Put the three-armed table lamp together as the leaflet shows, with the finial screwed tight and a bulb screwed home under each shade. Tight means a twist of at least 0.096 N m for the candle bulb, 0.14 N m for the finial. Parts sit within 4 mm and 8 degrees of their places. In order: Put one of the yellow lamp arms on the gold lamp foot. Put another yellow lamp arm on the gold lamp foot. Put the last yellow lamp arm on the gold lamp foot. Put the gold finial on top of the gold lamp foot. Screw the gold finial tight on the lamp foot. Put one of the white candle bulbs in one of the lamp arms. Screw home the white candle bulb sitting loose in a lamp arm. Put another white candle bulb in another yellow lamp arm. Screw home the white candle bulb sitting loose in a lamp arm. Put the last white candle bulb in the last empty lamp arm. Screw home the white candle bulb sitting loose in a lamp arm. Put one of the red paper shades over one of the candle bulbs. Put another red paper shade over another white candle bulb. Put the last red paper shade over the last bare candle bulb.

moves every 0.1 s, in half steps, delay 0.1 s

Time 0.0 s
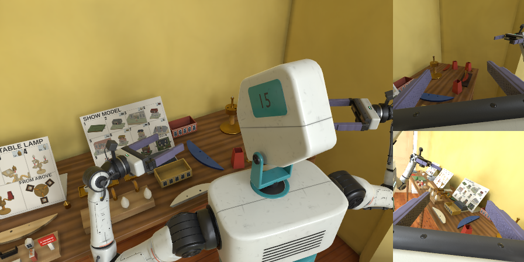C535 R605635458401507515514491599128e664694409 L469639432571507570570482431128e423703355

hold
R500496500 L500496500
R500484500e500484500 L500484500e500484500
R500468500e500468500 L500468500e502468500
R500456500e500456500 L500454500e498456500
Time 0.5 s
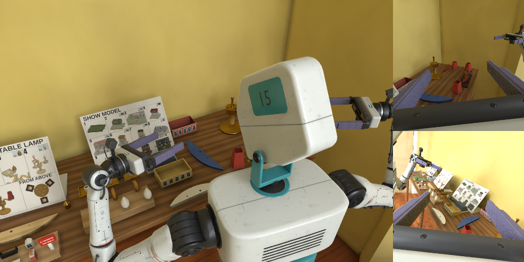C535 R605632458401507515514491599128e664692409 L469636432571507570570482431128e422702355

R500448500e503450503 L500448500e492448502
R500452500e502454501 L500452500e496454501
R500458500e500458500 L500458500e500458500
R500460500e500460500 L500460500e502460500
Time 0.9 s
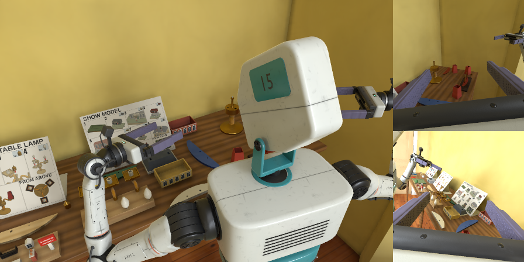C535 R605622458401507515514491599128e665682410 L469626432571507570570482431128e422691355

R500460500e500460500 L500460500e500460500
R500462500e500462500 L500462500e500462500
R500464500e500464498 L500464500e502464500
R500472500e495470497 L500472500e508472498
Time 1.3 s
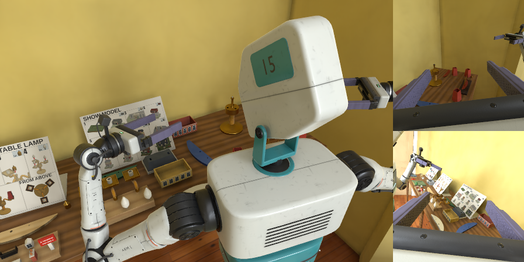C535 R605613458401507515514491599128e665673410 L469617432571507570570482431128e422682355

Re495484497 Le510486498
R500498500 L500498500
hold
hold
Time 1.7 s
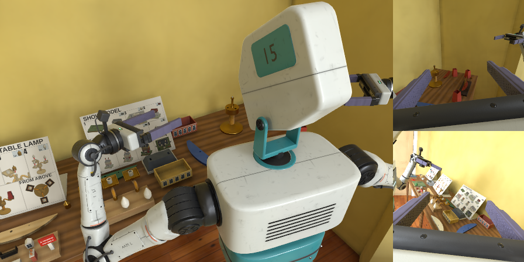C535 R605610458401507515514491599128e664669409 L469615432571507570570482431128e423679355

hold
hold
B501500504
B503500512
B506500521
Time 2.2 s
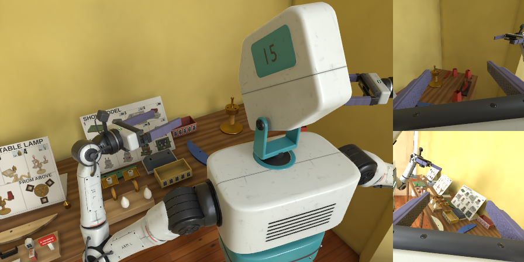C535 R604610459401507514514491599128e664669410 L469614432571507570570482431128e423679355

L498500500 B509500530
R499500502 L498500500 B512500539
B514501547
L498500500 B516501554
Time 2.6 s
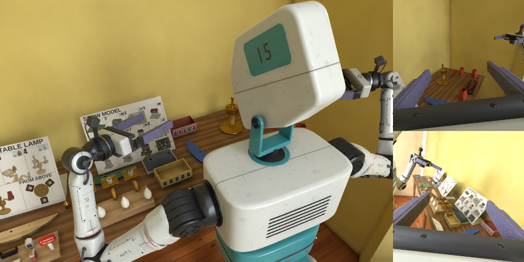C535 R592610469400507504503491600128e658669424 L460614428563507577577482439128e422679347

B517501561
R498500500 B519501566
B521501571
B522502575
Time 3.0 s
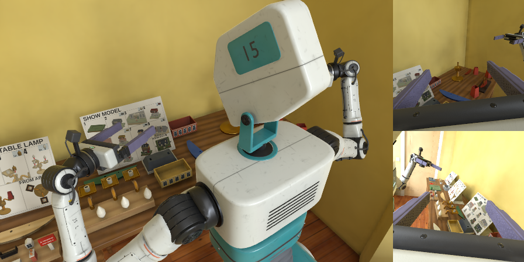C535 R567610483401507485484491598128e641669450 L445614417547507588587482455128e424678332

R498500500 B522502578
L500500498 B523502580
B523502580
R500500500500500500500 B523502580
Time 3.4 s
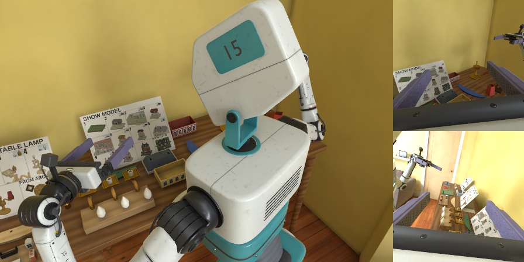C535 R532610493408507462461491592128e613669479 L430614400525507597596482477128e429679313

B523501579
B522501576
L500500500 B521501572
B519502568
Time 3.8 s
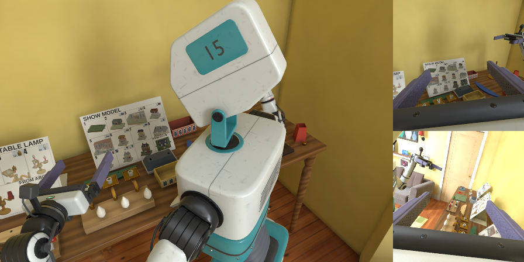C535 R496610496420507441440491580128e578669501 L419614381501507600598482500128e440679296

B518501563
B516501556
L500500502 B514501549
B512501542
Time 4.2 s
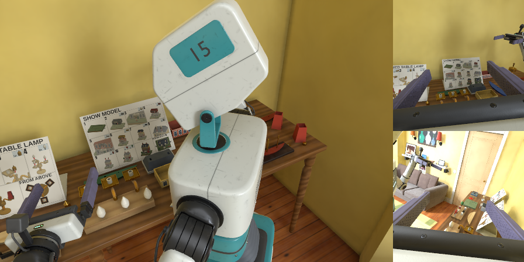C535 R469610491432507427427491567128e546669512 L414614364483507598597482518128e451679283

R502500500 B510500534
R502500501 B507500525
B504500515
L500500502 B502500506
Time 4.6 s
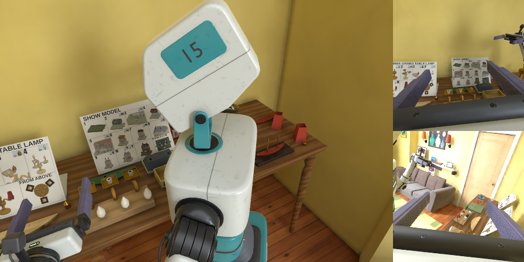C535 R455610487439507421421491560128e528669515 L413614355473507596594482527128e458679278

R502500501 L500500502
hold
hold
hold
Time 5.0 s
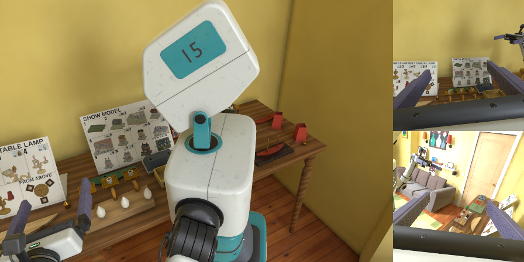C535 R455610487440507421420491560128e527669515 L413614355473507596594482528128e458679277

hold
R489508499502500500500
R477516498503500497495
R460528496505500497500
R444540491507498496489
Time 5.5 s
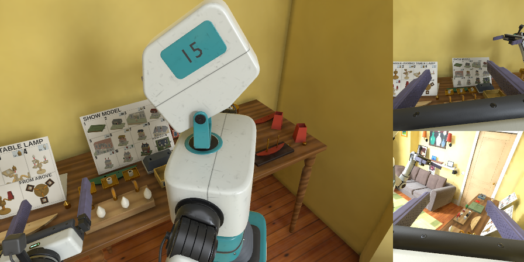C535 R453612487440509421420491560128e526669515 L413614355473507596594482528128e458679277

R428554483511498493500
R418564475517498492494
R416568467521496493500
R419568463523494494494
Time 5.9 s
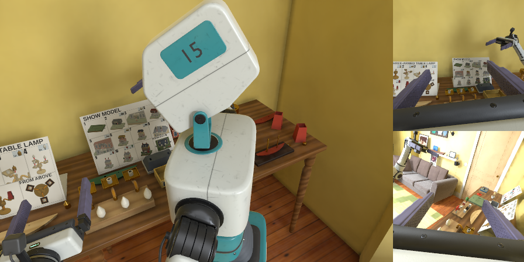C535 R438623483442518421419490557111e525666517 L413614355473507596594482528128e458679277

R423568457524494496500
R429568456526494498495
R435566454528494497500
R437566452533492498494
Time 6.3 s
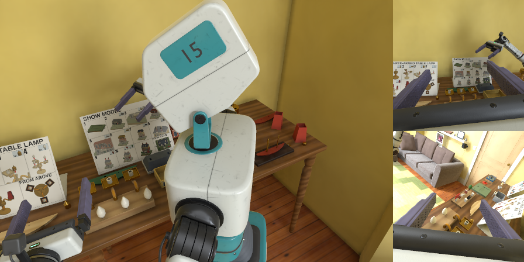C535 R421638473448535422415483550100e520656522 L413614355473507596594482528128e458679277

R440568451535490500500
R444568450535488500494
R449566453537488501500
R454564456542488504495
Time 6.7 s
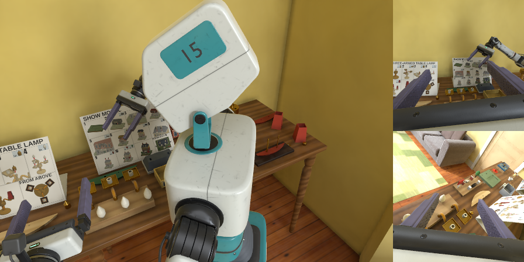C535 R408654462454554429411473537088e503655521 L413615355473507596594482528128e458678277

R460562463545486505500
R461560468545484505494
R463558476547484505500
R465556482547484507494
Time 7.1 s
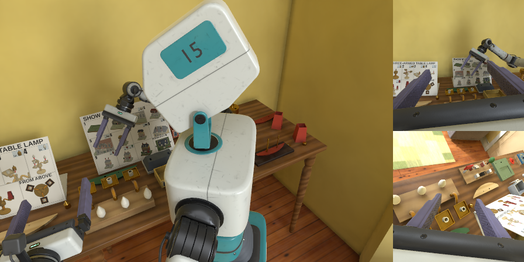C535 R399668454459573445409461515077e487656515 L413614355473507596594482528128e458678277

R467552490549484508500
R469548499552484510494
R469542510552482510500
R469536516552482510496
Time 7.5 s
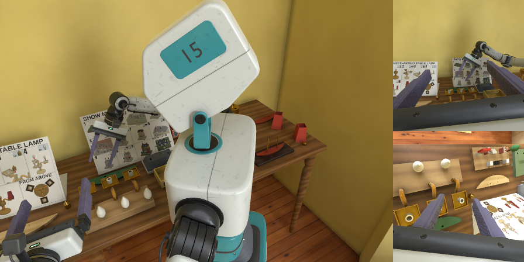C535 R391679451460587470412454487065e474655509 L413614355473507596594482528128e458678277

R472526519548484511500
R478518520541486508500
R485510516528490505500
R489504513517494504500
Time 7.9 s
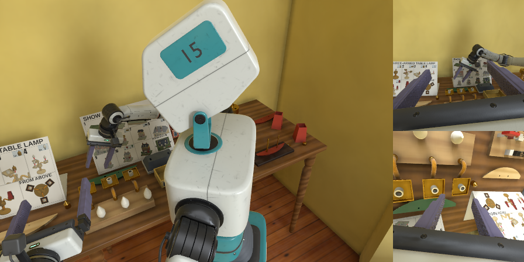C535 R385686455455589497419458460061e467652505 L413614355473507596594482528128e458679277

R496502507509498502500
hold
R500500500
R500500500500500500500
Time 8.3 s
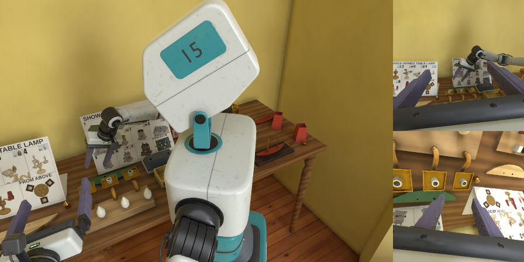C535 R384686457453588503421460455061e466651504 L413614355473507596594482528128e458679277

R500502498
R494510483499500488500
R488520462496500474500
R482532443494498460500
R481542431492498452500
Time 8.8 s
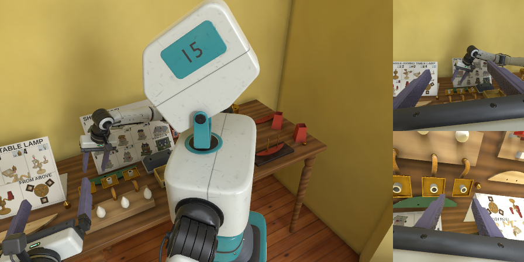C535 R382690451466594501416470455061e461651499 L413614355473507596594482528128e458679277

R482548428493500454500
R485554438494500460500
R490552459495500472500
R495544481499500488500
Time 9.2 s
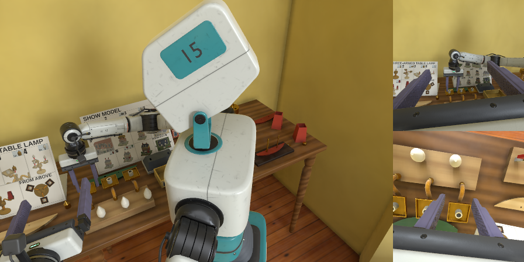C535 R379701437499600497411498455061e446647477 L413615355473507596594482528128e458678277

R499528494500500498500
hold
hold
hold
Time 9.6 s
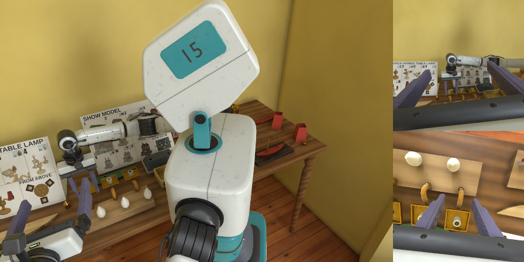C535 R379705435502600496411500455061e444648471 L413614355473507596594482528128e458678277

R495520497500500500486
R490538494500498500468
R494548493
R499550496500500500465e506528490
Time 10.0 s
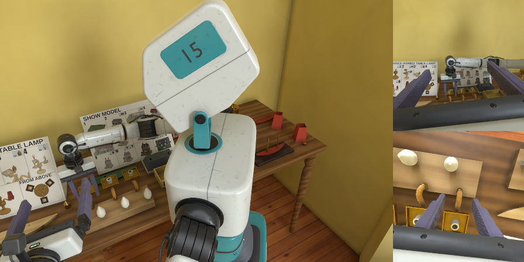C535 R377711435502600496411500454058e444649469 L413614355473507596594482528128e458679277

R500542498
R500530500
R500514500
hold
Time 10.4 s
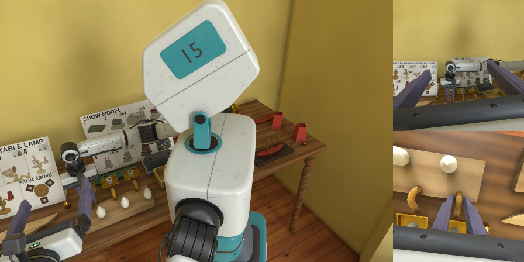C535 R378719434502600496411500454026e444654467 L413614355473507596594482528128e458679277

R500500500
R500500500500500502482
hold
R500500500500500500500
hold
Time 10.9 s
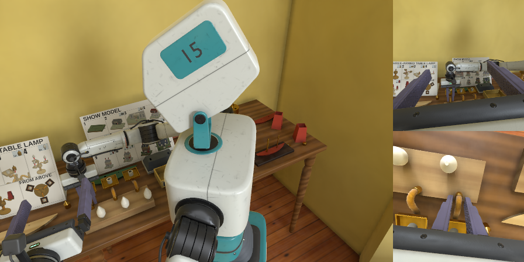C535 R377719434501600496411499454026e445654468 L413614355473507596594482528128e458679277

hold
hold
R500500500500500500494
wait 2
R500476500
R498454500
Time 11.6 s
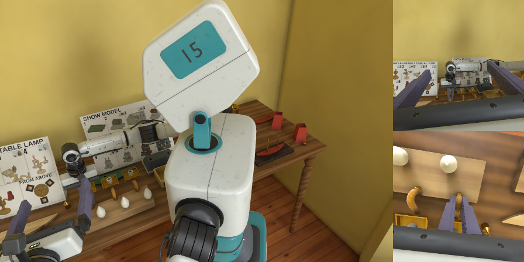C535 R378719434502600496411500454013e445654468 L413614355473507596594482528128e458679277

R498438500
R500430502
R500410502
R503394505500504500500
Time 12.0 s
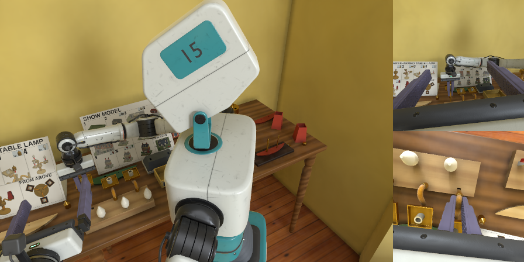C535 R377704435501600496411499454013e444649469 L413614355473507596594482528128e458679277

R524400521502524508500
R546420542505544513500e532468589
R563444561502558518500e554464616
R571464569499568521500e569460619
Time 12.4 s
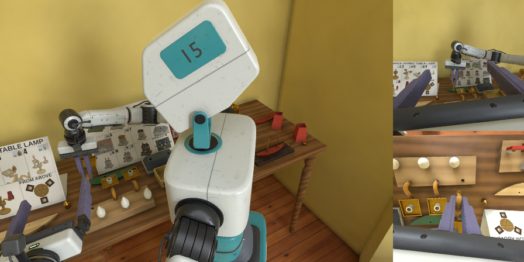C535 R384684441492600499403492476013e446640480 L413614355473507596594482528128e458679277

R579480571497574521500e583478611
R582486572493576522500
R583488576491576521500
R585490578488576519500
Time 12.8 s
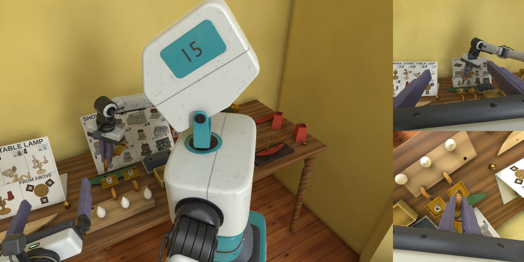C535 R401679457475597505408475530013e463635505 L413614355473507596594482528128e458679278

R585490578486578520500
R589490577486578518500
R590488579483578515500
R592488580483578513500
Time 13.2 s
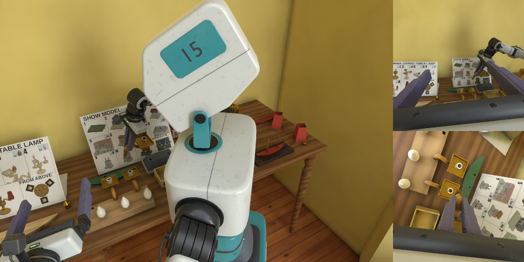C535 R419677474465593512445469578013e486637519 L413614355473507596594482528128e458679278

R595490582482580511500
R595490582482580511500
R595490582483580508500
R596488581485580508500
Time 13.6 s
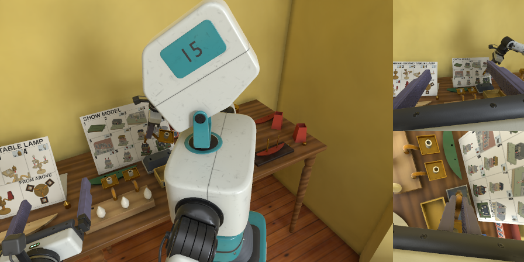C535 R440674492466592520502480598013e514633526 L413614355473507596594482528128e458679278

R596488581487580507500
R598488579490578509500
R598488579490578511500e613480455
R596488579488578511500e605488449
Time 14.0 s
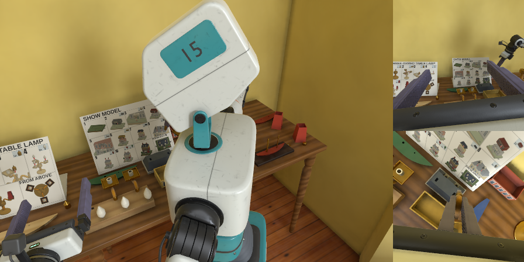C535 R460671510474592529559491580013e542626521 L413614355473507596594482528128e458679278

R596488579489578513500
R596488579489578513500
R597488577487578514500
R595488575485578516500e557500447
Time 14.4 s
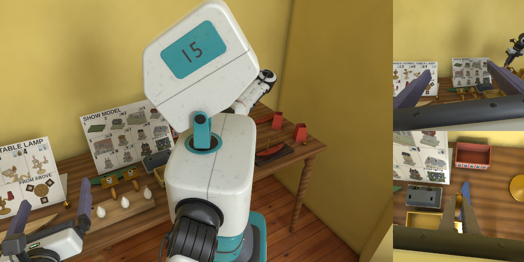C535 R481669528483593532594506533013e564623509 L413614355473507596594482528128e458679277

R594490571483576515500e543504456
R594490571483576513500e529500468
R592490570481576513500e517492477
R590490570480576511500e506490490
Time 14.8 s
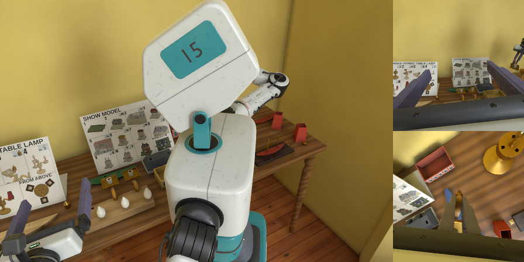C535 R502666544490596527595517474013e574623499 L413614355473507596594482528128e458679277

R591490568479576507500e498490500
R589490567477576506500
R588490563476574502500e479460516
R583488562477572499500e470448520
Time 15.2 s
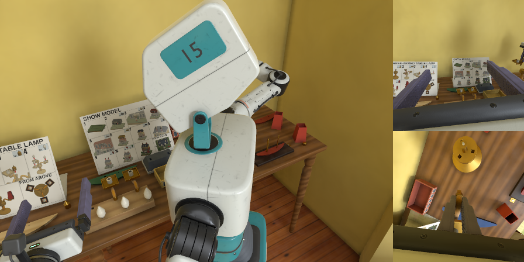C535 R522664559495599512563513423013e575621498 L413614355473507596594482528128e458679277

R569490553483562498500e466448521
R551492539487546497500e468466520
R529496524493526498500
R508500508
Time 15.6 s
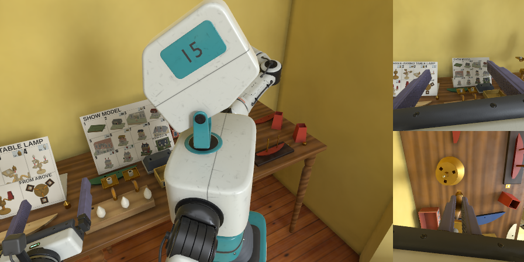C535 R536662570499600500526500403013e568611502 L413615355473507596594482528128e458679277

R500500502
hold
R498500500500500500500
R494502516500502500500
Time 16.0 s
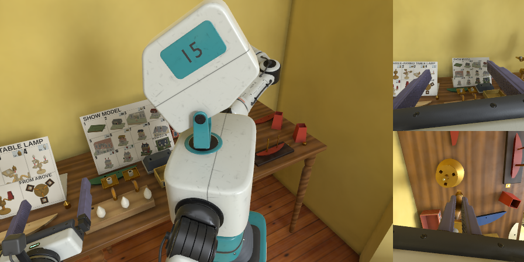C535 R536663570500600500524500403013e567611503 L413614355473507596594482528128e458679277

R487506540500504500500
R484518553500506500500
R486534553500508500500
R492548535
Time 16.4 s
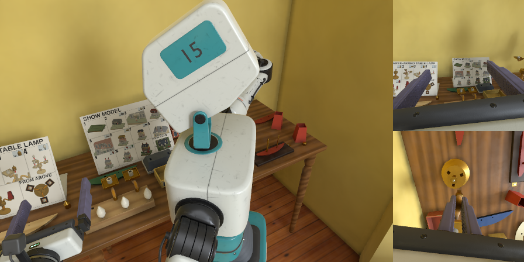C535 R533666579500600499520499402013e560612509 L413614355473507596594482528128e458679277

R496556516
R499554502502500500500
R500546498
R500530498
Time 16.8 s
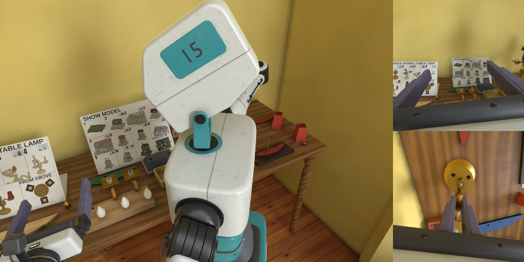C535 R533677582500600500519500402013e558615512 L413614355473507596594482528128e458679277

hold
R500500500
hold
hold
R500504500
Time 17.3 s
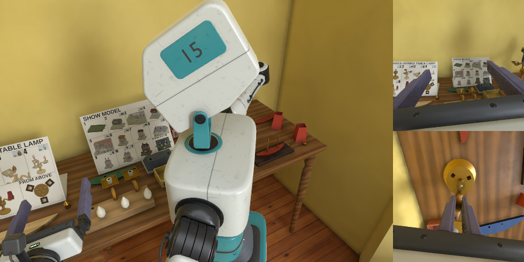C535 R532680582500600500519500402013e558616511 L413614355473507596594482528128e458679277

R500508500
R500510500500500502500
R500510500
R500510500
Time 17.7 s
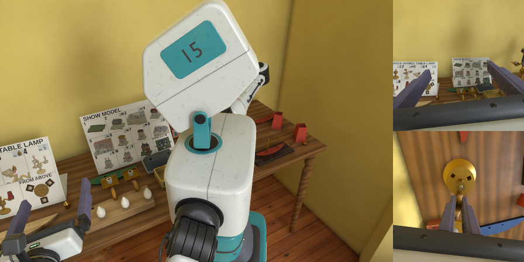C535 R532682582500600500519500402013e559616511 L413614355473507596594482528128e458679277

R500510500
R500510500
R500510500
R500510500
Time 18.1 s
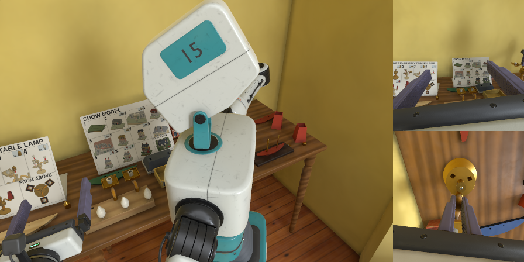C535 R533684582499600500519500402013e559617511 L413614355473507596594482528128e458679277

R500510500
R500510500e501512504
R500512500e501514504
R500512500e500506502
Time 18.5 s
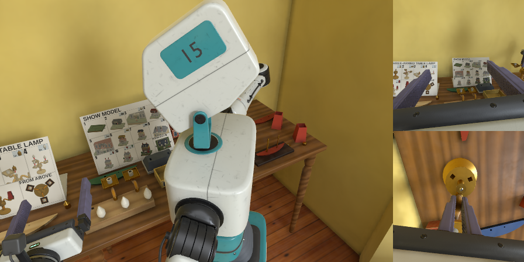C535 R533686582499600500519500402013e559618511 L413614355473507596594482528128e458679277

R500510500
R500510498
R500510500
R500508500
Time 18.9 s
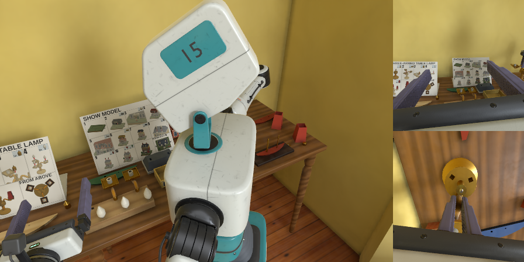C535 R533689582500600500519500402013e559619511 L413614355473507596594482528128e458679277

R500508500
R500508500
R500506500
R500504500
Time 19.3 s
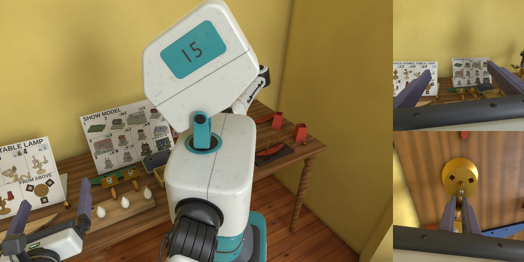C535 R533691582499600500519500402013e559619512 L413614355473507596594482528128e458679277

R500504500
R500504500
hold
hold
R500500500
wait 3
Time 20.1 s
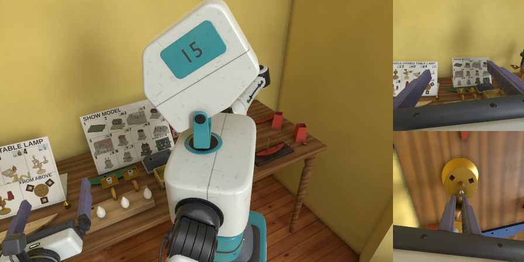C535 R533692582499600500519500402013e559619512 L413614355473507596594482528128e458679277

R500502500500500500519
hold
hold
hold
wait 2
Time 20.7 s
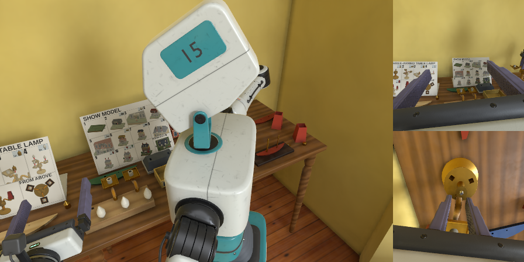C535 R533692582499600500519500402032e559619512 L413614355473507596594482528128e458679277

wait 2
R500472500
R500442498
R494414491502492500500
R484400483504482501503
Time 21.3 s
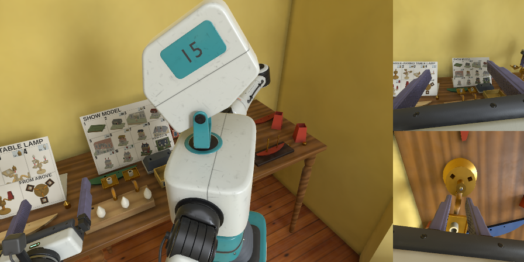C535 R532683582499600501520501402032e559618511 L413614355473507596594482528128e458679277

R461422466513458501500e530482472
R437456448522436499504e549492457
R427484438526426498500e552496452
R426502434525422494500e543504458
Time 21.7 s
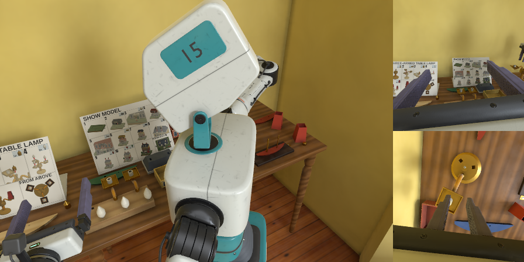C535 R522669573498599513553512416036e566613505 L413615355473507596594482528128e458679277

R423512432524422490500e532508469
R421516433522424488503e523508478
R421516431519424487500e512506489
R422518429518422483500e502506500
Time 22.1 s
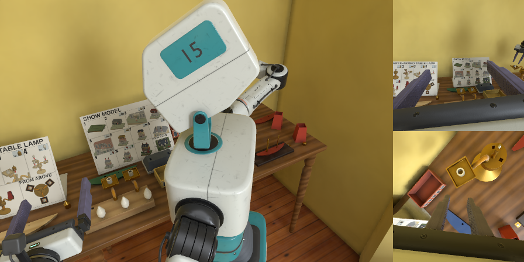C535 R506671558494595529591518463039e573614498 L413614355473507596594482528128e458678277

R420516427516422482500
R418516426514422482504
R420518425512422483500
R419518423512424481500
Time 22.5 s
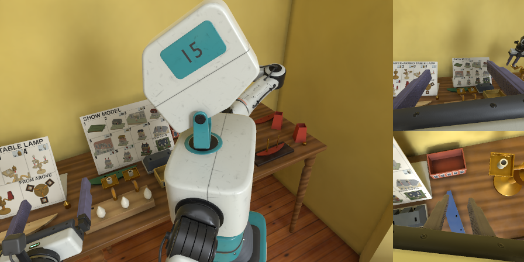C535 R489675542487592536597505523043e571614500 L413614355473507596594482528128e458678277

R419518423510424481500e454512547
R417516422508422482503e445516551
R417516422508420484500e436518551
R419518421509422485500e430526550
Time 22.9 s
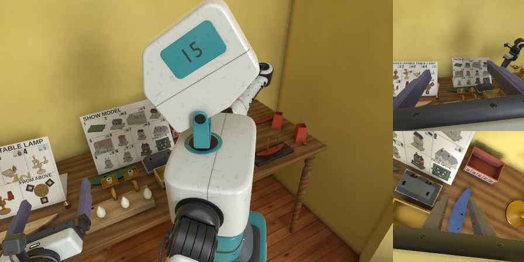C535 R471678524480592534567488573046e561616510 L413615355473507596594482528128e458679277

R419518421509422485500e418534551
R419518421511422485504e407540550
R418518419511422487500e398550544
R420518419511422487500
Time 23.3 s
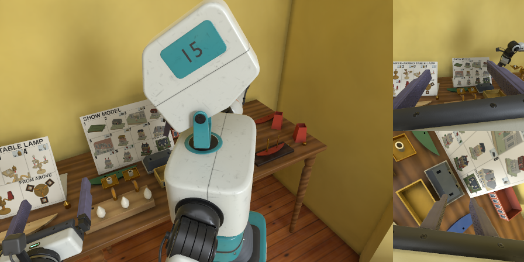C535 R453682507472592527512476596050e542623521 L413614355473507596594482528128e458678277

R421516421513422484500
R422518420514422482503
R422518420512422483500
R425518422512422481500
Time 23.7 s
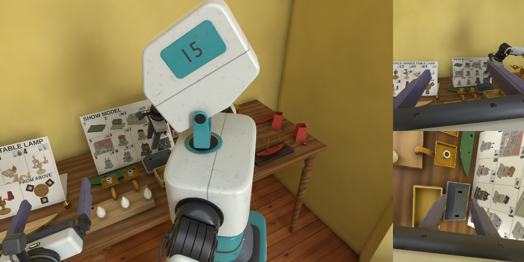C535 R436686489470594518453469583053e515637526 L413614355473507596594482528128e458678277

R427518421511422479500
R427518421509422479504
R429518423505424478500
R432516424502424477500
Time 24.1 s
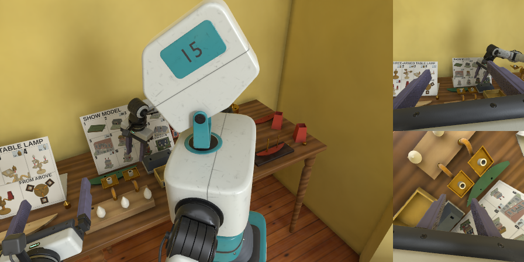C535 R420690471478597510411476539057e487646519 L413615355473507596594482528128e458678277

R431518422501422477500e406492445
R434524424496422476503e411480440
R437534427495426479500e422488437
R442544434492434483500
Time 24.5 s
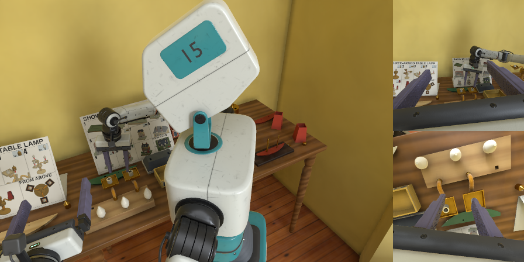C535 R406695454494600501402494482060e466645506 L413615355473507596594482528128e458678277

R462548454493454489500
R482546478495476495500
R494530493
R498510500
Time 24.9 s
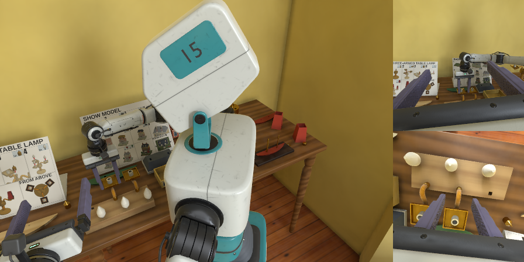C535 R399705446503600496411501454060e456646494 L413614355473507596594482528128e458678277

R500500500500500502500
R500500500
R500504502500500500494
R500522500
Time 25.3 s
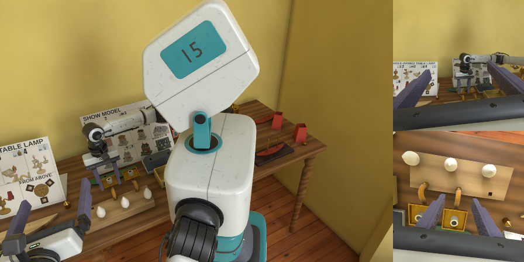C535 R399705445502600496411500454060e456647494 L413614355473507596594482528128e458679277

R502540500500502500470
R501548498
R501548498500500502483
R501540498
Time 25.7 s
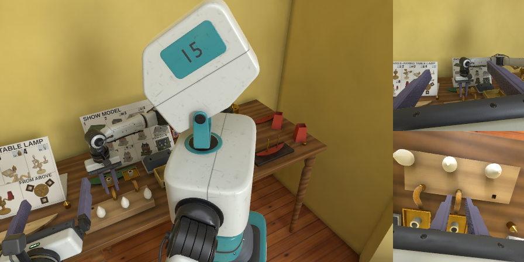C535 R399714445502600496411500455026e457650494 L413614355473507596594482528128e458679277

R500528500
R500514500
hold
hold
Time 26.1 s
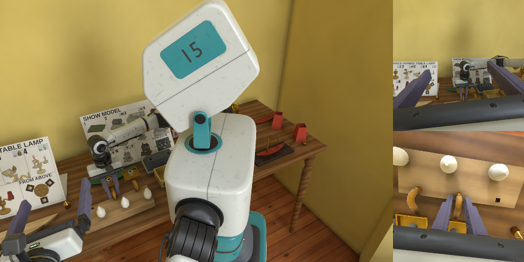C535 R399719445502600497411500454026e457653494 L413614355473507596594482528128e458679277

R500500500500500500481
hold
hold
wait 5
R500478500
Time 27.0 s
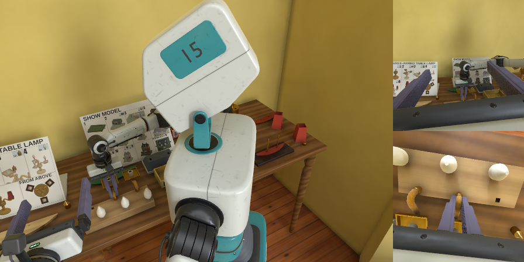C535 R399719445502600497411500455013e457653494 L413614355473507596594482528128e458679277

R500454502
R499440502
R499436502
R500416500
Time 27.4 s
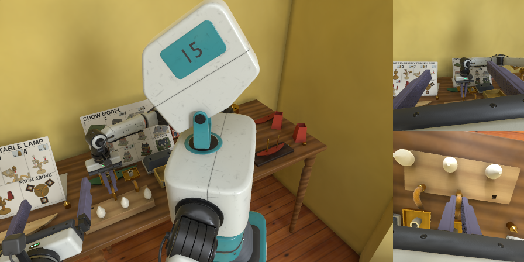C535 R399711445501600496411500454013e457650495 L413614355473507596594482528128e458679277

R503396503500502500500
R519392518503512505500e511434526
R538402538507522511500e535420551
R558420558508534517500e562438567
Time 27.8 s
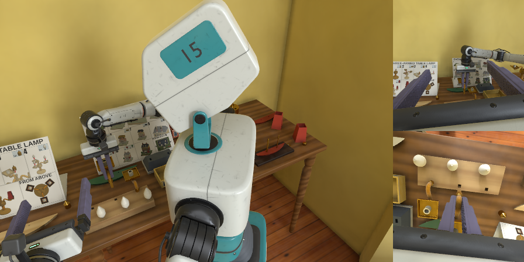C535 R401690447499600497409498458013e457639497 L412615355473507596594482528128e458679277

R571436569507542521500e579468571
R579450575506546523500e594482569
R579458579506548523500e600484562
R582462581503550522500
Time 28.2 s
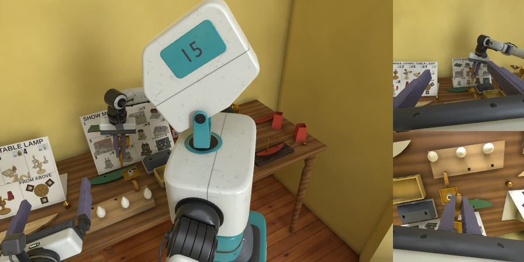C535 R415675461483598505402484486013e473629513 L413614355473507596594482528128e458679278

R584464582500550518500
R586470582500550516500
R588472581500550515500
R590474581499548511500
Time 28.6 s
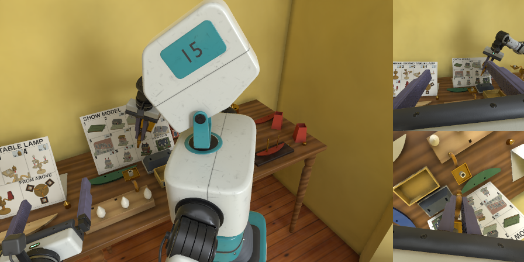C535 R433667479471595514408469522013e499628524 L413614355473507596594482528128e458679278

R591476583496548509500
R593478584496550507500
R595480584497552505500
R595482584499552502500
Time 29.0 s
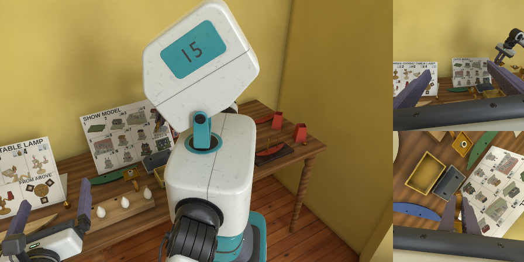C535 R453662498470593522425463554013e527628525 L413614355473507596594482528128e458679278

R593486584499550502500
R595488584498550500500e599500457
R596486581500552502500e601478444
R596488581500552502500e602452429
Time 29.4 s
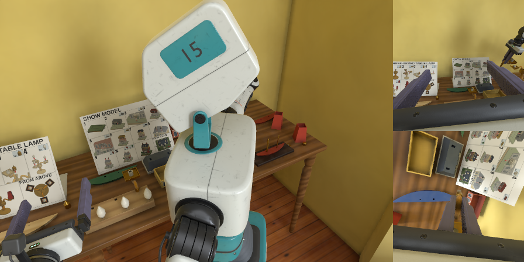C535 R473658516478593530451463579013e551630518 L413614355473507596594482528128e458678278

R596488581499550504500e598438414
R594488580498550507500e579450419
R594492580496550507500
R594498580491548506500
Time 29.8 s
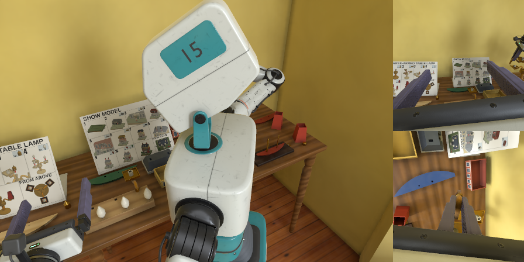C535 R494656534488593535487464592013e572619501 L413614355473507596594482528128e458679277

R595500577489548507500
R595504575487550507500
R593506574483550508500e501498498
R593510574479550507500e491500513
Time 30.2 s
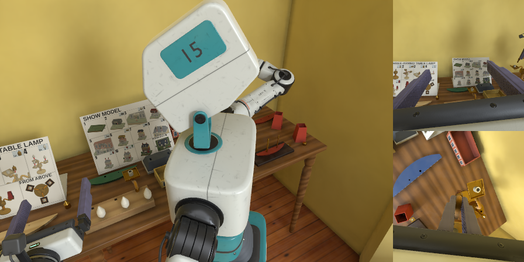C535 R514656551494595530524472593013e578617494 L413614355473507596594482528128e458679277

R590516572474550504500
R587524569474548502500
R582530564476546502500e460470537
R569544555479540499500
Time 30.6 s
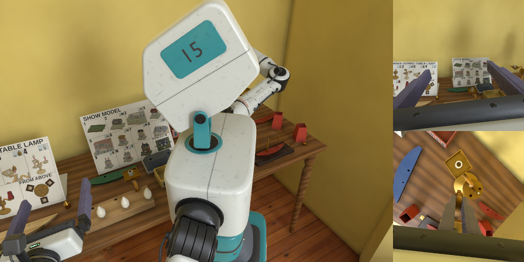C535 R534659568498599512558491581013e573616499 L413614355473507596594482528128e458679278

R552556543485530498500
R529564524491516498500
R510566508497506497500
R498560500
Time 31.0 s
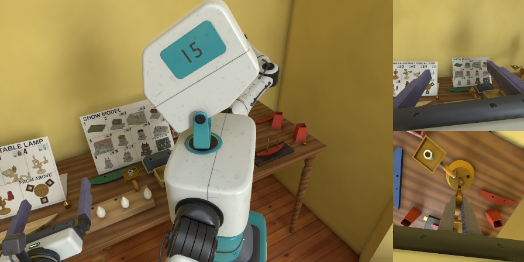C535 R547670577499600500575501566013e566615505 L413614355473507596594482528128e458679277

R496548501
R498528500
hold
hold
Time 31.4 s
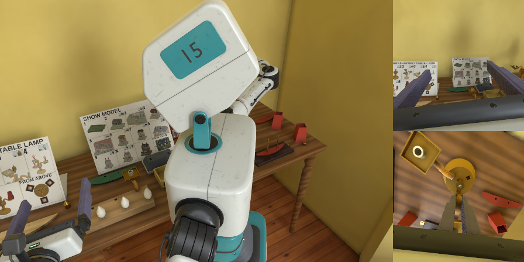C535 R547680577500600500576500565013e567618505 L413614355473507596594482528128e458679277

hold
hold
R500504500
R500508498498500500500
R498512499
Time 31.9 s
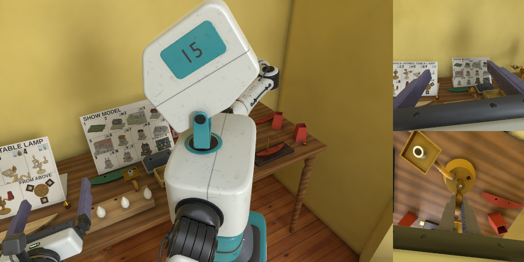C535 R547680577500600500576500565013e567618505 L413614355473507596594482528128e458679277

R500512500
R500510500
R500510500
R500510500
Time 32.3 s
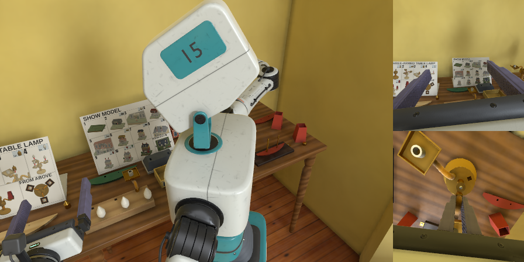C535 R546683577500600499576500565013e567619505 L413614355473507596594482528128e458679277

R500510500
R500510500
R500510500
R500512500
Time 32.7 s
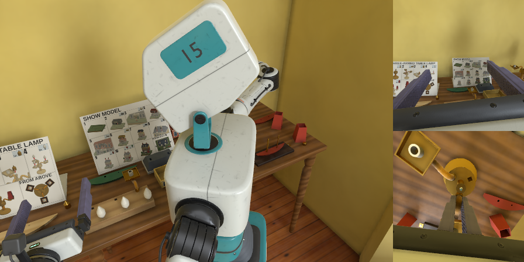C535 R546685577500600499576500565013e567620505 L413614355473507596594482528128e458679277

R500512500
R500510500
R500510498e502512501
R500510498e502508500
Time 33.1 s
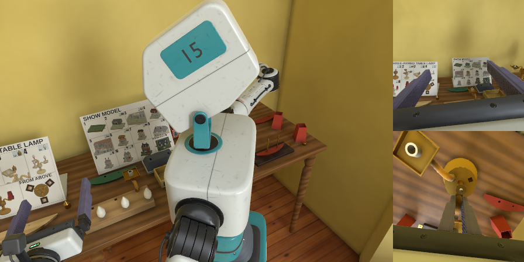C535 R546688577500600499576500565013e567620505 L413614355473507596594482528128e458679277

R500510500e500504500
R500508500
R500508500
R500508500
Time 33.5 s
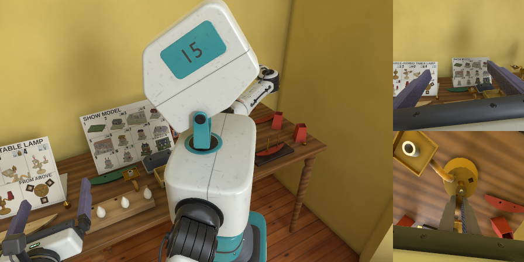C535 R546690577500600499576500565013e568622505 L413614355473507596594482528128e458679277

R500504500
R500504500
R500506500
hold
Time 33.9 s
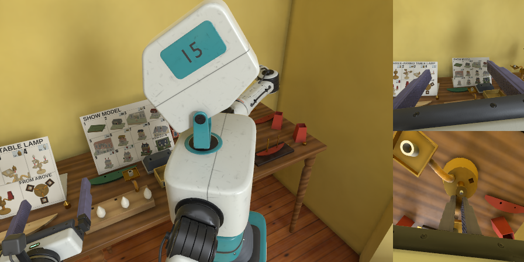C535 R546691577500600500576500565013e568622505 L413614355473507596594482528128e458679277

hold
R500502502
hold
hold
hold
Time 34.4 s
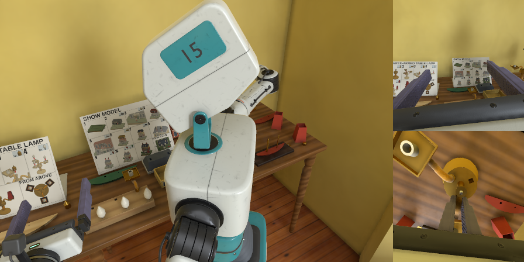C535 R546691577500600499576501565013e568622506 L413615355473507596594482528128e458679277

R500500500
hold
hold
hold
R500500500500500500519
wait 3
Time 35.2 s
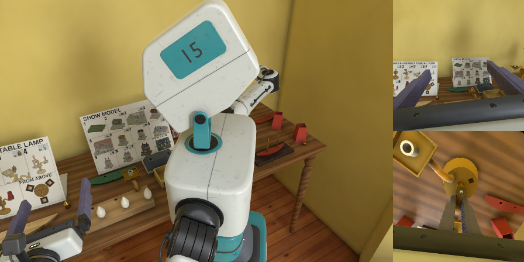C535 R546691577500600500576500565016e568622505 L413614355473507596594482528128e458679277

hold
hold
R500476500
R498446499
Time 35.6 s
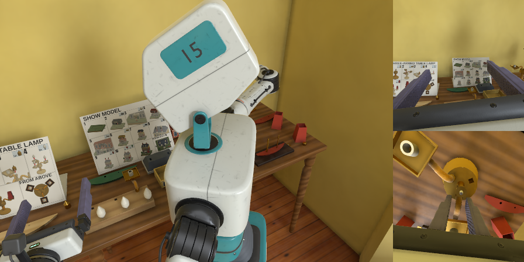C535 R546691577500600499576500565032e568622505 L413614355473507596594482528128e458679277

R492416494502496500500
R481402490506490500503
R449424478515474500500e520480474
R419456465524458498505e536500462
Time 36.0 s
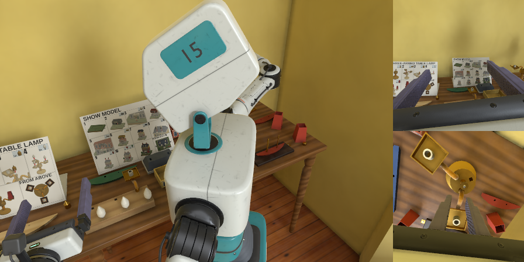C535 R543673576500600504572498570032e568616504 L413614355473507596594482528128e458679277

R401484457530448497500
R393504452532444496507
R390516447529442493500
R390520441525442492509
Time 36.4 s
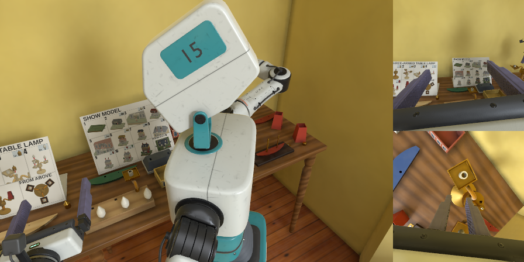C535 R522670565498597526539477589035e575616496 L413614355473507596594482528128e458679277

R391522436518444491500e501510504
R394522431516444490500e490510517
R395522427512442489500e480506528
R399522424510442489504e471502534
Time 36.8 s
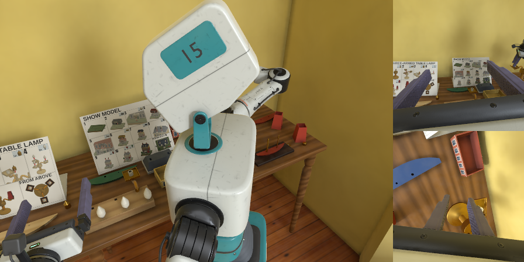C535 R499674551491592538497461592041e575617497 L413614355473507596594482528128e458679277

R400522422506444490500e461504543
R402520419504444491500e450508549
R403522417502442491500e443514553
R407522416502442491505
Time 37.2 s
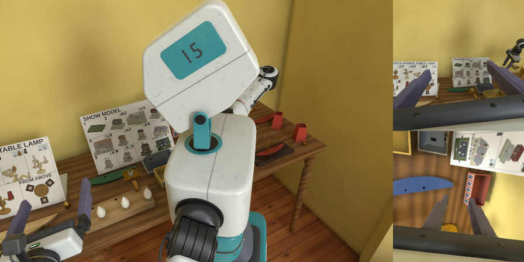C535 R477679533482591537456459580045e566618506 L413614355473507596594482528128e458679277

R408522414502444491500
R409522409501444489500
R411522409501444487500
R415522406500444485504
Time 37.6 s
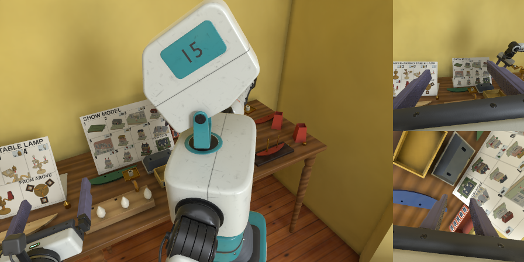C535 R457684513475592530423463552050e547623519 L413614355473507596594482528128e458679277

R419522405498444484500
R422522402498444482500
R427522399495444479500e354552499
R431522396492442477504e355542482
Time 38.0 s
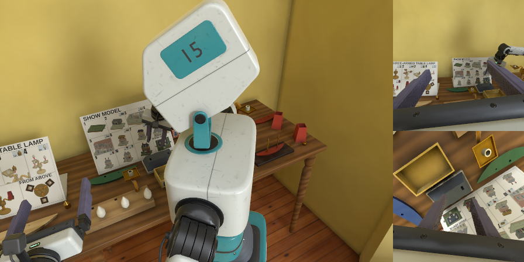C535 R440689492478596518404475514054e517635526 L413614355473507596594482528128e458679277

R434524393490442476500e360538467
R438526392487444472500e368532457
R444534401485448475500
R453546411485454481500
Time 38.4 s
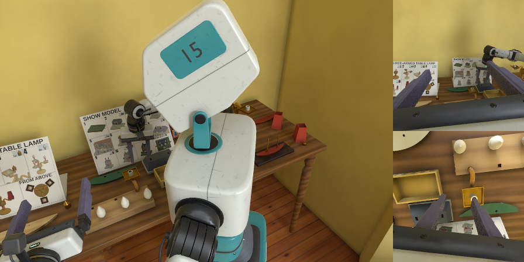C535 R427694468494600504404495473058e486644519 L413615355473507596594482528128e458678277

R470550437489468488500
R486550468493484496500
R495532489
R499512496498500500500
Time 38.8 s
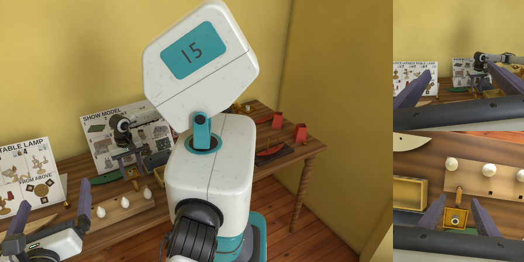C535 R421705457502600497411501454058e473650510 L413614355473507596594482528128e458679277

hold
hold
R500520500500500502496
R500542500500500502471
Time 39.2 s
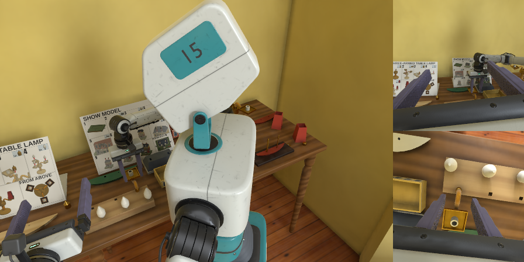C535 R421705456502600496411500454058e473650510 L413614355473507596594482528128e458679277

R502552500
R500548498500500500468
R501540498
R500528500
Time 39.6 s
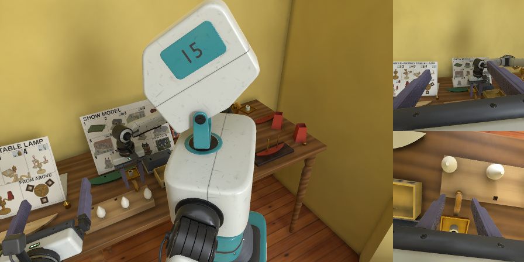C535 R421716456502600496411500454052e475654510 L413614355473507596594482528128e458679277

R500514500
R500504500
hold
R500500500500500500482
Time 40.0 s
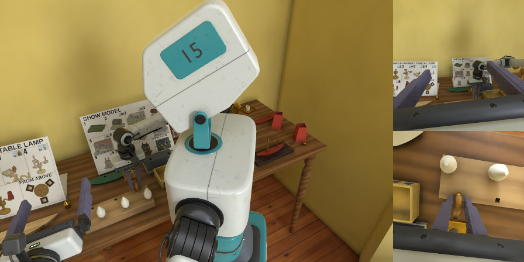C535 R421719456502600496411500454026e475656509 L413614355473507596594482528128e458679277

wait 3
R500500500500500500494
hold
hold
R500478502
R499454502
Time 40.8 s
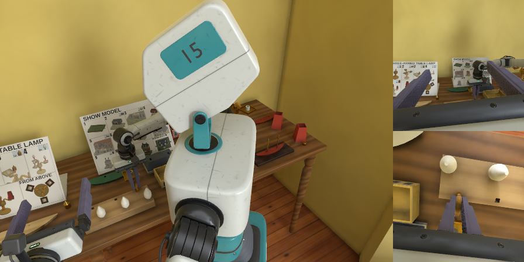C535 R421719456502600496411500454013e475656509 L413614355473507596594482528128e458679277

R499438502
R500432502
R500412500
R500394506502500501500e487436507
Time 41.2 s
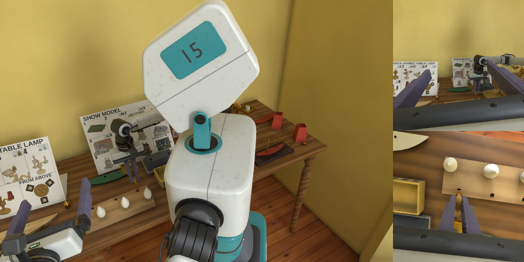C535 R421707457502600496411500454013e474651510 L413614355473507596594482528128e458679277

R500394535505504505500e507416521
R503406569511508510500e532426529
R505426596514510515500e554452534
R505442612515510519500
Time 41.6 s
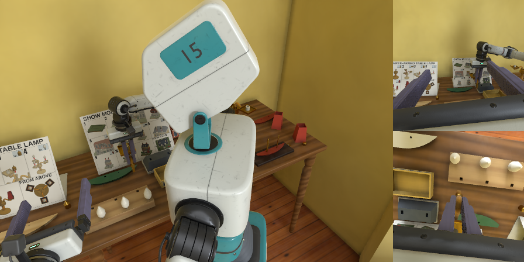C535 R421685464497600500410498457013e476636514 L413614355473507596594482528128e458679278

R505454620517512520500
R506460622517512520500
R512464623517512520500
R518464623517514518500
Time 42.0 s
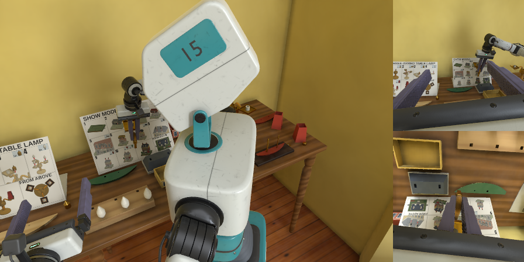C535 R422674490482598513408488464013e492631522 L413614355473507596594482528128e459679278

R528466621516514517500
R535468617514514515500
R543470615511514512500
R551472613510516508500
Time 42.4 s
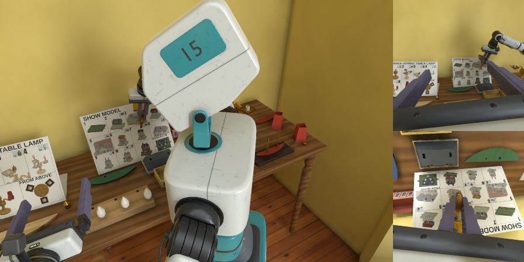C535 R427666516471592525406479472013e512630526 L413614355473507596594482528128e459679278

R560474609510516506500
R569476604509516504500
R577478600508518500500e561502489
R581482595508518498500
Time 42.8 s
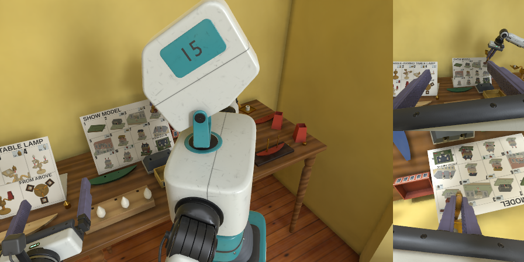C535 R440661541470589535405476481013e529629525 L413614355473507596594482528128e459679278

R585484592505518497500
R590484589505518495500
R595486584503516495500
R597490577499516496500e540504486
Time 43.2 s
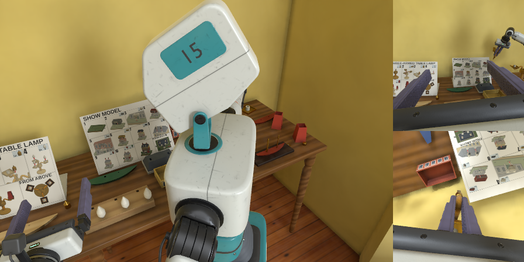C535 R458657562477588541403478493013e541628522 L413614355473507596594482528128e458679277

R602494569495516497500
R607496564493516496500
R612498554490516494500
R616502545486516495500
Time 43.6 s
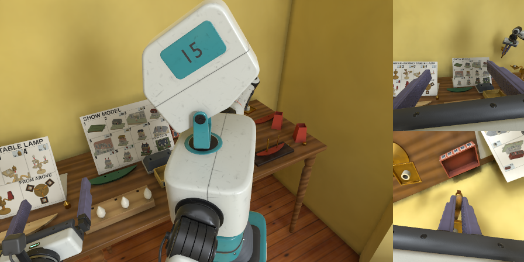C535 R481655578484590540402481505013e549629518 L413614355473507596594482528128e458679277

R618504537483514496500e517500492
R620508528478512495500
R620512520476512494500e509474494
R621514513474514494500e510454489
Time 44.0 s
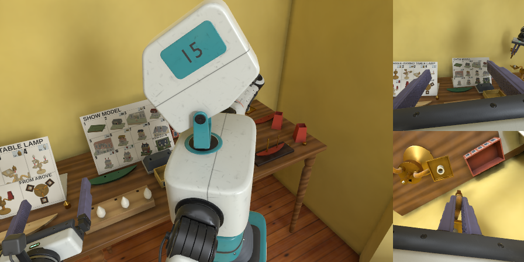C535 R507657587491596528403485518013e553628516 L413614355473507596594482528128e458679277

R620518509474512494500e499446494
R614524511476512494500e481456505
R597536511480510493500e468480514
R576550508484508494500
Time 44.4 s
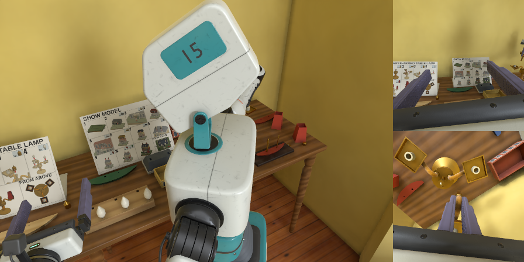C535 R533661590496600508404494529013e552618516 L413615355473507596594482528128e458679277

R547560505490506494500
R519564503
R504558501
R500548500
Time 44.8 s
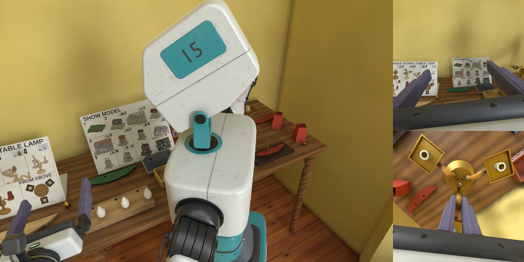C535 R544674591500600500406500533013e549621518 L413614355473507596594482528128e458679277

R498528500
hold
hold
hold
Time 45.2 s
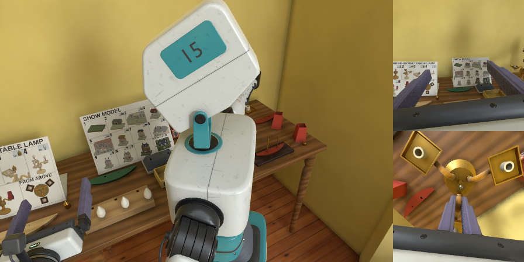C535 R544680591500600500406500533013e551623517 L413614355473507596594482528128e458679277

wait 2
R500502500
R500506500
R500510500
R500510500
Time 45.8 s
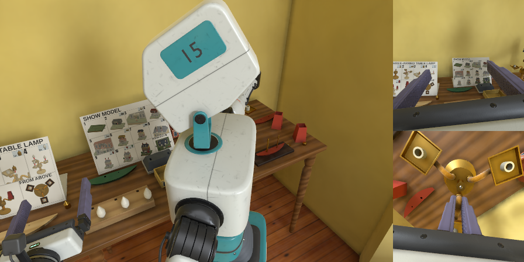C535 R544681591500600500406500533013e551623517 L413614355473507596594482528128e458679277

R500510500
R500510500
R500510500
R500510500
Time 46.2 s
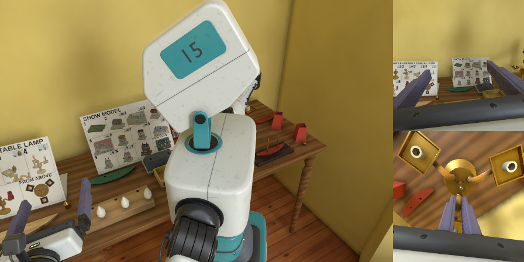C535 R544683591500600500406500533013e551624517 L413614355473507596594482528128e458679277

R500510500
R500510500
R500510500
R502512500
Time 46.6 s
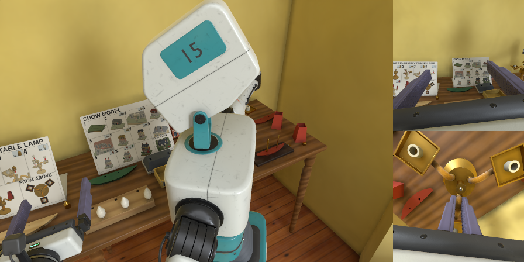C535 R544686591500600500406500533013e552624517 L413614355473507596594482528128e458679277

R502512500
R502510500
R500510500
R500510500
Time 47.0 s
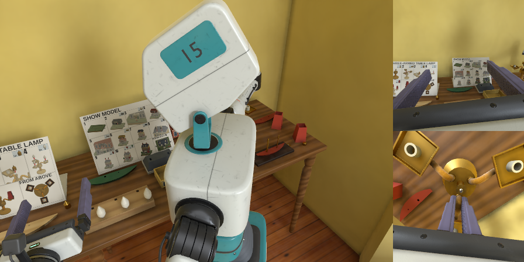C535 R544688591500600500406500533013e552625517 L413614355473507596594482528128e458679277

R500510500
R502508500
R501506498
R501506498
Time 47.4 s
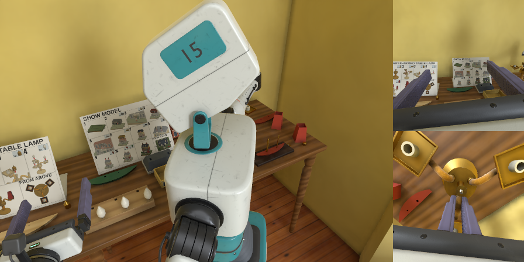C535 R544691592500600500406500533013e552625517 L413614355473507596594482528128e458679277

R500506500
R500504500
R500506500
hold
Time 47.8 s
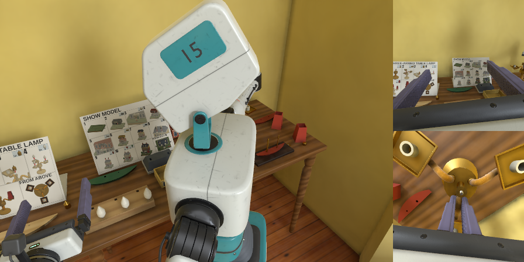C535 R544691591500600500406499533013e552626517 L413615355473507596594482528128e458679277

hold
R500500502500500500500
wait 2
R500500500
R500502500500500500519
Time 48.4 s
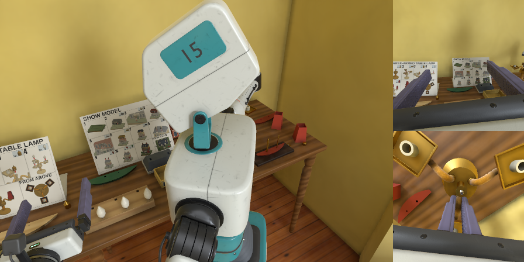C535 R544691592499600500406499533013e552626517 L413615355473507596594482528128e458679277

hold
hold
hold
hold
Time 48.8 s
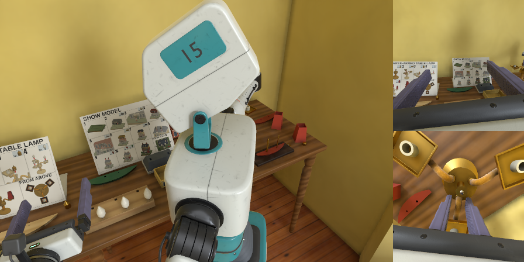C535 R544692592499600500406499533032e552626517 L413614355473507596594482528128e458679277

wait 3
R500476500500500498500
R500448498
R496420499500498500500
R488404503506496500503
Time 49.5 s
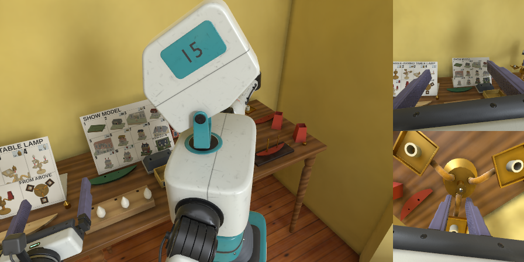C535 R544686592500600500406500533032e552624517 L413614355473507596594482528128e458679277

R457416517520492499500
R425438531535486500505e535488477
R400468535545480499500e543504475
R387492534549478496508
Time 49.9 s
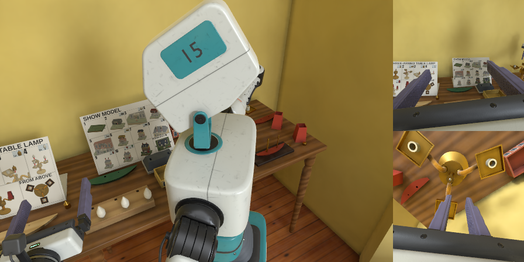C535 R535669595500599515404496527032e555619514 L413614355473507596594482528128e458679278

R382506521545474497500
R380510505536472497503
R383510484524472496500e497508503
R385512467516470496503
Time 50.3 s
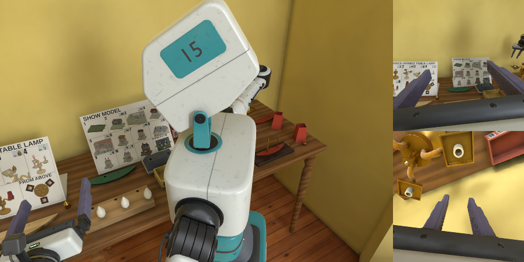C535 R509668599497589546400493506043e560619511 L413614355473507596594482528128e458679278

R391514451507470496500
R401516434501470496503
R414514420497470495500
R424514410497472495503e491506506
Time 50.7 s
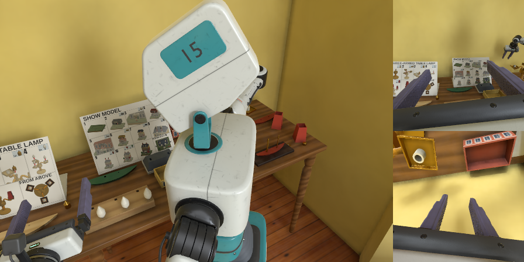C535 R486671588489585551401497483049e556620514 L413614355473507596594482528128e458679277

R434514399497474495500e497504503
R445514394495474495500e497504503
R455512396495476495500
R463512400495478497503
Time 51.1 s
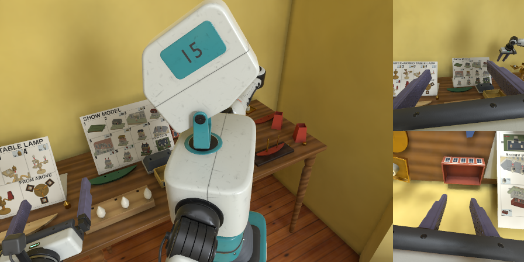C535 R471674566483587546407501464052e555621515 L413614355473507596594482528128e458678277

R473510418495482497500
R484506442495488497500
R493504471498494499500
R498502490
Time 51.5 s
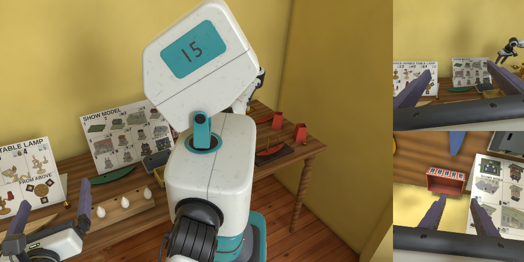C535 R465676548479589542413502451055e554620515 L413614355473507596594482528128e458679278

hold
hold
hold
B508500504
B522500510
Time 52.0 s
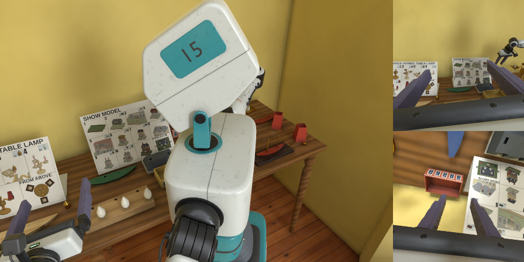C535 R465676547479589541413502451055e554620515 L413614355473507596594482528128e458679278

B533500515
B532501515
B520501510
B506500508
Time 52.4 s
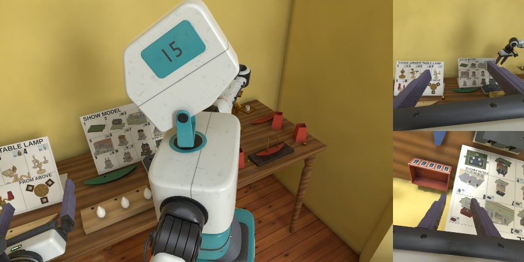C535 R447677547478589540415502447055e538620519 L402615354469507595593482532128e451679278

B498500517
R500500500 B498500534
B499500550
L497502497 B500500560
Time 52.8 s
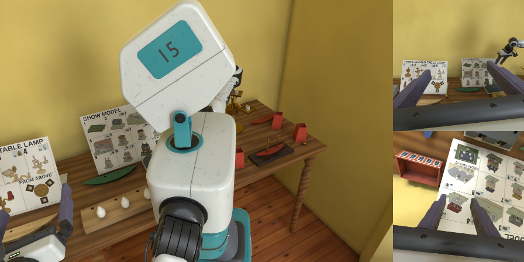C535 R437676544475589539418502443055e529620521 L404614348464507593591482537128e456679275

R500500500 B500500565
B500500564
B500500557
B501500545
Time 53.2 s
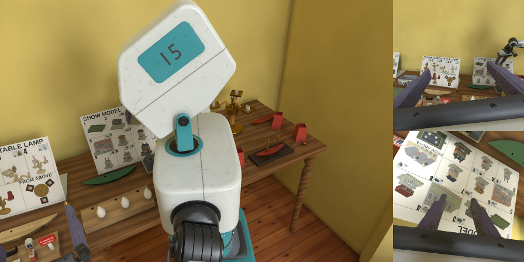C535 R408676528468589533430502428055e503621523 L413614330447507584583482554128e479679269

B501499530
B500500514
R503500503 L499500502
hold
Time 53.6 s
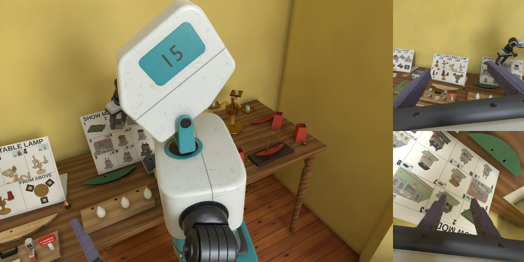C535 R395676518465589530438502422055e489621523 L419615321439507579577482562128e491679267

hold
hold
hold
hold
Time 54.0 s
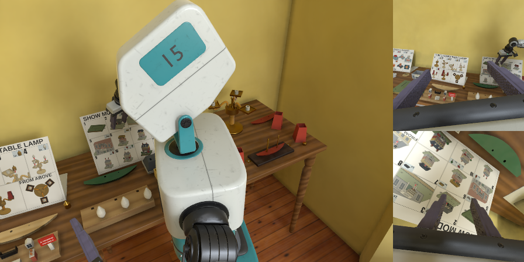C535 R395676519465589530438502422055e490620523 L419615321439507579577482561128e491679267

R476508487500494500500
R448516472500486500500
R421524456502478501500
R407530443504472501500
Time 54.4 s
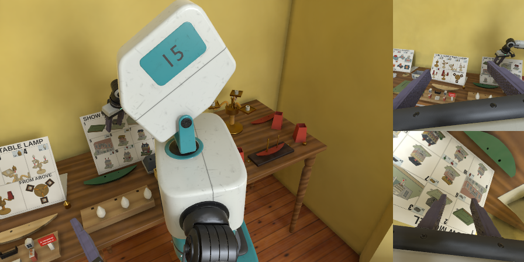C535 R388679515463589528444502417055e485622523 L419615321439507579577482561128e491679267

R403534432502470501500
R403534425502470501500
R409534417505470503500
R416536412504468501500
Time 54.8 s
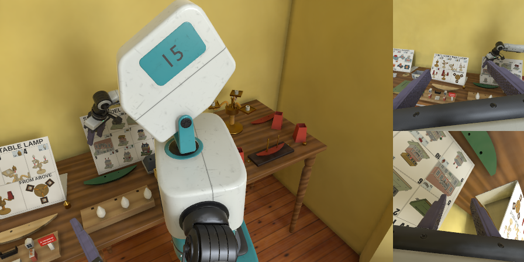C535 R367686499457588520464504407055e464630522 L419615321439507579577482561128e491679267

R425536405504468499500
R432536400503468495500e414534460
R442536393500468485500
R454538390500470473500
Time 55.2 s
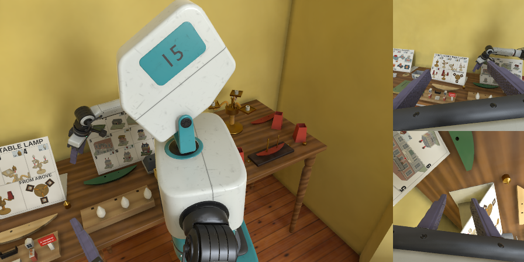C535 R351694477457589512487507401055e444639515 L419614321439507579577482561128e491679267

R471542385499470461500
R484542385494472452500
R493550399492476452500
R499564420494480460500
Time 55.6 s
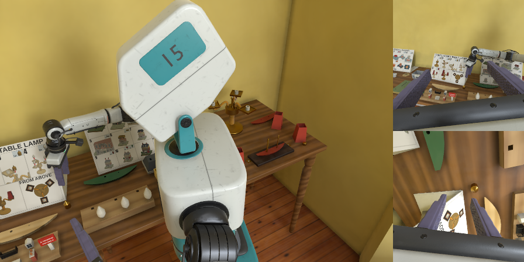C535 R346704452485599503511504401055e421645495 L419615321439507579577482561128e491679267

R499564455497488478500
R500552485498496492500
R500530500
R498510500
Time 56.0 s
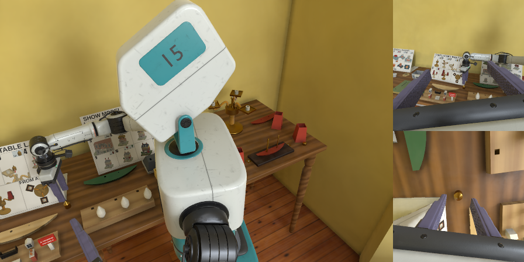C535 R346716444501600500519500402055e412649479 L419615321439507579577482561128e491679267

hold
hold
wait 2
R496518499
R493536498500500500491
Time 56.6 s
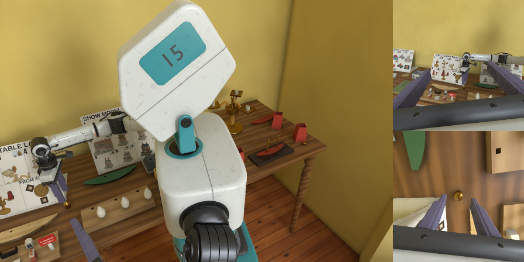C535 R346716444500600500519500402055e412649479 L419615321439507579577482561128e491679267

R493546498
R496546501500500500483
R500546500
R500540500
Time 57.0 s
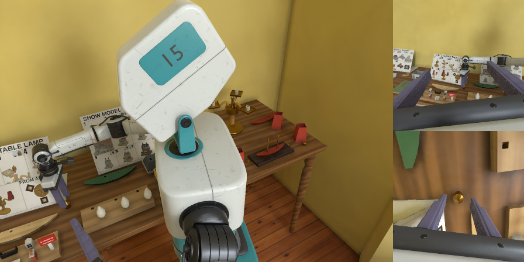C535 R345725443501600500519500402054e412652476 L419615321439507579577482561128e491679267

R500530500
R500520498500500502500
R498510500
hold
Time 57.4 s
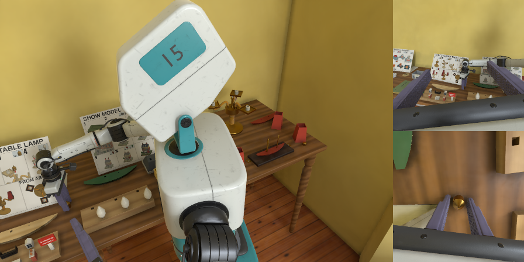C535 R345732443500600500519500402038e412655475 L419615321439507579577482561128e491679267

R500500500
R500500498500500500462
R500500500
hold
hold
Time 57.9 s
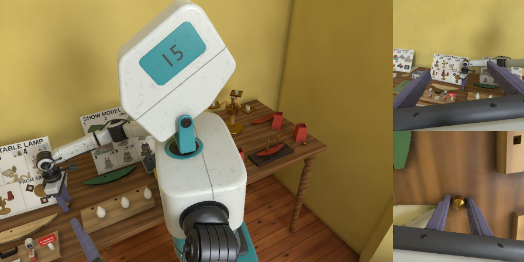C535 R345733443500600500519500402032e412655475 L419615321439507579577482561128e491679267

hold
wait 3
R500476500
R500450500
R501422506501502504500
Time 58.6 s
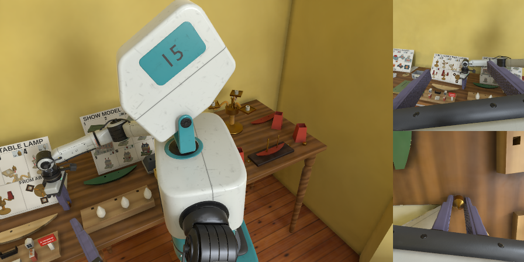C535 R345731443500600500519500402025e412655476 L419615321439507579577482561128e491679267

R502404516502504508500
R504396532501506514500
R508398548503508522500
R510406564504512526500
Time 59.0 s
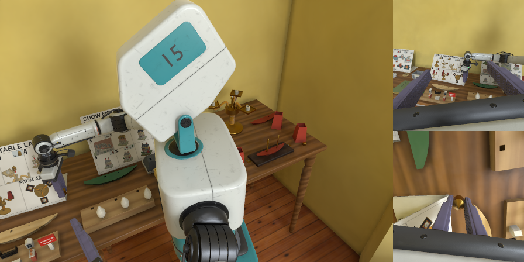C535 R345712447493600501516503401025e414647485 L419615321439507579577482561128e491679267

R513414575505514528500
R515430587505516530500
R517444595505518530500
R521472600505518528500
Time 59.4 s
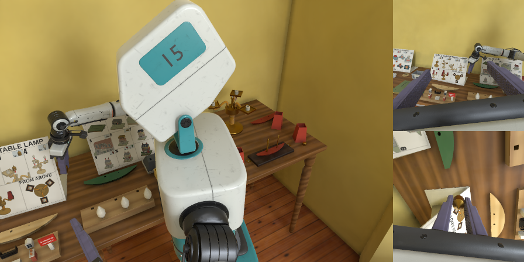C535 R347693463471595507505508400025e427641502 L419615321439507579577482561128e491679267

R520494596504518526500
R516508574503514520500
R510512549501508514500
R506510523
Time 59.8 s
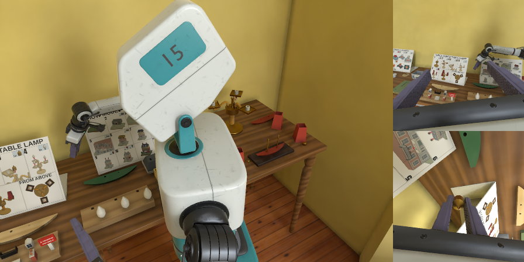C535 R351690483455588514490511401025e444638515 L419614321439507579577482561128e491679267

R502504508500502502500
hold
hold
hold
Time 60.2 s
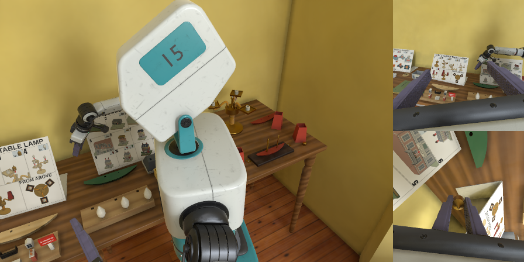C535 R352691486452586515488511401025e447637517 L419615321439507579577482561128e491679267

B495500499
B487500498
B477500497
B468500497
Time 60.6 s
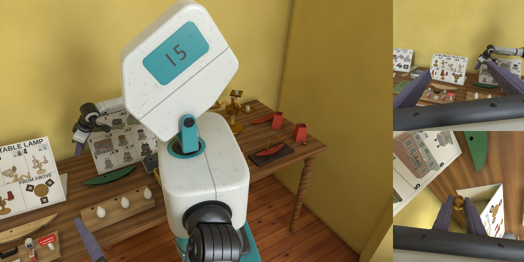C535 R356691487453587515487511401025e450637517 L422615322439507579577482561128e493679267

B459500496
B452500495
B446500494
B441501493
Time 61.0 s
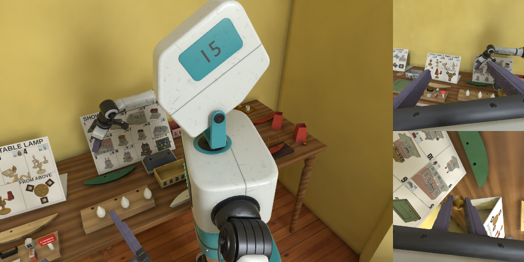C535 R376691492453587516486511402025e469637520 L440615326440507580578482560128e508679270

B436501492
B433501492
B432500492
B432500493
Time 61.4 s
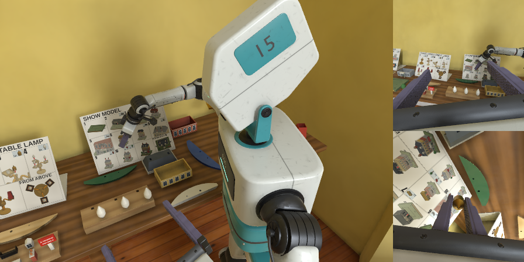C535 R407691500453586517484510402025e499637525 L467614332442507581579482558128e533679274

B434500493
B436501493
B439501493
B444500493
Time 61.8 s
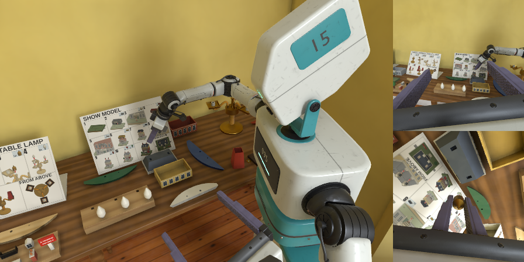C535 R438691506453586518482510402025e531637530 L495614337444507582581482556128e560679278

B451500494
B458500495
R498500499 B465500496
B474500497
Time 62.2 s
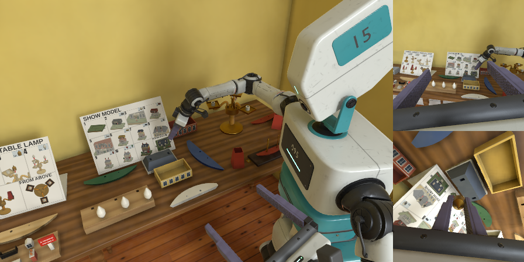C535 R461691511453586519480510403025e556637533 L514614341445507583582482555128e580679280

B483500498
B492500499
B499500493
B501500479
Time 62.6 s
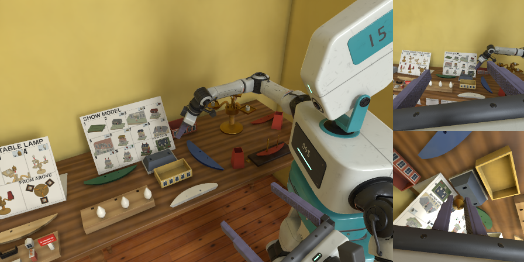C535 R468691512453586519479510403025e565637534 L520614342446507584582482554128e587679281

R500500502 B500500462
R503500503 L501500504 B499500448
R505500503 B499500438
R502500501 B500500434
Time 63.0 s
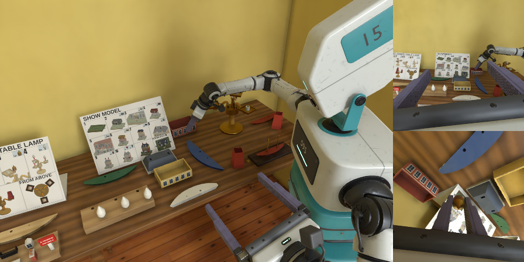C535 R483691529456586525467511406025e579637538 L513615354457507590588482543128e574679284

B500500436
B500500443
B500500454
B500500470
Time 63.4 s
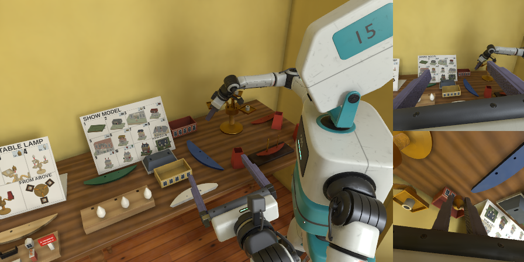C535 R509691551462586532450510414025e606637541 L506615372475507596595482526128e552679293

R498500499 B500500487
R495500497 L499500496
hold
hold
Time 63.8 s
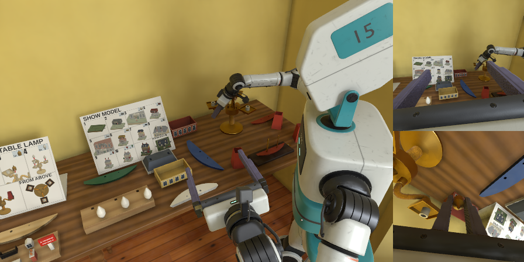C535 R514691554463587534447510416025e613637541 L505615376478507597596482523128e546679296

hold
R498478515498502499500
R496456534493504496500
R498434552488508493500
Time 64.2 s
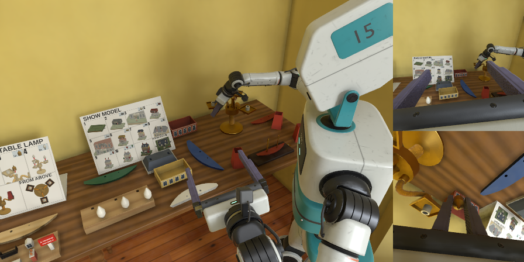C535 R513688556464587533446510416025e612637541 L505615376478507597596482523128e546679296

R501420564487510491500
R509414570485512489500
R520414573483514488500
R545422571482516484500
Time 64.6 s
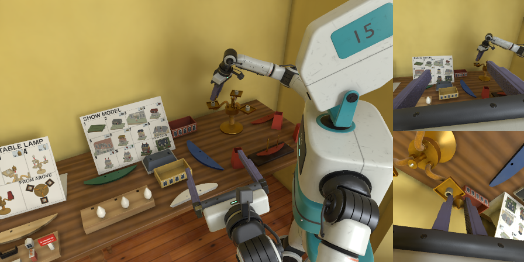C535 R514671571473593525440504420025e603634540 L505615376478507597596482523128e546679296

R569438561478518479500
R594470545473520476500
R607504525473518474500e495472497
R588540513480514478500e517492504
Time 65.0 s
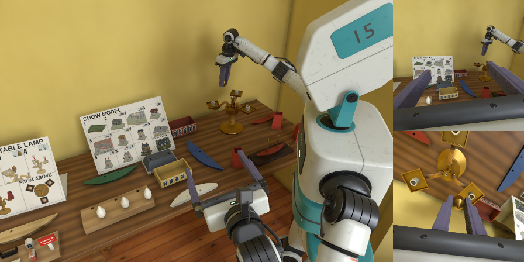C535 R530660582491599508431499428025e592626538 L504615376478507597596482523128e546679296

R555564505488508486500
R525566502494504493500
R509552502
R502526500
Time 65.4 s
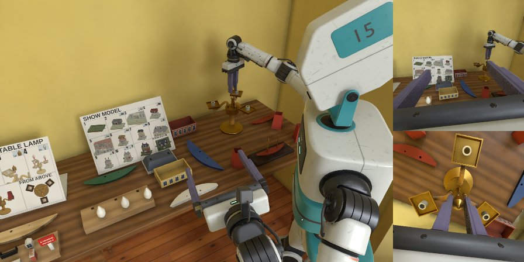C535 R541673584500600500427500432025e597628539 L505615376478507597596482523128e547679297

hold
hold
R500500500
hold
R500504500
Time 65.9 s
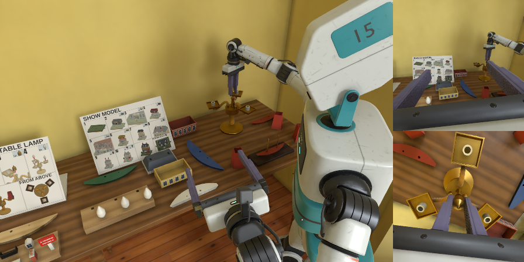C535 R541675583500600500427500432025e598629540 L505615376478507597596482523128e547679297

R500508500
R500512500
R500512502
R500510502
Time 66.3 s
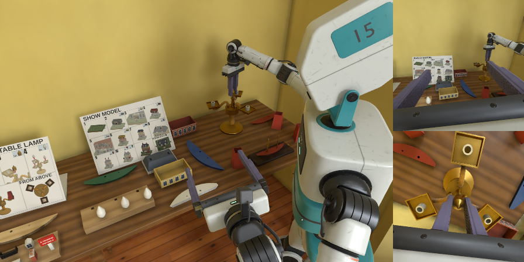C535 R541677583500600500427500432025e599630540 L505615376478507597596482523128e547679297

R500508500
R500506500
R500504500
R500504500
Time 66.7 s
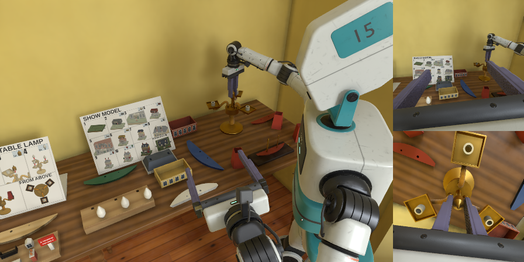C535 R541679584500600500427500432025e599631540 L505615376478507597596482523128e547679297

R500504500
hold
R500504500
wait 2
R500504500500550500500
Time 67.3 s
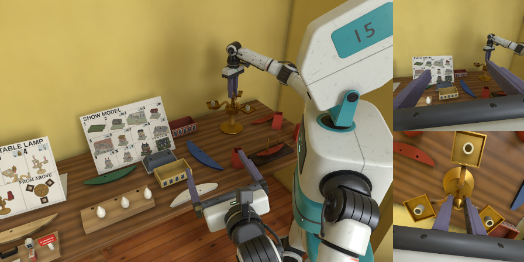C535 R541679584500600500427500432025e599631540 L505615376478507597596482523128e547679297

R502504500500600500500
R502504500500618500500
R500504500500618500500
R500504500500618500500
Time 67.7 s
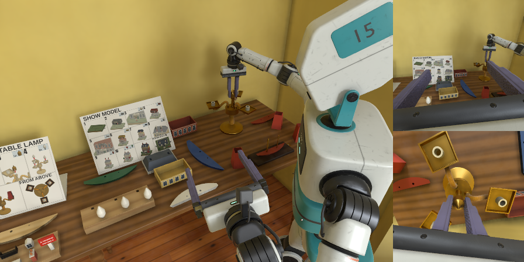C535 R541679584500600500400500495025e599631540 L505615376478507597596482523128e547679297

R500504500500620500500
R500504500500620500500
R500504500500620500500
R500504500500618500500
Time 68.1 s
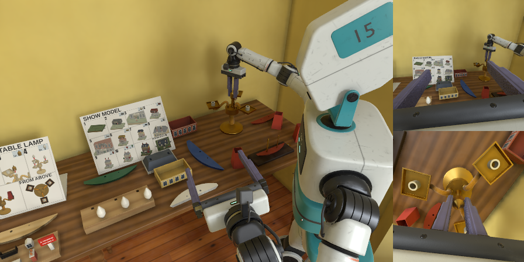C535 R541679584500600500434500575025e599632540 L505615376478507597596482523128e547679297

R500504500500618500500
R500504500500620500500
R500504500500620500500
R500504500500620500500
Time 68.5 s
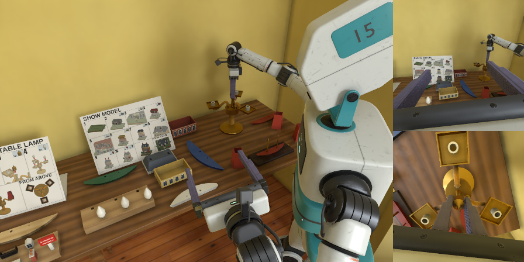C535 R541679584500600500517500599025e598632540 L505615376478507597596482523128e547679297

R500502500500620500500
R500502500500618500500
R500502500500618500500
R500502500500618500500
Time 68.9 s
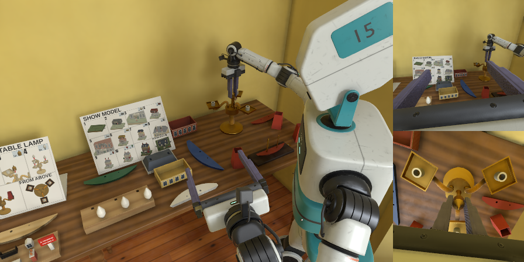C535 R541679583500600500588500548025e598633540 L505615376478507597596482523128e547679297

R500502500500618500500
R500502500500618500500
R500502500500618500500
R500502500500618500500
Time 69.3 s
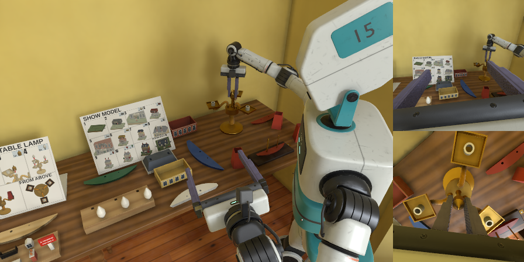C535 R541679583500600500592500461025e598634540 L505615376478507597596482523128e547679297

R500502500500618500500
R500502500500618500500
R502502500500618500500
R502502500500618500500
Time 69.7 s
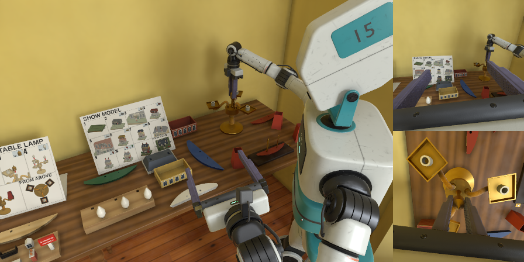C535 R541679584500600500527500404025e597635539 L505615376478507597596482523128e547679297

R502502500500610500515
R500502500500570500509
hold
hold
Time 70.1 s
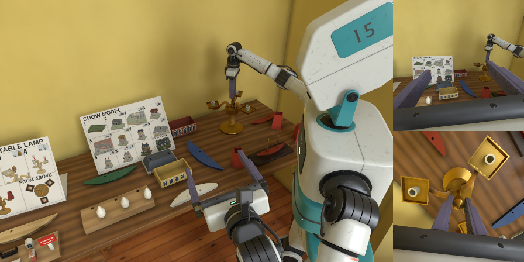C535 R541680584500600500464500407037e597636539 L505615376478507597596482523128e547679297

hold
R500498500500500500500
R500498500500492500500
R500500500500450500500
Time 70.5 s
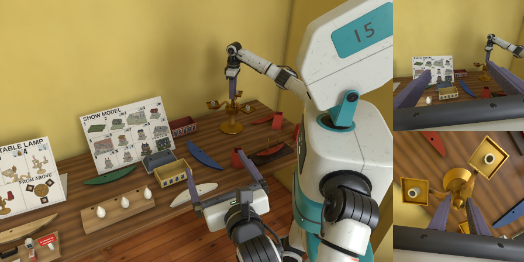C535 R541680584500600500465500406034e597636539 L505615376478507597596482523128e547679297

R500500500500406500500
R500500500500386500500
R500500500500382500500
R500500500500382500500
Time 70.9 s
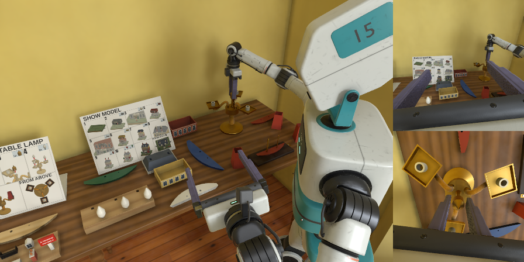C535 R541680583500600500533500406034e597635539 L505615376478507597596482523128e547679297

R500500500500384500500
R500500500500384500500
R500500502500382500500
R500500502500382500500
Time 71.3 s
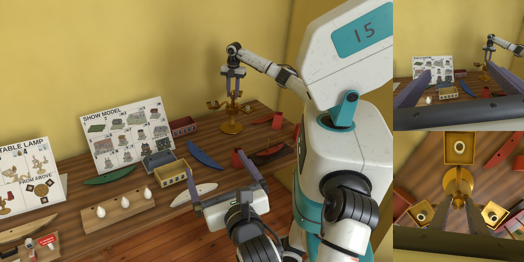C535 R541680583500600500594500466034e598634539 L505615376478507597596482523128e547679297

R500500500500382500500
R500500500500382502500
R500500500500384502500
R500500500500384500500
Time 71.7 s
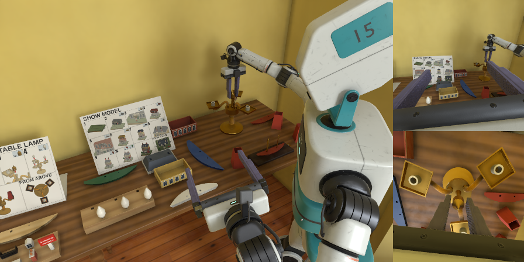C535 R541680584500600500585500552034e598634540 L505615376478507597596482523128e547679297

R498500500500382500500
R500500500500382500500
R500500500500382500500
R500500500500382500500
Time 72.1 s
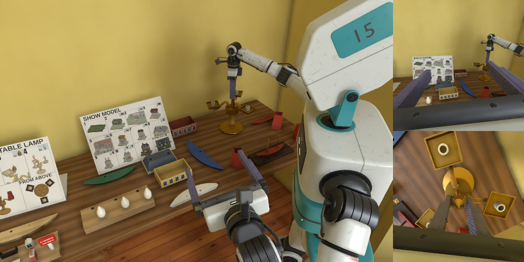C535 R541680584500600500513500599034e599633540 L505615376478507597596482523128e547679297

R500500498500382500500
R500498500500384500500
R500500500500384500500
R500500500500382500500
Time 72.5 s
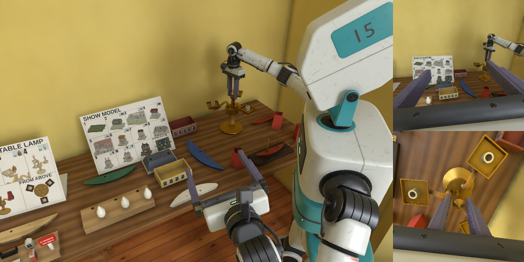C535 R541679584500600500431500572034e599632540 L505615376478507597596482523128e547679297

R500500500500390500466
R500500500500432500500
hold
hold
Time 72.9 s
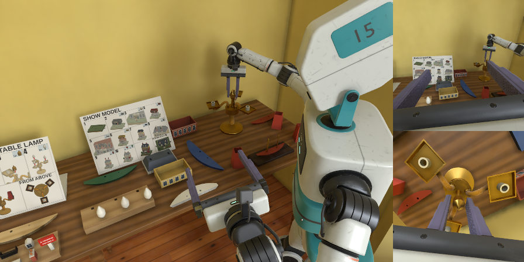C535 R541680584500600500401500517026e599632540 L505615376478507597596482523128e547679297

R500500500500500500500
hold
R500500500500508500500
R500500500500550500500
R500500500500594500500
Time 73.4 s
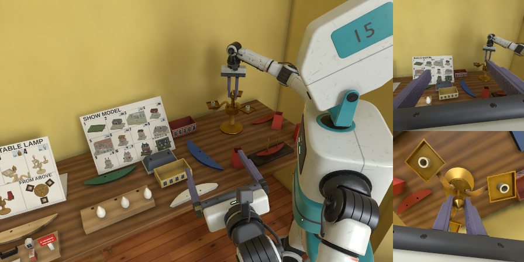C535 R541680584500600500402500519025e599632540 L505615376478507597596482523128e547679297

R500500500500614500500
R500500500500618500500
R500500500500618500500
R500500500500618500500
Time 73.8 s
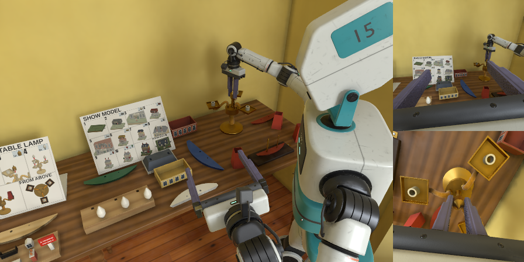C535 R541680584500600500445500583025e599633540 L505615376478507597596482523128e547679297

R500500500500618500500
R500500500500616500500
R500500500500616500500
R500500500500618500500
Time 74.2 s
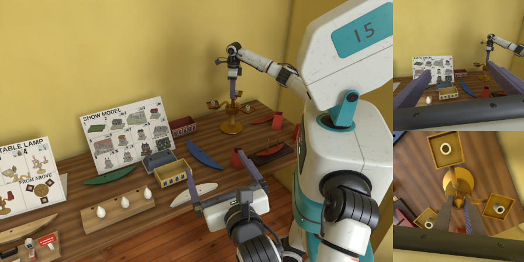C535 R541680584500600500530500595025e598633540 L505615376478507597596482523128e547679297

R500500500500618500500
R500500500500618500500
R500500500500618502500
R500500500500618502500
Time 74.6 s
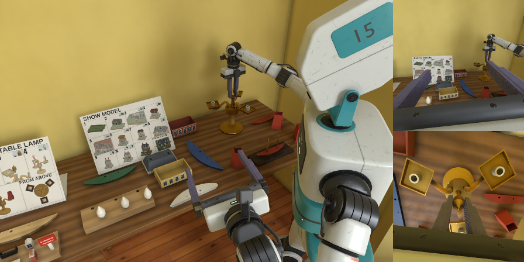C535 R541680584500600500593500536025e598634539 L505615376478507597596482523128e547679297

R500500500500618500500
R500500500500618500500
R500500500500618500500e506498499
R500500500500618500500
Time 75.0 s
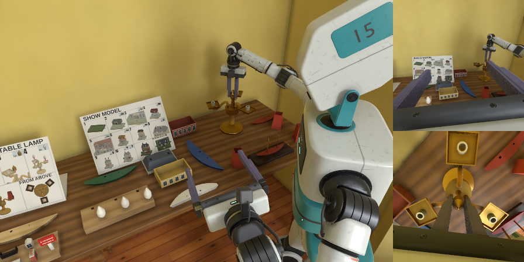C535 R541680584500600500587500450025e597635539 L505615376478507597596482523128e547679297

R500500500500618500500
R500500500500618500500
R500500500500618500500
R500500500500610500500
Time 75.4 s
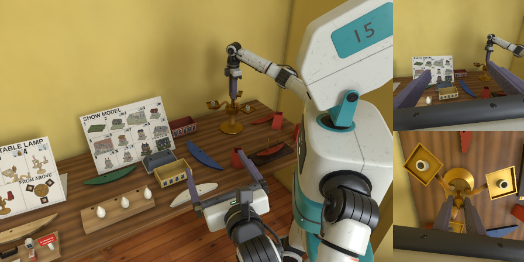C535 R541680584500600500515500401025e597635539 L505615376478507597596482523128e547679297

R500500500500568500500
R500500500500524500500
hold
hold
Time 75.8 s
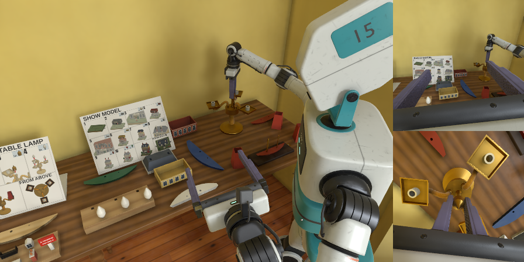C535 R541680584500600500463500407025e597635539 L505615376478507597596482523128e547679297

R500500500500500500515
R500500500500500500509
hold
hold
hold
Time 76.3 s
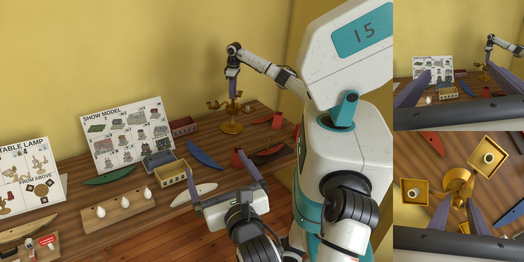C535 R541680584500600500463500407040e597635539 L505615376478507597596482523128e547679297

hold
R500500500500490500500
R500500500500450500500
R500500500500406500500
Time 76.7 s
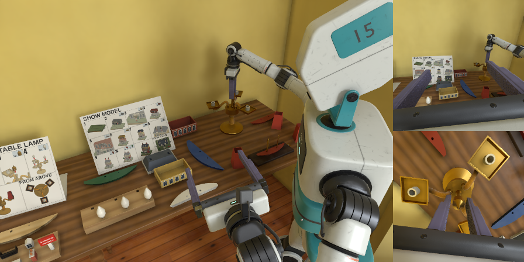C535 R541680584500600500471500404034e597635539 L505615376478507597596482523128e547679297

R502500500500386500500
R500500500500384500500
R500500502500382500500
R500500500500382502500
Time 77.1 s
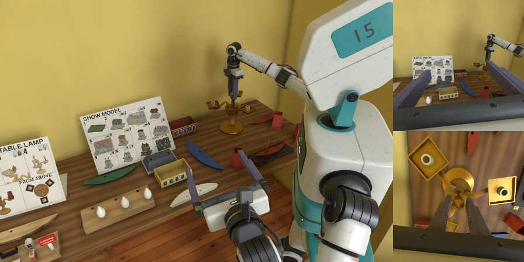C535 R541680583500600500552500415034e597635539 L505615376478507597596482523128e547679297

R500500500500382502500
R500500500502382500500
R500500500500382500500
R500500500500382500500
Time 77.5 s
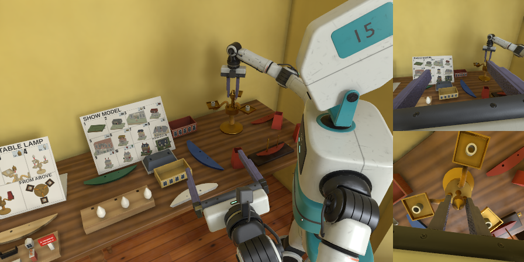C535 R541680583500600501599500488034e598634540 L505615376478507597596482523128e547679297

R500500500500384500500
R500500500500384500500
R500500500500382500500
R500500500500382500500
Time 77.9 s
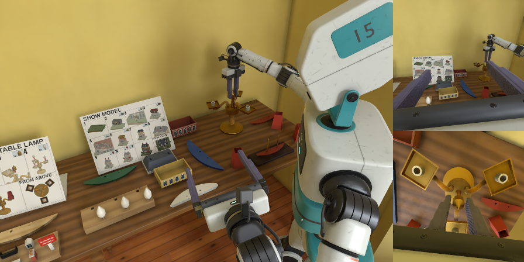C535 R541680583500600500572500569034e599633540 L505615376478507597596482523128e547679297

R500500500500382500500
R500500500500382500500
R498500500500382500500
R500500502500382500500
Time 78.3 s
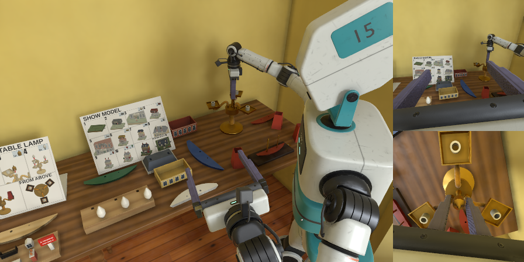C535 R541680583500600500491500600034e599633540 L505615376478507597596482523128e547679297

R500500500500382500500
R500500500500384500500
R500500500500384500500
R500500500500390500466
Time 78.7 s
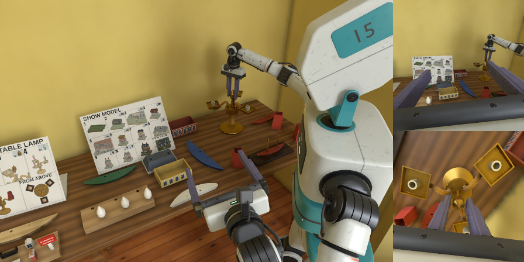C535 R541680584500600500417499555034e599632540 L505615376478507597596482523128e547679297

R500500500500432500500
R500500500500476498500
hold
R500500500500508500500
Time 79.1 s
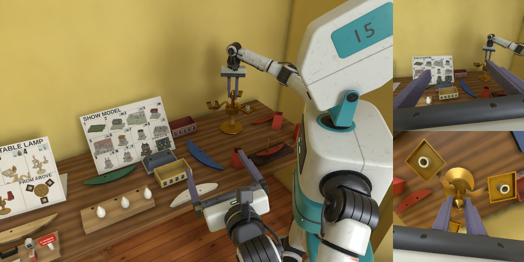C535 R541680584500600500401500516025e599632540 L505615376478507597596482523128e547679297

R500500500500550500500
R500500500500594500500
R500500500500614500500
R500500500500618500500
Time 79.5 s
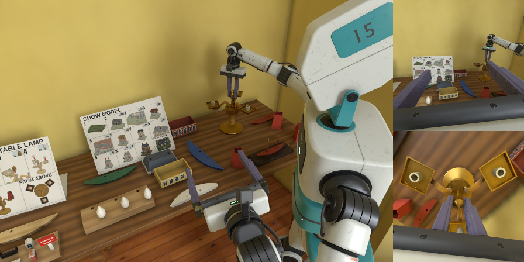C535 R541680584500600500420500560025e599632540 L505615376478507597596482523128e547679297

R500500500500618500500
R500500500500618500500
R500500500500618500500
R500500500500618500500
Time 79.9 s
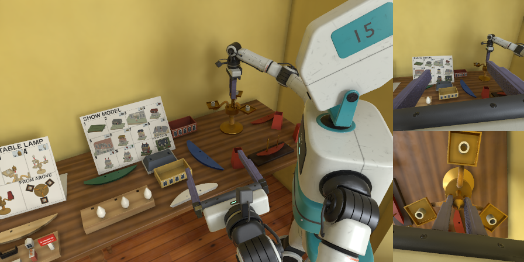C535 R541680584500600500497500600025e599633540 L505615376478507597596482523128e547679297

R500500500500618500500
R500500500500618500500
R500500500500618500500
R500500500500618500500
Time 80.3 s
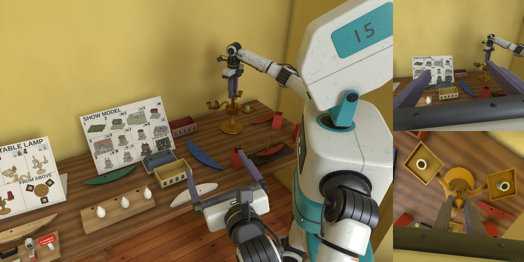C535 R541680584500600500576500565025e598634540 L505615376478507597596482523128e547679297

R500500500500618500500
R500500500500618500500
R500500500500618500500
R500500500500618500500
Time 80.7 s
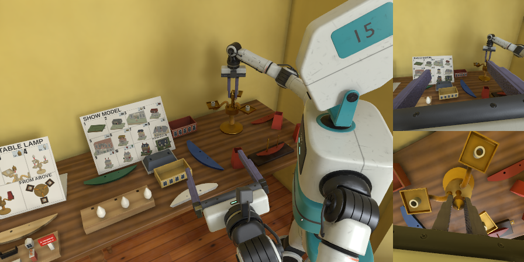C535 R541680584500600500598500481025e598634540 L505615376478507597596482523128e547679297

R500500500500616500500
R500500500500616500500
R500500500500618500500
R500500500500618500500
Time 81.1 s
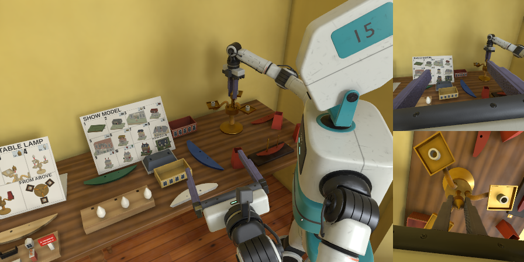C535 R541680584500600500547500412025e597635539 L505615376478507597596482523128e547679297

R500500500500618500500
R500500500500610500515e500496502
R500500500500568500509
R500500500500524500500
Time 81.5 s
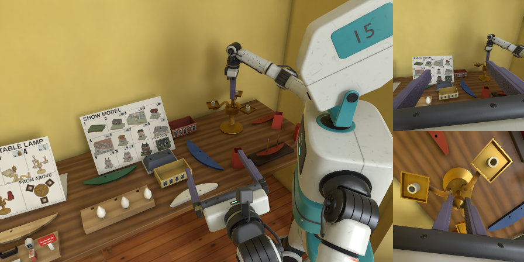C535 R541680584500600500467500405025e597636539 L505615376478507597596482523128e546679296

hold
hold
hold
R500500500500492500500
R500500500500450500500
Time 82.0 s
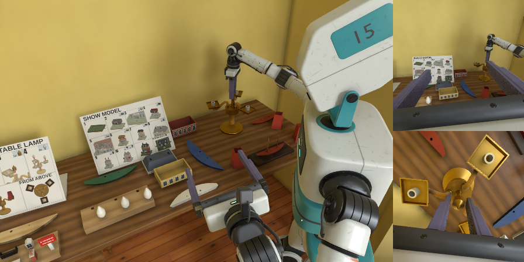C535 R541680584500600500463500407034e597635539 L505615376478507597596482523128e546679296

R500500500500406500500
R502500500500386500500
R500500500500382500500
R500500500500382500500
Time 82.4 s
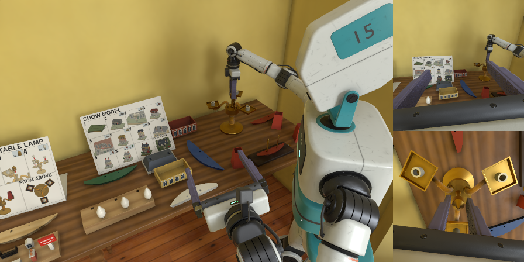C535 R541680583500600500521500402034e598635540 L505615376478507597596482523128e546679296

R500500500500382500500
R500500502500382500500
R500500500500384500500
R498500500500384500500
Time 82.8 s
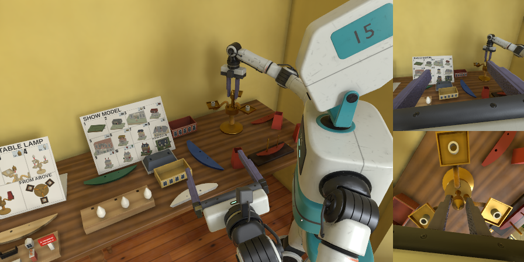C535 R541680584500600500590500456034e598634540 L505615376478507597596482523128e546679296

R500500500500382500500
R500500500500382500500
R500500500500382502500
R500500500500382500500
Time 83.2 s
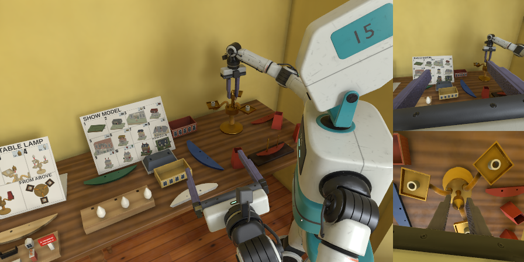C535 R541680584500600500591500542034e598633540 L505615376478507597596482523128e546679296

R500500500500382500500
R498500500500382500500
R500500500500382500500
R500500500500382500500
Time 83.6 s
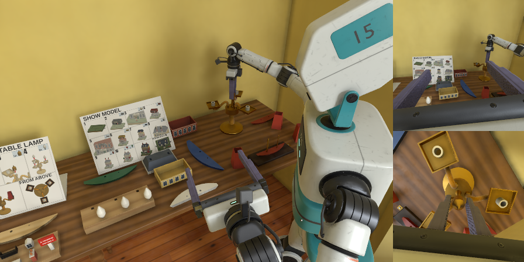C535 R541680584500600500524500597034e599633540 L505615376478507597596482523128e546679296

R500500500500384500500
R500500500500384500500
R502500500500382500500
R502500500500382498500
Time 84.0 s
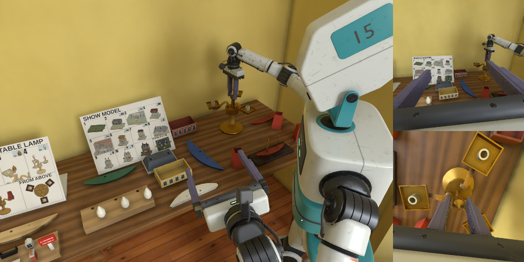C535 R541680583500600501440499580034e599632540 L505615376478507597596482523128e546679296

R500498500500390498500
R498500500500432500500
R500500500500476500500
hold
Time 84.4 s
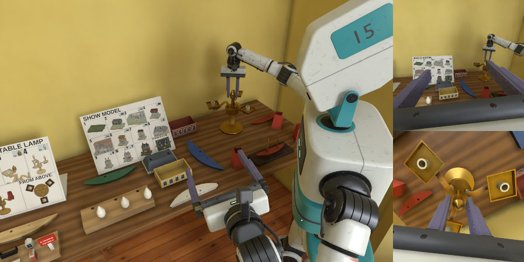C535 R541680583500600500402500518034e599632540 L504615376478507597596482523128e546679296

hold
R500500500500502500466
hold
hold
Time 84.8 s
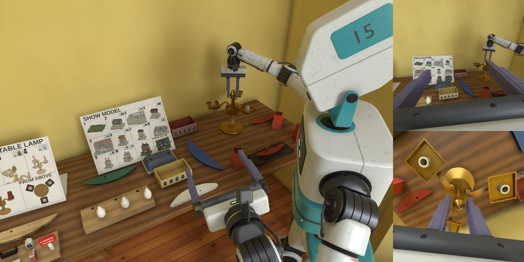C535 R541680583500600500401500517034e599632540 L505615376478507597596482523128e546679296

hold
hold
hold
R500502500500508500500
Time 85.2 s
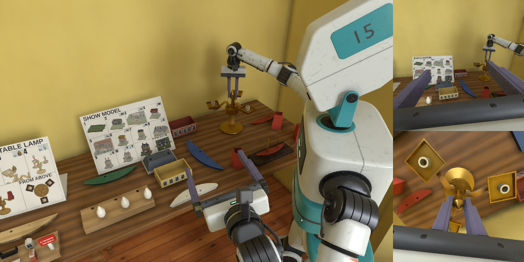C535 R541680583500600500401500517025e599632540 L505615376478507597596482523128e546679296

R500502500500550500500
R500502500500594500500
R500502500500612500500
R500502500500616500500
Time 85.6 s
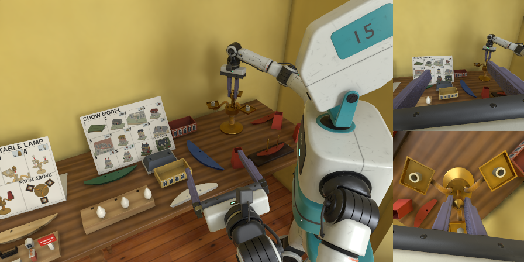C535 R541680583500600500420500560025e599632540 L505615376478507597596482523128e546679296

R500502500500618500500
R500502500500618500500
R500502500500618500500
R502502500500618500500
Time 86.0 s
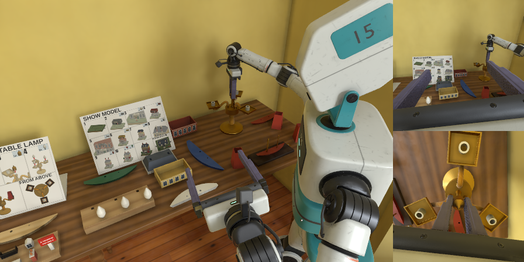C535 R541680584500600500497500600025e599633540 L505615376478507597596482523128e546679296

R502502500500618500500
R500502500500618500500
R500502500500618500500
R500502500500618500500
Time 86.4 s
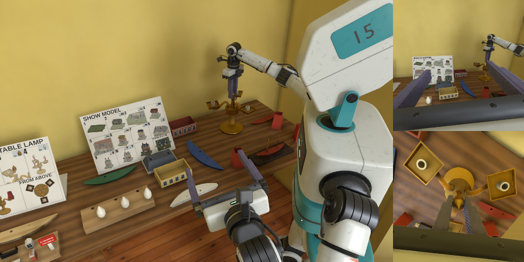C535 R541680584500600500576500565025e598634540 L505615376478507597596482523128e546679296

R502502500500618500500
R502502500500618500500
R500502500500618500500
R500502500500618500500
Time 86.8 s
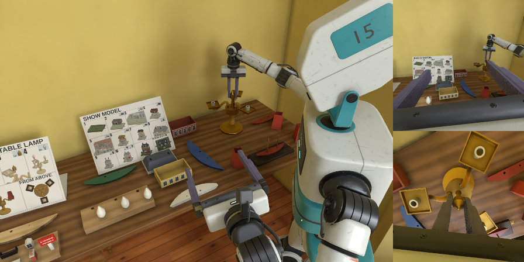C535 R541680584500600500598500481025e598634540 L505615376478507597596482523128e546679296

R500502500500618500500
R500502500500618500500
R500502500500618500500
R500502500500618500500
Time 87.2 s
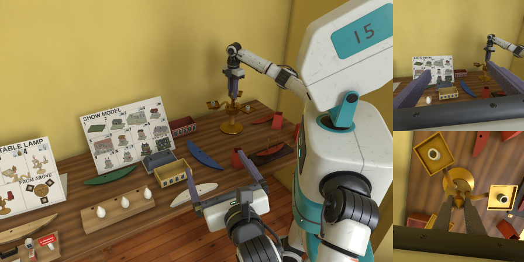C535 R541680584500600500547500412025e597635539 L505615376478507597596482523128e546679296

R500502500500616500500e502496501
R500502500500608500514
R500502500500568500509
R500502500500524500500
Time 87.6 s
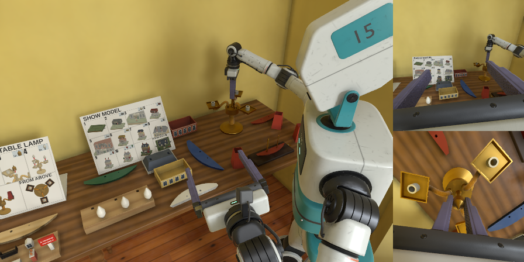C535 R541680584500600500468500405027e598635539 L505615376478507597596482523128e546679296

hold
hold
R500500500500500500500
R500500500500492500500
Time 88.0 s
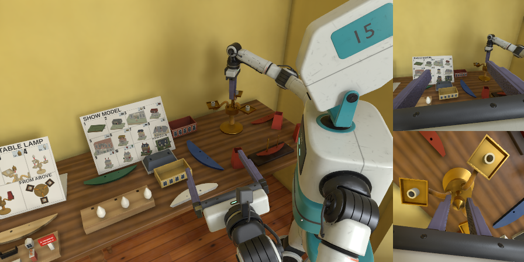C535 R541681583500600500463500407034e598635539 L505615376478507597596482523128e546679296

R500500500500454500500
R500500500500412500500
R500500500500394500500
R500498500500392500500
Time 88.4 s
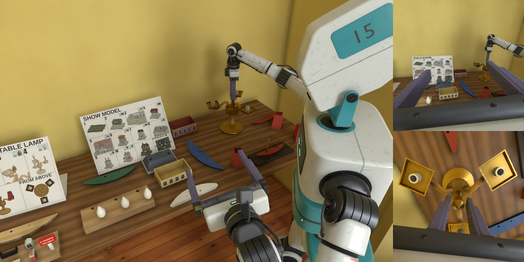C535 R541681583500600500507500400034e598635540 L505615376478507597596482523128e546679296

R500498502500392500500
R500500502500390500500
R500500500500390500500
R500500500500390500500
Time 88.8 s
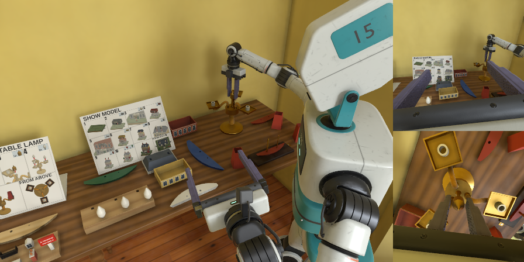C535 R541680584500600500578500438034e598634540 L505615376478507597596482523128e546679296

R500500500500390502500
R500500500500390502500
R500500500502392500500
R498500499500392500500
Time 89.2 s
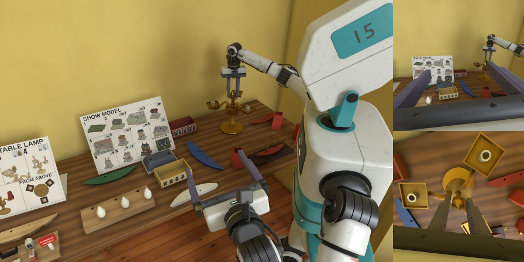C535 R541680584500600500599500516034e599634540 L505615376478507597596482523128e546679296

R500500500500390500500
R500500500500390500500
R500500500500390500500
R500500500500390500500
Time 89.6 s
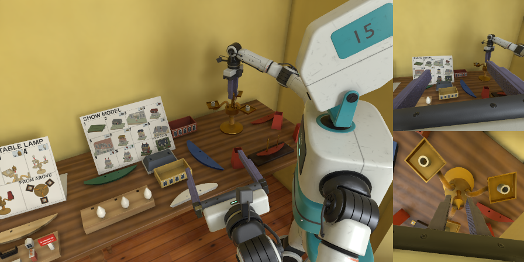C535 R541680583500600500554500584034e599633540 L505615376478507597596482523128e546679296

R500500500500392500500
R500500500500392500500
R500500500500390500500
R500500500500390500500
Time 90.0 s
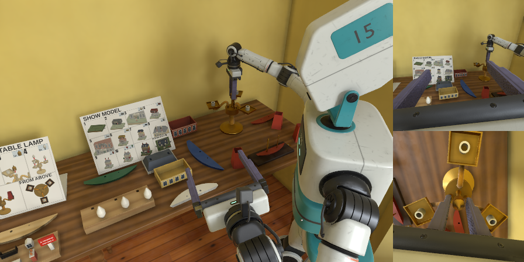C535 R541680583500600500475500597034e599633540 L505615376478507597596482523128e546679296

R500500500500392500500
R500500500500392500500
R500500500500390500500
R500500502500390500500
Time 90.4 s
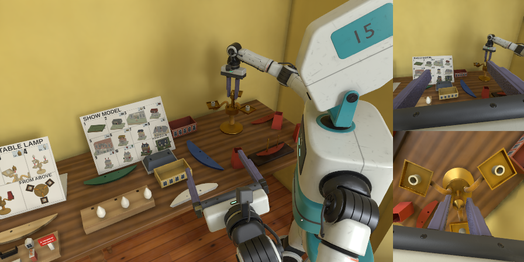C535 R541681583500600500412499547034e600632540 L505615376478507597596482523128e546679296

R500500502500390500500
R500500500502398500466
R500500498501438498500
R500500500500478498500
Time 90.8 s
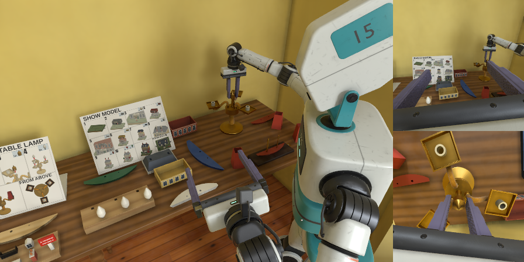C535 R541680584500600501404500472034e600632540 L505615376478507597596482523128e546679296

R500500500
hold
hold
R500500500500510500500
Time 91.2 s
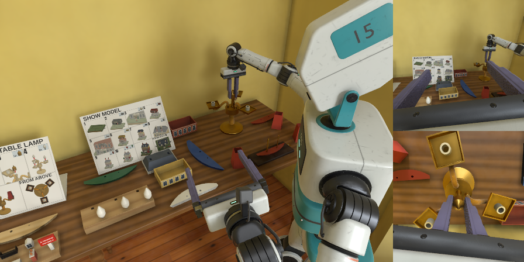C535 R541680584500600500405500468025e599632540 L505615376478507597596482523128e546679296

R500500500500550500500
R500500500500594500500
R502500500500614500500
R500500500500616500500
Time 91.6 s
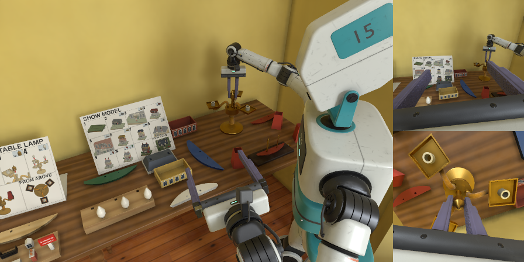C535 R541680584500600500401500516025e599632540 L505615376478507597596482523128e546679296

R500500500500618500500
R500500500500618500500
R500500500500618500500
R500500500502618500500
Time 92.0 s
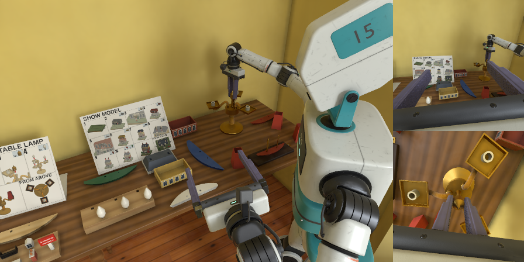C535 R541681584500600500450500587025e599633540 L505615376478507597596482523128e546679296

R500500500500618500500
R500500500500618500500
R500500500502618500500
R500500500500618500500
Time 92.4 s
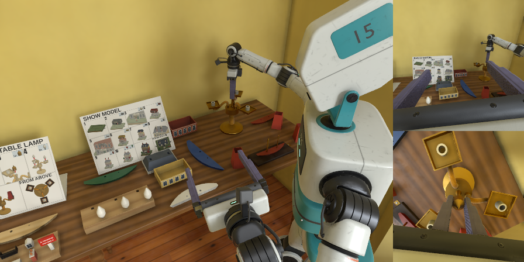C535 R541681583500600500537500593025e599633540 L505615376478507597596482523128e546679296

R500500500500618500500
R500500500502618500500
R500500500500618500500
R500500500500618500500
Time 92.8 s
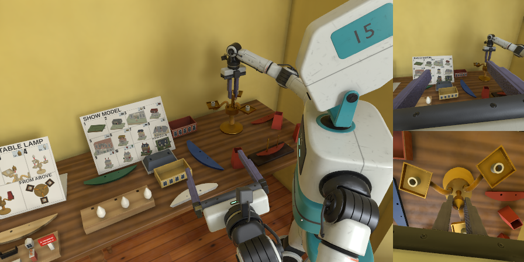C535 R541681583500600500596500529025e598634540 L505615376478507597596482523128e546679296

R500500502500616500500
R500500502500616500500
R500500502500618500500
R500500500500618500500e502500500
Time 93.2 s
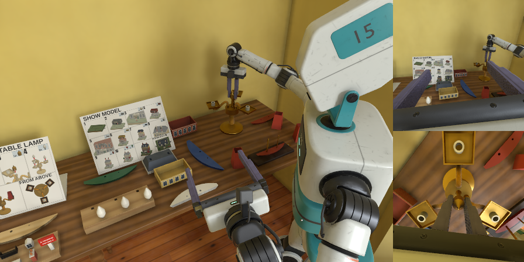C535 R541681583500600500583500444025e598635540 L505615376478507597596482523128e546679296

R502500500500618500500
R502500500500614500500
R502500500500586500500
R500500500500554500500
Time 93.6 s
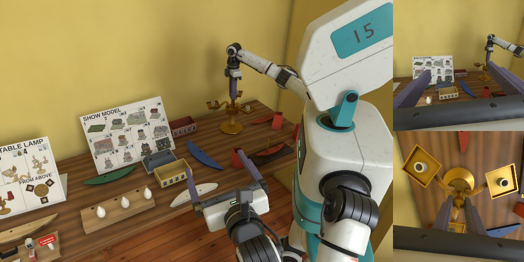C535 R541681584500600500514500401026e598635539 L504615376478507597596482523128e546679296

R500500500500526500500
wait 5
R498500500
hold
hold
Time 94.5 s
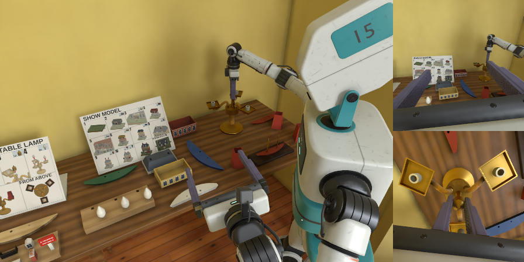C535 R541681584500600500497500400025e598636539 L505615376478507597596482523128e546679296

R498500500500500500517
hold
hold
hold
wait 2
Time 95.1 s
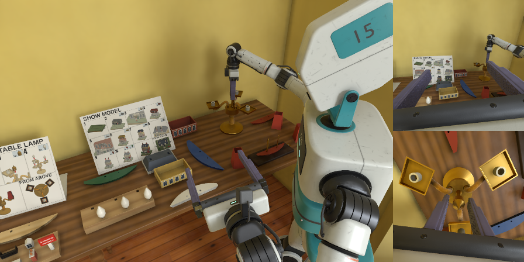C535 R541681584500600500497500400042e597636539 L505615376478507597596482523128e546679296

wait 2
R500500500500500500460
R500500500500500500460
R500500500500500500460
hold
R500500500500500500460
hold
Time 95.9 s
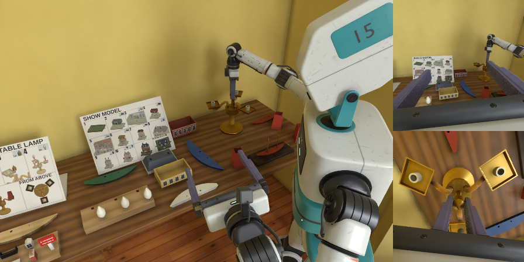C535 R541681584500600500497500400025e597636539 L505615376478507597596482523128e546679296

R500500500500510500500
R500500500500530500500
R500500500500540500500
R500502500500542500500
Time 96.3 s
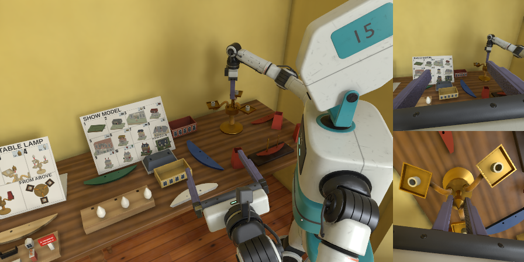C535 R541681584500600500484500401025e597636539 L505615376478507597596482523128e546679296

R502500500500532500500
R502500500500516500500
hold
hold
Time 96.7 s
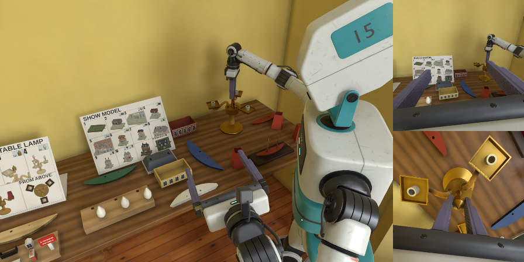C535 R541681584500600500467500406025e598636539 L505615376478507597596482523128e546679296

R500500500500502500517
hold
hold
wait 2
R500500500500500500500
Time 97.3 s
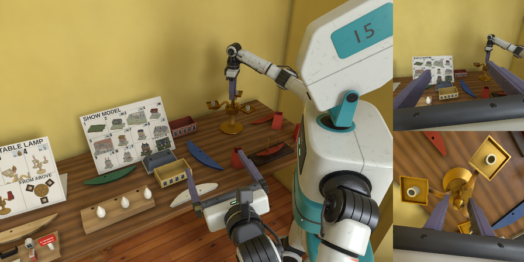C535 R541681584500600500466500406042e597636539 L505615376478507597596482523128e546679296

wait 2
R500474500
R498442499
R484416500503496503500
R464410503508490506500
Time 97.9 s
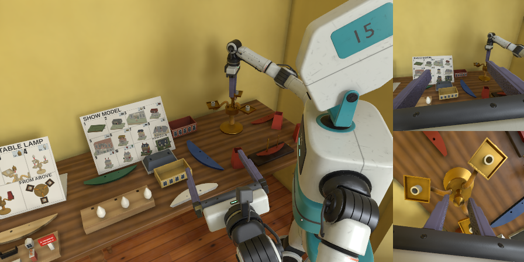C535 R541675584500600500466500406042e596634539 L505615376478507597596482523128e546679296

R428436510515480511500
R392474514522470515503
R376506514527464518500
R372522509529462517506
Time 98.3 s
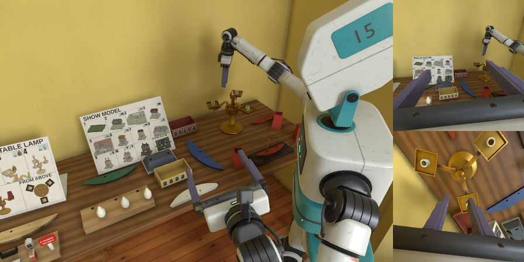C535 R526661585491599510480508402042e585626536 L505615376478507597596482523128e546679296

R376532498531456515500
R380538482532450513500
R393546461531442507500
R410552438529436501505
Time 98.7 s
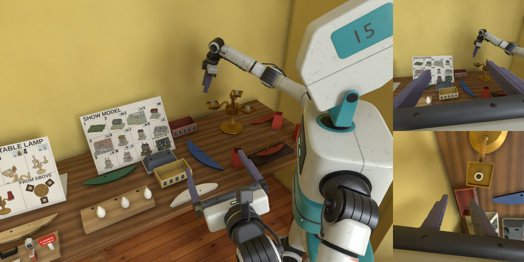C535 R499667584474593525511528405048e577631532 L505615376478507597596482523128e546679296

R440556416528434497500
R471554400525436494503e541538517
R502550392520442491500e554526519
R526546388516448490500
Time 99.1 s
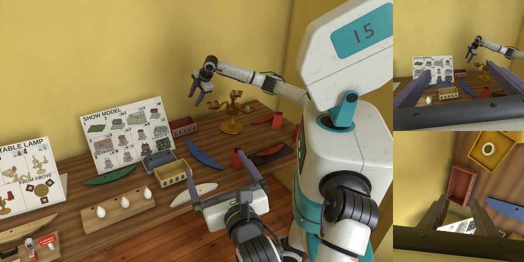C535 R485678567463588529553546429056e581640534 L504615376478507597596482523128e546679296

R543542390514454490500
R554538394512460491503
R560532401510464491500
R560528409510470491500
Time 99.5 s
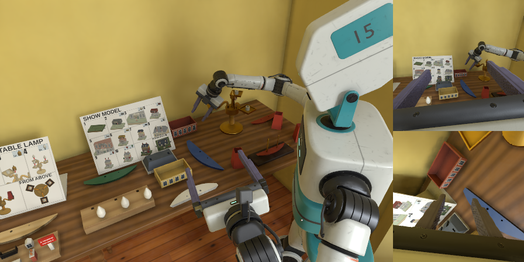C535 R494686543459587527576549458059e594643538 L505615376478507597596482523128e546679296

R550524428506478492500
R537518450502484493500
R521510476501492496500
hold
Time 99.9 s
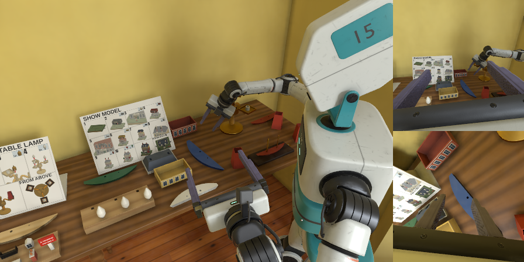C535 R504691527458587525584548476059e601643539 L505615376478507597596482523128e546679296

R502500500
hold
hold
hold
B503500503
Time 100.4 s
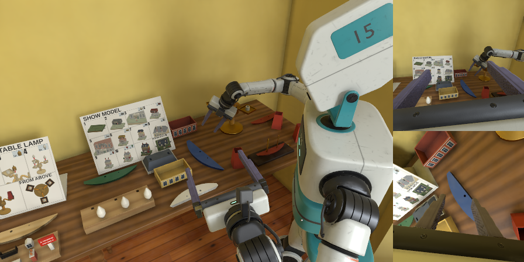C535 R505691527458587525585547477059e602643539 L505615376478507597596482523128e546679296

B514500509
B528500518
B541501527
R494504500 L494502500 B551502534
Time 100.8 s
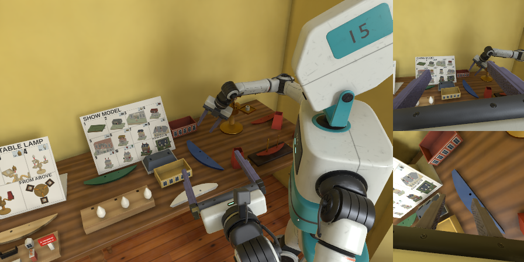C535 R497691525457587524585548479059e592643541 L500614375475507597595482526128e544679296

B558502538
B560502540
B557502538
B551502534
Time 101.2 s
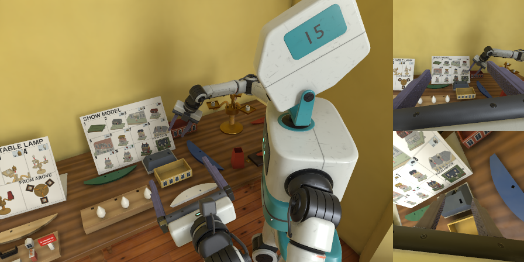C535 R459691517455587519587547489059e553643543 L480615368465507593591482536128e532679295

B541501528
B529501520
B514500510
R504498501 L504498501 B503500508
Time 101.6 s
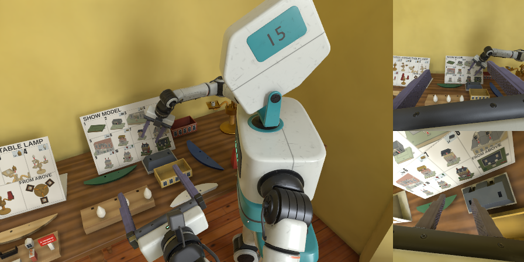C535 R431692508454588515588547496059e522644542 L464615361457507590588482544128e524679293

B498500517
B499500526
B500500525
B501500513
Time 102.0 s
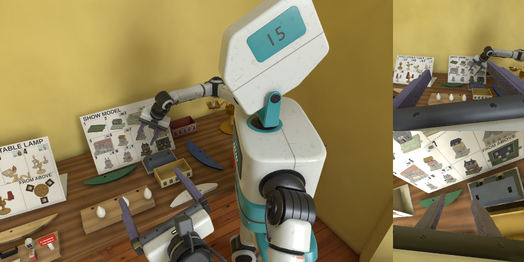C535 R426691501453587512588547501059e515643540 L467614356452507588586482548128e529679291

hold
hold
hold
hold
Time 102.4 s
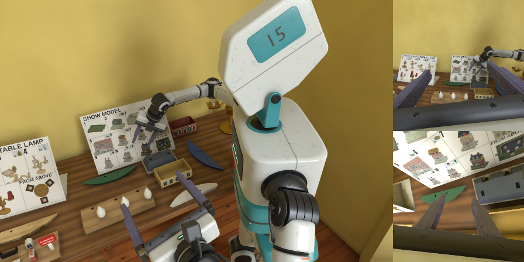C535 R424692498453587511588547503059e512643539 L468615354450507586585482550128e531679290

hold
R499500496500498500500
R496500476505484497500
R491500449513468493500
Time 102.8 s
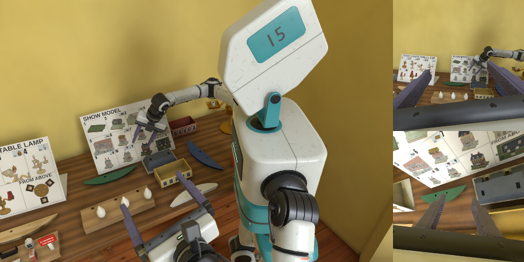C535 R424692497453588511588547505059e512644539 L468615354450507586585482550128e531679290

R485500423518452489500
R483502405520440489500
R482502395522434488500
R482500393522432488500
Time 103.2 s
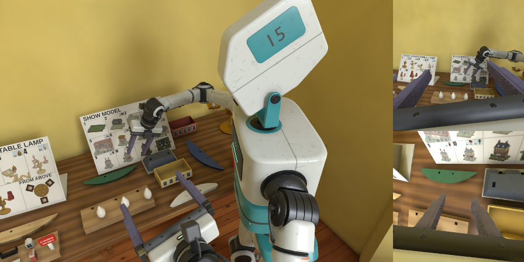C535 R421692479456590505582537545059e501646532 L468615354450507586585482550128e531679290

R482500395520432489500
R485502397520432489500
R485502399518432483500e437482429
R488502402517434477500
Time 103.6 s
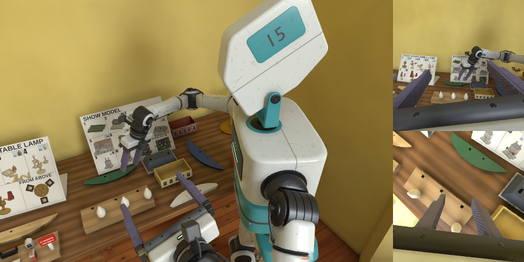C535 R417692456464593499550520585059e487646518 L468615354450507586585482550128e531679290

R490502410515438469500
R494506417514442464500
R497526429508448465500
R499548445505460470500
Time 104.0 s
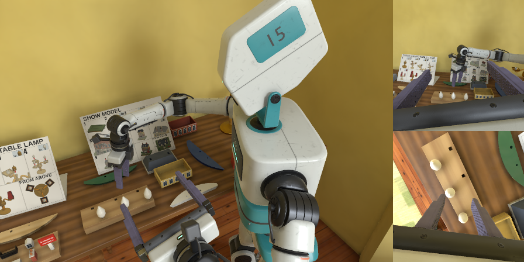C535 R416693437489599499509502600059e473640496 L468615354450507586585482550128e531679290

R499552471502478483500
R500544490501492496500
R500526500
R499510502
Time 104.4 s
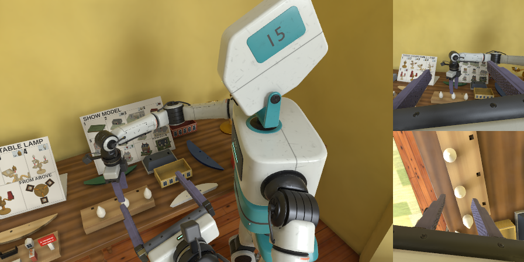C535 R416704431501600500494500600059e470642482 L468615354450507586585482550128e531679290

hold
hold
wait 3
R502500501
hold
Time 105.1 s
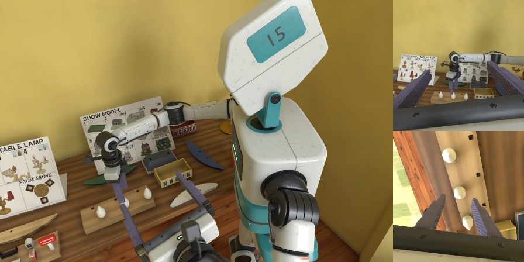C535 R416704431500600500494500600059e470643483 L468615354450507586585482550128e531679290

hold
hold
R494516501500500500496
R489532505500500500490
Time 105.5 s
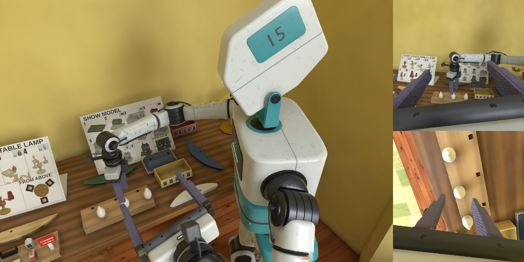C535 R416704432500600500494500600059e470643483 L468615354450507586585482550128e531679290

R493544504
R498546500500500500485
R500544498
R500542498
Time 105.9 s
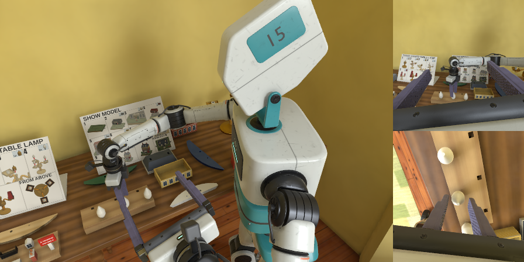C535 R415714432501600500494500600044e470646482 L468615354450507586585482550128e531679290

R498534500
R499522502
R500510500
hold
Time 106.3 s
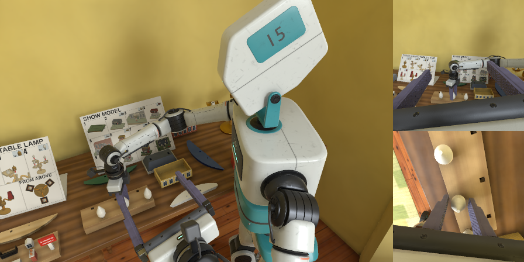C535 R414720432500600500494500600044e471650481 L468615354450507586585482550128e531679290

R500500500
R500500500498500500482
hold
hold
hold
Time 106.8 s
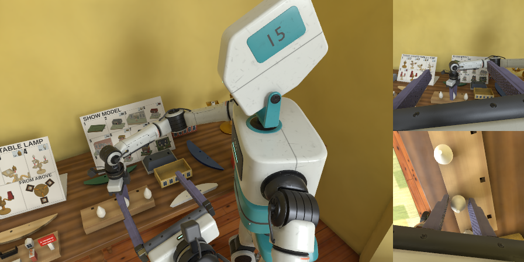C535 R414720432500600500494500600041e471650481 L468615354450507586585482550128e531679290

hold
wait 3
R500478500
R500452500
R500430500
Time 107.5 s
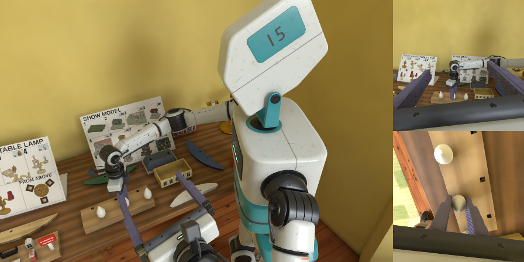C535 R414719432500600499494501600031e471649482 L468615354450507586585482550128e531679290

R502416501
R506398509502498501500
R516392521501494506500
R534406547503486512500
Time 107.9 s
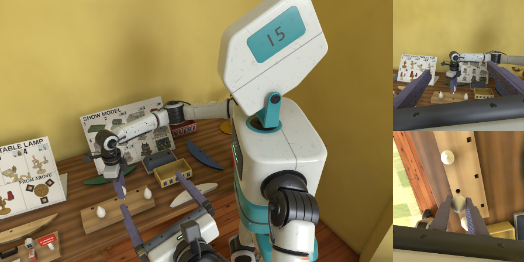C535 R415700433499600500493500600031e470641484 L468615354450507587585482550128e531679290

R551424572504482516500
R559442586505478519500
R563452589507476519500
R566460593509476518500
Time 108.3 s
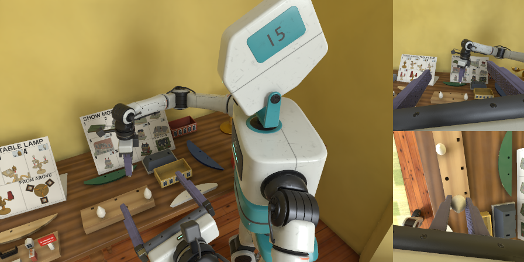C535 R424682447485599501481496598031e476635505 L468615354450507587585482550128e531679291

R567464595511476518500
R569468596512476516500
R569468596513476511500
R571472596516476506500
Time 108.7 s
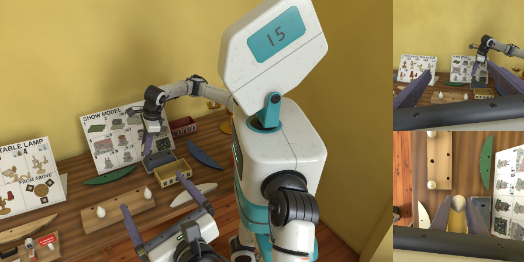C535 R439674467470595504465485592031e493633527 L468615354450507587585482550128e531679291

R573474595517478504500
R574476597519478501500
R574478599518478498500
R577480600519478493500
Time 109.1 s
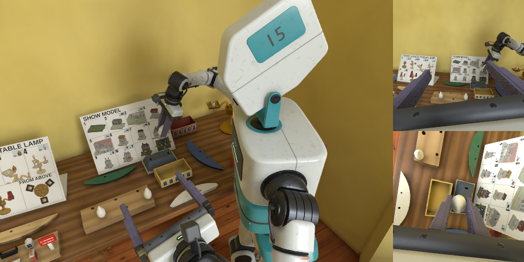C535 R454668489463592510451472582031e517630542 L468615354450507587585482550128e531679291

R577482600520478491500
R577484600522478488500
R578486600521480484500
R578486600520480483500
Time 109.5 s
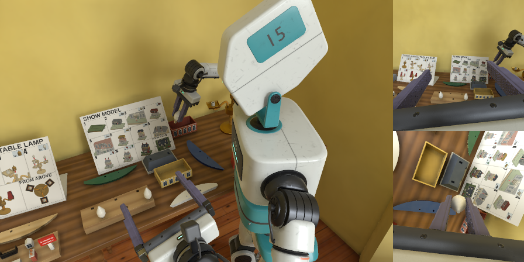C535 R471664511466592518436463568031e544628547 L468615354450507587585482550128e531679291

R578488600520480483500e599502484
R580488600520480483500e604490472
R580488600520480481500e610462460
R580488598518478481500e603460452
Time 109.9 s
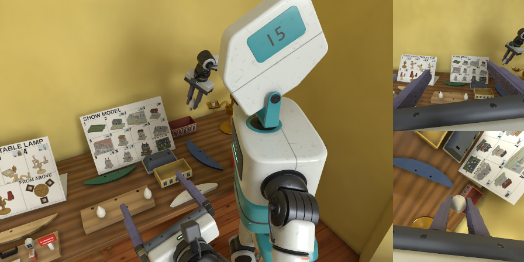C535 R488661533473593527422463551031e569627544 L468615354450507587585482550128e531679290

R578488598514478482500e587480454
R578492598508478482500
R578496596503478481500
R579498594501478481500
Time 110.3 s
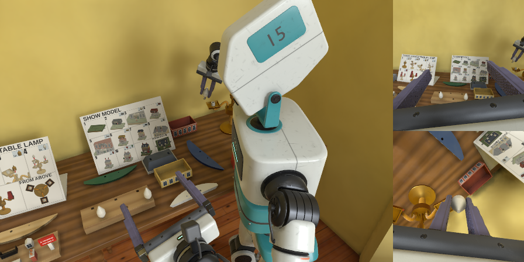C535 R505658555481593532411470534031e588622534 L468615354450507587585482550128e531679291

R579500594498476482500
R579504594494476483500e512504491
R577508592490476484500e497502503
R576510590486474485500e484496512
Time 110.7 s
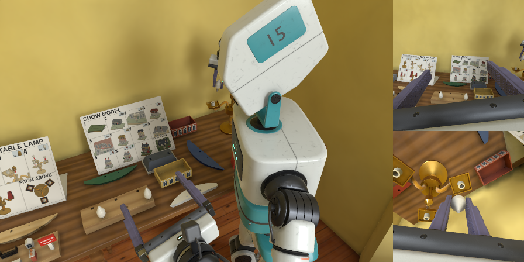C535 R522658576488596527403483517031e594622530 L468615354450507587585482550128e531679291

R576512588482474486500e472482519
R572518583480476486500e464466519
R567522580481478488500
R560530574483478490500
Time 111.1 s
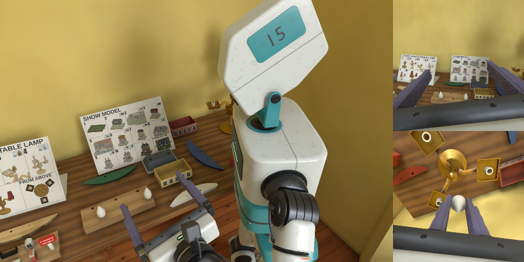C535 R539661595494599511400494500031e589618533 L468615354450507587585482550128e531679291

R553544565485480491500
R536550545490486494500
R516550523
R504532507499498496500
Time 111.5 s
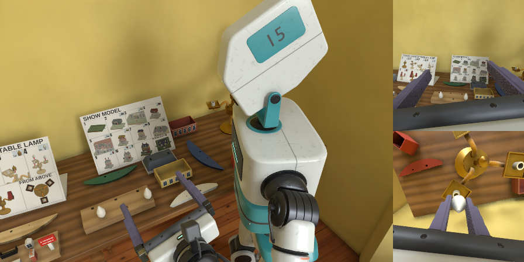C535 R550669609498600498401497487031e575618540 L468615354450507587585482550128e531679290

R499512502
hold
hold
hold
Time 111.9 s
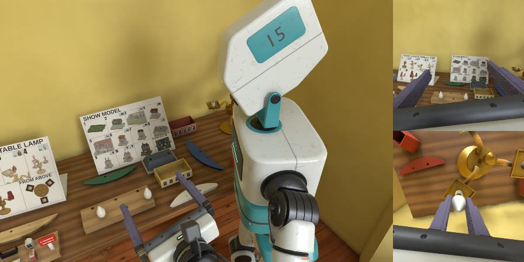C535 R551674610499600498401499486031e574619541 L468615354450507586585482550128e531679290

R498504500
R498508500
R498510500
R500510500
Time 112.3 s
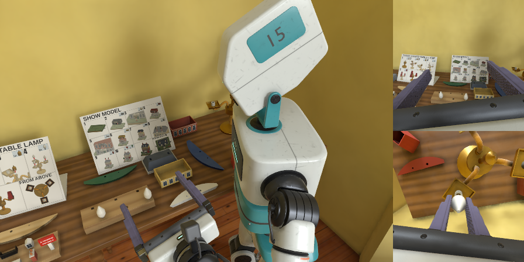C535 R550675610499600498401499486031e574620541 L468615354450507586585482550128e531679290

R500510500
R500510500
R498510500
R498510500
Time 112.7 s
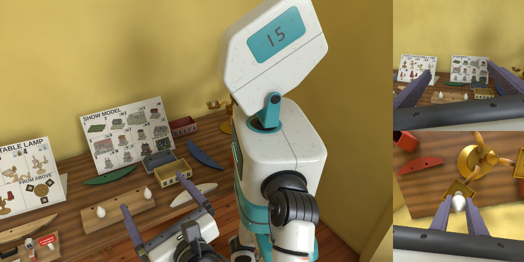C535 R550677610499600498401499486031e574620541 L468615354450507586585482550128e531679290

R500508500
R502506500
R500506500
R500504500
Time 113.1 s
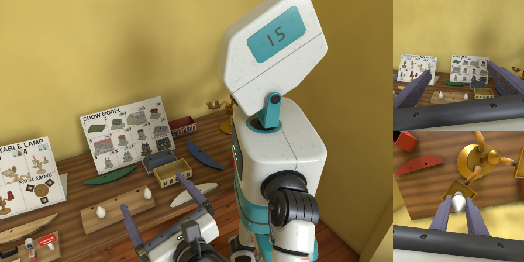C535 R550679610499600498401499486031e575621541 L468615354450507586585482550128e531679290

R500504500
hold
R500504500
R500506500
hold
R500506500500500500500
hold
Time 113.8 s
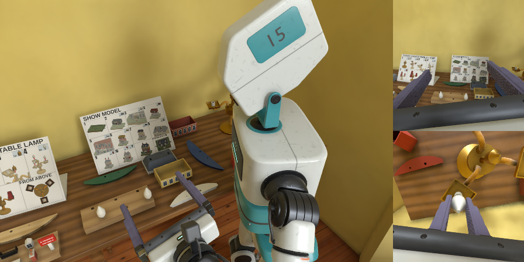C535 R550679610499600498401499486031e575621541 L468615354450507586585482550128e531679290

hold
R500506500500548498500
R500506500500598498500e502502501
R500506500500618498500
R498506500498620499500
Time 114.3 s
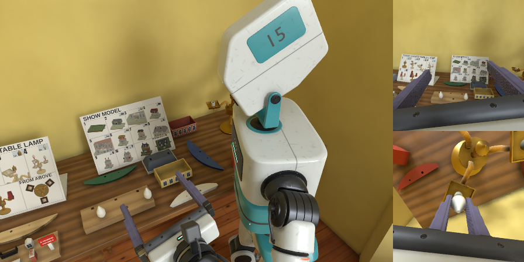C535 R550680610499600498402499522031e575621541 L468615354450507586585482550128e531679290

R498506500498618499500e497502503
R498504500498618499500
R498504500498620499500
R500506500500620498500e502500501
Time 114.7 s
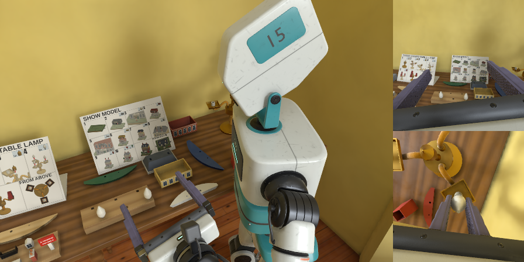C535 R550680610499600498456501590031e575621541 L468615354450507586585482550128e531679290

R500504500500620498500
R500504500500618498500
R500504500498618499500e502504500
R498504500498620499500
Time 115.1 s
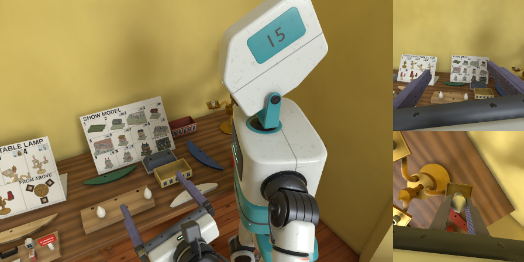C535 R550680610499600498543502590031e575620541 L468615354450507586585482550128e531679290

R498504500497620497500
R498504500499618496500
R498504500500618498500
R500504500500618498500e504504499
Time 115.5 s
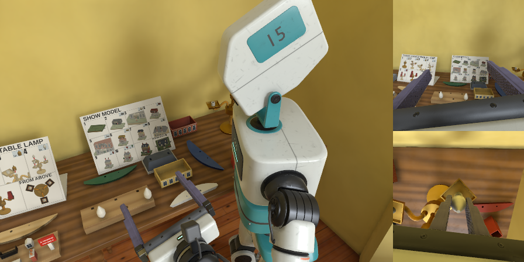C535 R550680610499600498597501523031e575620541 L468615354450507586585482550128e531679291

R500504500498618499500
R498504500498620499500
R498504500500620498500
R498504500500618498500
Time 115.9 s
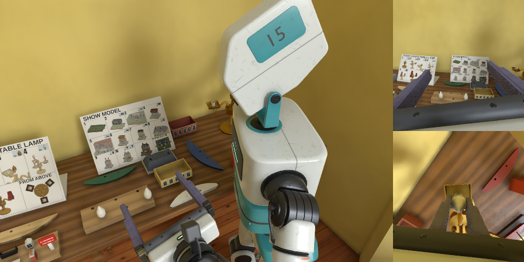C535 R551680610499600498579500438031e575619541 L468615354450507586585482550128e531679291

R498504500498618499500e500500498
R498504500498620499500
R498504500500620498500
R500504500500618498500e502500501
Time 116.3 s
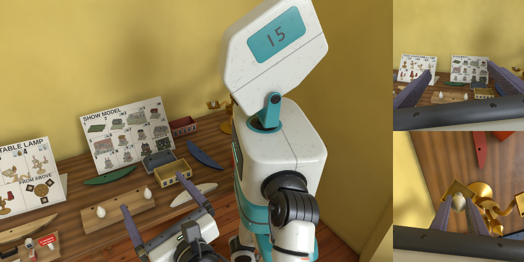C535 R550680610499600498501498400031e575618541 L468615354450507586585482550128e531679290

R498504500500618498500
R498504500500610498514
R500504500500568498509
R500504500500526498500
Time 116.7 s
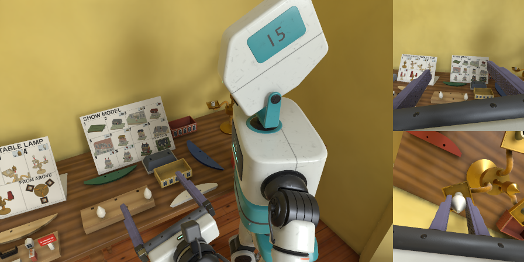C535 R550680610499600498424498435031e575617540 L468615354450507586585482550128e531679290

hold
R498504500500500500500
hold
R500500500500490500500
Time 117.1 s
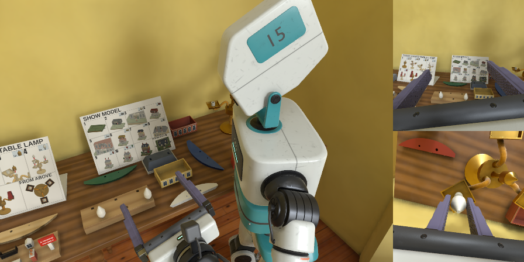C535 R550680610499600498417498444040e575617540 L468615354450507586585482550128e531679290

R500498500500450500500
R500500500500408502500
R500500500500388502500e502510500
R500500500502384501500
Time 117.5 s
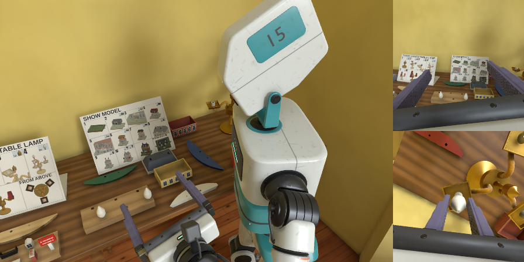C535 R550680610499600498443498418040e575617540 L468615354450507586585482550128e531679290

R500500500503384503500
R502500501500386502500
R500500502500384502500e497510503
R498500500500384502500
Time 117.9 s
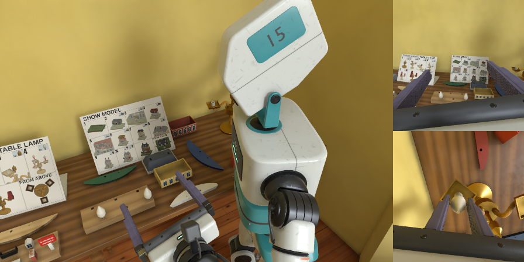C535 R551680610499600498526498404040e575618540 L468615354450507586585482550128e531679290

R500500500502384501500
R500500500502384501500
R500500500500384502500
R500502500500384502500e499506502
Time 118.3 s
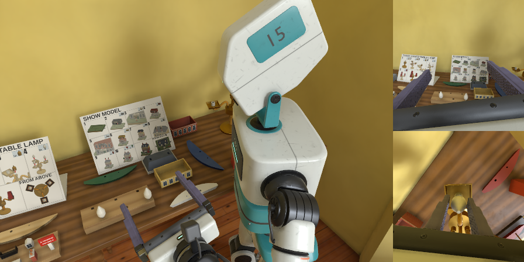C535 R550680610499600498591500459040e575619541 L468615354450507586585482550128e531679290

R500502500501384504500
R500500500501384504500
R500498500502386501500e504506499
R500500500502386501500
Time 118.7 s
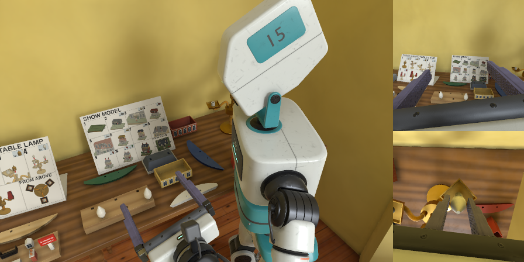C535 R550681610499600498589502545040e575620541 L468615354450507586585482550128e531679290

R500500500500384502500
R500500500500384502500
R500500500500384502500
R500500500500384502500e500510500
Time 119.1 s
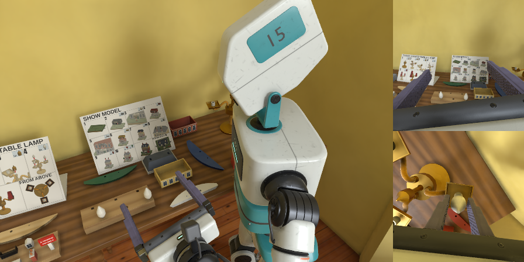C535 R550680610499600498523502597040e575621541 L468615354450507586585482550128e531679290

R500500500500384502500
R498500500500384502500
R500500500500384502500
R500500500500392502488
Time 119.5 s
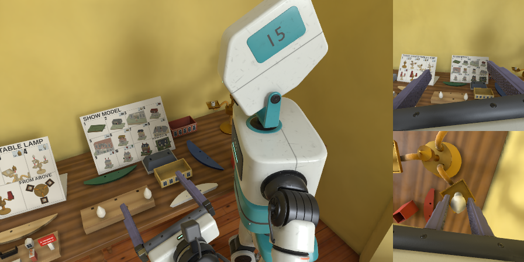C535 R550680610499600498439501579040e575621541 L468615354450507586585482550128e531679290

R500500500500434502500
R500500500500478500500
R500500500500496500500
R500500500500508500500
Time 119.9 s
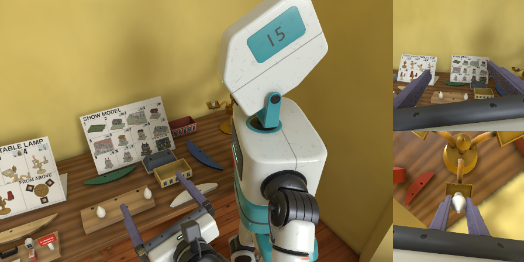C535 R550680610499600498408500539031e575621541 L468615354450507586585482550128e531679290

R500500500500550500500e500504502
R500500500500592498500
R500500500500612498500
R500502500500616498500e500500502
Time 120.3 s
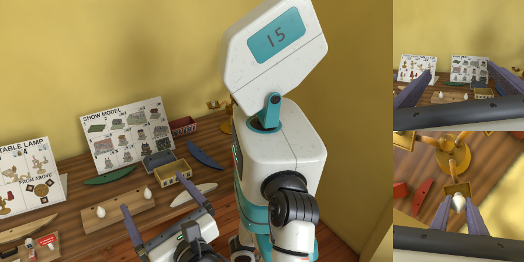C535 R550680610499600498428501569031e575621541 L468615354450507586585482550128e531679290

R500502500498616499500
R500500500498616499500
R500500500500616498500e502498500
R500500500500616498500
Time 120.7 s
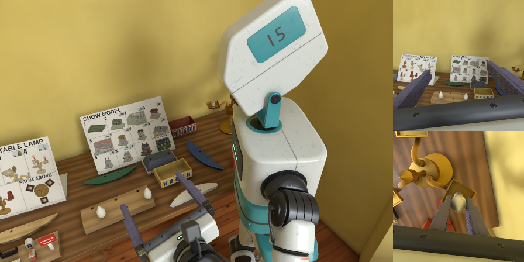C535 R550681610499600498507502600031e575621541 L468615354450507586585482550128e531679290

R500500500500616498500
R500500500500616498500e500500502
R500500500500616498500
R500500500500616498500
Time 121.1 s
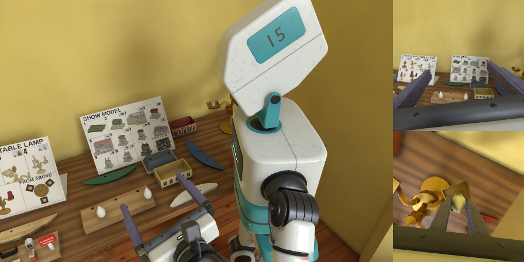C535 R550681610499600498581502558031e576620541 L468615354450507586585482550128e531679290

R500500500498616499500e498500500
R500500500498616499500
R500502502500616498500
R500500502500616498500
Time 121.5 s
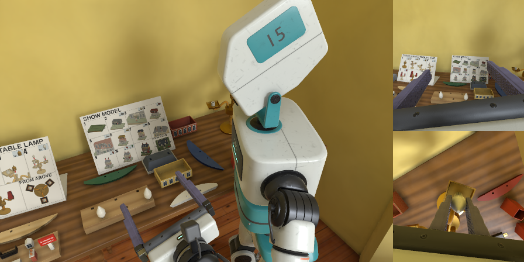C535 R550681610499600498597500474031e575620541 L468614354450507586585482550128e531679290

R500500500500616498500e500498502
R500500502500616498500
R500500502500616498500
R500500500499616496500e498496500
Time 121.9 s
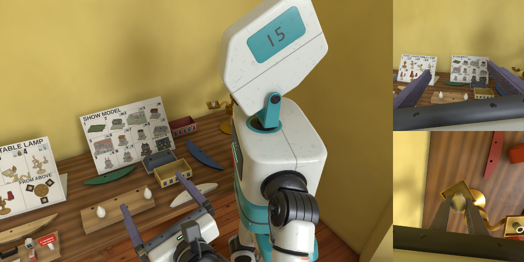C535 R550681610499600498542499409031e575619541 L468615354450507586585482550128e531679290

R500500500499616496500
R500502500500616498500
R502502500500616498500e502500500
R500500500500608498500
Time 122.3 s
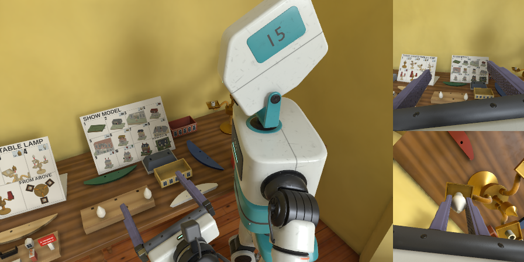C535 R550681610499600498456498410031e575618540 L468615354450507586585482550128e531679290

R500502500500566500500
R500502500500524500500
R500500500
hold
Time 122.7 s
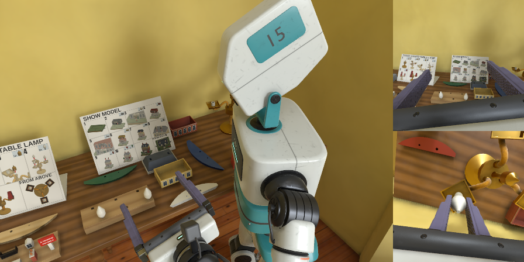C535 R550681610499600499417498444031e576618540 L468615354450507586585482550128e531679290

R500500500498498500514
R500500500500500500508
R500500500500500500500
hold
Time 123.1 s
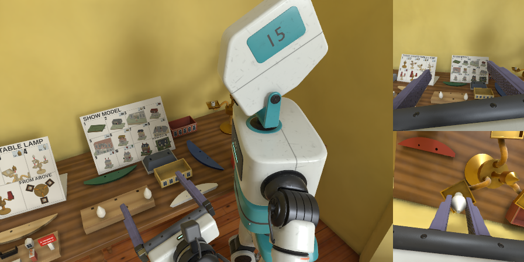C535 R550681610499600498417498444031e575618540 L468615354450507586585482550128e531679290

hold
hold
R500500500500492500500
R500500500500450500500
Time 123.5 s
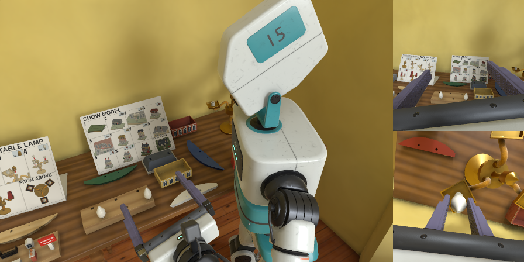C535 R550681610499600498417498444039e575618540 L468615354450507586585482550128e531679290

R500500500500406502500
R500500500500388502500
R500500500502384501500e504510501
R500500500503382503500
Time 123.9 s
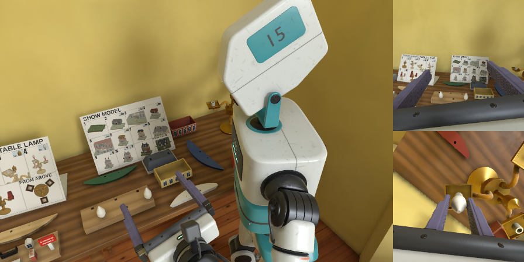C535 R550681610499600498462497407039e575618541 L468615354450507586585482550128e531679290

R500500500501384504500
R500500500500384502500
R498500500502382501500
R500500500502382501500e502508501
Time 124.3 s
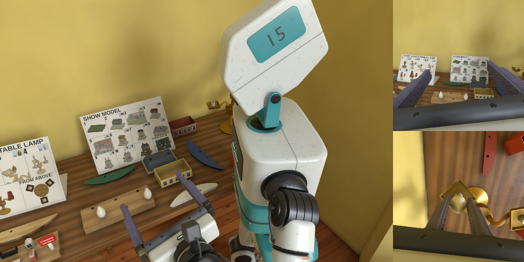C535 R550681610499600498548499412039e575619541 L468615354450507586585482550128e531679291

R502500500502384501500
R500500500500384502500
R500500500500384502500
R500500500501384504500e500508502
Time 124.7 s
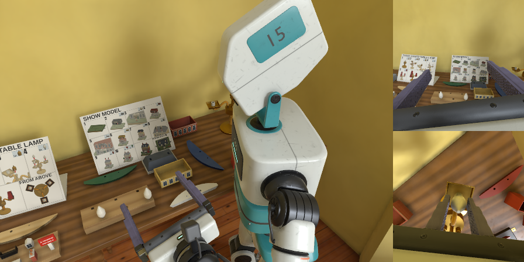C535 R550681610499600498598500482039e575620541 L468615354450507586585482550128e531679290

R500500500501382504500
R500500500500382502500
R500500500502384501500
R498502500502384501500e500504502
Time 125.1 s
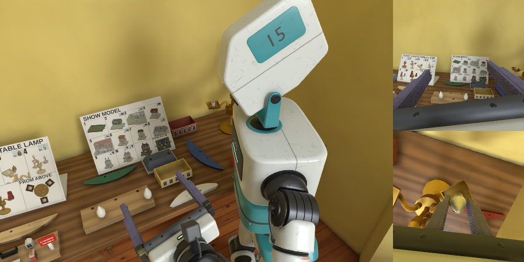C535 R550681610499600498576502565039e575621541 L468615354450507586585482550128e531679290

R500500500500384502500
R500500500500382502500
R500500500500382502500e499504502
R500500500500384502500
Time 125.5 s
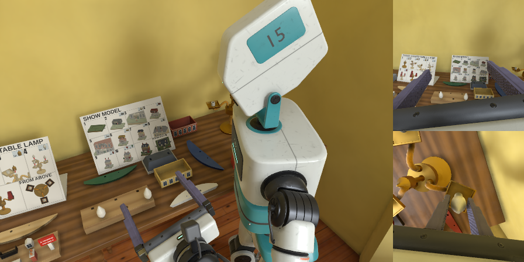C535 R550681610499600498497502600039e576621541 L468615354450507586585482550128e531679290

R500500500501384504500
R502500500500384502500
R500500500500392502489e498506500
R498500500500432502500
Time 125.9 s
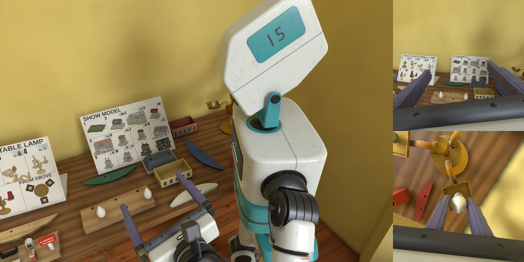C535 R550681610499600498421500561039e576621541 L468615354450507586585482550128e531679290

R500500500500476500500
hold
hold
hold
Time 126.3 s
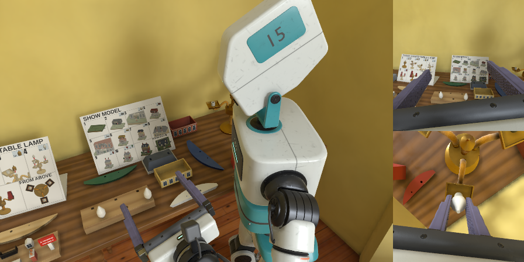C535 R550681610499600498406500535031e576622541 L468615354450507586585482550128e531679290

R500500500500508500500
R500500500500548500500
R500500500500592498500
R500502500500612498500e500502502
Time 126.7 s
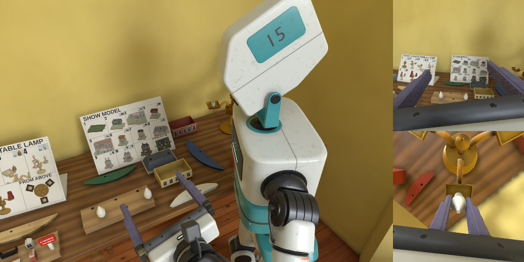C535 R550681610499600498413500549031e576622541 L468615354450507586585482550128e531679290

R498502500500616498500
R498500500500616498500
R500500500500616498500
R500502500500616498500e502502500
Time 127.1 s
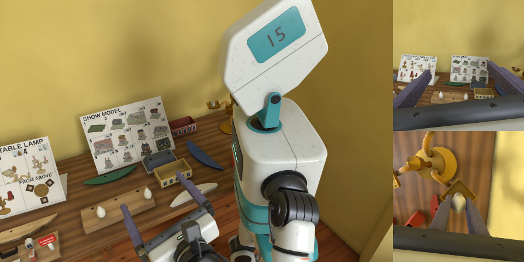C535 R550681610499600498480502598031e575621541 L468615354450507586585482550128e531679290

R500502500500616498500
R499502502500616498500
R500502500500616498500
R500500500500616498500e504504499
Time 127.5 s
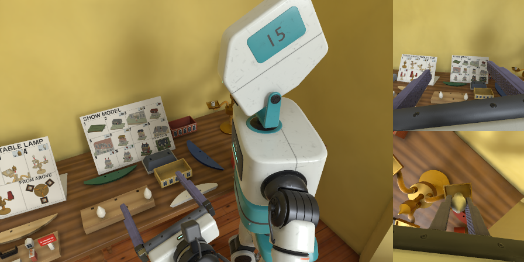C535 R550681610499600498563502577031e575621541 L468615354450507586585482550128e531679290

R500500500500616498500
R500502502500616498500
R500500500499616496500
R500500500499616496500
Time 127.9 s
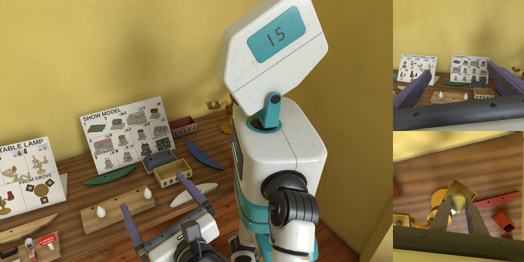C535 R550681610499600498600501501031e576621541 L468615354450507586585482550128e531679290

R500500500500616498500e500500502
R502500500500616498500
R500500500500616498500
R500500500498616499500
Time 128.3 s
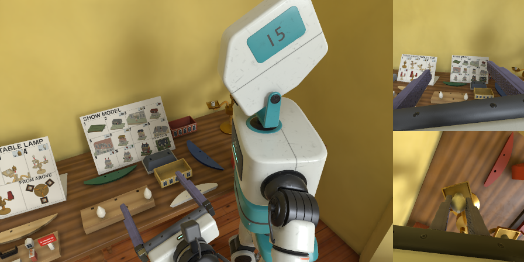C535 R550681610499600498564499423031e576620541 L468615354450507586585482550128e531679290

R500502502498616499500e498502499
R500500500500616498500
R500500500500610498500
R500500500500582498500
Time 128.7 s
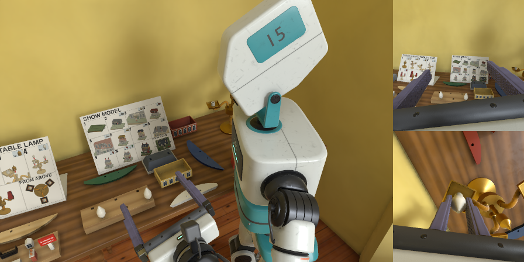C535 R550681610499600498482498402031e576619540 L468615354450507586585482550128e531679290

R500502502498552500500
R500502502500526500500
hold
hold
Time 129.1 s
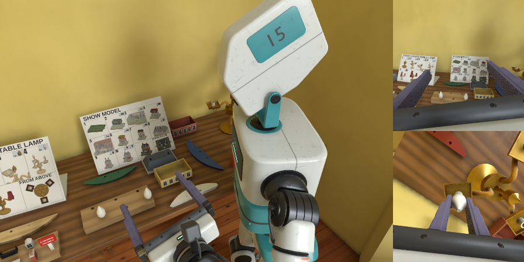C535 R550681610499600498442498418031e575618540 L468615354450507586585482550128e531679290

R500502500500500500517
hold
hold
hold
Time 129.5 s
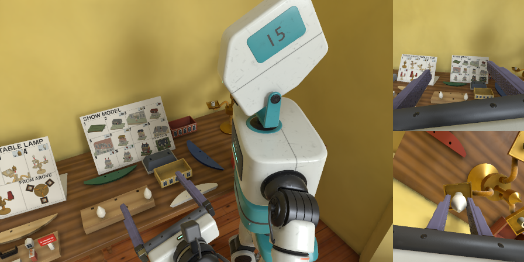C535 R550682610499600498442498419047e576618540 L468615354450507586585482550128e531679291

hold
hold
R500500500500500500478
hold
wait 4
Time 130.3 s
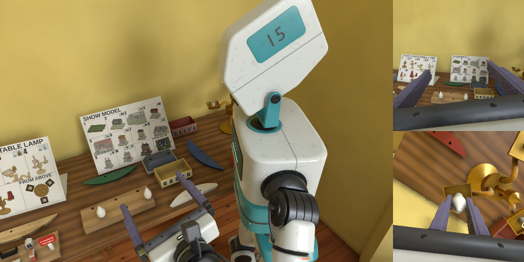C535 R550682610499600498442498419031e576618540 L468615354450507586585482550128e531679290

hold
R500500500500500500495
R500500500500512500500
R500500500500530500500
R498500500500540500500
R499500502498540500500e495506503
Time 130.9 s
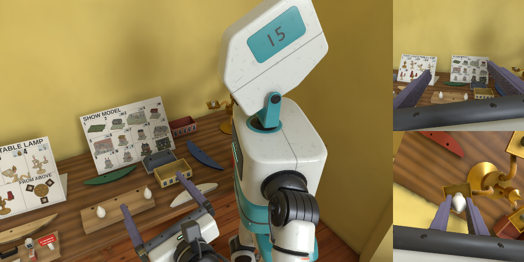C535 R551682610499600499434498425031e576617540 L468615354450507586585482550128e531679290

R498502500498530500500
R498502500500516500500
hold
hold
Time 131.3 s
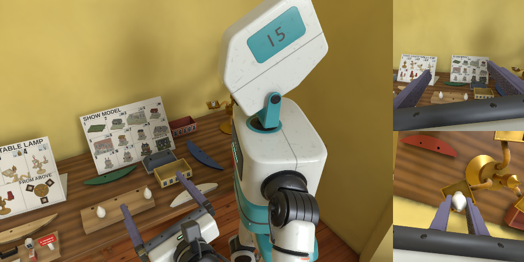C535 R551681610499600499420498440031e575618540 L468615354450507587585482550128e531679290

R498502500498502500518
hold
R498502499500500500500
hold
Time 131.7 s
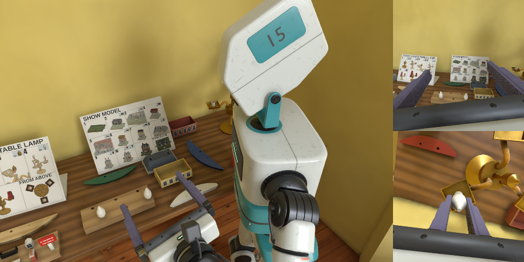C535 R550681610499600498420498441036e575618541 L468615354450507586585482550128e531679290

hold
hold
hold
R500472502
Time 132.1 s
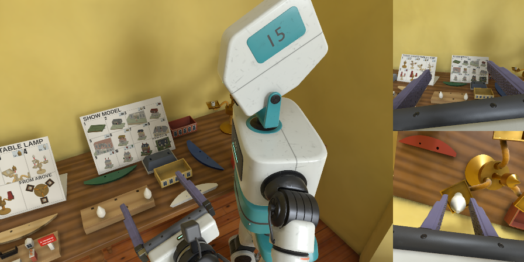C535 R550682610499600498420498441048e575618540 L468615354450507586585482550128e531679290

R500440500
R492412494502496501500
R479398489505486503500
R451414475513468503500
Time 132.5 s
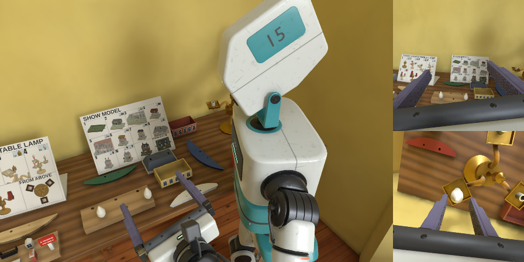C535 R549667609498600500421498439048e574613540 L468615354450507586585482550128e531679290

R422440462522452505500e545482474
R405462451526440504500e549498473
R396478446529432501503e540504478
R388490441531430499500e529506485
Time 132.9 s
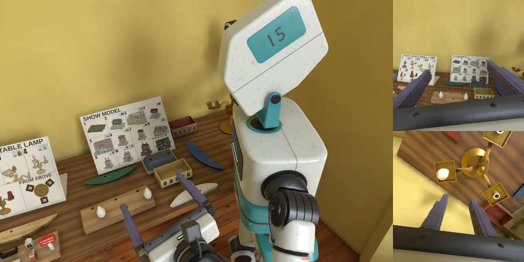C535 R532655600494599515449510414048e581608535 L468615354450507586585482550128e531679290

R389494437530430497500e518508491
R392500432527428493500
R393504428526428489500
R396506423524428488500
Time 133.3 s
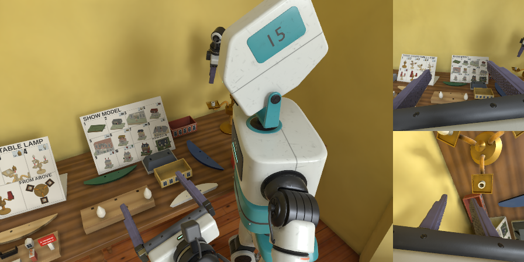C535 R509654586486594532500532405051e585609533 L468615354450507586585482550128e531679290

R403508417521428486500
R408512414517428485500e465512523
R411514409515428484503e453516528
R415516406515428484500e448516530
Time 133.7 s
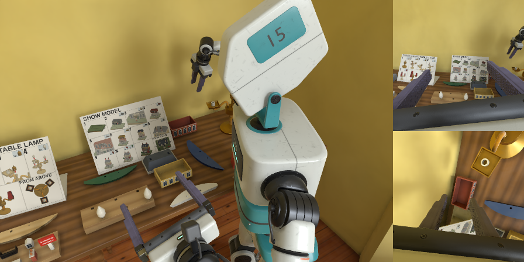C535 R488656567477590536552543426051e579609537 L468615354450507586585482550128e531679290

R420520400513428484500
R423522398511430485500
R425522397511430487500
R427524397511428487500
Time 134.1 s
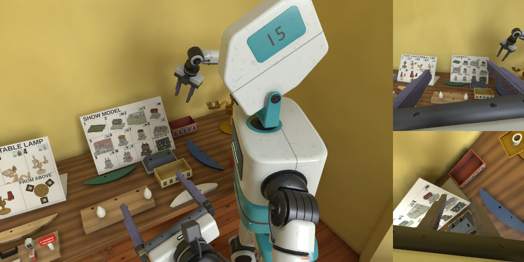C535 R471660545470590531587540469054e565613543 L468615354450507586585482550128e531679291

R428524394511428487500
R432526393513430486500
R436528392515430486503
R442530391515430486500
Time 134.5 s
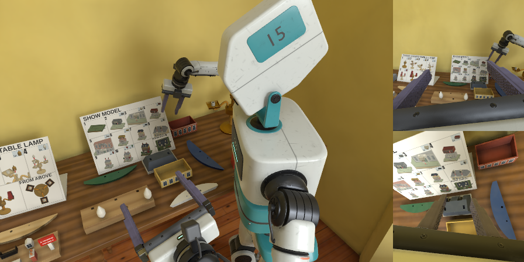C535 R456666521465591522592530523054e542627547 L468615354450507586585482550128e531679291

R445532388513430484500e378568466
R451536386512432481500e391530461
R457536385514432480500e398502455
R465538383511432479500e408484453
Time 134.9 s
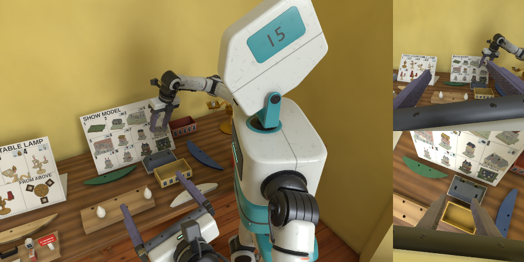C535 R445673497468594514570514570057e514642540 L468615354450507586585482550128e531679290

R471540382509434477500e416476451
R475542383506434476500e418476442
R479544384502434475503e421488433
R484548386500436473500
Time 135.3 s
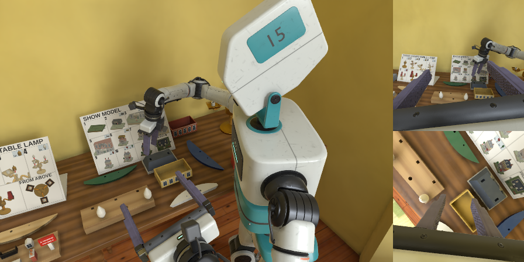C535 R439682471481598508527498596057e494637528 L468615354450507586585482550128e531679290

R485554390498440476500
R486560402495446479500
R490566418494454483500
R495564448496472491500
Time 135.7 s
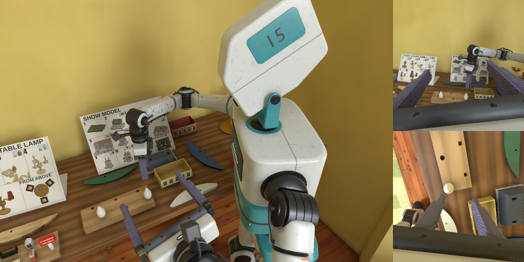C535 R437694448497600502483497599060e480640510 L468615354450507586585482550128e531679290

R496556476497488497500
R499536494
hold
hold
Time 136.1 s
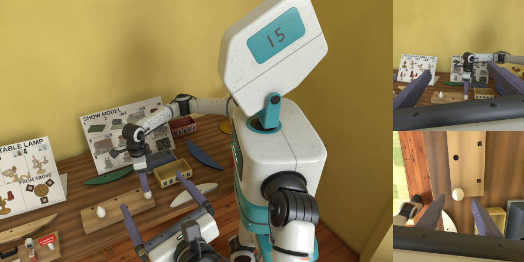C535 R436704443500600501474499596060e477645504 L468615354450507586585482550128e531679290

hold
R500518500498500500497
R500538500498500500491
R500546500
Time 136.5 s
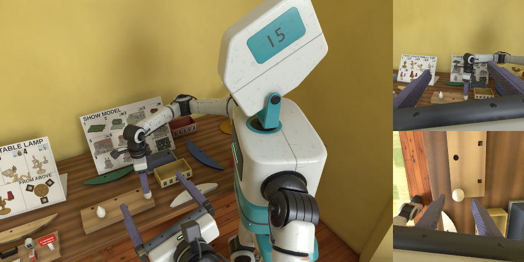C535 R436707443500600500474500596060e478646505 L468615354450507586585482550128e531679290

R500546500500500500484
R502544500
R500540500
R500530500
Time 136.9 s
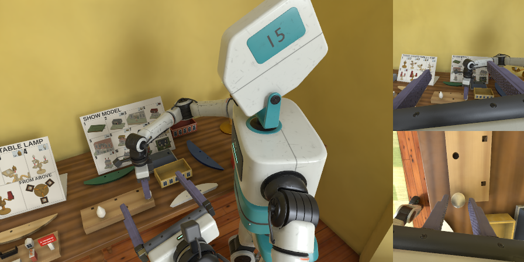C535 R436716443500600500474500596044e479651505 L468615354450507586585482550128e531679290

R500522500
hold
R500502500
R500500500500500500482
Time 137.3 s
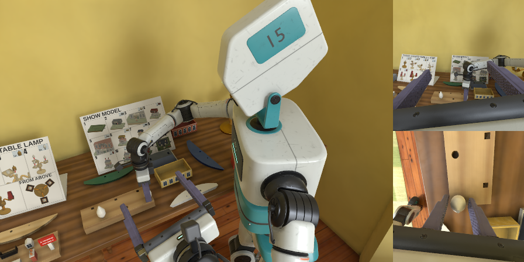C535 R436720443500600500474500596044e479653505 L468615354450507586585482550128e531679290

hold
hold
hold
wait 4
R500476500
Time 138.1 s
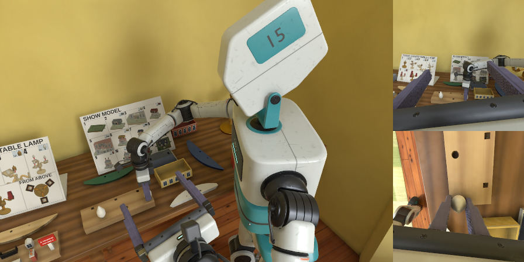C535 R436720443500600500474500596031e479653505 L468615354450507586585482550128e531679290

R500450500
R502428508500498502500
R509418518501492506500
R520410540503480514500
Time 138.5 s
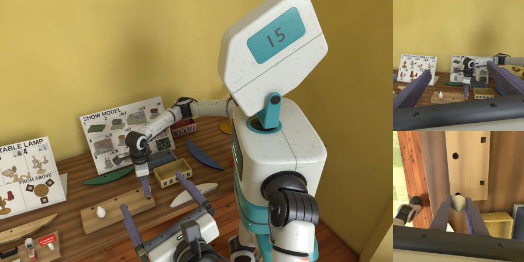C535 R437711444499600500473500596031e479649506 L468615354450507586585482550128e531679290

R533412566505470519500
R542422584508462525500
R546434594513458526500
R549442599518458522500
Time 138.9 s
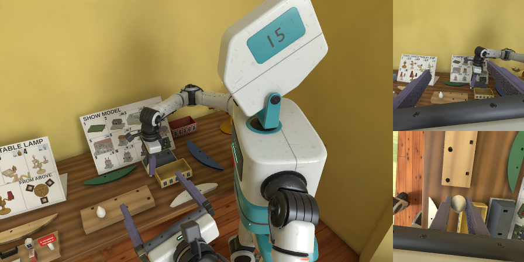C535 R443692457483599501454491588031e488640521 L468615354450507587585482550128e531679290

R552446600521458517500
R554450602522456513500
R557454605524456506500
R558458607529456501500
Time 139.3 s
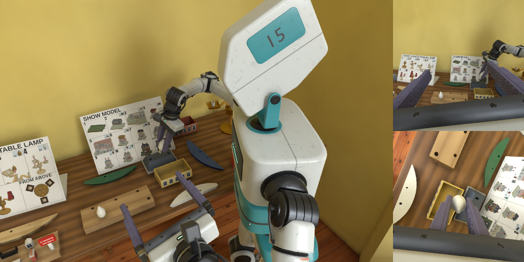C535 R454680479466594506431471567031e510634539 L468615354450507587585482550128e531679290

R560462607530458497500
R562464608531458490500
R562466610532458486500
R562470610531458482500
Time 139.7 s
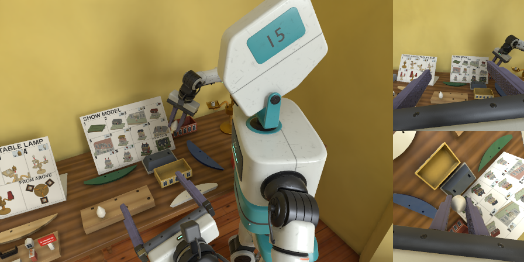C535 R466671502464592515414461533031e538630547 L468615354450507587585482550128e531679290

R564472610528458481500
R566474609525458477500e596500487
R568478609523458476500e582506482
R566484609516456473500e575498477
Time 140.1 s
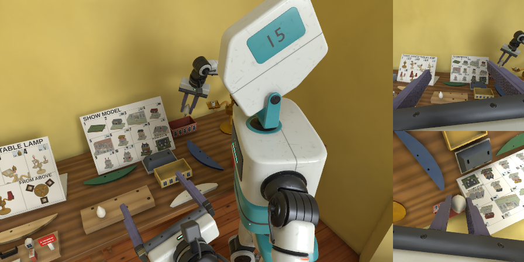C535 R480664526470592523405470496031e562628546 L468614354450507587585482550128e531679290

R568488607511454470500e571470472
R570492606505452470500e561464472
R567494605497452472500e541456475
R569502602488452470500e520450483
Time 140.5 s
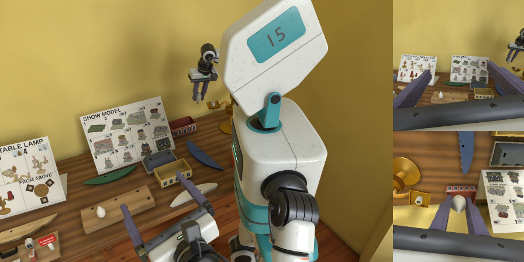C535 R495662550481596522408491461031e577624540 L468615354450507586585482550128e531679290

R568510599485452471500e493464498
R561528588482456476500e481484507
R551546574483462480500e474498513
R532554546490476486500
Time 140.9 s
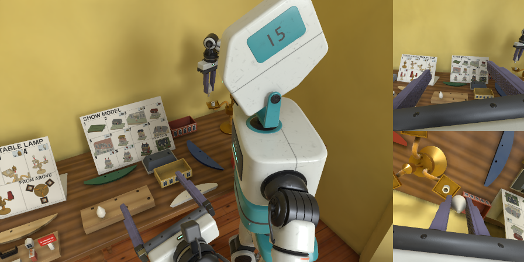C535 R509664572496600505427501432031e578617539 L468615354450507586585482550128e531679291

R513550519496488493500
R503530505
hold
hold
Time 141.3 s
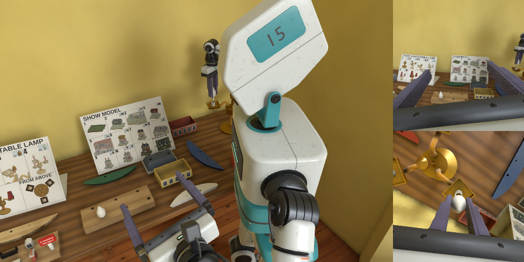C535 R513673578502600500435501424031e576618540 L468615354450507586585482550128e531679291

hold
R498504500
R498508500
R498510500
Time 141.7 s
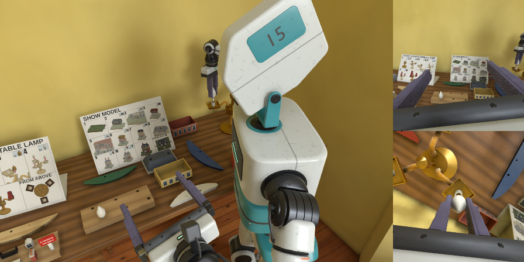C535 R513674578502600500435501424031e576618540 L468615354450507586585482550128e531679291

R500510498
R500510498
R500510500
R500510500
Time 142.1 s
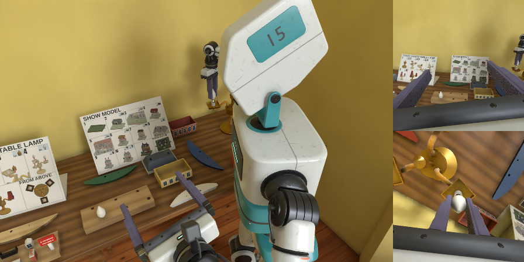C535 R513676578502600500435501424031e576618540 L468615354450507586585482550128e531679291

R500510500
R500508500
R500508500
R500506500
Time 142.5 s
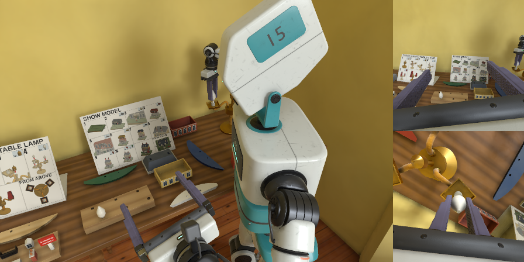C535 R513678578502600500435501424031e576618540 L468615354450507586585482550128e531679291

R500504500
R500504500
R500504500
R500504500
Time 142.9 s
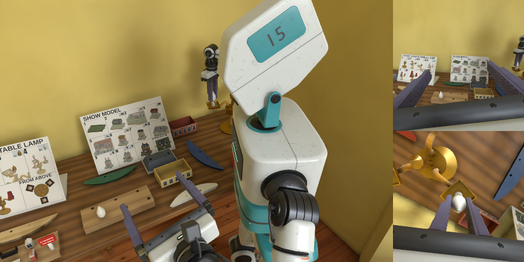C535 R513679578502600500435501424031e576618540 L468615354450507586585482550128e531679291

hold
R500506500
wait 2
R500504500502550501500
R500504500502600501500e503496497
R500504500500616502500
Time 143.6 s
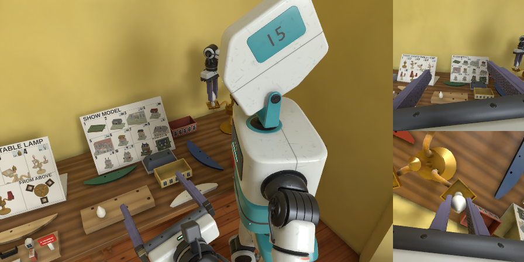C535 R513680578502600501425502434031e577618540 L468615354450507586585482550128e531679291

R500504502500618500500e496496501
R500504502500620500500
R500504500502620501500
R500504500502620501500e503494497
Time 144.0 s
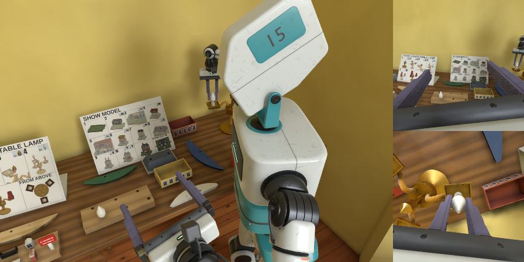C535 R513680578502600500401502516031e576616540 L468615354450507586585482550128e531679290

R500504500502620501500
R500504500502620500500
R502504500500618500500e500490498
R502504500500618502500
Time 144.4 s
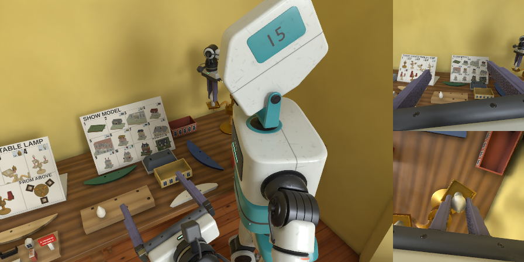C535 R513680578502600501452500588031e576614539 L468615354450507586585482550128e531679290

R500504500500620502500
R500504500502620500500e498492499
R500504500500620500500
R500504500500620502500
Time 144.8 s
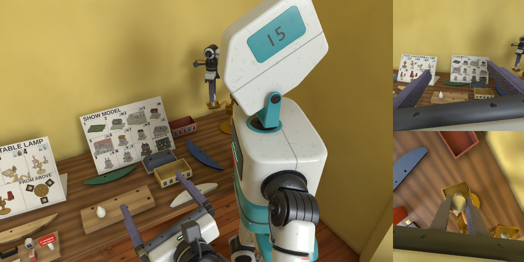C535 R513680578502600501538498592031e576612539 L468615354450507586585482550128e531679291

R500504500500618502500
R500504498500618502500e497486497
R500504498500620502500
R500504498500620502500e497488497
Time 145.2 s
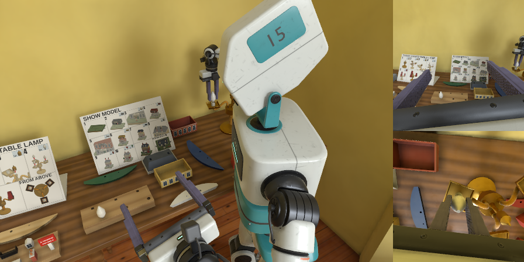C535 R513680578502600501596498528031e576608538 L468615354450507586585482550128e531679290

R500504500500620502500
R500502500502620501500
R500502500502618500500e495484497
R500502500500618500500
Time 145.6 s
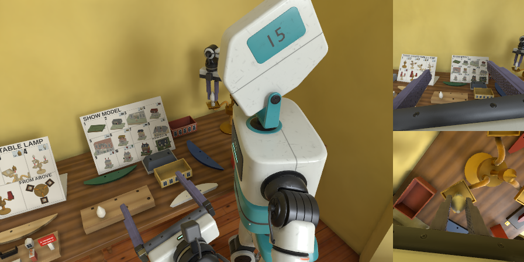C535 R513680578501600501582500442031e575604537 L468615354450507586585482550128e531679290

R500502500500618502500
R500502500502618501500e492480494
R500502498502610500515
R500502500500568500509
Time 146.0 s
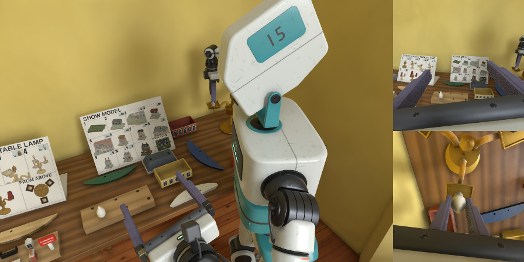C535 R513680578501600501506501400031e573600536 L468615354450507586585482550128e531679291

R500502500498524500500
hold
hold
hold
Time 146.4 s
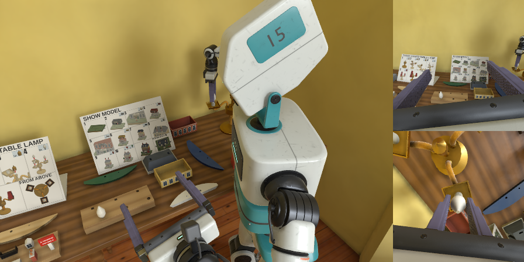C535 R513680578502600500475501403040e572599535 L468615354450507586585482550128e531679290

R500500500500492500500
R500500500500452500500
R500500500500408500500
R500500500498388499500e510526508
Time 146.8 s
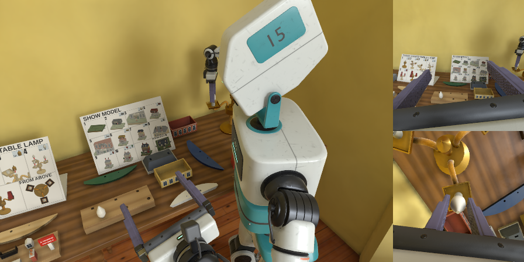C535 R513681578502600500490501400040e573599535 L468615354450507586585482550128e531679290

R500500500498384499500
R500500500498384500500
R500500500500384500500
R500500500500384498500e505520505
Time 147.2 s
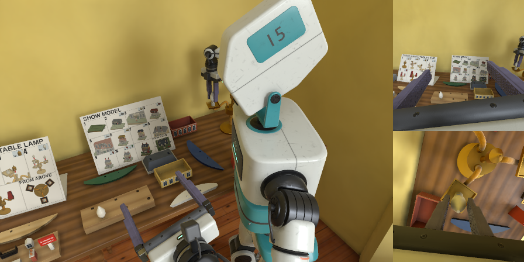C535 R513680578501600500569499428040e575604537 L468615354450507587585482550128e531679291

R500500500498386499500
R500500502498386499500
R500500500498384500500e503520505
R500500500498384500500
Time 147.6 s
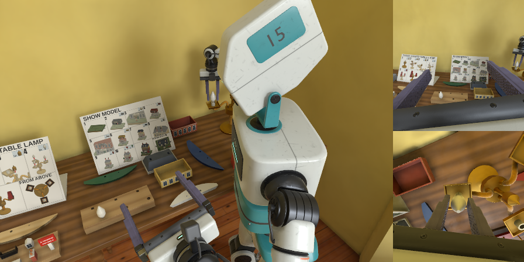C535 R513680578502600500600498507040e575608538 L468615354450507587585482550128e531679290

R500500500498386500500
R500502500500386498500
R500500500500384498500e503516503
R500500500498384499500
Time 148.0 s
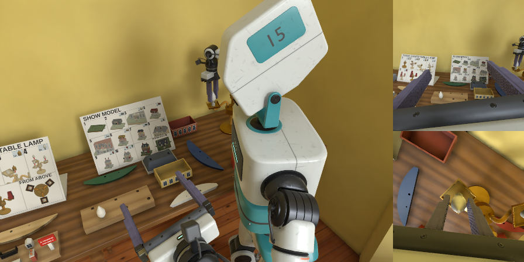C535 R513681578502600501558498581040e576611538 L468615354450507586585482550128e531679290

R500500500498384500500
R500500500498384500500
R500500500498386499500e499516504
R500500500498386499500
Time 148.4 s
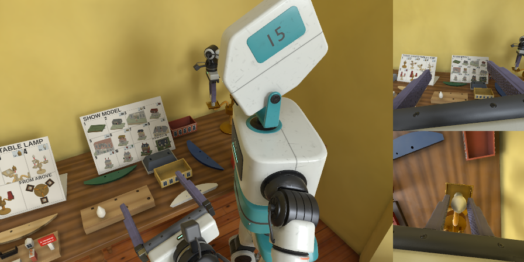C535 R513680578501600501474499597040e577613539 L468615354450507586585482550128e531679290

R500500500498384499500
R502500500498384499500
R500500500498384500500e502512501
R500500500498386500500
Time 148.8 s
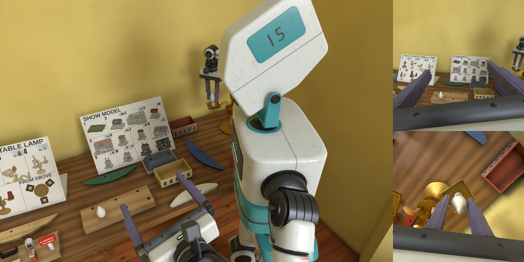C535 R513680578502600500409501542040e577616539 L468615354450507586585482550128e531679290

R498500500500394498488
R500500500500432498500
hold
R500500500
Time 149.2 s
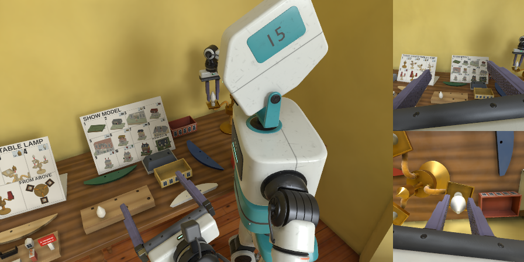C535 R513680578502600501404502471040e577617540 L468615354450507586585482550128e531679290

R500500500500500500500
hold
R500500500500508500500
R500500500500550500500e502504500
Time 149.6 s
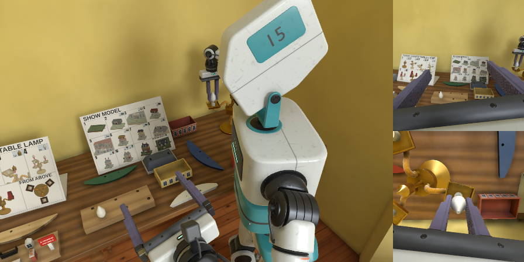C535 R513680578502600500405502470031e577617540 L468615354450507586585482550128e531679290

R500500500502592501500
R500502500502612501500
R500502500502616501500e501492498
R500502500502616501500
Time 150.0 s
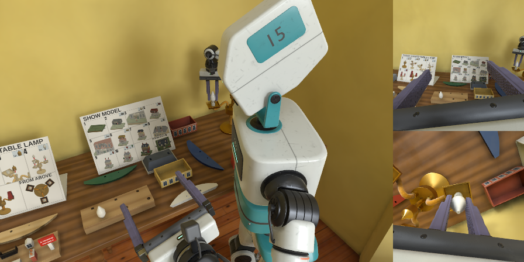C535 R513680578502600501404501527031e577616539 L468615354450507586585482550128e531679290

R500502500500616502500
R500500500500616502500e496494501
R500500500502616500500
R500502500502616500500
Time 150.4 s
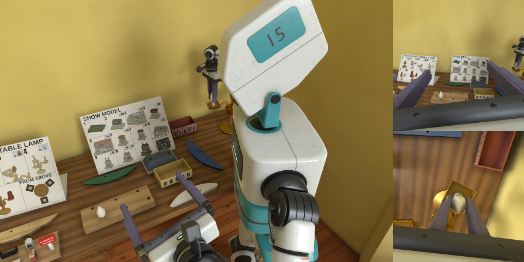C535 R513681578501600500460500592031e577614539 L468615354450507586585482550128e531679290

R500500500502616501500e500490498
R500500500502616501500
R500502500502614501500
R500502500502614501500e498492499
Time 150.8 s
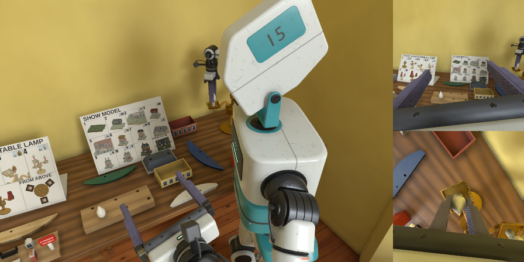C535 R513681578502600501545499589031e576612539 L468615354450507586585482550128e531679291

R500500500500616502500
R500500500500616502500
R500502500502616501500
R500502498502616501500e497486497
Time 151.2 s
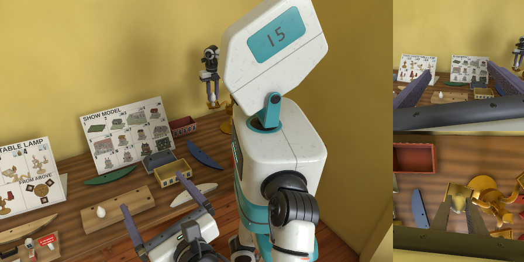C535 R513681578502600501597498522031e576609538 L468615354450507586585482550128e531679290

R500502500500616502500
R498500500500616502500
R498500500502616501500e495484497
R498500500502616500500
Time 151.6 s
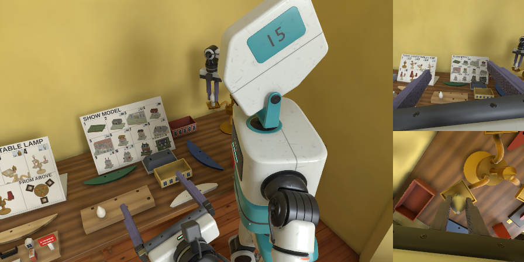C535 R513681578501600500579499439031e575605537 L468615354450507586585482550128e531679290

R500500500502616500500
R498500500502616501500
R498500500502608501500e493484496
R498500500500566502500
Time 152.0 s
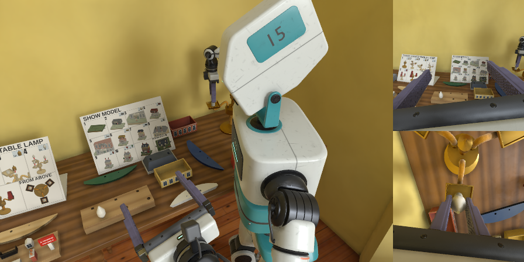C535 R513681578502600501503501400031e573600536 L468615354450507586585482550128e531679291

R498500500500522500500
hold
hold
R498500500500500502515
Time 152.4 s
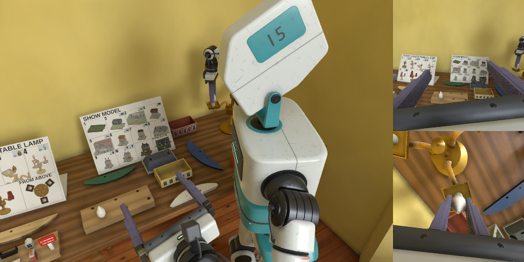C535 R513681578502600501474501404031e572599536 L468615354450507586585482550128e531679291

R498500500500500502508
hold
R500500500
hold
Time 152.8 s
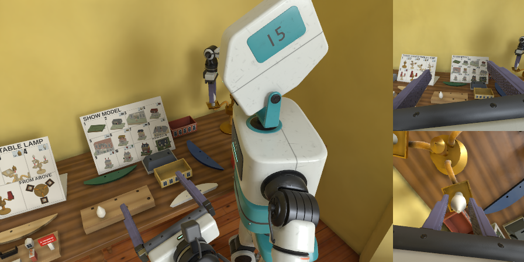C535 R513681578501600501473501404046e573599535 L468615354450507586585482550128e531679291

R502500500
R502500500500490500500
R500500500500450498500
R500500500498408499500
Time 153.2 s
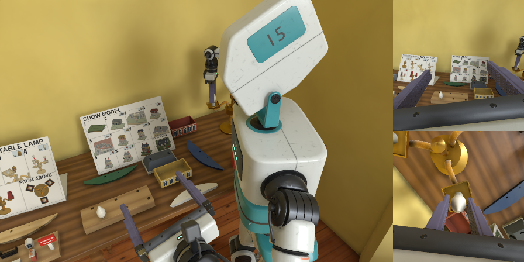C535 R513681578501600501476501403039e573599535 L468615354450507586585482550128e531679291

R500500500498388499500e506526509
R500500500498384499500
R500500500498382500500
R500500500498382500500
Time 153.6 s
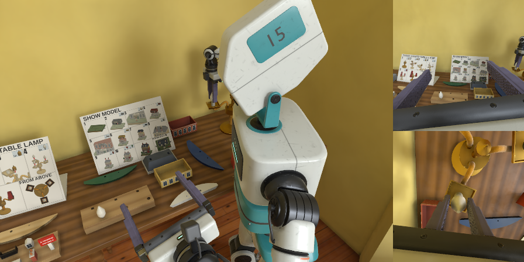C535 R513681578502600500551499414039e574604537 L468615354450507587585482550128e531679290

R500500500500384498500e507522504
R500502500500384498500
R500502500498382499500
R500500500498382500500
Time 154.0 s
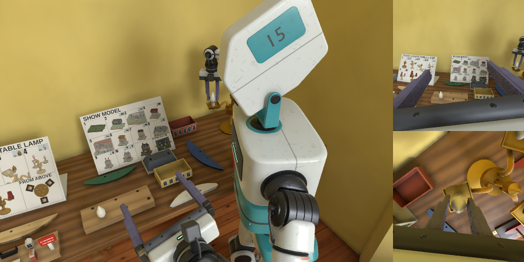C535 R513681578502600501599498486039e575608538 L468615354450507586585482550128e531679290

R500500500498384500500e507516502
R502500500498384499500
R500500500498384499500
R500500500498384500500e503516503
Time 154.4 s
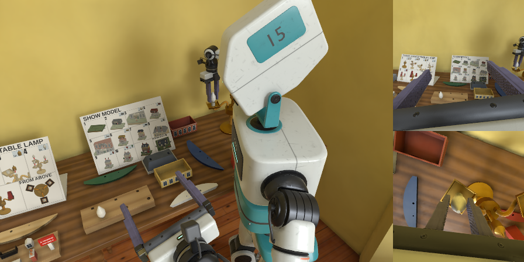C535 R513681578502600501573498568039e576611538 L468614354450507587585482550128e531679291

R500500500498382500500
R500500500498382499500
R500500500500384498500e499514504
R498500500498384500500
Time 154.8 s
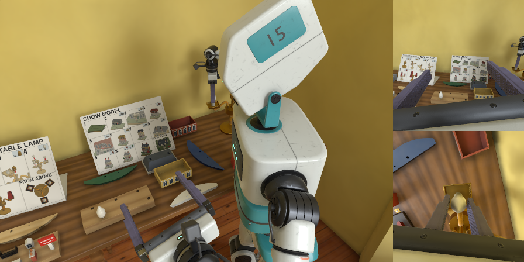C535 R513681578502600500493500600039e576613539 L468615354450507586585482550128e531679291

R500500500498384500500
R500500500498384499500
R500500500500382498500e500512502
R500500500498382499500
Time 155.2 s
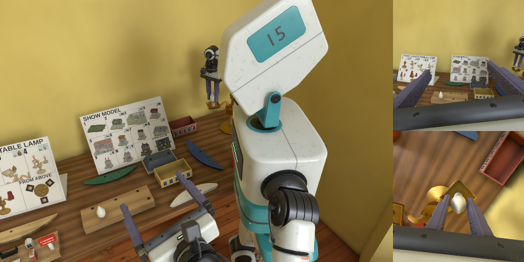C535 R513681578501600500419501558039e577615539 L468615354450507586585482550128e531679291

R502500500498384499500
R500500500498392500489e500510502
R500500500500432500500
hold
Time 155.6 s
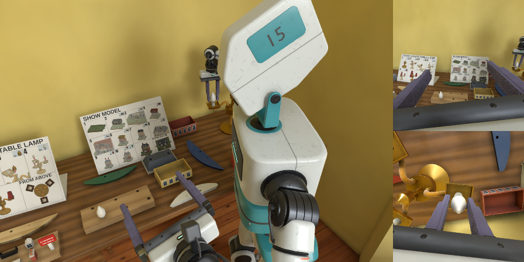C535 R513681578501600500403501475039e577618540 L468615354450507586585482550128e531679290

hold
R500500500500508498500
R500500500500548500500
R500500500502592500500
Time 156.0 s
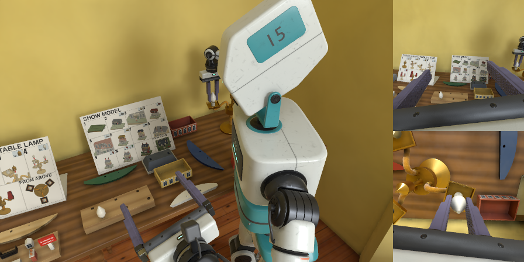C535 R513681578501600501405502468031e577618540 L468615354450507586585482550128e531679290

R500500500502612500500e501494498
R500500500502616501500
R500500500502616501500
R500500500500616502500e498496500
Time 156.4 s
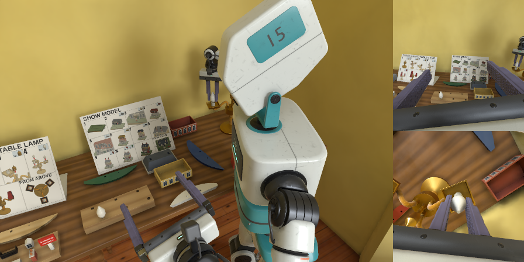C535 R513681578502600501410501543031e577616539 L468615354450507586585482550128e531679290

R500500500500616502500
R500500500502616501500
R500500500502616500500
R500500500502616500500e498492499
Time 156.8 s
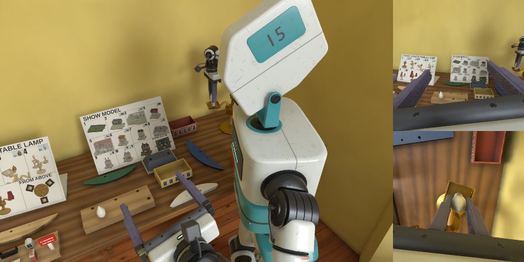C535 R513681578501600501476500597031e577614539 L468615354450507586585482550128e531679290

R500500500502616501500
R500500498502616501500
R500500498502616501500e498488499
R498500500502614501500
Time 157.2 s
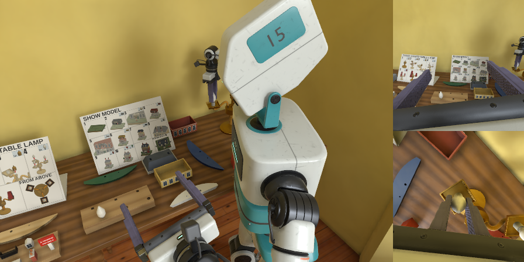C535 R513681578502600501560498580031e576611538 L468615354450507586585482550128e531679290

R498500500500614502500
R498500500500616502500e497488497
R500500500502616501500
R500500500502616501500
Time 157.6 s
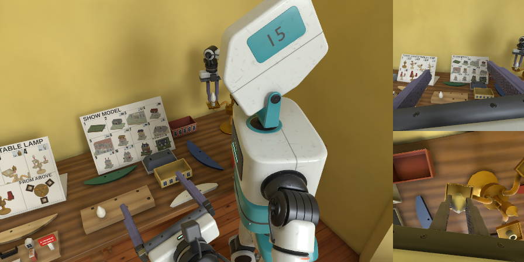C535 R513681578502600501600498506031e575608538 L468615354450507586585482550128e531679290

R500500500502616501500e497486497
R498502500502616501500
R498502500502616501500
R500500500500610502500e495482495
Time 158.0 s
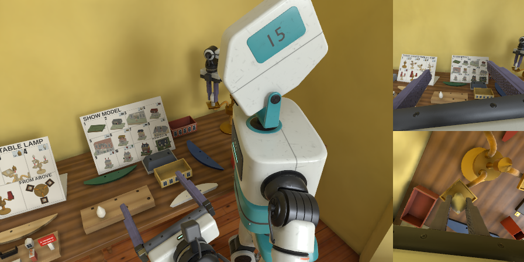C535 R513682578502600501568500427031e575605537 L468614354450507586585482550128e531679290

R500500498500584500500
R502502500500552500500
R502502500500524500500
hold
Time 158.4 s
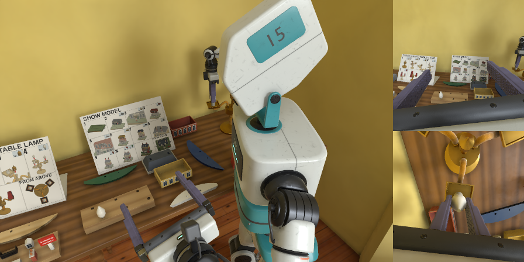C535 R513681578501600501512501401031e573601536 L468615354450507586585482550128e531679290

R502502500500502498500
hold
R502502500500502500517
hold
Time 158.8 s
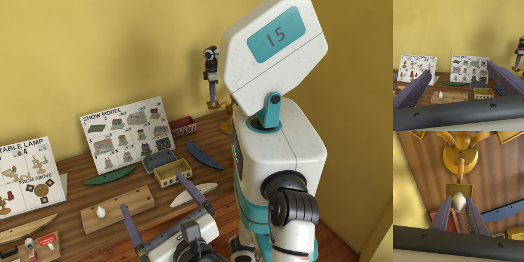C535 R513682578502600501509501400031e573601536 L468615354450507586585482550128e531679290

hold
hold
R500500500
hold
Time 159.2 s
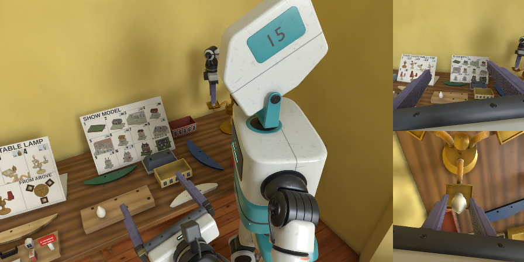C535 R513682578501600501508501400048e573601536 L468615354450507586585482550128e531679290

hold
R500500500
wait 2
R500472500
R500440500500498500500e503492495
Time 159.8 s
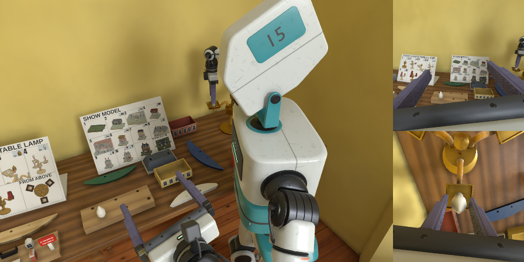C535 R513682578501600501508501400048e573601536 L468615354450507586585482550128e531679290

R495412497502494501500e504488493
R484398492505486503500
R460418479512464507500
R434452465523440511503
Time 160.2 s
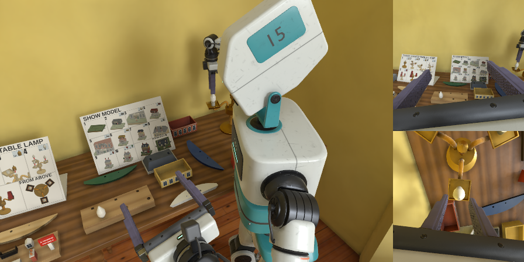C535 R512664577500600503514503401048e574598534 L468614354450507586585482550128e531679290

R422484460530428511500
R421502458531426509500e509516504
R420510454530426505500
R423512449529426499500
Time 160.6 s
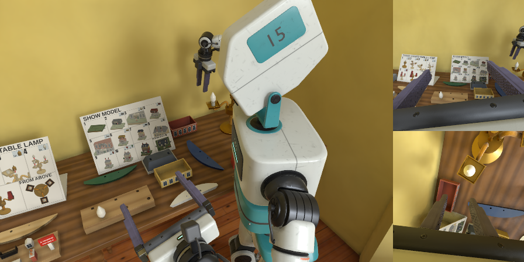C535 R496658569487597520558524422051e577598533 L468615354450507586585482550128e531679290

R426514444528426495500
R427514440527426493500
R431514437524426490500
R434516434524426488503
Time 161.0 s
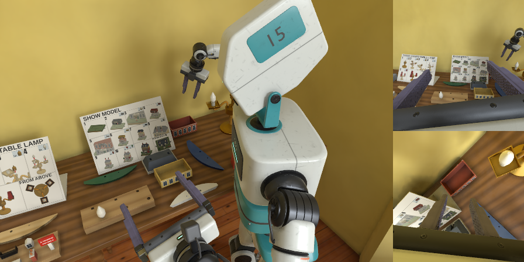C535 R480661556475592530590533473051e572601536 L468615354450507586585482550128e531679291

R435516430521426486500
R437516427519424487504e443538529
R440516426519424485500e437544528
R442516424519426485500e428550526
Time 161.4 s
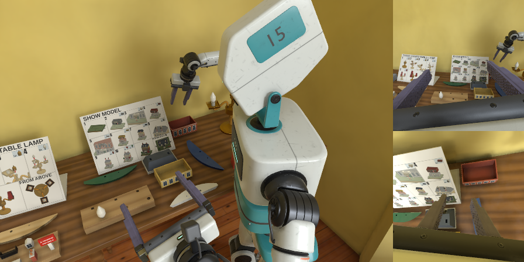C535 R466665541467590529592523532055e560606542 L468615354450507586585482550128e531679291

R450514430517432487500e431558521
R457512434516440490500e433576519
R462512439515444492500e418620512
R465514441515446492503e411638499
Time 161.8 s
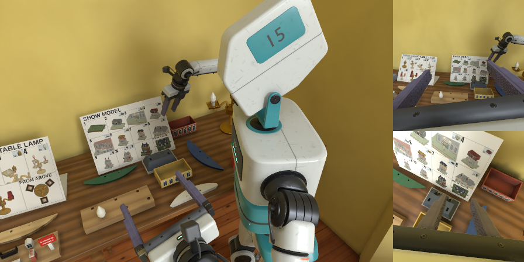C535 R455667525463590523564507576055e544620547 L468615354450507586585482550128e531679290

R464514439515446492500e411610483
R462512429517440492500e420566477
R461514419521432493500e428540475
R460514413523426494500e431526472
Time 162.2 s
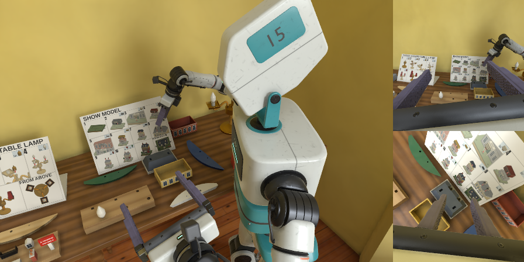C535 R448670511459590517526494596056e526643544 L468615354450507586585482550128e531679290

R461516409523424494500e436512473
R462516406523424494500e440506474
R466516405524426496500
R471514417520434499500
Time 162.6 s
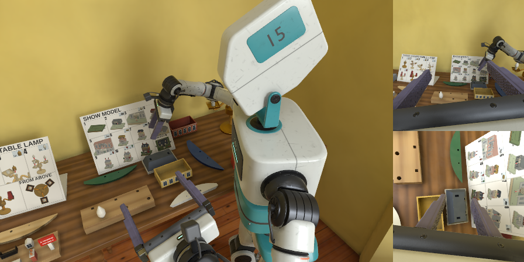C535 R439674491456589509470476592058e511647537 L468615354450507586585482550128e531679290

R477510434516448500500
R485506458511466501500
R493502481504484501500
hold
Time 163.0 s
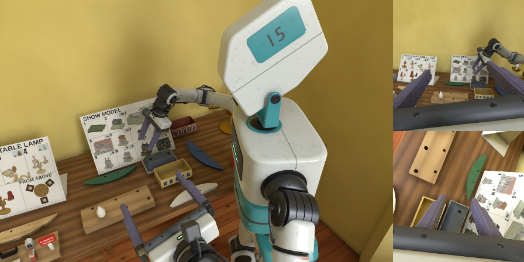C535 R434676476454589503437465569058e501650531 L468615354450507586585482550128e531679290

hold
hold
B504500505
B516500519
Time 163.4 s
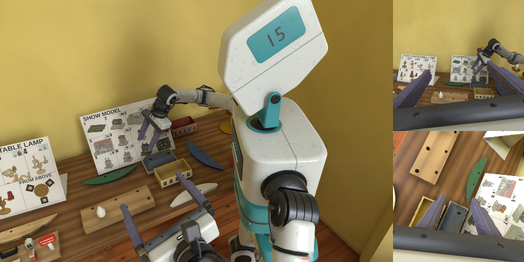C535 R434676476454589502436465568058e501650531 L468615354450507586585482550128e531679290

R498502499 B530501537
L493504498 B540502549
B543502551
L501500498 B536501544
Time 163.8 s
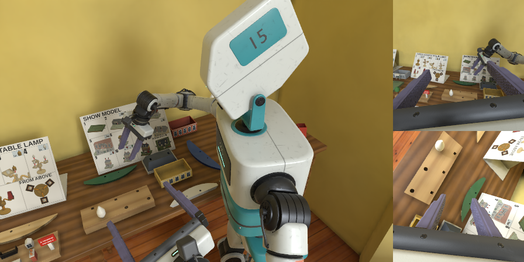C535 R414676459454589497428465560058e479650524 L461615342440507580578482560128e532679288

B523501528
L505498503
R505496503
R505498503 L503498503
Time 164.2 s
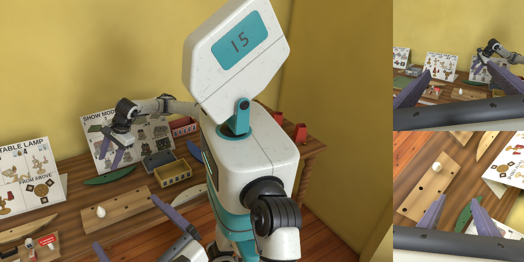C535 R402676448455589494424465555058e457650515 L458615335435507576574482565128e532679285

hold
hold
hold
hold
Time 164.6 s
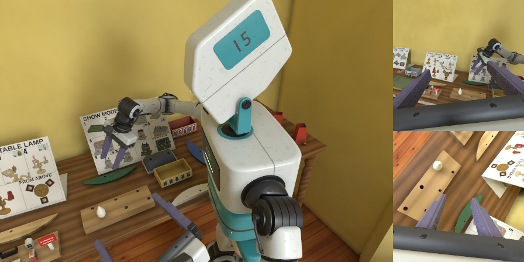C535 R403676449454589494424465555058e459650515 L458615335435507576574482565128e532679285

R493512479510482491500
R485526458520462481500e456486455
R479536441524446473500e447474443
R475540434524436471500e443470430
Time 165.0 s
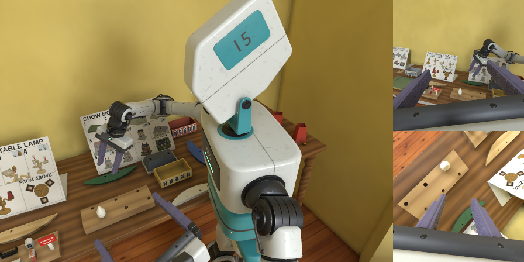C535 R401680443464593495412468536058e454649510 L458615335435507576574482565128e532679285

R474546430521432470500
R474552430517430469500
R477562434513434470500
R482566443508444473500
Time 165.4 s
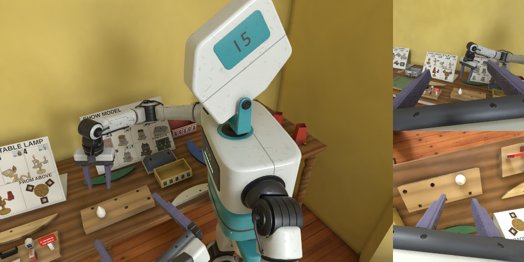C535 R395691428490599498402489483058e442645492 L458615335435507576574482565128e532679285

R489562466502464485500
R494552485499484496500
R498532499500496500500
hold
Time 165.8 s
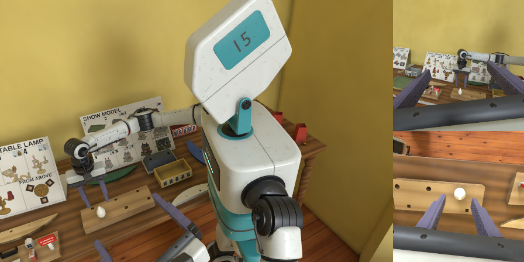C535 R394703421500600500408500461058e439647480 L458615335435507576574482565128e532679285

hold
hold
R498518500
R498538499500500500494
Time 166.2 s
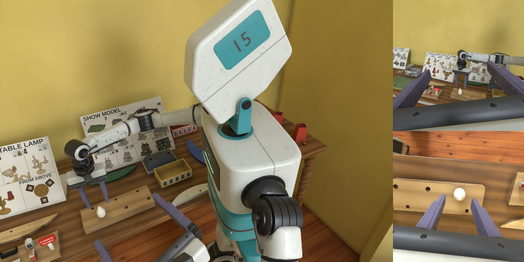C535 R393704421500600500408500461058e439648479 L458615335435507576574482565128e532679285

R498548499
R500546498500500500486
R500544498
R500540500
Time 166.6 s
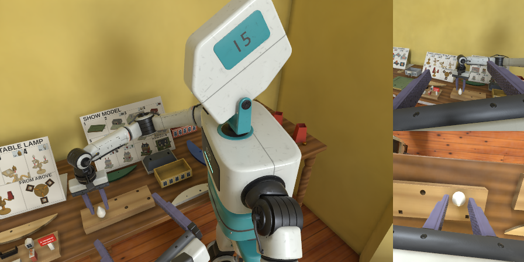C535 R393714421500600501408500461044e440652479 L458615335435507576574482565128e532679285

R498530500
R500522500
hold
hold
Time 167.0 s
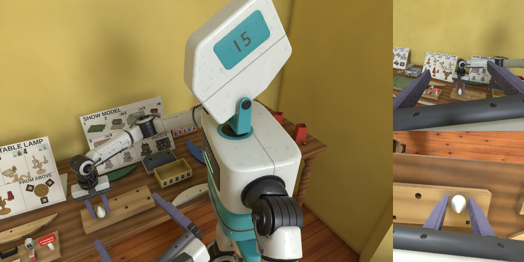C535 R393720421500600500408500461044e440655478 L458615335435507576574482565128e532679285

R498500500498500500483
hold
R500500502500500500500
hold
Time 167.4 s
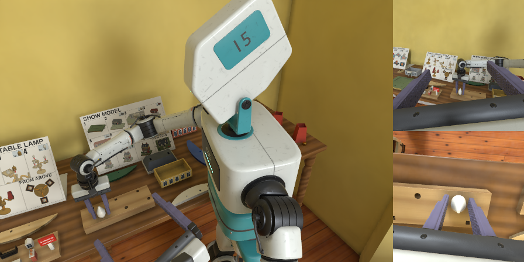C535 R393720421500600500408500461043e441655479 L458615335435507576574482565128e532679285

hold
hold
hold
R500500498500500500496
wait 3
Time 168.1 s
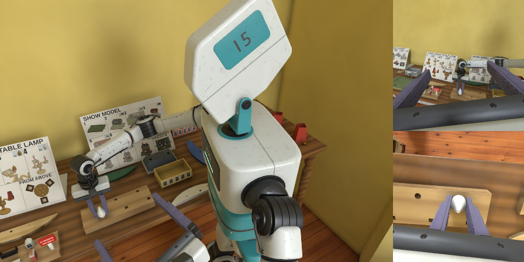C535 R393720421500600500408500461031e441655479 L458615335435507576574482565128e532679285

R500476502
R500452500
R498428500499494502500
R496414501500488506500
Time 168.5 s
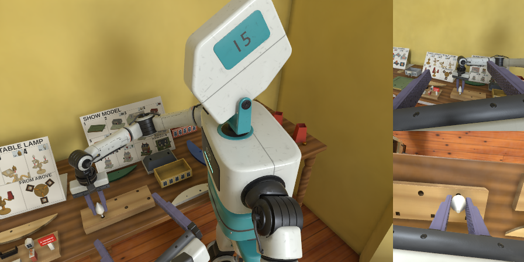C535 R393713421500600500408499460031e440653479 L458615335435507576574482565128e532679285

R490394500498472517500
R484382502496454526500
R481376505498444533500
R477378506501438539500
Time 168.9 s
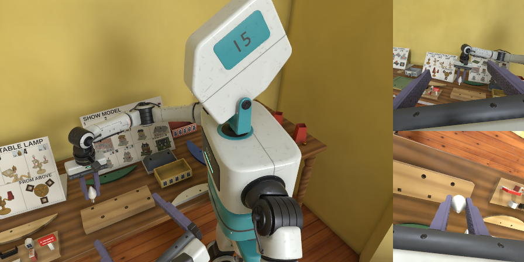C535 R390689421484599495423485438031e439643485 L458615335435507576574482565128e532679285

R476382504506436542500
R478392503511440543500
R482414502511454534500
R486438501508468525500
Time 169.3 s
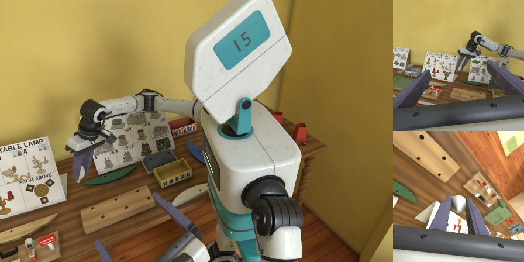C535 R385664422458590487466471411031e441633494 L458615335435507576574482565128e532679285

R492468502505484513500
hold
hold
R500502500500500500500
hold
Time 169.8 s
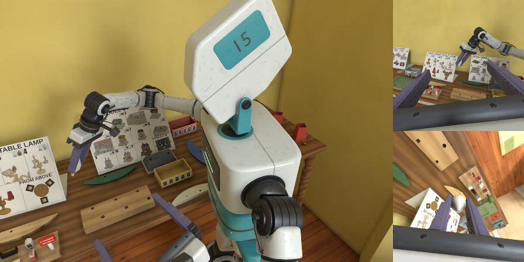C535 R384658422452586485478471407031e443630496 L458615335435507576574482565128e532679285

R500500500 B500500496
B500500490
B500500484
B500500477
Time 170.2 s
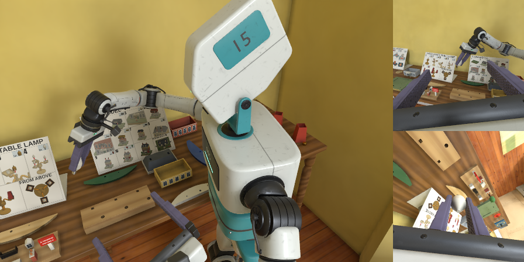C535 R384658425452586486476471407031e444630498 L457615337437507577575482563128e530679285

B500500471
R500500502 L499500502 B500500464
B500500458
B500500452
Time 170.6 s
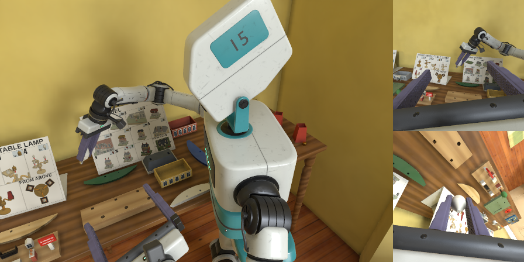C535 R387658440451586490468471410031e452630505 L450615345444507583581482556128e520679286

B500500447
R500500502 B500500442
B500500438
B500500433
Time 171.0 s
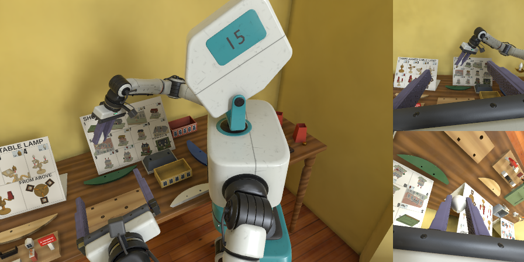C535 R394658466450586499453471417031e469630518 L441615361459507591589482541128e500679290

B500500429
B500500426
B500500423
B500500421
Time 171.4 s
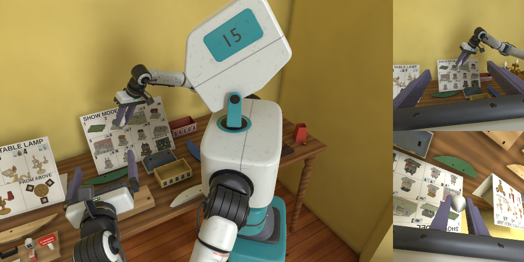C535 R411658496451586510436471429031e494630530 L433615383480507598596482521128e476679301

R500500502 L500500502 B500500419
B500500417
B500500416
B500500417
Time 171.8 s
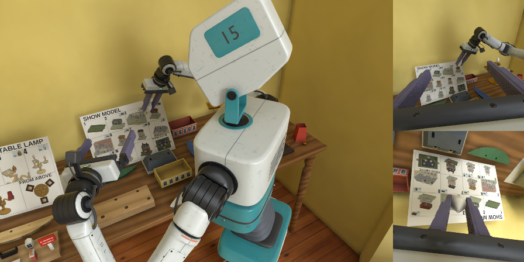C535 R437659525455586522420471447031e526630537 L430615411505507600598482496128e452679320

B500500417
B500500418
L500500500500500500500 B500500419
B500500422
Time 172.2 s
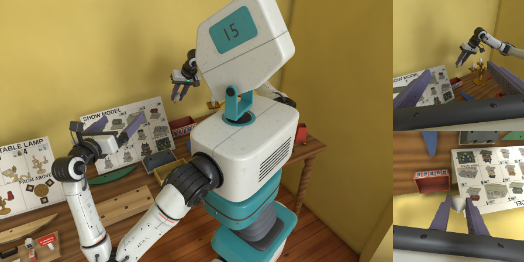C535 R470659546461586532409471469031e560631536 L435615438530507595594482471128e432679344

L500500498 B500500424
B500500427
B500500430
B500500434
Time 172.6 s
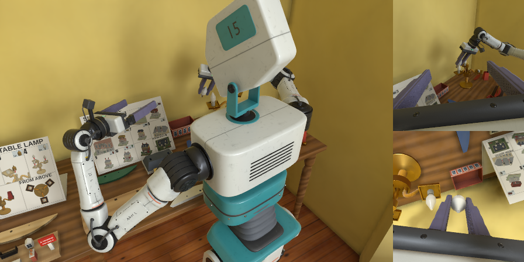C535 R504659558470586540405471491031e589631527 L444615460552507585585482450128e421679371

B500500439
R498500499 B500500444
B500500449
B500500454
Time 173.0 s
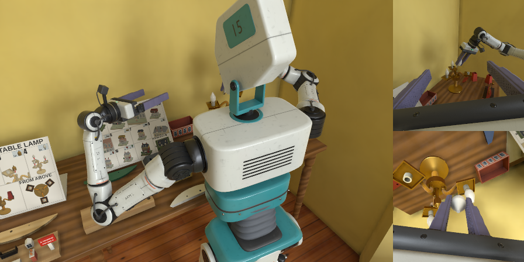C535 R532659562478586545405471508031e611631515 L456615477566507575574482436128e416679394

B500500460
L498500499 B500500466
B500500473
R498500500 B500500480
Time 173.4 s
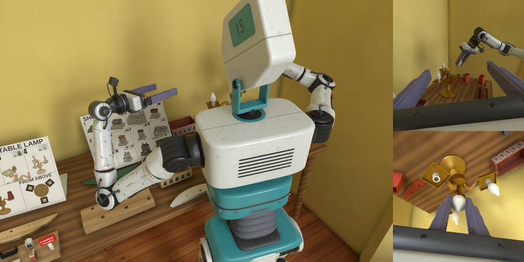C535 R550659562483586547406471519031e624630505 L464615486574507566566482427128e415679409

B500500486
R498500500 B500500492
L500500498
hold
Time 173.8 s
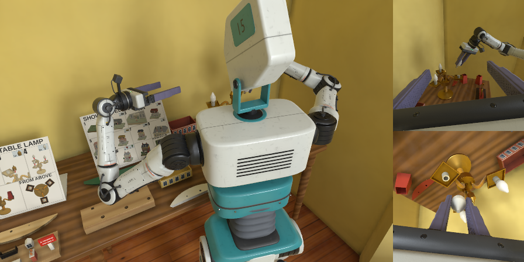C535 R555659561485586548407471523031e628630501 L467615488577507564564482425128e415679415

hold
hold
R502504501493486489500
R506508500484468479500
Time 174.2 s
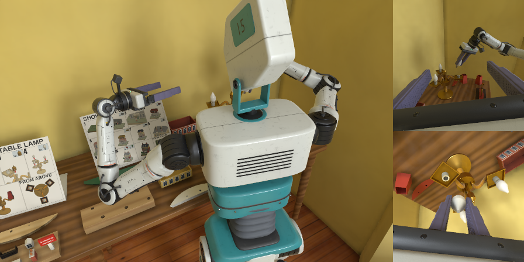C535 R555659561485587547406472522031e628630501 L467615488577507564564482425128e415679415

R509510502479456474500
R509512502475448473500
R511518501472442472500
R511524501471440474500
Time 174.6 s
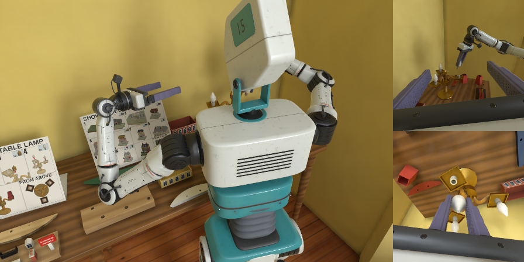C535 R557661562490596527401493490031e622627504 L467615488577507564564482425128e415679415

R511534501470440481500e450480515
R509542502474444486500e455486511
R509544502484464492500
R504540501493482496500
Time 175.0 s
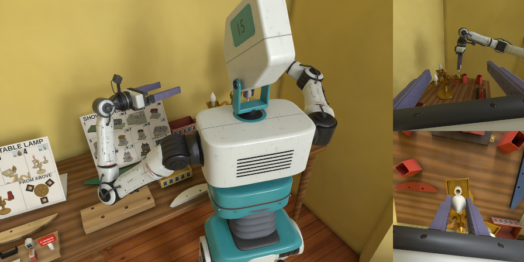C535 R559669562497600504413499450031e611623507 L467615488577507564564482425128e415679415

R502524500
hold
R500500500
hold
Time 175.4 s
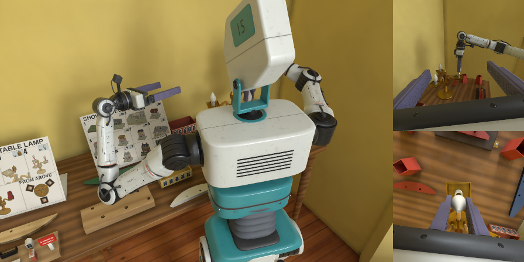C535 R560674562498600502416500446031e610625507 L467615488577507564564482425128e415679415

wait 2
R500502500
R500506500
R500510500
R498512500
R498510500
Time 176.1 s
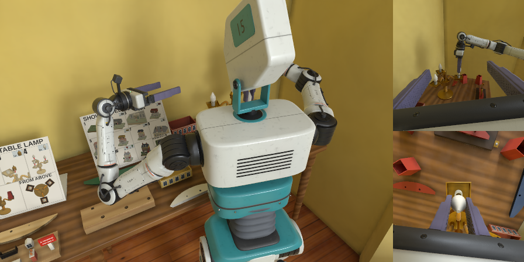C535 R559675562498600502416500446031e610626507 L467615488577507564564482425128e415679415

R500510500
R500510500
R500510500
R500510500
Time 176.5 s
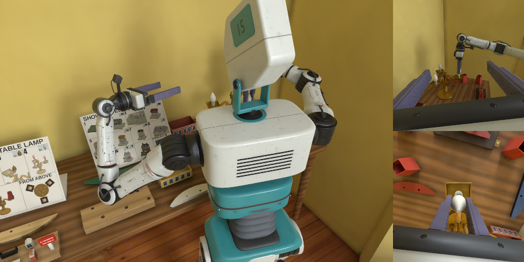C535 R559677562498600502416500446031e610627507 L467615488577507564564482425128e415679415

R500508500
R500506500
R500504500
R500504500
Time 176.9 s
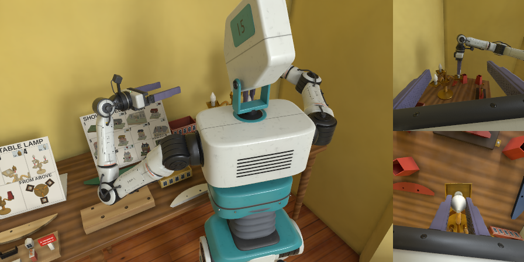C535 R559679562498600502416500446031e611628507 L467615488577507564564482425128e415679415

R500504500
R500504500
hold
R500506500
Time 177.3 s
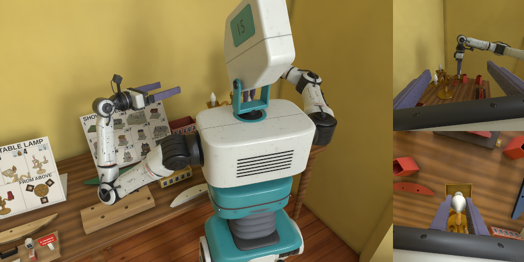C535 R559679562498600502416500446031e611628507 L467615488577507564564482425128e415679415

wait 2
R499504502498548500500
R499504502498598500500
R498506500499618502500
R500506500499620502500
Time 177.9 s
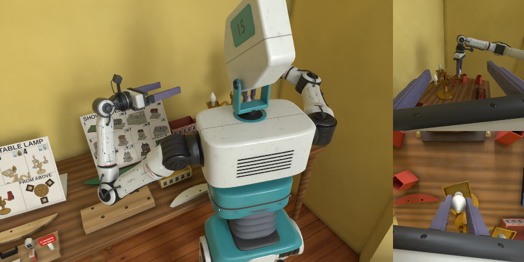C535 R559679562499600502402499479031e610628507 L467615488577507564564482425128e415679415

R500504502497620503500
R500504502499620502500
R500504500499618502500
R500504500499618502500
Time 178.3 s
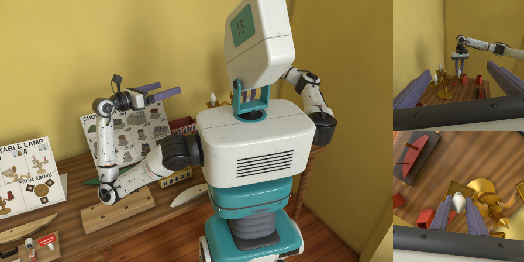C535 R559680562499600502423498564031e610629507 L467615488577507564564482425128e415679415

R500504502499620502500
R500504502499620502500
R500504502499620502500
R500504500499620502500
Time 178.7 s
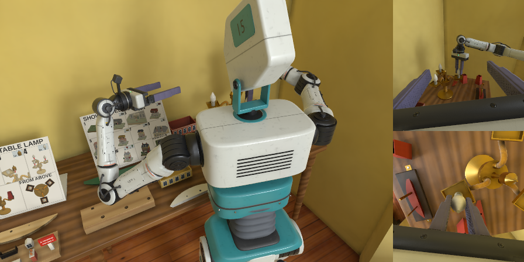C535 R559680562499600502501499600031e610630507 L467615488577507564564482425128e415679415

R500504500499620502500
R500504502499620502500
R500504502499620502500
R500504502498620500500
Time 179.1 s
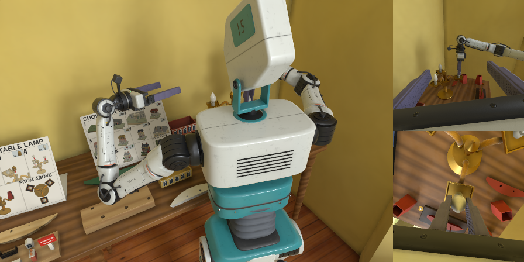C535 R559680562498600501579501561031e610630507 L467615488577507564564482425128e415679415

R500504502498620500500
R500504500499620502500
R500504500499618502500e496516501
R500504502498618500500
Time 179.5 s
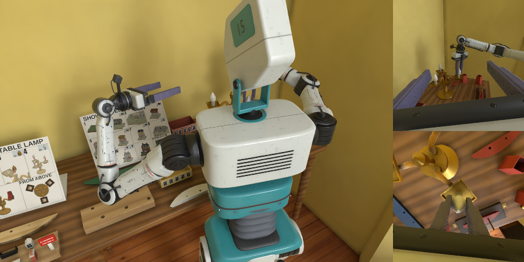C535 R559680562498600502597502476031e610631507 L467615488577507564564482425128e415679415

R500504500498620500500
R500504500499620502500e502494501
R500504500499620502500
R500504502497620503500
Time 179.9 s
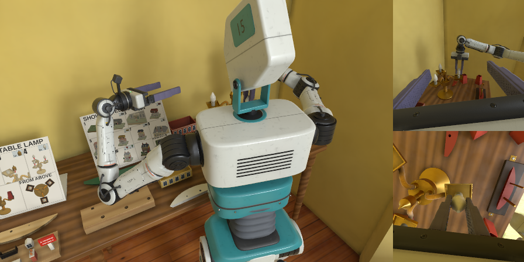C535 R559680562498600502542503409031e610633508 L467615488577507564564482425128e415679415

R500504502497618503500
R500504500498610500515
R500504500498568500508
R500502500498524500500
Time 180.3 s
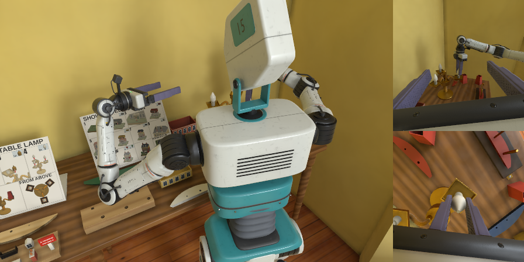C535 R559680562499600502457501410031e609633508 L467615488577507564564482425128e415679415

hold
hold
hold
R500500500500490500500
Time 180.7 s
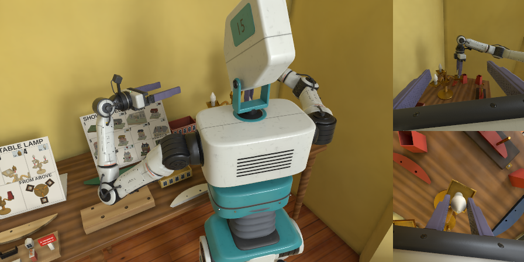C535 R559680562499600502448501415039e609634508 L467615488577507564564482425128e415679415

R500500500502450500500
R500500500502408500500
R500500500501388498500
R500500500501384498500
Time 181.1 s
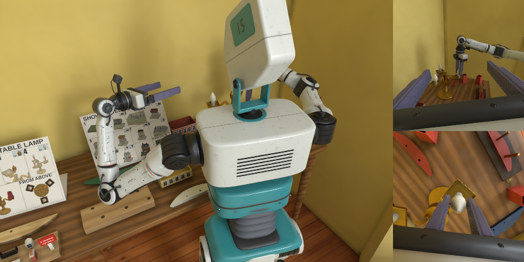C535 R559680562498600502482501402039e609633508 L467615488577507564564482425128e415679415

R498500500501384498500
R500498502502386500500
R500500500502384500500
R502500500503384497500
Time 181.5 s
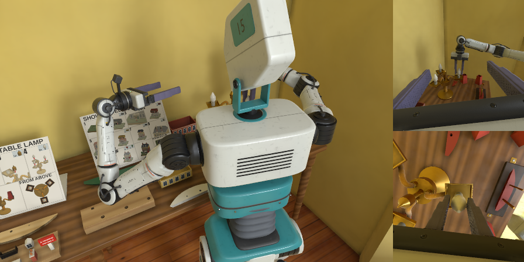C535 R559680562498600501564502423039e609632508 L467615488577507564564482425128e415679415

R500500500503384497500
R500500500501384498500
R500500500501384498500
R498500500502384500500
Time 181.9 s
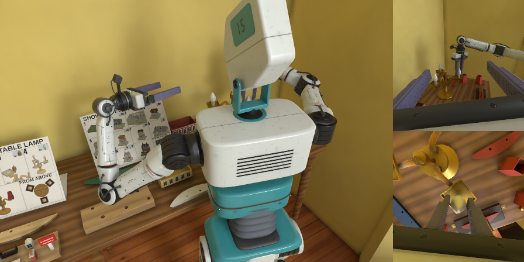C535 R559681562499600502600501501039e610631507 L467615488577507564564482425128e415679415

R500500500502384500500
R500500500501384498500
R500500500501384498500
R498500500501384498500
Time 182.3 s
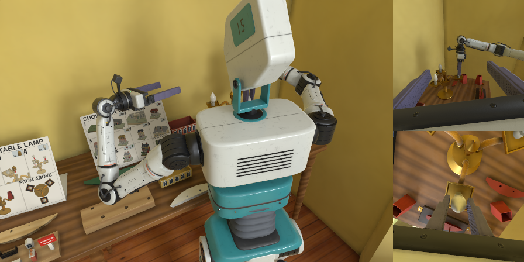C535 R559680562498600502563499578039e611630507 L467615488577507564564482425128e415679415

R500500500501386498500
R500500500501386498500
R500500500501384498500
R500500500501384498500
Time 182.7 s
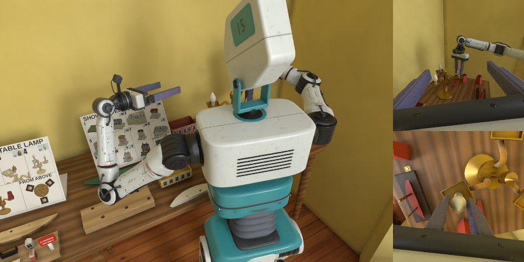C535 R559680562499600502481498598039e610629507 L467615488577507564564482425128e415679415

R500500500501384498500
R500500500501384498500
R500500500501384498500
R500500500501392498489
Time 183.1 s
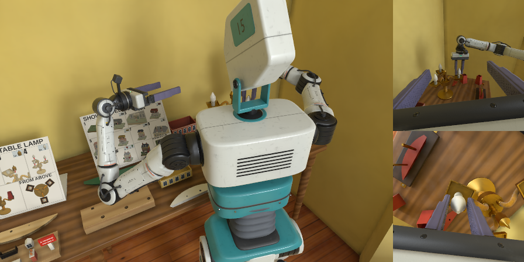C535 R559681562499600502412498547039e611628507 L467615488577507564564482425128e415679415

R500500500500434500500
R500500500500476500500
hold
hold
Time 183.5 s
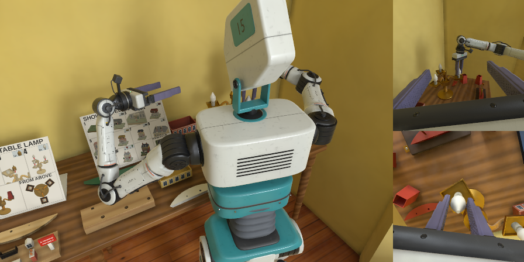C535 R559680562498600502400498497033e611628507 L467615488577507564564482425128e415679415

hold
R500500500500510500500
R500500500498550500500
R500500500498592500500
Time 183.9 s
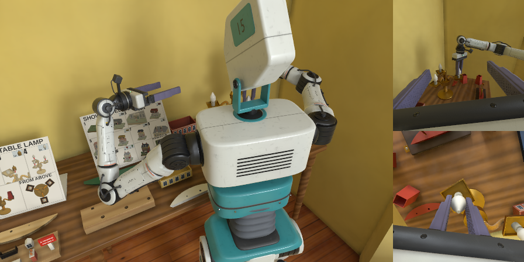C535 R559680562498600502400498500031e611628507 L467615488577507564564482425128e415679415

R500500500499612502500
R502500500499616502500
R502500501499616502500
R500500500499616502500
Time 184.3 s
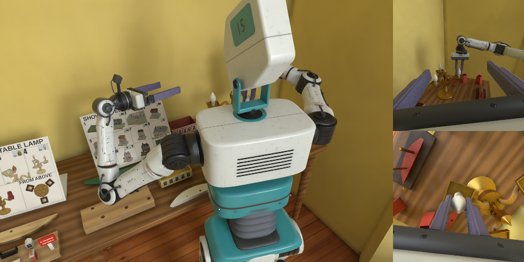C535 R559681562498600502429497570031e611628507 L467615488577507564564482425128e415679415

R500500500499616502500
R500500500499616502500
R500500500499616502500
R500500500499616502500
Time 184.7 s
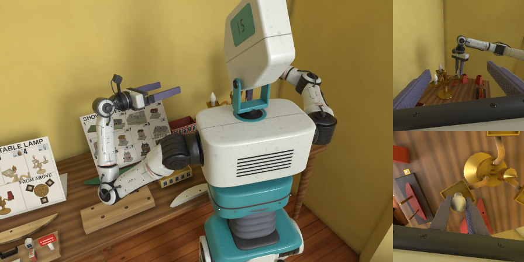C535 R559681562498600502509498600031e611629507 L467615488577507564564482425128e415679415

R500500500499616502500
R500500500499616502500
R498500500499616502500
R498500500499616502500
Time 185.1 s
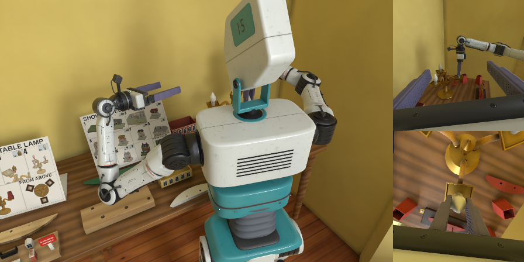C535 R559681562498600502582500557031e610630507 L467615488577507564564482425128e415679415

R500500500499614502500
R500500500499614502500
R500500500499616502500
R500500500499616502500
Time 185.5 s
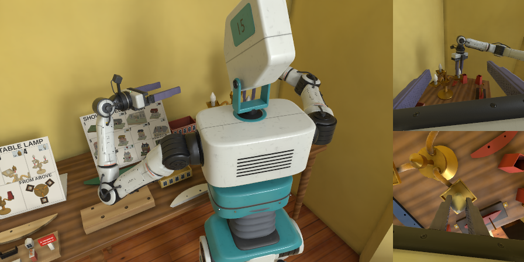C535 R559681562498600502596502473031e610630507 L467615488577507564564482425128e415679415

R500500500499616502500
R500500500499616502500
R500500500499616502500
R500500500499616502500
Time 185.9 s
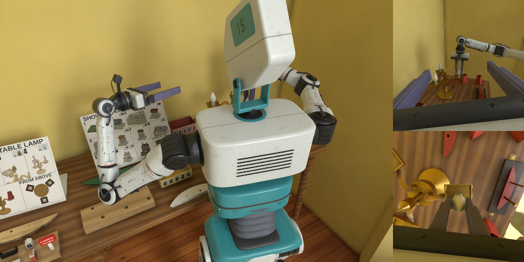C535 R559681562499600501541502409031e610631508 L467615488577507564564482425128e415679415

R500500500499616502500
R500500500499608502500
R500500500500568500500
R500500500500524500500
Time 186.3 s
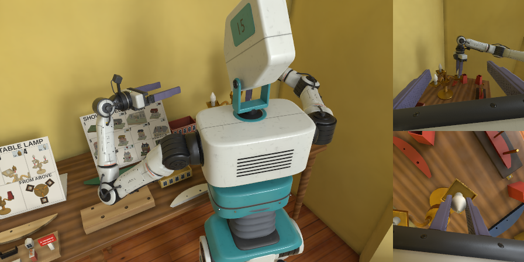C535 R559681562498600502457501410031e610632508 L467615488577507564564482425128e415679415

hold
R500500500
R500500500500500500515
R500500500500500500508
hold
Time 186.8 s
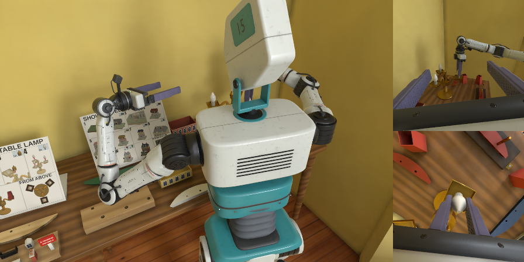C535 R559681562499600502448501415031e609633508 L467615488577507564564482425128e415679415

hold
R500500500500492500500
R500500500502450500500
R500500500501406498500
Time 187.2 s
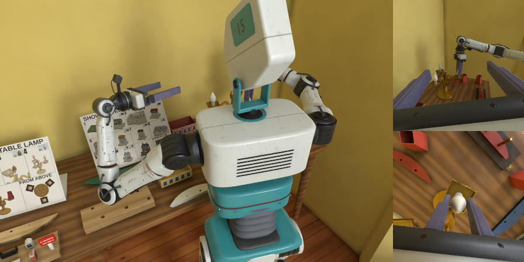C535 R559681562498600502454501411039e609633508 L467615488577507564564482425128e415679415

R500500500501388498500
R498500500501384498500
R500500500501382498500
R500500500502382500500
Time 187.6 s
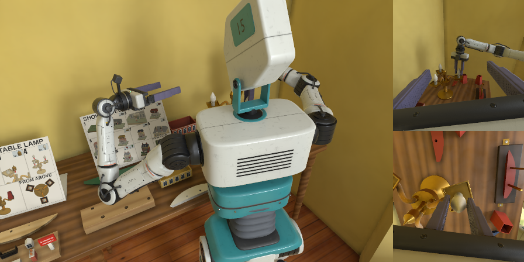C535 R559681562499600502536502407039e610631508 L467615488577507564564482425128e415679415

R500500500502384500500
R500500500501384498500
R500500500501382498500
R500500500501382498500
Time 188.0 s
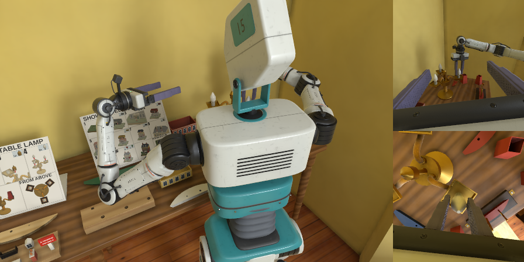C535 R559681562499600501595502470039e610630507 L467615488577507564564482425128e415679415

R500500500502384500500
R500498500502384500500
R500500500501384498500
R500500500501384498500
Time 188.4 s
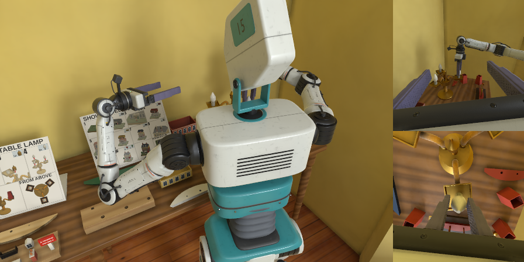C535 R559681562498600502584500555039e610630507 L467615488577507564564482425128e415679415

R500500500502382500500
R500500502502382500500
R500500500501384498500
R500500500501384498500
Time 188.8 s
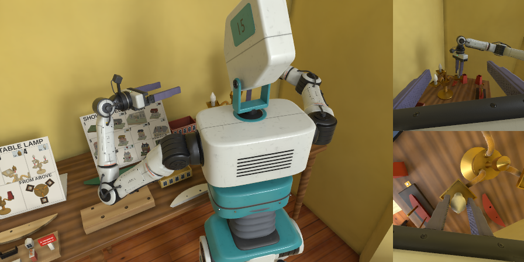C535 R559681562498600502510499599039e611629507 L467615488577507564564482425128e415679415

R500500500501382498500
R500500500501382498500
R500500500501384498500
R500500500501384498500
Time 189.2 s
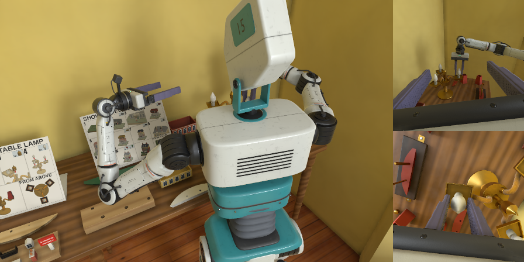C535 R559681562499600502429498570039e611628507 L467615488577507564564482425128e415679415

R500500500501384498500
R500500500502392500489
R500500500500432500500
R500500500500476500500
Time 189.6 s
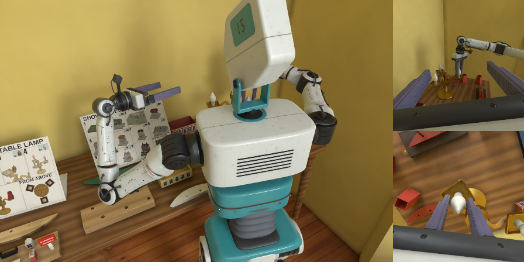C535 R559681562498600502400498497039e611628507 L467615488577507564564482425128e415679415

hold
hold
hold
R500500500500508500500
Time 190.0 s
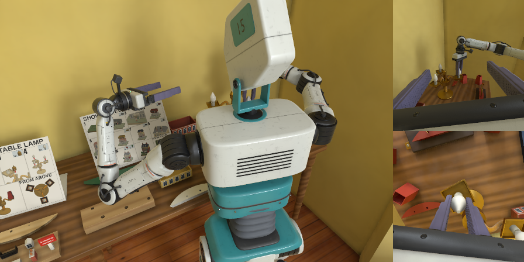C535 R559681562498600502400498492031e611628507 L467615488577507564564482425128e415679415

R500500500500548500500
R500500500498592500500
R500500500499612502500
R500500500499616502500
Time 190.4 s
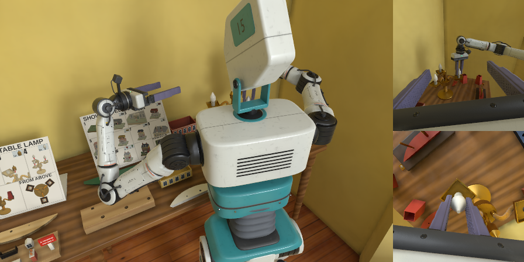C535 R559681562498600502408498538031e611628507 L467615488577507564564482425128e415679415

R500500500499616502500
R500500500499616502500
R500500500499616502500
R500500500499616502500
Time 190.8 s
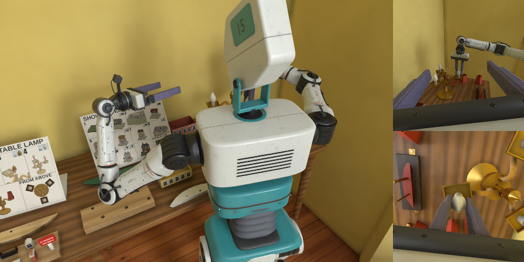C535 R559681562499600502471498596031e611628507 L467615488577507564564482425128e415679415

R500500500499616502500
R500500500499616502500
R500500500499616502500
R500500500499616502500
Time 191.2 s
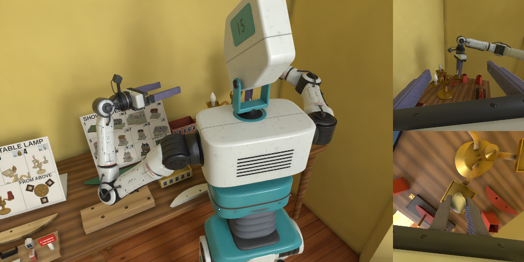C535 R559681562499600502555499583031e611629507 L467615488577507564564482425128e415679415

R500500500499616502500
R500500500499616502500
R500502500499616502500e499512502
R500502500499616502500
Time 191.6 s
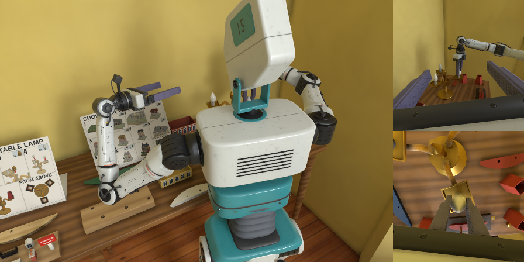C535 R559681562498600502599502510031e610630507 L467615488577507564564482425128e415679415

R498500500499616502500
R498500500498616500500
R500500500499616502500
R500502500499616502500
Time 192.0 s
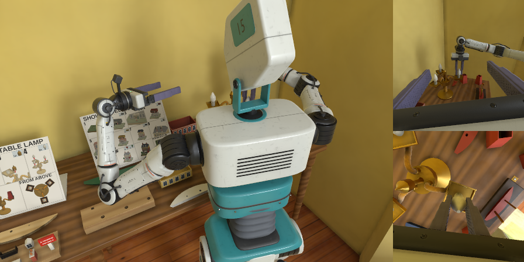C535 R559681562499600501571502430031e610631508 L467615488577507564564482425128e415679415

R500500502499616502500
R500500500499610502500
R502502501500584502500
R502502501500552500500
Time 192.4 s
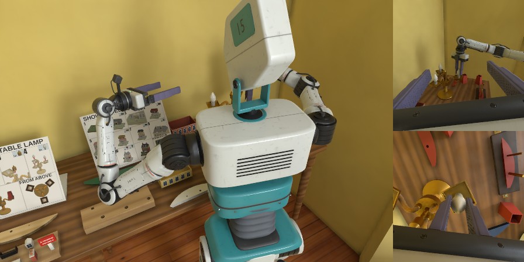C535 R559681562498600502497502400031e610632508 L467615488577507564564482425128e415679415

R500502502500524500500
R499502502500508500500
hold
hold
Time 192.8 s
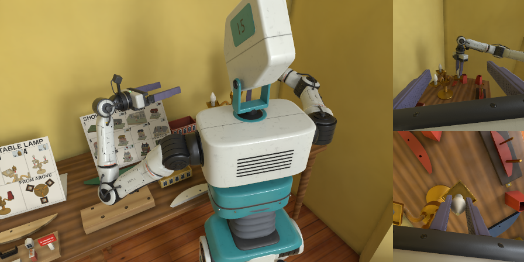C535 R559681562498600502481501402031e610633507 L467615488577507564564482425128e415679415

R500502502500500500500
hold
hold
hold
R500500500
hold
hold
hold
R500500500500500500517
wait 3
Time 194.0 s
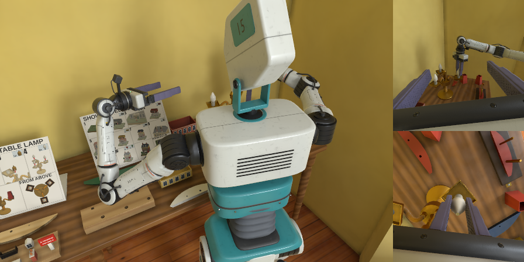C535 R559681562499600502481501402031e610633507 L467615488577507564564482425128e415679415

hold
hold
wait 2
R499476502
R499448502
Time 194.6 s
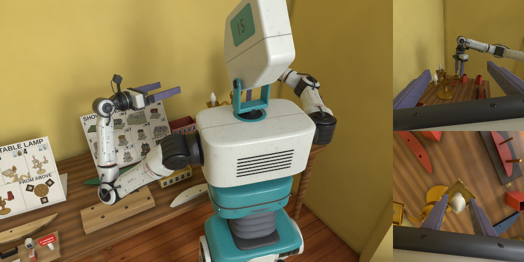C535 R559681562499600501481501402048e610633507 L467615488577507564564482425128e415679415

R498418500502498500500e493442498
R493400496504494501503e498420492
R472404480517478504500e519426487
R450426463531460507507e541456484
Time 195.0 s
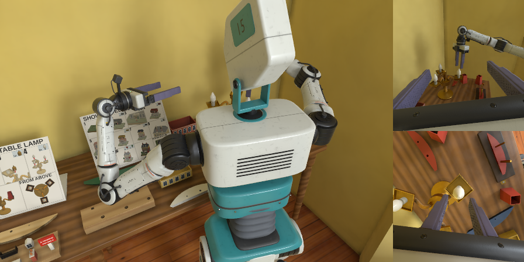C535 R558662561497600505485505401048e608621507 L467615488577507564564482425128e415679415

R439462447536446505500e553488483
R436490440538438503507
R439512429534434498500
R447526418529432491504
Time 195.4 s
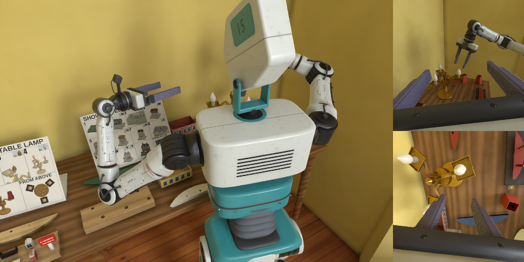C535 R545655549487595529525532409058e618616504 L467615488577507564564482425128e415679415

R457538410523430484500
R464548406516430480504
R474558403513432476500
R484564403512434474504
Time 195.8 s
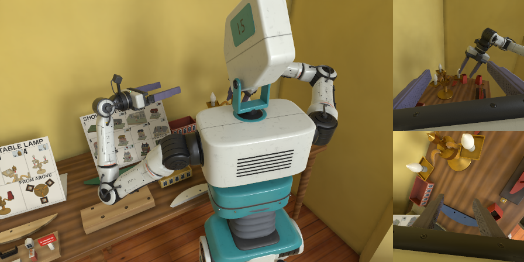C535 R536664529481591537571538441066e622619503 L467615488577507564564482425128e415679415

R495570406511438470500
R504574410511442468503e480508509
R514578414512448466500e466506513
R522580422512454466500e456516515
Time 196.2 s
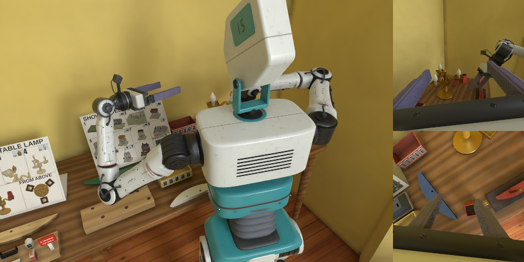C535 R536680508485591539596523484073e619622505 L467615488577507564564482425128e415679415

R520586439509460469500e454526515
R517588461506468474500e458530513
R511572485504482483500
R503550503500494494500
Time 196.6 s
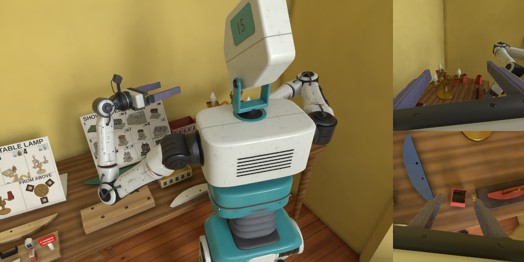C535 R541698497493590542599501512073e609627508 L467615488577507564564482425128e415679415

R500526508500498498500
R501508504
hold
hold
R500500500
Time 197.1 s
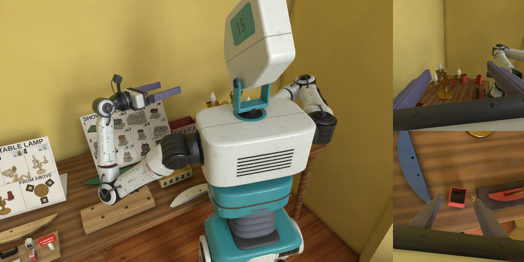C535 R541703498494590543599500514073e608631508 L467615488577507564564482425128e416679414

R500504502
R498520509500502500500
R498536517500504500487
R497544521
R497544521500500502485
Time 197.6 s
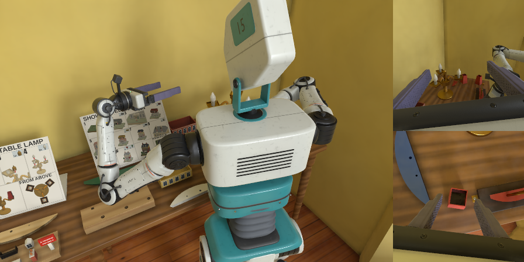C535 R540707500495590542599500512073e608633508 L467615488577507564564482425128e416679414

R498536517
R499524513500500500500
R500512508
hold
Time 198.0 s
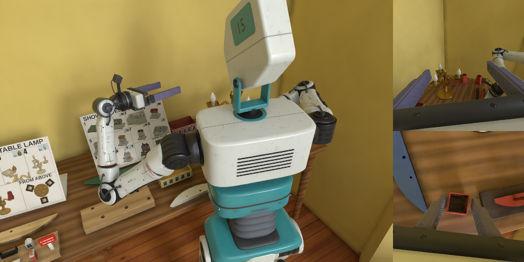C535 R540715504495590543599500512058e609638507 L467615488577507564564482425128e416679414

hold
R500500498500500500484
hold
hold
hold
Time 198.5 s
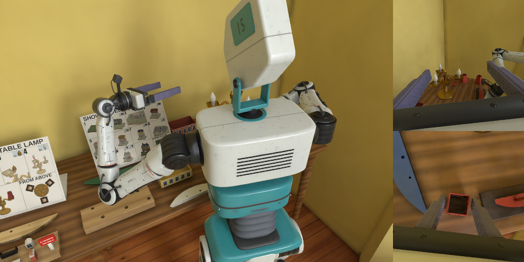C535 R540716504495590543599500512057e609638507 L467615488577507564564482425128e416679414

hold
hold
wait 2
R500476500
R500450500e507468502
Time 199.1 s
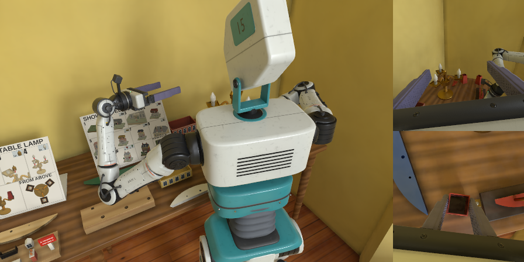C535 R540715504495590542599500512046e609638507 L467615488577507564564482425128e416679414

R501428504e510450500 Le498502500
R502414510500498500500e520444497
R505398521499494502500e540438488
R511388534499490504500e556438478
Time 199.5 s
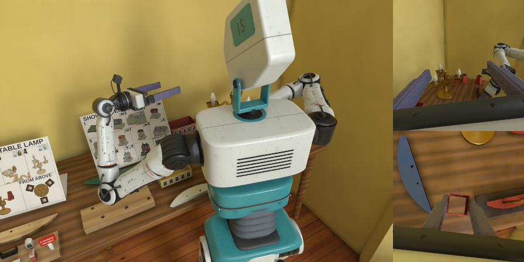C535 R540698505494590542599500514046e612629507 L467615488577507564564482425128e415679415

R516388548499486504500e566446469
R518394557499484504500e566458465
R520398565500482502500
R522400571502480500500
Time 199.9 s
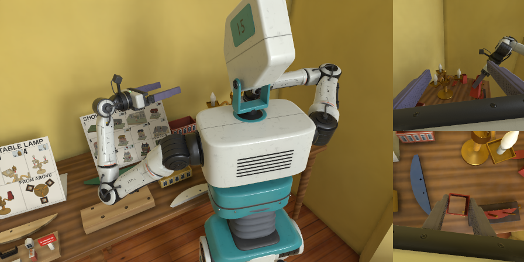C535 R544674516486591540597504524046e626617501 L467615488577507564564482425128e415679415

R523404575503480497500
R526406580505480497500
R529412583507478494500
R530416587506478492500
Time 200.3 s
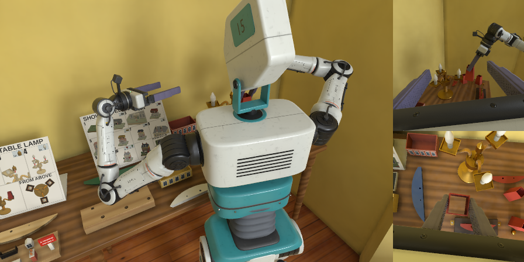C535 R549653533481590539592502539046e633612496 L467615488577507564564482425128e415679415

R529424592505476495500
R530436596503474497500
R532470595502472501500
R528504588501474504500
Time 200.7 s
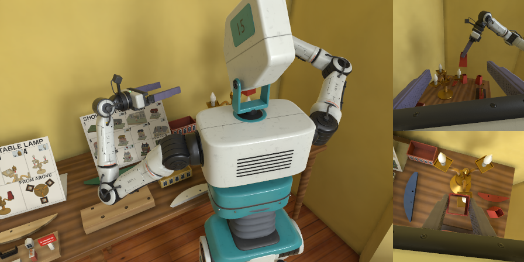C535 R555638554477590537583498556046e631609496 L467615488577507564564482425128e415679415

R518540555501484504500e505522505
R505564521500494502500
R501572504502498500500
R500570500
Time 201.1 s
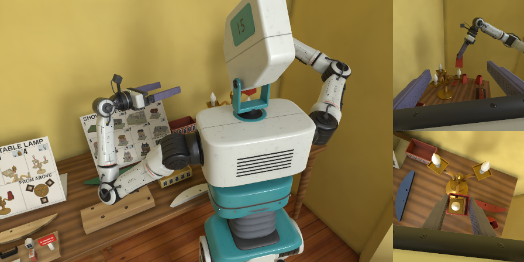C535 R558647564471589534576500565045e632614497 L467615488577507564564482425128e415679415

R500568500
R498566500
R500560500
R500550500
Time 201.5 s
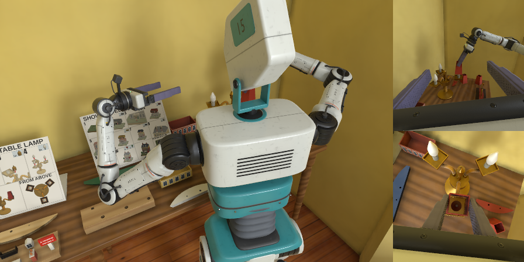C535 R558662564471589534576500565045e635621497 L467615488577507564564482425128e415679415

R500528498
R500508498
hold
hold
R500502500
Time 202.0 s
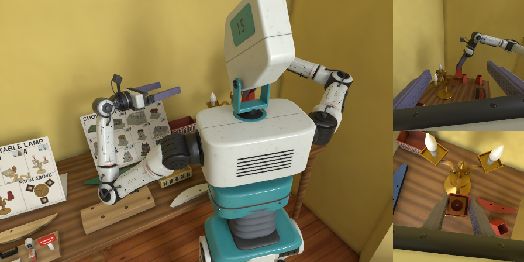C535 R558667564471589534576500565045e636624497 L467615488577507564564482425128e415679415

R499506502
R498510500
R500510500
R500508500
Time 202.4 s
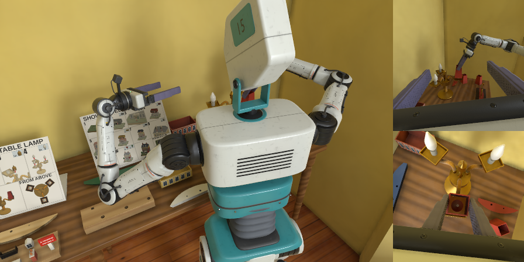C535 R558669564471589534576500565045e636624497 L467615488577507564564482425128e415679415

R500510500
R500510500
R500508500
R500506500
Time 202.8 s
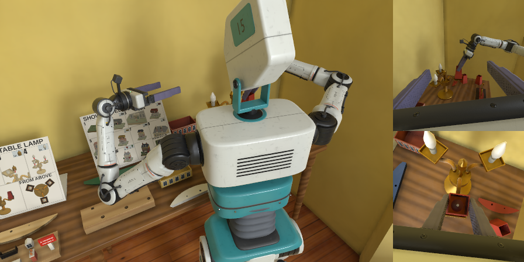C535 R558670564471589534576500565046e636625497 L467615488577507564564482425128e415679415

R500506500
hold
hold
R500502502500500500525
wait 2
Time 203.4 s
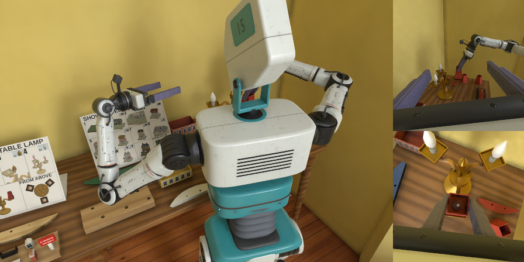C535 R558671564471589534576500565045e636625496 L467615488577507564564482425128e415679415

hold
hold
hold
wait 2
R500472500
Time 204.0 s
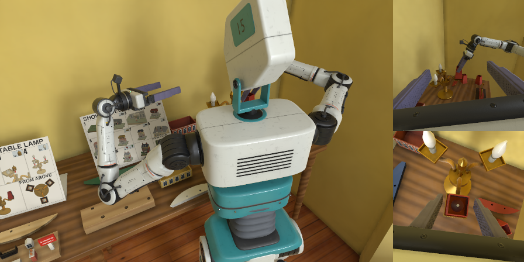C535 R558671564471589534576500565070e636625497 L467615488577507564564482425128e415679415

R503442497
R525424492501506496500
R552430485504516491500e518460481
R581478478507524488500
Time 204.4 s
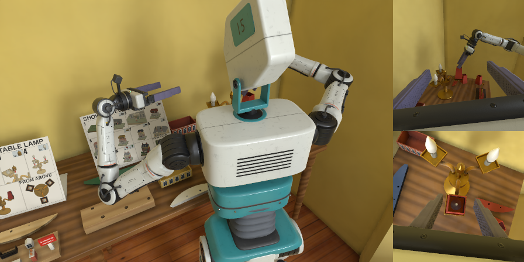C535 R560661563473590535577499563070e636621496 L467615488577507564564482425128e415679415

R604534472509528485500
R612560470507530488500
R609564467504530491503
R607562465501528496500
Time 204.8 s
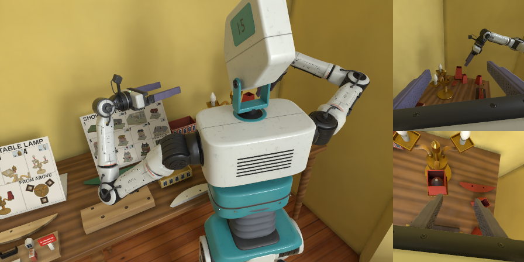C535 R581664558489589545588488546070e649622486 L467615488577507564564482425128e416679415

R607564465500526498500
R609562465500526502500
R606562463499526504500
R604562464500524510500
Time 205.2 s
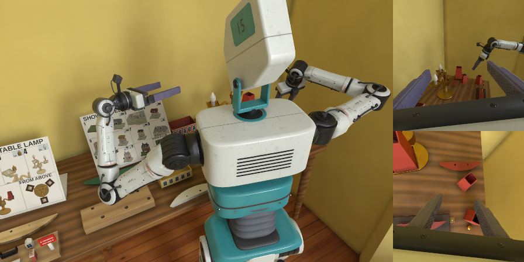C535 R605678551499588547595486527073e662628470 L467615488577507564564482425128e415679415

R599564467501522514500
R591570475504520516500
R575574487503516514500
R544566503502508510500
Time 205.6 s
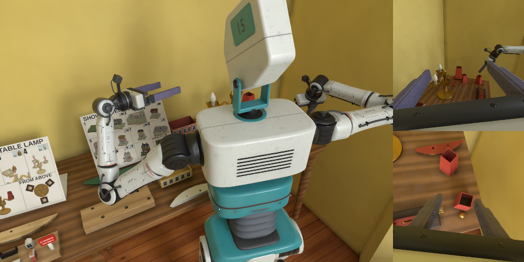C535 R626692544499588548599496510073e670631450 L467615488577507564564482425128e415679415

R518550514501504504500
R505528511
hold
hold
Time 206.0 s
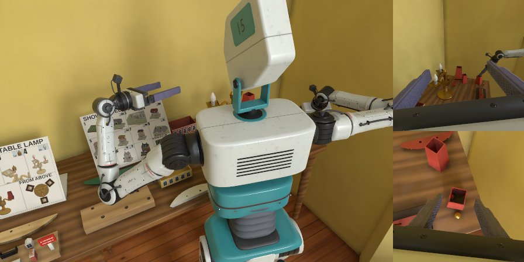C535 R633703546497587549600500505073e670631448 L467615488577507564564482425128e415679415

hold
R498518509500506500500
R497538519500512500486
R498546523500512500500
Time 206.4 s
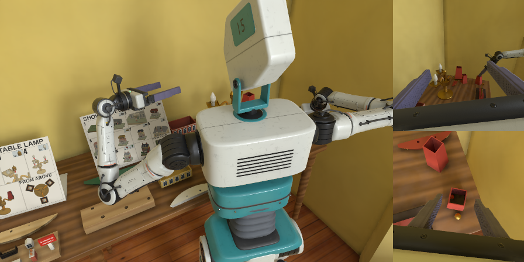C535 R632706547499587549600500502073e670632449 L467615488577507564564482425128e415679415

R499544523500506500485
R500536516500502500500
R500526510
R500512506
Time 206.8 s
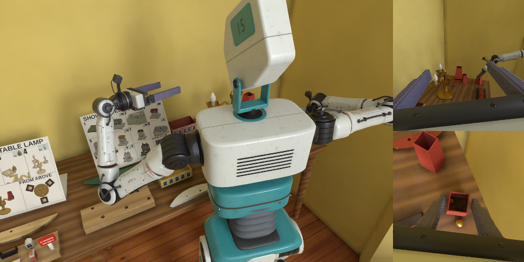C535 R632715551501587549600500498058e668633456 L467615488577507564564482425128e415679415

hold
hold
R502500500500500500484
hold
hold
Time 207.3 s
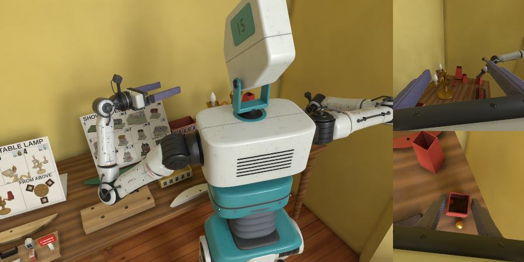C535 R632716552501587549600500498058e668634457 L467615488577507564564482425128e415679415

hold
hold
hold
R500478500
R500454500
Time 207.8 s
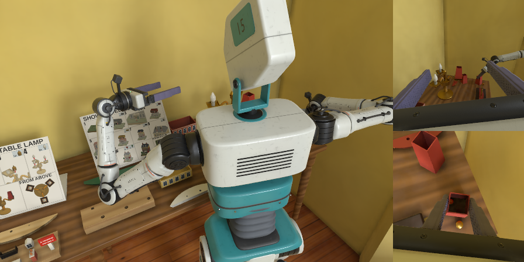C535 R632715552501587549600500498046e668634457 L467615488577507564564482425128e415679415

R499432502
R498416509500502500500
R503402522500506500500
R507394537500510500500
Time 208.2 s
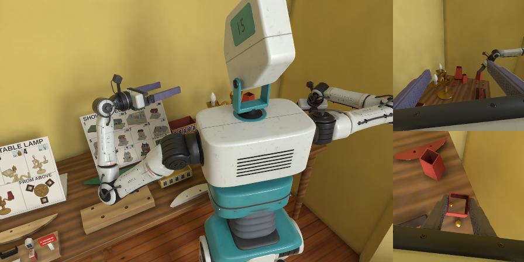C535 R632699553501587549600500497046e668632455 L467615488577507564564482425128e415679415

R508396556502514501500e483484548 Le498500500
R508400566504518501500
R512398571504520501500
R511402569504518501500
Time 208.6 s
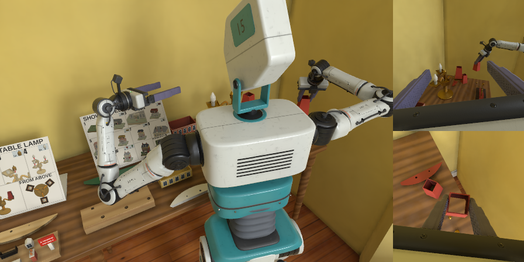C535 R634676565506586550599501485046e665629464 L467615488577507564564482425128e415679415

R509400570507518502500
R511402569507518502500
R511406567507518502500
R510412564506516500500e447454552
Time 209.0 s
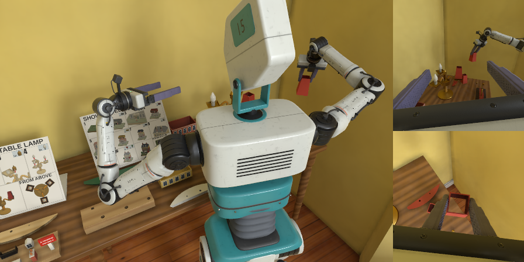C535 R636655581511585551596505472046e656623478 L467615488577507564564482425128e415679415

R506430550506512500500e456460538
R504450534504508501500
R504476517
R503492505502502500500
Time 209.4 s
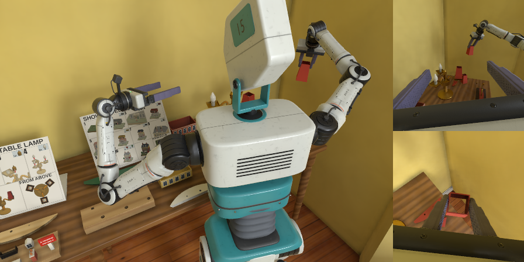C535 R637641590513584553593507465046e646615487 L467615488577507564564482425128e415679415

hold
hold
B500500501
B500500509
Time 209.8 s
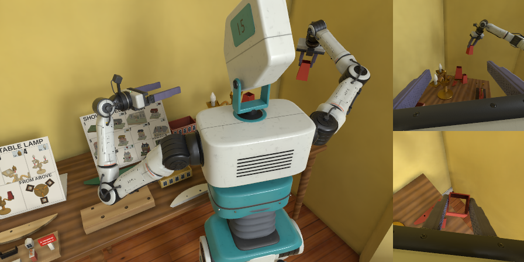C535 R637641590514584553593507464046e645614488 L467615488577507564564482425128e415679415

B500500523
R496500501 L498500499 B500500538
R494500501 B500500551
R494500501 B500500562
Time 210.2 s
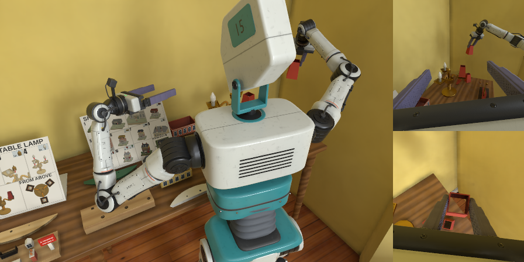C535 R621641598509584554596507472046e640614495 L460615482571507570570482431128e415679407

B500500568
L498500499 B500500568
B500500565
B500500558
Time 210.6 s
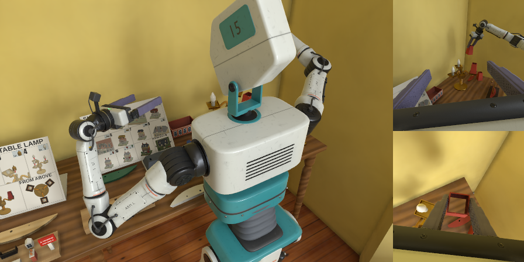C535 R580641611499584555599507492046e620614513 L446615464555507583583482447128e418679382

L502500501 B500500548
B500500534
R502500501 B500500518
R504500501 L502500501
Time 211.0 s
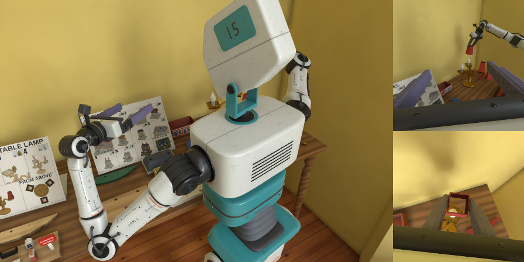C535 R553641615492584554600507505046e603614524 L440615452544507590589482458128e423679365

R506500500
hold
hold
R498500499
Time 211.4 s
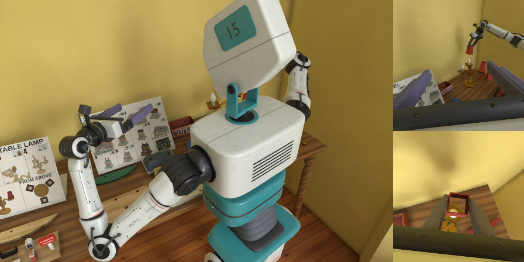C535 R554641615491584554600507506046e603614525 L440615452544507590589482458128e423679364

hold
hold
hold
R497490495493518498500
R493484489488538495500
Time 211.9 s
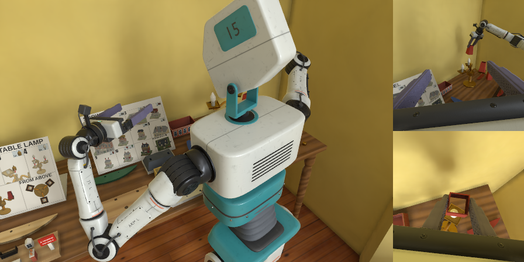C535 R553641615491584554600507506046e603614525 L440615452544507590589482458128e423679364

R488498484488550493500
R490520484489552490500
R494542491492534494500
R498556499
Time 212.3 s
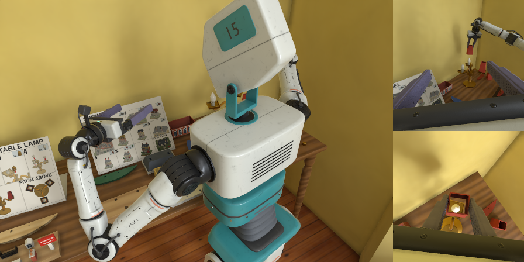C535 R552641612512588546596501472046e587610527 L440615452544507590589482458128e423679364

R502562501
R502560500
R498560499
R498560499500500500500
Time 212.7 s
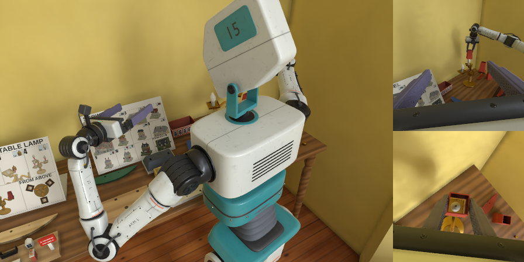C535 R551654612515588544594500467046e589615528 L440615452544507590589482458128e423679364

R500554500
R502544500
R500524500
R500508500
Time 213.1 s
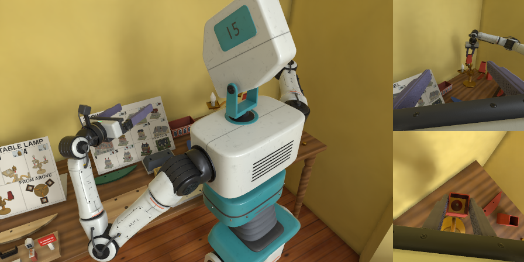C535 R551666612515588544594500467046e592620528 L440615452544507590589482458128e423679364

hold
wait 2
R500502500
R500508502502500500500
R500510502
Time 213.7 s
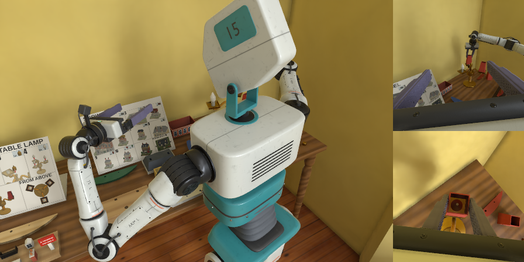C535 R551667612515588544594500467046e592621528 L440615452544507590589482458128e423679364

R500510500
R498510499500500498500
R498510499
R500508498
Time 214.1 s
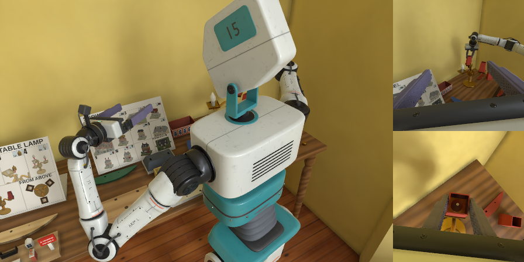C535 R551669612516588545594500467046e592622529 L440615452544507590589482458128e423679364

R500506500
R500506500
hold
R500502500
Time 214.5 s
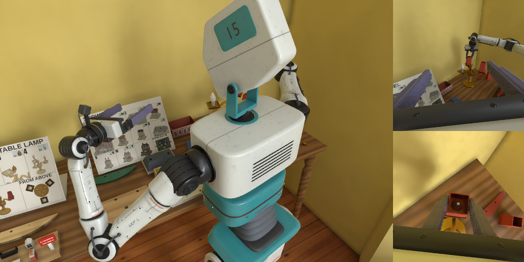C535 R551671612516588545594499467046e592623529 L440615452544507590589482458128e423679364

hold
hold
R500502500500500500525
hold
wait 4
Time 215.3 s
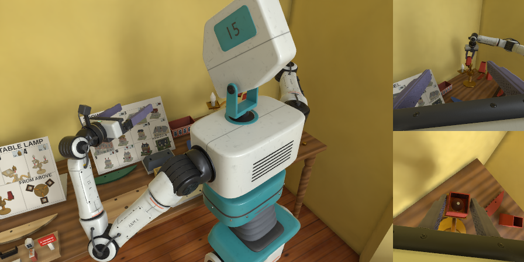C535 R551671612516588545594500467064e592623529 L440615452544507590589482458128e423679364

hold
hold
R500470500
R501440498
R512412491501500504500
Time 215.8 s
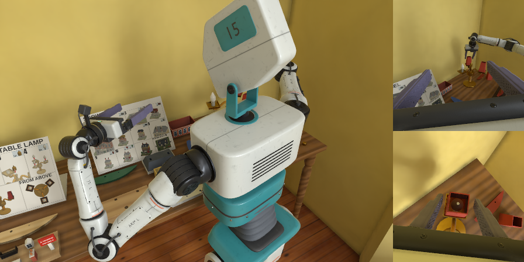C535 R551669612516588545594499467071e592622529 L440615452544507590589482458128e423679364

R530406480502500508500
R560440458505500513500
R584486442506500517503
R596524437505502513500
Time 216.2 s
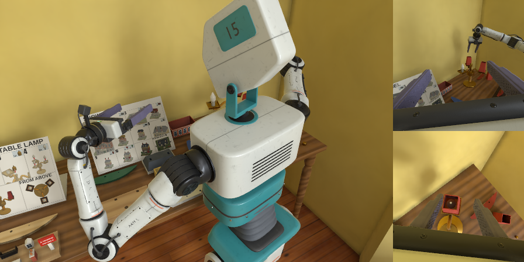C535 R558652607511588547594506468071e602617526 L440615452544507590589482458128e423679364

R593550436501504506500
R587566437498506500500
R586574439497506497500
R584582442496506493500
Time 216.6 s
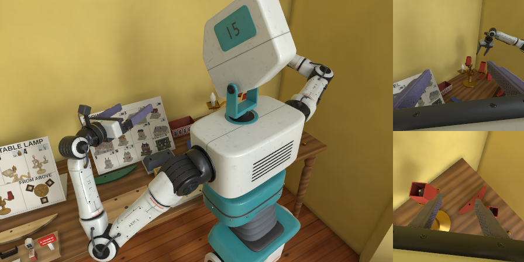C535 R578660594507586550593512465074e627626513 L440615452544507590589482458128e423679364

R581588445496508491500
R574594451496508491500
R567598456496506491500
R558598469498506490500
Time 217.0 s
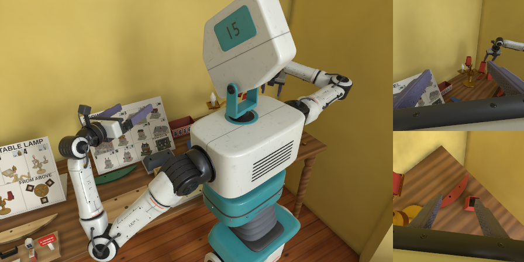C535 R596680582515587548592506460074e641631500 L440615452544507590589482458128e423679364

R549594484498504492500e515510478 Le500500500
R535578500499502496500
R521554509500502498500
R508530506
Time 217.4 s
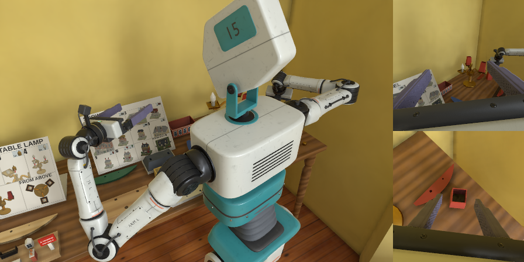C535 R607699578521586546591501457074e645632494 L440615452544507590589482458128e423679364

hold
hold
hold
hold
R502518510500496500500
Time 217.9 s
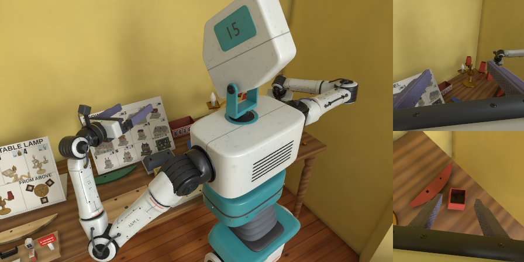C535 R608703579522586546590500457074e645632495 L440615452544507590589482458128e423679364

R506538517500492500486
R509546520
R509544520500496500484
R506536517
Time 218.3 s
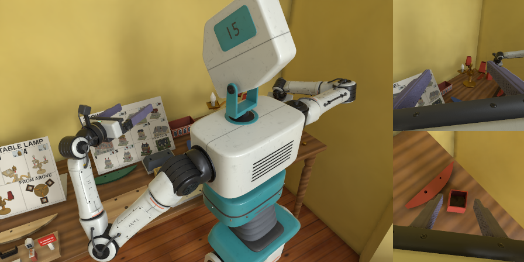C535 R609710582520586546592500460060e644632496 L440615452544507590589482458128e423679364

R505524511
R501512506
hold
hold
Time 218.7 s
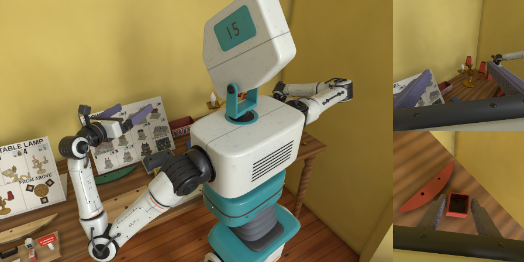C535 R610716585520586547592500461058e642633499 L440615452544507590589482458128e423679364

R500500500500500500485
hold
hold
hold
hold
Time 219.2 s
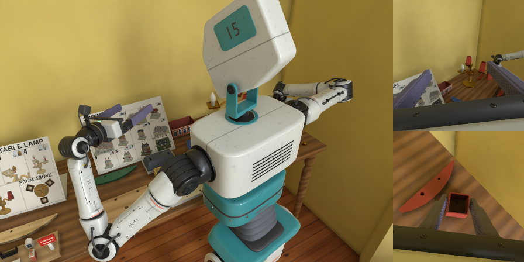C535 R610716585520586547592500461046e642633499 L440615452544507590589482458128e423679364

hold
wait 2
R500476500
R500450500
R500428500
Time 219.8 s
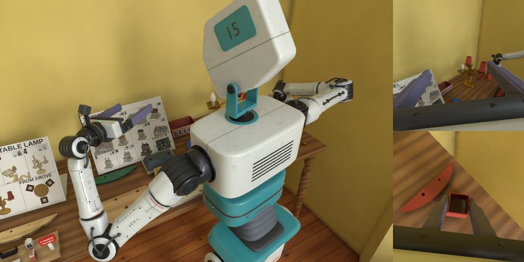C535 R610712585520586547592500461046e642633498 L440615452544507590589482458128e423679364

R500412498
R500394500
R500382500
R494378501
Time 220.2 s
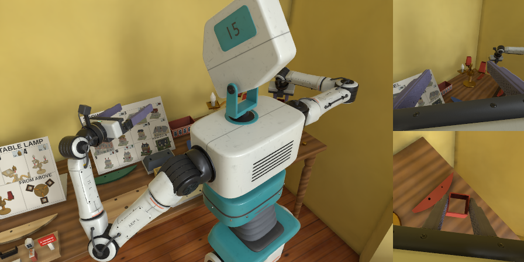C535 R610691585519586547592500462046e644632495 L440615452544507590589482458128e423679364

R485378500500498502500
R461386499499492504500
R436396499500488506500
R414410501500484508500
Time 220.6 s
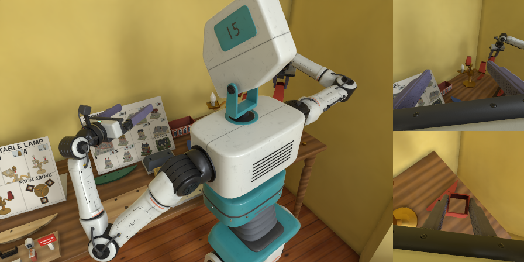C535 R604665584515587547594502465046e642630498 L440615452544507590589482458128e423679364

R401420500500482510500
R394428497500480508500e455470544
R388436497500478506500e450464546
R384442496501478506500e447462542
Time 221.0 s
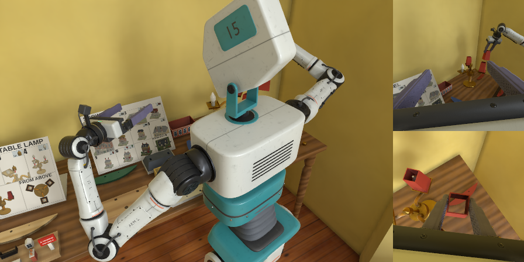C535 R582648584502587549597509479046e633626508 L440615452544507590589482458128e423679364

R384448496501478506500e442468541
R382452496501478504500e434468541
R379462495500478502500e429466538
R377466496502480500500
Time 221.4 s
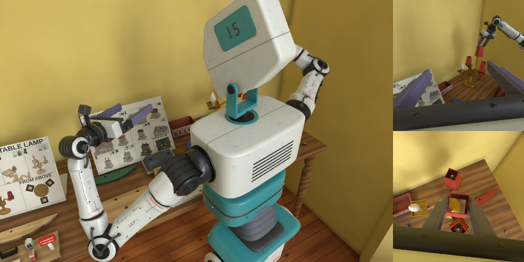C535 R556637582492587548599512496046e620618518 L440615452544507590589482458128e423679364

R375474496503480497500
R376486498504480491500
R380498497505482486500
R392524496505484486500
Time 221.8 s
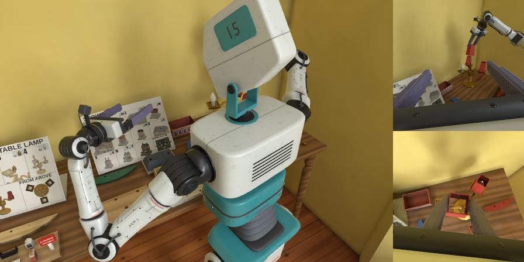C535 R529632581489587548599506511046e601611524 L440615452544507590589482458128e423679364

R413546497505486488500
R448562498504492493500
R480568501
R496570501500498500500
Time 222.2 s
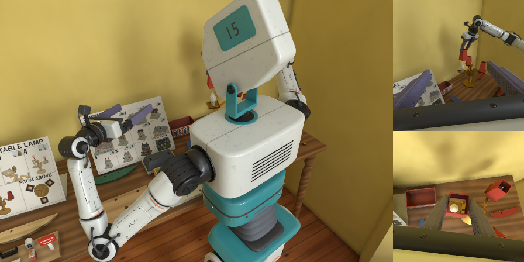C535 R513643580492586550598498519046e586611527 L440615452544507590589482458128e423679364

R500568500
R500566500e515522502
R502564500
R502558500
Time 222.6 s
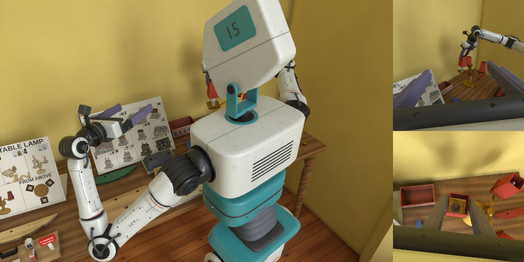C535 R513658580492586550598498519046e589617528 L440615452544507590589482458128e423679364

R500550500
R500528500
hold
hold
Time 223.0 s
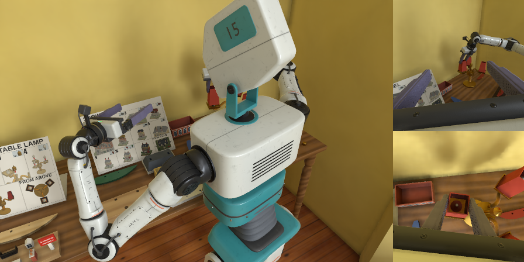C535 R513667580492586550598498519046e590621529 L440615452544507590589482458128e423679364

hold
R498500500
R498504500502500500500
R499508502
R499510502501502498500
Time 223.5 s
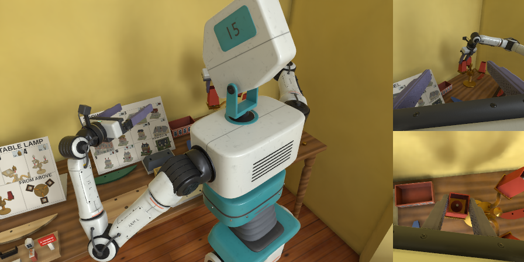C535 R513667580492586550598498520046e590621529 L440615452544507590589482458128e423679364

R499510502
R500510500
R502510500
R502510500
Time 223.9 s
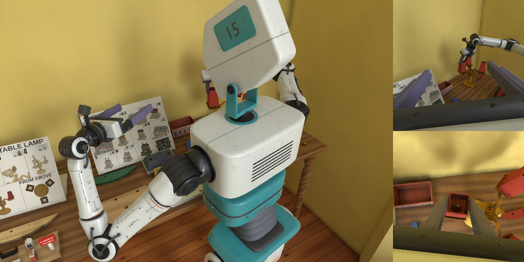C535 R513669580493586551598497519046e589622529 L440615452544507590589482458128e423679364

R502510500
R502508500
R502508501
hold
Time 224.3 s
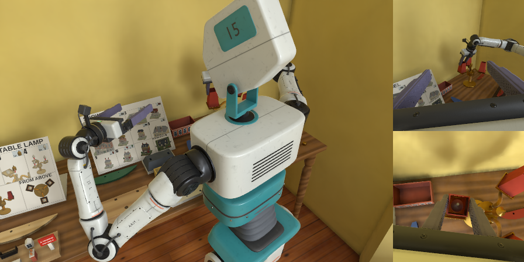C535 R513670580493586551598497519046e590623529 L440615451544507590589482458128e423679364

hold
R500500500500500500500
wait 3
R500502502500500500525
hold
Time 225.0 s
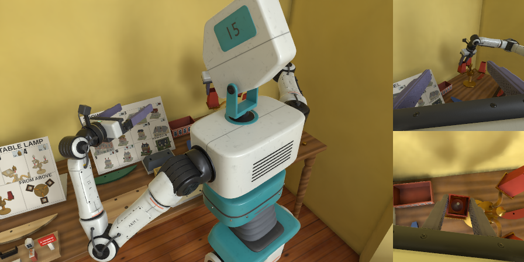C535 R513670580493586551598497519046e590623529 L440615452544507590589482458128e423679364

hold
hold
hold
hold
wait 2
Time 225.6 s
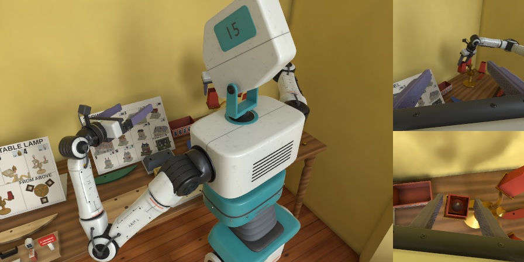C535 R513671580493586551598497519071e590623529 L440615452544507590589482458128e423679364

R500476500
R502450500
R504420493
R508406482499498502500
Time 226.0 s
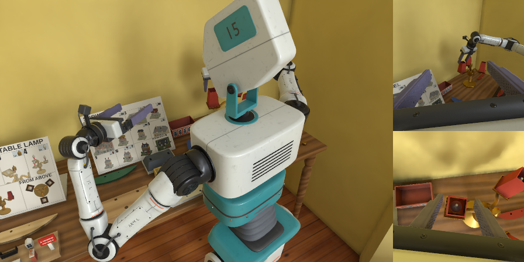C535 R513663580493586551598497518071e590621529 L440615452544507590589482458128e423679364

R523422451496496507500
R538450420493496512500
R546470404493498512500
R549478397495498512500
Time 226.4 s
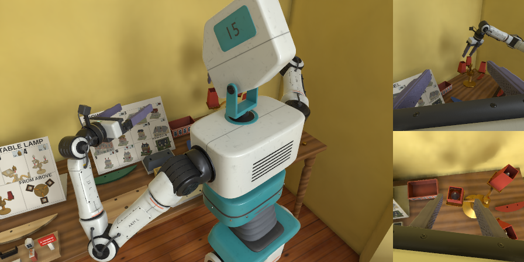C535 R519648568486586548598505521071e597616527 L440615452544507590589482458128e423679364

R547482400494496510500e570498474
R545484408494496510500
R534490428496498507500
R523494451495500503500
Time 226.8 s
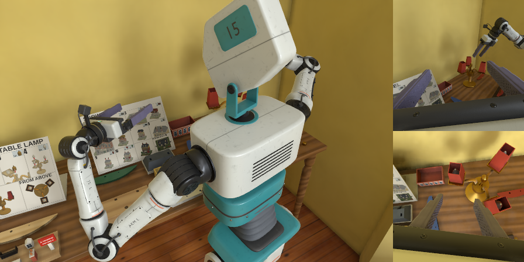C535 R530644547477586546596513523071e612616522 L440615452544507590589482458128e423679364

R512498474496500501500
hold
hold
hold
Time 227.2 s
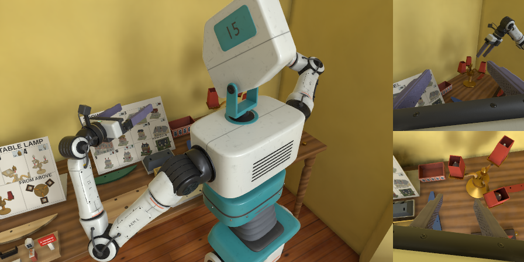C535 R532643542476586545596514523071e615617520 L440615452544507590589482458128e423679364

hold
R488510519503502497500
R477518541507502494500
R466526556511502493500
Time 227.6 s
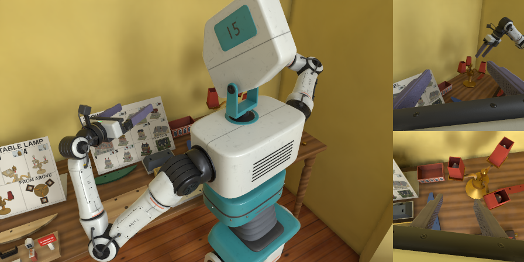C535 R530645545478586546597512523071e614617521 L440615452544507590589482458128e423679364

R464528561513504493503
R464530563515504492500
R463530565515504492500
R465532564513504493500e460502514
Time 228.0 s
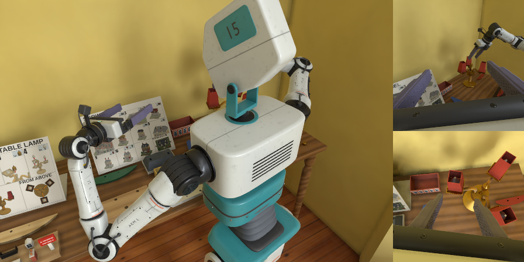C535 R522651558484583554598505521071e605618525 L440615452544507590589482458128e423679364

R467534560513502495500
R474534554511502495497
R481534546507502496492
R484536537
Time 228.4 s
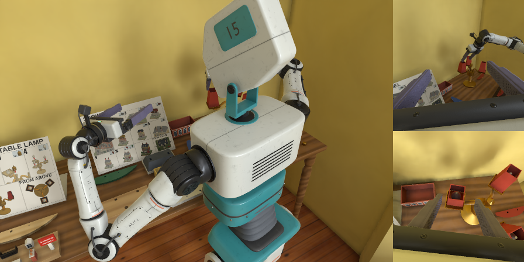C535 R515658571490579560598498519074e597619527 L440615452544507590589482458128e423679364

R491536529502500501487
R496536526502500501500
R498532523
R497528519
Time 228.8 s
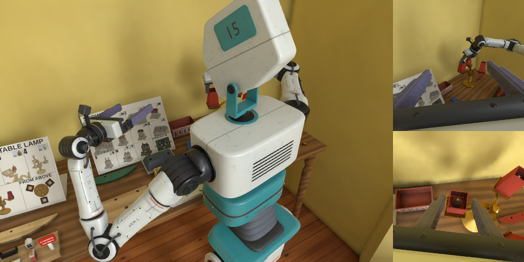C535 R514666577490578561598498519061e594623528 L440615452544507590589482458128e423679364

R498520515
R498512509
hold
hold
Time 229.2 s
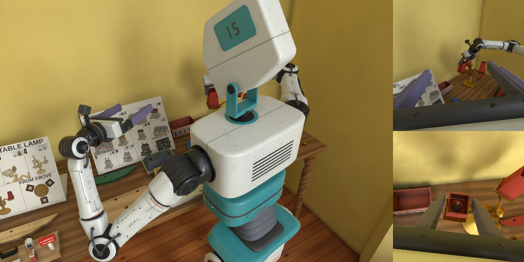C535 R513670580490578562598498519061e594625529 L440615452544507590589482458128e423679364

R501500498500500500482
hold
R500500500
hold
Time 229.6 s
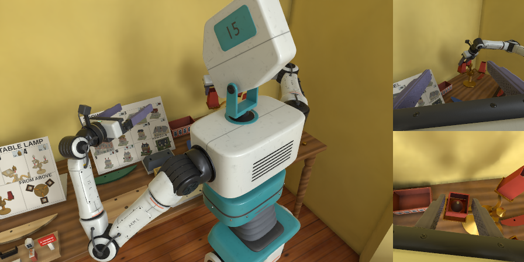C535 R513670580490578562598498519050e594625529 L440615452544507590589482458128e423679364

hold
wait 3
R500494502494500500500
R500488502487500497500
R498488500483500496500
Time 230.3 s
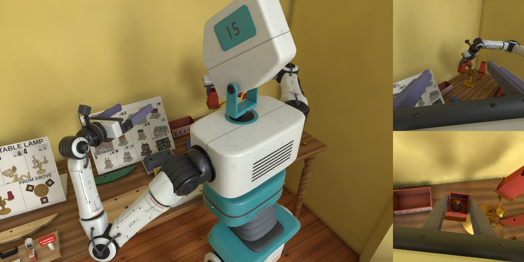C535 R513670580490579560598498519046e594625529 L440615452544507590589482458128e423679364

R498494500481500497500
R500498500
hold
R500498498500500500500
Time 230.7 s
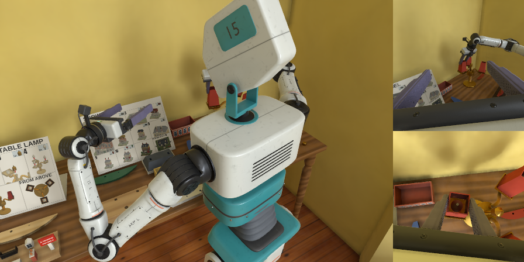C535 R513668580492586550598498519046e590623529 L440615452544507590589482458128e423679364

hold
R498500500
R498504500
R498508499
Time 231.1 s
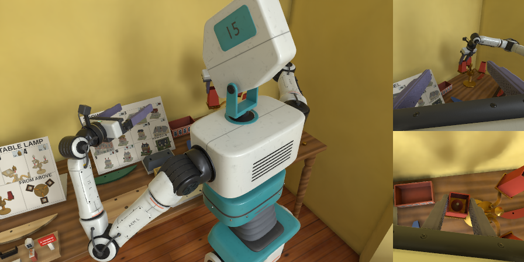C535 R513668580492586550598498519046e590623529 L440615452544507590589482458128e423679364

R500510498
R502510500
R502508501
R500506502
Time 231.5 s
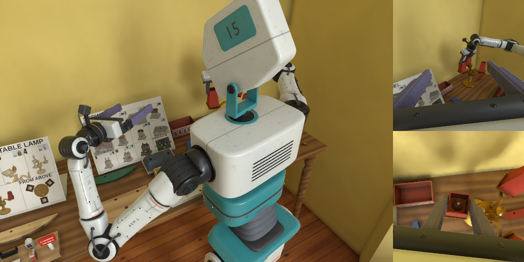C535 R513670580492586550598498519046e590623529 L440615452544507590589482458128e423679364

R500506502
hold
R502502500
hold
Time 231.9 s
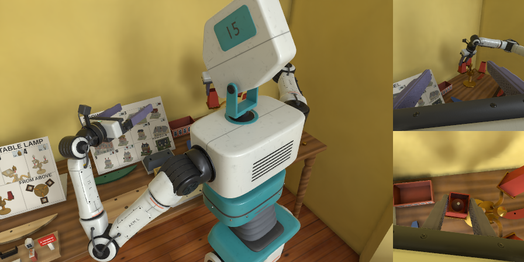C535 R513671580492586550598498519046e590624529 L440615452544507590589482458128e423679364

hold
R500500500498500500525
hold
hold
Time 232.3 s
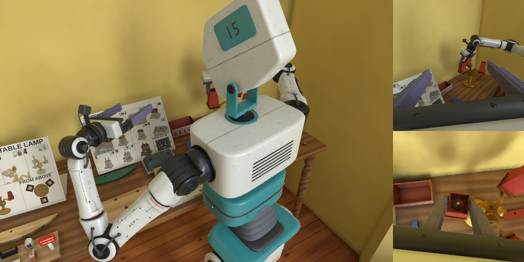C535 R513671580492586550598498519046e591624529 L440615452544507590589482458128e423679364

hold
hold
hold
hold
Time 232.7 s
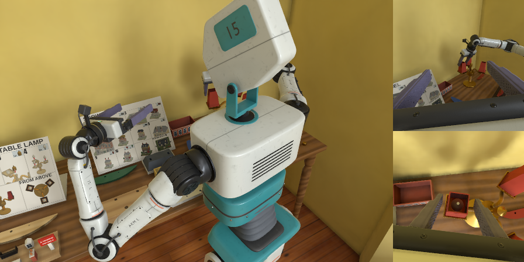C535 R513671580492586550598498519071e590624529 L440615452544507590589482458128e423679364

hold
R500474500
R500446500
R502418493e495460495
R508404482500498502500
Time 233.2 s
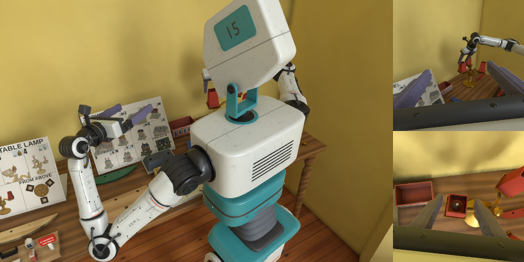C535 R513666580492586550598498519071e590622529 L440615452544507590589482458128e423679364

R523422451498498507500
R538450420495498512500
R546468404495496512500
R549478399495496512500
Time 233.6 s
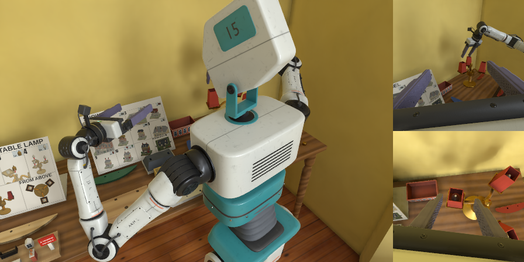C535 R518649570487587548598504520071e597616527 L440615452544507590589482458128e423679364

R547484400494498510500
R545484408494498508500
R534488428496498507500
R523494451
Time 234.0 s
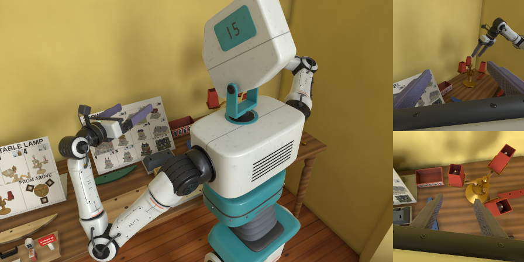C535 R528644549478586546597512523071e611617522 L440615452544507590589482458128e423679364

R512498474496500501500
hold
hold
hold
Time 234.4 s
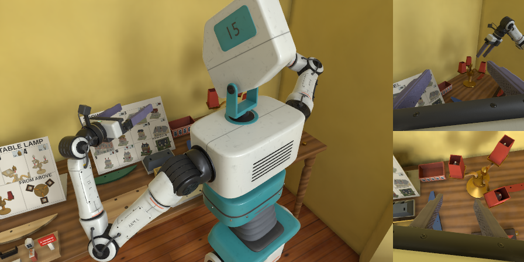C535 R532643542476586544596515523071e615617520 L440615452544507590589482458128e423679364

hold
hold
hold
hold
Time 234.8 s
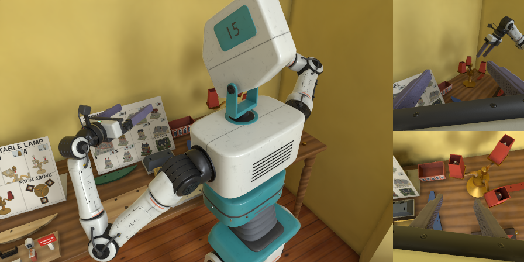C535 R532643542477587544596514523071e615617520 L440615452544507590589482458128e423679364

hold
hold
hold
hold
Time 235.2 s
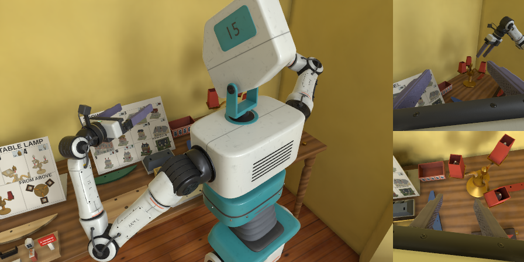C535 R532643542477587544596514523071e615617520 L440615452544507590589482458128e423679364

done
